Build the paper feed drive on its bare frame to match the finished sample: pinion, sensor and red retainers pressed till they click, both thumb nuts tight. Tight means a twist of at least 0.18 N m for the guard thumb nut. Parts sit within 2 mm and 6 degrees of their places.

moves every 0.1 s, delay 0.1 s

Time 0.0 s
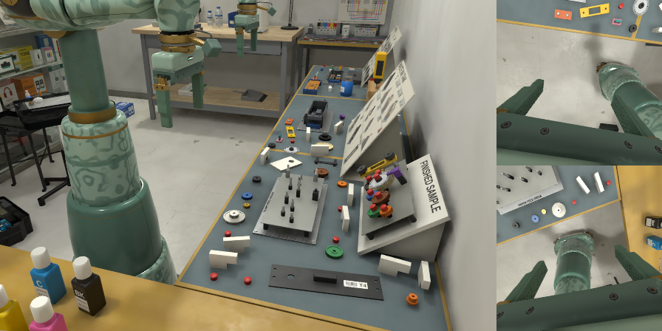C527 R470565431500600500462500407110e398508443 L502566594500600500461500408110e429502592

hold
R501498499
R507493495500499498500e502499493
R517483489499496494500e505498482
R526472483498494491500e508496471
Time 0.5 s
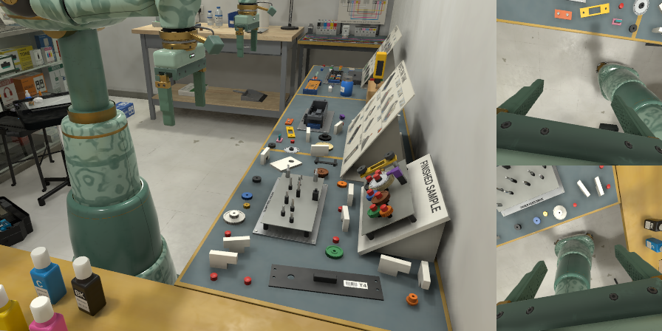C527 R473563430503600499463500407110e399508442 L502566594500600500461500408110e430502592

R531462479498492490500e511492460
R532454477497489489500e512486451
R528449478497486489500e512480444
R520446479497484492500e510472439
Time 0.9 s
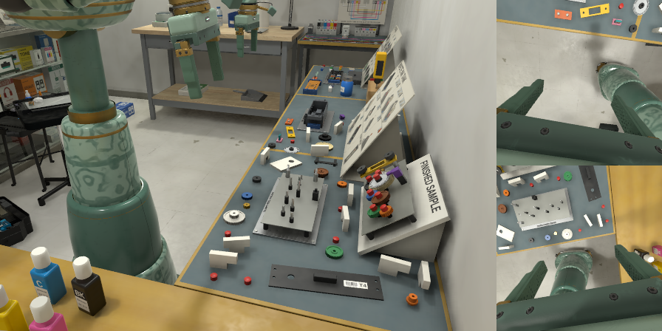C527 R486545421519598496478500403110e403505425 L502566594500600500461500408110e430502592

R509447480497483495500e508465437 L499499500
R496452480498484499500e503458437
R482460479498486504500e497454441
R472466478498488507500e491451448
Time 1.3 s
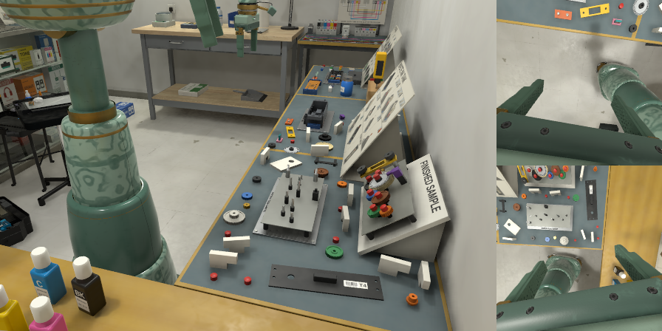C527 R488523412525597497502496400110e406490398 L502566594500600500461500408110e430502592

R464472477499491510500e486452455
R459477478501495512500e482455462
R458482481502498512500e481460470
R462486485502499511500e483467479
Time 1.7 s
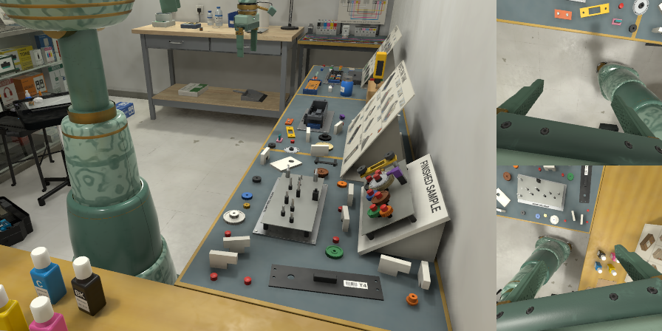C527 R472512402511599497513496401110e400469378 L502566593500600500461500408110e430502592

R470490489502500509500e485476486
R479493493502501506500e489484491
R489496497
hold
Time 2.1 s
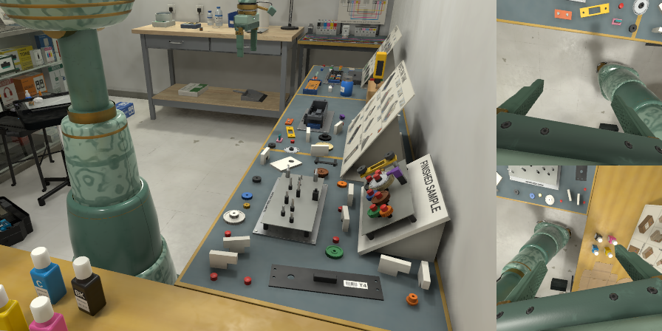C527 R460508398501600500513500401110e393458371 L502566593500600500461500408110e429502592

R500500500500500501500
hold
hold
R507500513500500500460 L501489493500500500460
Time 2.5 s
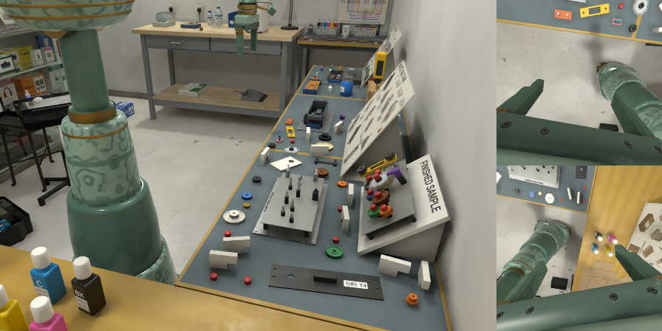C527 R460508398500600500513500401110e393458371 L502566594500600500461500408110e429502592

R516500526500500500460 L502476486500500500460
R524499536500500500460 L503467480500500500460
R529499543500500500464 L504462476500500500470
R530500545 L504459475
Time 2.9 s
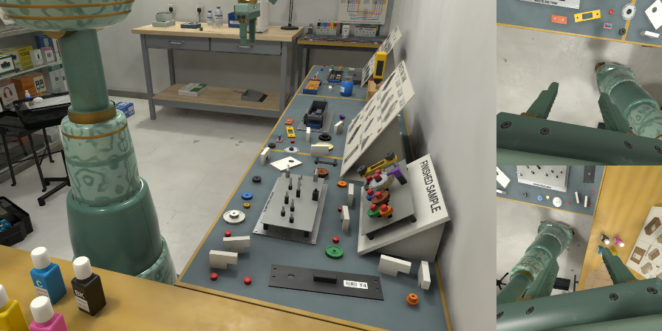C527 R468508410500600500513500401056e402459374 L503554586501600500461501408052e430502592

R528500544 L503458474
R523499536 L503458474e519490511
R517499526 L505457473e527474531
R508499515 L504456473e533462541
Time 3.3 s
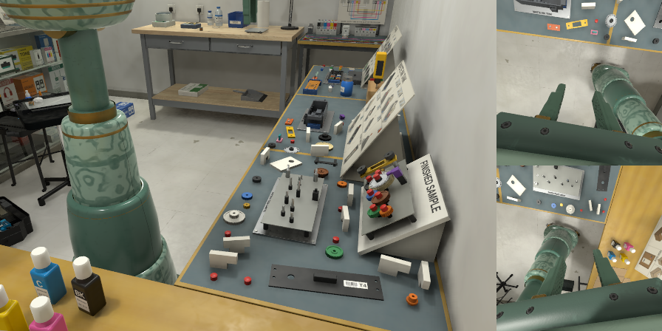C527 R480508427499600500513500401045e420460385 L505536575501600501461501408045e435501593

R502499505 L502457473e537455538
L502458473e537457527
L502460474e535463515
L502467479e528472507
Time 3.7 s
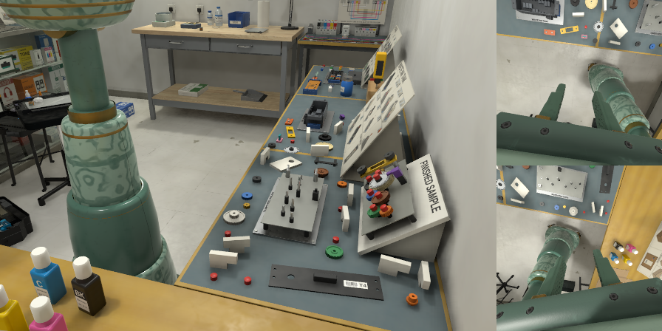C527 R481508430500600500513500401045e423460387 L506517563501600501461501408045e451483608

L501475485
L500486492
hold
hold
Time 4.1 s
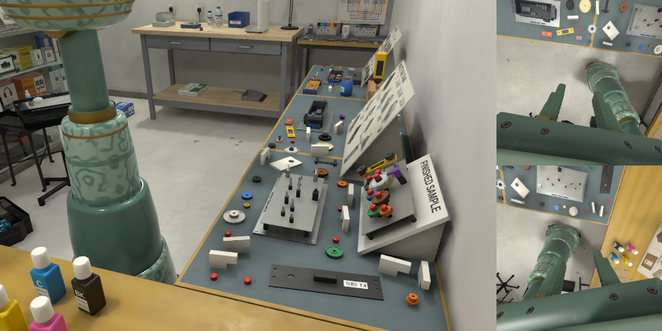C527 R481508430500600500513500401045e423460387 L506509558500600501462501408045e460473610

hold
hold
R500502500 L500501499e501498502
R500505500e500503499 L500504500e503493506
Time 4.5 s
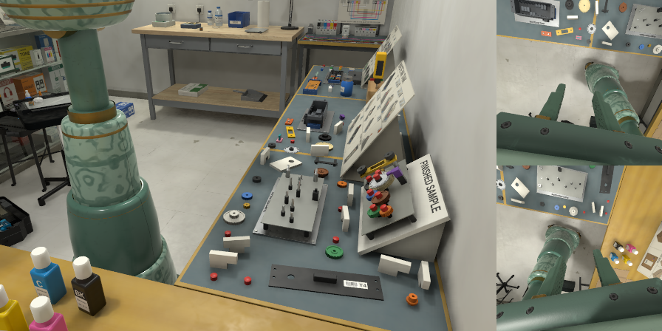C527 R481508430500600500513500401045e423460387 L506509558500600500462500408045e460473610

R500508500e501503498 L500507501e504491509
R500510500e501504498 L500511500e504494508
R499513500e501508498 L499514500500501500500e503499506
R499516500e501511498 L499516500e503503506
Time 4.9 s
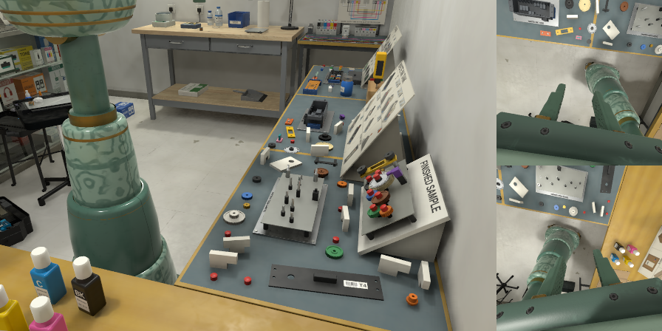C527 R481512430500600500513500401045e423462387 L507513558500600501461501408045e462471613

R499520500e501514498 L499519499e503507505
R500522500e501516499 L500522500e502510504
R500525500e500518499 L500525501e501512503
R500524500e500518499 L500523500e501513503
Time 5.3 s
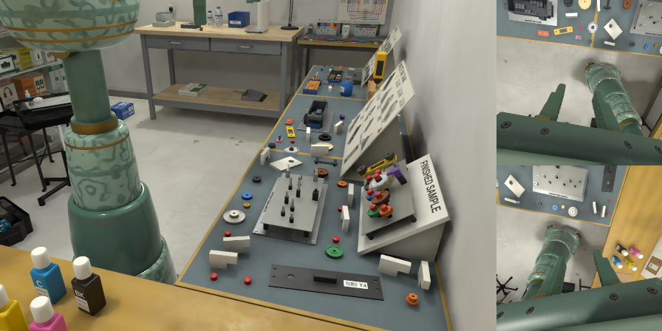C527 R481522430500600500513500401045e424468386 L506523558500600501461501408045e463474615

R499521500e500517499 L500521500e501513502
R499518499e500516499 L499518500e501513502
R500517500e501516499 L499517500e501514502
R500520500e501518499 L499520500e501516501
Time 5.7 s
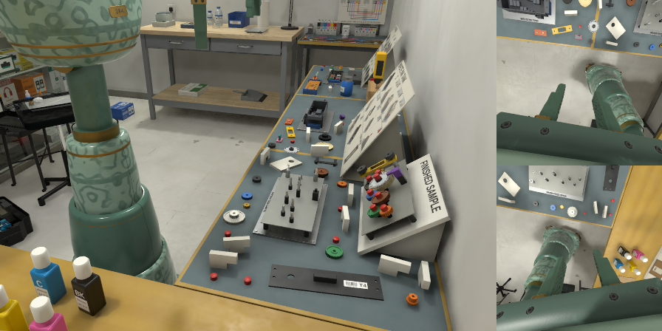C527 R481531430500600500513500401045e424476385 L506532558500600501461501408045e463479616

R500520500e501517499 L500520500e501516501
R499520500e501517499 L500520500e501516501
R499521500e500519499 L500521500e501517501
R500520500e501518499 L499520500e501517501
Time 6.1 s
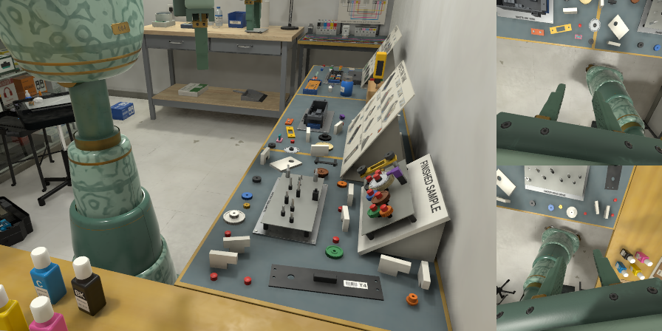C527 R481541430500600500513500401045e424484385 L507542558500600501461501408045e464487616

R500520500e501518499 L499520500e501517501
R499521500e501520499 L499521500e501518501
R499520500e501519499 L500520500e501518501
R500521500e501519499 L500521500e501518500
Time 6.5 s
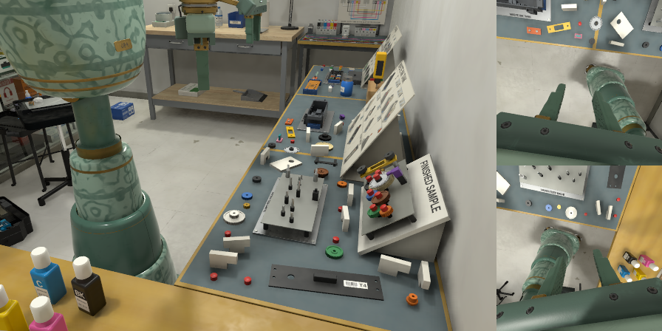C527 R481550430500600500513500401045e424492385 L506551558500600501461501408045e464495617

R500521500e501519499 L500520499e501518500
R500519500e501518499 L500519500e501517500
R499519500e501518499 L499519500e501517501
R499520500e501519499 L499520500e501517501
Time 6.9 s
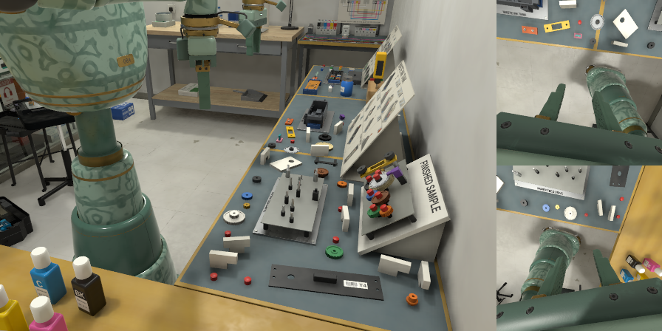C527 R481559430500600500513500401045e425501384 L506560558500600500461501408045e465503617

R500520500e502518499 L500520500e501517501
R500521500e502519499 L500521500e501518501
R500520500e502519499 L500520500e501518501
R500520500e502519499 L500520500e501518501
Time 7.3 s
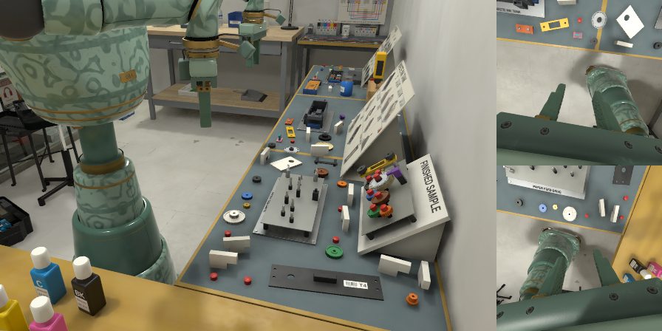C527 R481569430500600500513500401045e425509384 L506570558500600500461501408045e465510617

R499521500e502519499 L499521500e501518501
R499521500e502519498 L499521500e501518501
R499521500e502520498 L500521500e502518501
R500522500e502521498 L500522500e502518500
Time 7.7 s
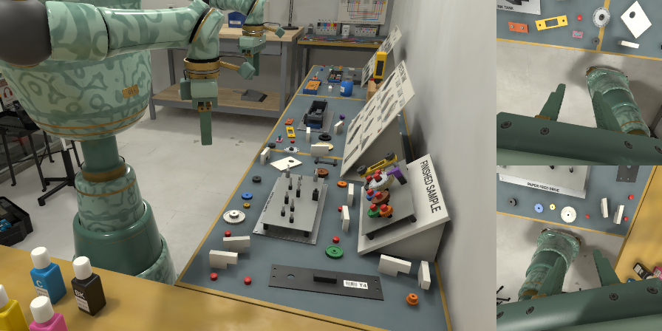C527 R481578430500600500513500401045e426517383 L506579558500600500461501408045e466519617

R500521500e502520498 L499521500e501518501
R500520500e503519498 L499520500e501517501
R499522500e503520498 L499522500e502518500
R499522500e503520498 L500521500e502518500
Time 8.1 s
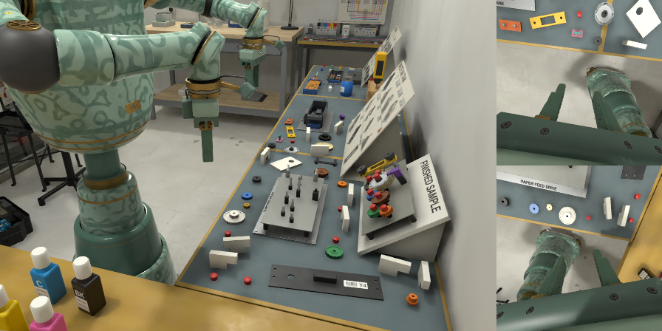C527 R481588430500600500513500401045e427526382 L506589558500600500461501408045e466526618

R500519500e503518498 L500519500e502516500
R500519500e503517498 L500519500e502516501
R500520500e503518497 L500520500e502516500
R499519500e503517497 L500519500e502515501
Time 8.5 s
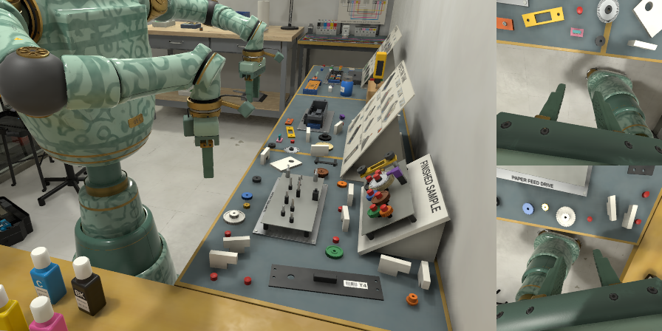C527 R481597430500600500513500401045e428535381 L506598558500600500461501408045e467534618

R499517500e503516497 L499517500e502514501
R500513500e504514497 L499514500e502512501
R500510500e503509498 L499510500e501509501
R500506500e502504499 L500507500e501505501
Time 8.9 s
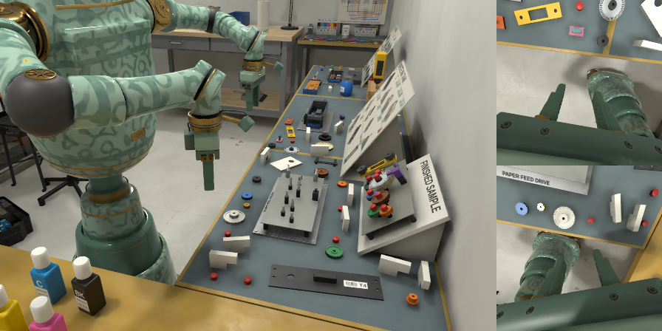C527 R481604430500600500513500401045e429542379 L506605558500600500461501408045e468540618

R499503500e501501499 Le500502500
Re501500500
hold
L499501500
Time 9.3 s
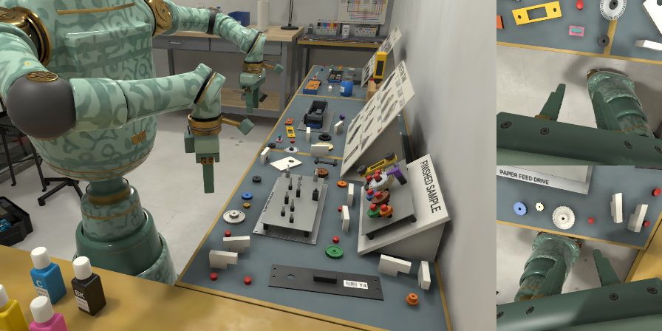C527 R481605430500600500513500401045e430543379 L507606558500600500461501408045e468541618

hold
hold
R510500506500501500486
R521501512500503500500
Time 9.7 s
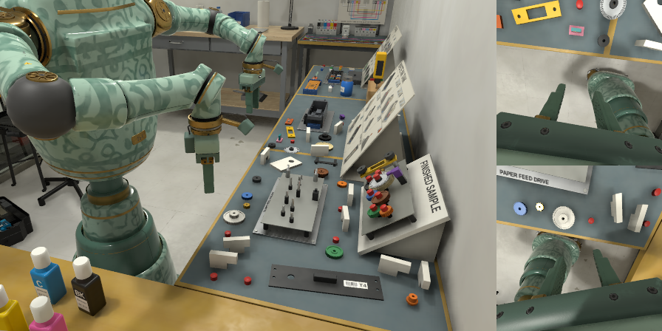C527 R481605430500600500513500401045e430543379 L506606558500600500461501408045e468541618

R528505517500504500500
R529510518500504500500
R521516513500503500500
R510519506
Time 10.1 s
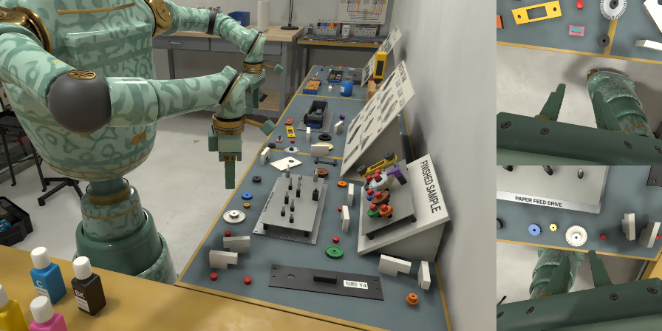C527 R493608437499600500507500400031e439544388 L506606558500600500461501408045e468542618

R503513502
hold
hold
R499500500
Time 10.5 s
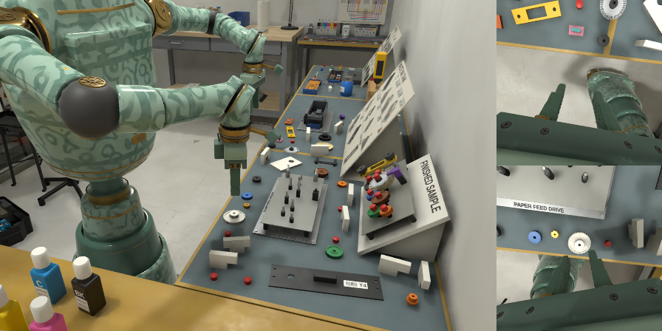C527 R495613438499600500507500400031e441547391 L506606558500600500461501408045e468542618

hold
hold
R499514500
R498528500
R498532500
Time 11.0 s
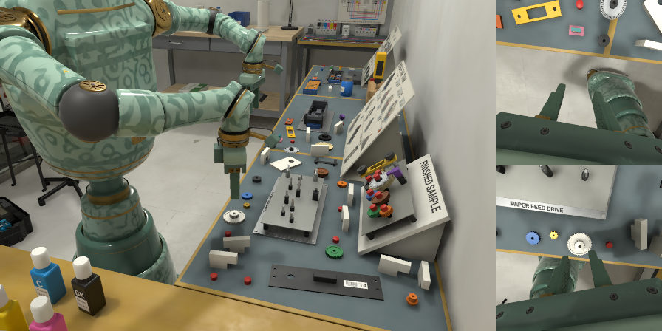C527 R495617438499600500506500400031e441549391 L506606558500600500461501408045e468541618

R499530500500500499500 L500499500
R499524500
R499517500
R500509500
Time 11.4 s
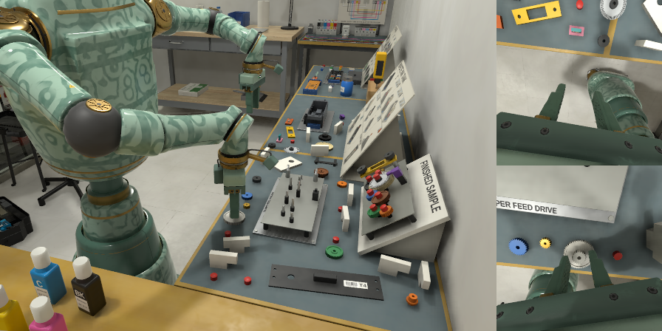C527 R495629438500600500507500400031e440557393 L506606558500600500461501408045e468541618

R500503500
hold
R499499500500500500478
hold
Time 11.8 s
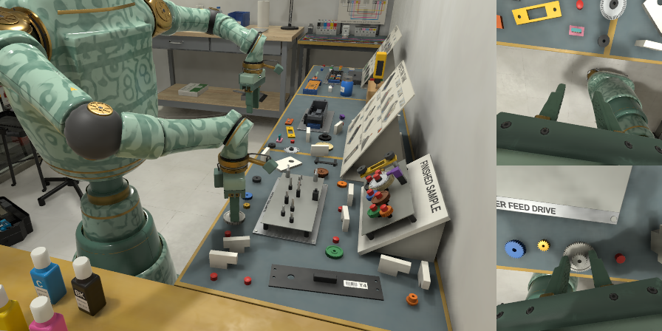C527 R495631438500600500507500400029e440558394 L506606558500600500461501408045e468541618

hold
R500500500
R500498500
R500491500
R500482500
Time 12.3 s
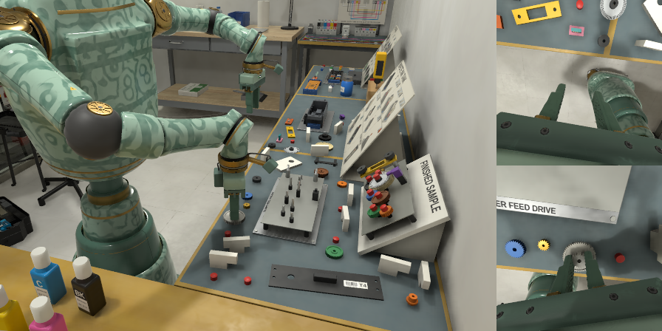C527 R494630438500600500506500400019e440558394 L506606558500600500461501408045e468541618

R499473500
R499467500
R500464500
R500465500
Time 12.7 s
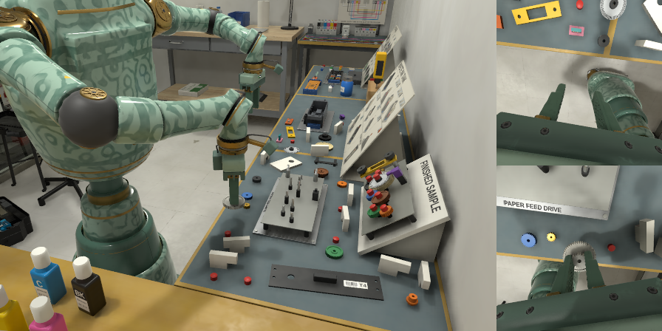C527 R494618438501600500506500400019e440552391 L506606558500600500461501408045e468541618

R500471500
R500478500
R500488500
hold
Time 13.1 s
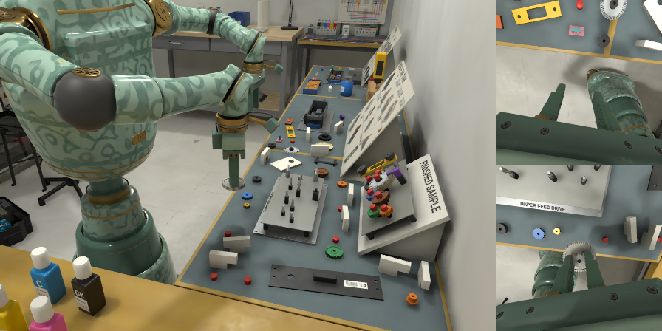C527 R495606437500600500506500400019e441544389 L506606558500600500461501408045e468541618

hold
hold
B501500501
R499499500 B504502502
B509503504
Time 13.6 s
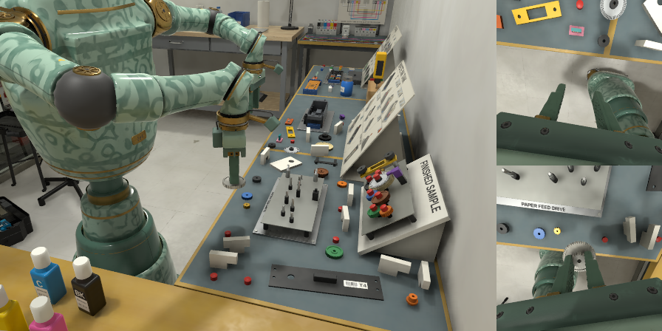C527 R495606438500600500507500400019e441543389 L506606558500600500461501408045e468541618

B514505507
B518506509
B521507510
B524508511
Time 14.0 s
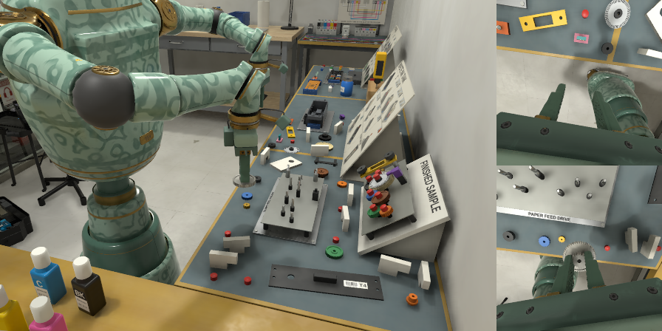C527 R502606439500600500508500400019e450543390 L512606560500600500463501407045e472541620

B526509512
B526510513
B525509512
B524508511
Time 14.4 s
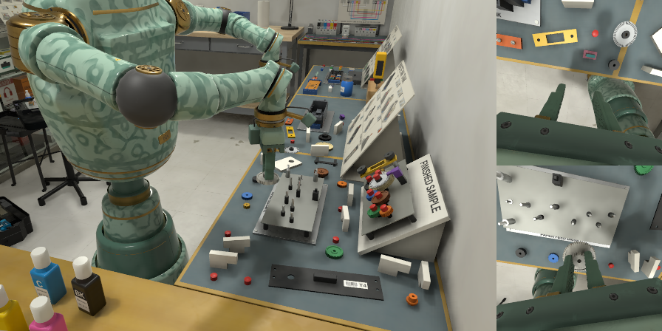C527 R516606443500600500512500401019e465543392 L521606563500600500466501406045e479541622

B522508511
B520507510
B516505507
B511504505
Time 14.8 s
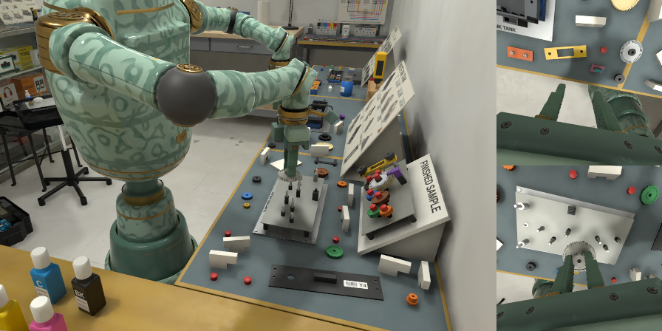C527 R529606446500600500515500401019e480543394 L530606567500600500470500405045e486541624

B507503503
hold
hold
hold
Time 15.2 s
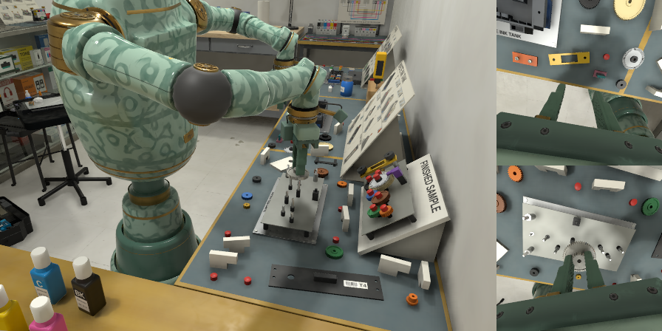C527 R533606448500600500516500401019e484543394 L532606569500600500471500404045e488541625

hold
hold
R503500513500499500500
R506500528500498500500
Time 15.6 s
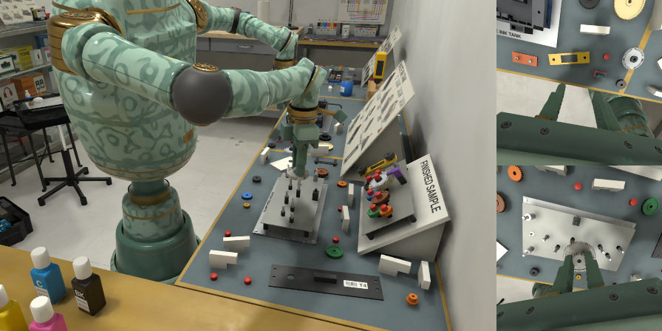C527 R532606448500600500516500401019e484543394 L532606568500600500470501404045e488541625

R509501538500497500500
R510503541500497499500
R506512528500498499500
R502519511
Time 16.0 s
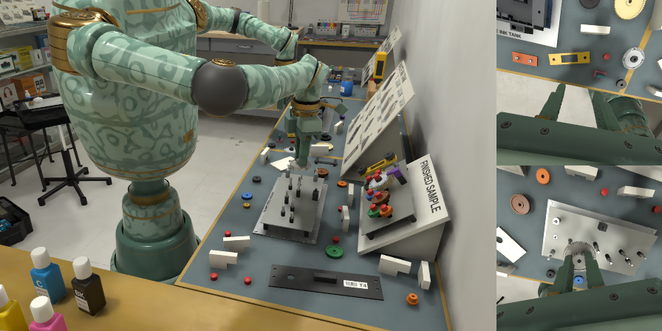C527 R536607463500600500520500402019e491544407 L532606569500600500470501404045e488542625

R500514502
R499505500
hold
hold
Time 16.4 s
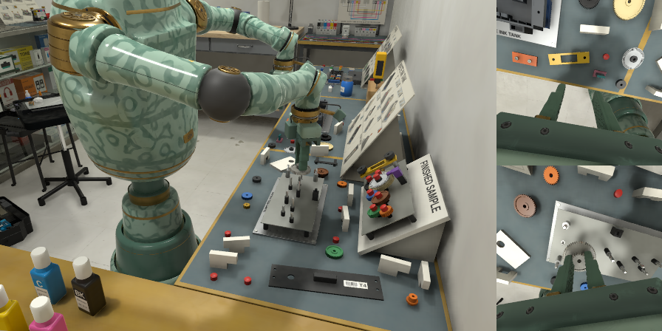C527 R537612465500600500521500402019e492547410 L532606568500600500470501404045e488542625

R500503500
R500506500
R499507500
R499506500
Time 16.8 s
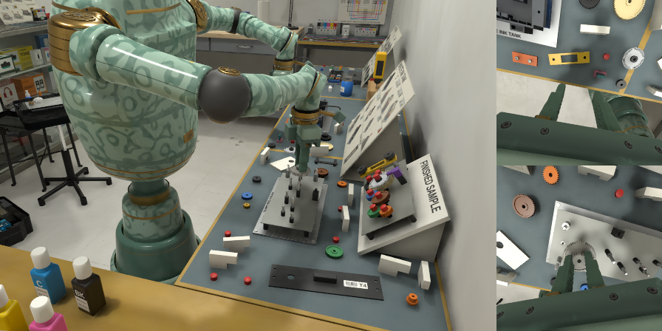C527 R537614466500600500521500402019e492548410 L532606568500600500470501404045e488541625

R500505500
R500504500
R499504500
R499504500
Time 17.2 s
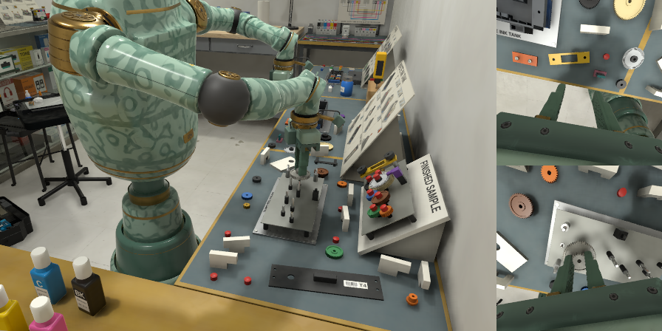C527 R537616466500600500521500402019e491550411 L532606568500600500470501404045e488541625

R500505500
R500506500
R499504500
hold
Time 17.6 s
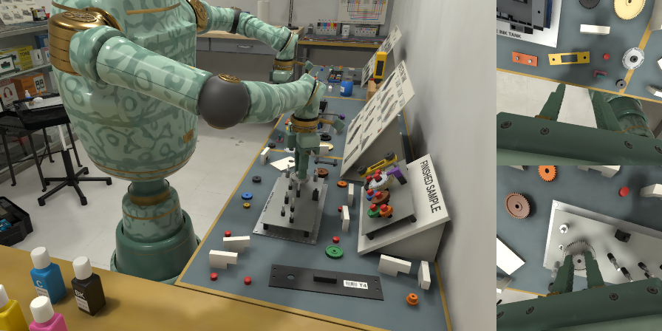C527 R537619466500600500521500402019e491551411 L532606568500600500470501404045e488541625

hold
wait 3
R499498500
hold
hold
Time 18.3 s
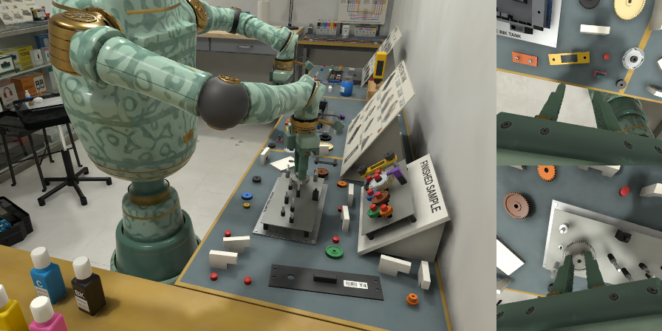C527 R537619465500600500521500402019e491552411 L532606568500600500470501404045e488541625

hold
R499507501
R499514501
R499510500
R499503500
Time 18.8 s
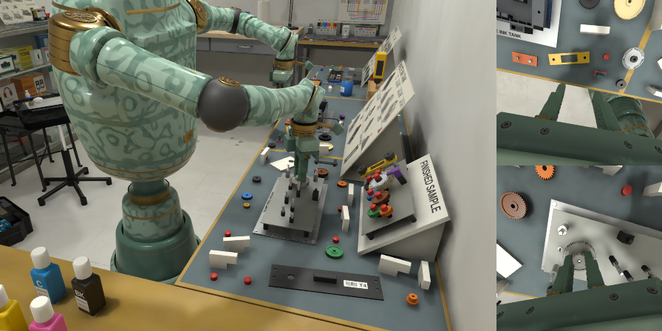C527 R537622466500600500521500402019e491553412 L532606568500600500470501404045e488541625

hold
hold
R499500500500500500510 L510499497500504500484
R499500500500500500509 L523499495500509500500
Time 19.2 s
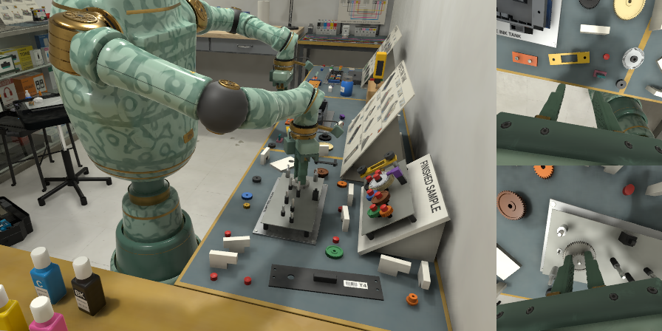C527 R537623466501600500521500402019e491554411 L533606568500600501470501405045e488541625

L533500493500512500500
L538500491500514500500
L542500490500516499500
R500497500 L543499490500517499500
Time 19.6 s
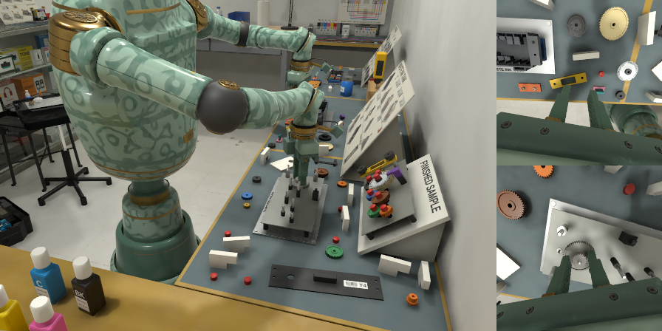C527 R537623466500600500521500402028e491554411 L548606565500600500452500412029e496553618

R500485500 L540499491500516499500
R499471500500500500497 L536500492500515499500
R493462497500499500500 L530504493500513499500
R484461493500496501500 L524508495501510499500
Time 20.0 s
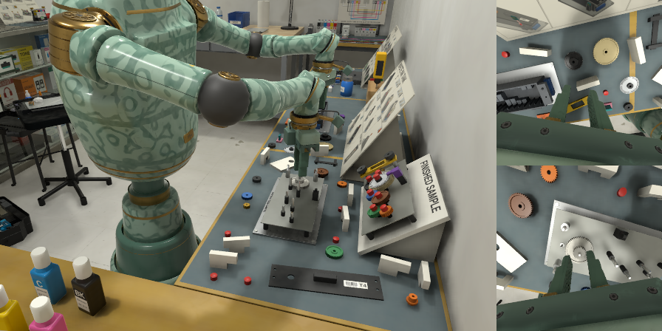C527 R536614465501600500521500402025e491550410 L565606561499600499432499426029e507561606

R471475487500491501500 L516515497501506499500
R459491483500486501500 L509519498e501515488
R452498480500484501500 L504513499
R451500479500484501500
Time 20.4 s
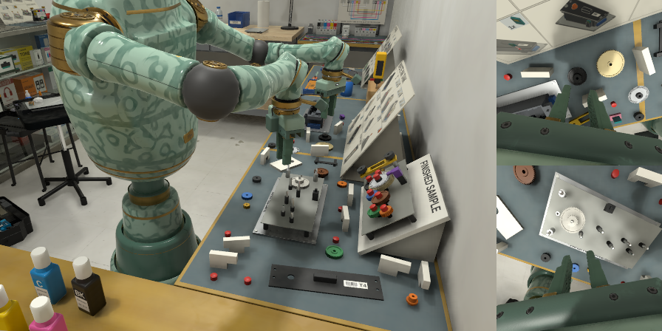C527 R522605460501600500536500407025e487543399 L571613560499600500427499432029e511566598

R457503482500485501500
R465507485499487501500
R476516490499493501500
R485522494e489519494
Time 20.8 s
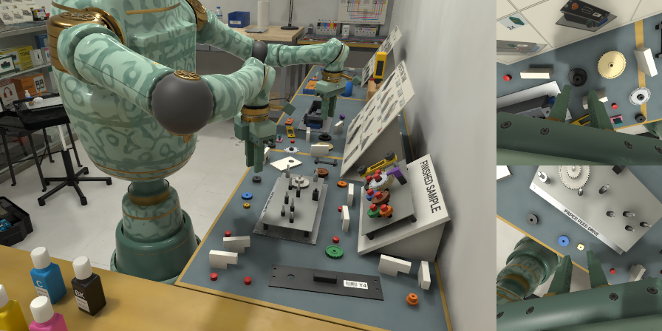C527 R505608452501600500554500416025e478544387 L571613560500600500427500432029e510567598

R493515497500499501500
R497505499
R499500500500500500500
hold
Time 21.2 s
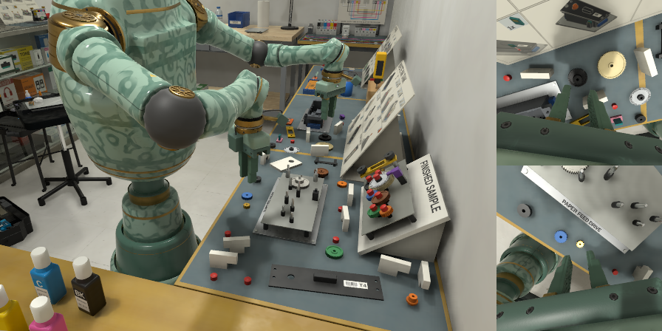C527 R503613451500600500555500417025e475549385 L571613560500600500427500432029e510567598

R499500500500499500500 L500502500
R499504500500495500500 L500513502
R499507500500491500500 L499525503500499500500
R500510500500487500500 L499530502
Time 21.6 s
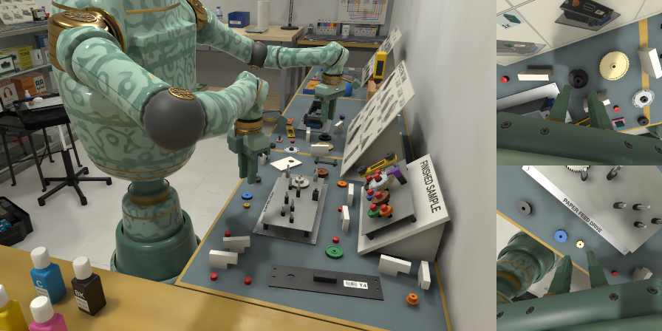C527 R502614451500600500560500420025e474550385 L571618560500600500427500431029e510568597

R500512500500484500500 L500529501
R499515500500483500500 L500525500
R499518500500485499500 L500517500
R499523500500491499500 L499509500
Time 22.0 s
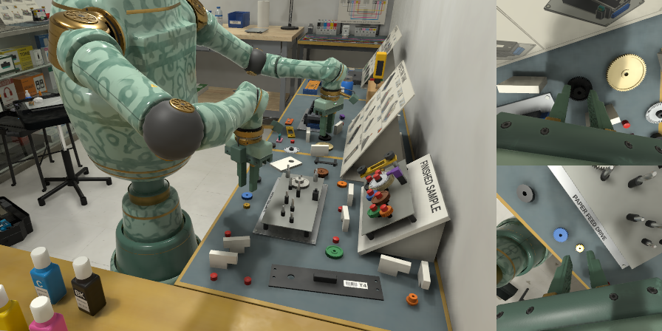C527 R502620451500600500577500436025e473554386 L572630561500600500428500431029e508573595

R499527500500497500500
R499524500
R499518500
R500509500
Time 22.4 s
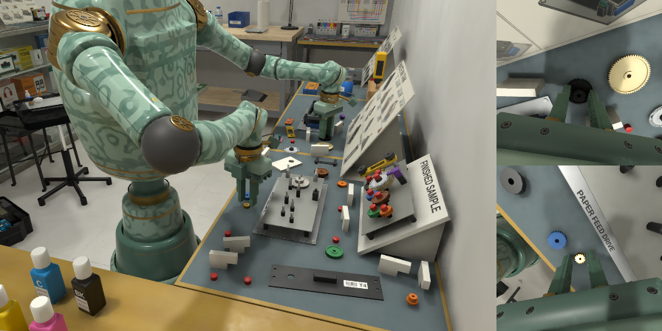C527 R502631451500600500580500441025e471561387 L572631561500600500428500431029e507574594

hold
hold
R499500500500500500475 L500499500500500500479
hold
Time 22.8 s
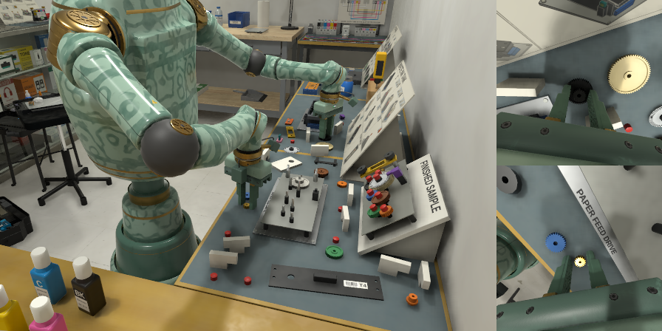C527 R502633451500600500580500440023e471563388 L572631561500600500428500431029e507574594

L499500500
R500499500
R500497500 L499498500
R500490500 L500491500
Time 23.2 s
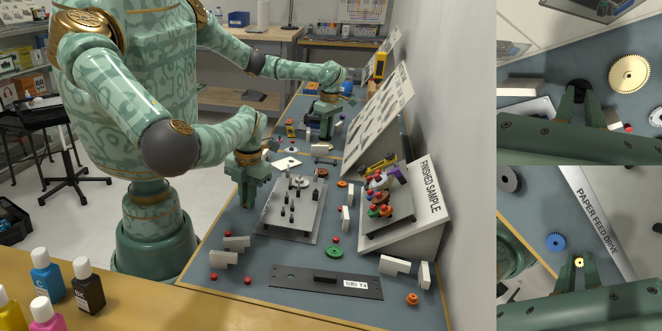C527 R502633451500600500580500440014e471563388 L571631561500600500428500431017e507574594

R500481500 L500482500
R500471500 L500473500
R500464500500500500500 L499467500
R499462500 L500464501
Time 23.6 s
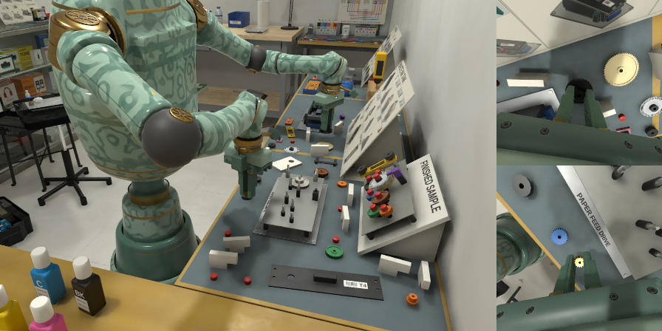C527 R502623451500600500580500440014e472558386 L572622561500600500428500431017e508571596

R499462500 L500465500
R500468500 L500470500
R500476500 L499478500
R500487500 L499488500
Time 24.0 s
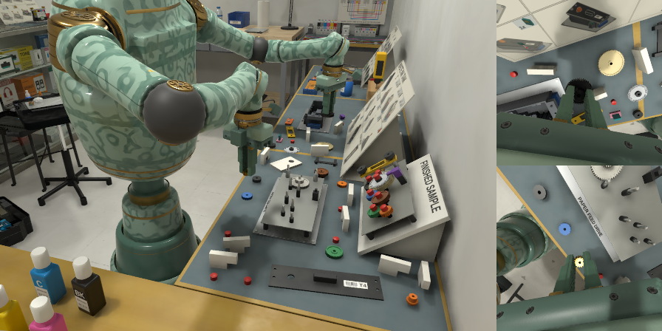C527 R502608451500600500580500440014e475547384 L572608561500600500428500431017e511564599

L500496500
hold
hold
R509500507500497500500 L493499490
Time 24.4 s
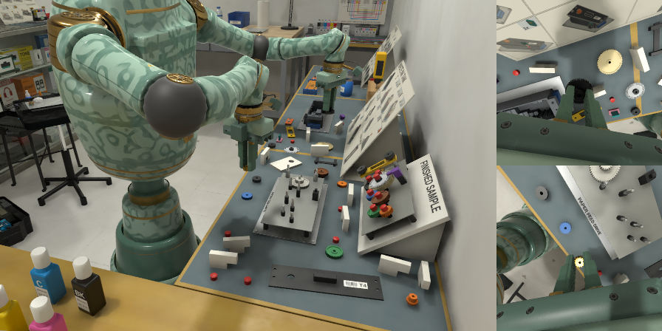C527 R502606451500600500580500440014e475545384 L572606561500600500428500431017e512563599

R521500514500494500500 L486499479e500505497
R530500519500492500500 L482500471500501500500
R536499523500491499500e520507528 L478500464
R538499525500490499500 L476499462
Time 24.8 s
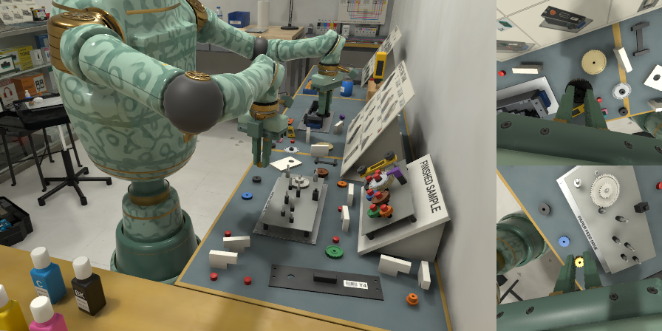C527 R513606457499600500586501448014e481545391 L565606550500600500427500431017e512564598

R539500525501489499500 L475499461
R539500525501489499500 L476499461
R538501524500490498500 L478500464e508505484
R533505522500491498500 L481500471e506506486
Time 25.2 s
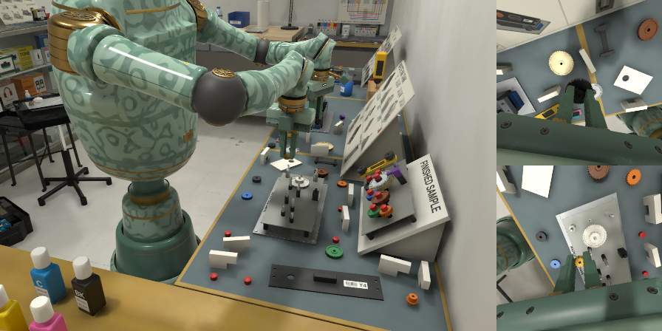C527 R530606468499600500593501463014e490548406 L555606533500600500427500431017e515565593

R526512517500493499500 L486499479
R515518509500496499500 L492499488
R504520503
R500512500
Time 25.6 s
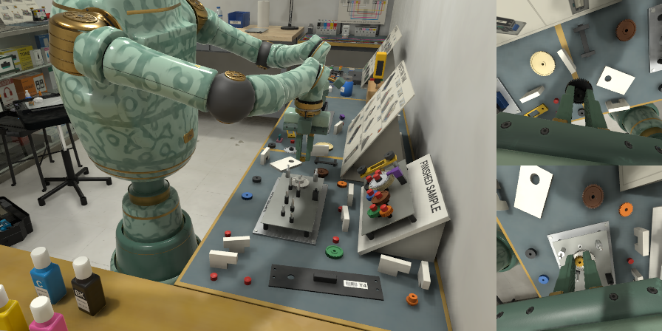C527 R540612474499600500596501471014e494552419 L550606526500600500427500431017e517566588

R499504500
hold
hold
R500506500
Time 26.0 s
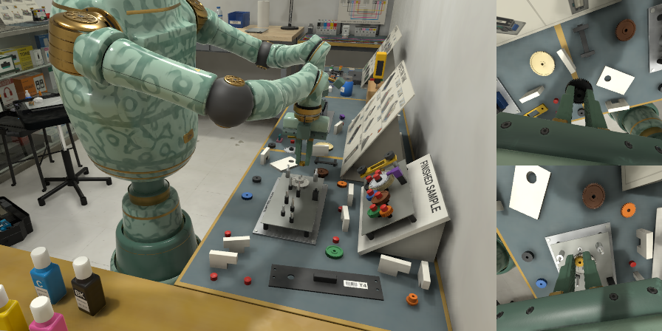C527 R539614474500600500596500471014e493554419 L550606526500600500427500431017e517566588

R500512500
R499513501
R499511501
R500509500
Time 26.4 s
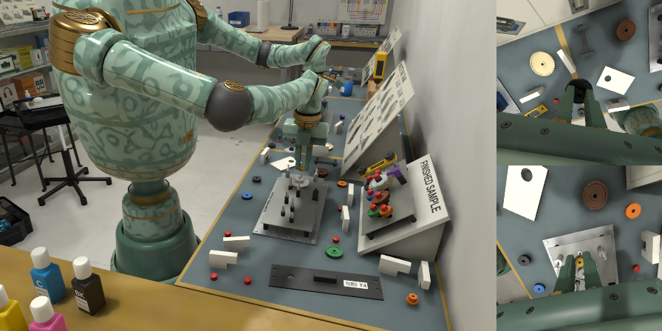C527 R539619475500600500596500471014e493556420 L550606526500600500427500431017e517566588

R499507499
R499505500
R500505500
R500506500
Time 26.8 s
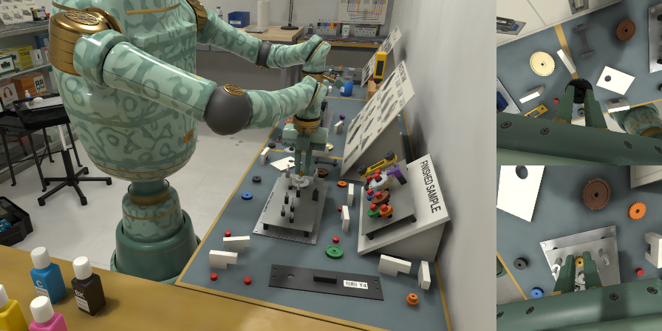C527 R539622475500600500596500471014e492559421 L550606526500600500427500431017e517566588

R499507500
R499504500
hold
hold
hold
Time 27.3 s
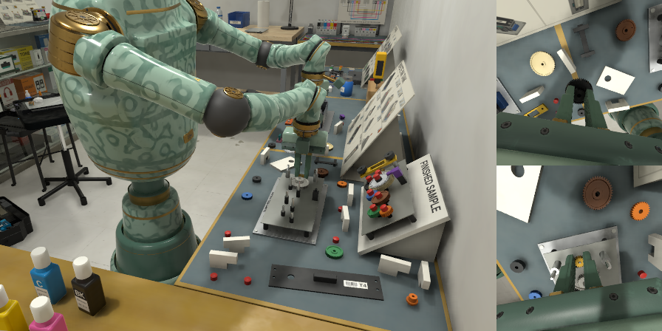C527 R539624475500600500596500471014e492560421 L550606526500600500427500431017e517566588

R500502500
R500504500
R499506500
R499508500
R499508500
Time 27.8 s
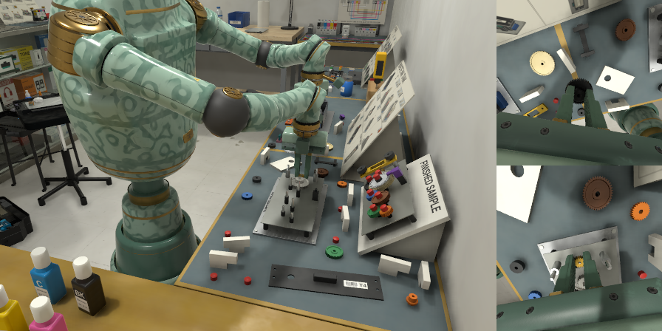C527 R539625475500600499596500471014e492560422 L550606526500600500427500431017e517566588

R499504500
R499498500
R499494500 L500499500
R499493500
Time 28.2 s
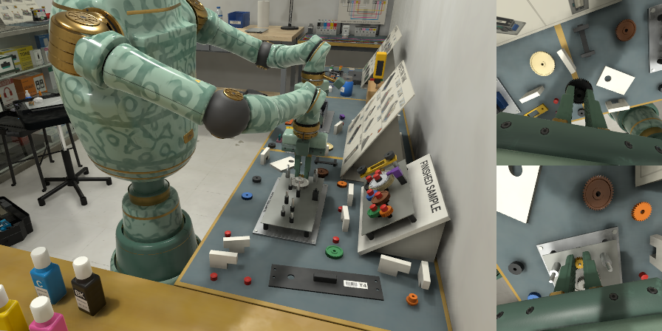C527 R539626475500600500596500471013e491561421 L550606526500600500427500431017e517566588

hold
hold
hold
R499493500500500500510
R499493500500500500509
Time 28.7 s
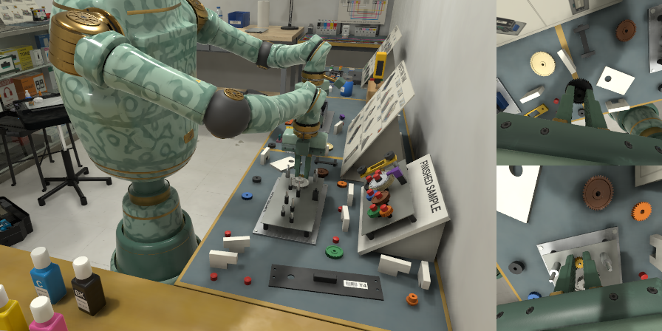C527 R539625475500600500596500471013e491560421 L550606526500600500427500431017e517566588

hold
hold
R500499500
R500487500
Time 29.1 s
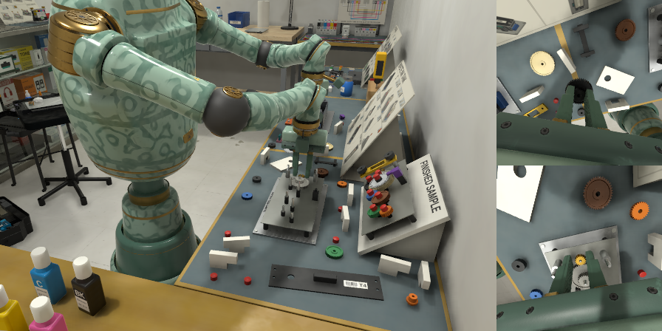C527 R539624475500600500596500471022e492560421 L550606526500600500427500431017e517566588

R500472499 L499499498
R498461493 L495499487
R495460485 L492500474
R491473469 L489499462
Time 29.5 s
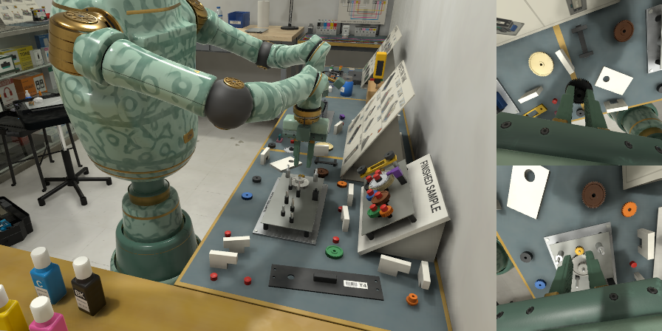C527 R539613474500600500596500471022e493553418 L549606523500600500427500431017e518566587

R487488456 L486499455e511504465
R485497451 L485499452e510505461
R484500449 L485499451e509503459
R484501449 L485499452e507501459
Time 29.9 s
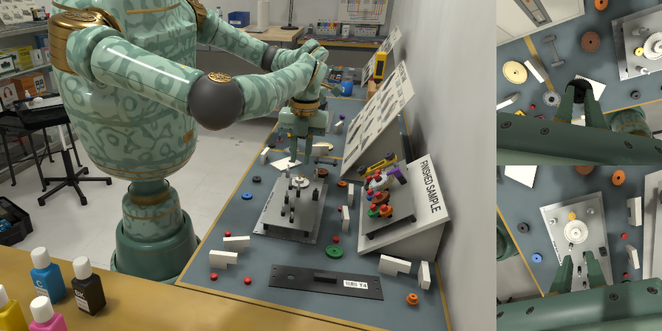C527 R534605457500600500596500471022e487549401 L544606505500600501427500431017e523567572

R484500449500500500500 L485499452e504500458
R484500449 L484499452e502500457
R484500450 L485499452e499500456
R485500451 L485499452e496499456
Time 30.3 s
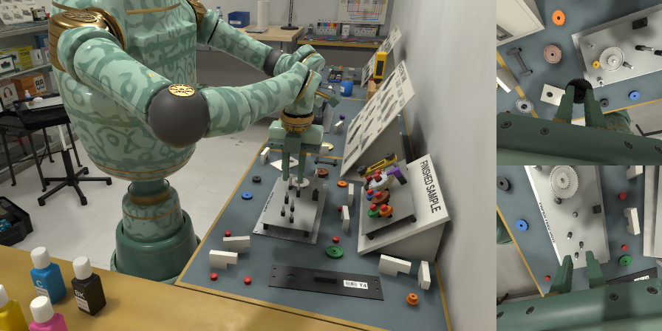C527 R527605434501600500596499471022e474549384 L537606483500600501427500431017e525567552

R486500453 L486500455e493499458
R488500461 L489504465e491502468
R491499471 L492507477e491505479
R495500485 L496505489
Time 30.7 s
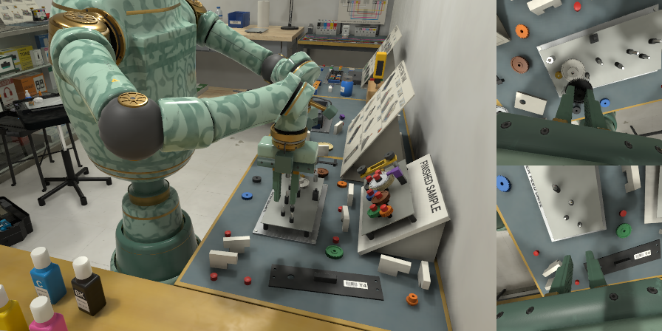C527 R521606414501600501596500471022e461548374 L531607464500600501427501431017e523567534

L499502497
hold
hold
L500508500
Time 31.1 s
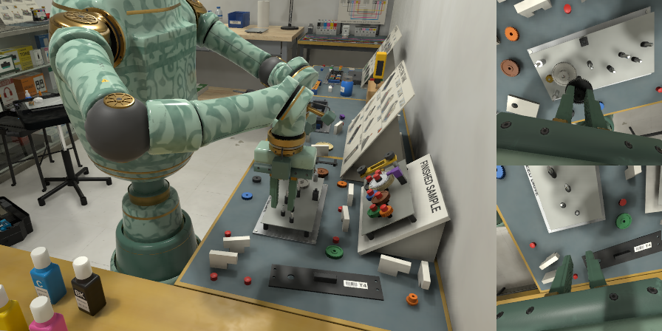C527 R520606410500600500596500471022e458548372 L530609461500600500427500431017e521568531

L500516500
L499515500
L499508501
L499505501
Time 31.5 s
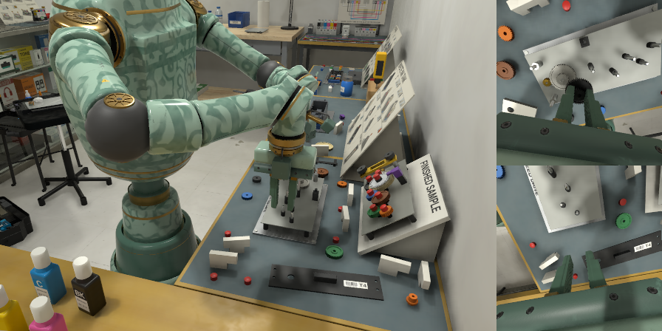C527 R520606410500600500596500471022e458548372 L531614461500600500427500431017e519571531

L500505500
L500505500
L500505500
L499503500
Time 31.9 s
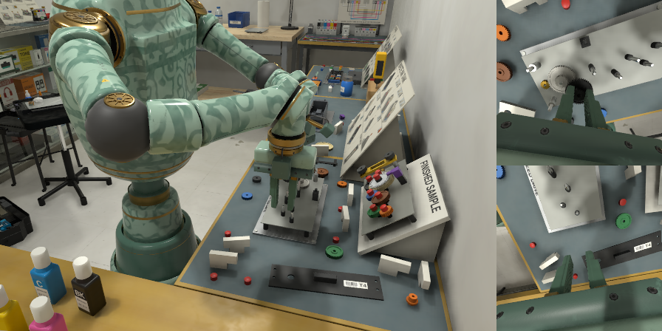C527 R520606410500600500596500471022e458548372 L531616461500600500427500431017e519572531

L499501500
hold
hold
L500507500
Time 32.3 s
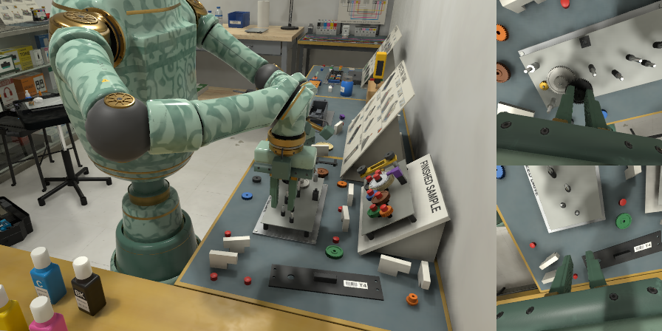C527 R520606410500600500596500471022e458548372 L530617461500600500427500431017e518573531

L500513500
L499510500
hold
hold
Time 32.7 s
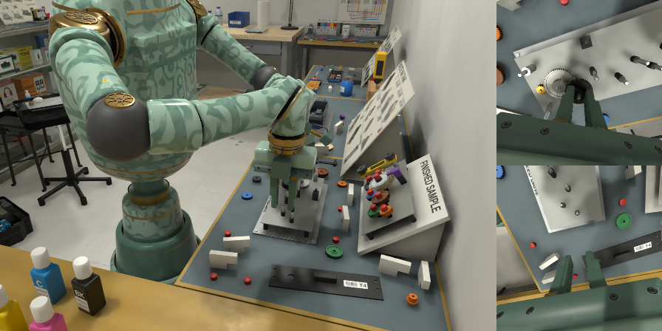C527 R520606410500600500596500471022e458548372 L531621461500600500427500431017e517575531

L499500501500500500510
L499500501500500500509
hold
L500500500
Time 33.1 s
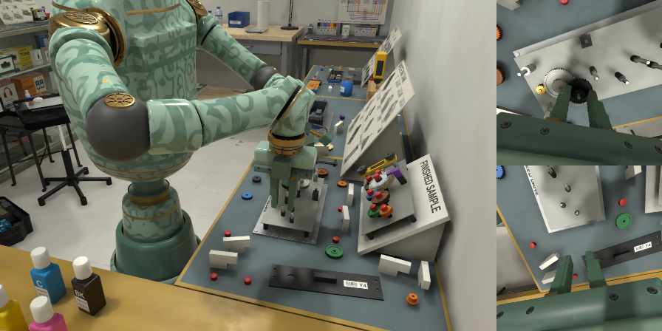C527 R520606410500600500596500471022e458548372 L530621461500600500427500431026e517575532

L500497500
L500484500
R500499502500501500513 L500472502500500500510
R505499509501505499500 L501467511500502500500
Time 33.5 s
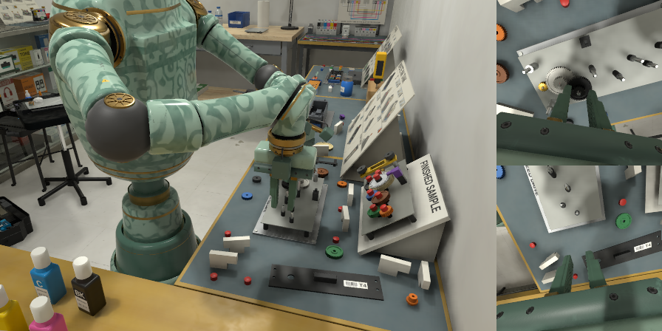C527 R520606410500600500596500471022e458548372 L530617461500600500427500431026e518573532

R511499518501509498500 L503469523500504500500e514486521
R516500526502513497500 L504481537500507500500e511495534
R519500531503516497500 L505494548500510500500e507501545
R520499533503517496500 L506500554501511501500e503504551
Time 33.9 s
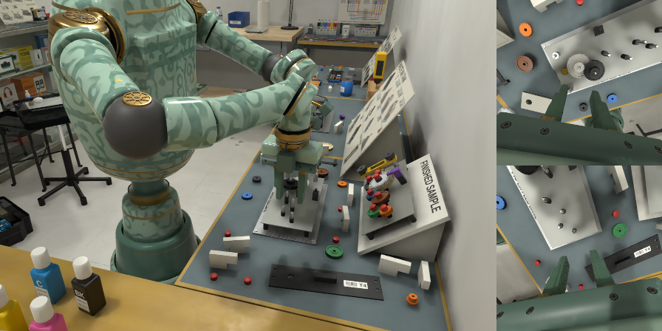C527 R526606419504600503590498456035e463549375 L532606473501600499422500438036e524568541

R520498534503518496500 L506500555501511501500e499504551
R520499533503518496500 L505500555501511500500e495503552
R521499533503517496500 L505501556501511500500e492501552
R520499532502517496500 L505501555501510501500e488501550
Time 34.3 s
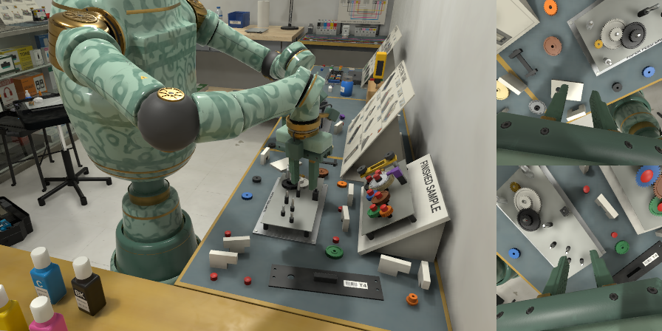C527 R535606433510599505574496433035e473549383 L534606497501600499412500452036e523570563

R520500532502517496500 L505501555501510501500e484500549
R520500532503517496500 L505500555501511500500e481498548
R520499533503517496500 L505500556501511500500e477497547
R520498532503517495500 L505501556501511500500e475495545
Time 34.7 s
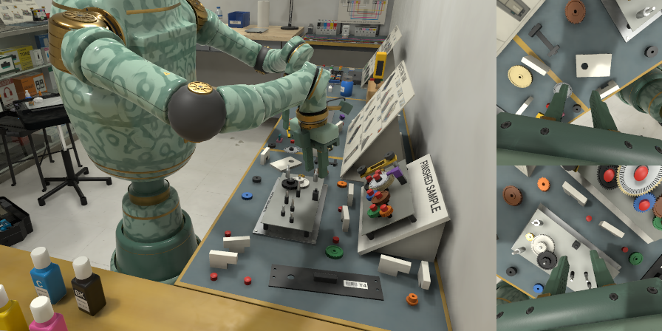C527 R544606448517598505554495416035e482550393 L537606521500600499406500467036e516570585

R521499532503517495500 L506501556501511500500e473493542
R520499532503517496500 L506500555501510500500e472491539
R520499531503517496500 L505500554500510500500e470488537
R519499529503517496500 L504500555500511500500e470485534
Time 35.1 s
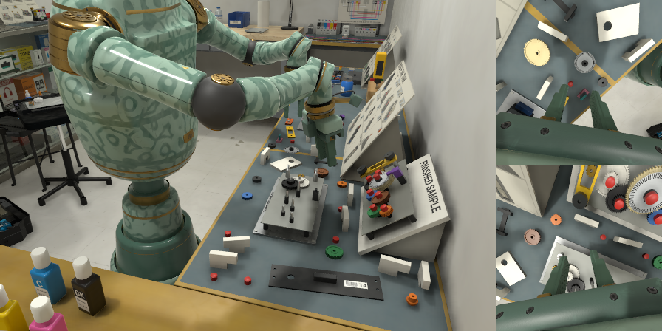C527 R554605462524597504529497405035e489550406 L539606545500600499402500482036e504567604

R517499527503517496500 L505500554501511500500
R514502522502515496500 L504502547501510500500
R511506517502512496500 L503506538501509500500
R508514513501506498500 L502515526
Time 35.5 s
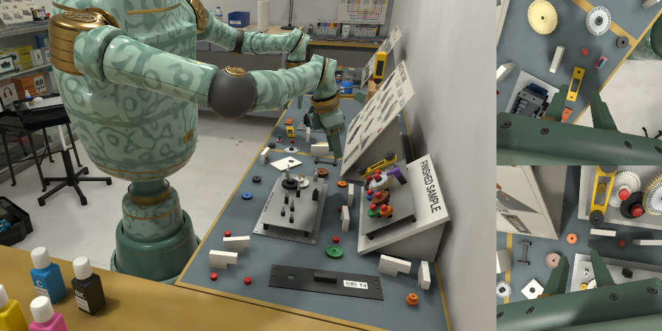C527 R561606473530596501505499400035e494550419 L542607567500600499400500498036e492560618

R506521509 L501521515500502500500e489508502
R503515505500500499500 L501515507
R500505501 L500505502
hold
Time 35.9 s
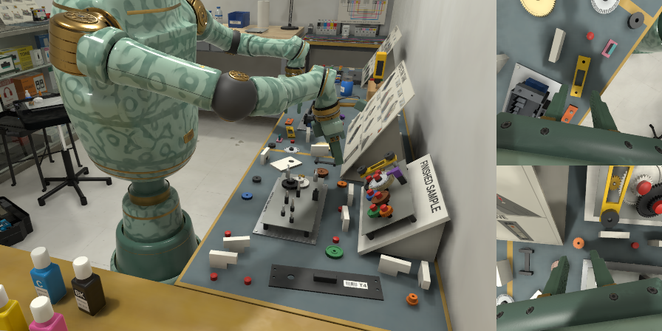C527 R563613477531595500502500400035e495553426 L542614574500600499400500502036e487560620

hold
hold
hold
hold
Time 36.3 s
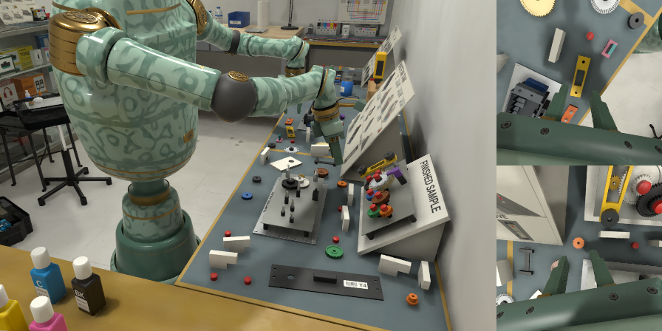C527 R563613477531595501502500400035e495554426 L542614573500600499400500502036e487560620

R501499499
hold
hold
hold
R503509502500502500500 L499514501
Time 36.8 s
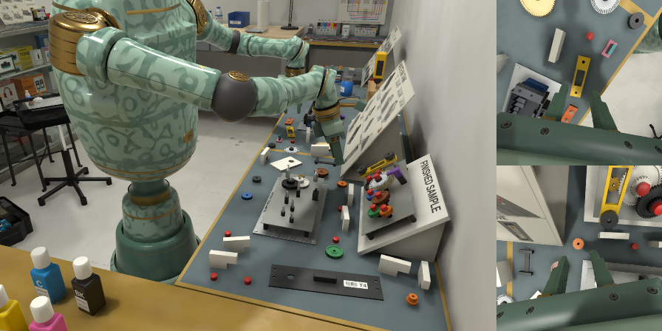C527 R564613476531595501502500400035e495554426 L542614573500600499400500502036e487560620

R507520504500504500500 L499529502
R509527503500503500500 L499535501
R509530501500502500500 L499533500
R507526500 L499526500
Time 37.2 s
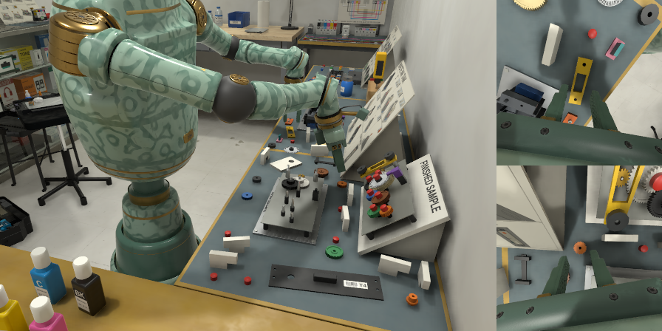C527 R566620478531595499498500400035e494557432 L542624574500600499400500502036e485567618

R506520499 L499518500e495514493
R505516499 L499510500
R503512500 L500503500501499500500
R501507501
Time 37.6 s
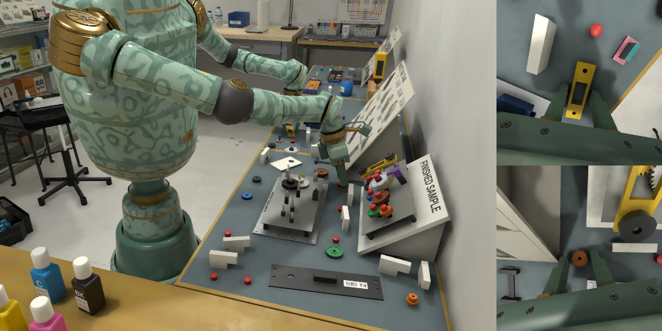C527 R570630477531595499497500400035e493561440 L542633574500600499400500502036e483572616

hold
L499499500
R500499500500500500476 L499499500500500500476
hold
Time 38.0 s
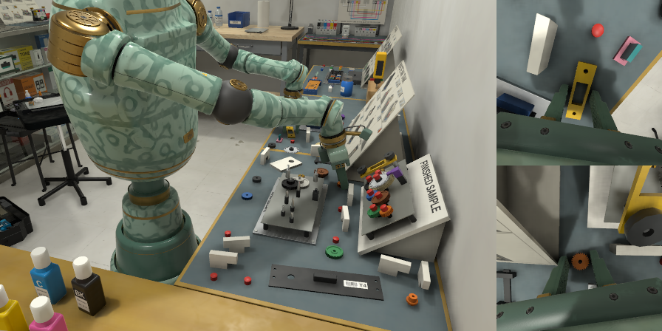C527 R570632478531595499497500400035e493561441 L542633574500600500400500501036e483573615

hold
hold
R499498500 L500498500
R497490500 L500490500
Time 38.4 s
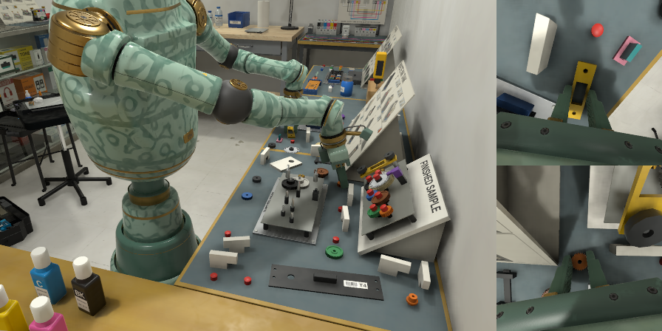C527 R570632478531595499497500400024e493561442 L542633574500600500400500501025e483572615

R494480499 L499481500
R490471499 L499471500
R488465500 L500464500
R487462500e504482478 L500461500
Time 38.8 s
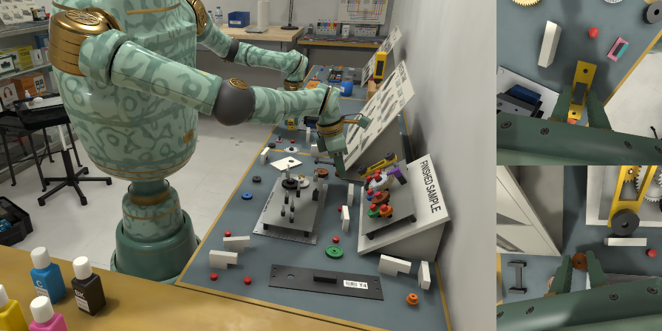C527 R567622478531595499497500400024e494559434 L542623574500600500400500501025e484567618

R487462500e504480481 L499462500
R489467500 L499467500
R492476500 L500476500
R495487500 L500488501
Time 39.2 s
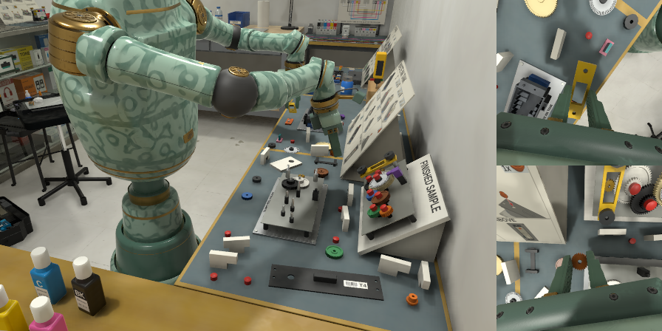C527 R562607478531595499497500400024e495552426 L542608574500600500400500501025e488556621

L500496500
L500499500
hold
R498500498 L499500498
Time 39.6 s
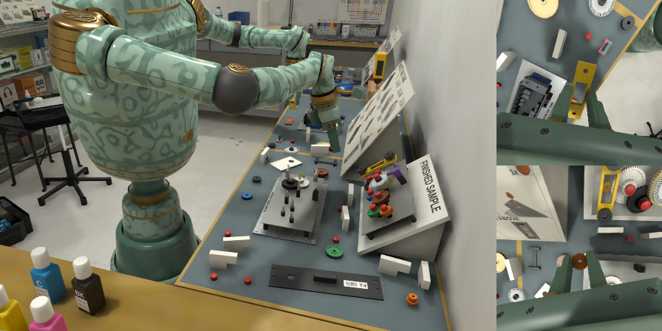C527 R561605478531595499497500400024e495550425 L542606574499600500400499501025e488554622

R493500489 L499499487500496499500
R486500478 L499499475500491499500e512517487
R480500466500499500500 L499499463500486500500
R476500459 L499500455500483500500
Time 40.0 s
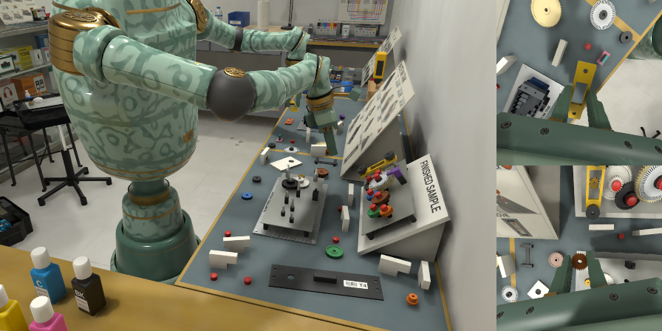C527 R557605471531595499497500400024e494550418 L542606566500600500400500491025e491558619

R474500457 L499499452500483500500
R473500457 L498499452499483500500
R473500457 L498500453499482500500e526513468
R474500457 L498500452499482500500e526511466
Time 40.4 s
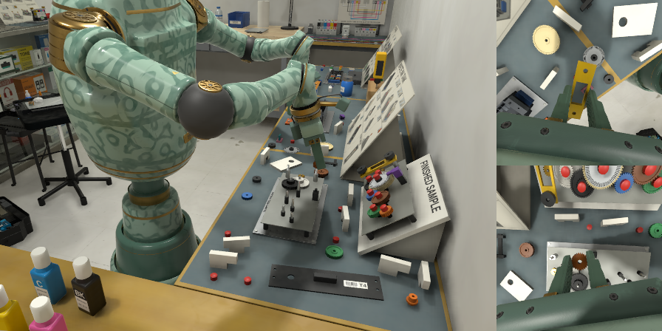C527 R546605452532595499498500400024e485551398 L541606545500600500406500465025e503565608

R474501457 L498499452500482500500e525507465
R474501458 L499499453500482500500e524504464
R474502458500499501500 L499499453499482499500e522502463
R477505462 L498499453499482499500e519501462
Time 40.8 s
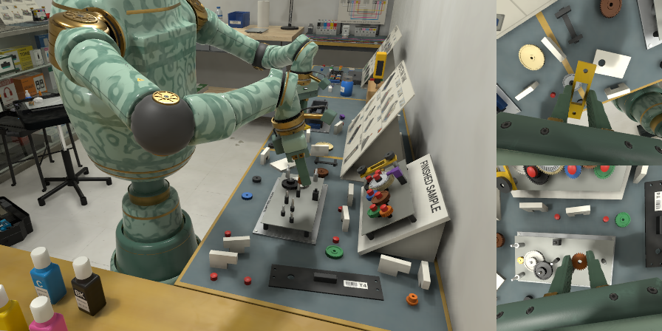C527 R534605433531595500498500400024e471550381 L541606524500600501419500441025e514568591

R485513476500500500500 L498499453499482500500e517500460
R493519490 L498500453499482500500e515499459
R498514498 L498500453499482500500e513499458
R500504500 L498499453499482500500e510498457
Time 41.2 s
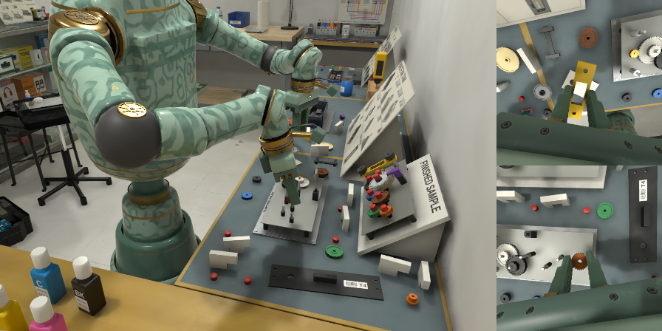C527 R529611424531595500499500400024e460552374 L540606503500600501439501421025e522568573

L498499453499482500500e507497456
L498500454499482500500e504497457
L498501459499484500500e501497461
L499504467499487500500e498500469
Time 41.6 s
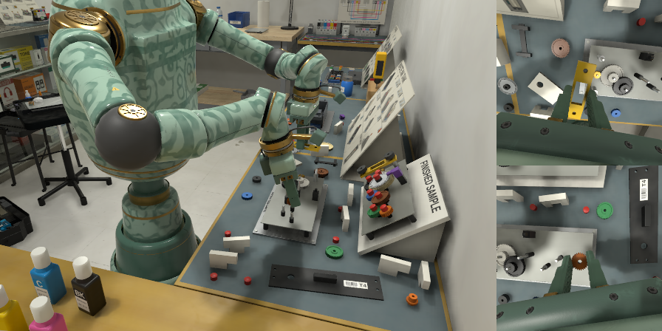C527 R529612424531595500499500400024e460553374 L539606482500600501463501407025e526566554

L499513480499492500500e494508482
L499520492e492514492
L499514498
hold
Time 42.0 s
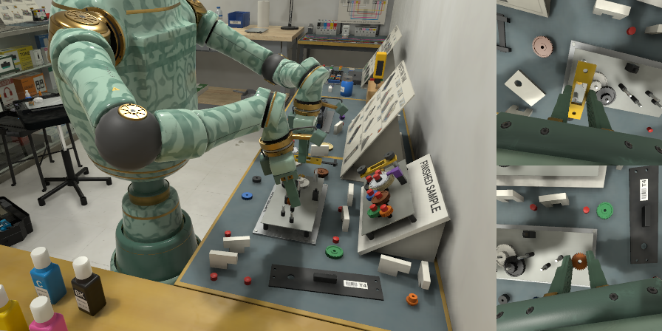C527 R529612425531595500499500400024e460553374 L539612474500600501472500404025e524568544

L500500501
hold
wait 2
L499505500500499500500
L500509500
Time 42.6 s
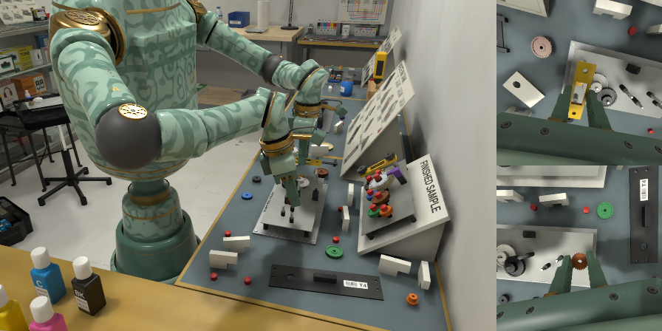C527 R529612425531595500499500400024e460553374 L539613475500600500472500404025e523569544

L500507500
L499504500
L499504500
L500505500
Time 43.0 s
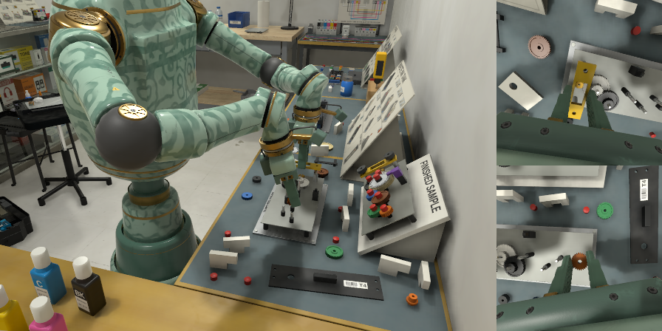C527 R529612424531595500499500400024e460553374 L539616474500600500473500404025e522571544

L500509500
L500512500
L500508501
hold
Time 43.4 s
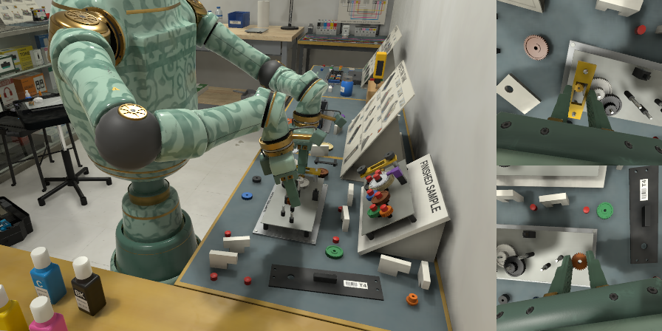C527 R529612425531595500499500400024e460553374 L539620474500600500472500404025e521573544

hold
R499509500
R499517500
R500514500
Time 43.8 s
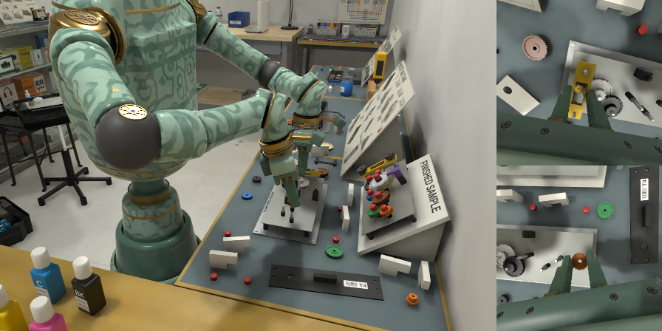C527 R528613424531595500499500400024e460553375 L539620474500600500472500404025e521573544

R500508500
R500505500
R500505500 L499501500
R500508500
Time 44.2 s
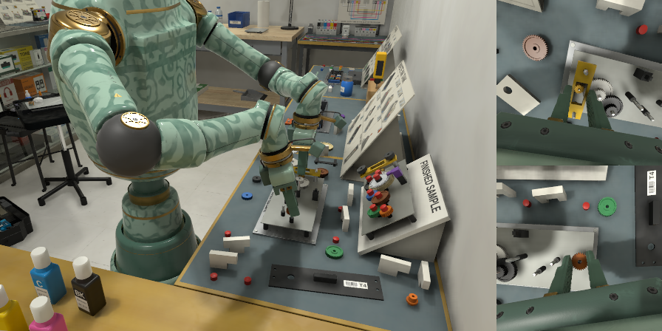C527 R529618424531595500499500400024e459556375 L539620474500600500472500404025e521573544

R500512500
R500508500
hold
hold
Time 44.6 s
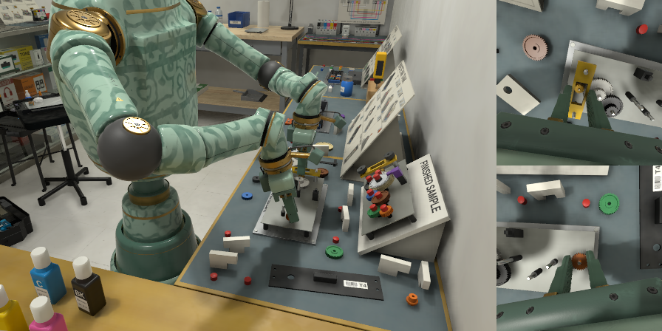C527 R529622424531595500499500400024e459558376 L539620474500600500472500404025e521573544

R500501500500500500510 L500501500500500500510
R500501500500500500509 L500501500500500500507
hold
hold
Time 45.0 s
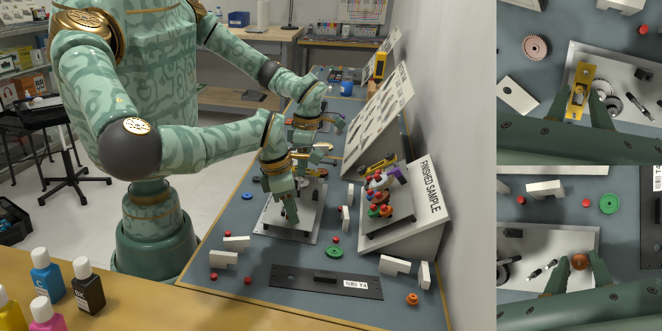C527 R529622424531595500499500400033e459558376 L539621474500600500472500404032e521573544

R499491500 L499492500
R499477500 L499480500
R499466504500499500503 L502471505500500499537
R496461512 L505468514500501500500
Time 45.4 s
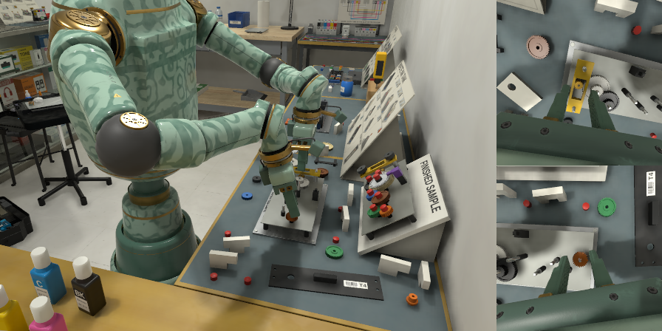C527 R528616424531595500499500400033e459556375 L539615475500600500472500404032e522571544

R494469520499495502500 L508474522500505500500e509488518
R492485524497487505500 L511487527500512500500e503498522
R490497528497483506500 L515497533500516500500e499502527
R488500534498482506500 L517500540501517500500e497503532
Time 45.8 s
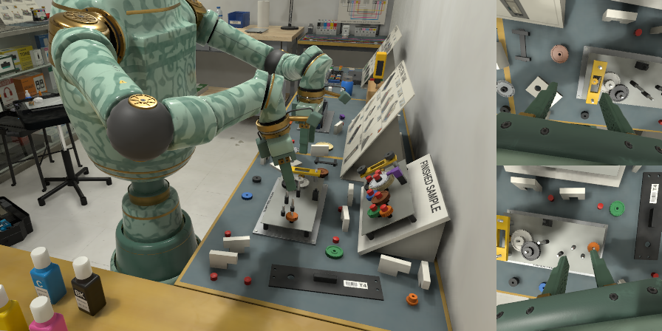C527 R526605433527596501512498401036e464550376 L544606485501600499460500408069e526566552

R487500538498482505500 L517500544501517500500e496504534
R487499539497482505500 L518500545500517500500e494504534
R487499538497483506500 L519500545500517500500e492503532
R486500537497483506500 L519500544501517500500e492502529
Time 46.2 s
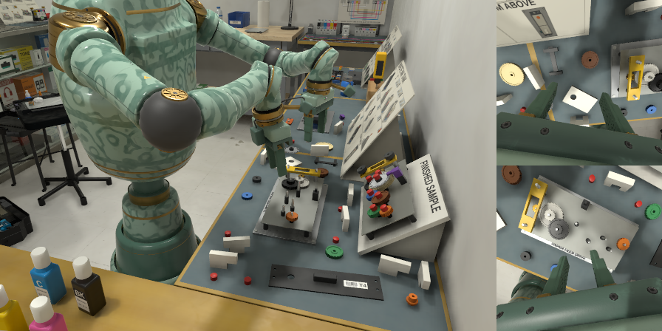C527 R520605450518598503539496408036e473550384 L552606504501600499438500422069e524568567

R486500537498482506500 L518500544501517500500e491501527
R487499538498482506500 L518500544500516500500e490501526
R487500537497482505500 L518500543500516500500e490501523
R487500535497482505500 L517500542501517500500e491501520
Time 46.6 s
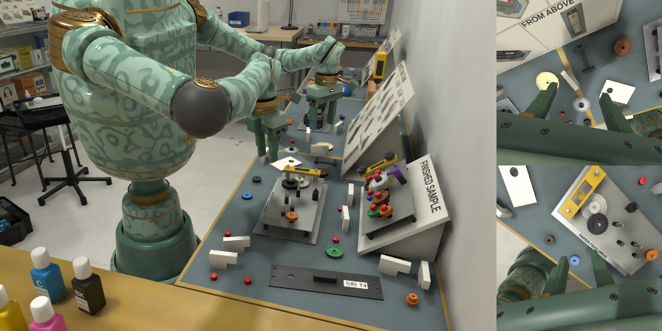C527 R514606466508600503563497422036e483549395 L560606523500600499420500440069e520569580

R489500530498484505500 L514502536501516500500e492502515
R490503524499486505500 L511505528500512500500
R493510517499490503500 L508511520500507499500
R495520514 L505519512501503499500
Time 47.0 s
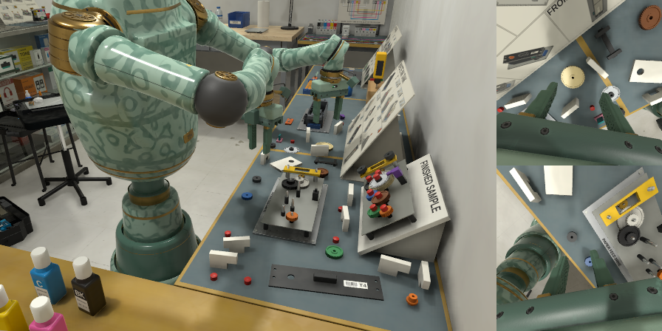C527 R510607479500600500579500439036e490549408 L566608538500600499409499458069e516570587

R496519509 L502518506
R498509503 L500509502
R499502501500500500500 L500501500
hold
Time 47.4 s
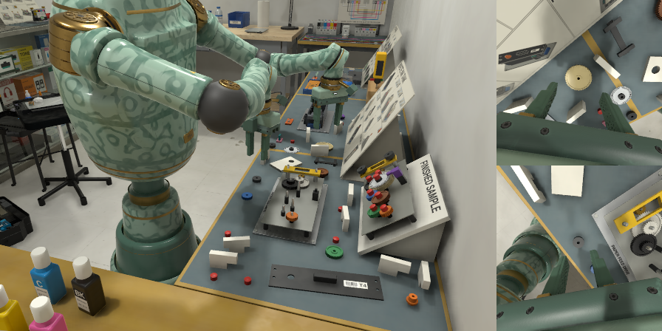C527 R509613482500600500580500441036e491554412 L567614541500600500408500460069e513573587

hold
R500514501 L500514501
R500529502 L500529502
R500534502 L499534501e489519492
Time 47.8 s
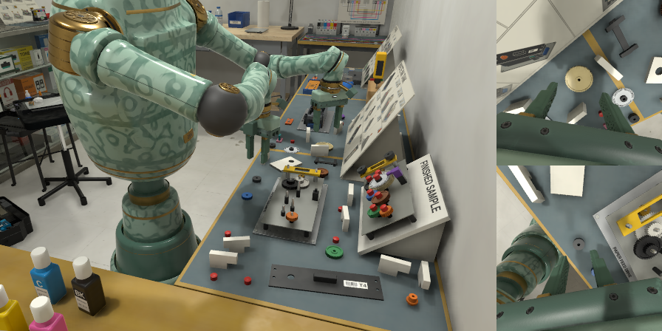C527 R509618482500600500581500441036e490556413 L567618541500600500408500460069e513575587

R500532501 L499533500
R499527500 L499527500
R499519500 L499518500
R499509500 L499509500
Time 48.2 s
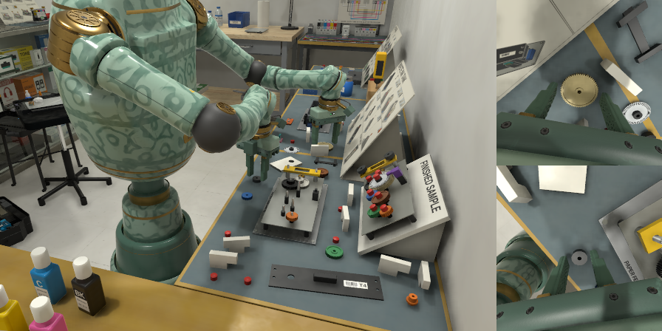C527 R509631483500600500581500441036e487565415 L567632541500600500408500460069e509581583

R499502500
hold
R500500500500500500476 L500499500500500500476
L500500500
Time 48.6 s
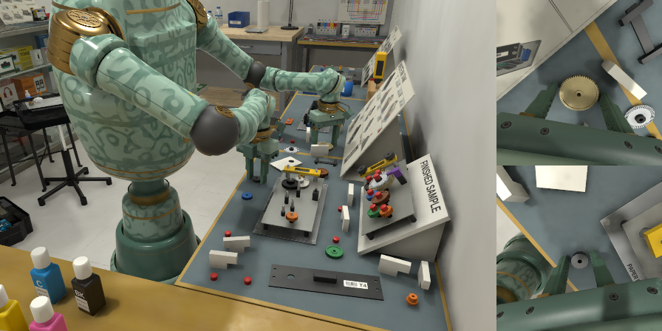C527 R509632483500600500581500441034e486567415 L567633541500600500408500460068e508582583

R500499500
hold
R500498500 L500498500
R499490500 L500490500
R499481500 L500480500
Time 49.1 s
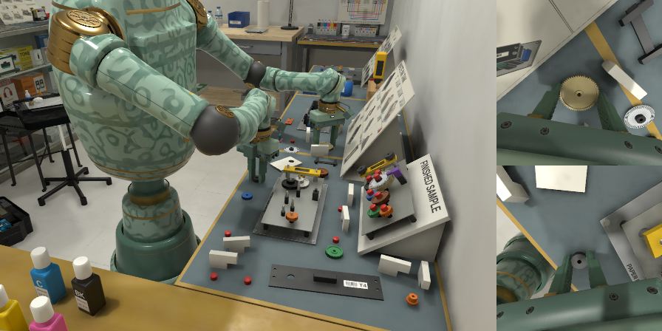C527 R509632483500600500581500441024e487566415 L567633541500600500408500460057e508582583

R500472500 L499471500
R500465499 L499465500
R500462500 L500461500
R500463500 L500461500
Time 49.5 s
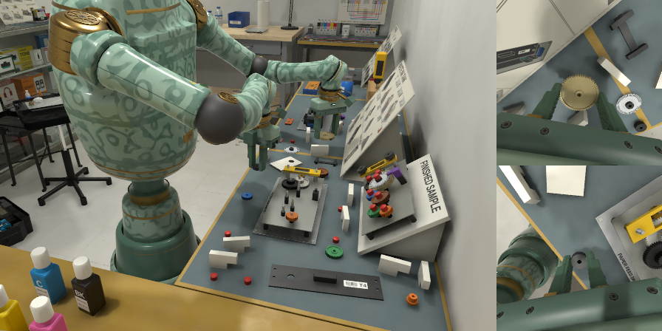C527 R509620483500600500581500441024e490559413 L567621541501600500408501460057e511577586

R499468500 L500467500e509484505
R499476500 L500476501e506489503
R499488500 L499487500
hold
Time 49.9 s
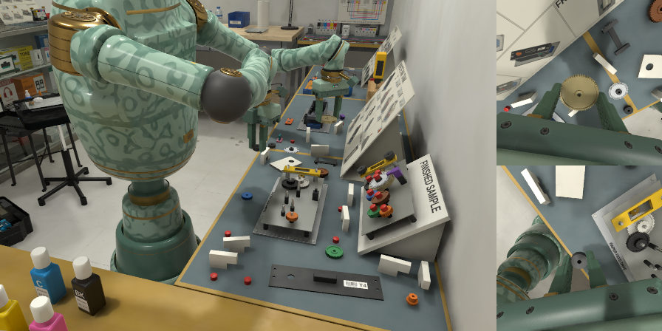C527 R509607483500600500581500441024e492548412 L567607541500600500408500460057e515570588

hold
hold
R498500489500495500500 L495499486500501500500
R496499478500490500500e490506478 L489499471
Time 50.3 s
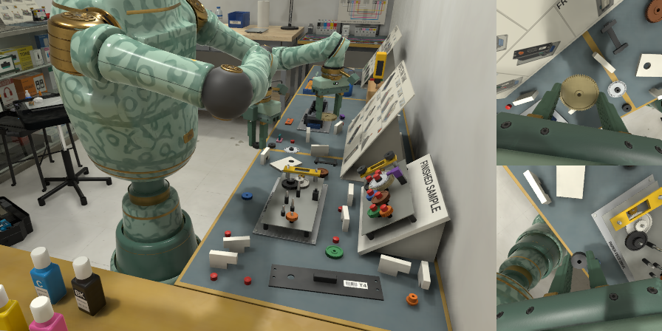C527 R509606482500600500581500442024e493547412 L567606541500600500408500460057e515569588

R494499468501487500500 L485499459
R492500462500484500500 L482499452499501500500
R492500459499483500500 L481499449e509503470
R492500459499483500500 L481499448500501500500e509504465
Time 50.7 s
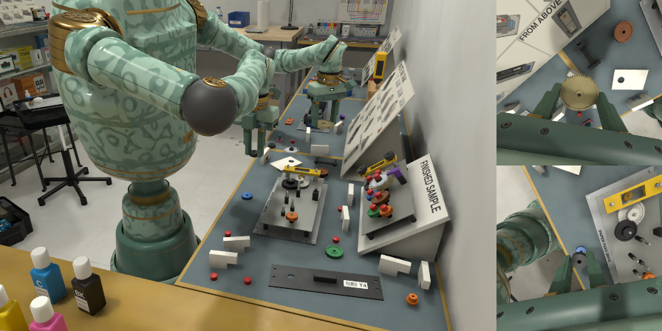C527 R506606467500600500592500461024e486550400 L560606522500600500408500461057e519570580

R491500460500482500500 L481499449500501500500e509502464
R492500459500482500500 L480500449e507501464
R492500459499483500500 L481499449499501500500e505500461
R492500460499483500500 L481499449e503500459
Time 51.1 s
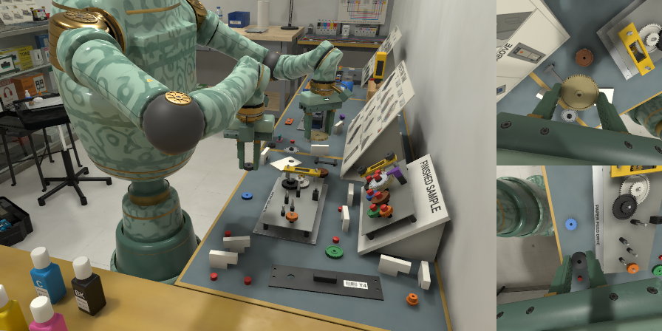C527 R503606449500600500599500487024e474551385 L552606499500600500407500462057e523571565

R492500460500483500500 L481499450499501500500e501500458
R492500459500482500500 L481499449500502500500e498499456
R492500459499482500500 L480499449e495498455
R492500460499482500500 L480499449499501499500
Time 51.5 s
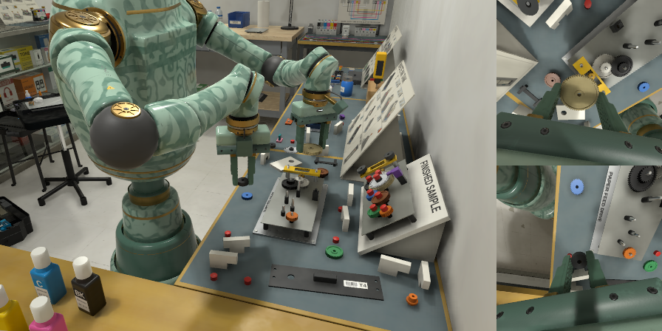C527 R499606431500600500599500514024e459552373 L544606476499600501407500464057e523570545

R492500461500483500500 L481500451
R492499462500484500500 L482501454499501500500
R494499469499486500500 L487508467
R496500478499490500500 L493515482
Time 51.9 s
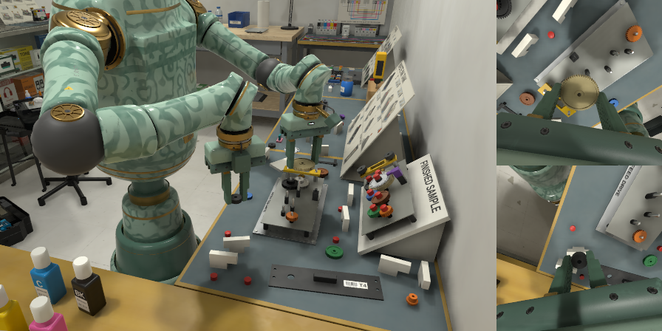C527 R496606414500600500592500539024e443550366 L536607455500600501406500465057e519567525

R498500489500495500500 L498511494
R499499497 L500503499
hold
hold
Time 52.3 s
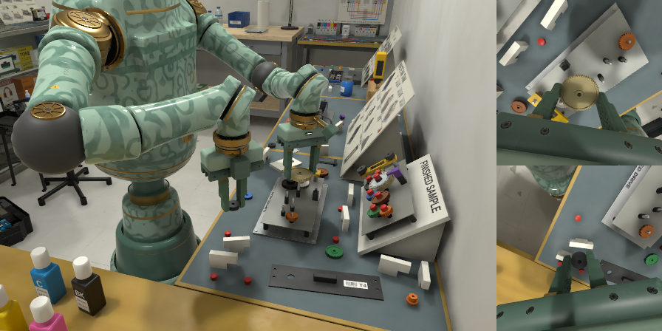C527 R495606409500600500589500545024e438549364 L535611452500600500406500465057e516569521

L500505501
L499509500
L499507500
L500504500
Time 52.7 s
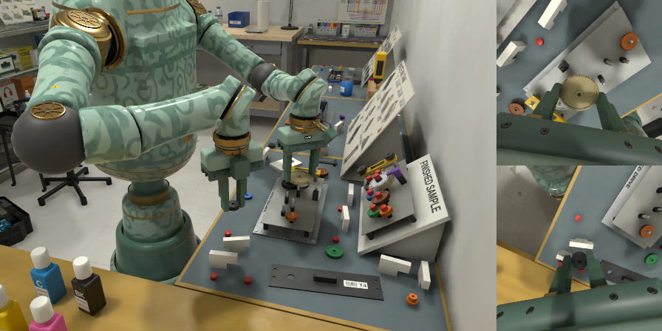C527 R495606409500600500589500545024e438549364 L534613452500600500406500465057e515570521

L500504501
L499504501
L500505500
L500506500
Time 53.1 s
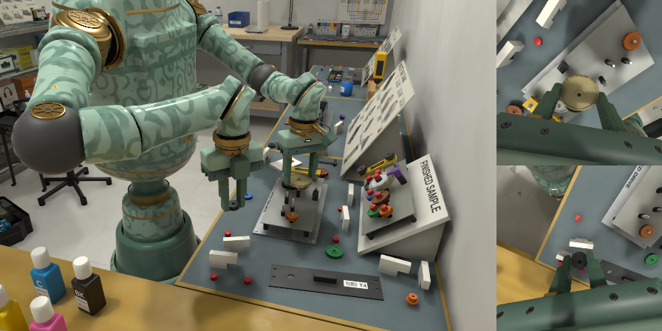C527 R495606409500600500589500545024e438549364 L534615452500600500406500465057e515571521

hold
hold
hold
hold
L499508500
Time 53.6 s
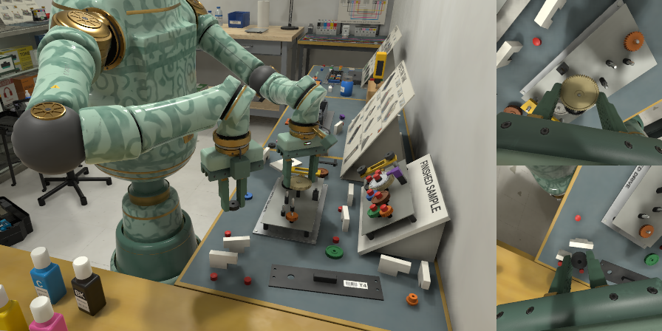C527 R495606409500600500589500545024e438549364 L534617452500600500406500465057e514572521

L500515500
L500511500
hold
hold
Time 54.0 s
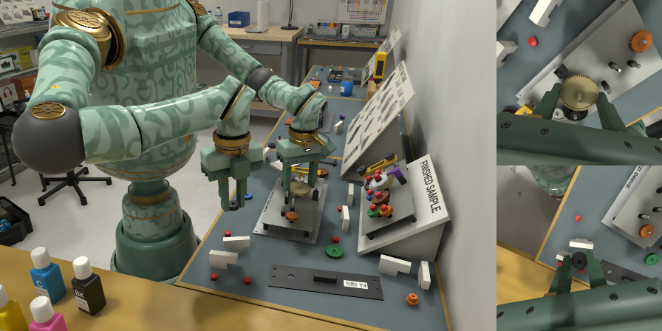C527 R495606409500600500589500545024e438549364 L535621452500600500406500465057e513573521

L499500500500500500510
hold
hold
hold
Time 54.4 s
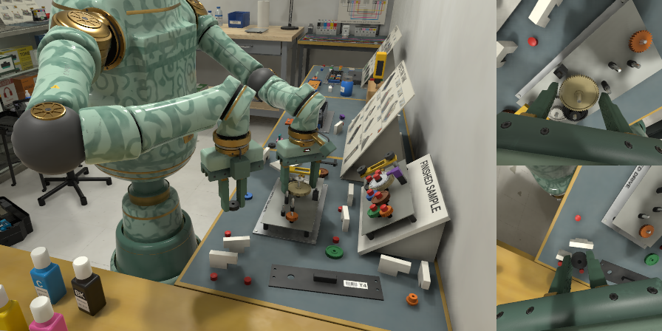C527 R495606409500600500589500545024e438549364 L534621452500600500406500465067e513573521

R502500505500497500500 L500492501e499499499
R506500514500493500500 L500478501e503494499
R511499524500489500500 L502469508
R514499532500485500500 L507467522
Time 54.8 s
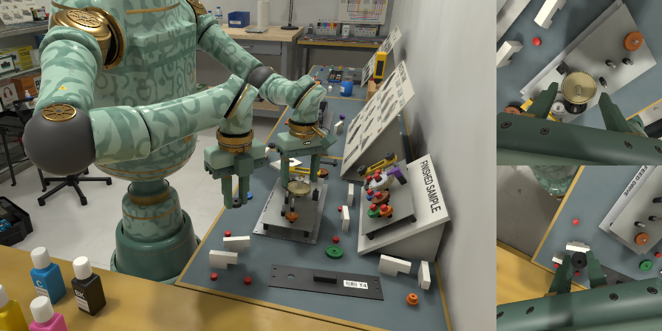C527 R497606413500600500586500552024e441550365 L534615452500600500406500465067e513572521

R516499535500483500500 L512475536
R517500536500483499500 L514489546
R516500536500483499500 L515498551
R516499536500483500500 L516500553e507505547
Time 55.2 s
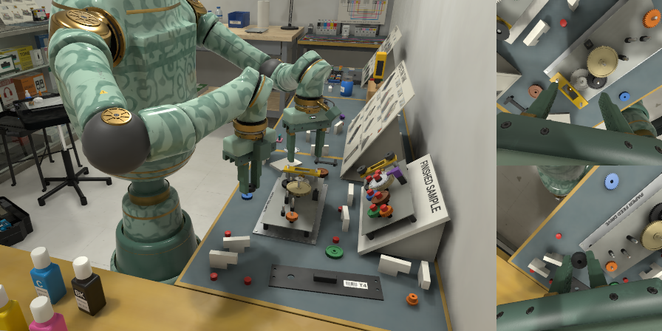C527 R504606429500600500570500572024e456553372 L539606469501600499406500465067e521570534

R516499536500483500500 L516500553e504505546
R516499536501483499500 L515500553e502502546
R516499536501483499500 L515500553e499500545
R516499536500482499500 L516500553e496500544
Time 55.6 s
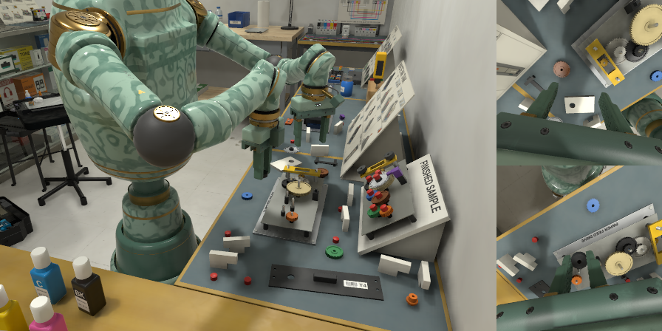C527 R512606445500600500548500588024e470556383 L546606492500600499406500465067e523572555

R516500536500482499500 L516501553e493500542
R516500535500483500500 L515500552501500500500e491499539
R516499535501483500500 L513500546
R516499535501483499500e517508534 L510500536
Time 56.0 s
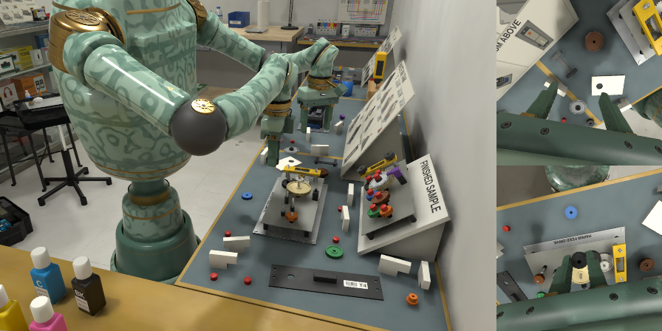C527 R519606461499600499522501598024e482558397 L553606515500600499406500465067e520572574

R515500532500484499500 L506500523
R513501528500485499500 L503500510
R509507520501489499500
R505517511501495499500 L499499499
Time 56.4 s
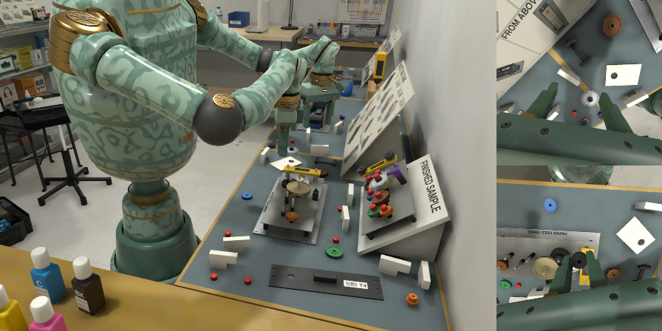C527 R526606474500600499498501600024e488560412 L556606523500600500406500465067e518571581

R502517504
R500509501
hold
hold
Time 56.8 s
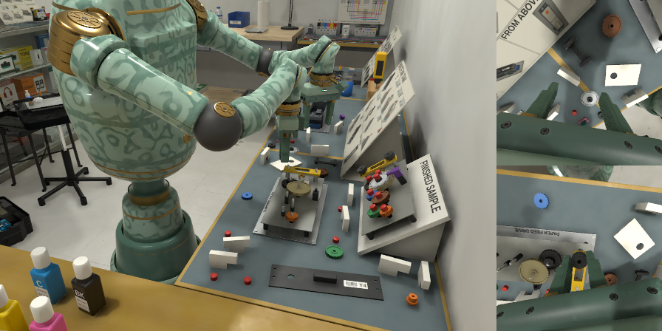C527 R527612476500600500496500600024e488565416 L556606523500600500406500465067e518571581

hold
R506503500
R511506501
R508506501
R502506500
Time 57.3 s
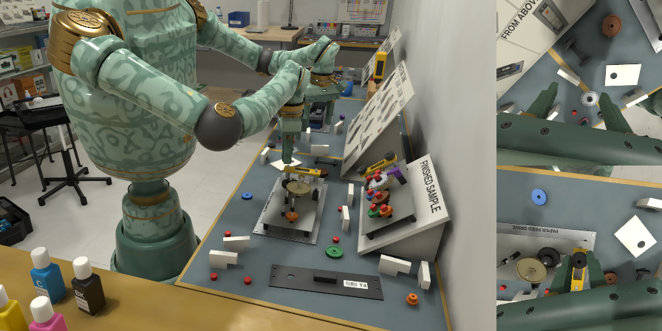C527 R529613476500600500496500600024e488565417 L556606523500600500406500465067e518571581

R499505500
R499505500
R500505500
R500505500
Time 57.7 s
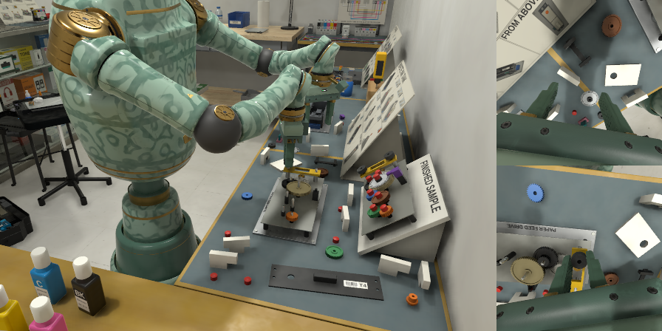C527 R530616476500600500496500600024e487567418 L556606523500600500406500465067e518571581

hold
hold
hold
R500501500500521500500 L487500507
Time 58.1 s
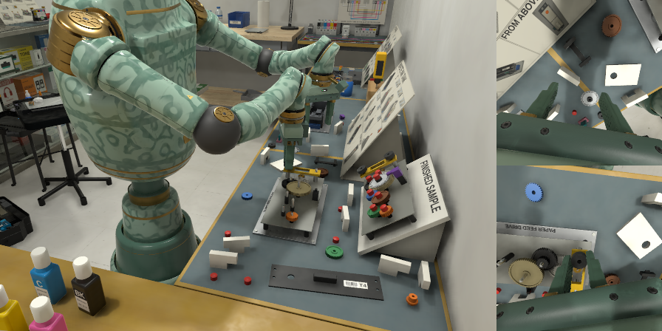C527 R530617476500600500496500600024e487568418 L556606523500600500406500465067e518571581

R500501500500543500500 L473500514
R500501500500550500500e501497499 L463500520e483498531
R500501500500550501500 L457500523e479497535
R499501500500551501500 L453500525e477494537
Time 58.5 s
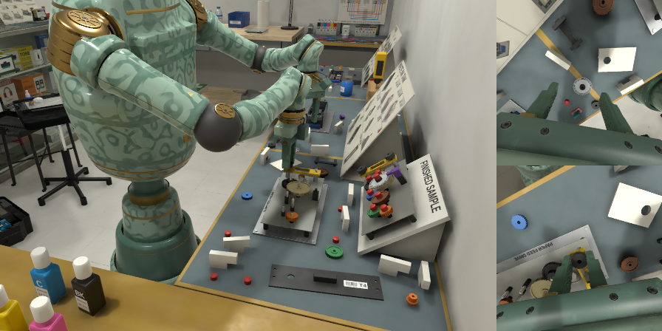C527 R530617476500600500553500585024e488566418 L543606529501600500406501465067e513571590

R499501500500551500500 L454500524e477492535
R499501500500551501500 L462500520e480491527
R499501500500551501500 L472500515e485492520
R499501500500550501500 L484500508e492495511
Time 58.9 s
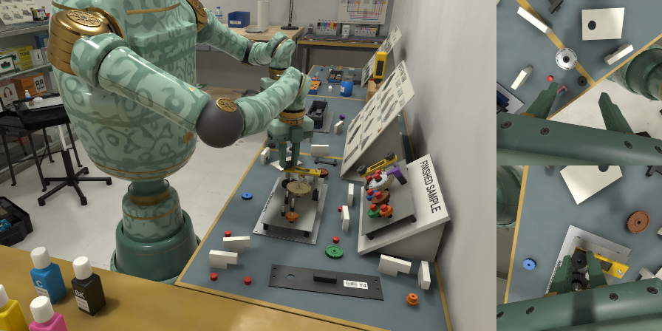C527 R530617477501600500598499522024e489564417 L525606539501600500406501465067e504568605

R499501500500549501500
R499501500500550501500
R499501500500551501500
R499501500500550501500
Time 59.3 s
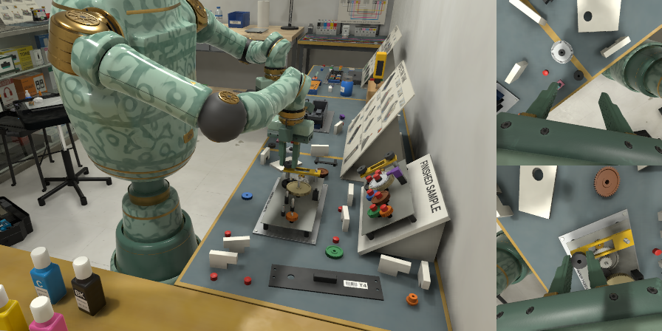C527 R530617476501600500586499448024e490560416 L523606540500600500406500465067e501566608

R499501500500550501500
R498501500500550501500
R498500500500550501500
R498500500500550501500
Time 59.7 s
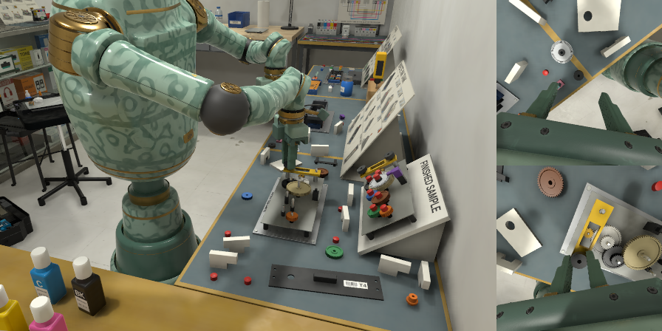C527 R530617476501600500525500403024e491556415 L523606540500600500406500465067e502566608

R498500500500550501500e501495500
R498500500500550501500
R498500501501550501500
R498500501501551501500
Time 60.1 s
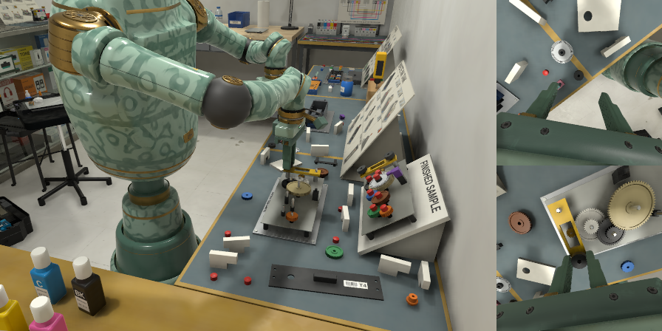C527 R530617476501600500450500413024e492553415 L523606540500600500406500465067e501566608

R498500501500546501500
R498500501500529501500
hold
hold
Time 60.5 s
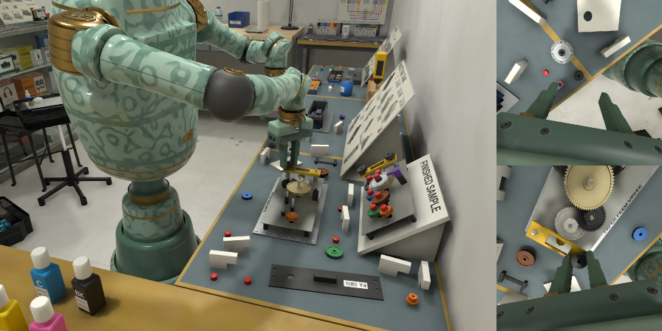C527 R530617476501600500412500452024e493549415 L523606540500600500406500465067e501566607

hold
R499500501501500501512
hold
R499500501500499500500
hold
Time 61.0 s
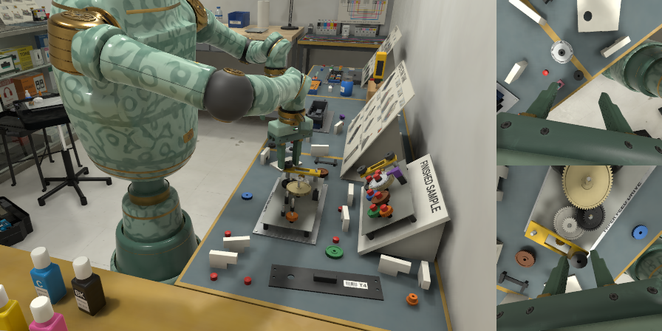C527 R530617476500600500412500452036e493550415 L523606540500600500406500465067e501566607

R499499499500488500500
R499500499500467500500
R500500500500453500500
R500499501500449500500
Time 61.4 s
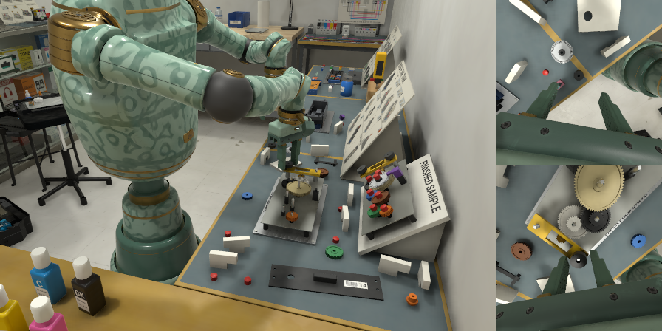C527 R530617476500600500426500433036e493551415 L523606540500600500406500465067e501566608

R500500500500449500500e497512500
R500500500501449500500
R499500500501449500500
R499499500500449499500
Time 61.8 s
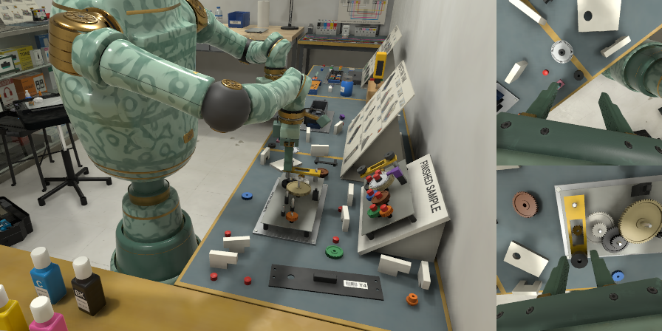C527 R530617476500600500496500400036e492555415 L523606540500600500406500465067e502566608

R499500500500449499500
R500500500500449500500
R500500500500449500500
R500499500500449499500
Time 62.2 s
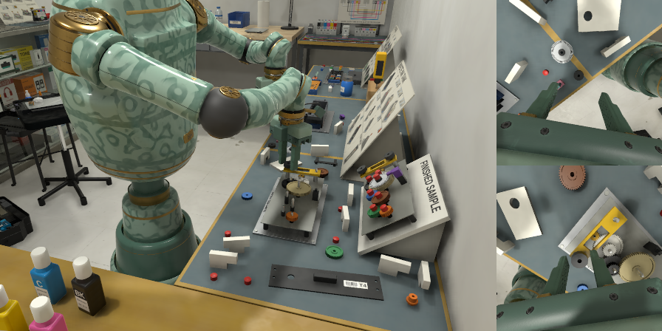C527 R530617476500600500568500427036e491558416 L523606540500600500406500465067e502566608

R500499500500449499500e496510502
R499500500500449500500
R499500500500449500500
R500500500500448499500
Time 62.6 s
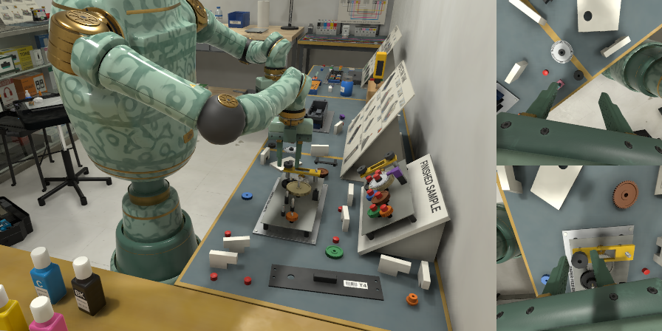C527 R530617476500600500600500496036e489562417 L523606540500600500406500465067e501566608

R500500500500449499500
R499500500500449500500
R499500500500449500500
R500499500501449500500
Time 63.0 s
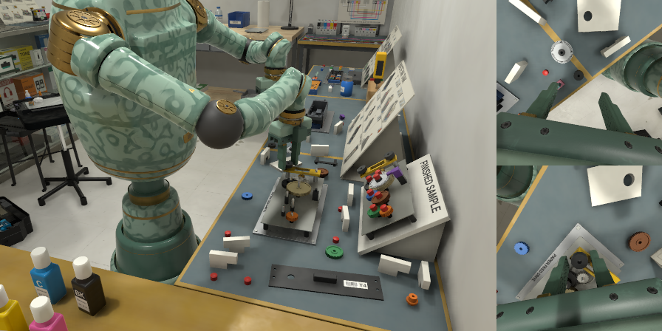C527 R530617476500600500573501569036e488565417 L523606540500600500406500465067e502566608

R500499500501449499500e496510503
R499500500500449499500
R499500500500449499500
R500500500500449500500
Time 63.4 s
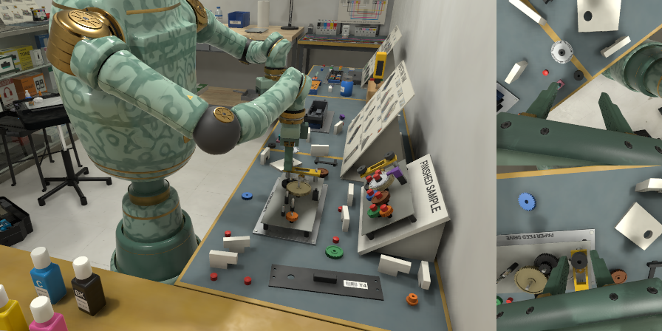C527 R530617476500600500503500600036e487568418 L523606540500600500406500465067e502566608

R500500500500449500500
R500500500501449500500
R500499500501449500500e496509503
R499499500500449499500
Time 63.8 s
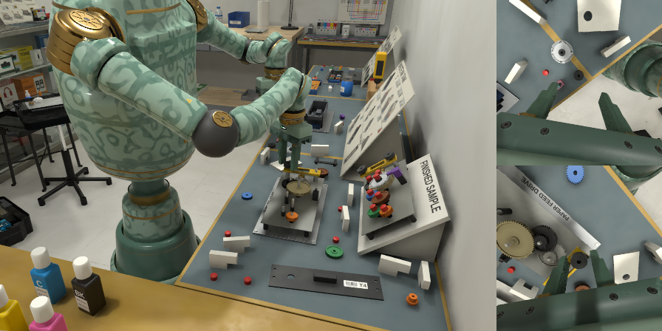C527 R530617476500600500431500572036e486570419 L523606540500600500406500465067e502566608

R499500500500461499500
R500500500500482500500
hold
hold
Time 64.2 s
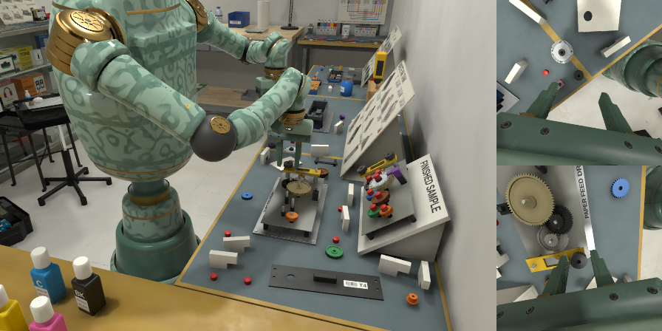C527 R530617476500600500403500525036e485573421 L523606540500600500406500465067e502566608

R500499500500500500465
hold
hold
hold
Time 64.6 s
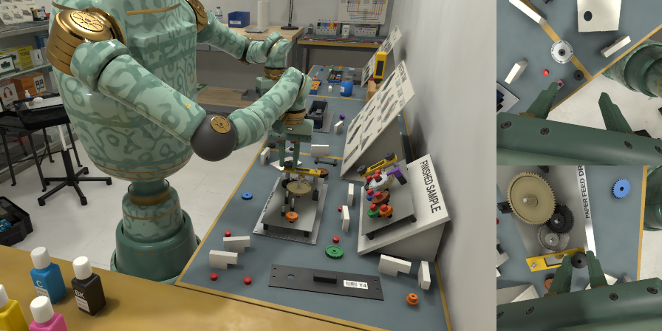C527 R530617476500600500403500524024e485573421 L523606540500600500406500465067e502566608

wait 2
R499500500500522500500
R499500500500544500500
R499500500500551500500
R499500500500551500500e501496498
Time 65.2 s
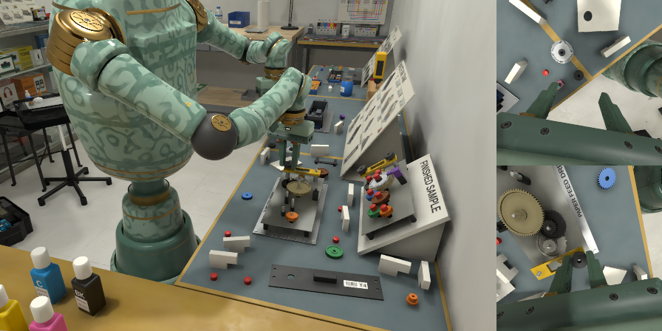C527 R530617476500600500417500555024e486571420 L523606540500600500406500465067e502566608

R499500500500551501500
R499500500500550501500
R499500500499551501500
R499500500500551501500
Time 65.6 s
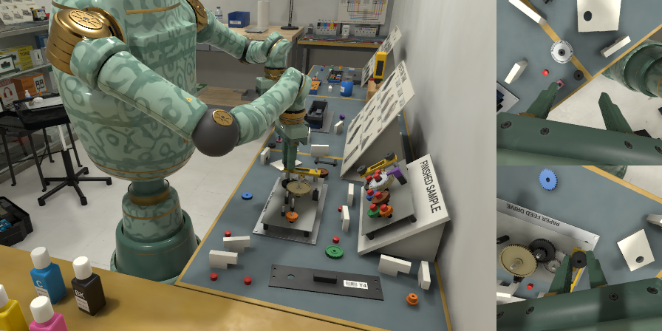C527 R530617476500600500480500598024e486569419 L523606540500600500406500465067e501566607

R499500500500551501500
R499500500500550501500e502496499
R499500500500551501500
R499500500500551500500
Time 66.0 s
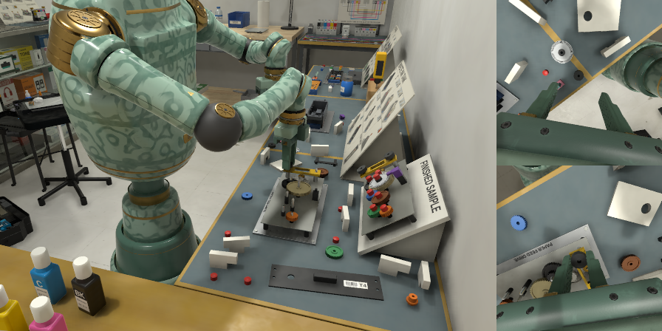C527 R530617476500600500555500584024e488566418 L523606540500600500406500465067e501566607

R499500500500551501500
R499500500500551501500
R499500500499551501500
R499500500499551501500e502495500
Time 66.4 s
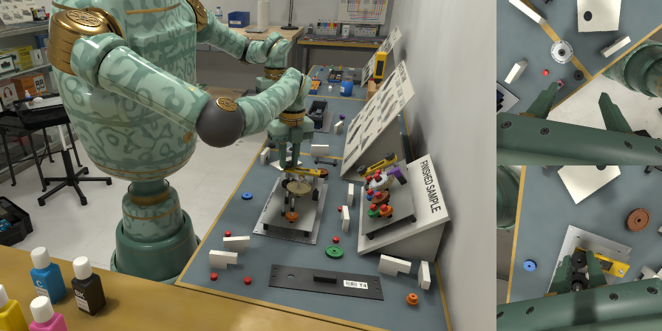C527 R530617476500600500598500520024e489563416 L523606540500600500406500465067e501566607

R499500500500551501500
R499500500500551501500
R499500501500551501500
R499500501500551501500
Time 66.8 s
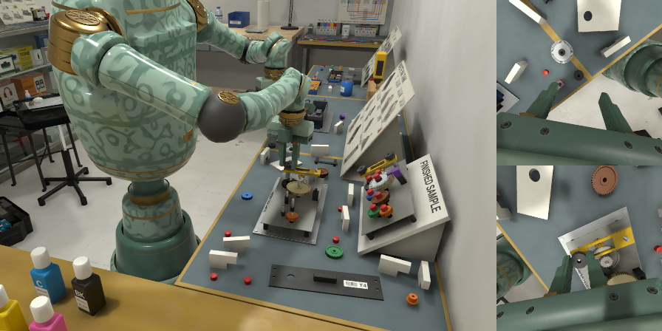C527 R530617476501600500583499445024e490560416 L523606540500600500406500465067e501566608

R499500500500551501500
R499500500500551501500
R499500500500551501500
R499500500500551501500e502495500
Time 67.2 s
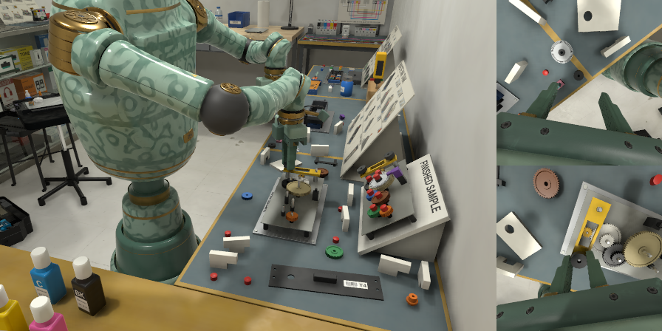C527 R530617476501600500520500402024e491556415 L523606540500600500406500465067e501566607

R499500500500551501500
R499500500500551501500
R499500500500551501500
R499500500500547500500
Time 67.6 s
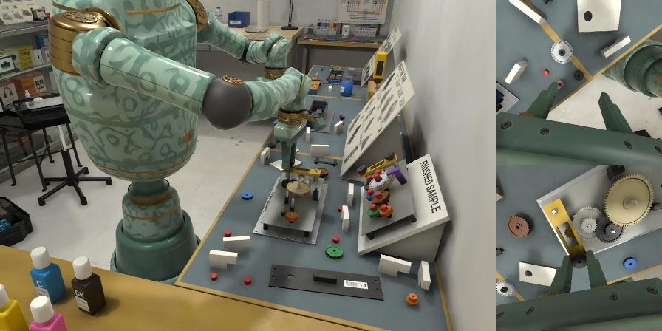C527 R530617476500600500444500417024e492553415 L523606540500600500406500465067e502566608

R499500500500530500500
hold
hold
hold
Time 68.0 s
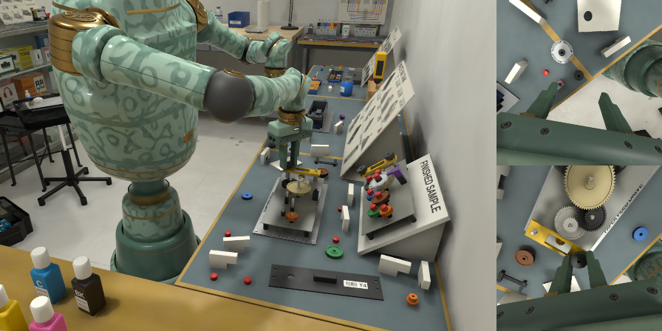C527 R530617476500600500413500450024e493550415 L523606540500600500406500465067e502566608

R499500500500500500512
hold
hold
R500499500
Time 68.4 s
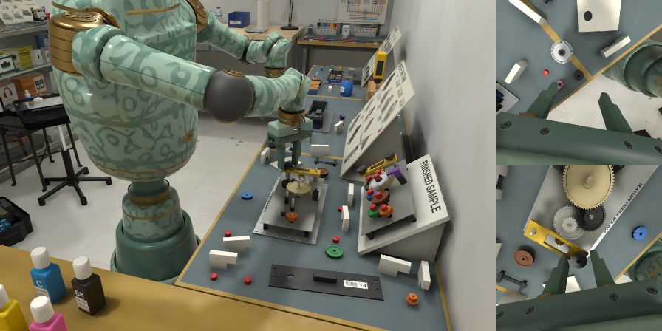C527 R530618476500600500413500451036e493550415 L523606540500600500406500465067e502566608

R500499500500488500500
R500499500500467500500
R500499500500453500500
R500500500500450500500
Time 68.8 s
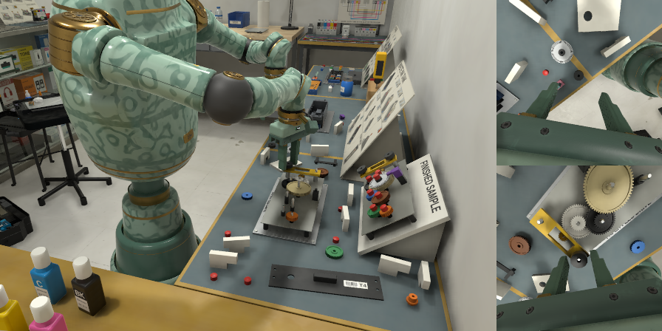C527 R530617477500600500434500425036e493551415 L523606540500600500406500465067e502566608

R500500500501449500500e496512500
R499500500501448500500
R499500499500449499500
R500500500500450499500
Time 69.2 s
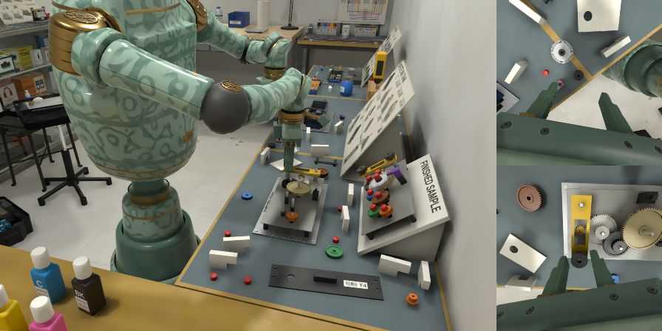C527 R530618476500600501507501400036e491555415 L523606540500600500406500465067e501566608

R500500500500449500500
R499499501500449500500
R499499500500450499500
R500500500500449499500e496510501
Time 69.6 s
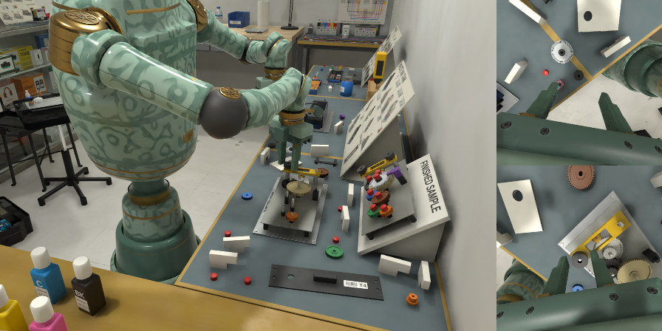C527 R530617477500600500575500434036e491558416 L523606540500600500406500465067e501566607

R500500500500449500500
R500500500500449500500
R500500500500449499500
R500500500500449499500
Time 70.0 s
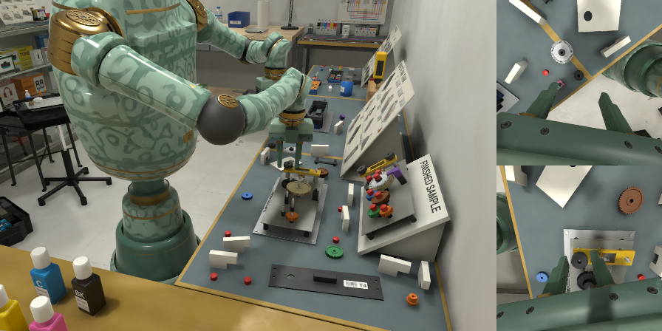C527 R530618476500600500600500507036e489562417 L523606540500600500406500465067e501566607

R499499500500449500500
R499499500500449500500e496509502
R500500500501449500500
R500500500501450500500
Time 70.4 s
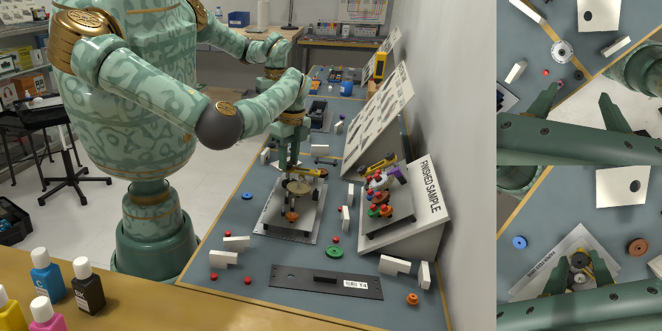C527 R530617476500600500565500576036e488565418 L523606540500600500406500465067e501566607

R499500500500450499500
R499500500500449499500
R500500500500449499500
R500499500501449500500
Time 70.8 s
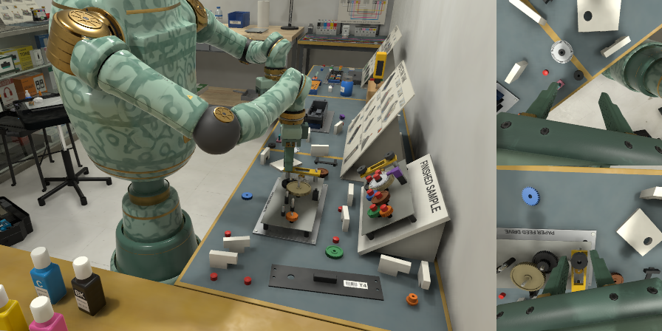C527 R530618476500600500493500600036e487568418 L523606540500600500406500465067e501566607

R500499500500449500500e496508503
R499500500500449499500
R499500500500449499500
R500500499500449500500
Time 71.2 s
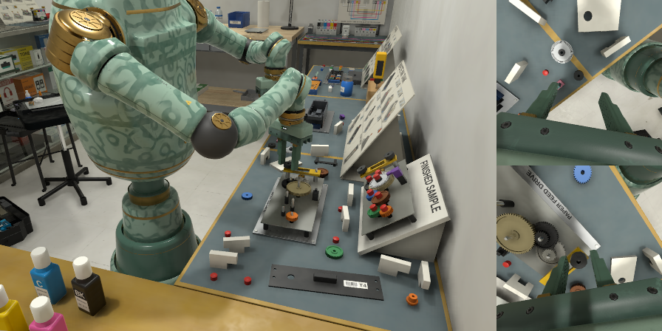C527 R530618476500600500424500565036e486571420 L523606540500600500406500465067e501566607

R500500500500460500500
R500500500500482500500
hold
R499499500
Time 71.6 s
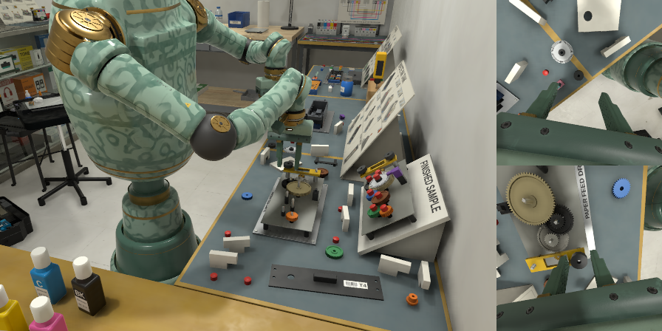C527 R530618476500600500403500525036e485572420 L523606540500600500406500465067e501566608

R499499500500501500465
hold
hold
L499499500
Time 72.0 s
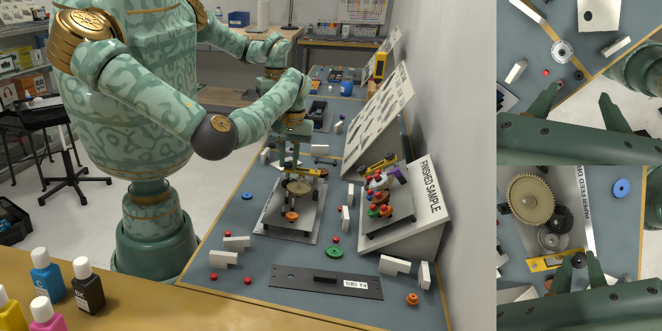C527 R530618476500600500403500525024e485572420 L523606540500600500406500465067e501566608

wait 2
R499500500500521500500
R499500500500543500500e501498499
R499500500500551500500
R499500500500551500500
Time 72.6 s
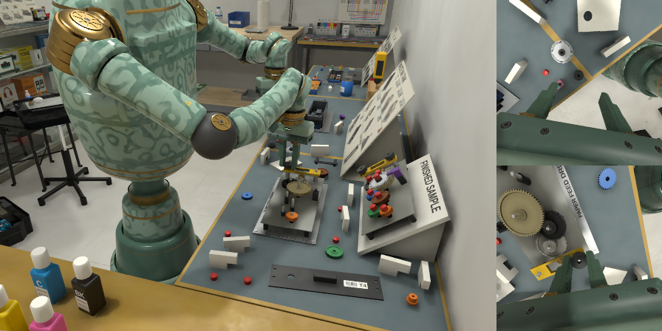C527 R530618476500600500416500555024e485571420 L523606540500600500406500465067e501566608

R499500500500551500500
R499500500500551500500
R499500500500551501500
R499500500500551501500e502496499
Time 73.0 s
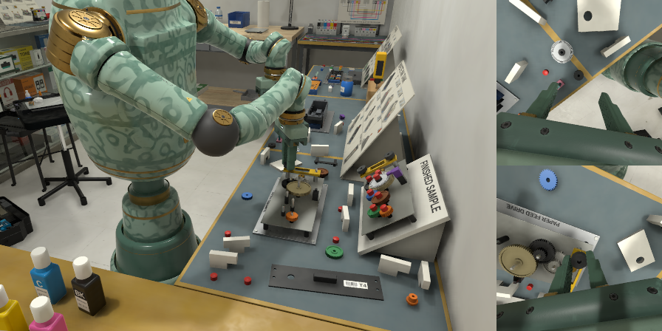C527 R530618476500600500480500598024e486569418 L523606540500600500406500465067e501566608

R499500500500551501500
R499500500500551501500
R499500500500551501500
R499500500500551501500
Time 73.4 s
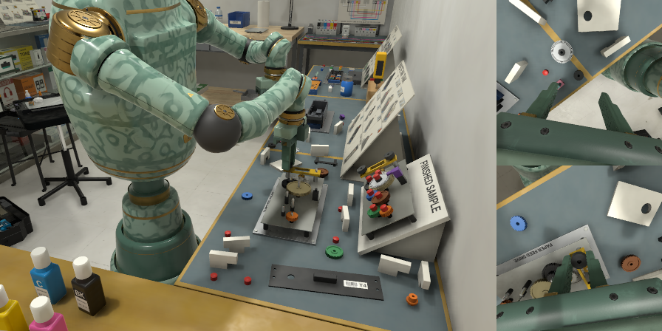C527 R530618476500600500556500583024e488566418 L523606540500600500406500465067e501566608

R499500500499550501500
R499500500499550501500e502495500
R499500500500551501500
R499500500500551501500
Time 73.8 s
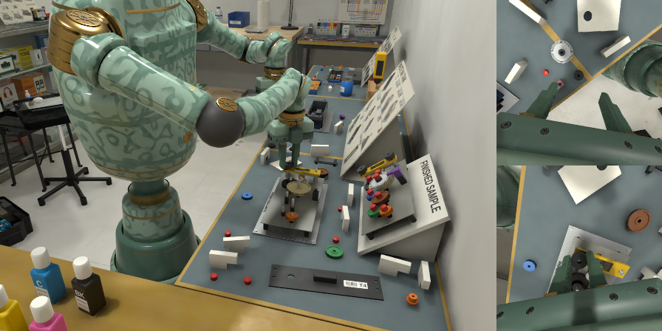C527 R530618476500600500598499520024e489563417 L523606540500600500406500465067e501566608

R499500500500551501500
R499500500500551501500
R499500500500552501500
R499500500500551501500
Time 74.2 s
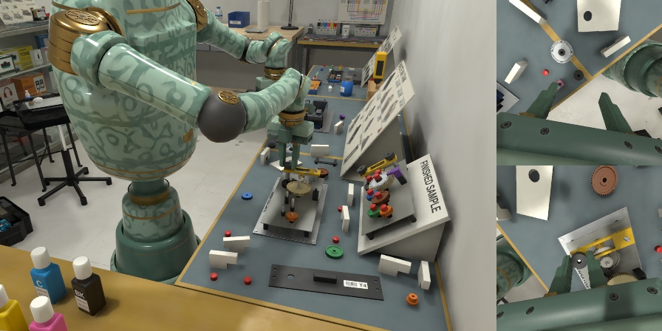C527 R530618476501600500583499444024e490560416 L523606540500600500406500465067e501566608

R499500500500550501500
R499500500500551501500e502495500
R499500500500551501500
R499500500500551501500
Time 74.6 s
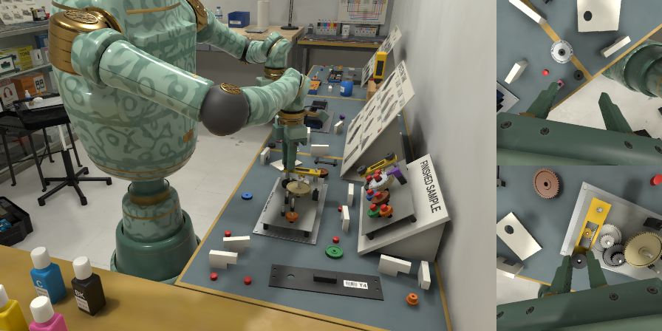C527 R530618476501600500519499402024e491556416 L523606540500600500406500465067e501566608

R499500500501551501500
R499500500501550501500
R499500501500550501500
R499500501500548500500
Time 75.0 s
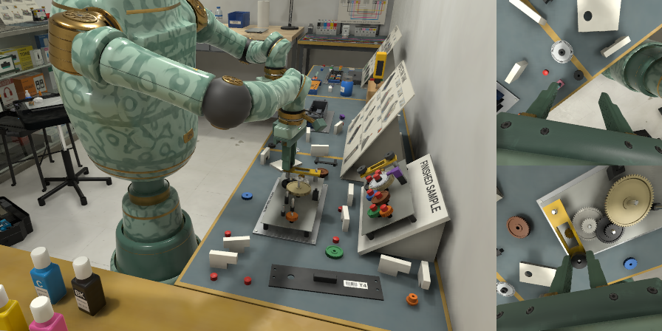C527 R530618476500600500445500417024e492553415 L523606540500600500406500465067e501566608

R499500501500529500500
R499500500500510500500
hold
hold
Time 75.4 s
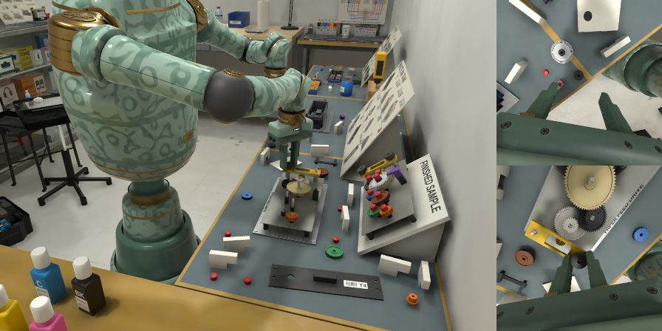C527 R530618476500600500413500451024e493550415 L523606540500600500406500465067e501566608

R499500501500499500512
hold
hold
hold
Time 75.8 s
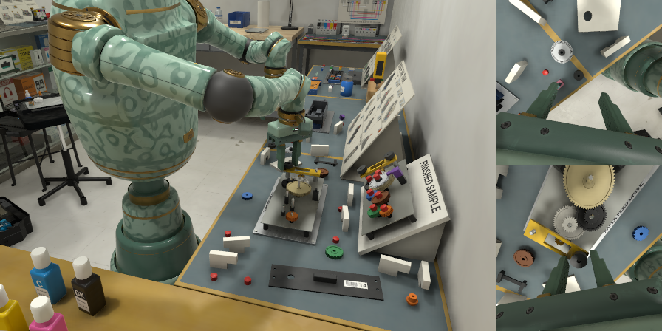C527 R530618477500600500413500451036e493550416 L523606540500600500406500465067e501566608

R500499499500496500500
R500499499500478500500
R500499500500459500500e497510500
R499500500500450500500
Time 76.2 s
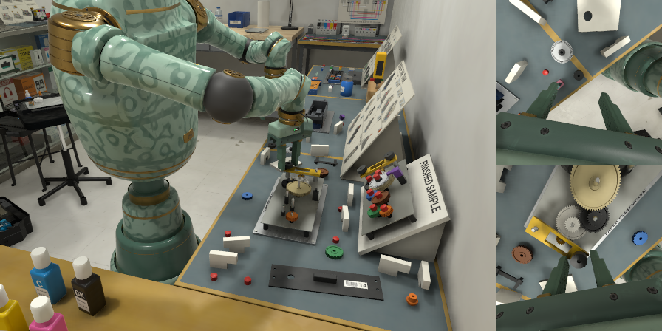C527 R530618476500600500421500438036e493551415 L523606540500600500406500465067e501566608

R499500500500449500500
R500500500500450500500
R500499500501449500500
R499500500501449500500
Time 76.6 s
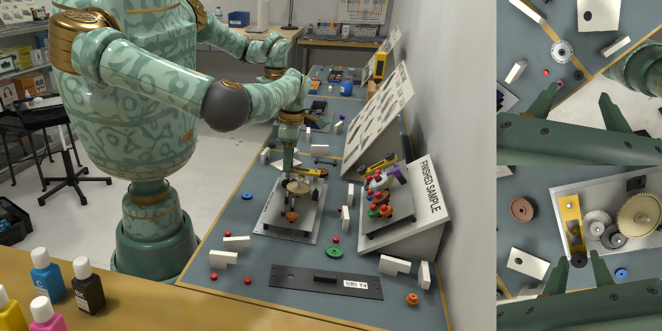C527 R530618476500600500487500401036e492555416 L523606540500600500406500465067e501566608

R500500500500449499500
R500500500500450499500
R499499500500449500500e497510502
R499499500500449500500
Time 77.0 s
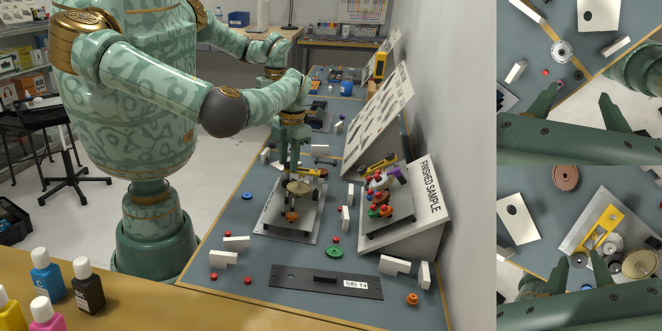C527 R530618476500600500561500421036e490558416 L523606540500600500406500465067e501566608

R500500500500449499500
R500500500500449499500
R499500500500450500500
R500500500500449500500
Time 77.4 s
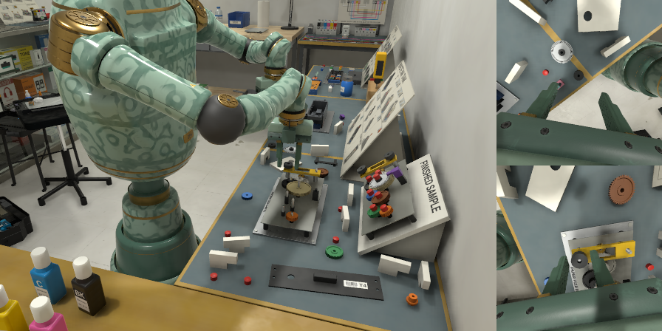C527 R530618476500600500599500488036e489562416 L523606540500600500406500465067e502566608

R500500500500449499500
R499500500501450499500
R499499500501449500500e496509502
R500499500500449500500
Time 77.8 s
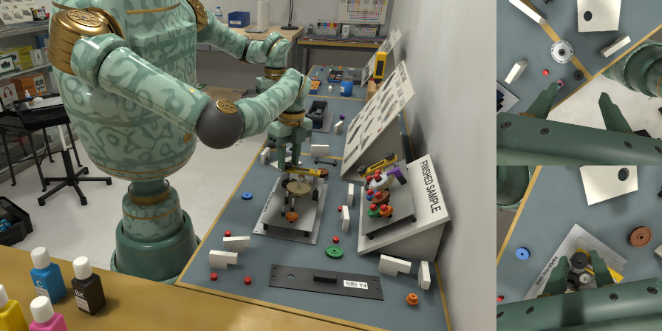C527 R530618476500600500579500561036e488565417 L523606540500600500406500465067e501566608

R500500500500450499500
R500500500500449499500
R500500500500449499500
R499500500500449500500
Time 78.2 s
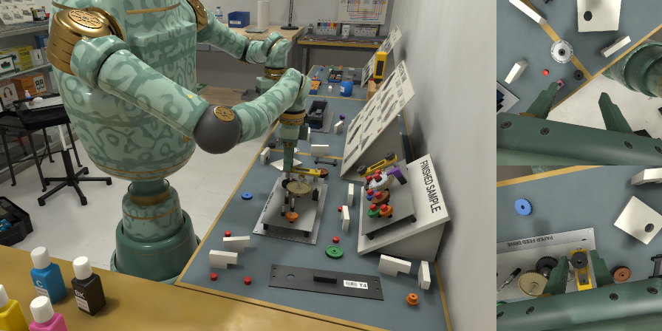C527 R530618476500600500512500599036e487568418 L523606540500600500406500465067e501566608

R499499500500449500500e496508504
R500499500501449500500
R500500500501449500500
R500500500500449499500
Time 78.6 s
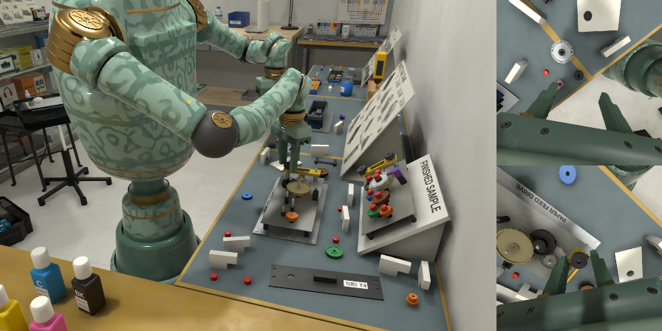C527 R530618476500600500438500578036e486571420 L523606540500600500406500465067e501566608

R499500500500453499500
R499500500500472500500
R500500500500490500500
hold
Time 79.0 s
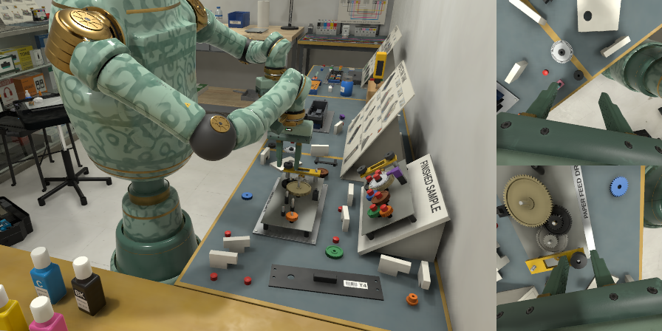C527 R530618476500600500403500526036e485572420 L523606540500600500406500465067e501566608

R500499500500501500465
R499499500
R499499500500500500500
hold
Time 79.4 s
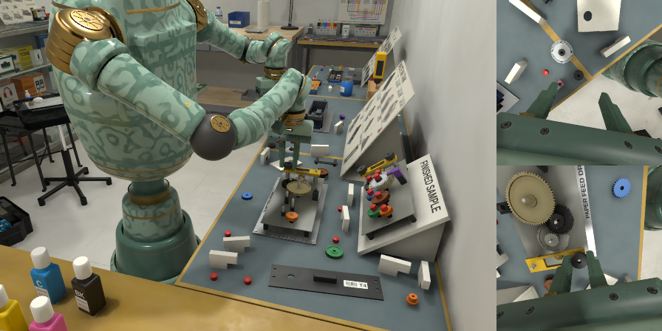C527 R530618476500600500403500525024e485572421 L523606540500600500406500465067e501566608

hold
hold
R499499500500522500500
R499499500500543500500e501498498
R499499500500549500500
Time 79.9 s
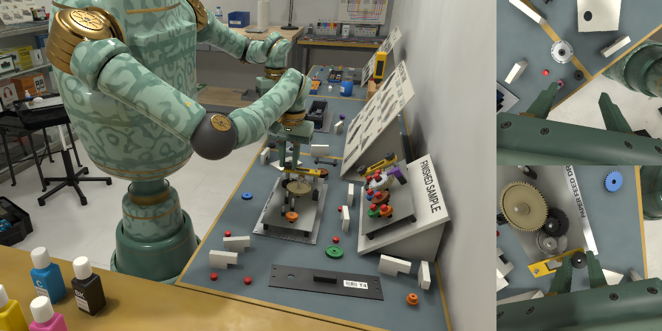C527 R530618476500600500411500546024e485572420 L523606540500600500406500465067e501566608

R499499500500549500500
R499499500500550501500
R499499500500550501500
R499499500500550501500
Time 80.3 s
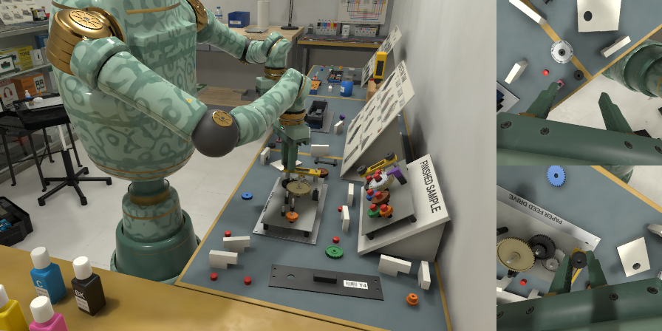C527 R530618476500600500468500595024e486570419 L523606540500600500406500465067e501566608

R499499500500550501500e502496498
R499499500500550501500
R499499500500550501500
R499499500500550500500
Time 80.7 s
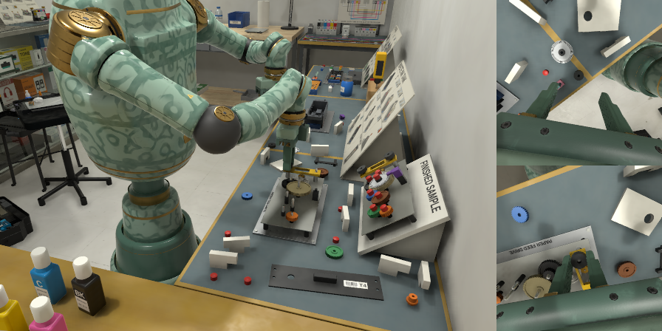C527 R530618476500600500543500590024e487567418 L523606540500600500406500465067e502566608

R499499500500550500500
R499499500500550501500
R499499500500550501500
R499499500500550501500e502495500
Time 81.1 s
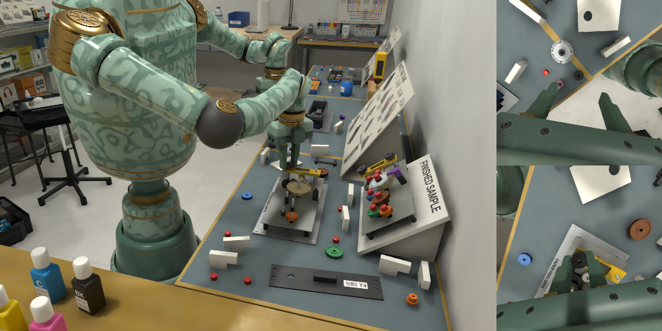C527 R530618476500600500594500535024e488564417 L523606540500600500406500465067e502566608

R499499500499550501500
R499499500499550501500
R499500500500550501500
R499499500500550501500
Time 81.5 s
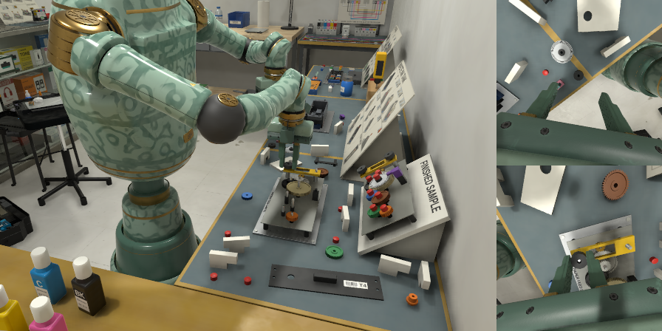C527 R530618476501600500591499459024e489561416 L523606540500600500406500465067e501566608

R499499500500550501500
R499500500500550501500
R499500500500551501500e502496499
R499500500500550501500
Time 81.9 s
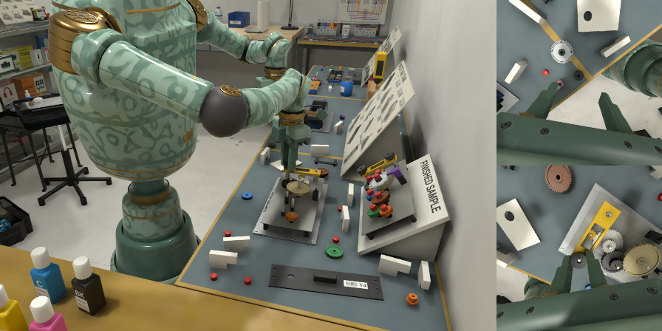C527 R530618476500600500537500407024e491557416 L523606540500600500406500465067e501566608

R499499501500547500500
R500499501500530500500
R500499500500511500500
hold
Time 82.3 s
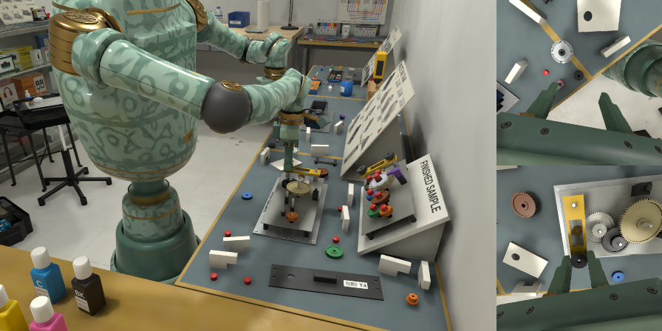C527 R530618476500600500485500401025e492555416 L523606540500600500406500465067e502566608

hold
R500499500500519500500
R500499500500534500500
R499500500500525500500
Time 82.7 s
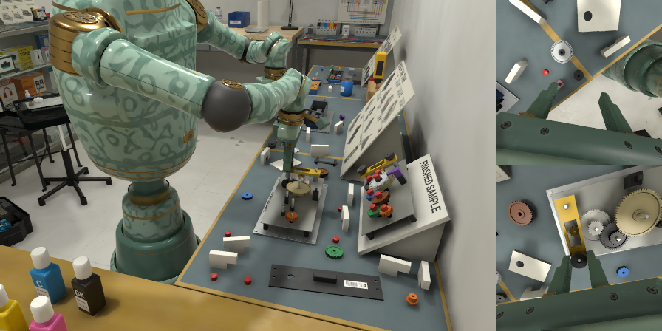C527 R530618476500600500466500406026e492555416 L523606540500600500406500465067e502566608

hold
hold
R500499500500500500500
R500499500500500500511 L499500500500499500500
L499500500500493500500
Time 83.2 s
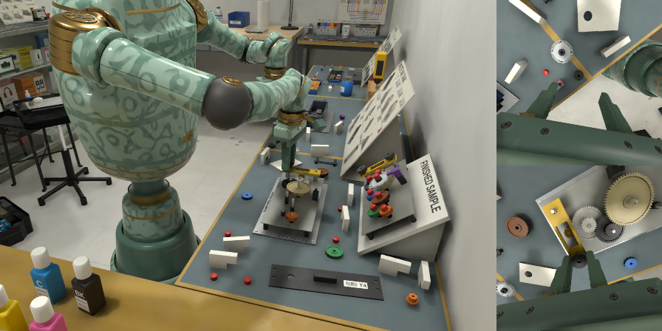C527 R530618476500600500452500412024e492553415 L523606540500600500406500465067e502566608

L500500501500487500469
R499500500 L500503500500485500500
L499508500500487500500
L499515500500492500500
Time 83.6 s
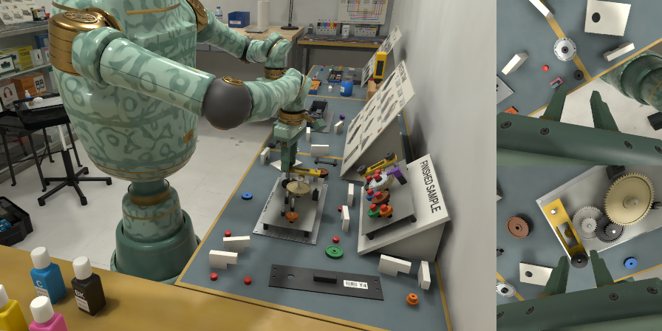C527 R530618476500600500452500412035e492553415 L523607540500600500413500451036e502565608

R500497500 L500519500
R500486500 L500513500e493511498
R499475498500500500489
R493472491500498500500 L499500500
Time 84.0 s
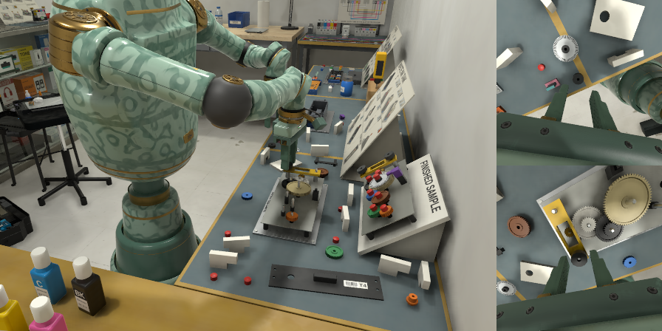C527 R530615476500600500452500412035e493552415 L523614540500600500417500445036e499569608

R487476483500495500500
R481485473500490500500
R477495466500485500500e482503464
R474500462500484501500
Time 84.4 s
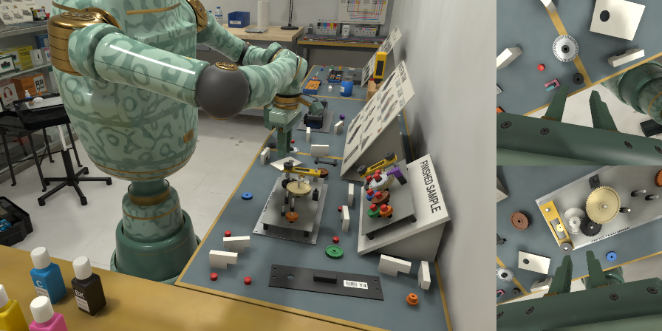C527 R525606469501600500460500409024e490545405 L523614540500600500417500445036e499570608

R471501459500484501500
R471500458499484500500
R470500458499484500500
R470501458500484501500
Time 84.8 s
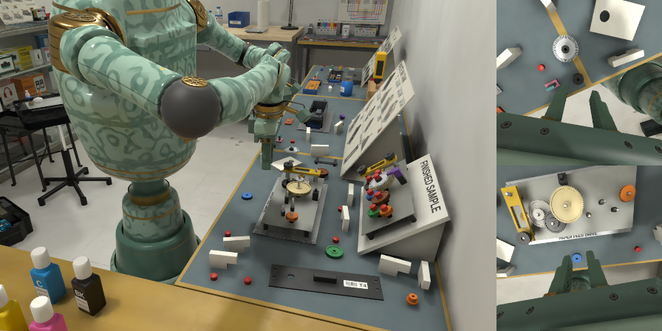C527 R513605452501600500483500401024e478547388 L523614540500600500417500445036e499570608

R470501458500484501500e458503467
R471500458499484501500e456502470
R472501460499484501500
R477504468499486501500
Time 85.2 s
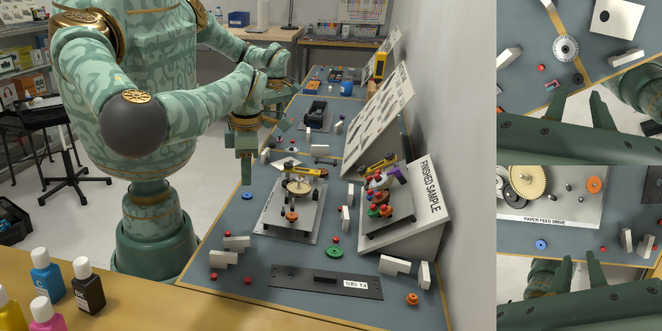C527 R500605433501600500507500400024e460548373 L523614540500600500417500445036e499570608

R483508476500489501500
R489516484500494500500
R493521491
R496514496
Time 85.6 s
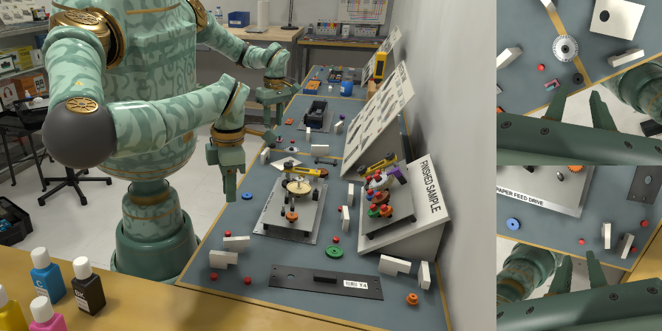C527 R492609422500600501523501403024e446549367 L523614540500600500417500445036e499570608

hold
R499500500
hold
R500501500 L500502500
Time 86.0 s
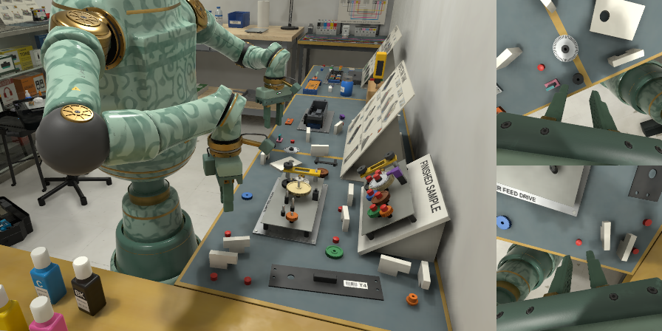C527 R491613421500600500523500403024e444550366 L523614540500600500417500445036e499570608

R501510500 L500514502
R501520501 L499527503
R500526502 L499532502
R499529501 L499531502
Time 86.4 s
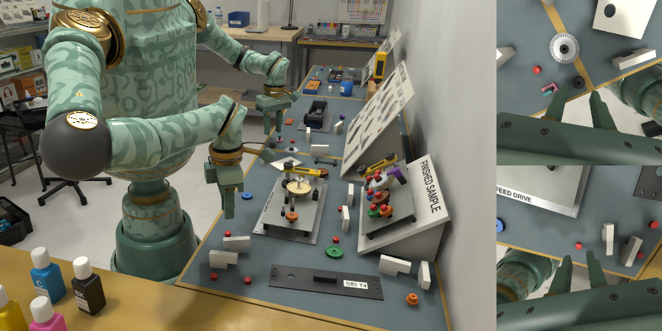C527 R492619422500600500523500403024e444553367 L523622541500600500417500445036e496573607

R499526500 L499525501
R499520500 L499518500
R500515500 L500510500
R500512500 L500503500
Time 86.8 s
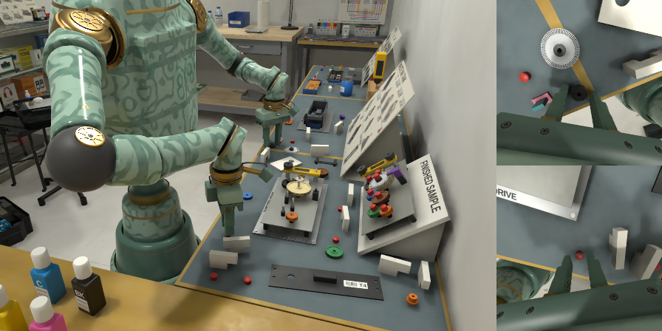C527 R491630422500600500523500403024e444559369 L523632541500600500417500445036e491578606

R499507500
R499502500
hold
R500499500500500500476 L500500500500500500476
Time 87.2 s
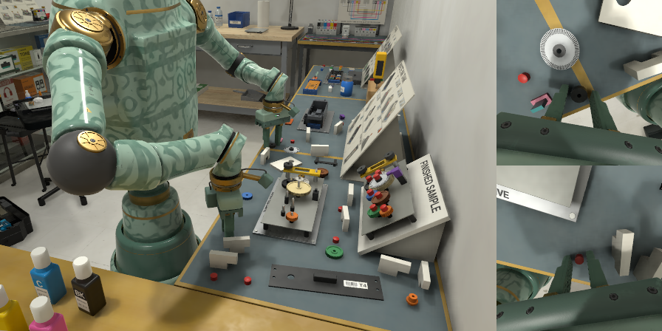C527 R491633422500600500523500403024e444560370 L523633541500600500417500445036e491578606

Le498503499
hold
L499499500
R500498500 L499498500
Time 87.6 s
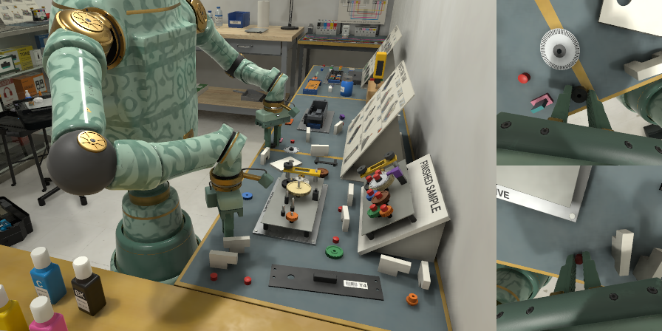C527 R491633422500600500523500403013e444560370 L523633541500600500417500445025e490579606

R500490500 L500490500
R500481500 L500481500
R500472500 L500472501
R500465500 L499466500
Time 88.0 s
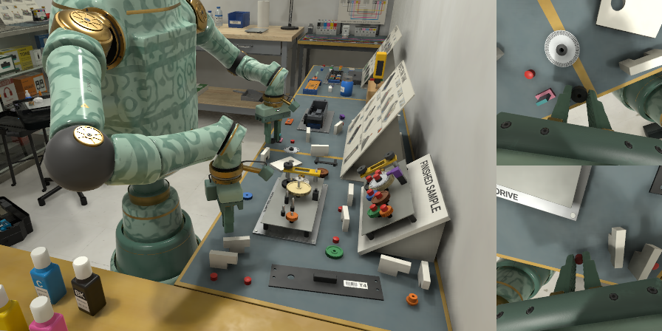C527 R491627422500600500523500403013e444558369 L523627541500600500417500445025e492577607

R500462500 L500462500
R499462500 L500463500
R500468501 L500468500e512484501
R500477501 L500477500
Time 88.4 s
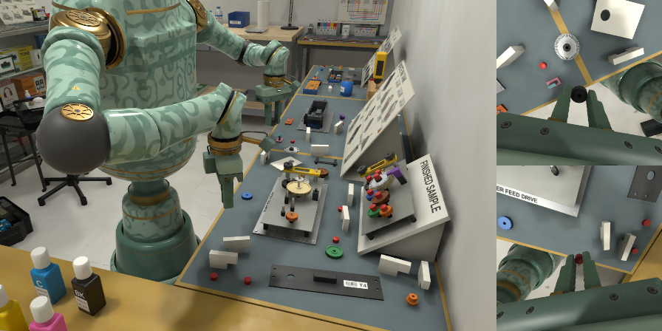C527 R491610422501600500523500403013e444550366 L523611541500600500417500445025e499568609

R500487500 L500488500
hold
hold
hold
R511500501 L504499491500496500500
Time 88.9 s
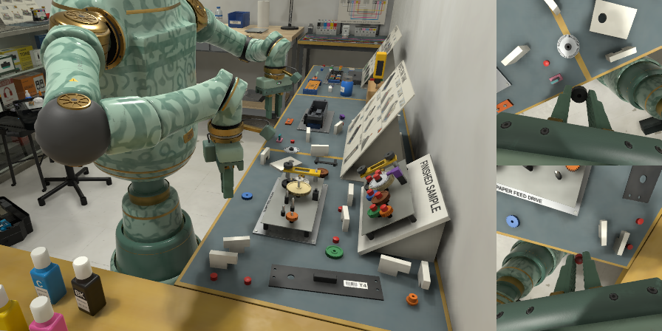C527 R492606422500600500523500403013e445547366 L523606541500600500417500445025e501565609

R524500502 L508499480500491500500
R536500503 L512500471500487500500
R542500504 L515500465500484500500
R545499504 L515499463500483499500e524507464
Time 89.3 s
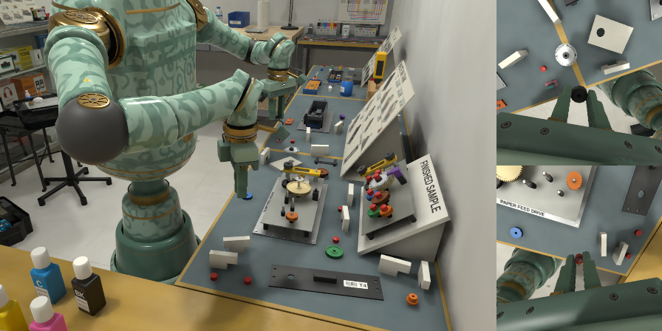C527 R501606422499600500523501403013e452547369 L526606533500600500424500435025e507567601

R545500504 L514499463499483499500
R543502504 L515499463499483500500
R539505503 L515499463499483500500
R525512502 L515500463499483499500
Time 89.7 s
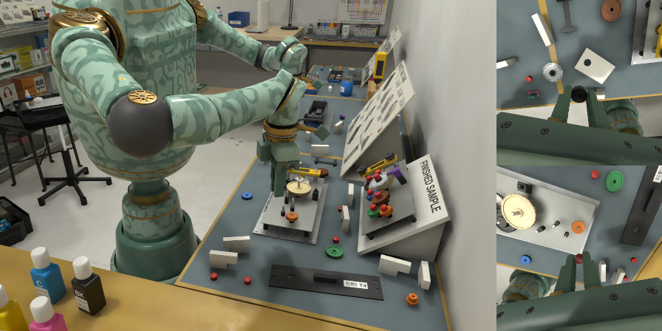C527 R521606424499600500523501403013e466549377 L533606517500600501444500417025e518568585

R509518501 L515500462499483499500e512502463
R501513500 L514499462499483500500e510501462
L514499463499483500500e508498463
L515499464499483499500e506497463
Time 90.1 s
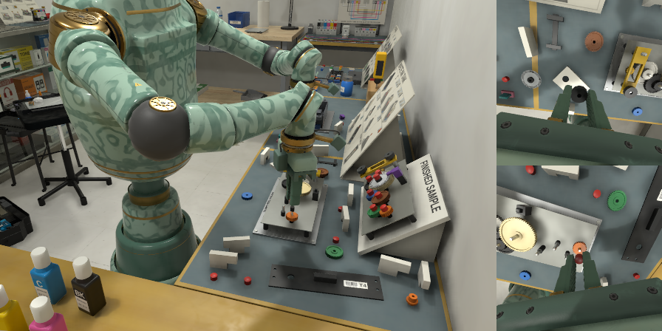C527 R527612425500600500523500403013e469552381 L540606500499600501467500405025e524567569

L515500463499483499500e505497462
L515500463499483499500e503496461
L515500464499483500500e501495462
L513501469499484500500e499496466
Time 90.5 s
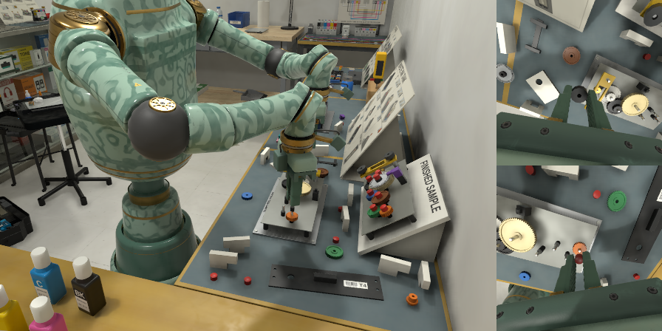C527 R527612425500600500523500403013e469552381 L547606484500600501493501400025e526565552

L510504474499486499500
L506511484499492499500
L503518492
L501513497
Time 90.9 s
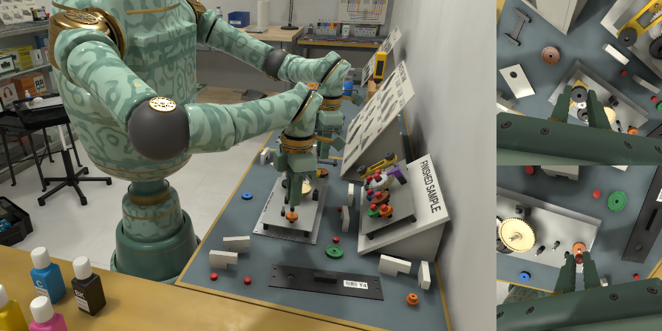C527 R527612424500600500523500403013e469552381 L552609473500600501513501401025e525564539

L500504500
hold
L499500501
L498501501
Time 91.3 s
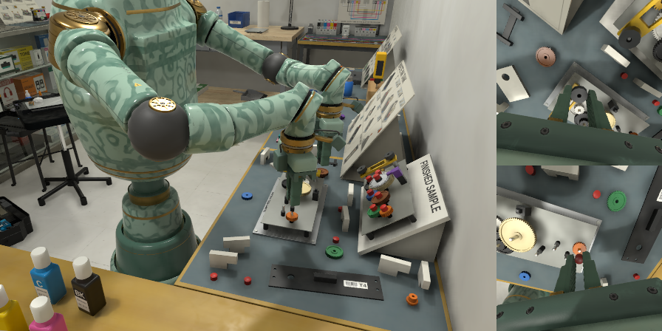C527 R527612425500600500523500403013e469552381 L552612472500600500513500401025e524566538

L493504500
L489506499
L491506500
L496506500
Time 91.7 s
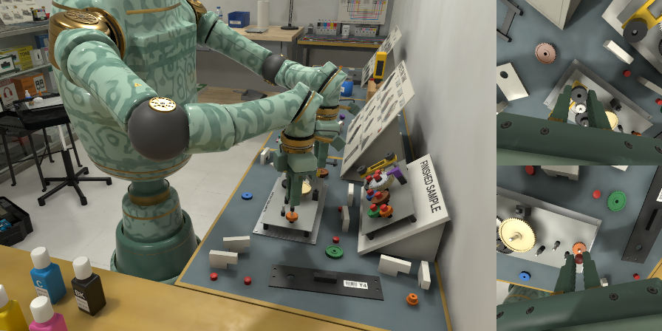C527 R527612425500600500523500403013e469552381 L549614472500600500513500401025e523568539

L499506500
L500505500
L500504500
L499505500
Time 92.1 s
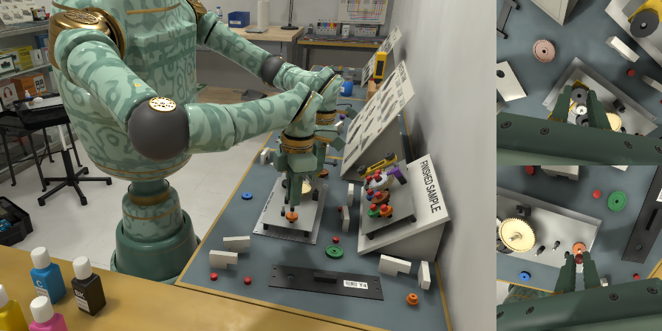C527 R527612424500600500523500403013e469552381 L548617472500600500513500401025e523569539

hold
hold
R500508500
R500516500
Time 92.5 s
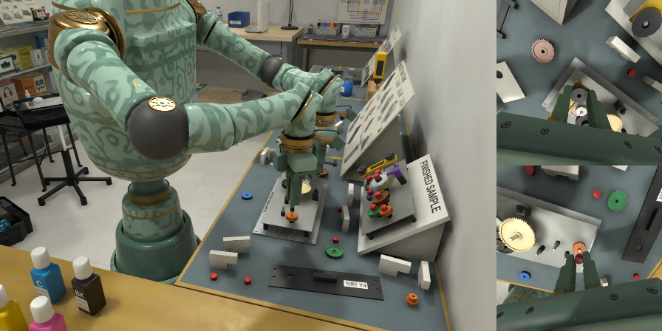C527 R527612425500600500523500403013e469552381 L548617472500600500513500401025e522570539

R500514500
R500507500
R500505500
R500505501
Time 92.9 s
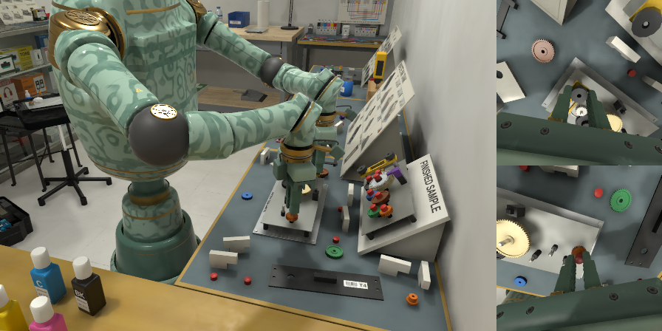C527 R527618424500600500523500403013e469555382 L548617472500600500513500401025e522570539

R500504501
R500503500
R500502500
hold
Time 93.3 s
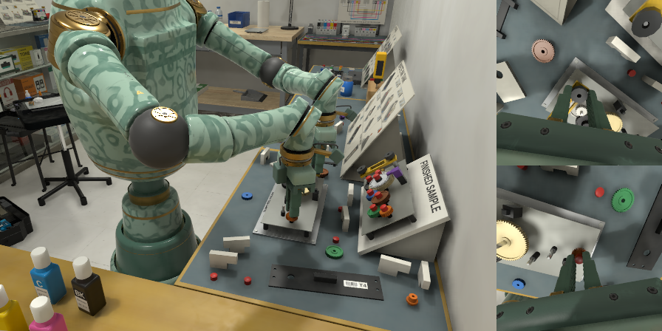C527 R527620425500600500523500403013e469556382 L548617472500600500513500401025e522570539

hold
R500503500
R500505500
R500507500
R500508500
R500509500
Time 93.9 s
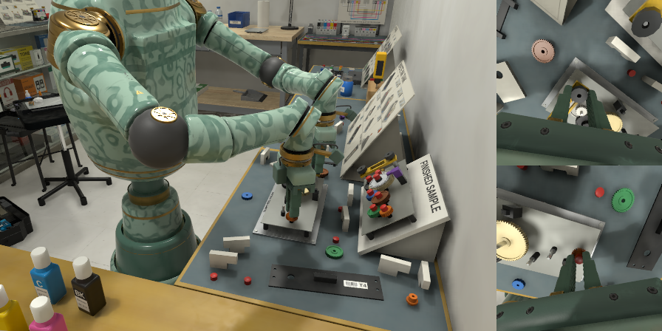C527 R527620425500600500523500403013e469557382 L548617472500600500513500401025e522570539

R500507500
R500502500
R499497500
R500496500
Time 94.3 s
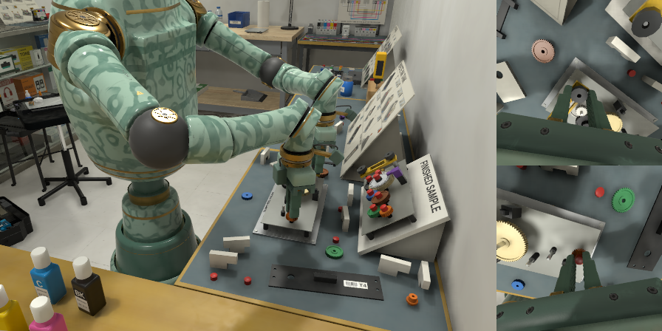C527 R527620425500600500523500403013e469557383 L548617472500600500513500401025e522570539

hold
L500502501
hold
R500496500500500500510 L500502501500503500500
R500496500499500500508 L500502501500521500500
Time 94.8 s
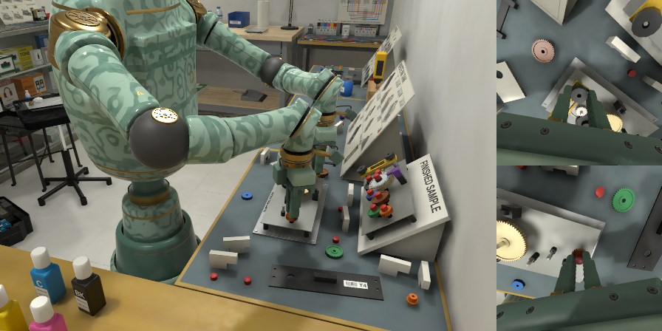C527 R527620425500600500523500403013e469557382 L548617472500600500513500401025e522570539

R499498500 L500502501500540500500
L500502501500548500500
L500502500500550500500e496506499
L500502500500550500500
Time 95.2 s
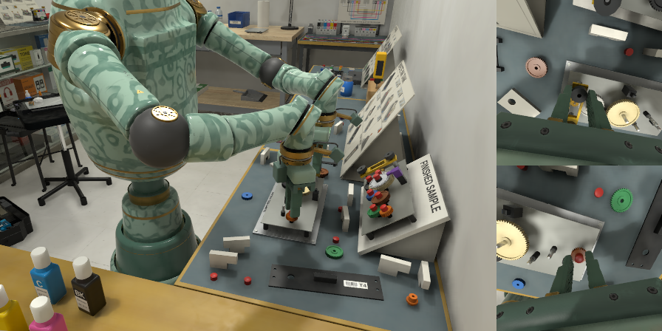C527 R527619424500600500523500403021e469556382 L548617472500600500463500407025e522570539

R500498500 L500502501500550499500
R500488500 L500502501499550500500
R501476499501500500524 L500502501500550500500
R507470493501500498500 L500502501500550500500
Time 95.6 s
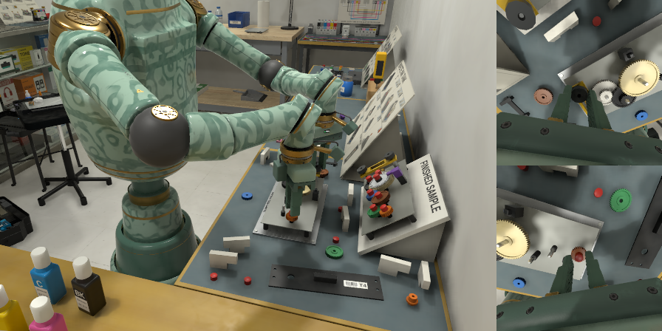C527 R527617424500600500523500403021e469555382 L548618472500600500409500458025e521572538

R514471485501500496500 L500502501500550500500
R523482475502500493500 L500501501500551499500e496505498
R529495468502500490500 L500501501500550499500
R529503468502500489500 L500501501500550500500
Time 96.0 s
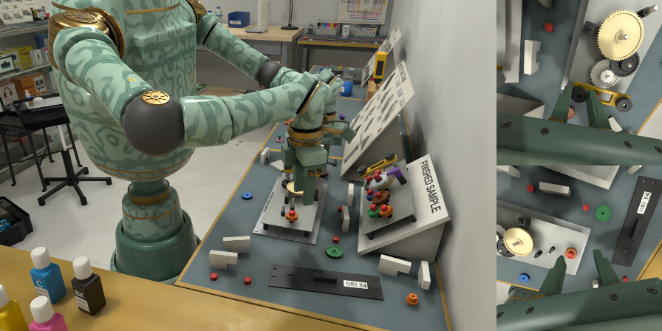C527 R534606418507600502523500403045e468550379 L548618472500600500406500533025e520573538

R524508474502500490500 L500501501500550500500
R516515483501500493500 L500501501500550499500
R508520491 L500501501499550499500
R503514496 L500501501499550500500
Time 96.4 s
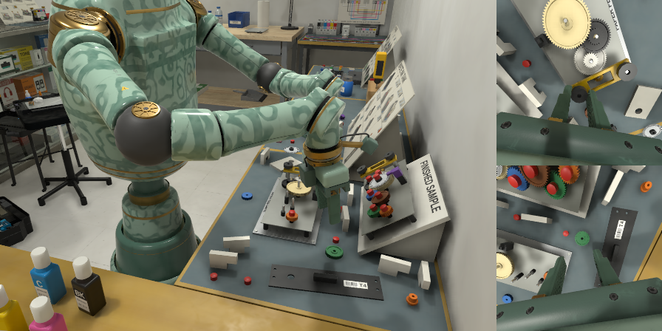C527 R544609407520598505524500403045e465554378 L548618472500600500454500589025e520573537

L500501501500550500500
L500501501500550500500e497505498
R500500501 L500501501500550500500
L500501501500550500500
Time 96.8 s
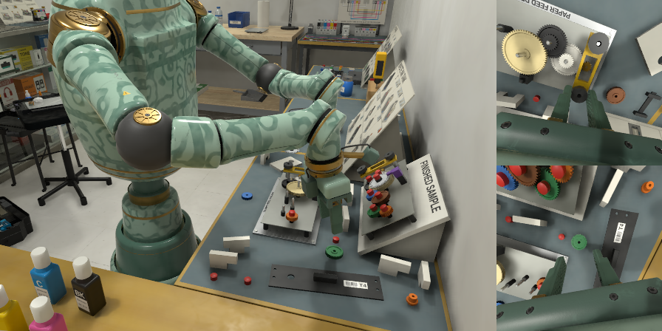C527 R545613405520598505524500403045e465556379 L548618472500600500528500596025e519574537

L500501501499549500500
L500501501499550500500
L500501501500550500500
L500501501500550500500
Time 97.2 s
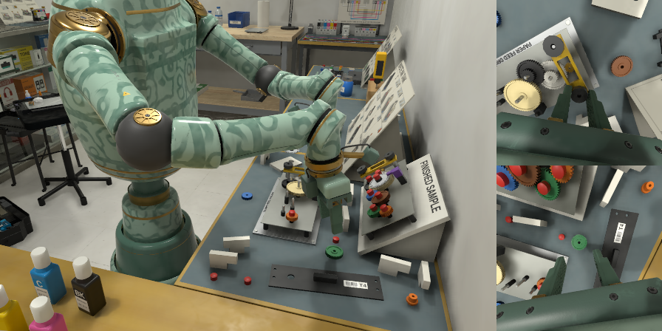C527 R545613405520598505524500403045e465556379 L548618472500600500587500549025e519575537

L500501501500547500500
L500501501500529500500
hold
hold
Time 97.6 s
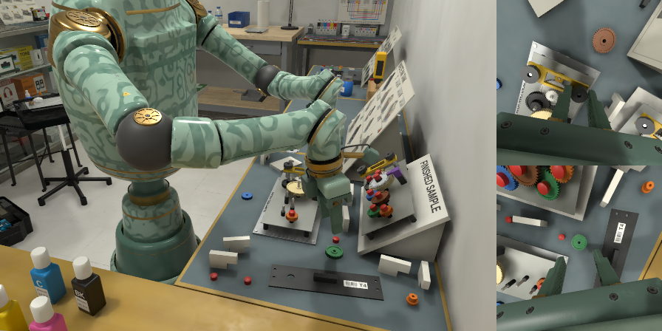C527 R545613405520598505524500403045e465556379 L548618472500600500599500489025e518575536

hold
R499502499501496498500 L500501501500500500510
R499504498502492496500
R500505498502490494500
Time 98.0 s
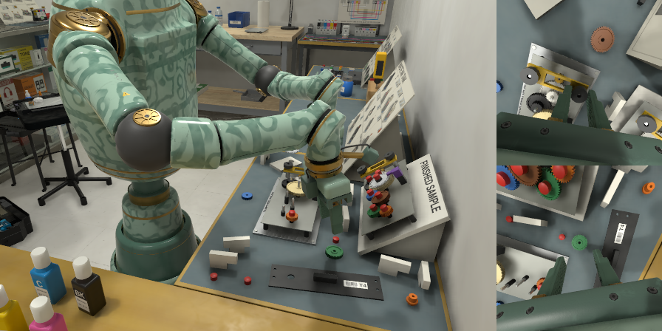C527 R545613405521598506526500403045e465556379 L548618472500600500599500488029e518575536

R501509499502489493500
R505521502502492495500
R509531504 L500499500500496500500
R509530505 L500500500500478500500
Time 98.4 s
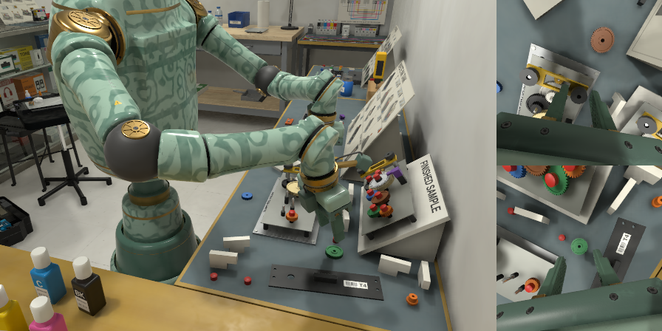C527 R546619405528595512540500408045e461560378 L548618472500600500599500488035e518575537

R506524503 L500500500500458500500e499501499
R504517502 L499499500500450500500
R503513502 L499499500500449500500
R502507501 L500499500500448500500
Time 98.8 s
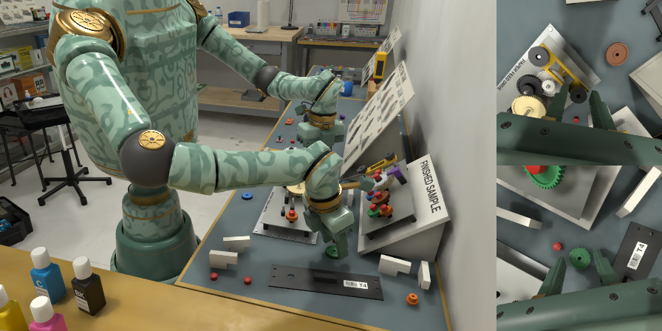C527 R549630407528595513540501408045e464566383 L548618472500600500592500540035e518575537

R501502501500500500476 L500500500500447500500
L499500500500448500500e500500500
L499499500500449500500
L499499500500449501500
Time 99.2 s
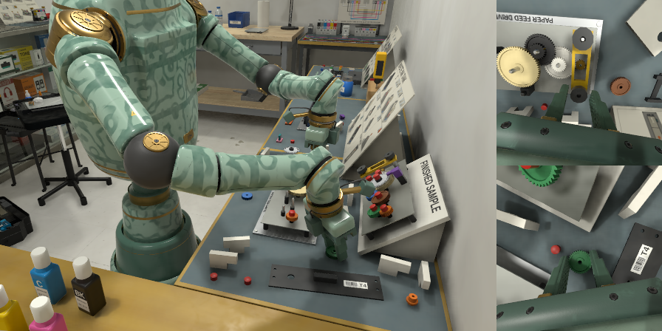C527 R550632407528595513540500408034e465566384 L549618472500600500535500594035e519574537

L500499501500448501500
L500500501501448500500
L499500500501448500500e500500499
L499499500500448500500
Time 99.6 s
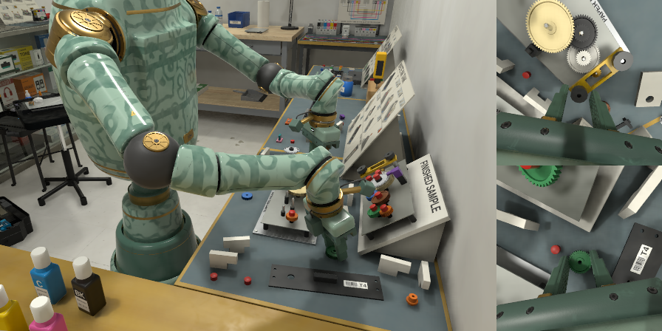C527 R550632407528595513540500408034e465566384 L548618472500600500457500590035e520573538

R499498500 L500499500500448500500
R497490500 L500500501500448500500
R494481498 L500500501500448500500
R491471497 L499499500500448501500e500499499
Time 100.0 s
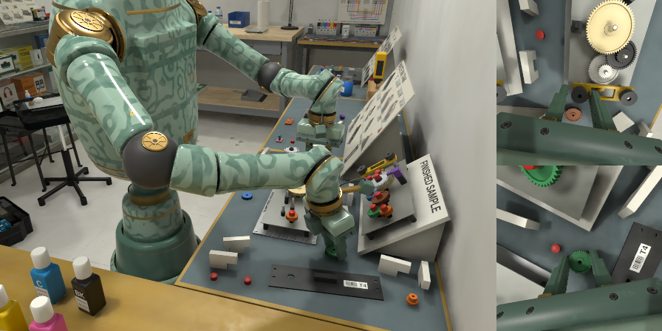C527 R549630407528595512540500408034e464566383 L548618472500600500405500532035e520573538

R489465495 L499499500500449501500
R488461495 L499500500500448500500
R488461495 L500499500500448500500
R491467496 L499499500500448500500
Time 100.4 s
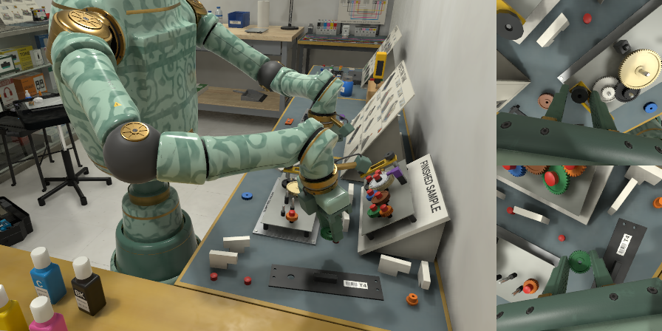C527 R545616405529595512540500408034e460559377 L548618472500600500411500455035e521572538

R493476497 L499500500500449500500
R496487499 L500500500500449501500e500499499
R499495500 L500499501500448501500
L499499501500448500500
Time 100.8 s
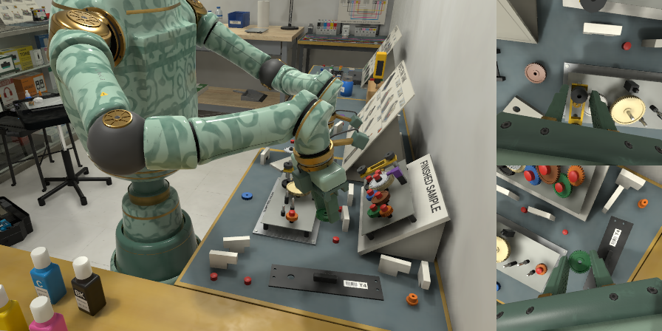C527 R542605403528595512540500408034e457554373 L549618472500600500470500404035e521571539

L500499500500448500500
L500500500500448500500
L499500501501452500500
L500499501500471500500e500501500
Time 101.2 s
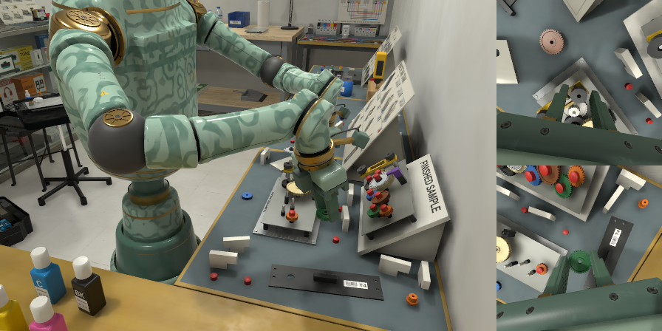C527 R542605403528595513540500408034e458554373 L548618472500600500548500412035e523569539

L500499500500490500500
hold
L499499500500500500465
hold
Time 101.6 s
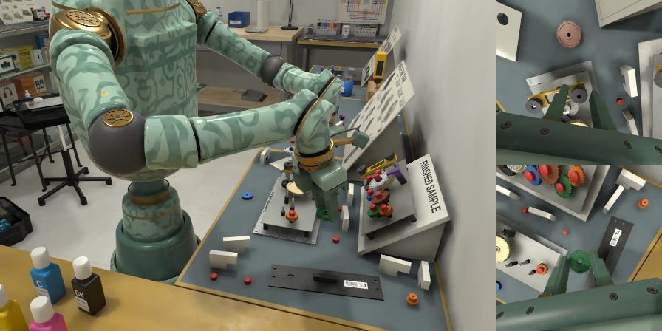C527 R542605403528595513540500408034e458554373 L549618472500600501570500428035e523569539

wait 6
R499499501
L499499501
hold
hold
R493499508500495500500 L499499501500523500500
R487499515500490500500 L499499501499545500500
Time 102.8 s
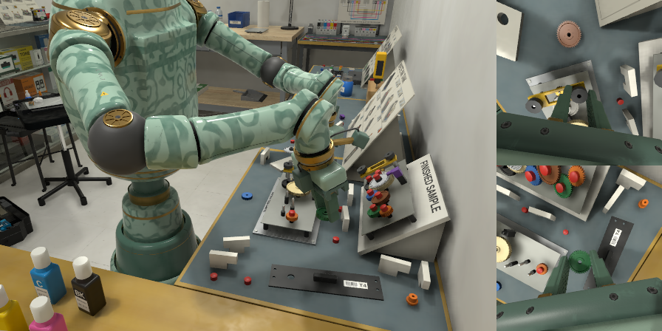C527 R542605403528595513540500408034e458554373 L548618472500600500570500428025e523569539

R483499521500486500500 L499499501499551500500
R480499525500483500500 L499499501500552500500
R478499527500482500500 L499499501500552500500
R477499528500482500500 L499499501500553500500
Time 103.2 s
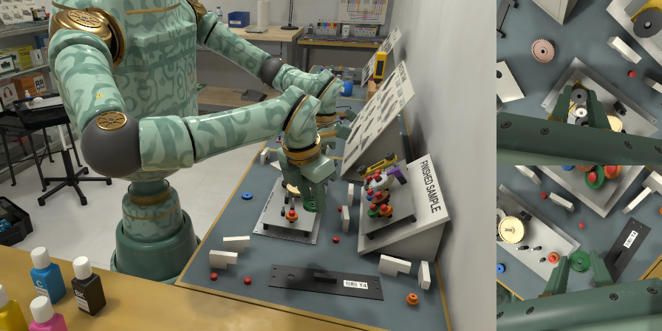C527 R535605412525595518558500418034e455555372 L548618472500600500504500400025e522570539

R478499527500482500500 L499499501500553500500e497505499
R479499526501482500500 L499499501500553500500
R482499521501486500500 L499499501499552500500
R487499515500490500500 L499499501499552500500
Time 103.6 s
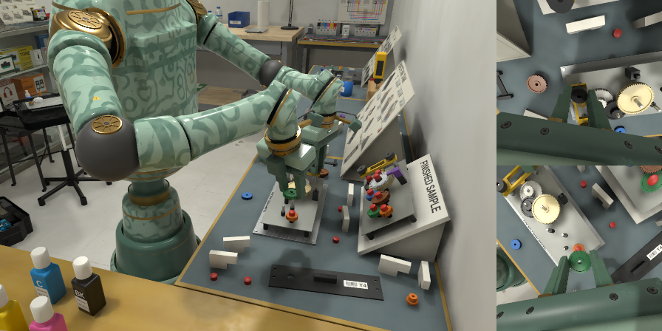C527 R525605424520595524578500437034e453556372 L548618472500600500430500428025e521572538

R493500508500494501500 L499499501500552500500
L499499501500553500500
L499499501500553500500
R499499501 L499499501500553500500e496504498
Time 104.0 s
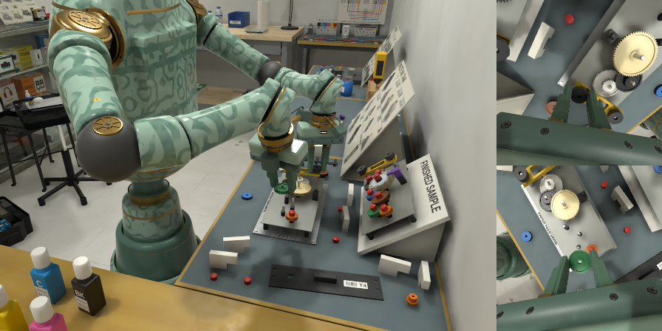C527 R522605428517595526584500445034e454556372 L548618472500600500400500499025e521572538

L500499501500552499500
L500499501500553499500
L500499501500552499500
L500499501500552500500
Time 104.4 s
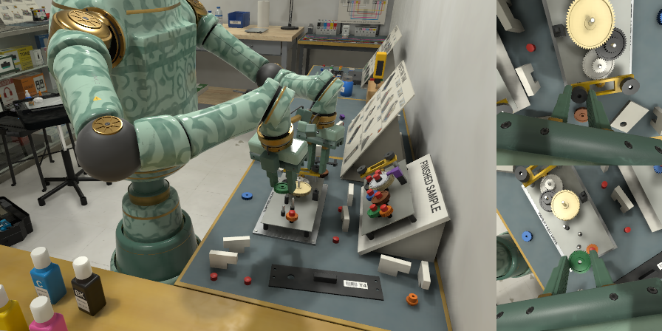C527 R522605428517595526584500445034e454556372 L548618472500600500430500571025e519573537

L500499501499552500500
L500499501499553499500
L500499501499553499500e497504499
L500499501500552500500
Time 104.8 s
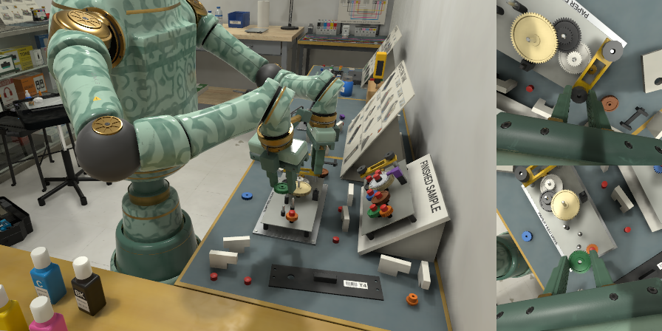C527 R522605428517595526584500445034e454556372 L548618472500600500503500600025e519574537

L500499501500551500500
L500499501500551500500
L500499501499552500500
L500499501499552500500
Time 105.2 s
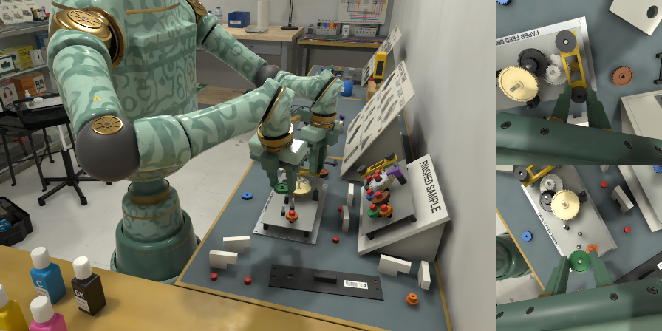C527 R522605428517595526584500445034e453556372 L548618472500600500574500568025e518575537

L500499501500552500500
L500499501500549500500e498503498
L500499501500530500500
hold
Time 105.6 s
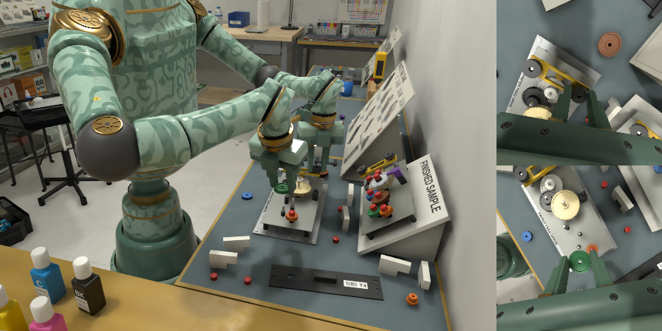C527 R522605428517595526584500445034e454556372 L548618472500600500600500496025e518575536

hold
hold
L500499501500500500510
hold
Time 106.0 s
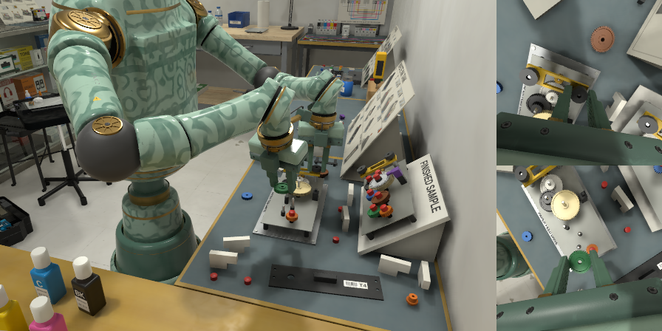C527 R522605428517595526584500445034e454556372 L548618472500600500599500487025e518576536

hold
L499500500
L499500500500488500500
L499500500500466500500
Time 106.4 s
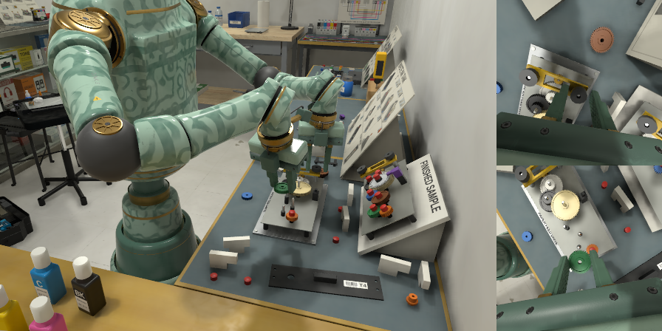C527 R522605428517595526584500445034e454556372 L548618472500600500599500487035e518576536

L500499500500452500500
L499499500500449500500
L499500501500448500500e500500500
L499500500500448500500
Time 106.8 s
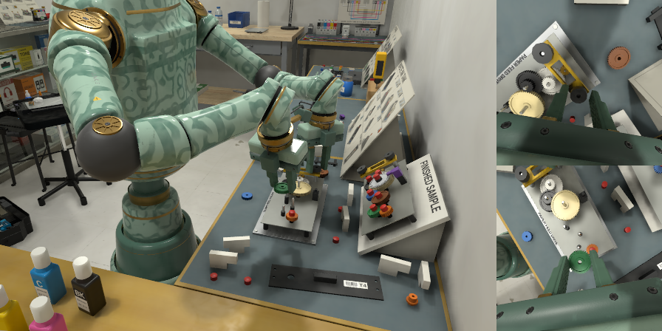C527 R522605428517595526584500445034e454556372 L548618472500600500587500549035e518575537

L499499500500448500500
L500499500501448500500
L500499500500448501500
L500499500500448500500e500500500
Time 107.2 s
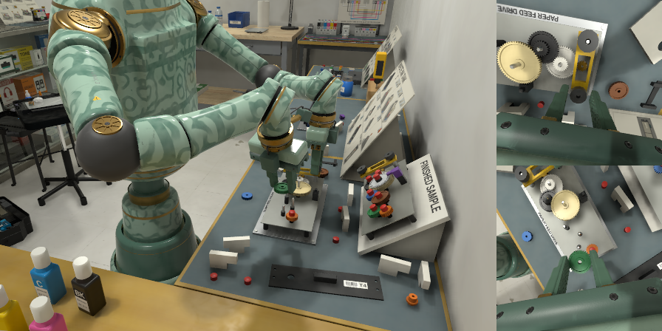C527 R522605428517595526584500445034e453556372 L548618472500600500526500597035e519574537

L500500501501448500500
L499500500500448500500
L499499500500448500500
L499499501500448500500
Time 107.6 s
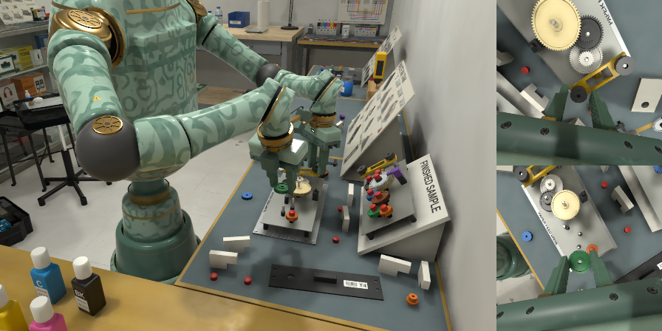C527 R522605428517595526584500445034e454556372 L548618472500600500448500586035e519574538

L500500500500448501500
L500500500500448501500e500500499
L500499500500448500500
L499499500501448500500
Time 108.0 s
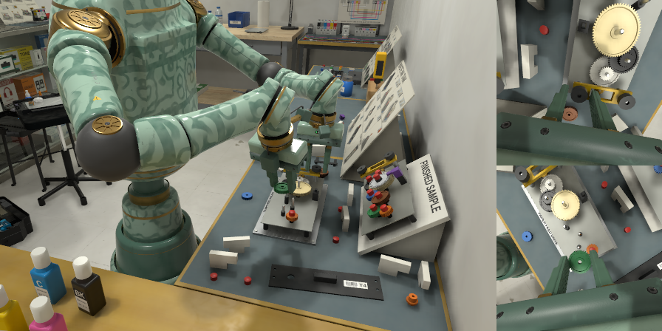C527 R522605428517595526584500445034e454556372 L548618472500600500403500522035e520573538

L499499501501448500500
L500499500500448500500
L500500500500448500500
L499500500500448501500e500500500
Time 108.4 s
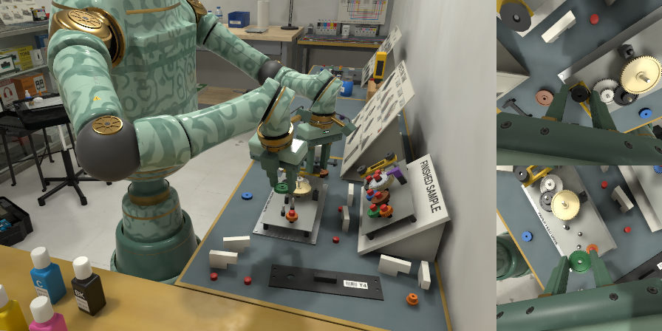C527 R522605428517595526584500445034e454556372 L548618472501600500416501445035e521572538

L499499500500448500500
L499499500500448500500
L500499501500449500500
L500500501500448500500
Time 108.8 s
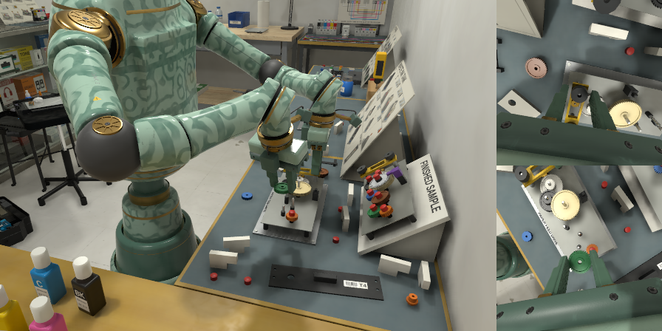C527 R522605428517595526584500445034e454556372 L548618472500600500481500402035e521571539

L500500500500448500500e501499501
L500500500500448500500
L499500500500460500500
L499499501500481500500
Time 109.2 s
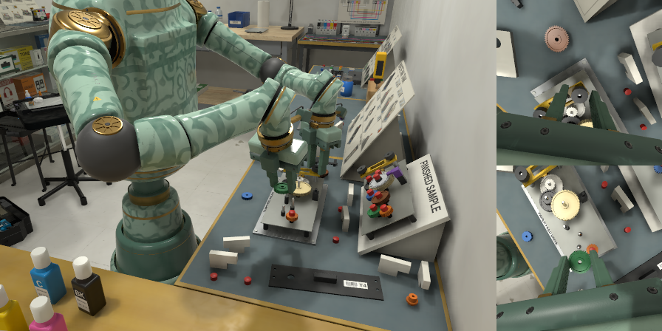C527 R522605428517595526584500445034e454556372 L548618472500600500557500418035e522570539

hold
L500499500
L500499500500501500465
hold
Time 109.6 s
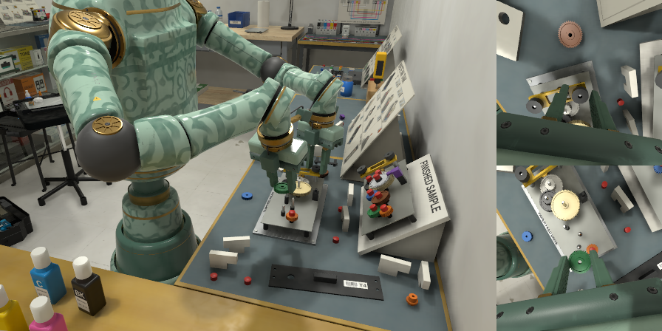C527 R522605428517595526584500445034e454556372 L548618472500600500570500429035e523569539

hold
hold
hold
hold
L499500501500522500500
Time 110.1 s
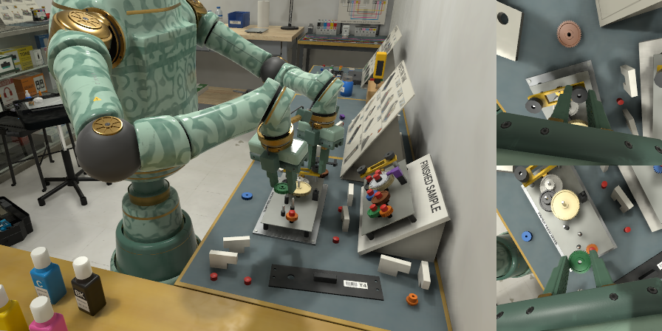C527 R522605428517595526584500445034e454556372 L548618472500600500570500428024e523569539

L499500501499544500500
L499500501499551500500
L499500501500553500500e496505498
L499500501500553500500
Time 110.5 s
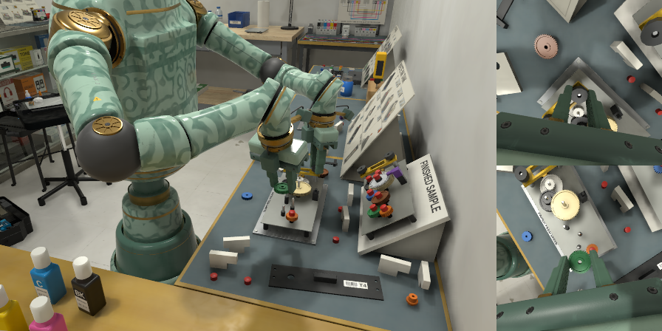C527 R522605428517595526584500445034e454556372 L548618472500600500515500401024e522570539

L500500501500553500500
L500500501500552499500
L500500501500552499500
L500500501500552500500
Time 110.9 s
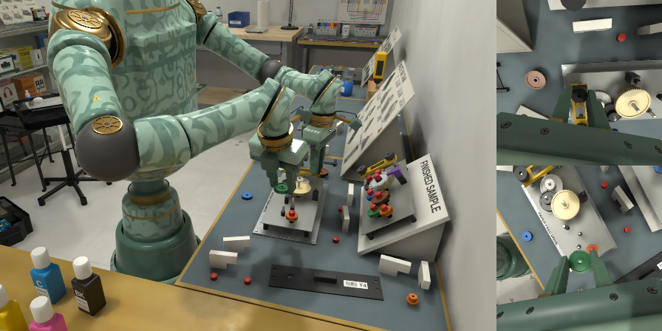C527 R522605428517595526584500445034e454556372 L548618472500600500438500421023e521571539

L500500501500551500500e497504498
L500500501500551499500
L500500501500552499500
L500500501500552499500
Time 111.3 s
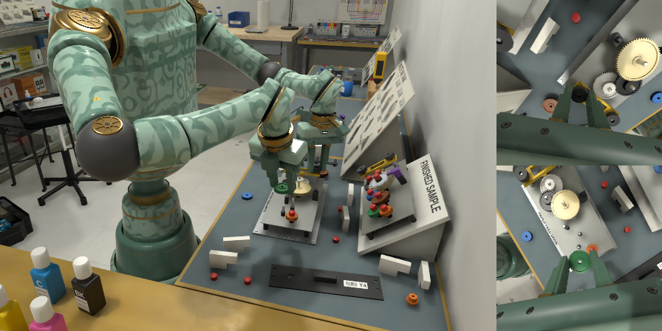C527 R522605428517595526584500445034e454556372 L548618472500600500401500489023e520573538

L499500501500552499500
L499500501500552499500
L499500501500552500500e497504499
L499500501499552500500
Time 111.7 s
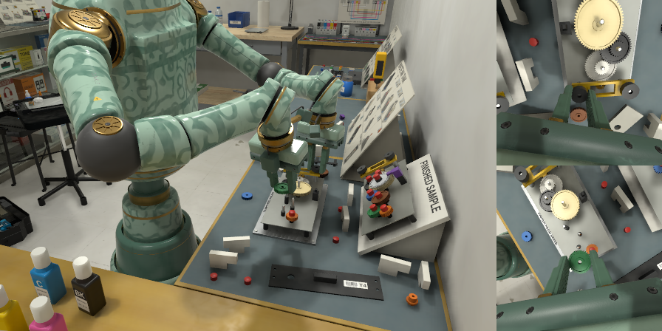C527 R522605428517595526584500445034e454556372 L548618472500600500423500564023e520573538

L499500501499552500500
L499500501499552499500
L499500501499552499500
L499500501500552500500
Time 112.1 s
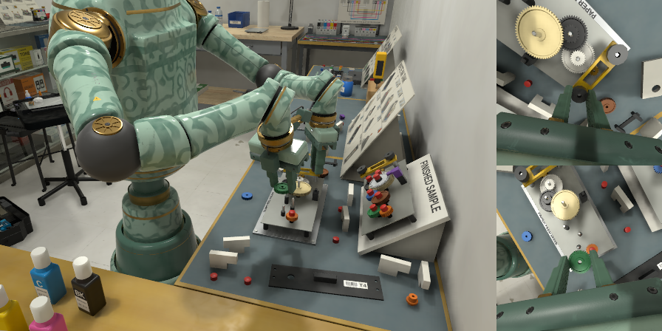C527 R522605428517595526584500445034e454556372 L548618472500600500493500600023e519574537

L499500501500552500500
L499500501500552500500e497504499
L499500501500552500500
L499500501500552500500
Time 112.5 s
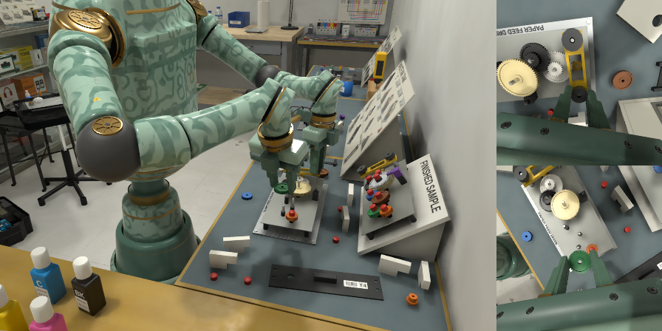C527 R522605428517595526584500445034e454556372 L548618472500600500566500575023e518575537

L499500502500552500500
L499500502500552500500
L499500502500548500500
L500500502500529500500
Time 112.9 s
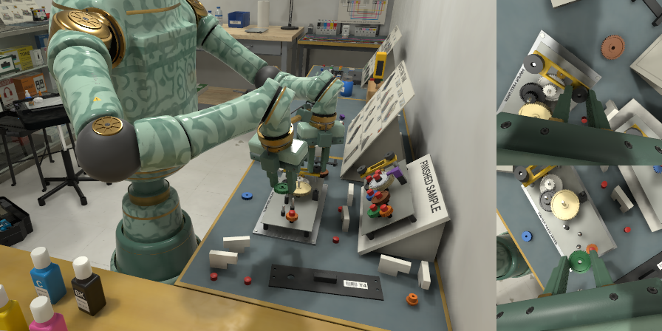C527 R522605428517595526584500445034e454556372 L548618472500600500600500505023e518575536

L500500502500510500500
hold
hold
L500500502500499500512
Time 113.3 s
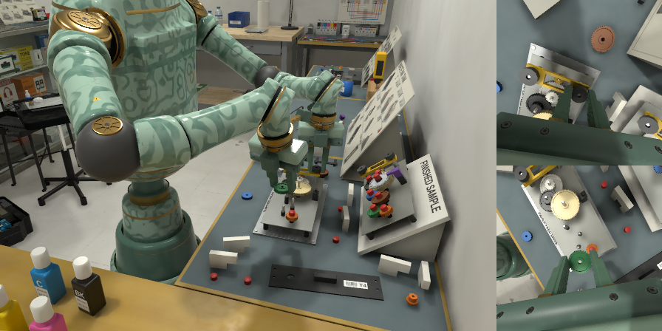C527 R522605428517595526584500445034e454556372 L548618472500600500599500487023e518575536

hold
L499499501
hold
L499499500500497500500
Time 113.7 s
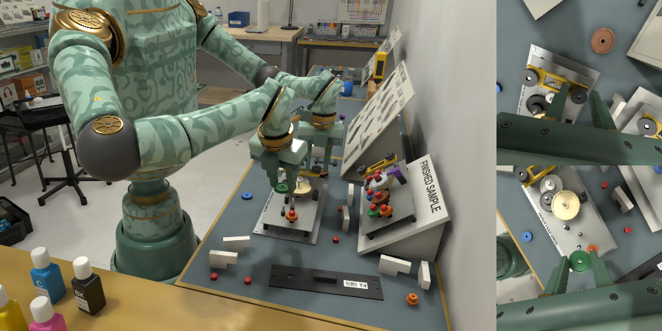C527 R522605428517595526584500445034e454556372 L548618472500600500599500488035e518575537

L500500500500479500500e498502499
L500500500500459500500
L499500500500451500500
L500499500500450500500
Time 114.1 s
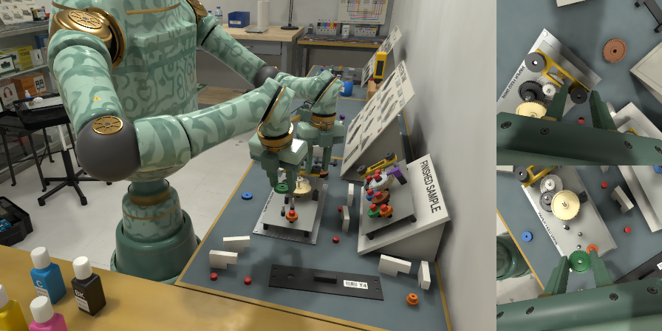C527 R522605428517595526584500445034e454556372 L548618472500600500595500530035e518576536

L500499500500450500500
L499499500500450500500
L499499500500450500500e499500499
L500499500501450500500
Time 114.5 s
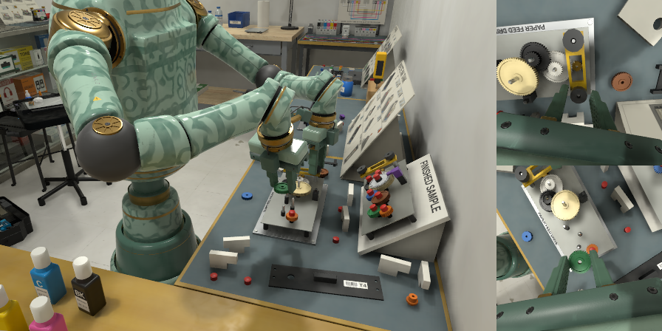C527 R522605428517595526584500445034e454556372 L548618472500600500548500588035e519575537

L499500500501450500500
L499500500500450500500
L500499500500450500500
L500499501500450500500
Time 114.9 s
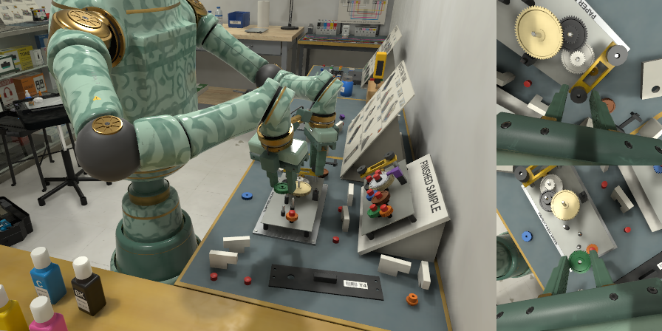C527 R522605428517595526584500445034e453556372 L548618472500600500473500596035e519574537

L500500501500449500500e500501501
L500500500500450501500
L499500500500451501500
L499499500500450500500
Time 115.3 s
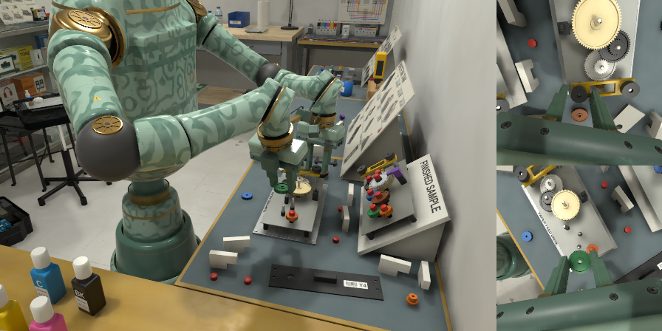C527 R522605428517595526584500445034e454556372 L548618472500600500413500550035e519574538

L500499501500450500500
L500500501500450500500
L499500500500450500500e500500499
L499499500500450500500
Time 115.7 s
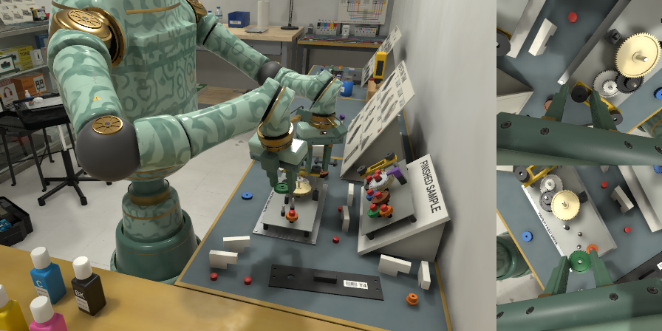C527 R522605428517595526584500445034e454556372 L548619472501600500403500475035e520573539

L499499500500450501500
L500499500500450501500
L500499500501450500500
L500500500500450500500
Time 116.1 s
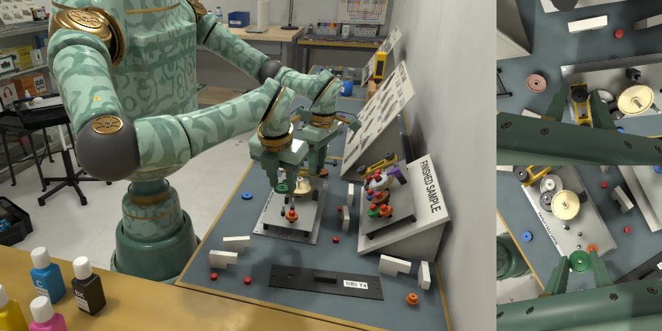C527 R522605428517595526584500445034e453556372 L548618472500600500448500415035e521572539

L499500500500450500500e501500501
L499499501500454500500
L500499500500472500500
L500499500500490500500
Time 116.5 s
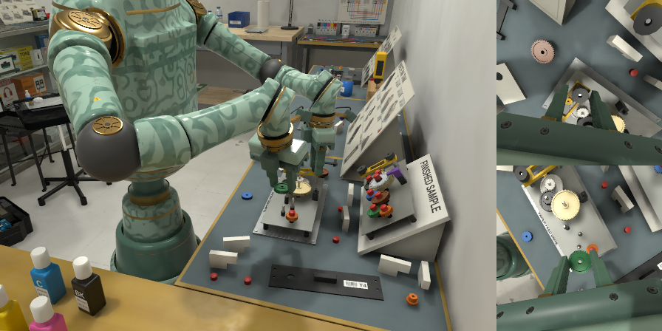C527 R522605428517595526584500445034e454556372 L548618472500600500516500401035e522571539

hold
L500500501500501500465
hold
hold
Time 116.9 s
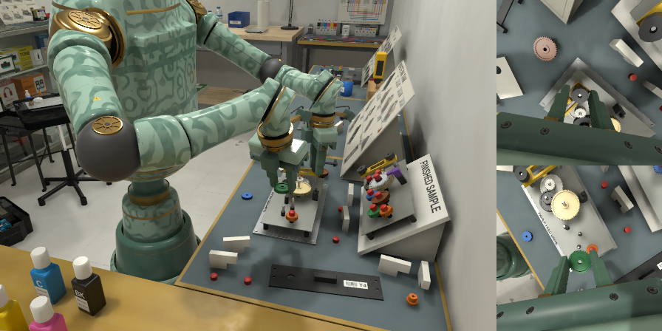C527 R522605428517595526584500445034e454556372 L548618472500600500519500402025e522571539

hold
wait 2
L500500501500520500500
L500500501500541500500
L500500501500548500500
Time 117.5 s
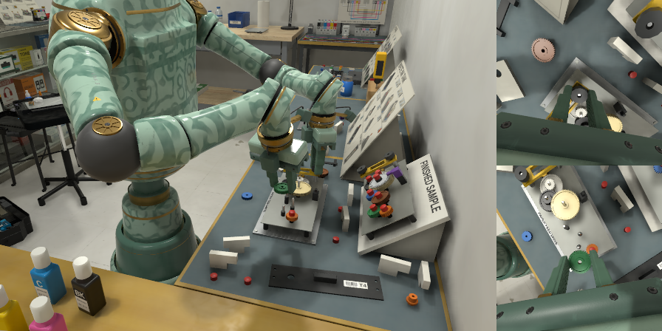C527 R522605428517595526584500445034e454556372 L548618472500600500507500400025e522571539

L500500501499549500500
L500500501499549500500e496505499
L500499501500548500500
L500499501500548500500
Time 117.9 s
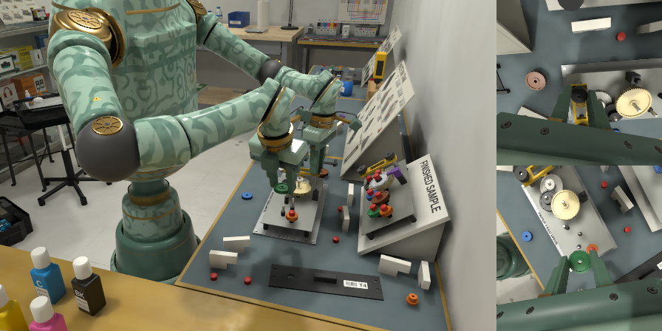C527 R522605428517595526584500445034e454556372 L548618472500600500437500422025e521572538

L500499501500548500500
L500499501500548500500
L500499501499549500500
L499499501499549500500
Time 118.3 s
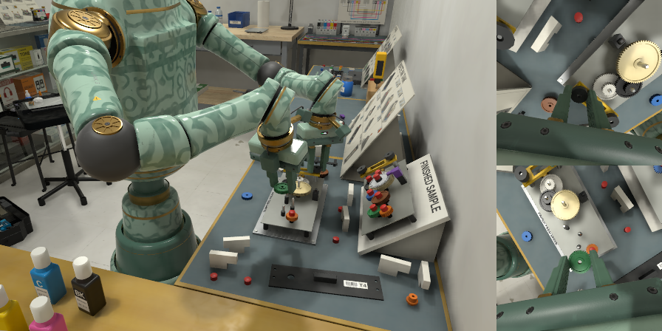C527 R522605428517595526584500445034e453556372 L548618472500600500401500485025e520572538

L499499501500548500500
L499499501500548499500e497504498
L499499501500548499500
L499499501500549500500
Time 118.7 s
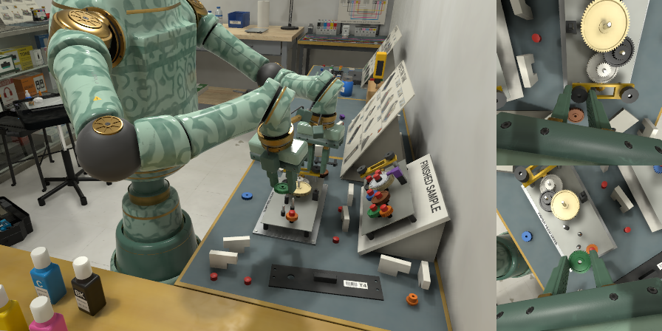C527 R522605428517595526584500445034e454556372 L548618472500600500417500556025e519574538

L499499501500549500500
L499499501500549500500
L498500501500548500500
L498500501500549500500
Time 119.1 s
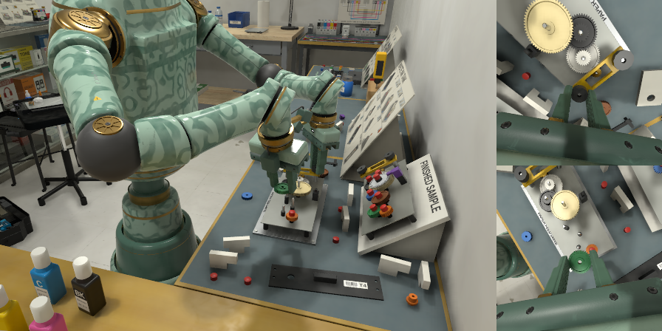C527 R522605428517595526584500445034e454556372 L549618472500600500477500597023e519574537

L498500501500546500500
L498500501500529500500
L499500501500511500500
hold
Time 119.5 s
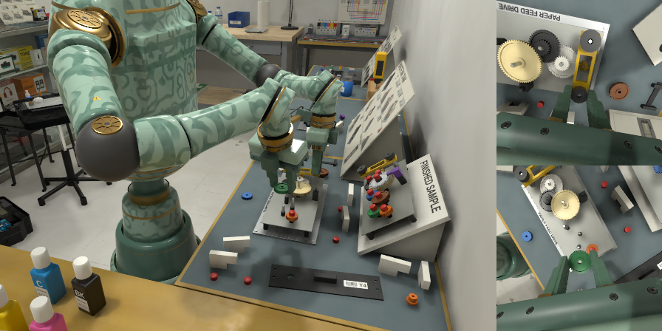C527 R522605428517595526584500445034e453556372 L548618472500600500536500593025e519574537

hold
L500500501500519500500e498504499
L500500501500535500500
L500500501500525500500
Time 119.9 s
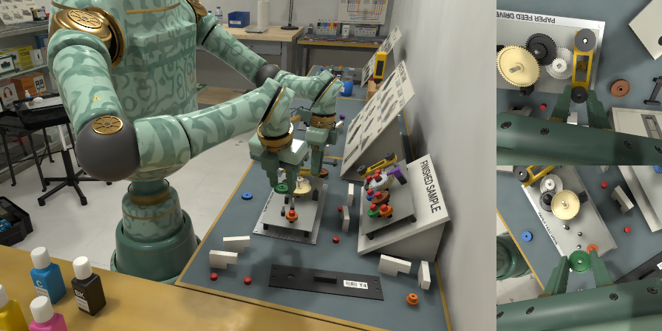C527 R522605428517595526584500445034e454556372 L548618472500600500547500588026e518575537

L500499501500509500500
hold
hold
R500500503500496500500 L500499501500500500511
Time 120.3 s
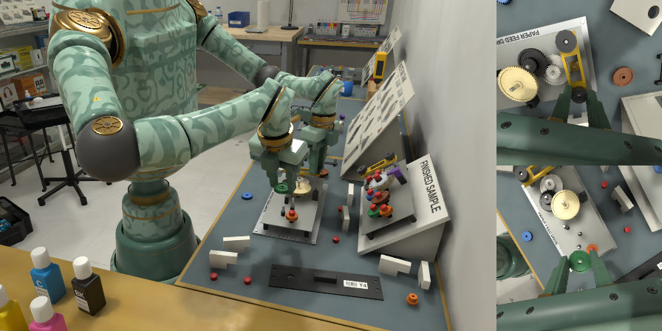C527 R522605428517595526584500445034e454556372 L548619472500600500566500575024e518575537

R501500506500491500500
R502499509500487499500
R501499509500484499500
R501500508500483500500 L499500500
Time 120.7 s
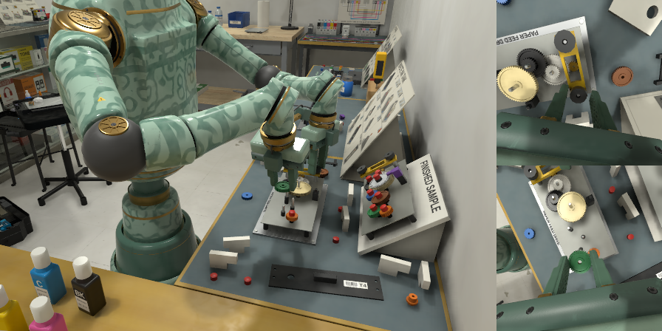C527 R523605430514595528590500456034e456557373 L548618472500600500566500575035e518575537

R501500508500483500500 L499498500
R500500507500483500500 L499490500
R500502506500484500500 L500480501
R501508506500489500500 L502474507
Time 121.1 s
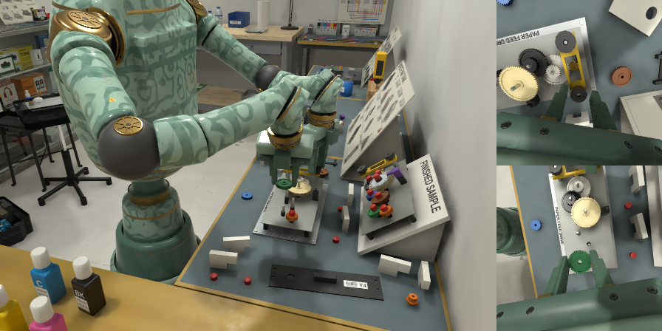C527 R523605433506595531598500481034e460557376 L548617472500600500566500575035e519574537

R501513507500495500500 L503474513
R500509505 L505482517
L505492518
L503498511
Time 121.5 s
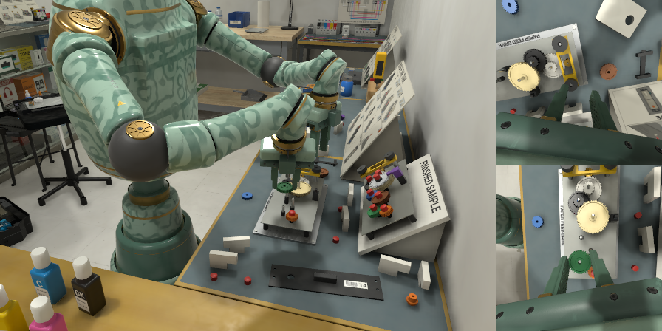C527 R523609436502595531600500492034e462560378 L550607477500600500566500575035e523569542

hold
hold
R500500500
R500501499
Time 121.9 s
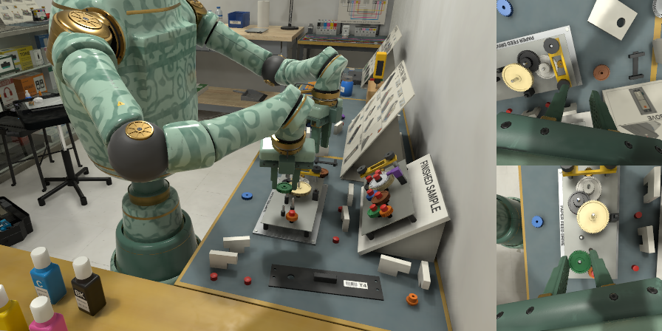C527 R523609436503595531600500492034e462560378 L551606480499600500566500575035e524569544

R499505494
R498511489
R498515492 L499499500
R499516497
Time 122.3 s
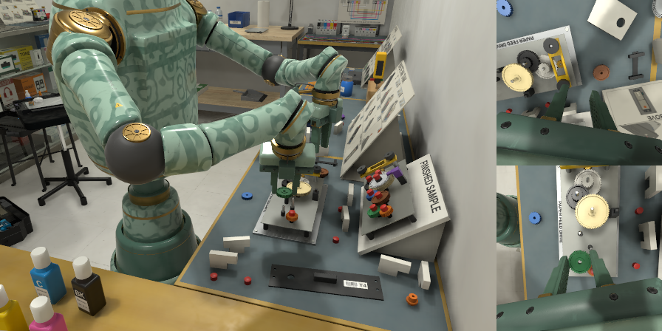C527 R523612433502595531600500492034e460561378 L551606480499600500566500575035e524569544

R500512500
R500508501
R500505500
R499505500
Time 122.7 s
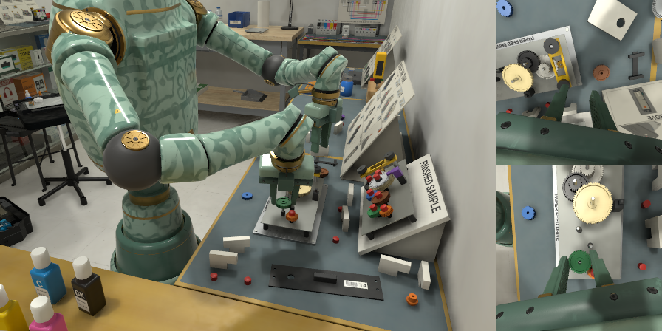C527 R523618432502595531600500492034e459564379 L551606480499600500566500575035e524569544

R499509500
R499511501
R500507501
R499502500
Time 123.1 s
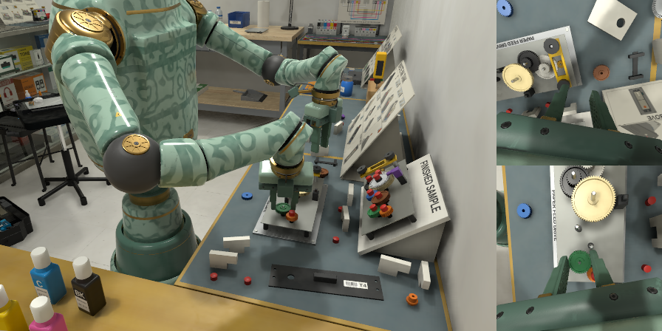C527 R523622432503595531600500492034e459566379 L551606480499600500566500575035e524569544

hold
hold
R500500500500500500510 L498500512500495500489
R500500500500500500508 L497500525500490500500
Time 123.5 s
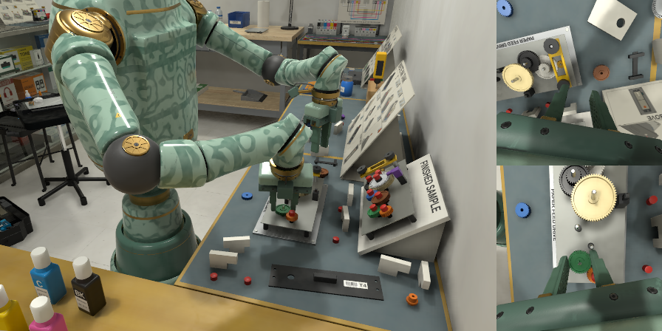C527 R523622432503595531600500492034e459566379 L551606480499600500566500575035e524569544

R499500501 L495499535500487500500e500503535
L494499542500484500500
L494500544500483500500
R500497500 L494500544501483500500
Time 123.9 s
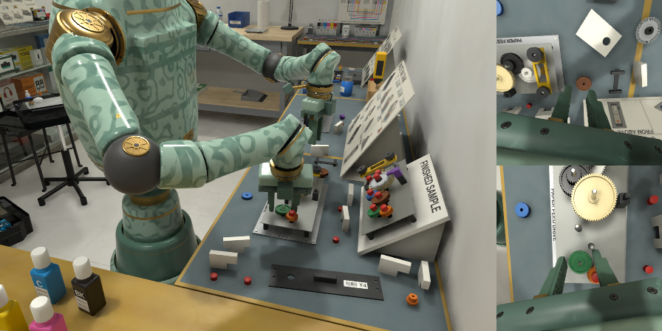C527 R523622432503595531600500492042e459566379 L549606494500600500550500586024e524570560

R500486501 L493500545501483501500
R499473501499500500495 L493500546500483501500
R497464505 L493500545500482501500e485495542
R493462510499501500500 L494499546500482501500e483494541
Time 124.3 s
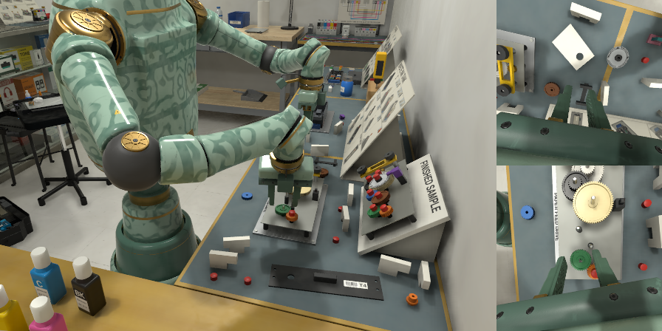C527 R523616432503595531600500491041e459563378 L546606514500600500527500596024e521568580

R490475514497507502500 L494500546501483501500e482491540
R487491518494512503500 L493500545501483500500e480489539
R484498523492514503500 L494499542500482500500e479488536
R481499527492515504500 L495500538500483501500
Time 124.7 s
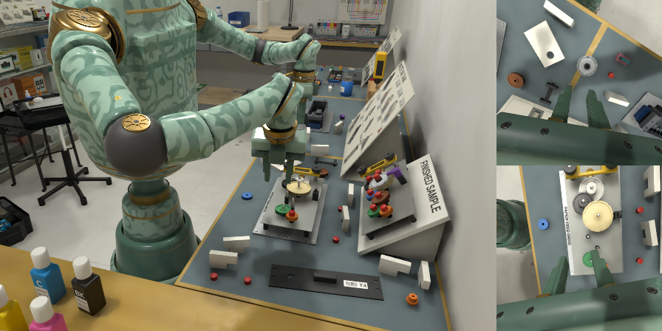C527 R519606438504597525598501481037e462557377 L544606534501600500500500600024e512564598

R480499529492515504500 L496503532501486501500
R480500528492515503500 L496508525501490500500
R481500526492515503500 L497515517500494500500
R482500524492515504500 L498520510
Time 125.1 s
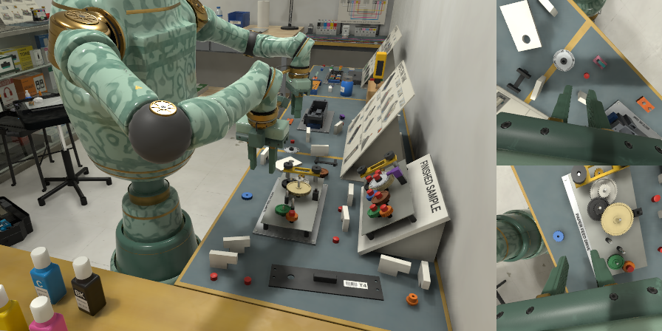C527 R510606451504599512591501459037e471553383 L542608548500600500478500598024e504560609

R484503520493513503500 L499514505
R487507517494510502500
R491514513497505502500e508510514
R494520509500502501500
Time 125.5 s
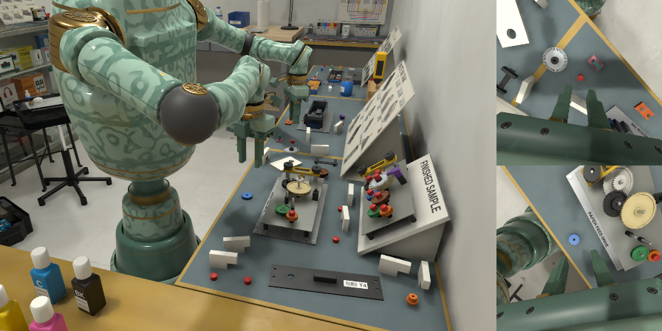C527 R503607460501600500581499442037e480550391 L541614551500600500476500597024e501561611

R496515504
R498504501 L500500500
hold
hold
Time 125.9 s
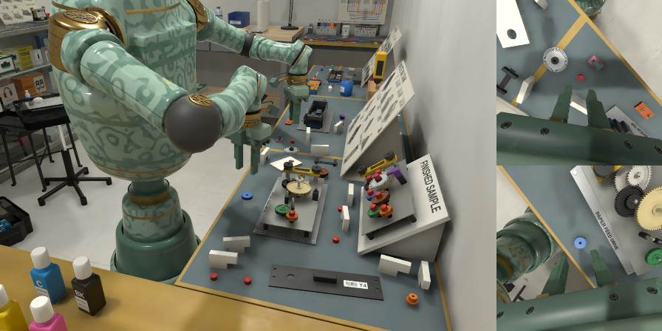C527 R502613462500600500580500440037e480555394 L541614551500600500476500597024e501561611

hold
hold
R500500500
L500500499
R500500499
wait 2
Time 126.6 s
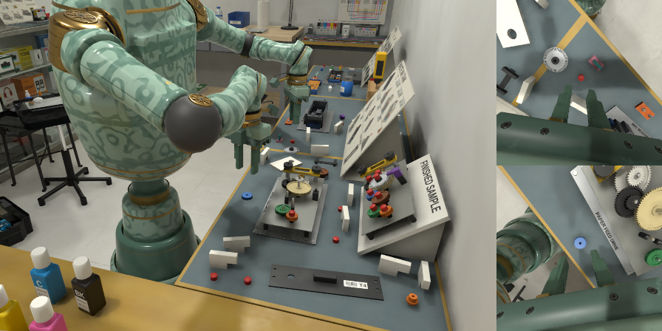C527 R502613462500600500580500441037e480555393 L542614551500600500476500597024e501561611

hold
R500510500 L499514502
R500520500 L498529503
R500527500 L498534502
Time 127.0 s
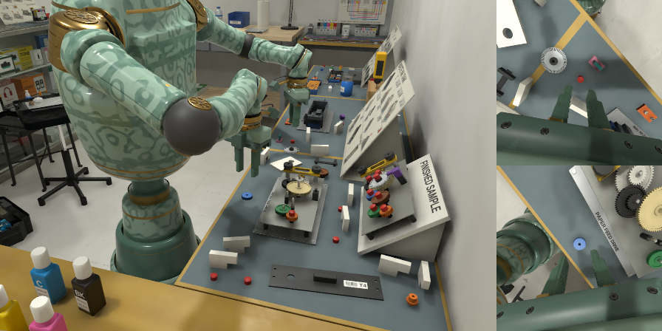C527 R502616462500600500580500440037e479556393 L541618551500600500477500597024e501562611

R500530500 L499532501
R500526499 L499526500
R499520499 L500518500
R499516500 L500509500
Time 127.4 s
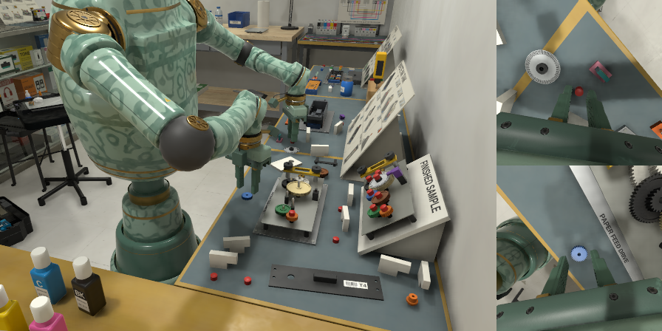C527 R502628462500600500580500441037e477564395 L541632551500600500477500597024e498568609

R499513500
R500507500
hold
hold
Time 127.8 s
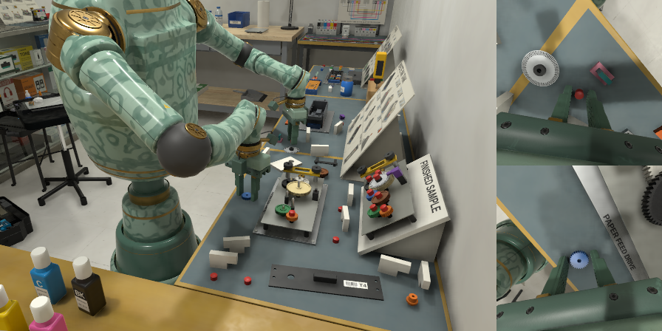C527 R502633462500600500580500441037e475568396 L541633552500600500477500597024e497570609

R500499500500500500476 L499500500500500500476
hold
hold
L500499500
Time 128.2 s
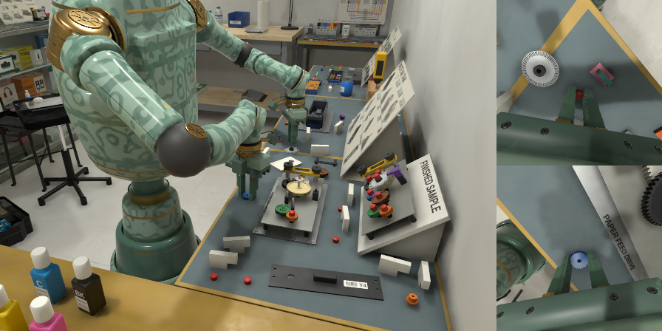C527 R502633462500600500580500441026e475568396 L541633551500600500477500597013e497570609

R499498500 L500498500
R499490500 L500490500
R500481500 L500480500
R500471500 L500471500
R500464500 L499465500
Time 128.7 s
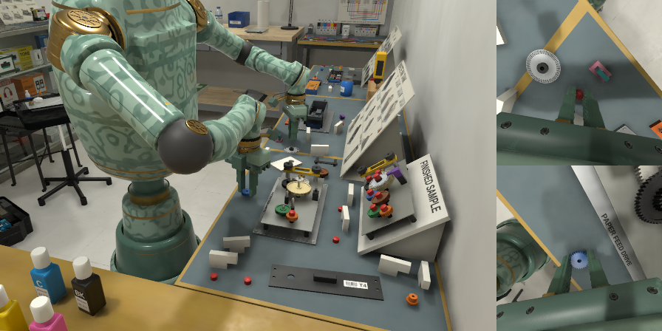C527 R502629462500600500580500441026e476565395 L541629552500600500477500597013e498567609

R500461500 L500462500
R499462500e509475497 L500462500
R499469500e507480498 L499468500
R500476500e505484500 L500476500
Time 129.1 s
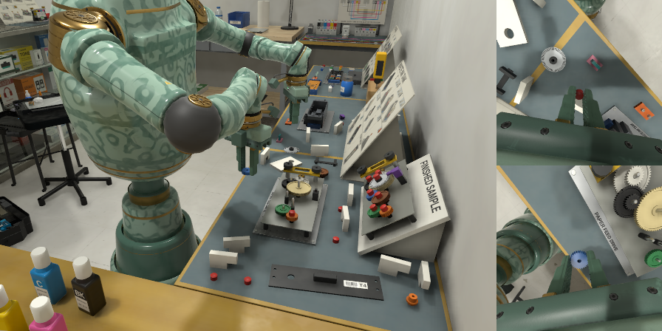C527 R502612462500600500580500440026e480554393 L541612551500600500477500597013e501560612

R500487500 L500487500
hold
hold
hold
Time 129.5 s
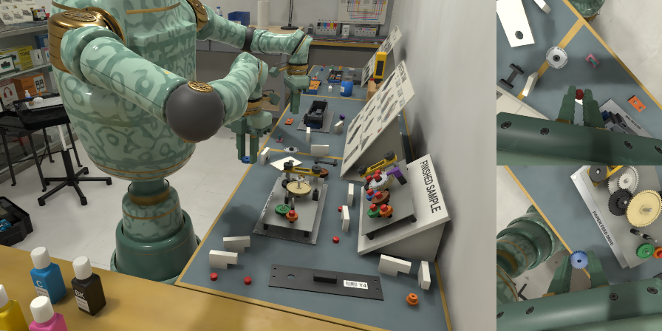C527 R502606462500600500580500441026e481550393 L541606552500600500476500597013e502557612

R511499492500501500500
R523499483500502500500
R532500476500504500500
R537501472500504499500
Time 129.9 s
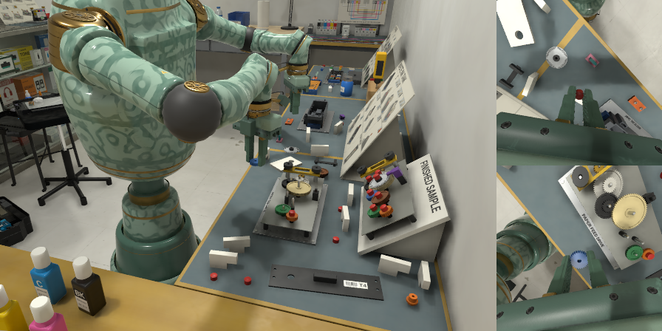C527 R509606457499600500579501439026e480549391 L541606552500600500476500597013e502557612

R538501471500504499500
R536504472499505499500
R523513482
R509520493
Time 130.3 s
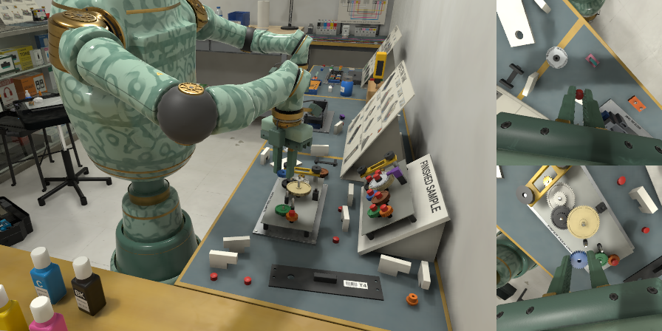C527 R525607445500600500575500434026e479549389 L541606552500600500476500597013e502557612

R502514498
hold
R499500500
hold
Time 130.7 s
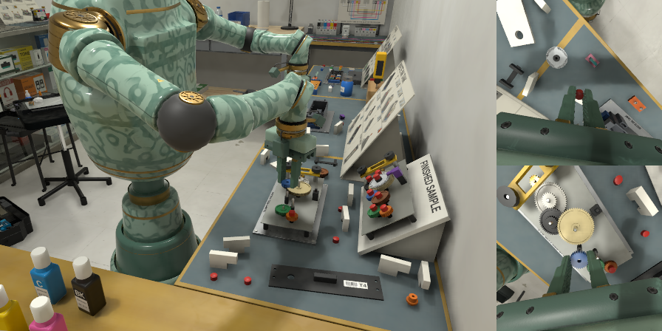C527 R526612444500600500575499434026e478553390 L541606552500600500476500597013e502557612

R499501500
R500505500
R500509500e498510502
R500508500
R500505500
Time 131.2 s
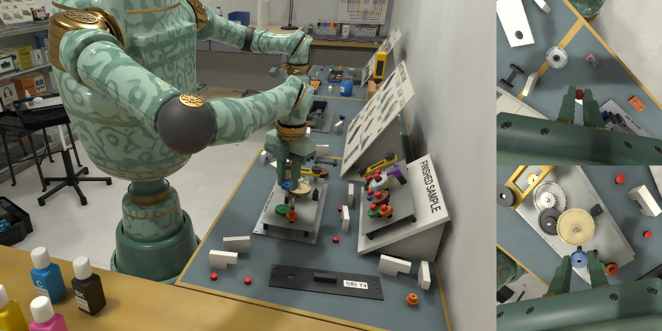C527 R526615444500600500575500434026e478555390 L541606552500600500476500597013e502557612

R500504500
R500505500
R499508500
R499511500
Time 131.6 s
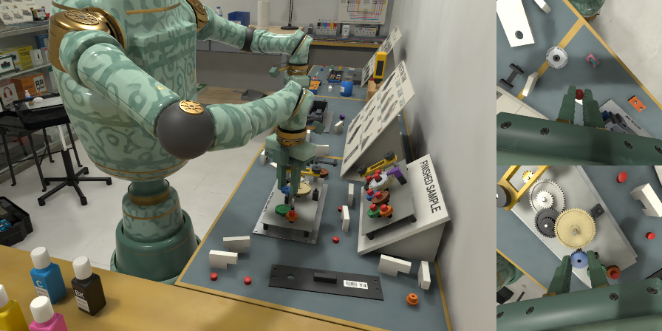C527 R526617444500600500575500434026e477557391 L541606552500600500476500597013e502557612

R500508500
hold
hold
hold
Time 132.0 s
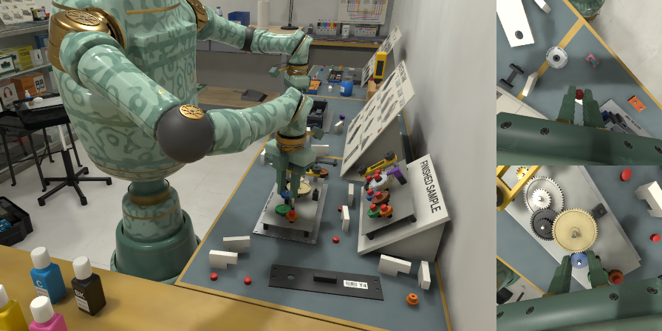C527 R526620444500600499575499434026e477559391 L541606552500600500476500597013e502557612

R499500500500500500510 L498500486
R499500500500500500508 L496500471
L495499459
L494499452e524516464
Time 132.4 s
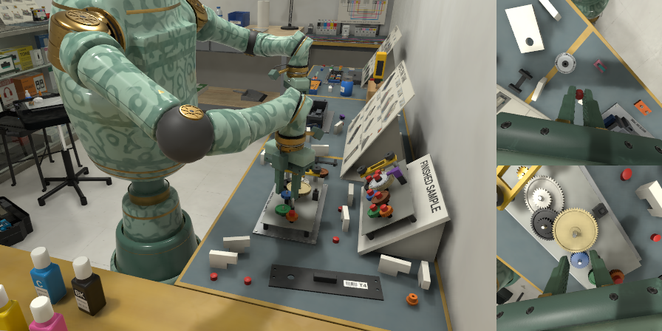C527 R526620444500600499575499434034e477559391 L540606543500600500476500597013e505559608

L494499450e524515460
R500497501 L494499449
R500486500 L493499448
R499473498500500500490 L493500448
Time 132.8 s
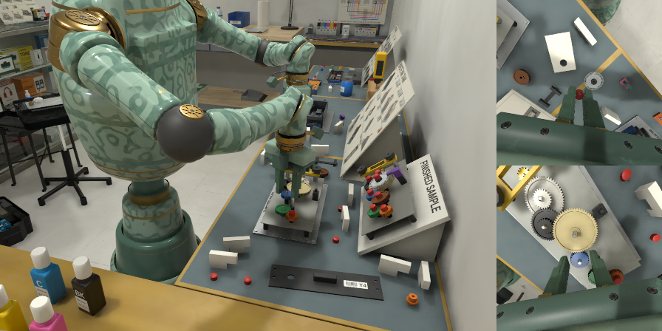C527 R526619444500600500575500434034e477558391 L538606521500600500476499597013e516565591

R496467491500502500500 L493500449
R493469484500504501500 L493499449e512505453
R491481478500509501500 L493499449e509505452
R490493473500515500500 L493499448e506502451
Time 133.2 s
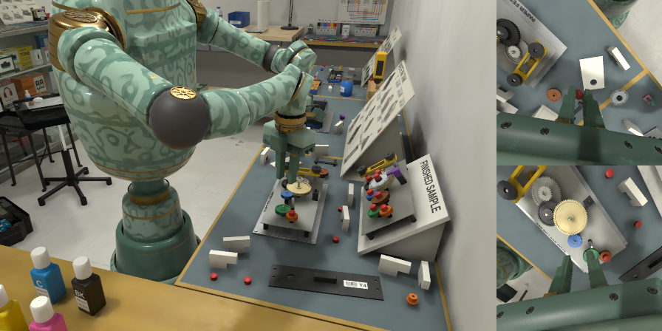C527 R524606439500600500572500430024e476550387 L535606498499600501476499597013e524566570

R487499468500518500500 L493499448499499500500e502500451
R485499464500519501500 L493499448e498500450
R484500462500518501500 L493500450e495500451
R484500462500517500500 L494501453e492500454
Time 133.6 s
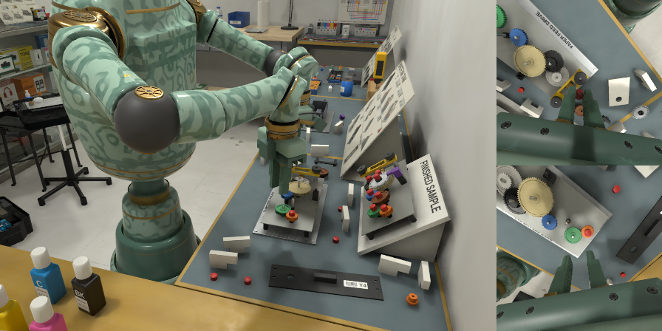C527 R518606424500600500550500413024e466547377 L532606475499600501476499597013e525566547

R485500462500518500500 L495507466
R484499462500518500500 L497513479
R484499463500518501500 L499510491
R485500463499518501500
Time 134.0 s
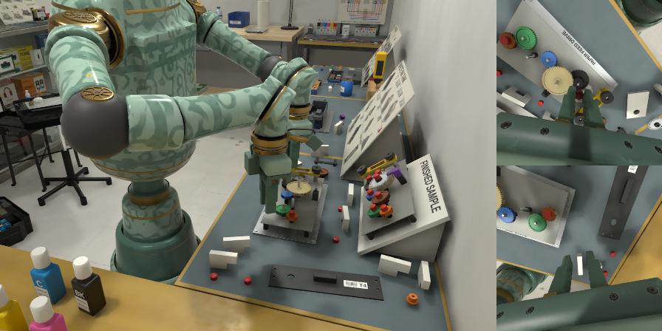C527 R512606407500600500524500403024e453545369 L530610461499600501476499597013e522567532

R486500464499517500500
R487500467500517500500
R488502473500515500500
R491506479500512500500
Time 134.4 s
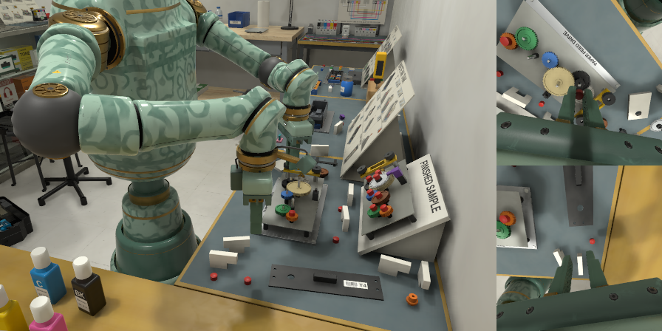C527 R505606392500600500497500400024e440543364 L530610461500600500476500597013e521568532

R494515484500507500500
R496521489
R497514495
R499504499
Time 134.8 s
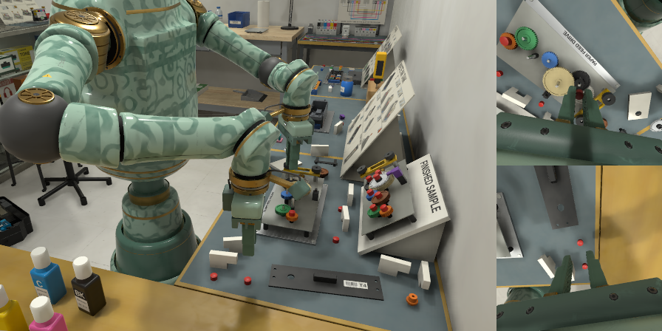C527 R503613385500600501489501401024e436544363 L530610461500600500476500597013e521568532

L499500501
hold
hold
hold
L500509500
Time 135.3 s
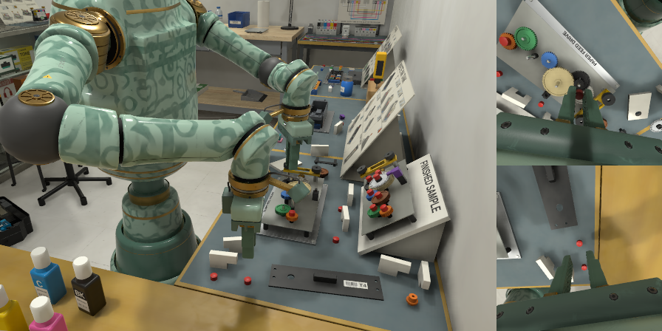C527 R503613385500600500489500401024e436544363 L530610461500600500476500597013e521568532

L499517500
R499500500 L499515500
L500508500
L500505500
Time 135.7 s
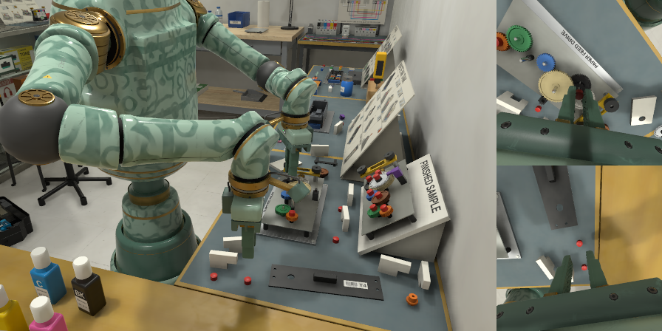C527 R503613385500600500489500401024e435544363 L530616461500600500476500597013e519571532

L499504500
L499504500
L500504500
hold
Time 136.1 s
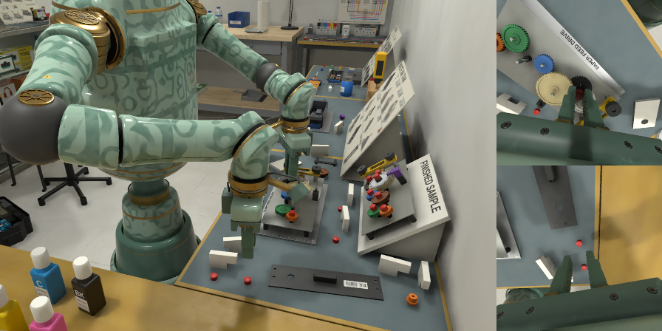C527 R503613385500600500489500401024e435544363 L530618461500600500476500597013e518572532

hold
hold
L500502500
L500505500
L500507500
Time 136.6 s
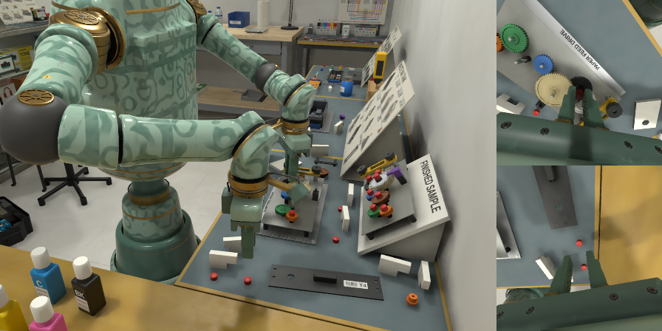C527 R503613385500600500489500401024e435544363 L530618461500600500476500597013e518573532

L500508500
L500509500
L500507500
L500501500
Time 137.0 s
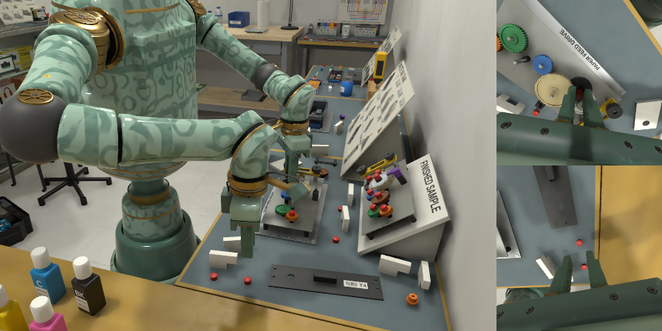C527 R503613386500600500489500401024e435544363 L530619461500600500476500597013e518573532

L500497500
L500496500
L500495500
hold
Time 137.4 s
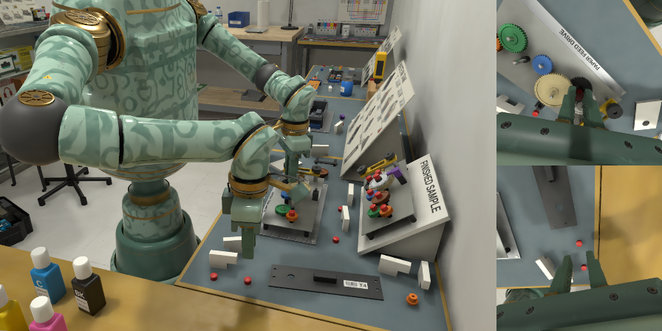C527 R503613385500600500489500401024e435544363 L530619461499600500476500597013e518573532

hold
R499502501499506500500 L500495500500500499510
R499507501499511500500 L500495500500500499508
R499517501500511500500
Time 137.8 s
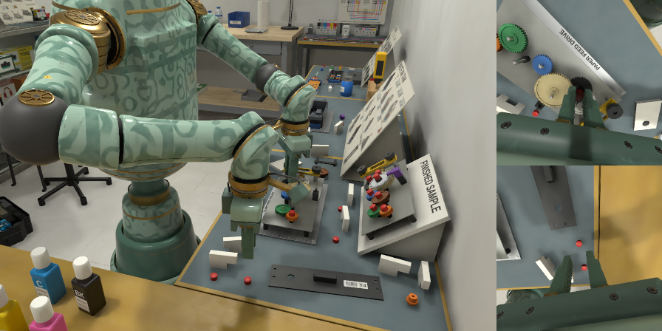C527 R503614385500600500485500401024e436544363 L530619461500600500476500597023e518573532

R499527500500509500500
R499530500500506500500
R499530501 L499498501
R499524500 L499486501
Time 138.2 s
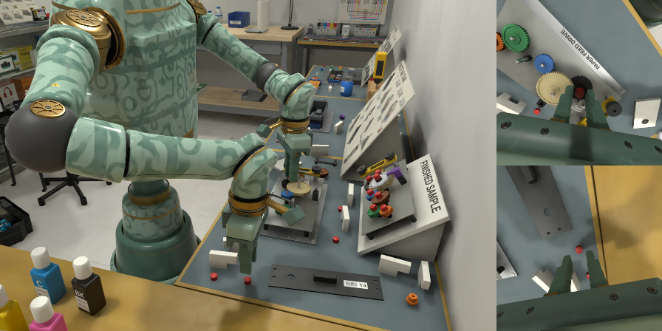C527 R503624386500600500472500404024e437549364 L530618461500600500476500597021e519572532

R499518500 L500473503500499500505
R500509500 L502473512500496500500
R500502501500500500476 L502480522500492500500
L503490533500487501500e510495530
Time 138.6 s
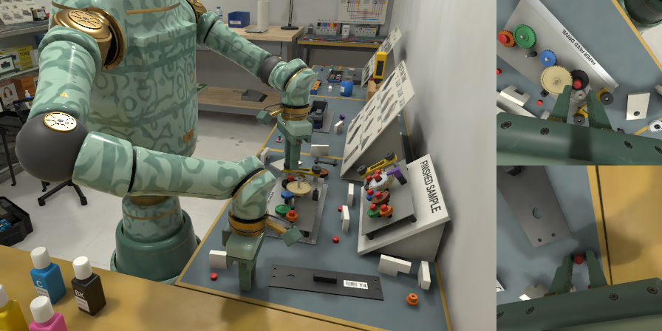C527 R503633385500600500472500404024e438552365 L530609463501600500473500596026e522567534

L504497540501483501500e507499537
L505500544501481501500
L505501545501481501500
L505501546501481501500
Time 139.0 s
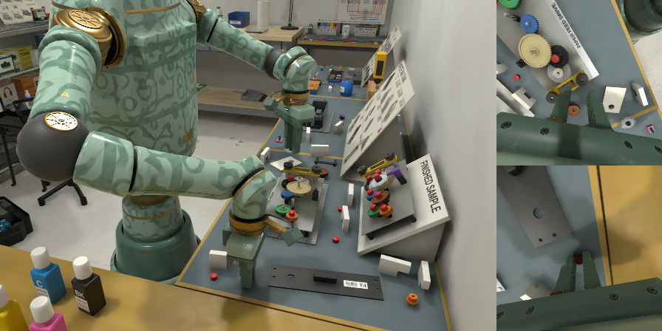C527 R503632386500600500472500404013e438552365 L532606479500600500451501587026e526565550

L505500546500481500500
L505501547500481500500e494497545
R499498500 L505501547501481501500e491497544
R500490500 L505500547501481501500e489494543
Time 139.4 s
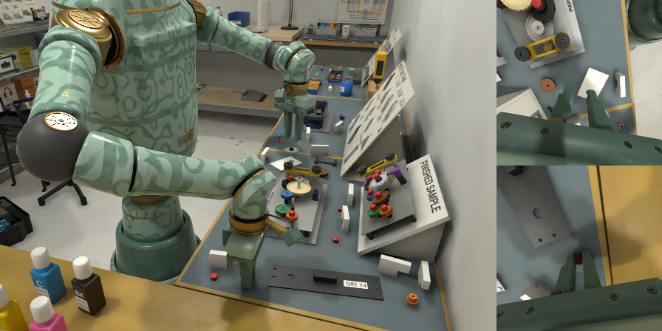C527 R503633386500600500472500404013e438552365 L535606500501600499428501569026e525563571

R500481500 L505500546501481501500
R499472500 L505500545501482500500
R500464500 L504501543500482500500
R500461500 L503503534500484500500
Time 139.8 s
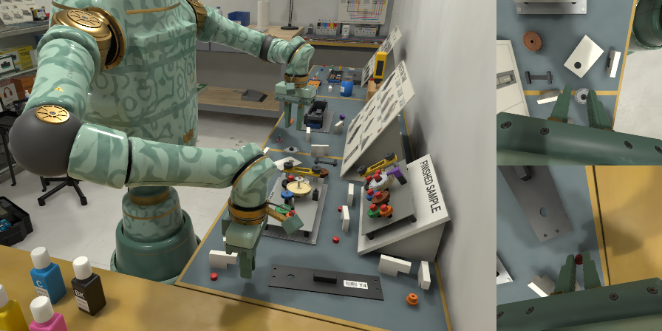C527 R503625386500600500472500404013e437549364 L537606520500600500411500546026e520560590

R500462500 L503506525501487501500
R500469499 L502515518501493501500
R500477500 L501521512
R500487501 L500515507
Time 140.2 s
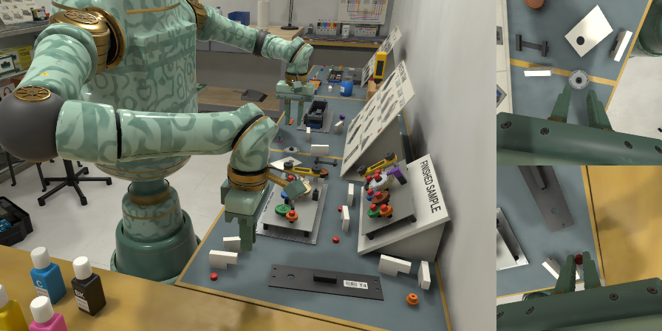C527 R503609385500600500472500404013e435543363 L538610532500600500404500529026e514559599

L500505503
hold
hold
R499500500
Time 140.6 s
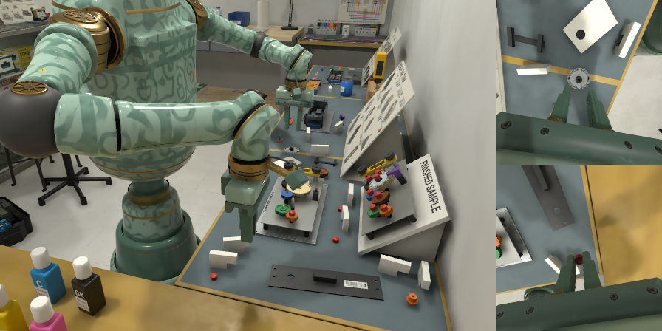C527 R503606386500600500472500404013e435542362 L539614534500600500404500529026e512560601

R500500502 L500502500
R505500512500499500500 L500514502500499500500
R510500523 L500527504
R515499534500499500500 L500532504
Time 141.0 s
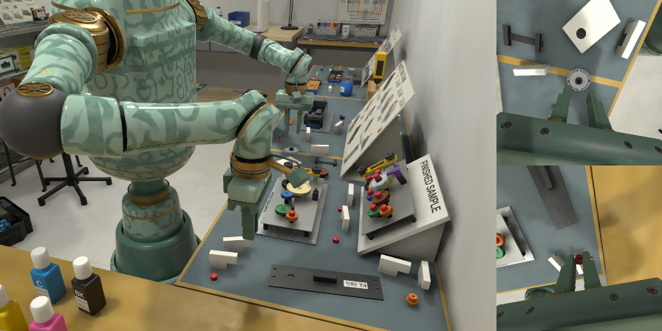C527 R504606389499600500472500404013e437542363 L539618534500600500404499528026e511561601

R518499542500498499500 L500531502
R519499544500498499500 L500526500
R519499544501498500500 L500518500
R519500545501498500500 L499509500e495508499
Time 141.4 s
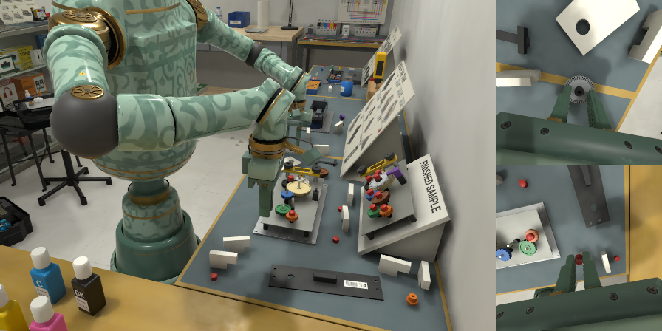C527 R512606407500600500475500403013e450544367 L539631535499600500404499528026e508568600

R520500545500498500500
R519501544500498499500
R517505539
R510513524
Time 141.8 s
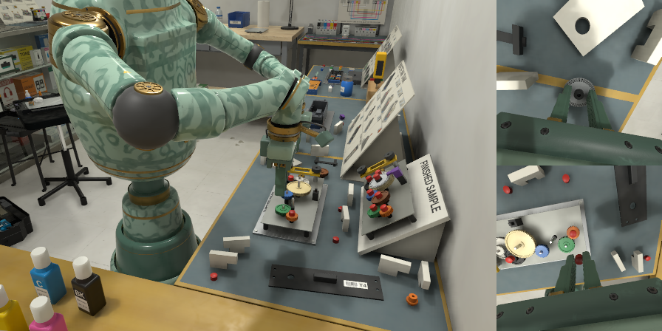C527 R521606427500600500478500403013e466546377 L539633535500600500404500528026e507570599

R503519509
R500513501
R499504500500499500500
hold
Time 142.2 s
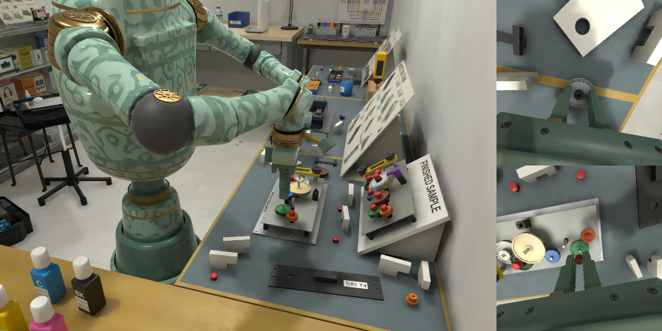C527 R523612431500600500478500403013e471550382 L539633535500600500404500528026e507570599

R500499500500500500500 L500500501500500500474
R500499500
hold
hold
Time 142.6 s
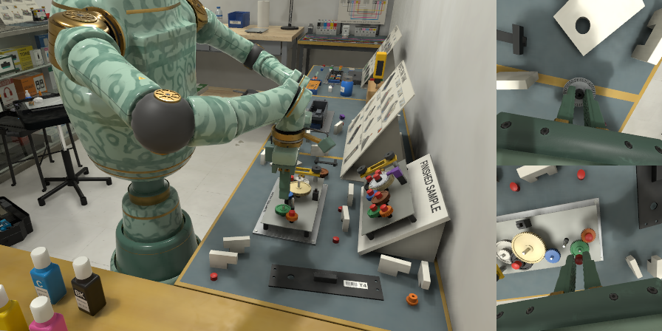C527 R523612431500600500478500402013e471550382 L539633535500600500404500528015e507570599

L500498500
L500490500
L500481500
L499472500
L500466500
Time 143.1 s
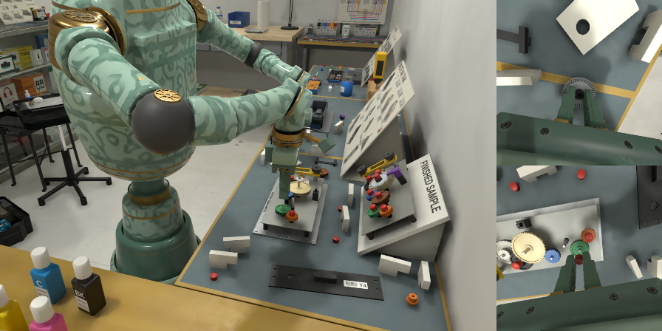C527 R523612431500600500478500402013e471550382 L539628535500600500404500528015e508568600

L500463500
L500462500
L499468500
L499478500
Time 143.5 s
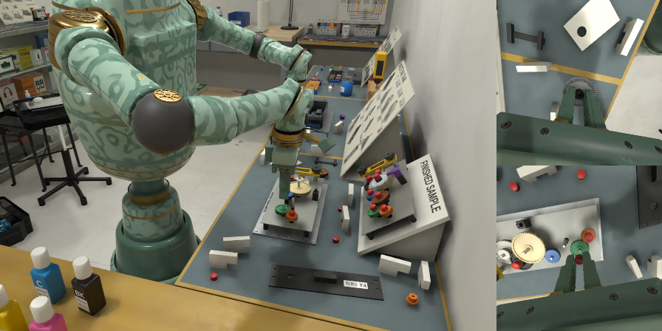C527 R523612431500600500478500402013e471550382 L539612535500600500404500528015e511560602

L500488500500500500500
hold
hold
hold
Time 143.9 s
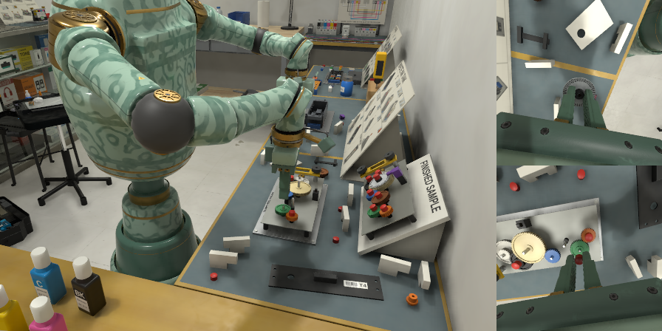C527 R523612431500600500478500402013e471550382 L539606535500600500404500528015e513556602

R499509500
R499517499
R500514499
R500508500
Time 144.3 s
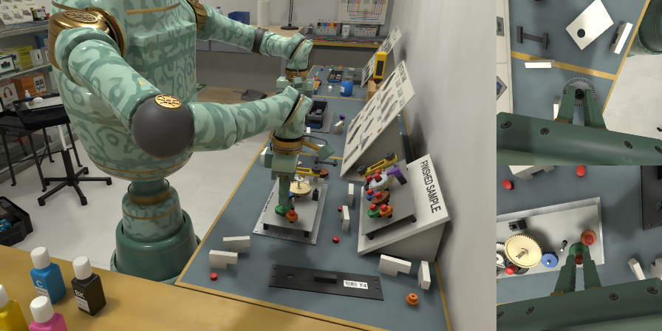C527 R523617431500600500478500402013e471552382 L539606535500600500404500528015e513557602

R500505500
R499504500
R499504500
R500504500
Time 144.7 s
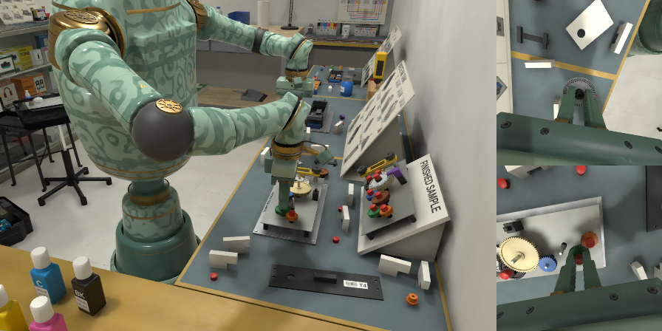C527 R523619431500600500478500402013e470554382 L539606535500600500404500528015e513557602

hold
hold
R499503500
R499505500
R499507500
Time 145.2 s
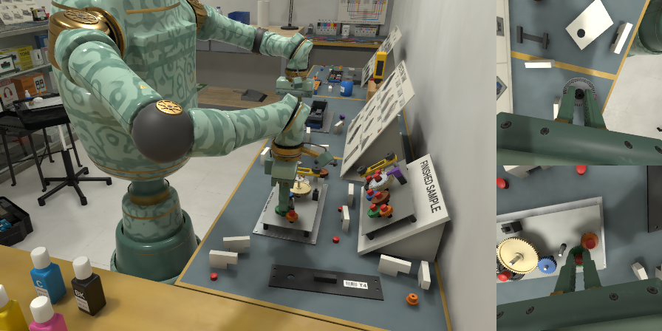C527 R523620431500600500478500402013e470554383 L539606535500600500404500528015e513556602

R499509500
hold
R499507500
R499502500
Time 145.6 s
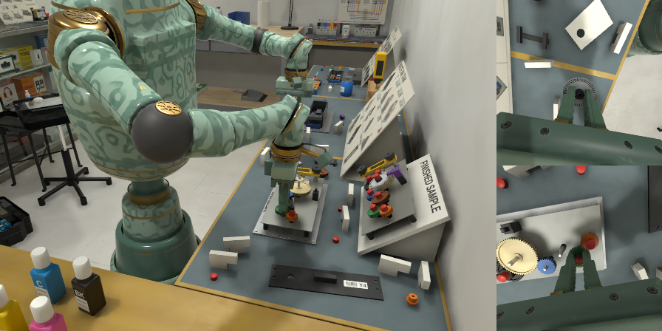C527 R523621431500600500478500402013e470555383 L538606535500600500404500528015e513557602

R499497500
R499496500
hold
hold
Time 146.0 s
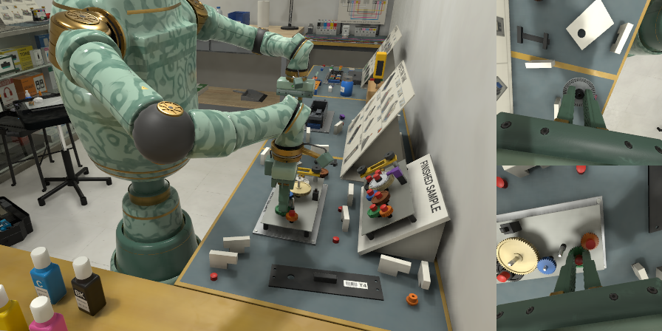C527 R523621431500600500478500402013e470554383 L539607535500600500404500528015e513557602

L499499501
R500496500500500500510
R499496500500500500508
hold
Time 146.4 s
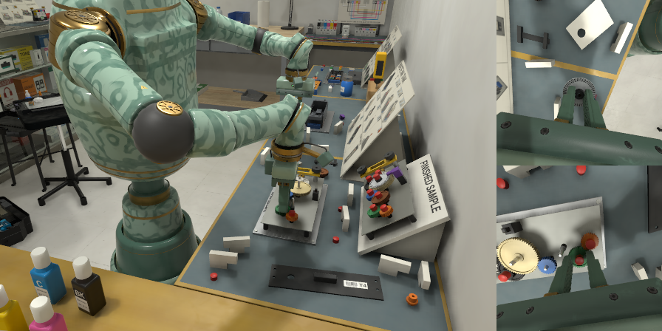C527 R523620431500600500478500402023e470554383 L539606535500600500404500528015e513556602

hold
R500498500 L500500497
R500486500 L499499485
R500473500 L498499471
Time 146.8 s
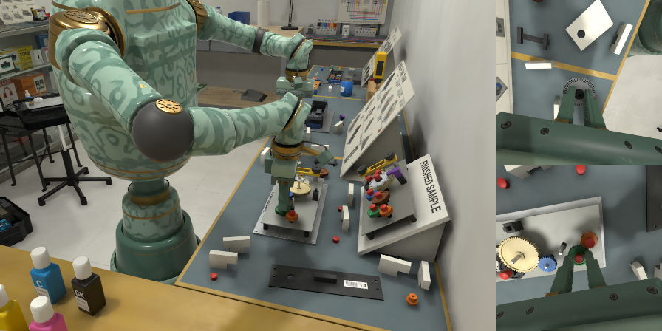C527 R523618431500600500478500402021e470554382 L539606534500600500404500528015e513557602

R500469500 L497500458
R500472500500498500500 L497500450
R500484500500486500500 L497499447e520508452
R499495500500473500500 L497499446e517507451
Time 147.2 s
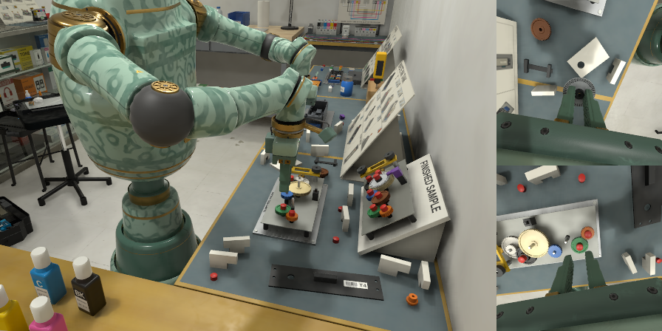C527 R523606431501600500483500402021e471546381 L538606514500600501404499528015e521559587

R499499500500467500500 L496499446e513504450
R499500498500467500503 L496499446e510502449
R493500492500476500500 L496499446e506501449
R485500483500484500500 L496499447e502501449
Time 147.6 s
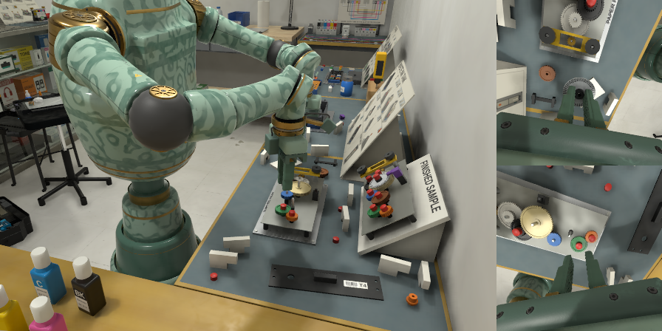C527 R523606430500600500529500404021e471548381 L536607490499600501404499528015e528561564

R479499476500485500500 L497498446e498500449
R475499472500484500500 L496500446e494499448
R474500470500483500500 L496500447499499499500e490498449
R474500470500482500500 L497501450
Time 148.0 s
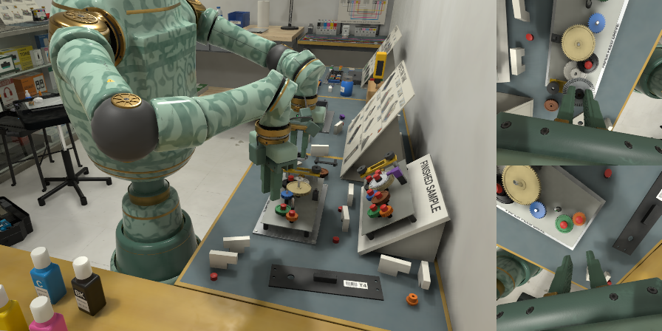C527 R513606419501600500552500414024e460549373 L535606466500600501404499528015e527560540

R474499470500482501500 L497507463
R473500469499482501500 L498512478
R474500470499481500500 L499510491
R474499470500481500500 L500504498499500500500
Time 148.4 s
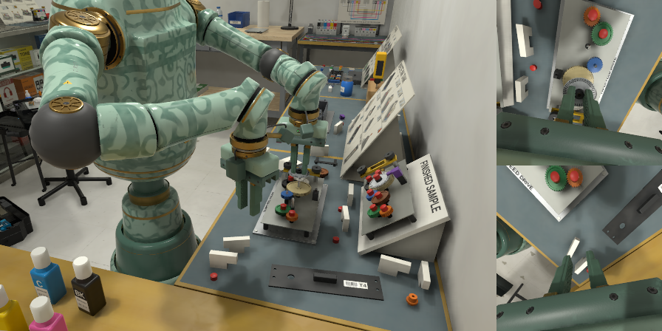C527 R501606405500600500574500432024e444547366 L534610452500600501404500527015e521560523

R475499471500482500500
R477500473500482500500
R481503478500484501500
R485506483500488501500
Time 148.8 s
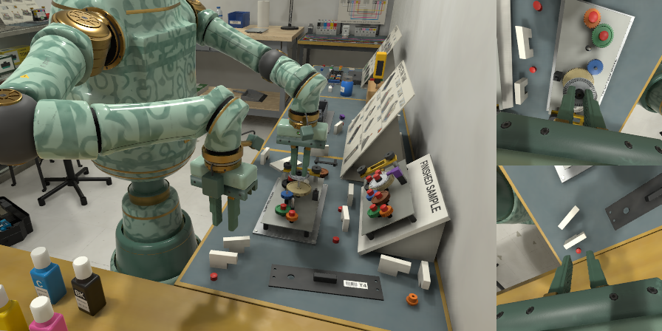C527 R491606393500600500590500455024e427544362 L534610452500600500404500527015e521561523

R489515487499493500500
R492521491
R495515495500500500500
hold
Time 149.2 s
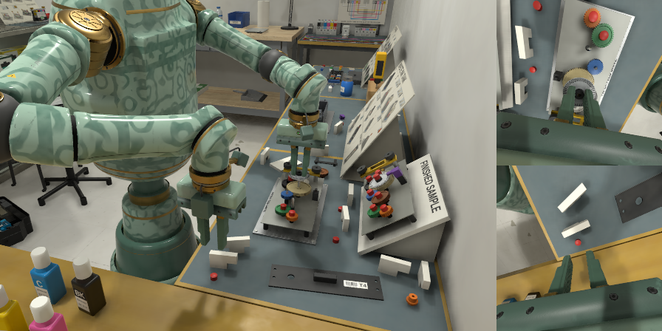C527 R486613388500600500593500464024e421543361 L534610452500600500404500527015e521561523

hold
R500499501
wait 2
L500503500
L501507500
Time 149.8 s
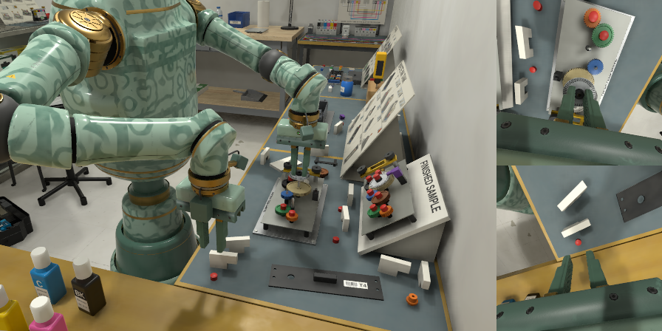C527 R486613388500600500593500463024e421544361 L534610452500600500404500527015e521561523

L501507500
L500505500
L499504500
L499504500
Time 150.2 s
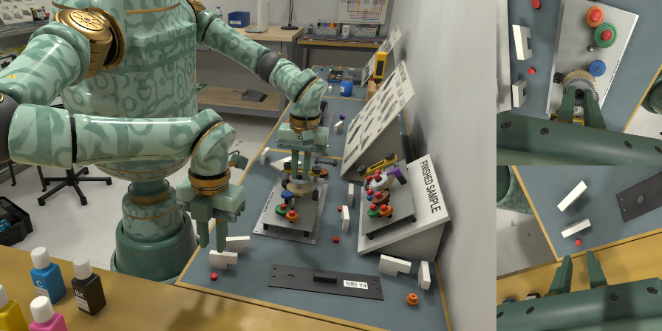C527 R486613388500600500593500463024e421544361 L535613452500600500404500527015e520562523

L500506500
L500507500
L499508500
L500508500
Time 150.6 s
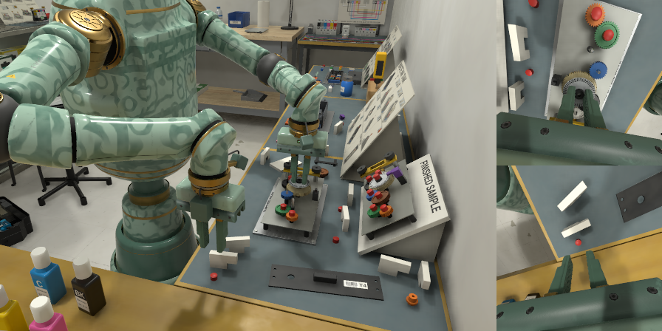C527 R486613388500600500593500463024e421544361 L535616452500600500404500527015e519564522

hold
hold
hold
R499504501500496500500 L500500501500500500510
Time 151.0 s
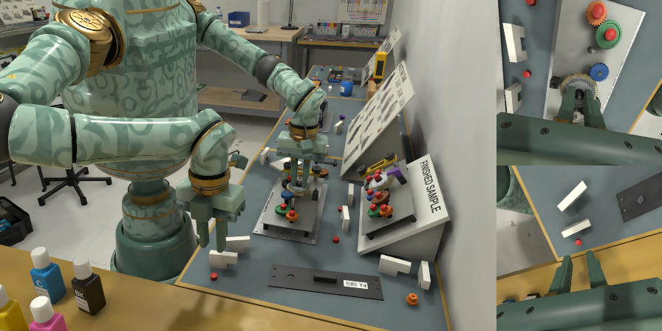C527 R486613388500600500593500463024e421544361 L535618452500600500404500527015e519565522

R499511502500492500500 L500500501500500500508
R499523502500494500500
R499533502500497500500
R499531501
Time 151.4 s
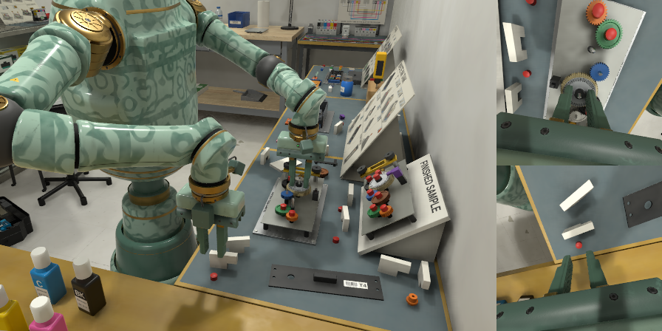C527 R486619388500600500596500471024e421546362 L535618452500600500404500527023e519565522

R499523500 L499497500
R499518500 L499485500
R500514501 L501472503500499500526
R500508500 L508472515500496500500
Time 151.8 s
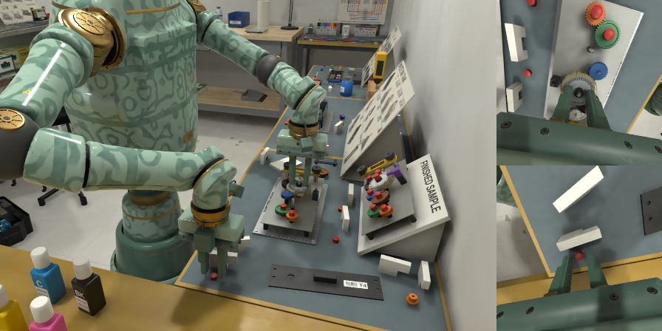C527 R486631388500600500596500472024e423550363 L535615452500600500404500527023e520563523

R499502500500500500476 L516480529500493501500
L522489540500491501500
R500499501 L525496546500489500500
L527499548500488500500
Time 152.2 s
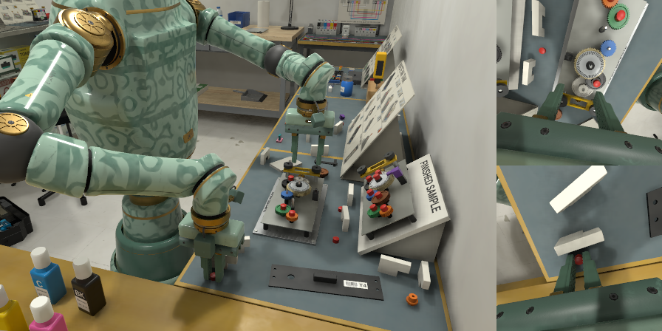C527 R486633388500600500596500472013e424551363 L541606463500600500402500518049e526559534

L526501548501488501500e505502540
L523503543501488501500e502504534
L520506537500489500500
L514515526500494500500
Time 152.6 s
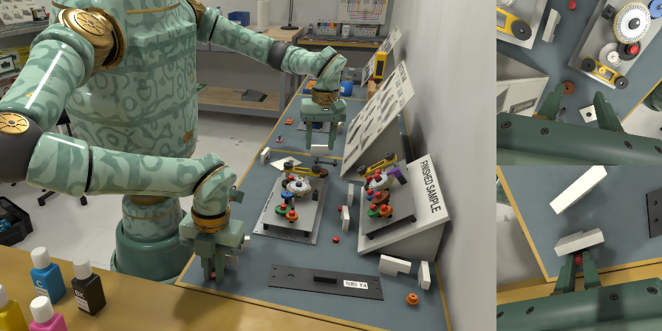C527 R486633388500600500596500472013e424552363 L552607483500600500400500500049e529560551

R500498500 L508521514501498500500
R500490500 L503515506
R500481500
R499472500
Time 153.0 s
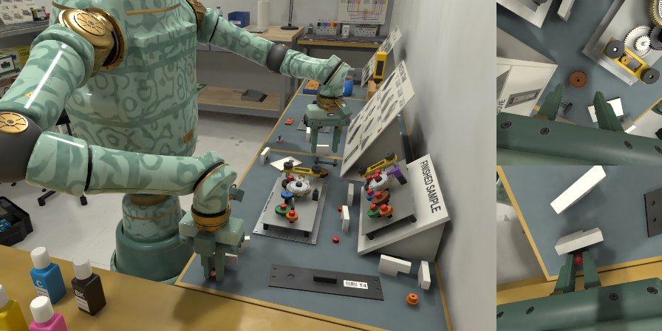C527 R486631388500600500596500472013e423551363 L556614491500600500400500494049e527563557

R499464500
R500461500
R500463500
R500469501 L500500500
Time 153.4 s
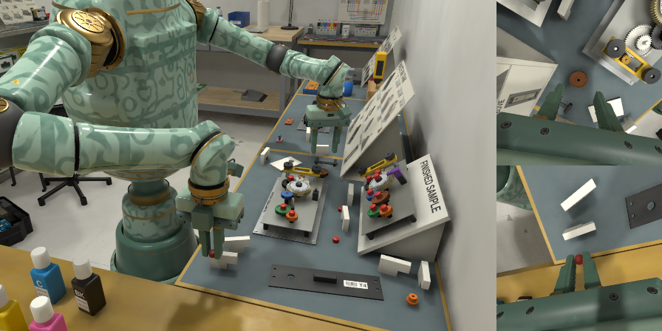C527 R486616388500600500596500472013e421545361 L556614491500600500400500494049e527563557

R500476500
R500487500
hold
hold
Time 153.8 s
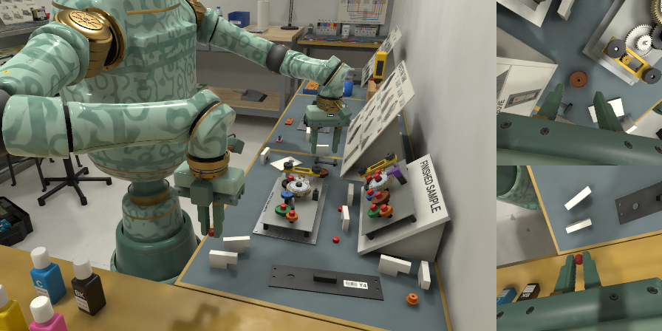C527 R486606388500600500596500472013e420542361 L556614491500600500400500494049e527563557

hold
hold
hold
R499500501
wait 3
R507499510500505500500 L500513502
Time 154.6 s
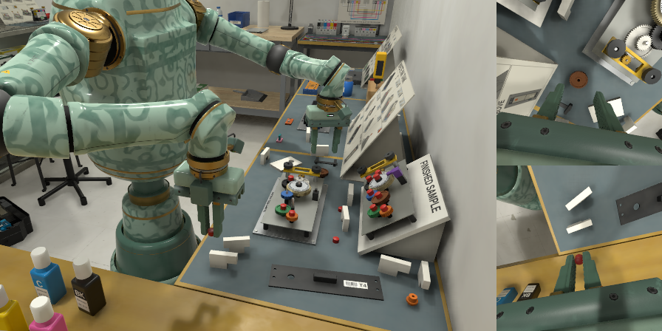C527 R486606389500600500596500472013e420542361 L556614491500600500400500494049e527563557

R515499521500510500500 L500527503
R521500530500514500500e533509504 L500532503
R525500535500517500500 L500529501
R526499537500518500500 L499523500
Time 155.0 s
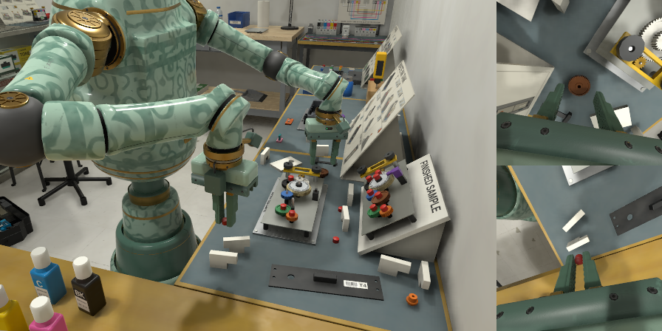C527 R493606399500600500590500456013e429545362 L557625492500600501400500494049e525568557

R527499538500518499500 L499516501
R527499538500518499500 L500508501
R526500538500519500500 L500502500499500500476
R526500537500519500500
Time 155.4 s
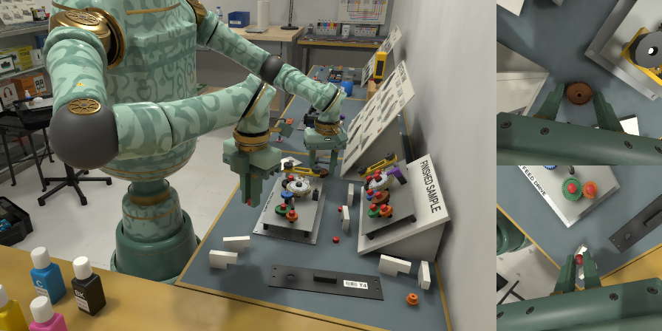C527 R506606415500600500574500432013e448549367 L556631492500600500400500494049e523572556

R526499537500518499500
R526499538501518499500
R526499537501519500500
R523499532500518500500
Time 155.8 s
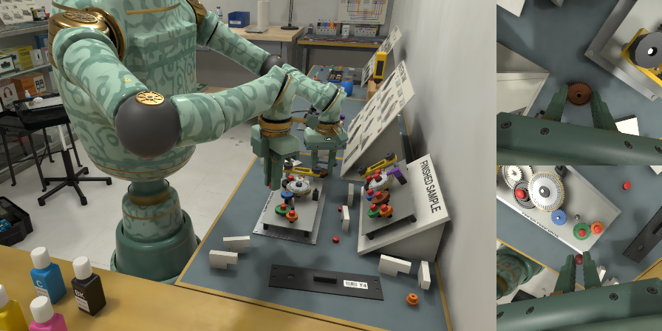C527 R517606432499600500551500414013e466549378 L556631492500600500400500494037e523572556

R519501528500517499500
R514508520500510499500 L499500500
R509513513 L499498500
R504510506 L499491500
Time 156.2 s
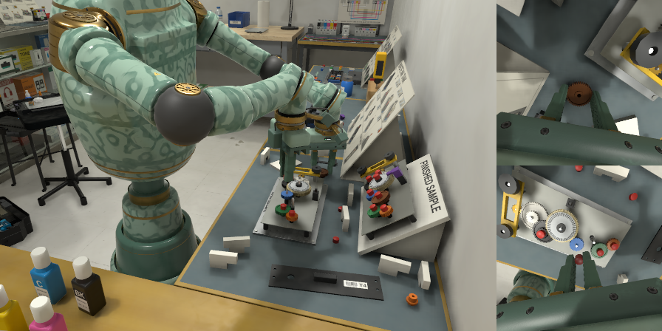C527 R525608443499600500533500406013e478549388 L556631492500600500400500494037e523572556

L500482500
L500473500
R498500500500501500500 L499467501
R499500500 L499464501
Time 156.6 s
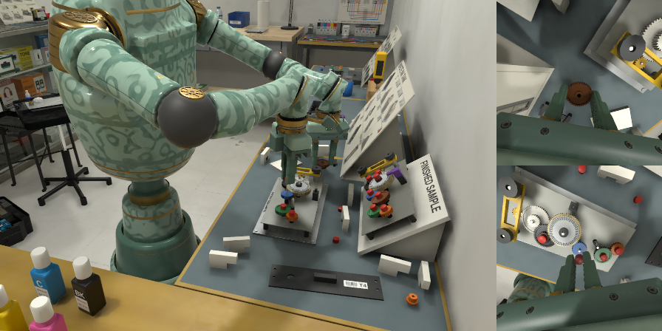C527 R526610444500600500533500406013e479551390 L556622492500600499400500494037e524569557

L500464500
L500470500
L500478500
L500488500
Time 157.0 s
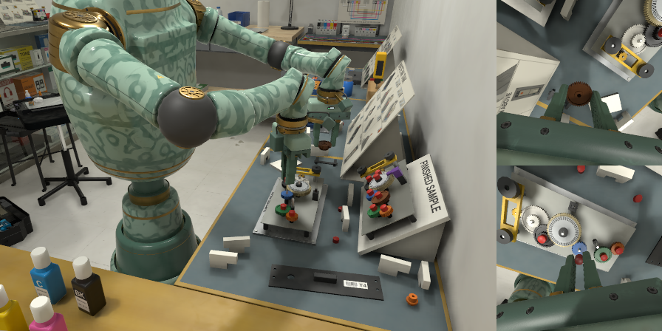C527 R526610444500600500533500406013e479551390 L556608492500600500400500494037e528561559

hold
hold
R500508500
R500516500
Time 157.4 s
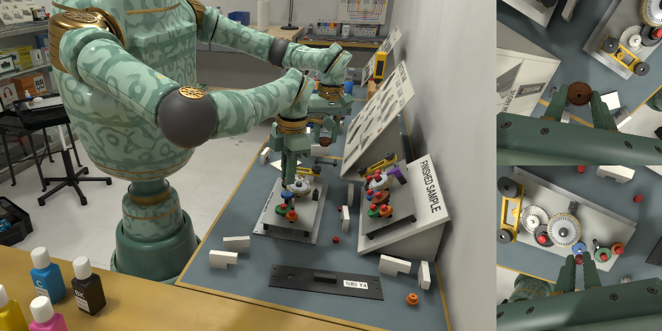C527 R526610444500600500533500406013e479551390 L557606492500600500400500494037e529559559

R499514500
R499509500
R500505500
R500504501
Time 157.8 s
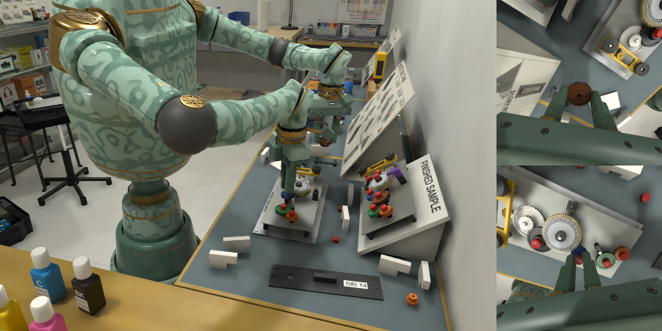C527 R526616444500600500533500406013e478554390 L556606492500600500400500494037e529559559

R499504501
R499504500
hold
hold
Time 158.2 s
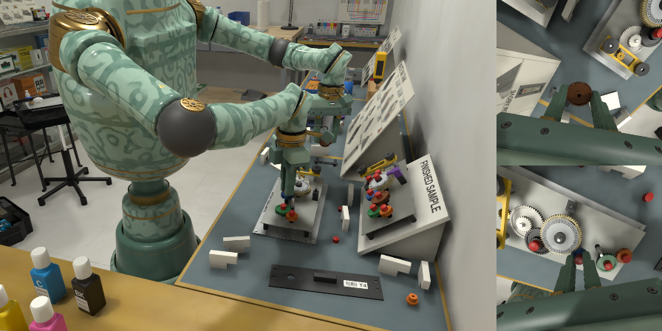C527 R526618444500600500533500406013e478556391 L556606492500600500400500494037e529559559

hold
R500503500
R500505500
R499507500
R499509500
hold
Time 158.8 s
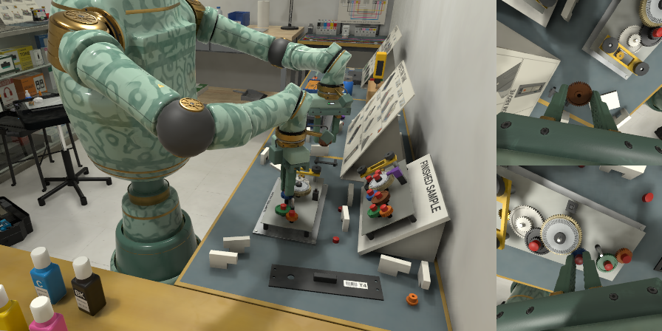C527 R526618444500600500533499406013e478556391 L556606492500600500400500494037e529559559

hold
R499502500
R499497500
hold
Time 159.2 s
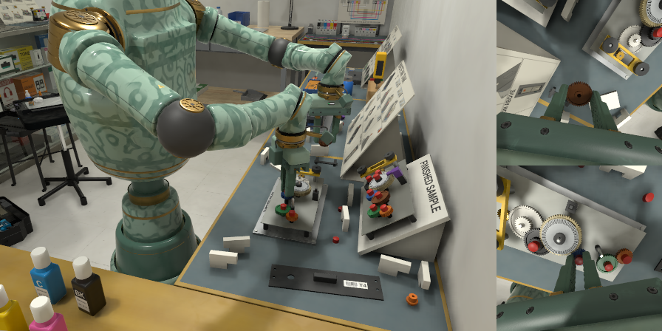C527 R526618444500600500533500406013e478556391 L556606492500600500400500494037e529559559

R499496501
hold
hold
R499496501500500500510
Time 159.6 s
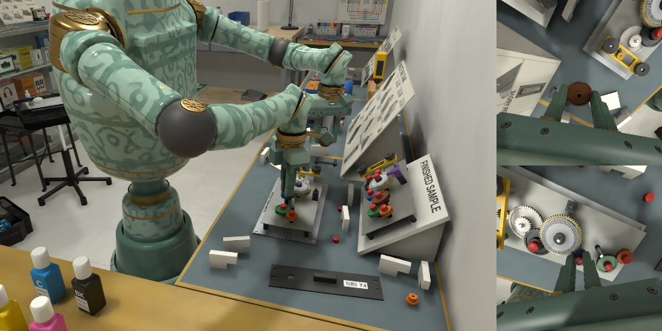C527 R526618444500600500533500406013e478556391 L557606492500600500400500494037e529559559

R499496501500500500508
hold
hold
R500499499
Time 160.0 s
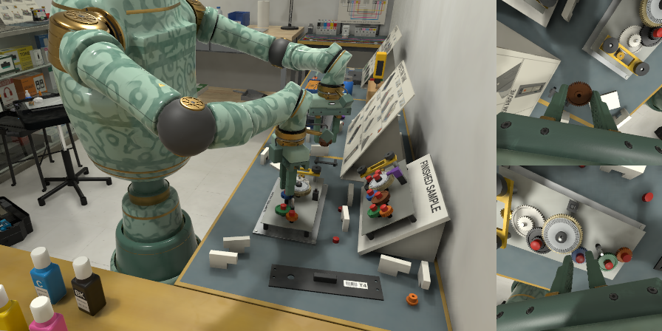C527 R526617444500600500533500406021e478555391 L556606492500600500400500494037e529559559

R500488499
R500476500
R499473500
R499477500
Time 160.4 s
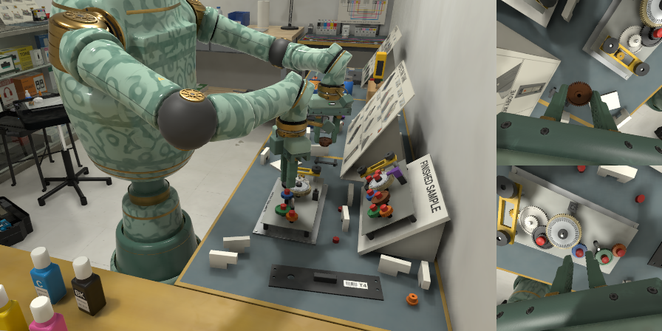C527 R526611444500600500533500406021e478552390 L556606492500600500400500494037e529559559

R500486500
hold
hold
hold
B502502497
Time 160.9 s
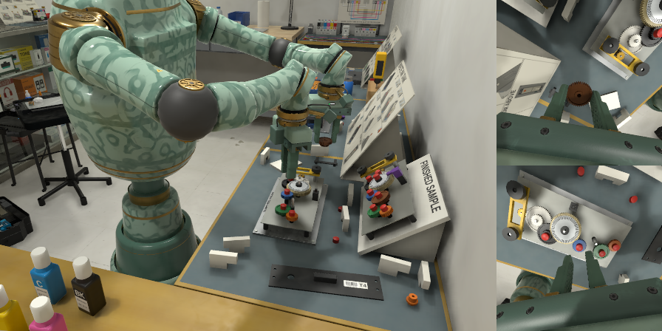C527 R526606444500600500533500405021e479548389 L556606492500600500400500494037e529559559

R499499500 B506506490
B511511480
B516515472
B518517468
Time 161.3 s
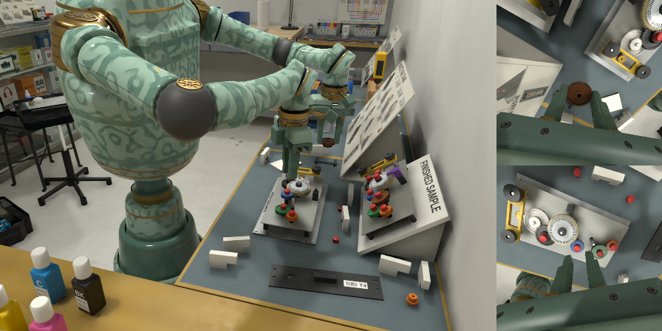C527 R527606442500600500530500404021e479548389 L559606489500600500400500497037e534559557

B517516469
B514513474
B509509484
hold
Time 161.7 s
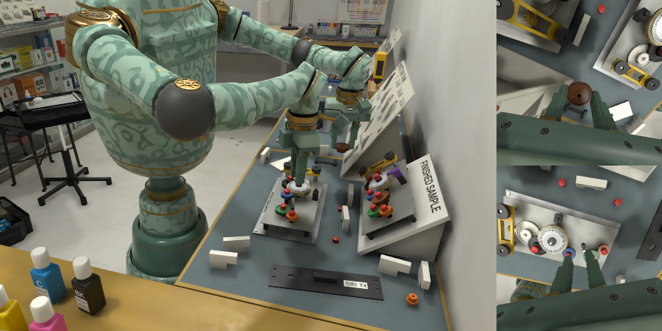C527 R531606437500600500521500402021e477548389 L567606482499600500400499506037e548559551

L498499501500500499500
hold
hold
hold
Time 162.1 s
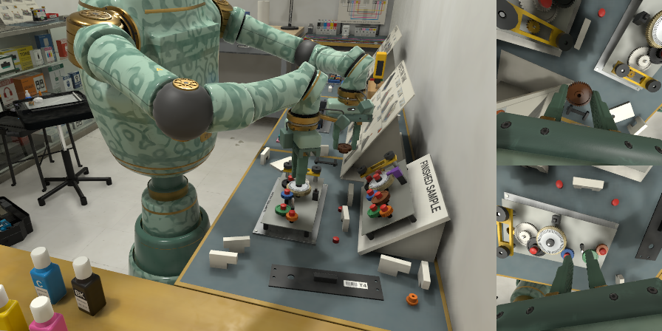C527 R531606437500600500520500402021e477548389 L567606481500600500400500507037e549559551

R495500489 L490499489
R489499476 L479499476
R483499466 L470499466500501500500
R481500460 L466500461500502500500
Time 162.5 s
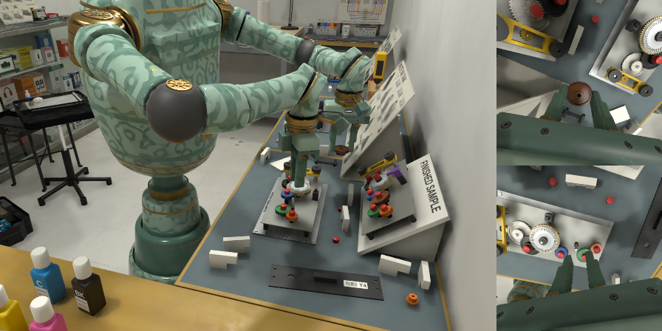C527 R529606432500600500520500402021e474547386 L564606476500600500400500507037e549559546

R481500458 L465500459
R480500457 L464499458
R480500456 L463499458499501500500e484501460
R480500457 L464499459e481501460
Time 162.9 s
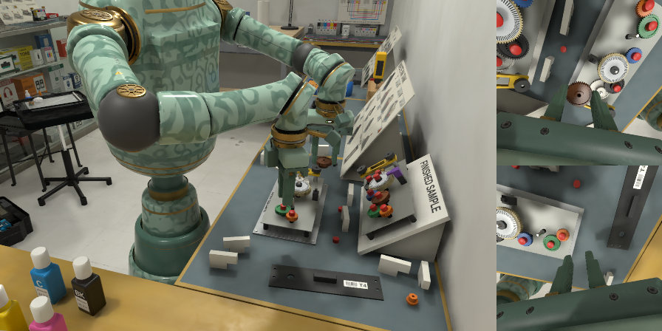C527 R521606414500600500520500402021e459547376 L548606458500600500400500509037e545557530

R481499459 L465499460500501500500e478499460
R482499461 L467501463500502500500
R485500467 L476509473
R489500476 L487516486
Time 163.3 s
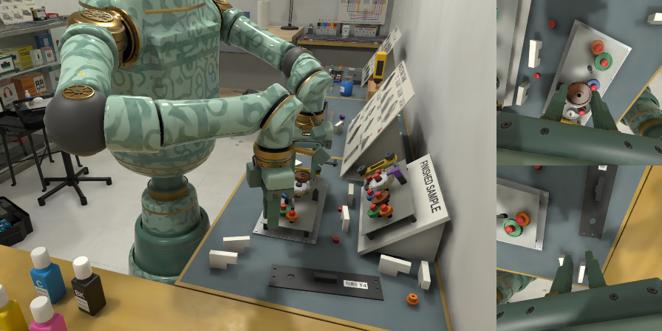C527 R512606395500600500520500402021e444545371 L533607440500600501401500511037e535557512

R494499488 L496512496
L500504500
hold
hold
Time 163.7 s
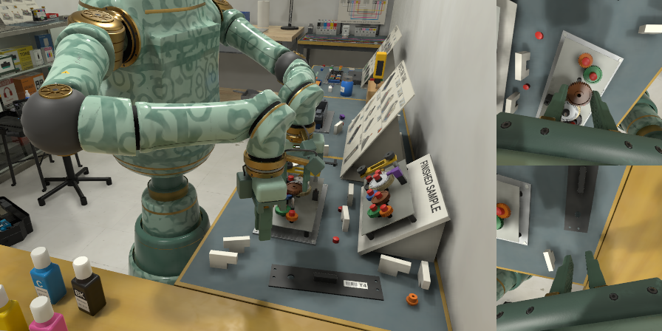C527 R509606388500600500520500402021e439545370 L530611436500600500401500511037e531559508

R500500500 L500504500
L499508500
L499507500
L500504500
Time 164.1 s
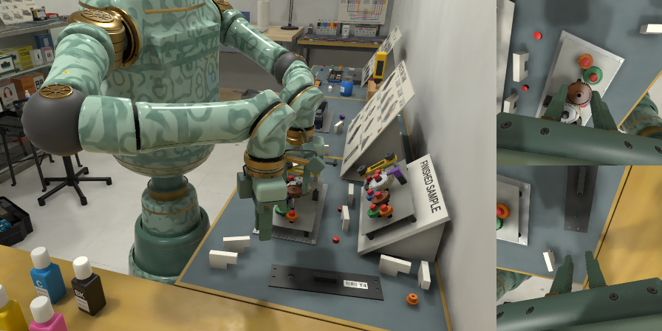C527 R509606388500600500520500402021e440545370 L529613436500600500401500511037e531560508

L500504501
L499505501
L500505500
L500505500
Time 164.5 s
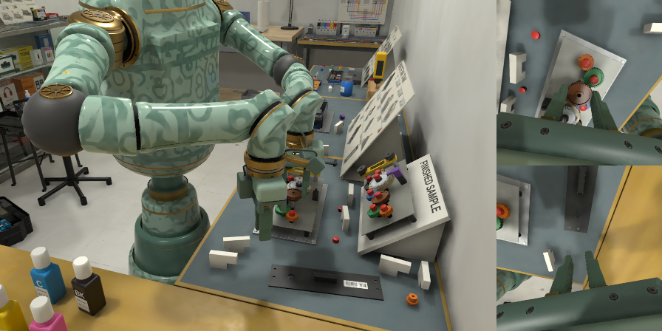C527 R509606388500600500520500402021e440545370 L529616436500600500401500511037e530562508

L500503500
hold
hold
L500507500
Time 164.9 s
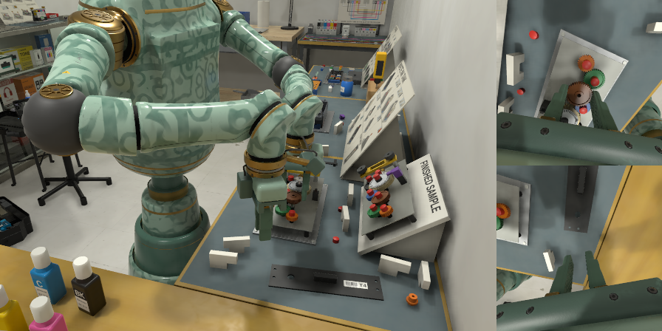C527 R509606388500600500520500402021e440545370 L529617436500600500401500511037e530562508

L500514500
L500510500
L500503500
hold
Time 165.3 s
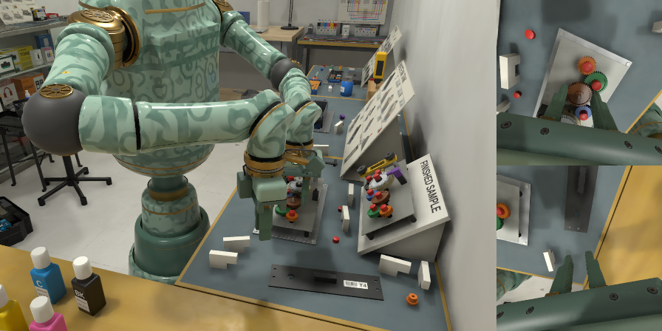C527 R509606388500600500520500402021e440545370 L529621436500600500401500511037e529564508

hold
R500500500500480500500 L500501500500500500510
R500500500500459499500 L500501500500500500509
R500499500500453499500
R499499501500452500500
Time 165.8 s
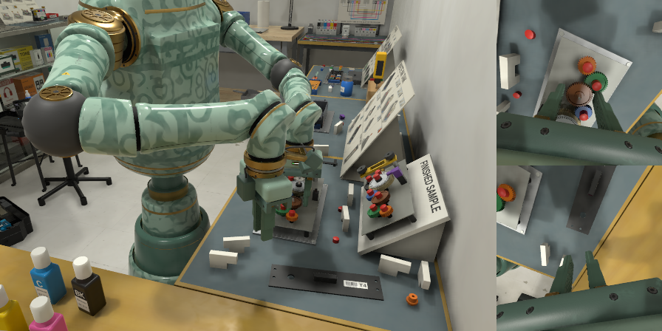C527 R509606388500600500549500413021e439546370 L530621436500600500401500511046e529564508

R500499501500452500500 L499499501
R501500502500455500497 L499497501
R507500509499468500497 L500485500
R514500518499481500500 L501472502500500500480
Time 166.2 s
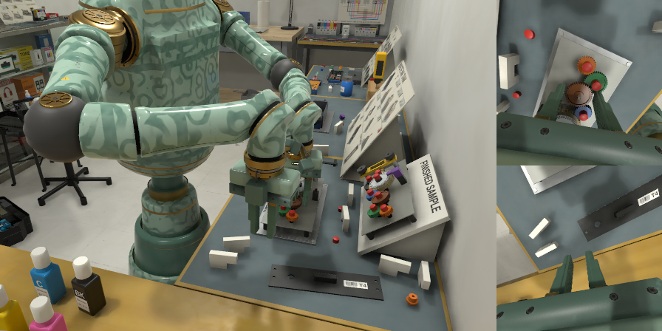C527 R509606389500600500594500466020e439548371 L529621436500600500401500511046e529564508

R520499526498485499500 L505467513500499500500
R524499531498484499500 L510469526
R525499533498483499500 L515481538500499501500
R526500533497483499500 L518494547500498501500
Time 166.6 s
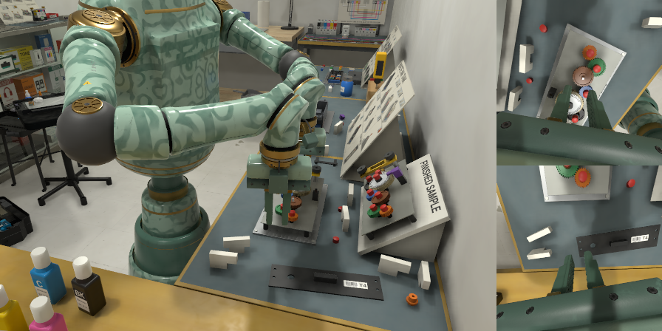C527 R518606399501600498600499494018e450550374 L531608441501600500401501510026e536559514

R526500533497483499500 L519499551
R525499534498482499500 L519500551501498500500
R525499533498482498500 L520501551501498500500e513502549
R526499532498483498500 L519501551501498501500e509503549
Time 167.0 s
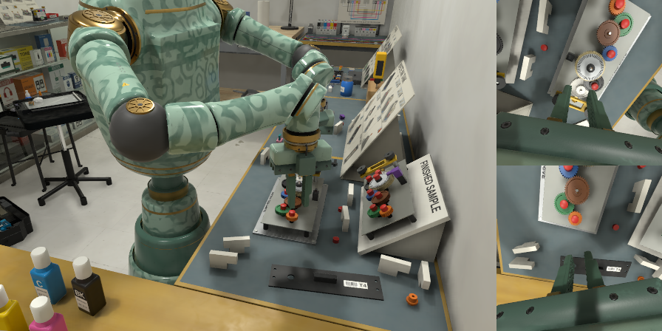C527 R530606414503600494598499522018e465553381 L540606463501600499400501508026e546559535

R526500534498482499500 L519500551501498501500e506501550
R526500534497482499500 L520501551501498500500e503499549
R526499533497482498500 L520500551501498500500e500498549
R525499533498482498500 L519500552501498500500
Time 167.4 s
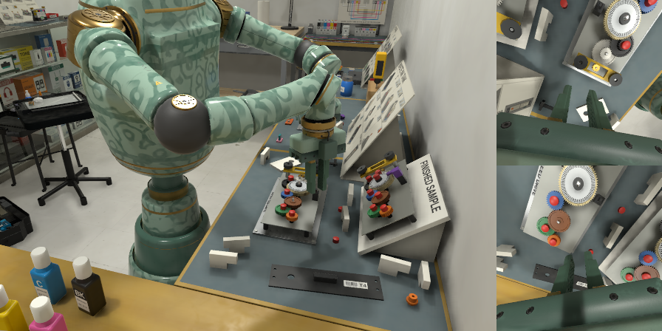C527 R541606428506599492588499548018e478554392 L549606484500600499400500505026e549559557

R524500532498483498500 L519501551501498500500
R523500529498483498500 L519501551
R518502524498485499500 L519500551501498501500
R514506519499488499500 L519500550
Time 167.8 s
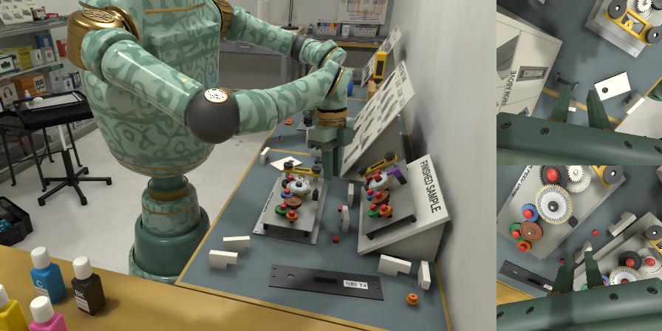C527 R553606442510599490572500570018e488556405 L557606507500600499400500502026e546558578

R510515513500493499500 L519500550501498500500
R507521509 L519500550
R503515505 L519500549500498500500
L519500550500498500500
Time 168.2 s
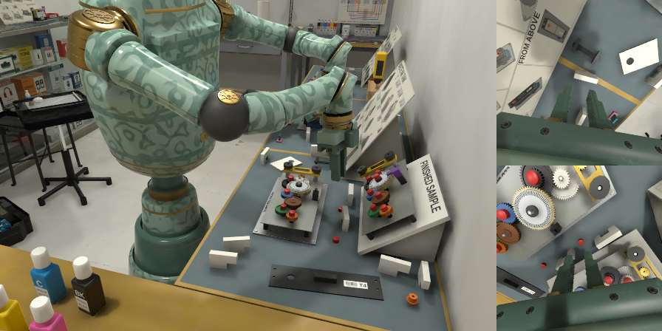C527 R558612449511599490563500578018e492559413 L566607529500600500400500499026e539554597

L518499550500498500500
L518499550501498500500
L519500549501498500500
L519500549500498499500
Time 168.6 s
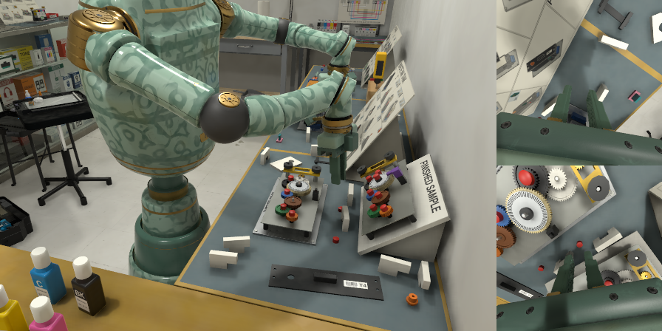C527 R558613449512599491563500577018e491560413 L574606552499600500400499496026e531548609

L519499549500498499500
L519499550500498500500
L519500549500498500500
L519500549501498500500
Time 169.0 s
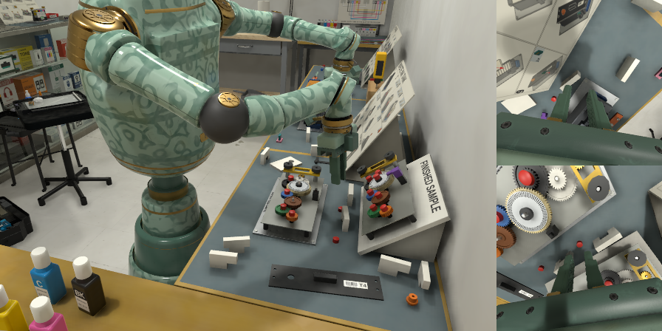C527 R558613449512599491563500577018e491560413 L583606574499600499400499493026e525543616

L519499549501498499500
L519500549500498499500
L519502548500498500500
L517507544501498500500
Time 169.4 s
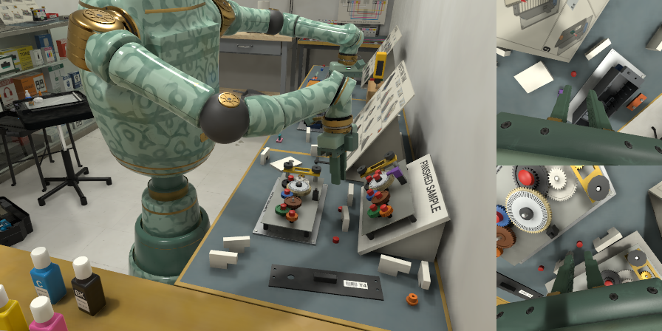C527 R558613449512599491563500577018e491560413 L592606596500600499400500490026e524542618

L512516530
L506521515
L502515506
hold
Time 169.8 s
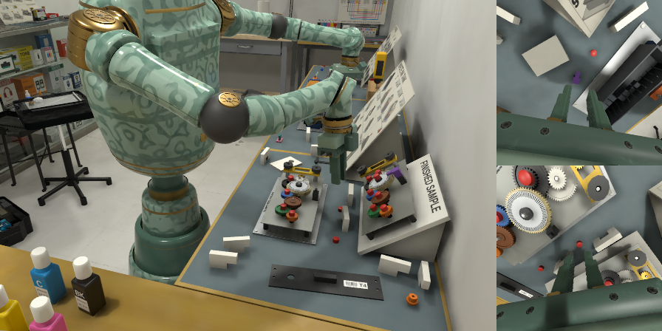C527 R558613449512599491563500577018e491560413 L597613610499600500401499489026e526546615

hold
hold
R501515499 L500514502
R503530498 L501528505
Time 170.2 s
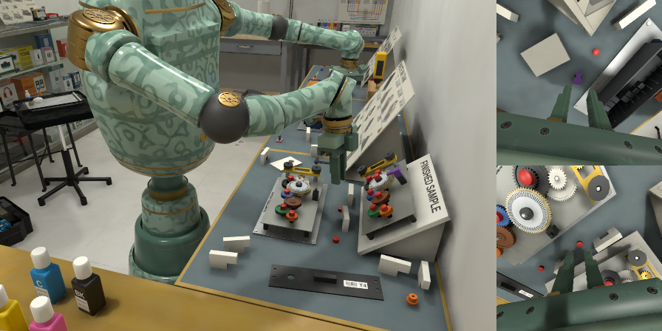C527 R558613449512599491563500577018e491560413 L597614610500600500401500489026e526546614

R504535497 L501533503
R504533496 L501530501
R502526497 L499524500
R501519498 L499518500
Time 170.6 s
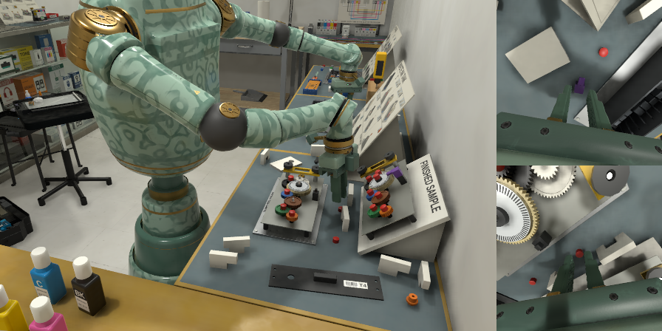C527 R560627447511599491563500577018e490566417 L598627612499600500401499489026e529552610

R501510499499500499500 L499510500
hold
hold
R499499500500500500482 L500499501500499499474
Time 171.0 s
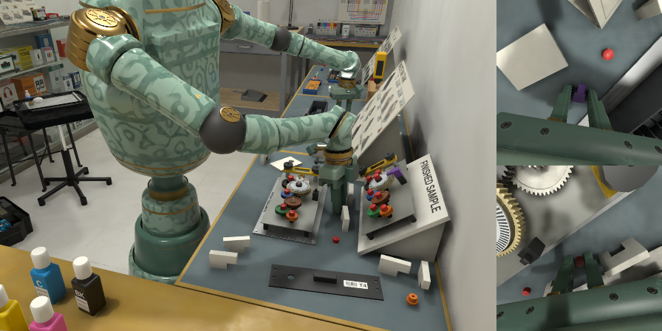C527 R560632447512599490563500577018e490568419 L598632612500600500401500489026e529555609

L500499500
L500499500499500500500
hold
R500498500 L500498500
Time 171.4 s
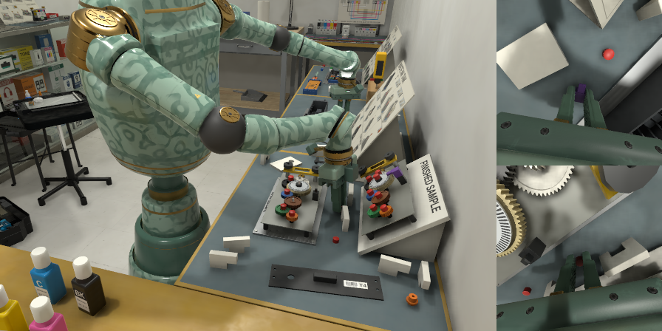C527 R560632447512599490563500577013e490568419 L598632612500600500401500488015e529555609

R499490501 L499490500
R497481502 L499481500
R495471502 L499472500
R495465503 L500465500
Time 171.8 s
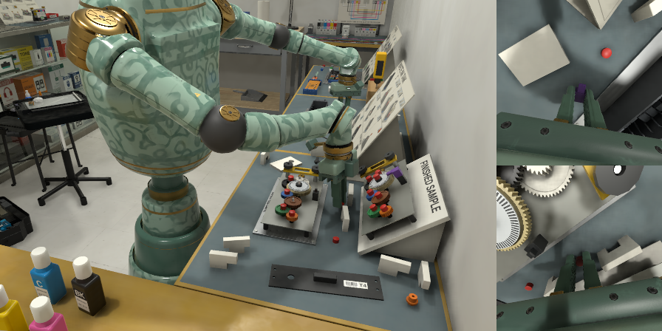C527 R560628448512599490563500577013e490567418 L598628612500600500401500488015e528553611

R495462504 L500462499
R495461503 L500463500
R496467503 L499469500
R497476503 L499477500
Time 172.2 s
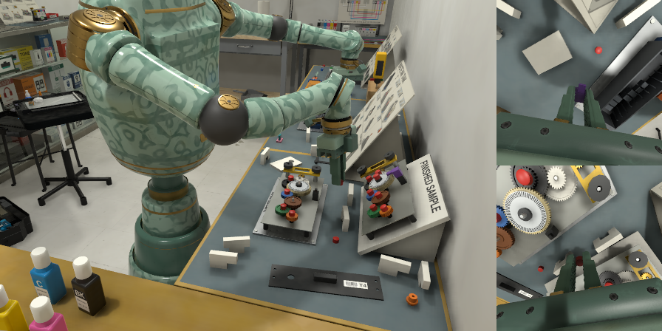C527 R558612449513599490563500577013e491560413 L598612612500600499401500488015e526546615

R498487501 L500488500
L500496500501500500500
hold
hold
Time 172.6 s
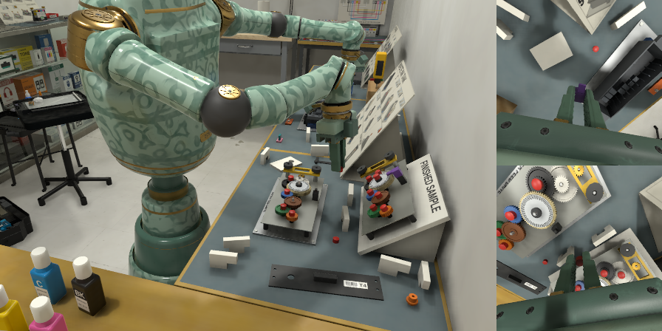C527 R557605450512599490563500577013e492556412 L598606612500600500401500488015e526544615

hold
hold
R486500495500504500500
R472500489500508500500
R461500483501511500500
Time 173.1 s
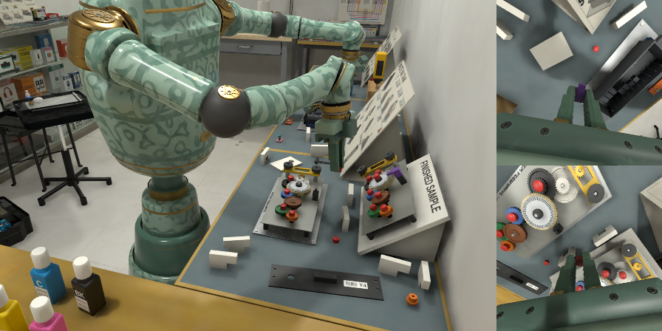C527 R555605449512599489565500576013e491556410 L598606612500600500401500488015e526544615

R454500480500513501500
R454500481500514501500
R458502483500514501500
R471509488500509502500
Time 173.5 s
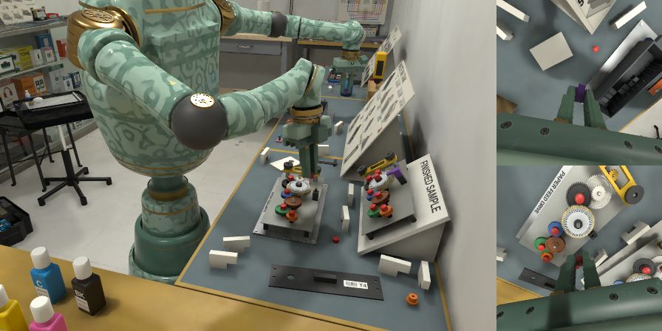C527 R536605441511599488578499562013e481555395 L598606612500600500401500488015e526544615

R483514494
R492511498
hold
hold
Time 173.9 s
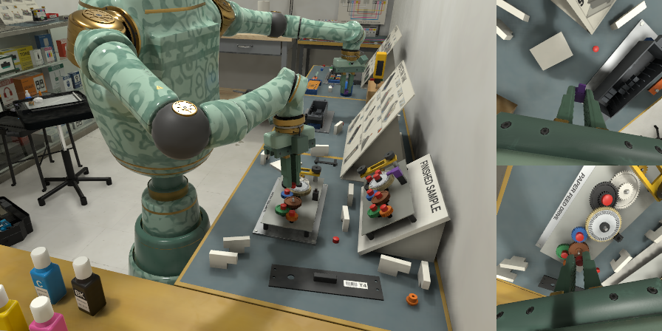C527 R528610438508599487583500556013e475557391 L598606612500600500401500488015e526544615

hold
hold
R501508497
R502516494
R502514496
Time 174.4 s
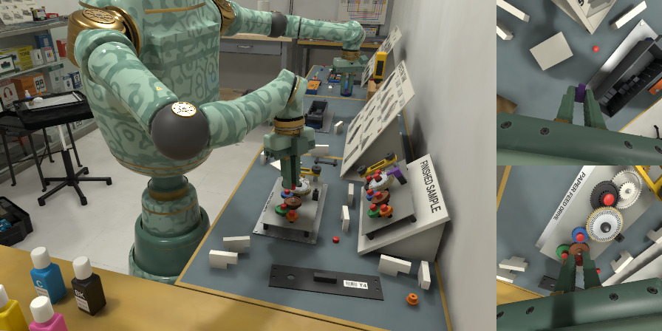C527 R528611437508599487583500556013e475558391 L598606612500600500401500488015e526544615

R500508499
R500505500
R499504500
R499504500
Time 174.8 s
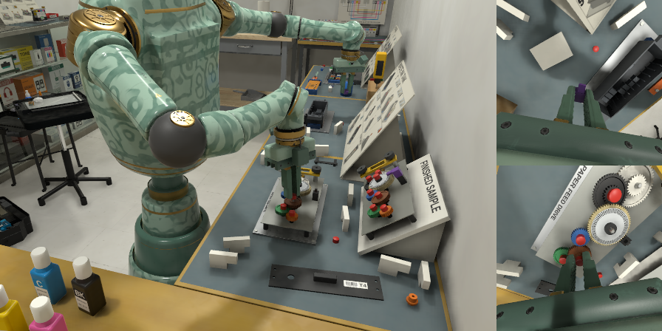C527 R528616436508599487583500556013e474561391 L598606612500600500401500488015e526544615

R500504500
R500502500
hold
hold
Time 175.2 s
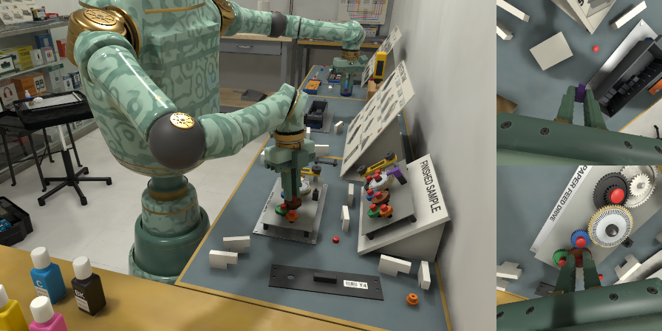C527 R528618436508599487583500556013e473562392 L598606612500600500401500488015e526544615

R500500500500501500510
R500500500500501500508
hold
R499500500
R499496500
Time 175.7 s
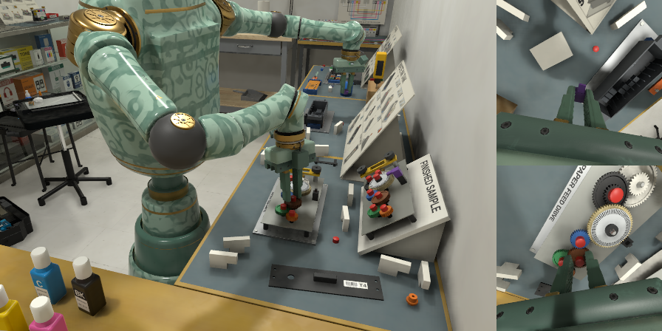C527 R528618436508599487583500555021e473562392 L598606612500600500401500488015e526544615

R500489499501500500500
R500489499504500502500
R501495499507499505500
R501500498508500505500
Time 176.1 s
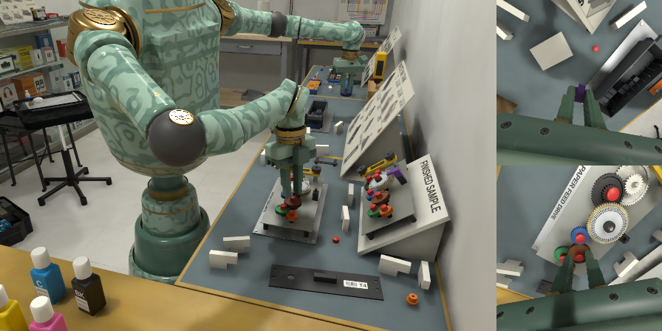C527 R528615436507599490583500555021e473560391 L598606612500600500401500488015e526544615

R501501499507500504500
R500500499505500503500
hold
hold
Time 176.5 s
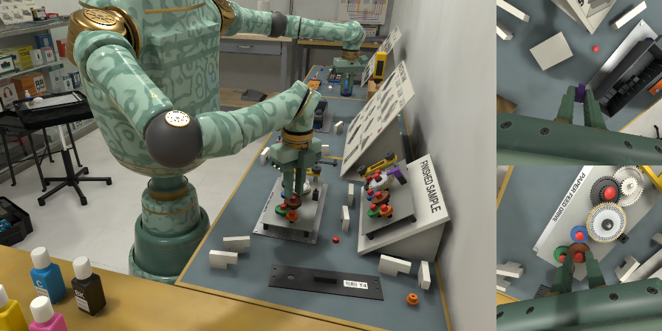C527 R529615436500600500583500556021e472560390 L598606612500600500401500488015e526544615

hold
R500500500500500500479
hold
hold
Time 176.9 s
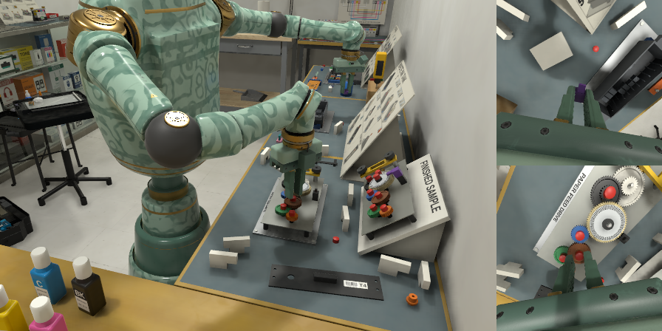C527 R529615436500600500583500556001e472560390 L598606612500600500401500488015e526544615

hold
R499501500
R499503500
R500505500
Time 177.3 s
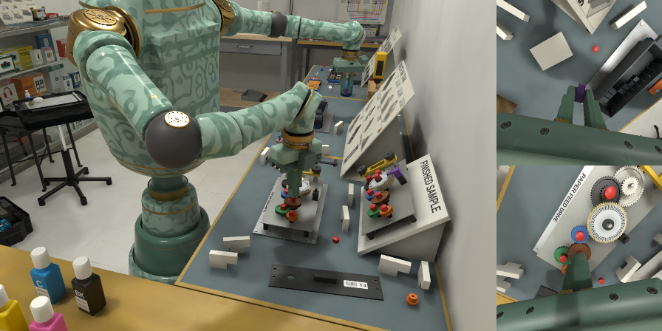C527 R529615436500600500583500556000e472561390 L598606612500600500401500488015e526544615

R500506500e499507503
R500508500
R500510500
R500508500
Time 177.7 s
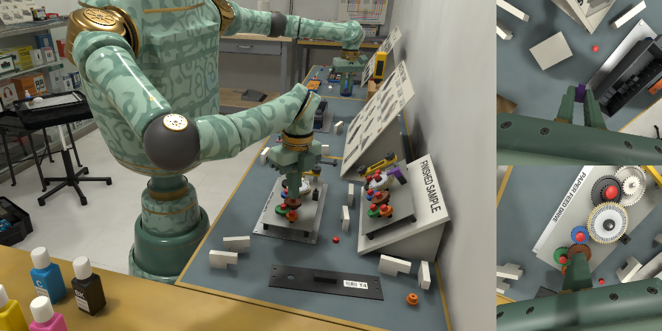C527 R529616436501600500583500555000e472562390 L597606612500600500401500488015e526544615

R500501500
R500498500500500500521
R500497500
R499497500500500500500
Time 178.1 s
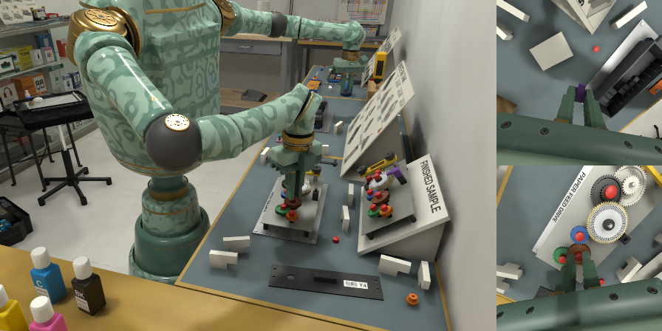C527 R529616436500600500583500556022e472562390 L598606612500600500401500488015e526544615

hold
R500502500
R500506500
R499507500
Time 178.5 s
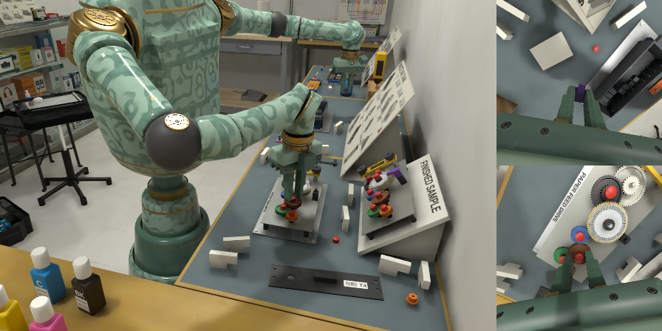C527 R529616436500600500583500556021e472562390 L598606612500600500401500488015e526544615

R499505501
hold
R500500500
R500500500500500500479
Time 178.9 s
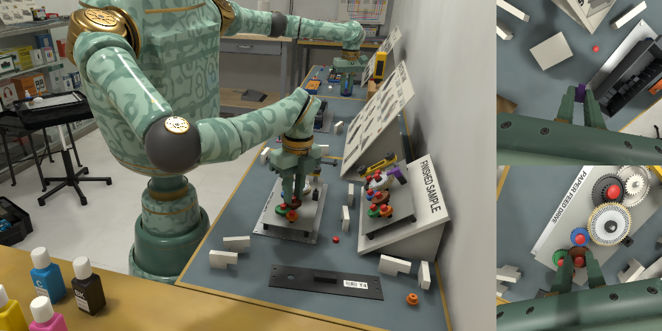C527 R529618436500600500583500556021e472563391 L598606612500600500401500488015e526544615

hold
hold
hold
R500499500
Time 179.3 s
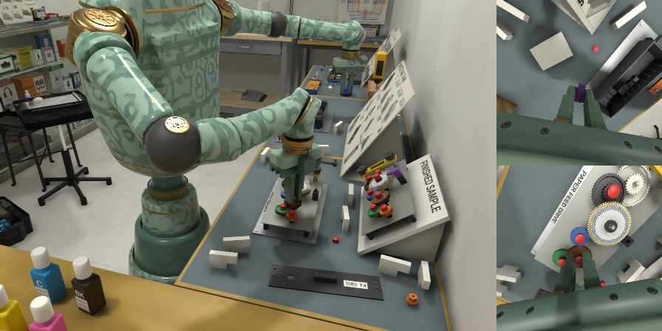C527 R529618436500600500583500556013e472563391 L598606612500600500401500488015e526544615

R500498500
R500496500
hold
hold
R500496500500500499510 L495499487500505500500
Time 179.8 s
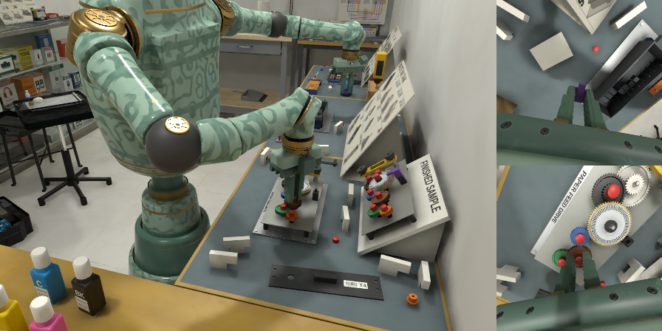C527 R529618436500600500583500556013e472563391 L598606612500600500401500488015e526544615

R500496500500500499508 L490499472500510500500
L486500461500514500500
L484500453499516501500
L483500450499517501500
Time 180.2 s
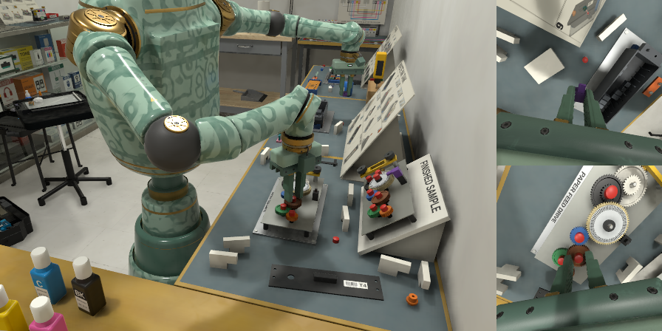C527 R529617436501600500583499556021e472562391 L594606601501600501400501502015e524543617

R499498500 L483500449500518500500
R499488500 L483500450500518500500
R498478497 L483499449499518501500
R493474486 L483499449499518501500
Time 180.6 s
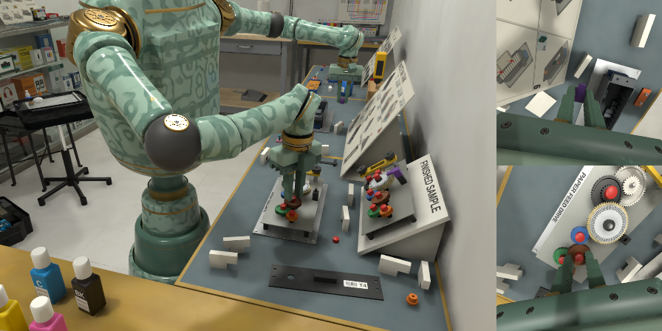C527 R529615436500600500583499556021e472561390 L587606579501600501404501528015e525545616

R488477473 L484500450500517500500
R484486464 L483499449500517500500
R481496459 L483499448499517500500
R481500458 L483499449499517500500
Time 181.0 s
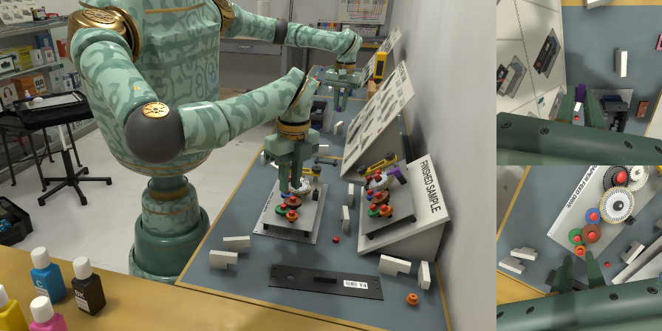C527 R524606425501600500583499556021e465555382 L580606556500600500415500553015e531550609

R482500461 L483500450500518501500
R485500468 L484500450500518500500
R489500477 L484500451500517500500
R494499488 L484499450499517500500
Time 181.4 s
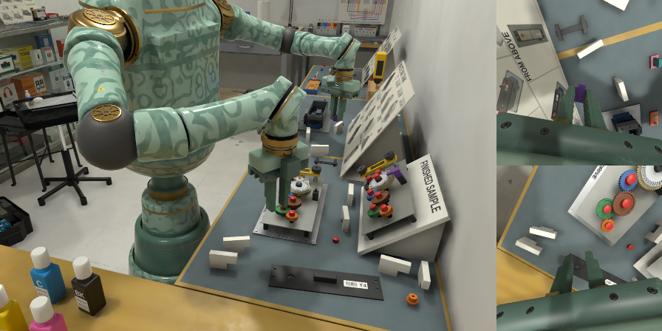C527 R517606408501600501583499556021e452553375 L573606533500600500433500574015e538556597

R498499496 L484499450499517500500
L484500451500517500500
L483500449500518500500
L483499449499517500500
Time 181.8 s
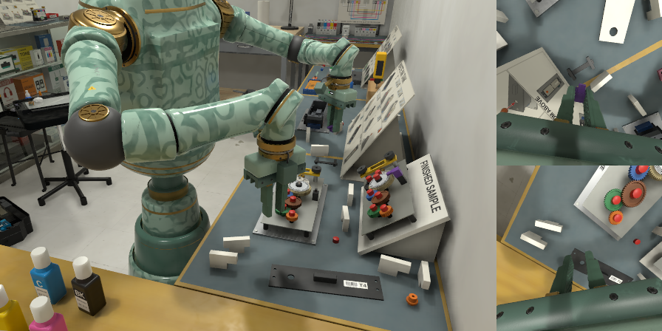C527 R515606405500600500583499556021e449553374 L566606511500600500454499589015e545560580

L483499449499517500500
L483499451499517500500
L483499450499518499500
L484500450499517499500
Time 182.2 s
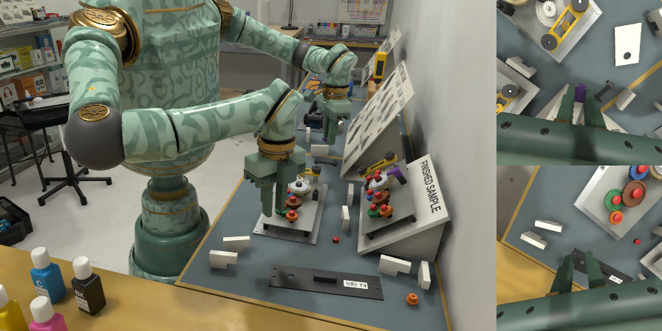C527 R515606405500600500583500556021e449553374 L558606488499600500480499598015e548562559

L483499450499517500500e492505450
L483499450499517500500
L484500451499517500500
L486500456499517499500
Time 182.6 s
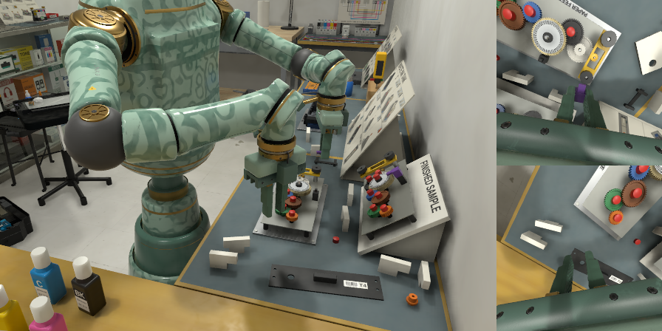C527 R515606405500600500583500556021e449553374 L551606466499600500507500600015e545563537

L488502464499515499500
L492511477499508500500
L496518488499502500500
L499513496
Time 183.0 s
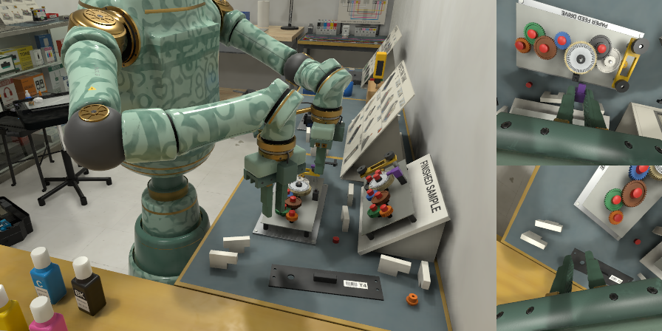C527 R515606405500600500583499556021e449553374 L546608450499600501527499596015e538563521

L500505500
hold
hold
hold
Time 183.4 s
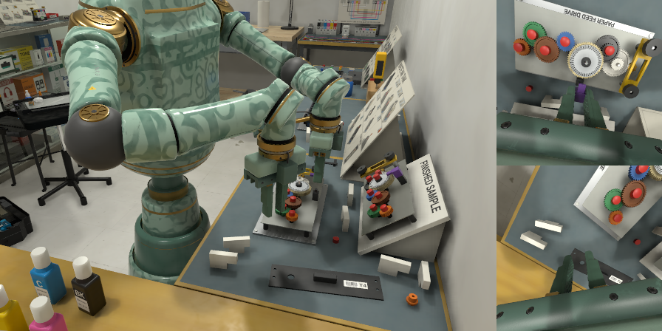C527 R515606405500600500583499556021e449553374 L545612449500600500527500596015e537565520

hold
L500503500
L499506500
L499507501500501500500
L499507501
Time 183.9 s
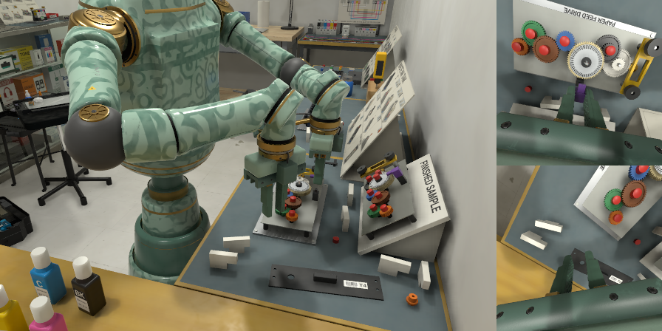C527 R515606405500600500583499556021e449553374 L545613449500600500527500596015e536566520

L500506501
L500504500
L499504500
L499504500
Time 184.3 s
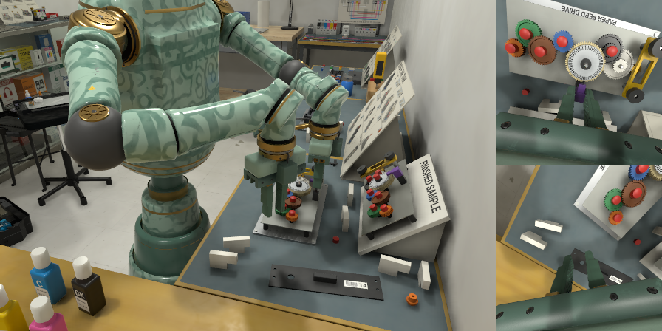C527 R515606405500600500583499556021e449553374 L545616449500600500528500596015e536568520

L500505500
L500506501
hold
hold
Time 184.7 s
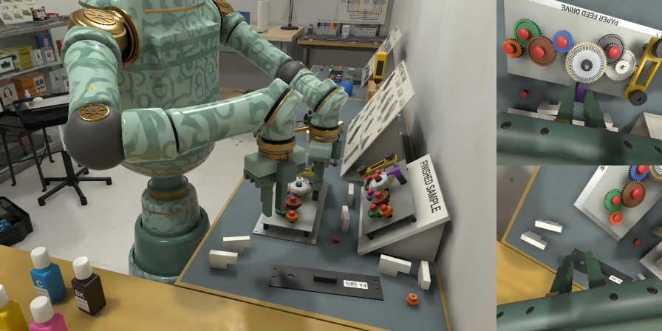C527 R515606405500600500583499556021e449553374 L545618449500600500528500596015e535568520

hold
hold
L500500501
L500494501
L500489500
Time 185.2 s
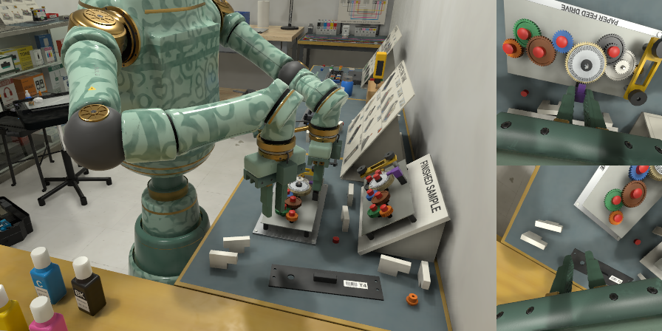C527 R515606405500600500583499556021e449553374 L545617449500600500528500596015e535568520

L499487500
hold
L500497501
hold
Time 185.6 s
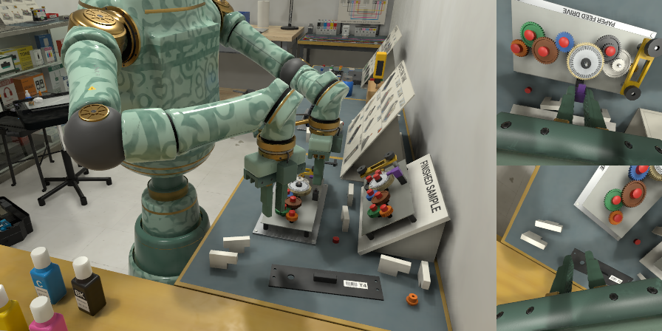C527 R515606405500600500583499556021e449553374 L545614449500600500528500596015e536566520

hold
L499504500
L499507500
L500507500
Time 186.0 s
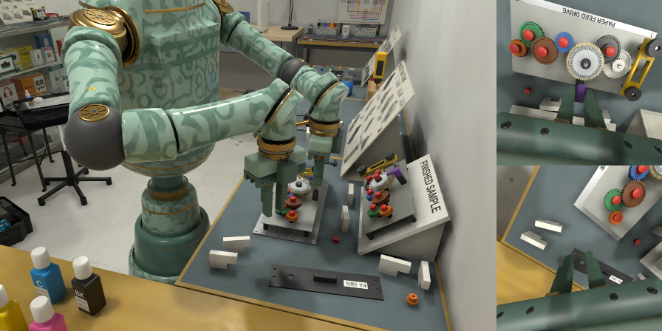C527 R515606405500600500583499556021e449553374 L545615449500600500528500596015e536567520

L500505500
L499504500
L499504501
L499505501
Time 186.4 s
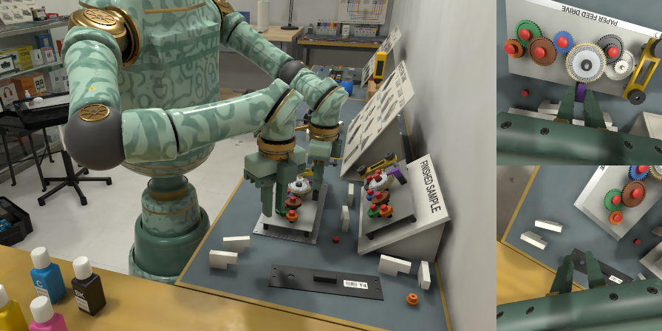C527 R515606405500600500583499556021e449553374 L545617449500600500528500596015e535568520

L500506500
hold
L500506500
hold
hold
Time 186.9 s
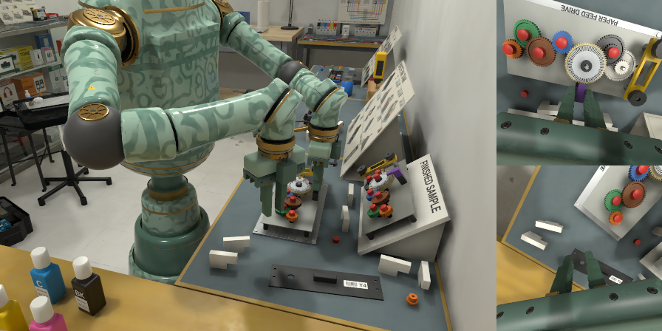C527 R515606405500600500583499556021e449553374 L545618449500600500528500596015e535568520

L500500500
L500495500
L500489500
L499487501e501497499
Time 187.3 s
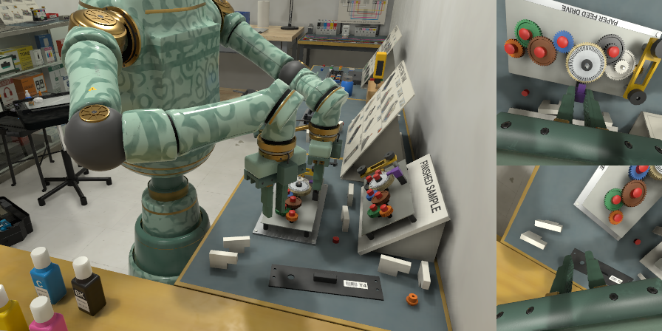C527 R515606405500600500583499556021e449553374 L545616449500600500528500596015e536568520

L499492501
hold
hold
L500499500
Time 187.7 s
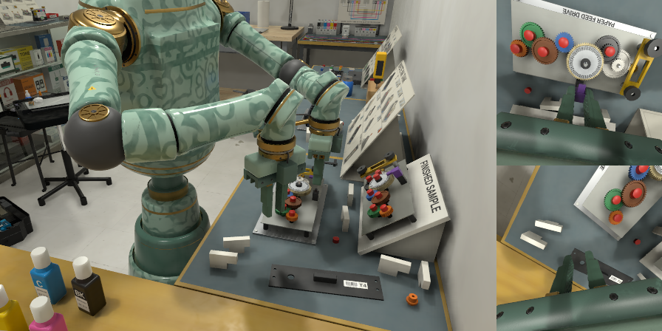C527 R515606405500600500583499556021e449553374 L545614449500600500528500596015e536567520

hold
hold
L500504500
L501507500
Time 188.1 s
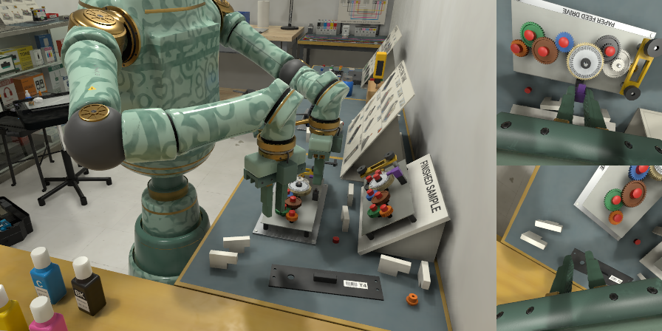C527 R515606405500600500583499556021e449553374 L545614449500600500528500596015e536567520

L501506500
L500504500
L499504501
L499505501
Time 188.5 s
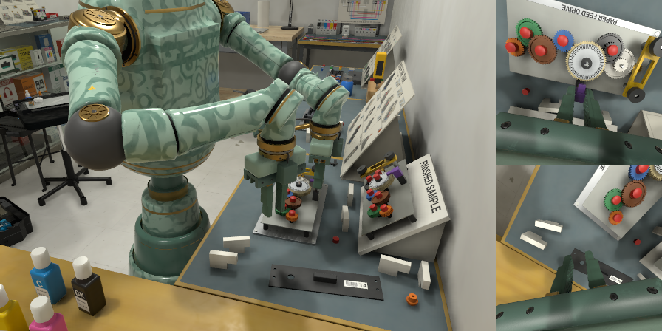C527 R515606405500600500583499556021e449553374 L546616449500600500528500596015e535568520

L500506500
L500506500
hold
hold
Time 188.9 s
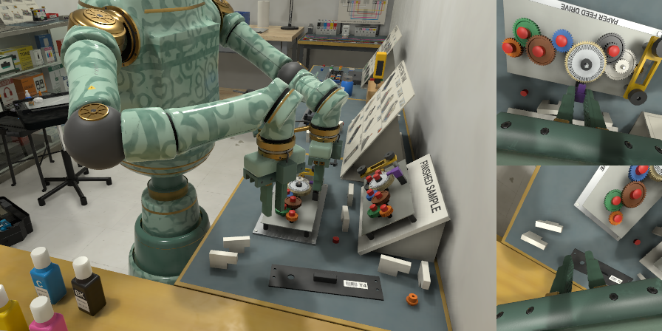C527 R515606405501600500583499556021e449553374 L546618449500600500528500596015e535569520

L500500500
L500494500
L499489500
L499487501
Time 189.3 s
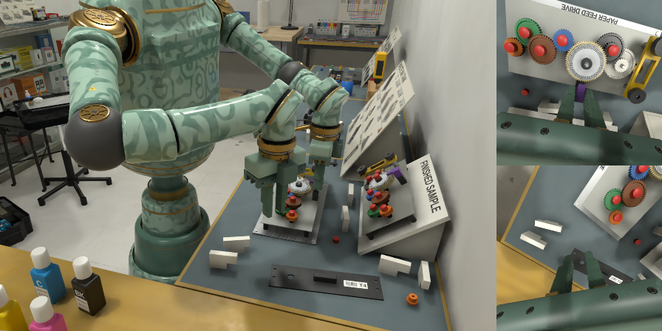C527 R515606405500600500583499556021e449553374 L546616449500600500528500596015e535568520

L500492501
hold
hold
hold
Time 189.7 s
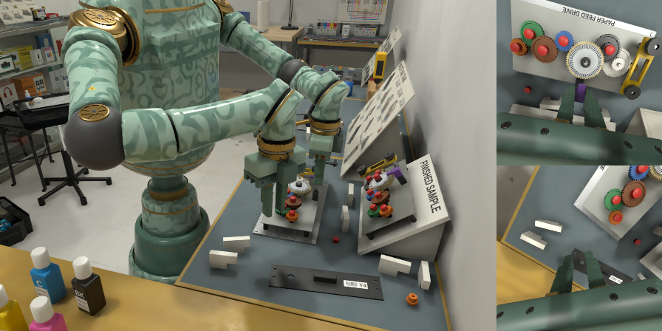C527 R515606405500600500583499556021e449553374 L546614449500600500528500596015e536567520

L498503500
L496507501
L497507501
L499505500
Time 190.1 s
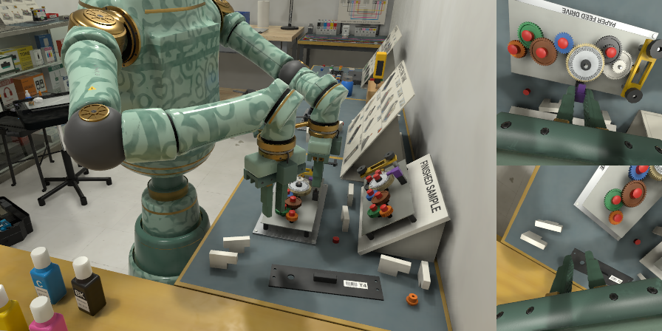C527 R515606405500600500583499556021e449553374 L545616449500600500528500596015e535568520

L500504500
L500504500
L499505501
L499506501
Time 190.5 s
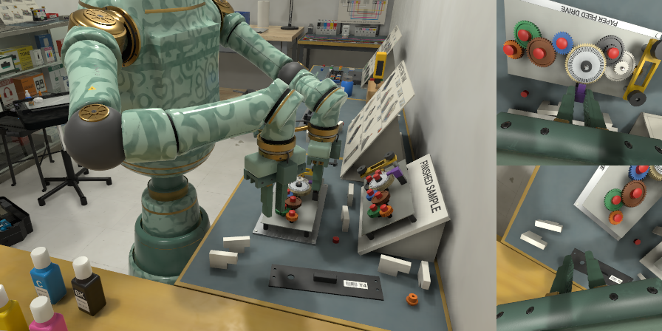C527 R515606405500600500583499556021e449553374 L545618449500600500528500596015e535569520

L500504500
hold
hold
L500502500
L500504500
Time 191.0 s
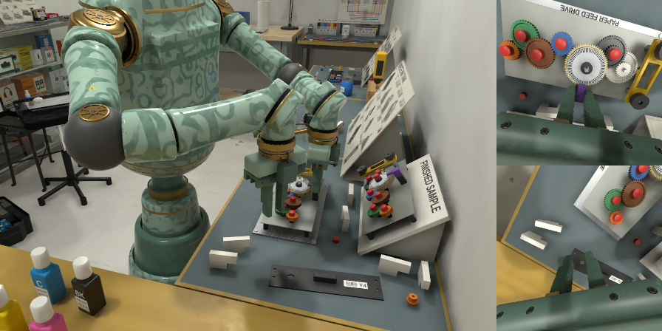C527 R515606405500600500583499556021e449553374 L545619449500600500528500596015e534570520

L500505501
L500507501
hold
hold
L500502501
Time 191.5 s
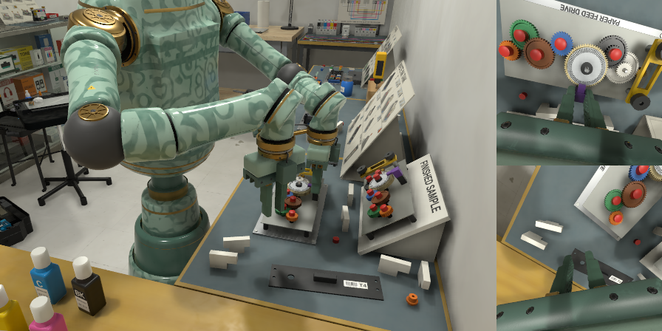C527 R515606405501600500583499556021e449553374 L545620449500600500528500596015e534570520

L500497501
hold
L499497500
hold
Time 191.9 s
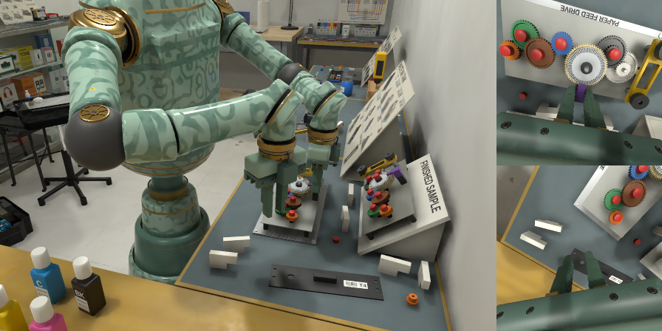C527 R515606405500600500583499556021e449553374 L545619449500600500528500596015e534570520

L500499500
L500499500
L500494501
L500490501
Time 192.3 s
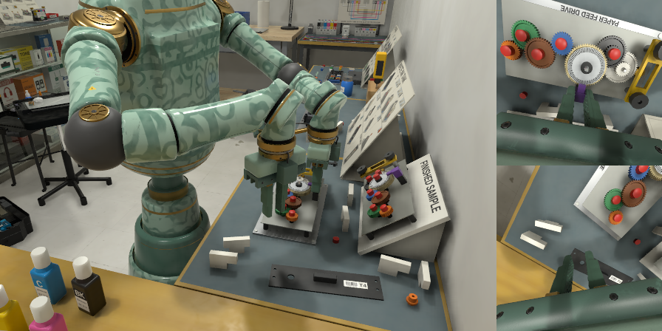C527 R515606405500600500583499556021e449553374 L545619449500600500528500596015e534569520

L500489500
L500489500
L499493500
hold
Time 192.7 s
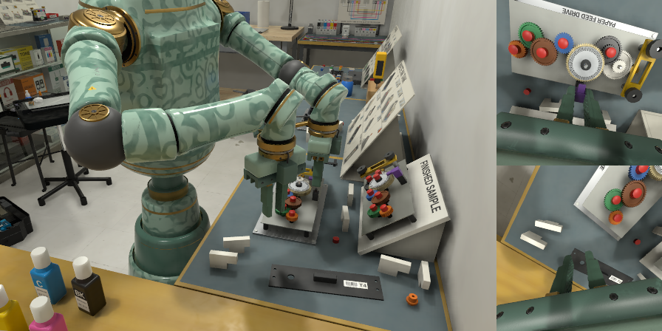C527 R515606405500600500583499556021e449553374 L545614449500600500528500596015e536567520

hold
hold
L501503501
L501507501
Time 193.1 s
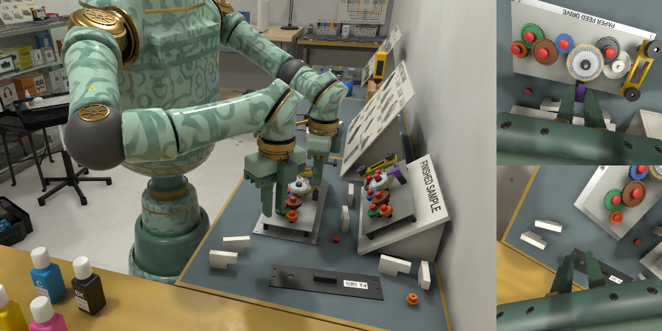C527 R515606405500600500583499556021e449553374 L545614449500600500528500596015e536567520

L501507500
L500505500
L499504500
L499504500
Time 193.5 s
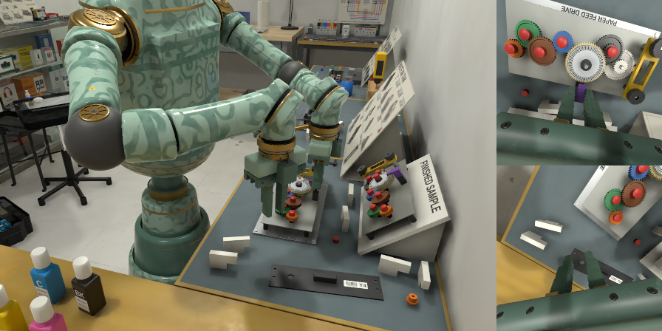C527 R515606405500600500583499556021e449553374 L545617449500600500528500596015e535568520

L499505500
L500506500
hold
hold
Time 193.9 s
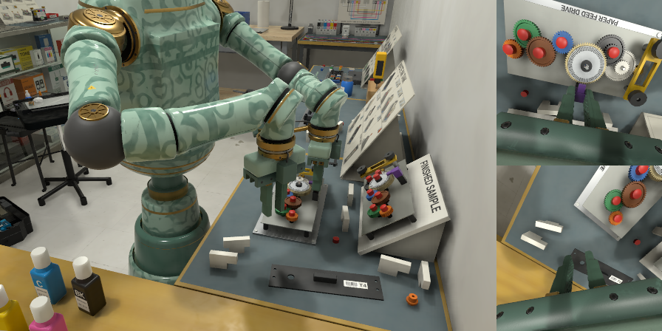C527 R515606405501600500583499556021e449553374 L545618449500600500528500596015e535569520

hold
hold
L500501501
L500496501
L500490501
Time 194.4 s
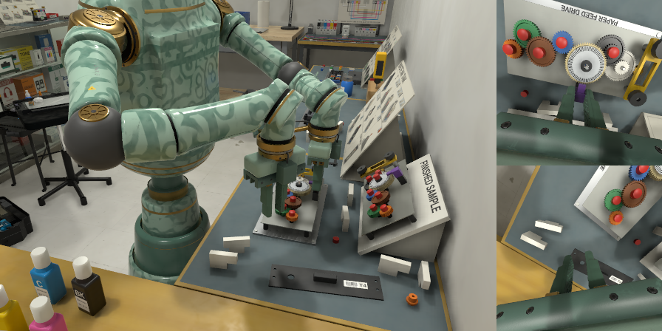C527 R515606405500600500583499556021e449553374 L545618449500600500528500596015e535569520

L499487500
L499492500
hold
hold
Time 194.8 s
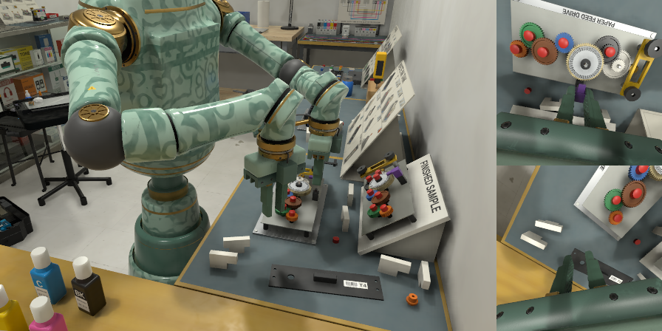C527 R515606405500600500583499556021e449553374 L545614449500600500528500596015e536567520

L500499501
hold
L500503500
L500507500
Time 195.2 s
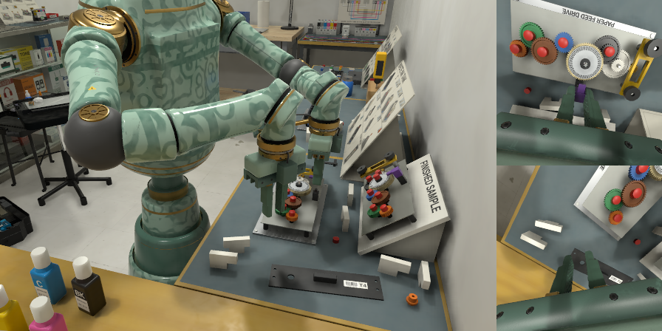C527 R515606405500600500583499556021e449553374 L545614449500600500528500596015e536567520

L500506500
L499504501
L499504501
L500505500
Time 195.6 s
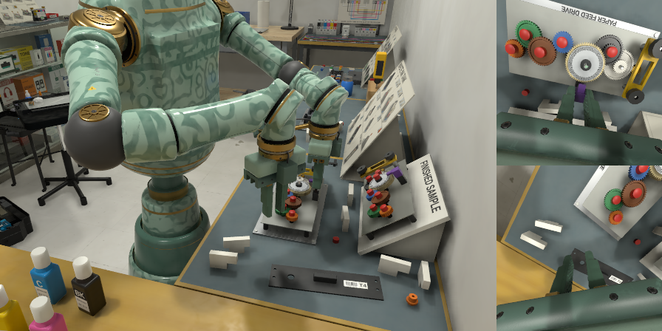C527 R515606405500600500583499556021e449553374 L545617449500600500528500596015e535568520

L500506500
L499506500
hold
hold
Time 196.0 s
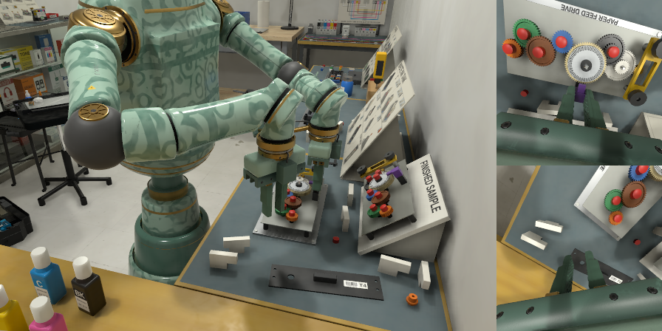C527 R515606405500600500583499556021e449553374 L545618449500600500528500596015e535569520

L499501501
R500500500 L499495501
L499490500
L500487500
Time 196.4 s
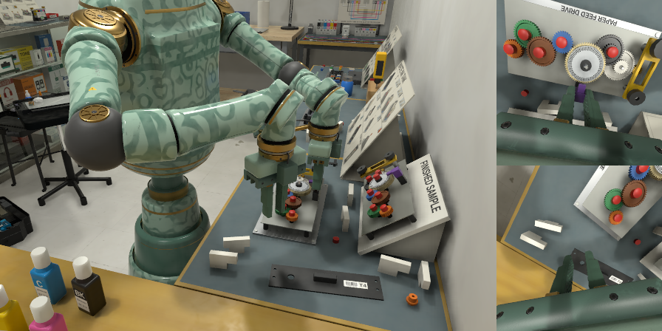C527 R515606405500600500583499556021e449553374 L545616449500600500528500596015e535569520

L500492501
L500497501
hold
hold
L500503499
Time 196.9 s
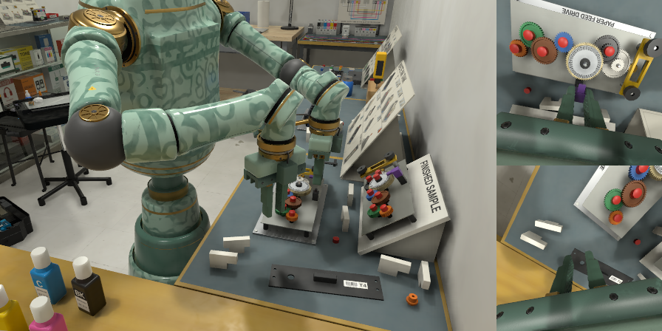C527 R515606405500600500583499556021e449553374 L545614449500600500528500596015e536567520

L501507499
L501507500
L500504500
L499504500
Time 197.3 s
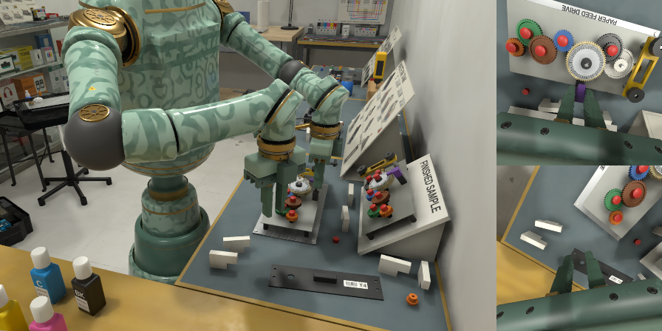C527 R515606405500600500583499556021e449553374 L546616449500600500528500596015e535568520

L499505500
L500506501
L500505501
L500506501
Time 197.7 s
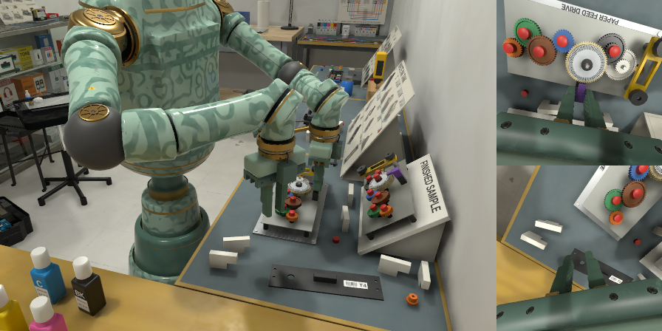C527 R515606405500600500583499556021e449553374 L546618449500600500528500596015e535569520

hold
hold
L500500501
L500495501
L500489501
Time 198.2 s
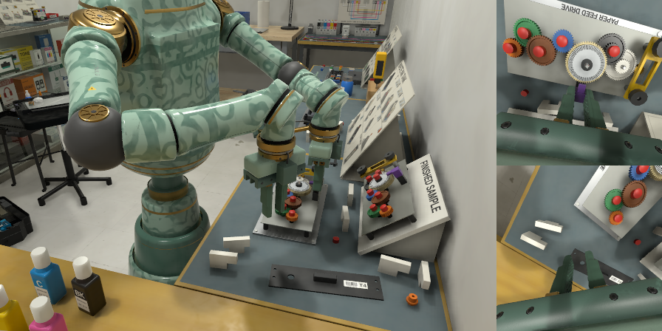C527 R515606405500600500583499556021e449553374 L546617449500600500528500596015e535569520

L499487501e501497499
L499492500
hold
hold
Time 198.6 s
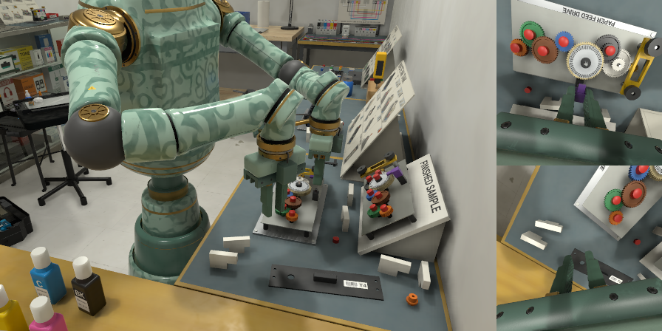C527 R515606405500600500583499556021e449553374 L545614449500600500528500596015e535567520

hold
L498503501500501500500
L497507501
L498507501
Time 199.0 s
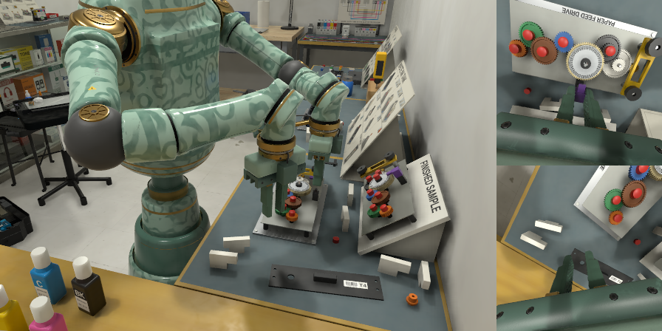C527 R515606405500600500583499556021e449553374 L545615449500600500529500596015e535568520

L499504501
L499504500
L499505500
L500505500
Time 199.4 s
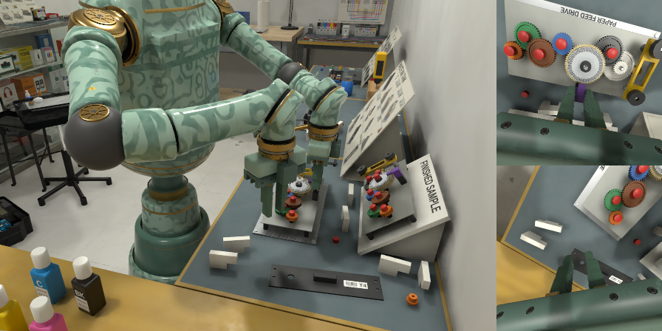C527 R515606405500600500583499556021e449553374 L545617449500600500529500596015e535569520

L500505501
L500504501
hold
hold
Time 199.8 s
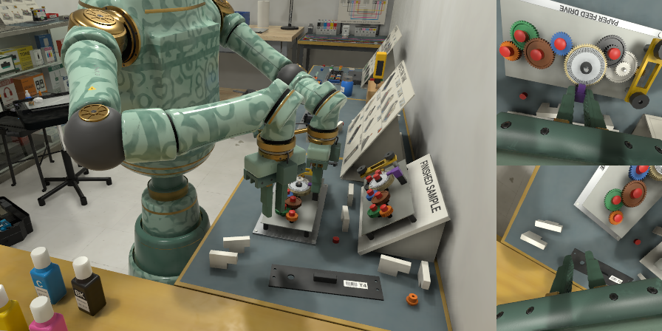C527 R515606405500600500583499556021e449553374 L545619449500600500529500596015e534570520

hold
L499500500500500500510
L499500500500500500508
hold
L500499501
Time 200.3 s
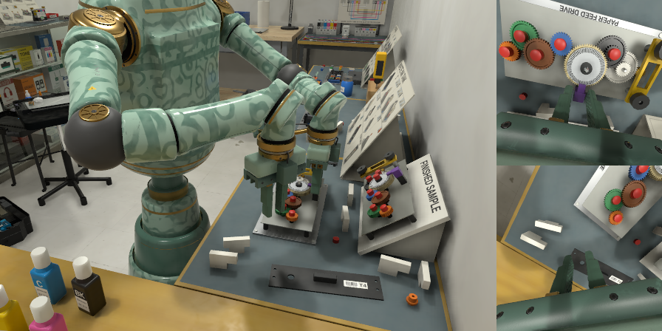C527 R515606405500600500583499556021e449553374 L545619449500600500529500596023e534570520

L500495501
L500488500
L499488500
L498493500
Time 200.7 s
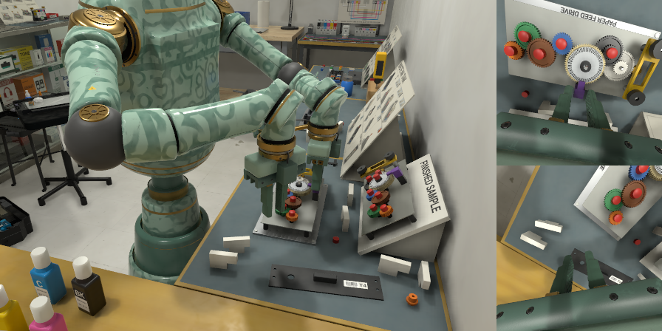C527 R515606405500600500583499556021e449553374 L545616449500600500529500596023e535569520

L499497500
hold
hold
L499500501500500499477
hold
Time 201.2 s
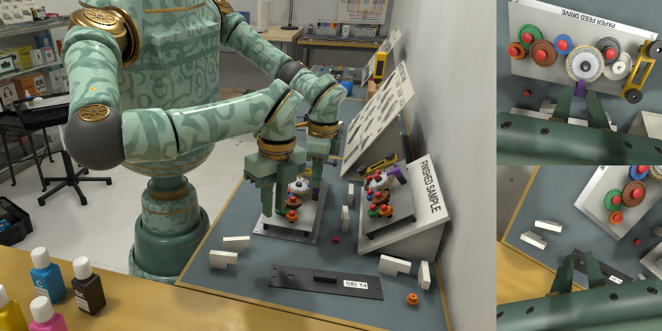C527 R515606405500600500583499556021e449553374 L544615449500600500529500596023e535568520

L500499501500500500500
L500499500
L500501500
L500503500
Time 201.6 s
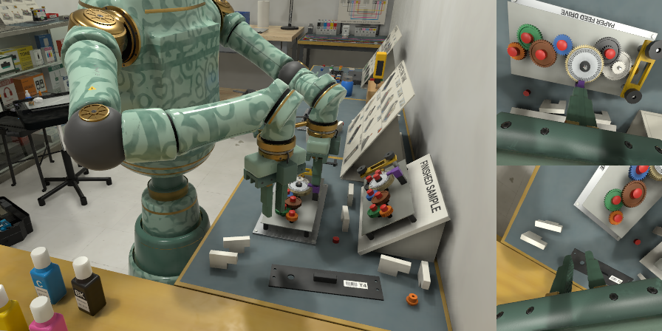C527 R515606405500600500583499556021e449553374 L544615449500600500529500596000e535568520

L500505500
L499507500
L499509501
L499512501
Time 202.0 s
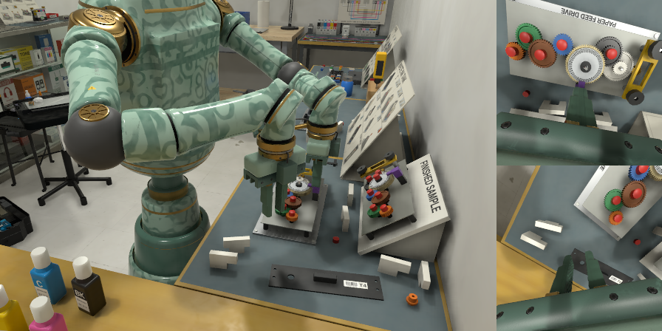C527 R515606405500600500583499556021e449553374 L544616449500600500529500596000e535569520

L499509501
L500501501
L499497501500500501523
L499497501500500500500
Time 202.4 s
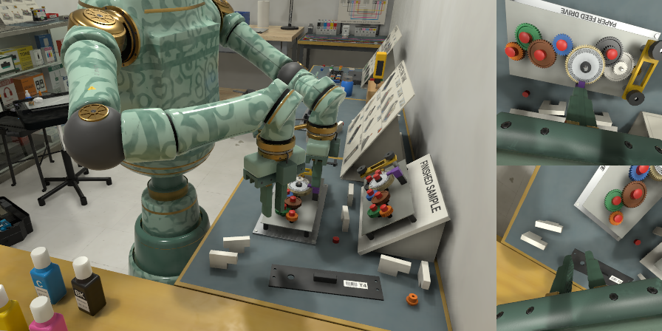C527 R515606405500600500583499556021e449553374 L544617449500600500529500596000e535569520

hold
hold
L500502499
L500508500
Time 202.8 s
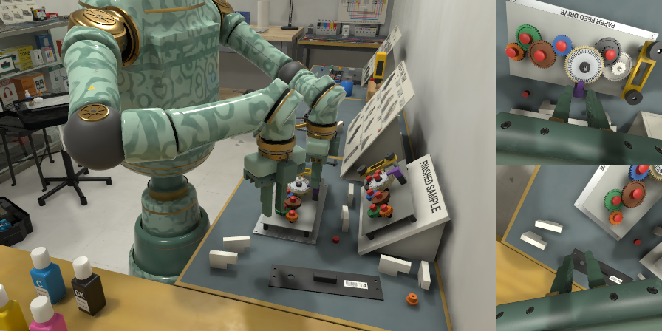C527 R515606405500600500583499556021e449553374 L544616449500600500529500596023e535569520

L500509501
L500506501
L499502500
hold
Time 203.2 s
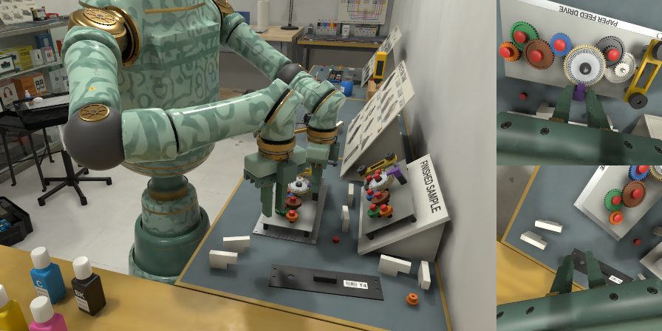C527 R515606405500600500583499556021e449553374 L544619449500600500529500596023e534570520

L499500500500500500477
hold
hold
hold
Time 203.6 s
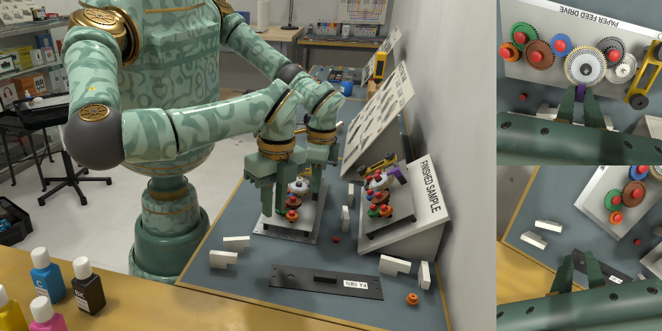C527 R515606405500600500583499556021e449553374 L544619449500600500529500596015e534570520

hold
L500498500
L500497500
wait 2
L500496500500500500510
L500496500500500500508
hold
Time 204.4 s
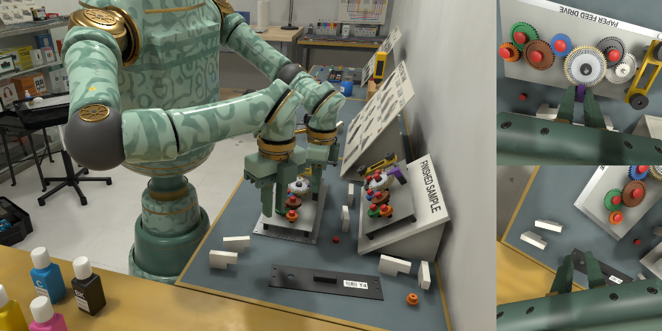C527 R515606405500600500583499556021e449553374 L544619449500600500529500596025e534570520

L499500501
L500494501
L500482501
L500473501
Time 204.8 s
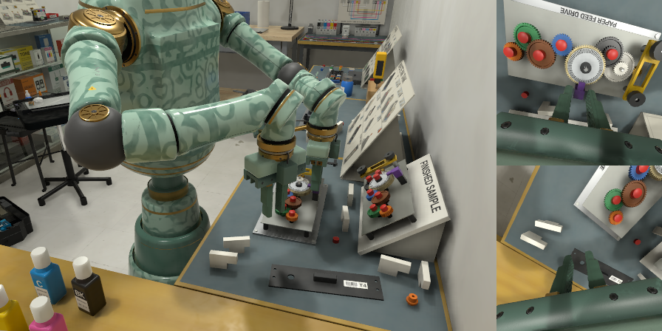C527 R515606405500600500583499556021e449553374 L544616449500600500529500596023e535569520

L499473501
R506500503499498500503 L500480500500488500500
R517500508497495498500 L500491500500466500500
R528499513496493496500 L502498507500461500500
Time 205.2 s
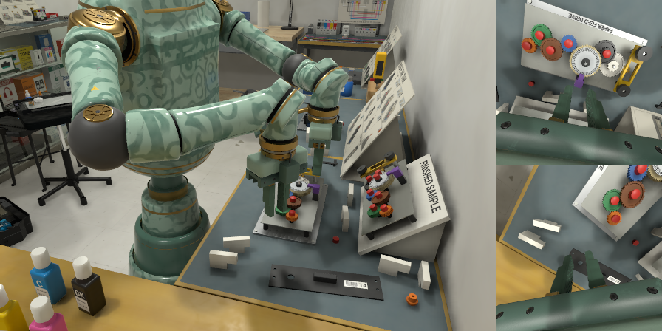C527 R517606406501600499582500558021e451553375 L544606449501600500514500599023e538563520

R537499517495491495500e532510518 L506500519500474501500e509502518
R543499519494489494500 L510500531500483501500
R545499521494488494500 L513500540500484500500
R540501519494489494500 L515500545500483500500
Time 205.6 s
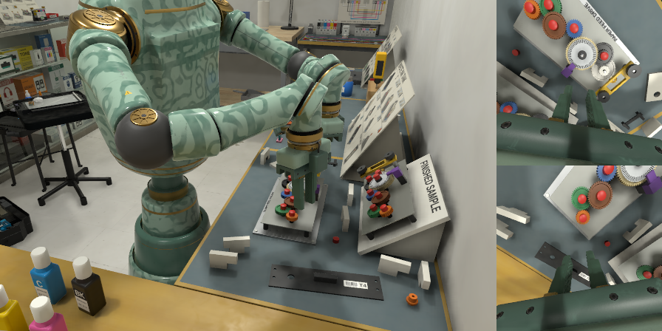C527 R534606413508599492572499569024e464556382 L548606459500600500474500597023e542563528

R531505515494490494500 L515500546501482501500
R521511510496493496500 L515500546501481501500
R512518505498497498500 L515499545501482500500e505498544
R506517503 L515500546501482500500e502499543
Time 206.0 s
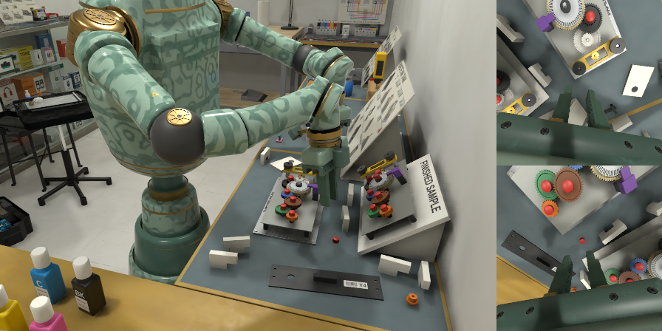C527 R547610419515598487563501578024e474560391 L554606479500600499448501585023e548562548

R502508501 L515500546501482500500
L515500546500482501500
L515500546500482501500
L515500545501482500500
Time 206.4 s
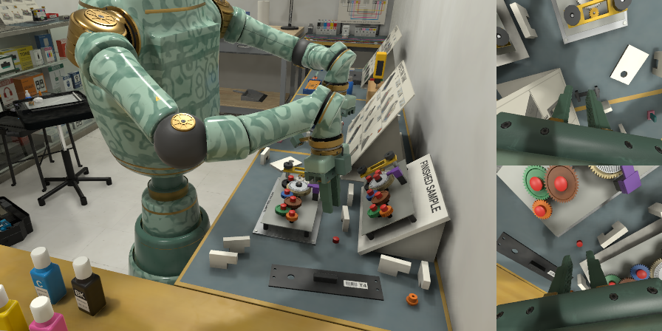C527 R548613420516598487563500578024e475562393 L561606499500600499426501568023e548561568

L515499546501481500500
L515499546501481500500
L515500545500482500500
L515500545500482500500
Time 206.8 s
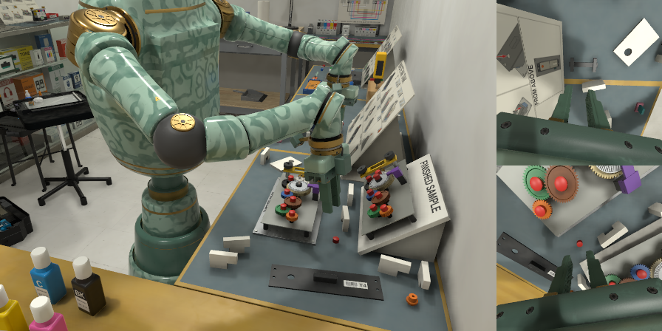C527 R548613419516598487563500578024e475562393 L568606520500600500410500543023e544557586

L515500545501482501500
L515500546501482501500
L515500545500482500500
L515499545500482499500
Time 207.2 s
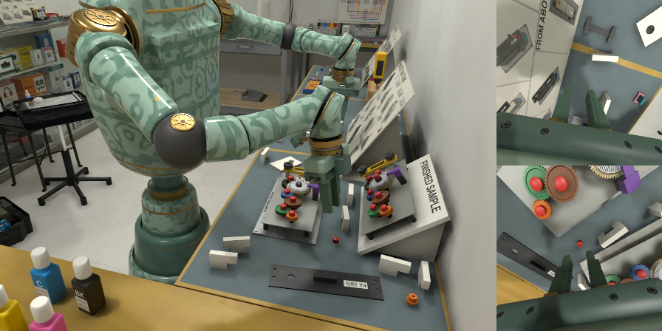C527 R548613419516598487563500578024e475562393 L575606540500600500401500517023e538552600

L515499545500482500500
L515500545500481500500
L515500545501482500500
L515499546501482500500
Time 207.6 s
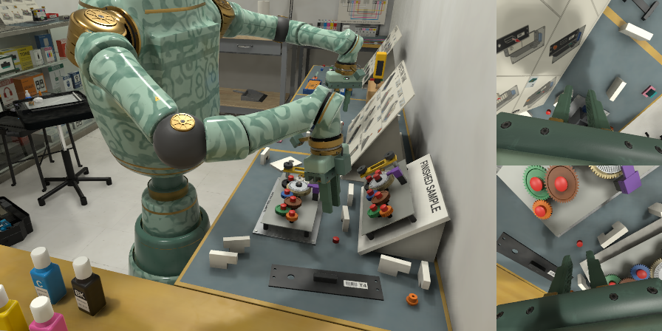C527 R548613419516598487563500578024e475562393 L582607560500600500401500488023e531547610

L515499545500482500500
L514500544500481500500
L514500543500481500500
L512501536500483499500
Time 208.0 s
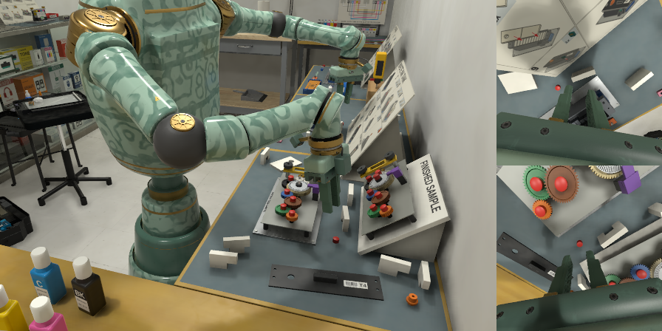C527 R548613420516598487563500578024e475562393 L589606580499600500408499460023e527544615

L509503528501487499500
L506510520501491500500
L504520513
L503519508
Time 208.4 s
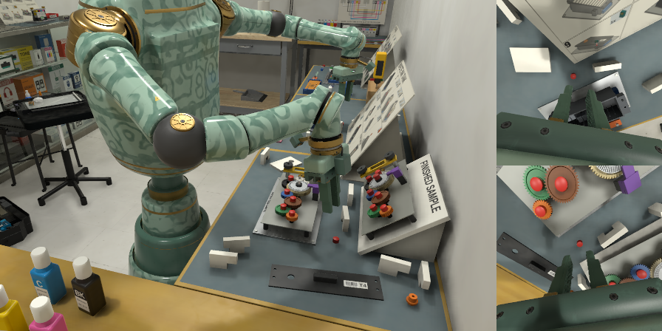C527 R548613419516598487563500578024e475562393 L593610592499600500417499444023e525543616

L501509504
hold
hold
hold
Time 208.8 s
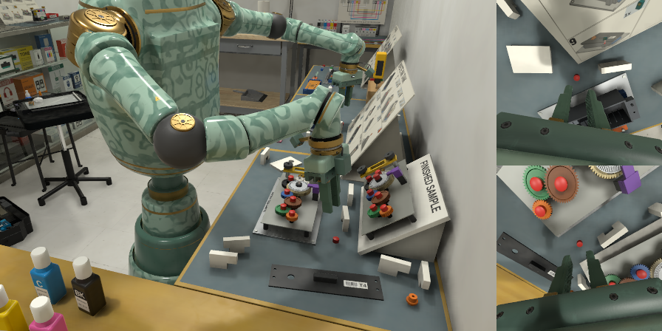C527 R548613419516598487563500578024e475562393 L593614593500600500417500445023e526545615

hold
R502515498 L501514502
R505530496 L502528504
R506534496 L502534502
R505532496 L501532501
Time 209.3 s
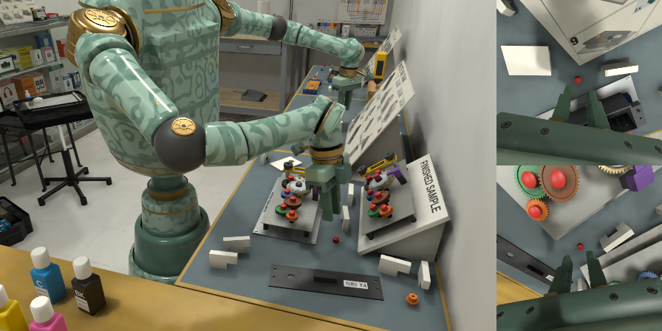C527 R549620418516598487563501578024e475565395 L594620594500600500417500445023e527548614

R503526497 L499526501
R502518498 L499518500
R501510499500500499500 L500509500
hold
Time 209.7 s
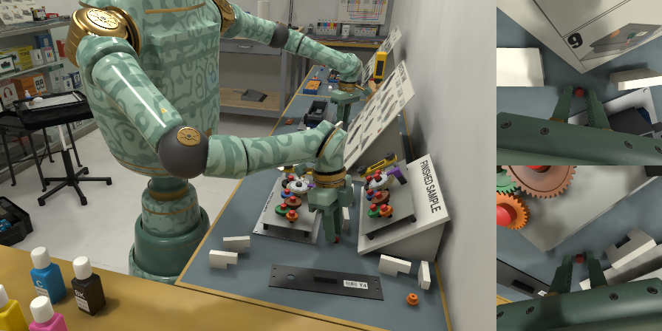C527 R551631417515598487563501578024e475570399 L594632595500600500417500445023e528553611

L499500500
R499499500500500500476 L499499500500500500477
hold
hold
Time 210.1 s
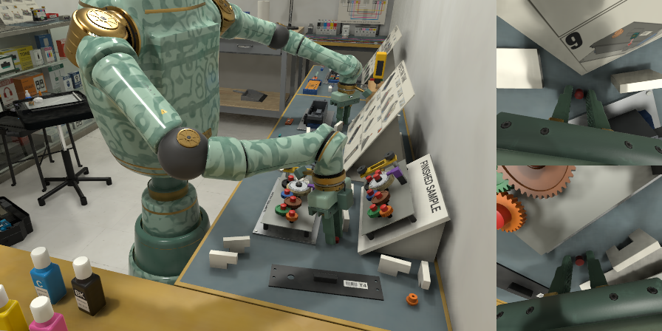C527 R551632417516598487563500578020e475571399 L594633594500600500417500445013e528553611

hold
R500498500 L499498500
R498490501 L499490500
R496480502 L500481500
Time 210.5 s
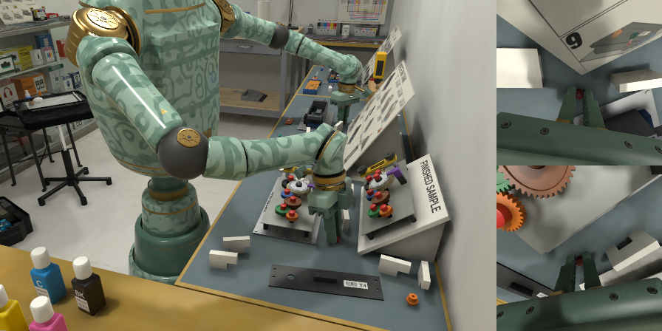C527 R551631417516598487563500578013e475570399 L594632594500600500417500445013e528553611

R495471503 L500471500
R494465505 L500464500
R494461505 L499461501500500500500
R493462505 L499462501
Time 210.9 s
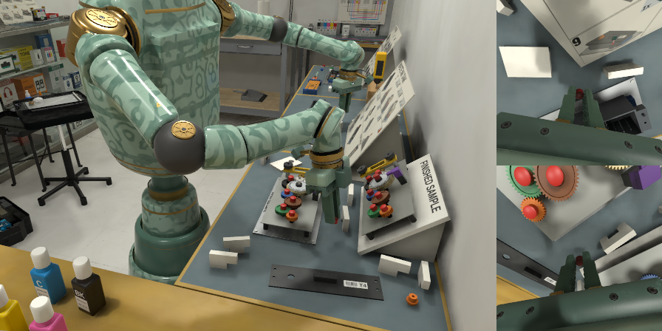C527 R549618419517598487563500578013e474566395 L594619594500600500417500445013e527548614

R494468505 L500468500
R496477503 L500477500
R498487502 L500488500
L500496500
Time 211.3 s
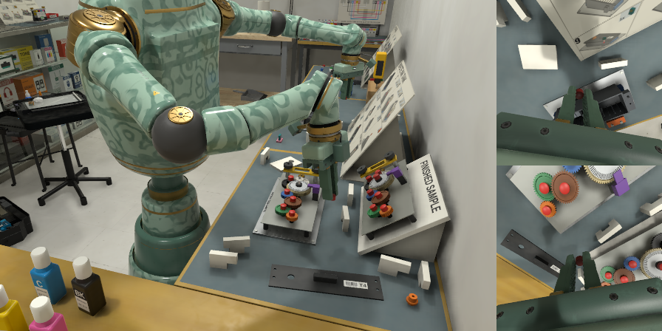C527 R546605420516598487563500578013e475559391 L594606595500600500417500445013e525543616

R500499500
hold
hold
hold
R497500508500504500500
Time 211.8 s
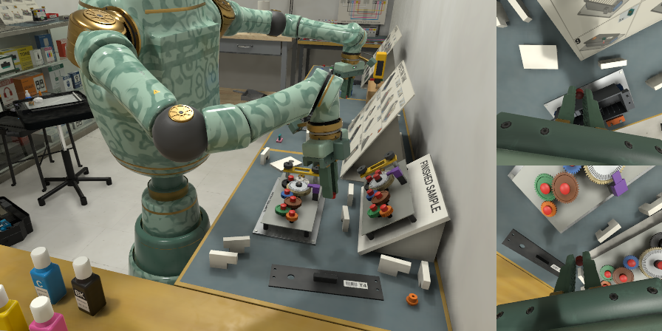C527 R546605420516598487563500578013e475558391 L594606595500600500417500445013e525543616

R493500517500508500500
R490500524500512500500
R488499528500515500500
R487499530500516500500
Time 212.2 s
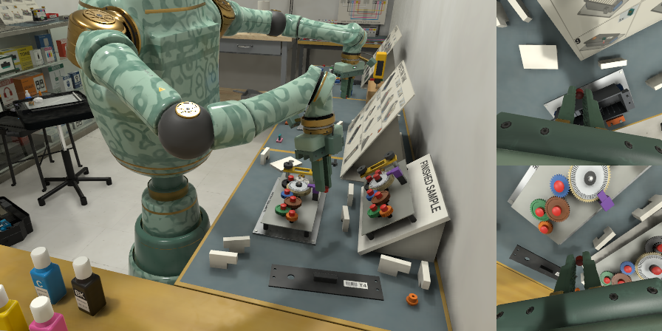C527 R543605429514598485573500568013e477558393 L594606595500600500417500445013e525543616

R487500531500516501500
R487500531500516501500
R488500531500516500500
R488500530501515500500
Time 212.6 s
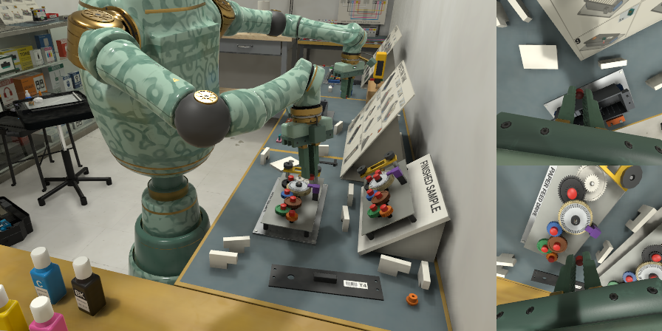C527 R538605442510598481588500548013e483555398 L594606595500600500417500445013e525543616

R488500529501514500500
R491503521500511500500
R494506513500507501500
R497504506
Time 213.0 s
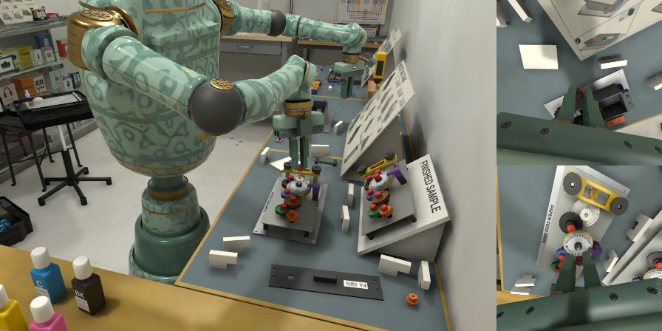C527 R534607453507598480595500530013e489552404 L594606595500600500417500445013e525543616

hold
hold
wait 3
R499499499
hold
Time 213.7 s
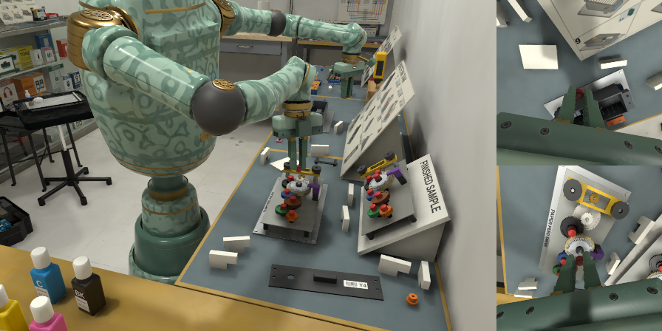C527 R533607454506598480596500529013e490552405 L594606595500600500417500445013e525543616

hold
R500500500
hold
R500504498
R501512495
R501515494
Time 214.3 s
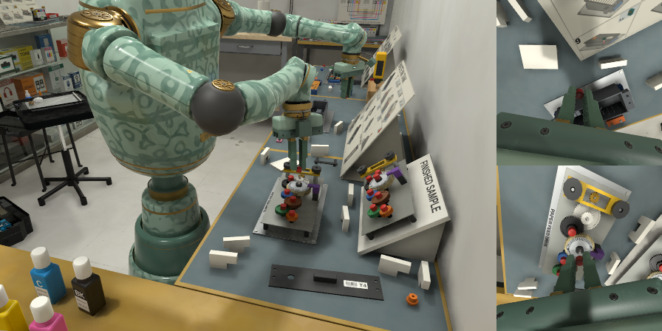C527 R533608453506598480596500529013e489552405 L594606595500600500417500445013e525543616

R501511497
R500507500e497509501
R499505501
R499504500
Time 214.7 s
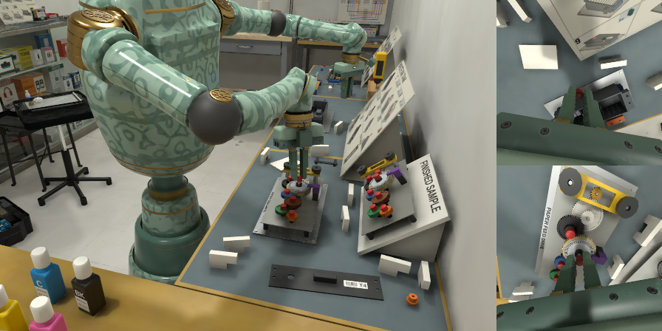C527 R534613452506598480596500529013e488557405 L594606595500600500417500445013e525543616

R500504500
R500503500
hold
hold
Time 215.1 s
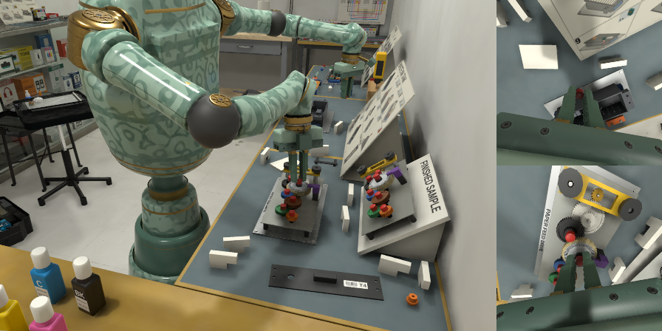C527 R534615452506598480596500529013e487558405 L594606595500600500417500445013e525543616

R499500500500500500510
R499500500500500500508
hold
hold
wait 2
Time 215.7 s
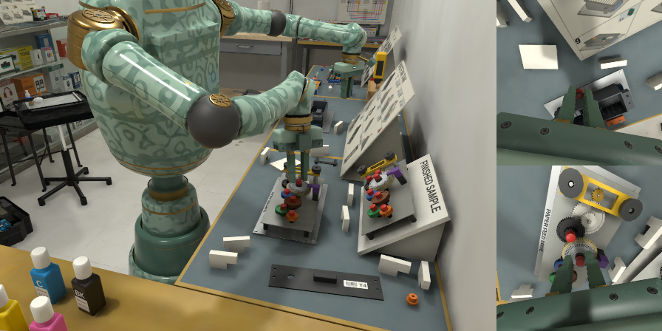C527 R534615452506598480596500529021e487558405 L594606595500600500417500445013e525543616

R500496499501500500500
R500490499503500500500
R500489499506500501500
R501495498511501503500
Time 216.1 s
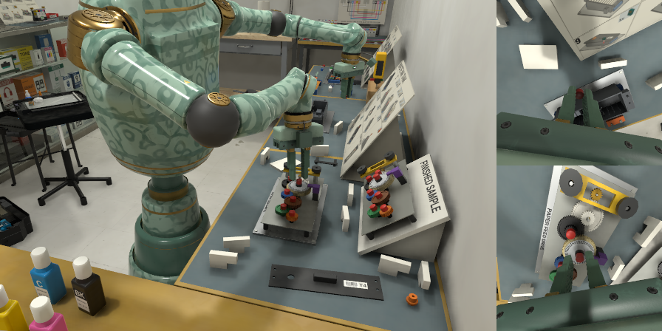C527 R534612452506598483596499529021e487557404 L594606595500600500417500445013e525543616

R500500498512501504500
R500501498510500503500
R500501499506499502500
hold
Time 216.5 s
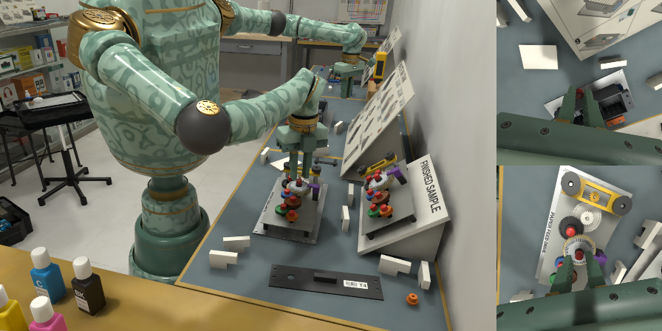C527 R534612451501600499596500529021e483559400 L594606594500600500417500445013e525543616

R500500500501500500500
hold
R499500500500501500479
R499499500
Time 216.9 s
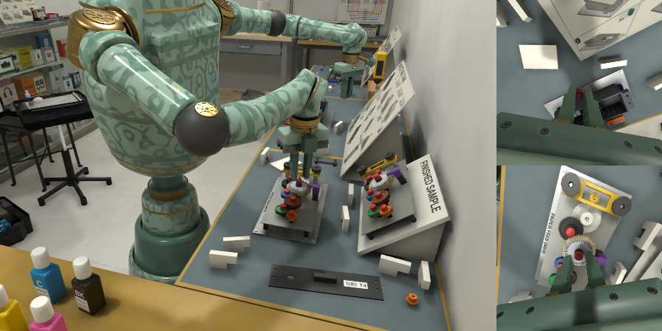C527 R534612451500600500596500529021e483560400 L594606595500600500417500445013e525543616

hold
hold
R500501500
R499503500
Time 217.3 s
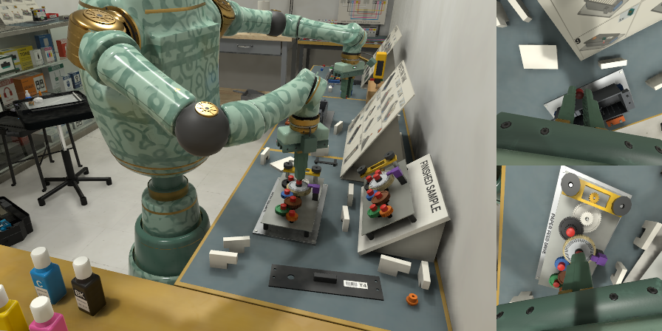C527 R534612451500600500596500528000e483560400 L594606595500600500417500445013e525543616

R499505500
R499506500
R499508500
R499510500
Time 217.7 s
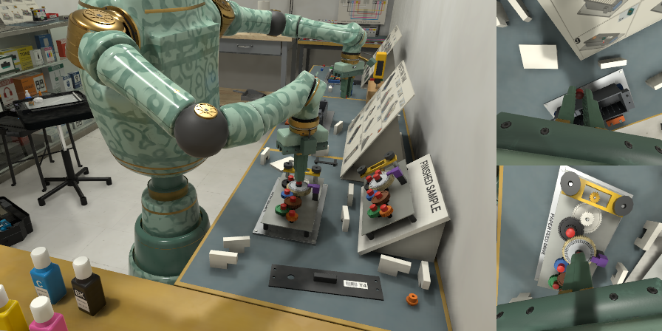C527 R534613451501600500596499528000e482561400 L594606595500600500417500445013e525543616

R499507500
R499501500
R499497500500500501521
hold
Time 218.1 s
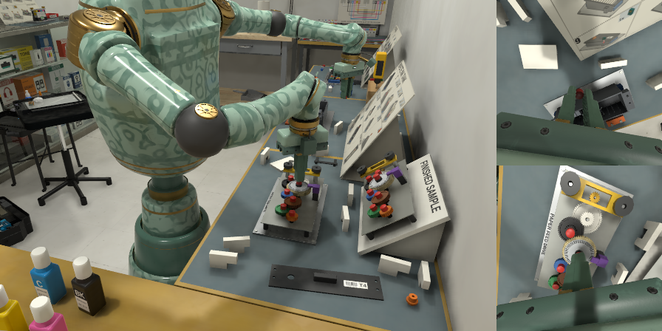C527 R534614451500600500596500529000e482561400 L594606595500600500417500445013e525543616

R499498500
hold
R500502500
R500506500
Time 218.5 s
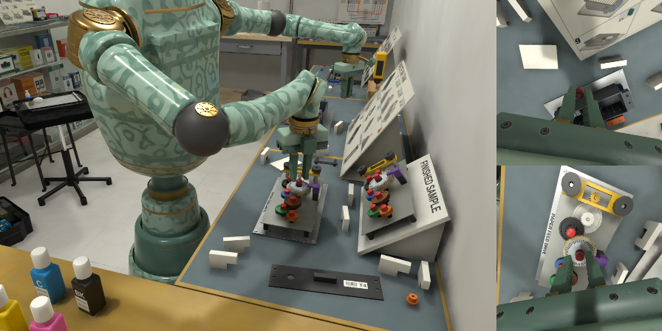C527 R534613451500600500596500529021e483560400 L594606595500600500417500445013e525543616

R500506500
R500504500
hold
hold
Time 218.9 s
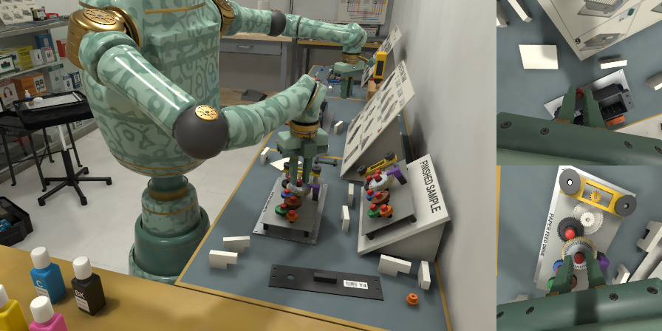C527 R534615451500600500596500528021e482562401 L594606595500600500417500445013e525543616

R499500500500500500479
hold
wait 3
R499498500
R499497500
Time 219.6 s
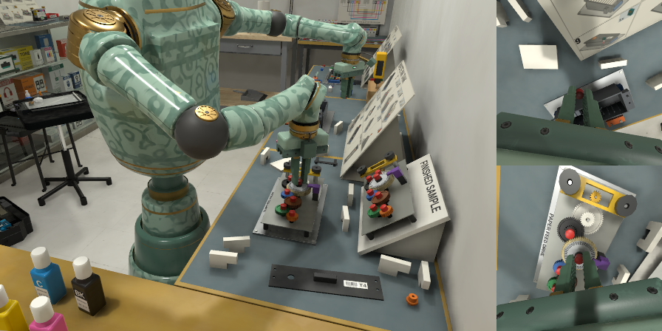C527 R534615451500600500596500528013e482562401 L594606595500600500417500445013e525543616

hold
R499496500
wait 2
R499496500500500500510 L493499487500502500500
R499496500500500500508 L486499472500505500500
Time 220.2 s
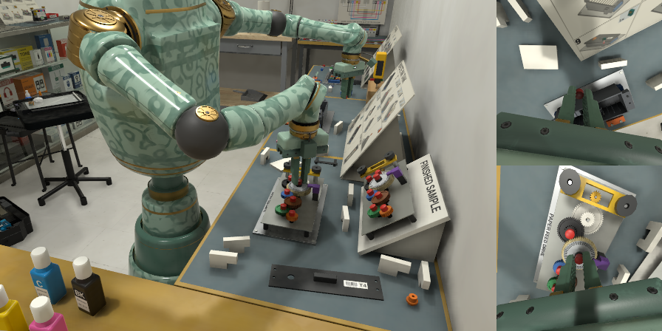C527 R534615451500600500596500528013e482562401 L594606594500600500417500445013e525543616

L481499461500507500500
L479500455500508500500
R500501500 L479500452499508500500
R500498500 L478499451499508501500
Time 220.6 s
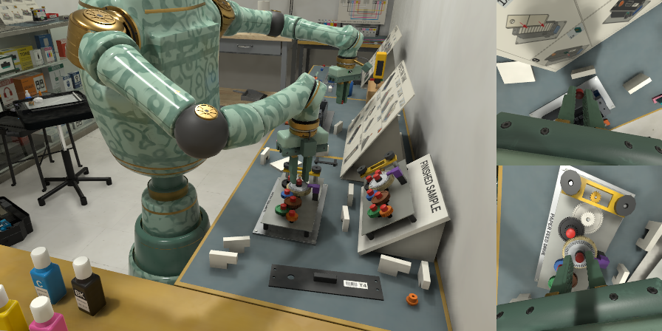C527 R534615451500600500596500528021e482561400 L586606576501600501411501454013e525543616

R499488498 L477499450500509501500
R497478493 L478500450500509500500
R491480480 L478500451499508500500
R484485467e478493474 L477499450499508500500
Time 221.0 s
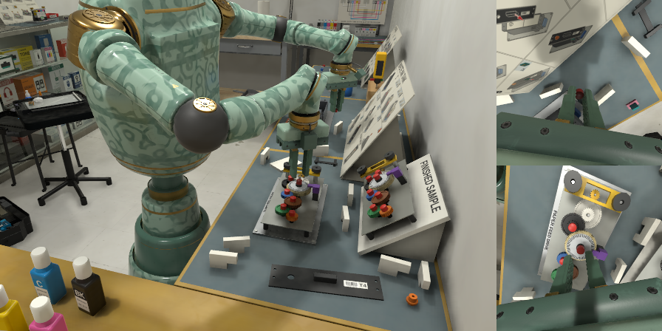C527 R533608449500600500596500529021e482558399 L576606554500600500406500466013e530547611

R481492459 L477499451500509500500
R480498456 L478499451500509500500
R480501457 L478500451500508501500
R482500459 L478500451499508501500
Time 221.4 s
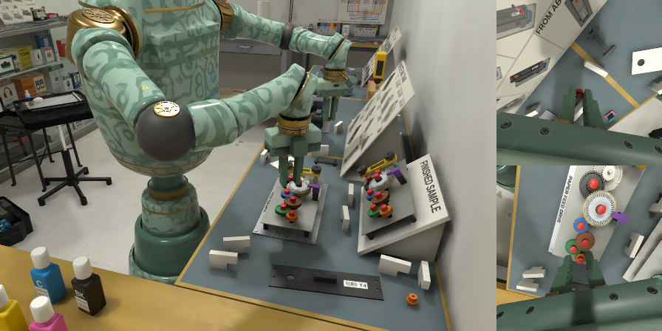C527 R525606431500600500596500528021e471555386 L566606532500600500402500479013e537553600

R485499466 L478499451499508500500
R488500476 L478499451500509500500
R494500487 L478499451500509500500
R498500496499500500500 L478500451499508500500
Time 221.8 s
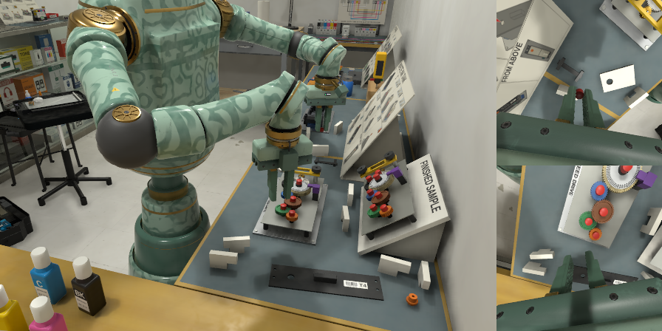C527 R519606418500600500596500529021e459554379 L556606510500600501400500492013e545557583

L478500452499508500500
L477499452499509500500e505507452
L477499451499509500500e502507451
L478500452499508500500e499504451
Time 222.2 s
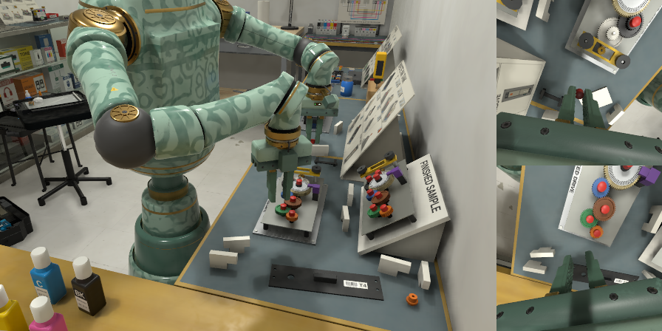C527 R519606417500600500596500529021e458554378 L546606488500600500400500505013e549559562

L479499454499508500500e496502453
L481501459499508500500e492503458
L487509472499505500500e491509472
L493517486e491514487
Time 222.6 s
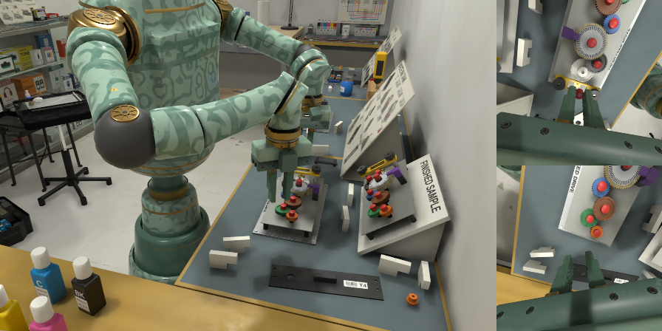C527 R519606417500600500596500529021e458554378 L538607469499600500401499517013e547560541

L498513495
hold
hold
hold
L500506500
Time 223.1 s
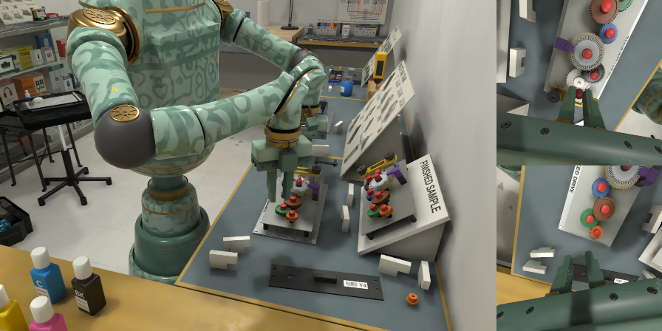C527 R519606417500600500596500529021e458554378 L537611466500600500402500517013e545564538

L500512500
L500513500
L500512500500500499500
L499510500
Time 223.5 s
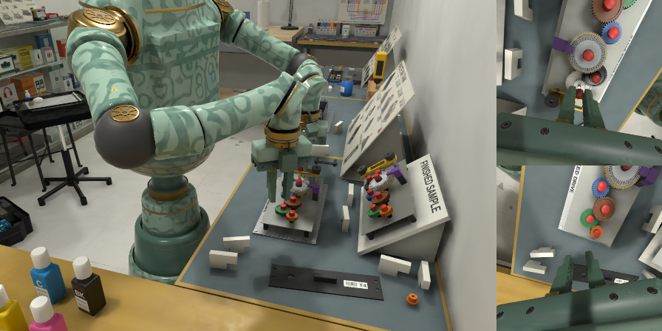C527 R519606417500600500596500529021e458554378 L537616466499600500402500518013e544567538

L500507500
L500505500
L499504500
L499504500
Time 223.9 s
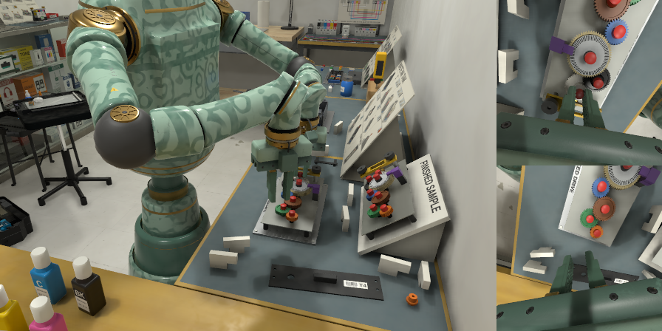C527 R519606417500600500596500529021e458554378 L537619466500600500402500518013e542569538

L500504500
hold
hold
L500502500
L500505500
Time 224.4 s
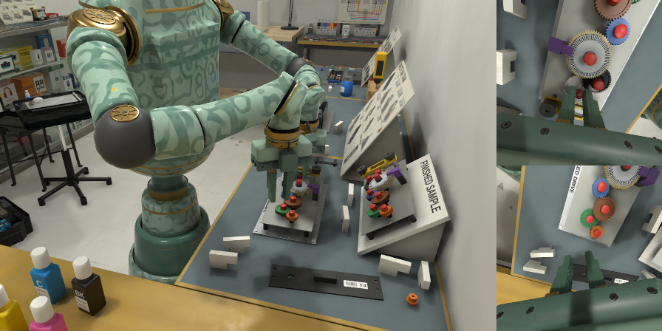C527 R519606417500600500596500529021e458554378 L537621466500600500402500518013e542570538

L500507500
L500508500
L500508500
L500507500
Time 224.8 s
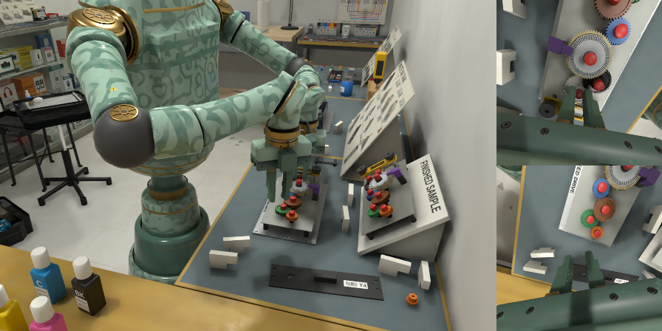C527 R519606417500600500596500529021e458554378 L537621466500600500402500518013e542570538

L500502500
L500497500
L500496500
hold
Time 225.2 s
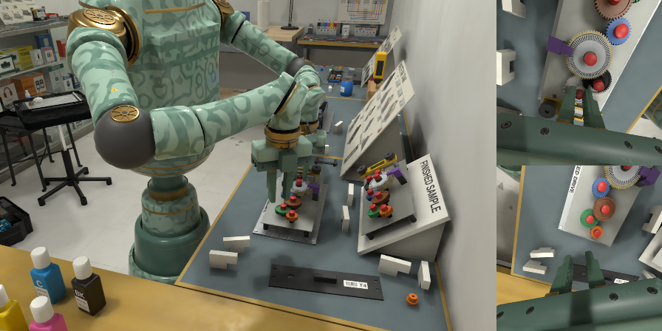C527 R519606417500600500596500529021e458554378 L537621466500600500402500518013e542570538

hold
hold
R490497503500500500539 L500496500500500500510
R479493506 L500496500500500500508
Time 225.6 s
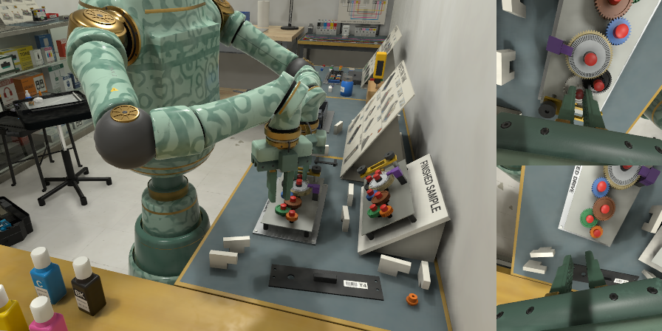C527 R519606417500600500596500529021e458554378 L537621466500600500402500518013e542570538

R470491508
R465490510
R463489511
R464489511 L499498501
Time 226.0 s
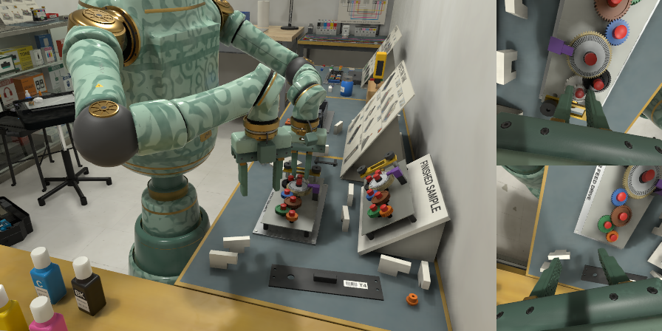C527 R507602421501600500596500529060e451551375 L537620466500600500402500518021e542569538

R471491509 L499488501
R478494506 L498476501500500500539
R488497504 L491468503e509482499
L482466506e509479499
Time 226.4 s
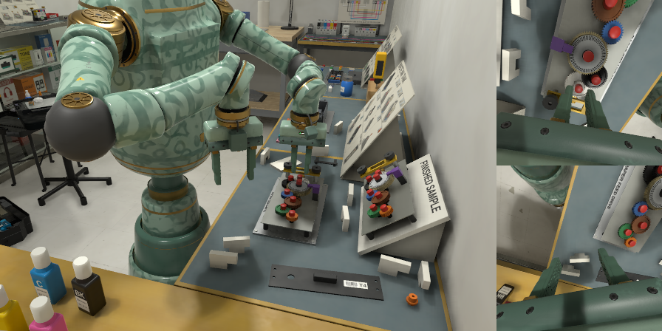C527 R494598424501600500596500529060e445548372 L537615466500600500402500517032e544566538

L470473509e508481499
L460482512e505485497
L456487513501501500500e504487495
L458489512e502488492
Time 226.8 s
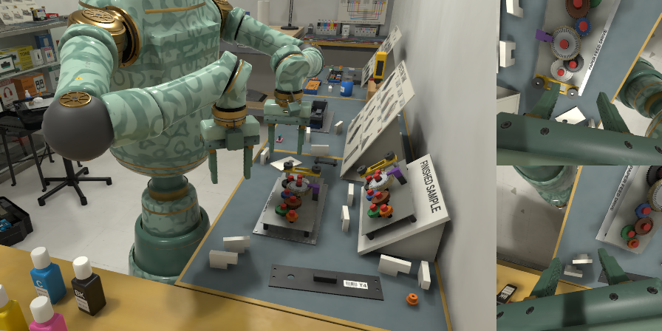C527 R493598425500600500596500529060e444548372 L524603470500600500402500517060e547558538

L465491510e501491491
L474493508
L486497505
L495499502
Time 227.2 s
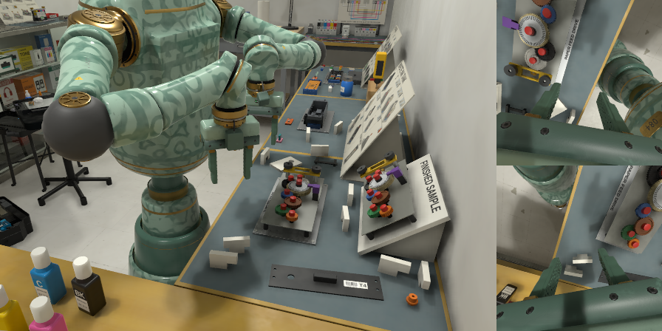C527 R493598425500600500596500529060e445548372 L509599474501600500402501518060e548553534

hold
hold
hold
hold
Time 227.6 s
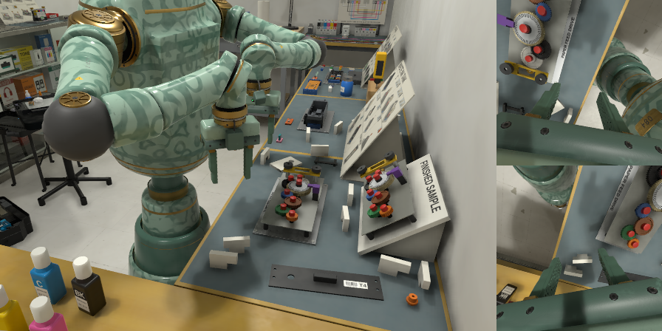C527 R493598425500600500596500529060e445548372 L508599475500600500402500518060e548553534

hold
hold
hold
hold
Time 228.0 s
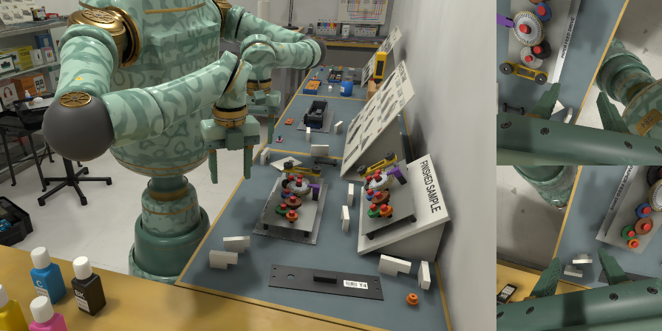C527 R493598425500600500596500529060e445548372 L508599475500600500402500518060e548553534

done
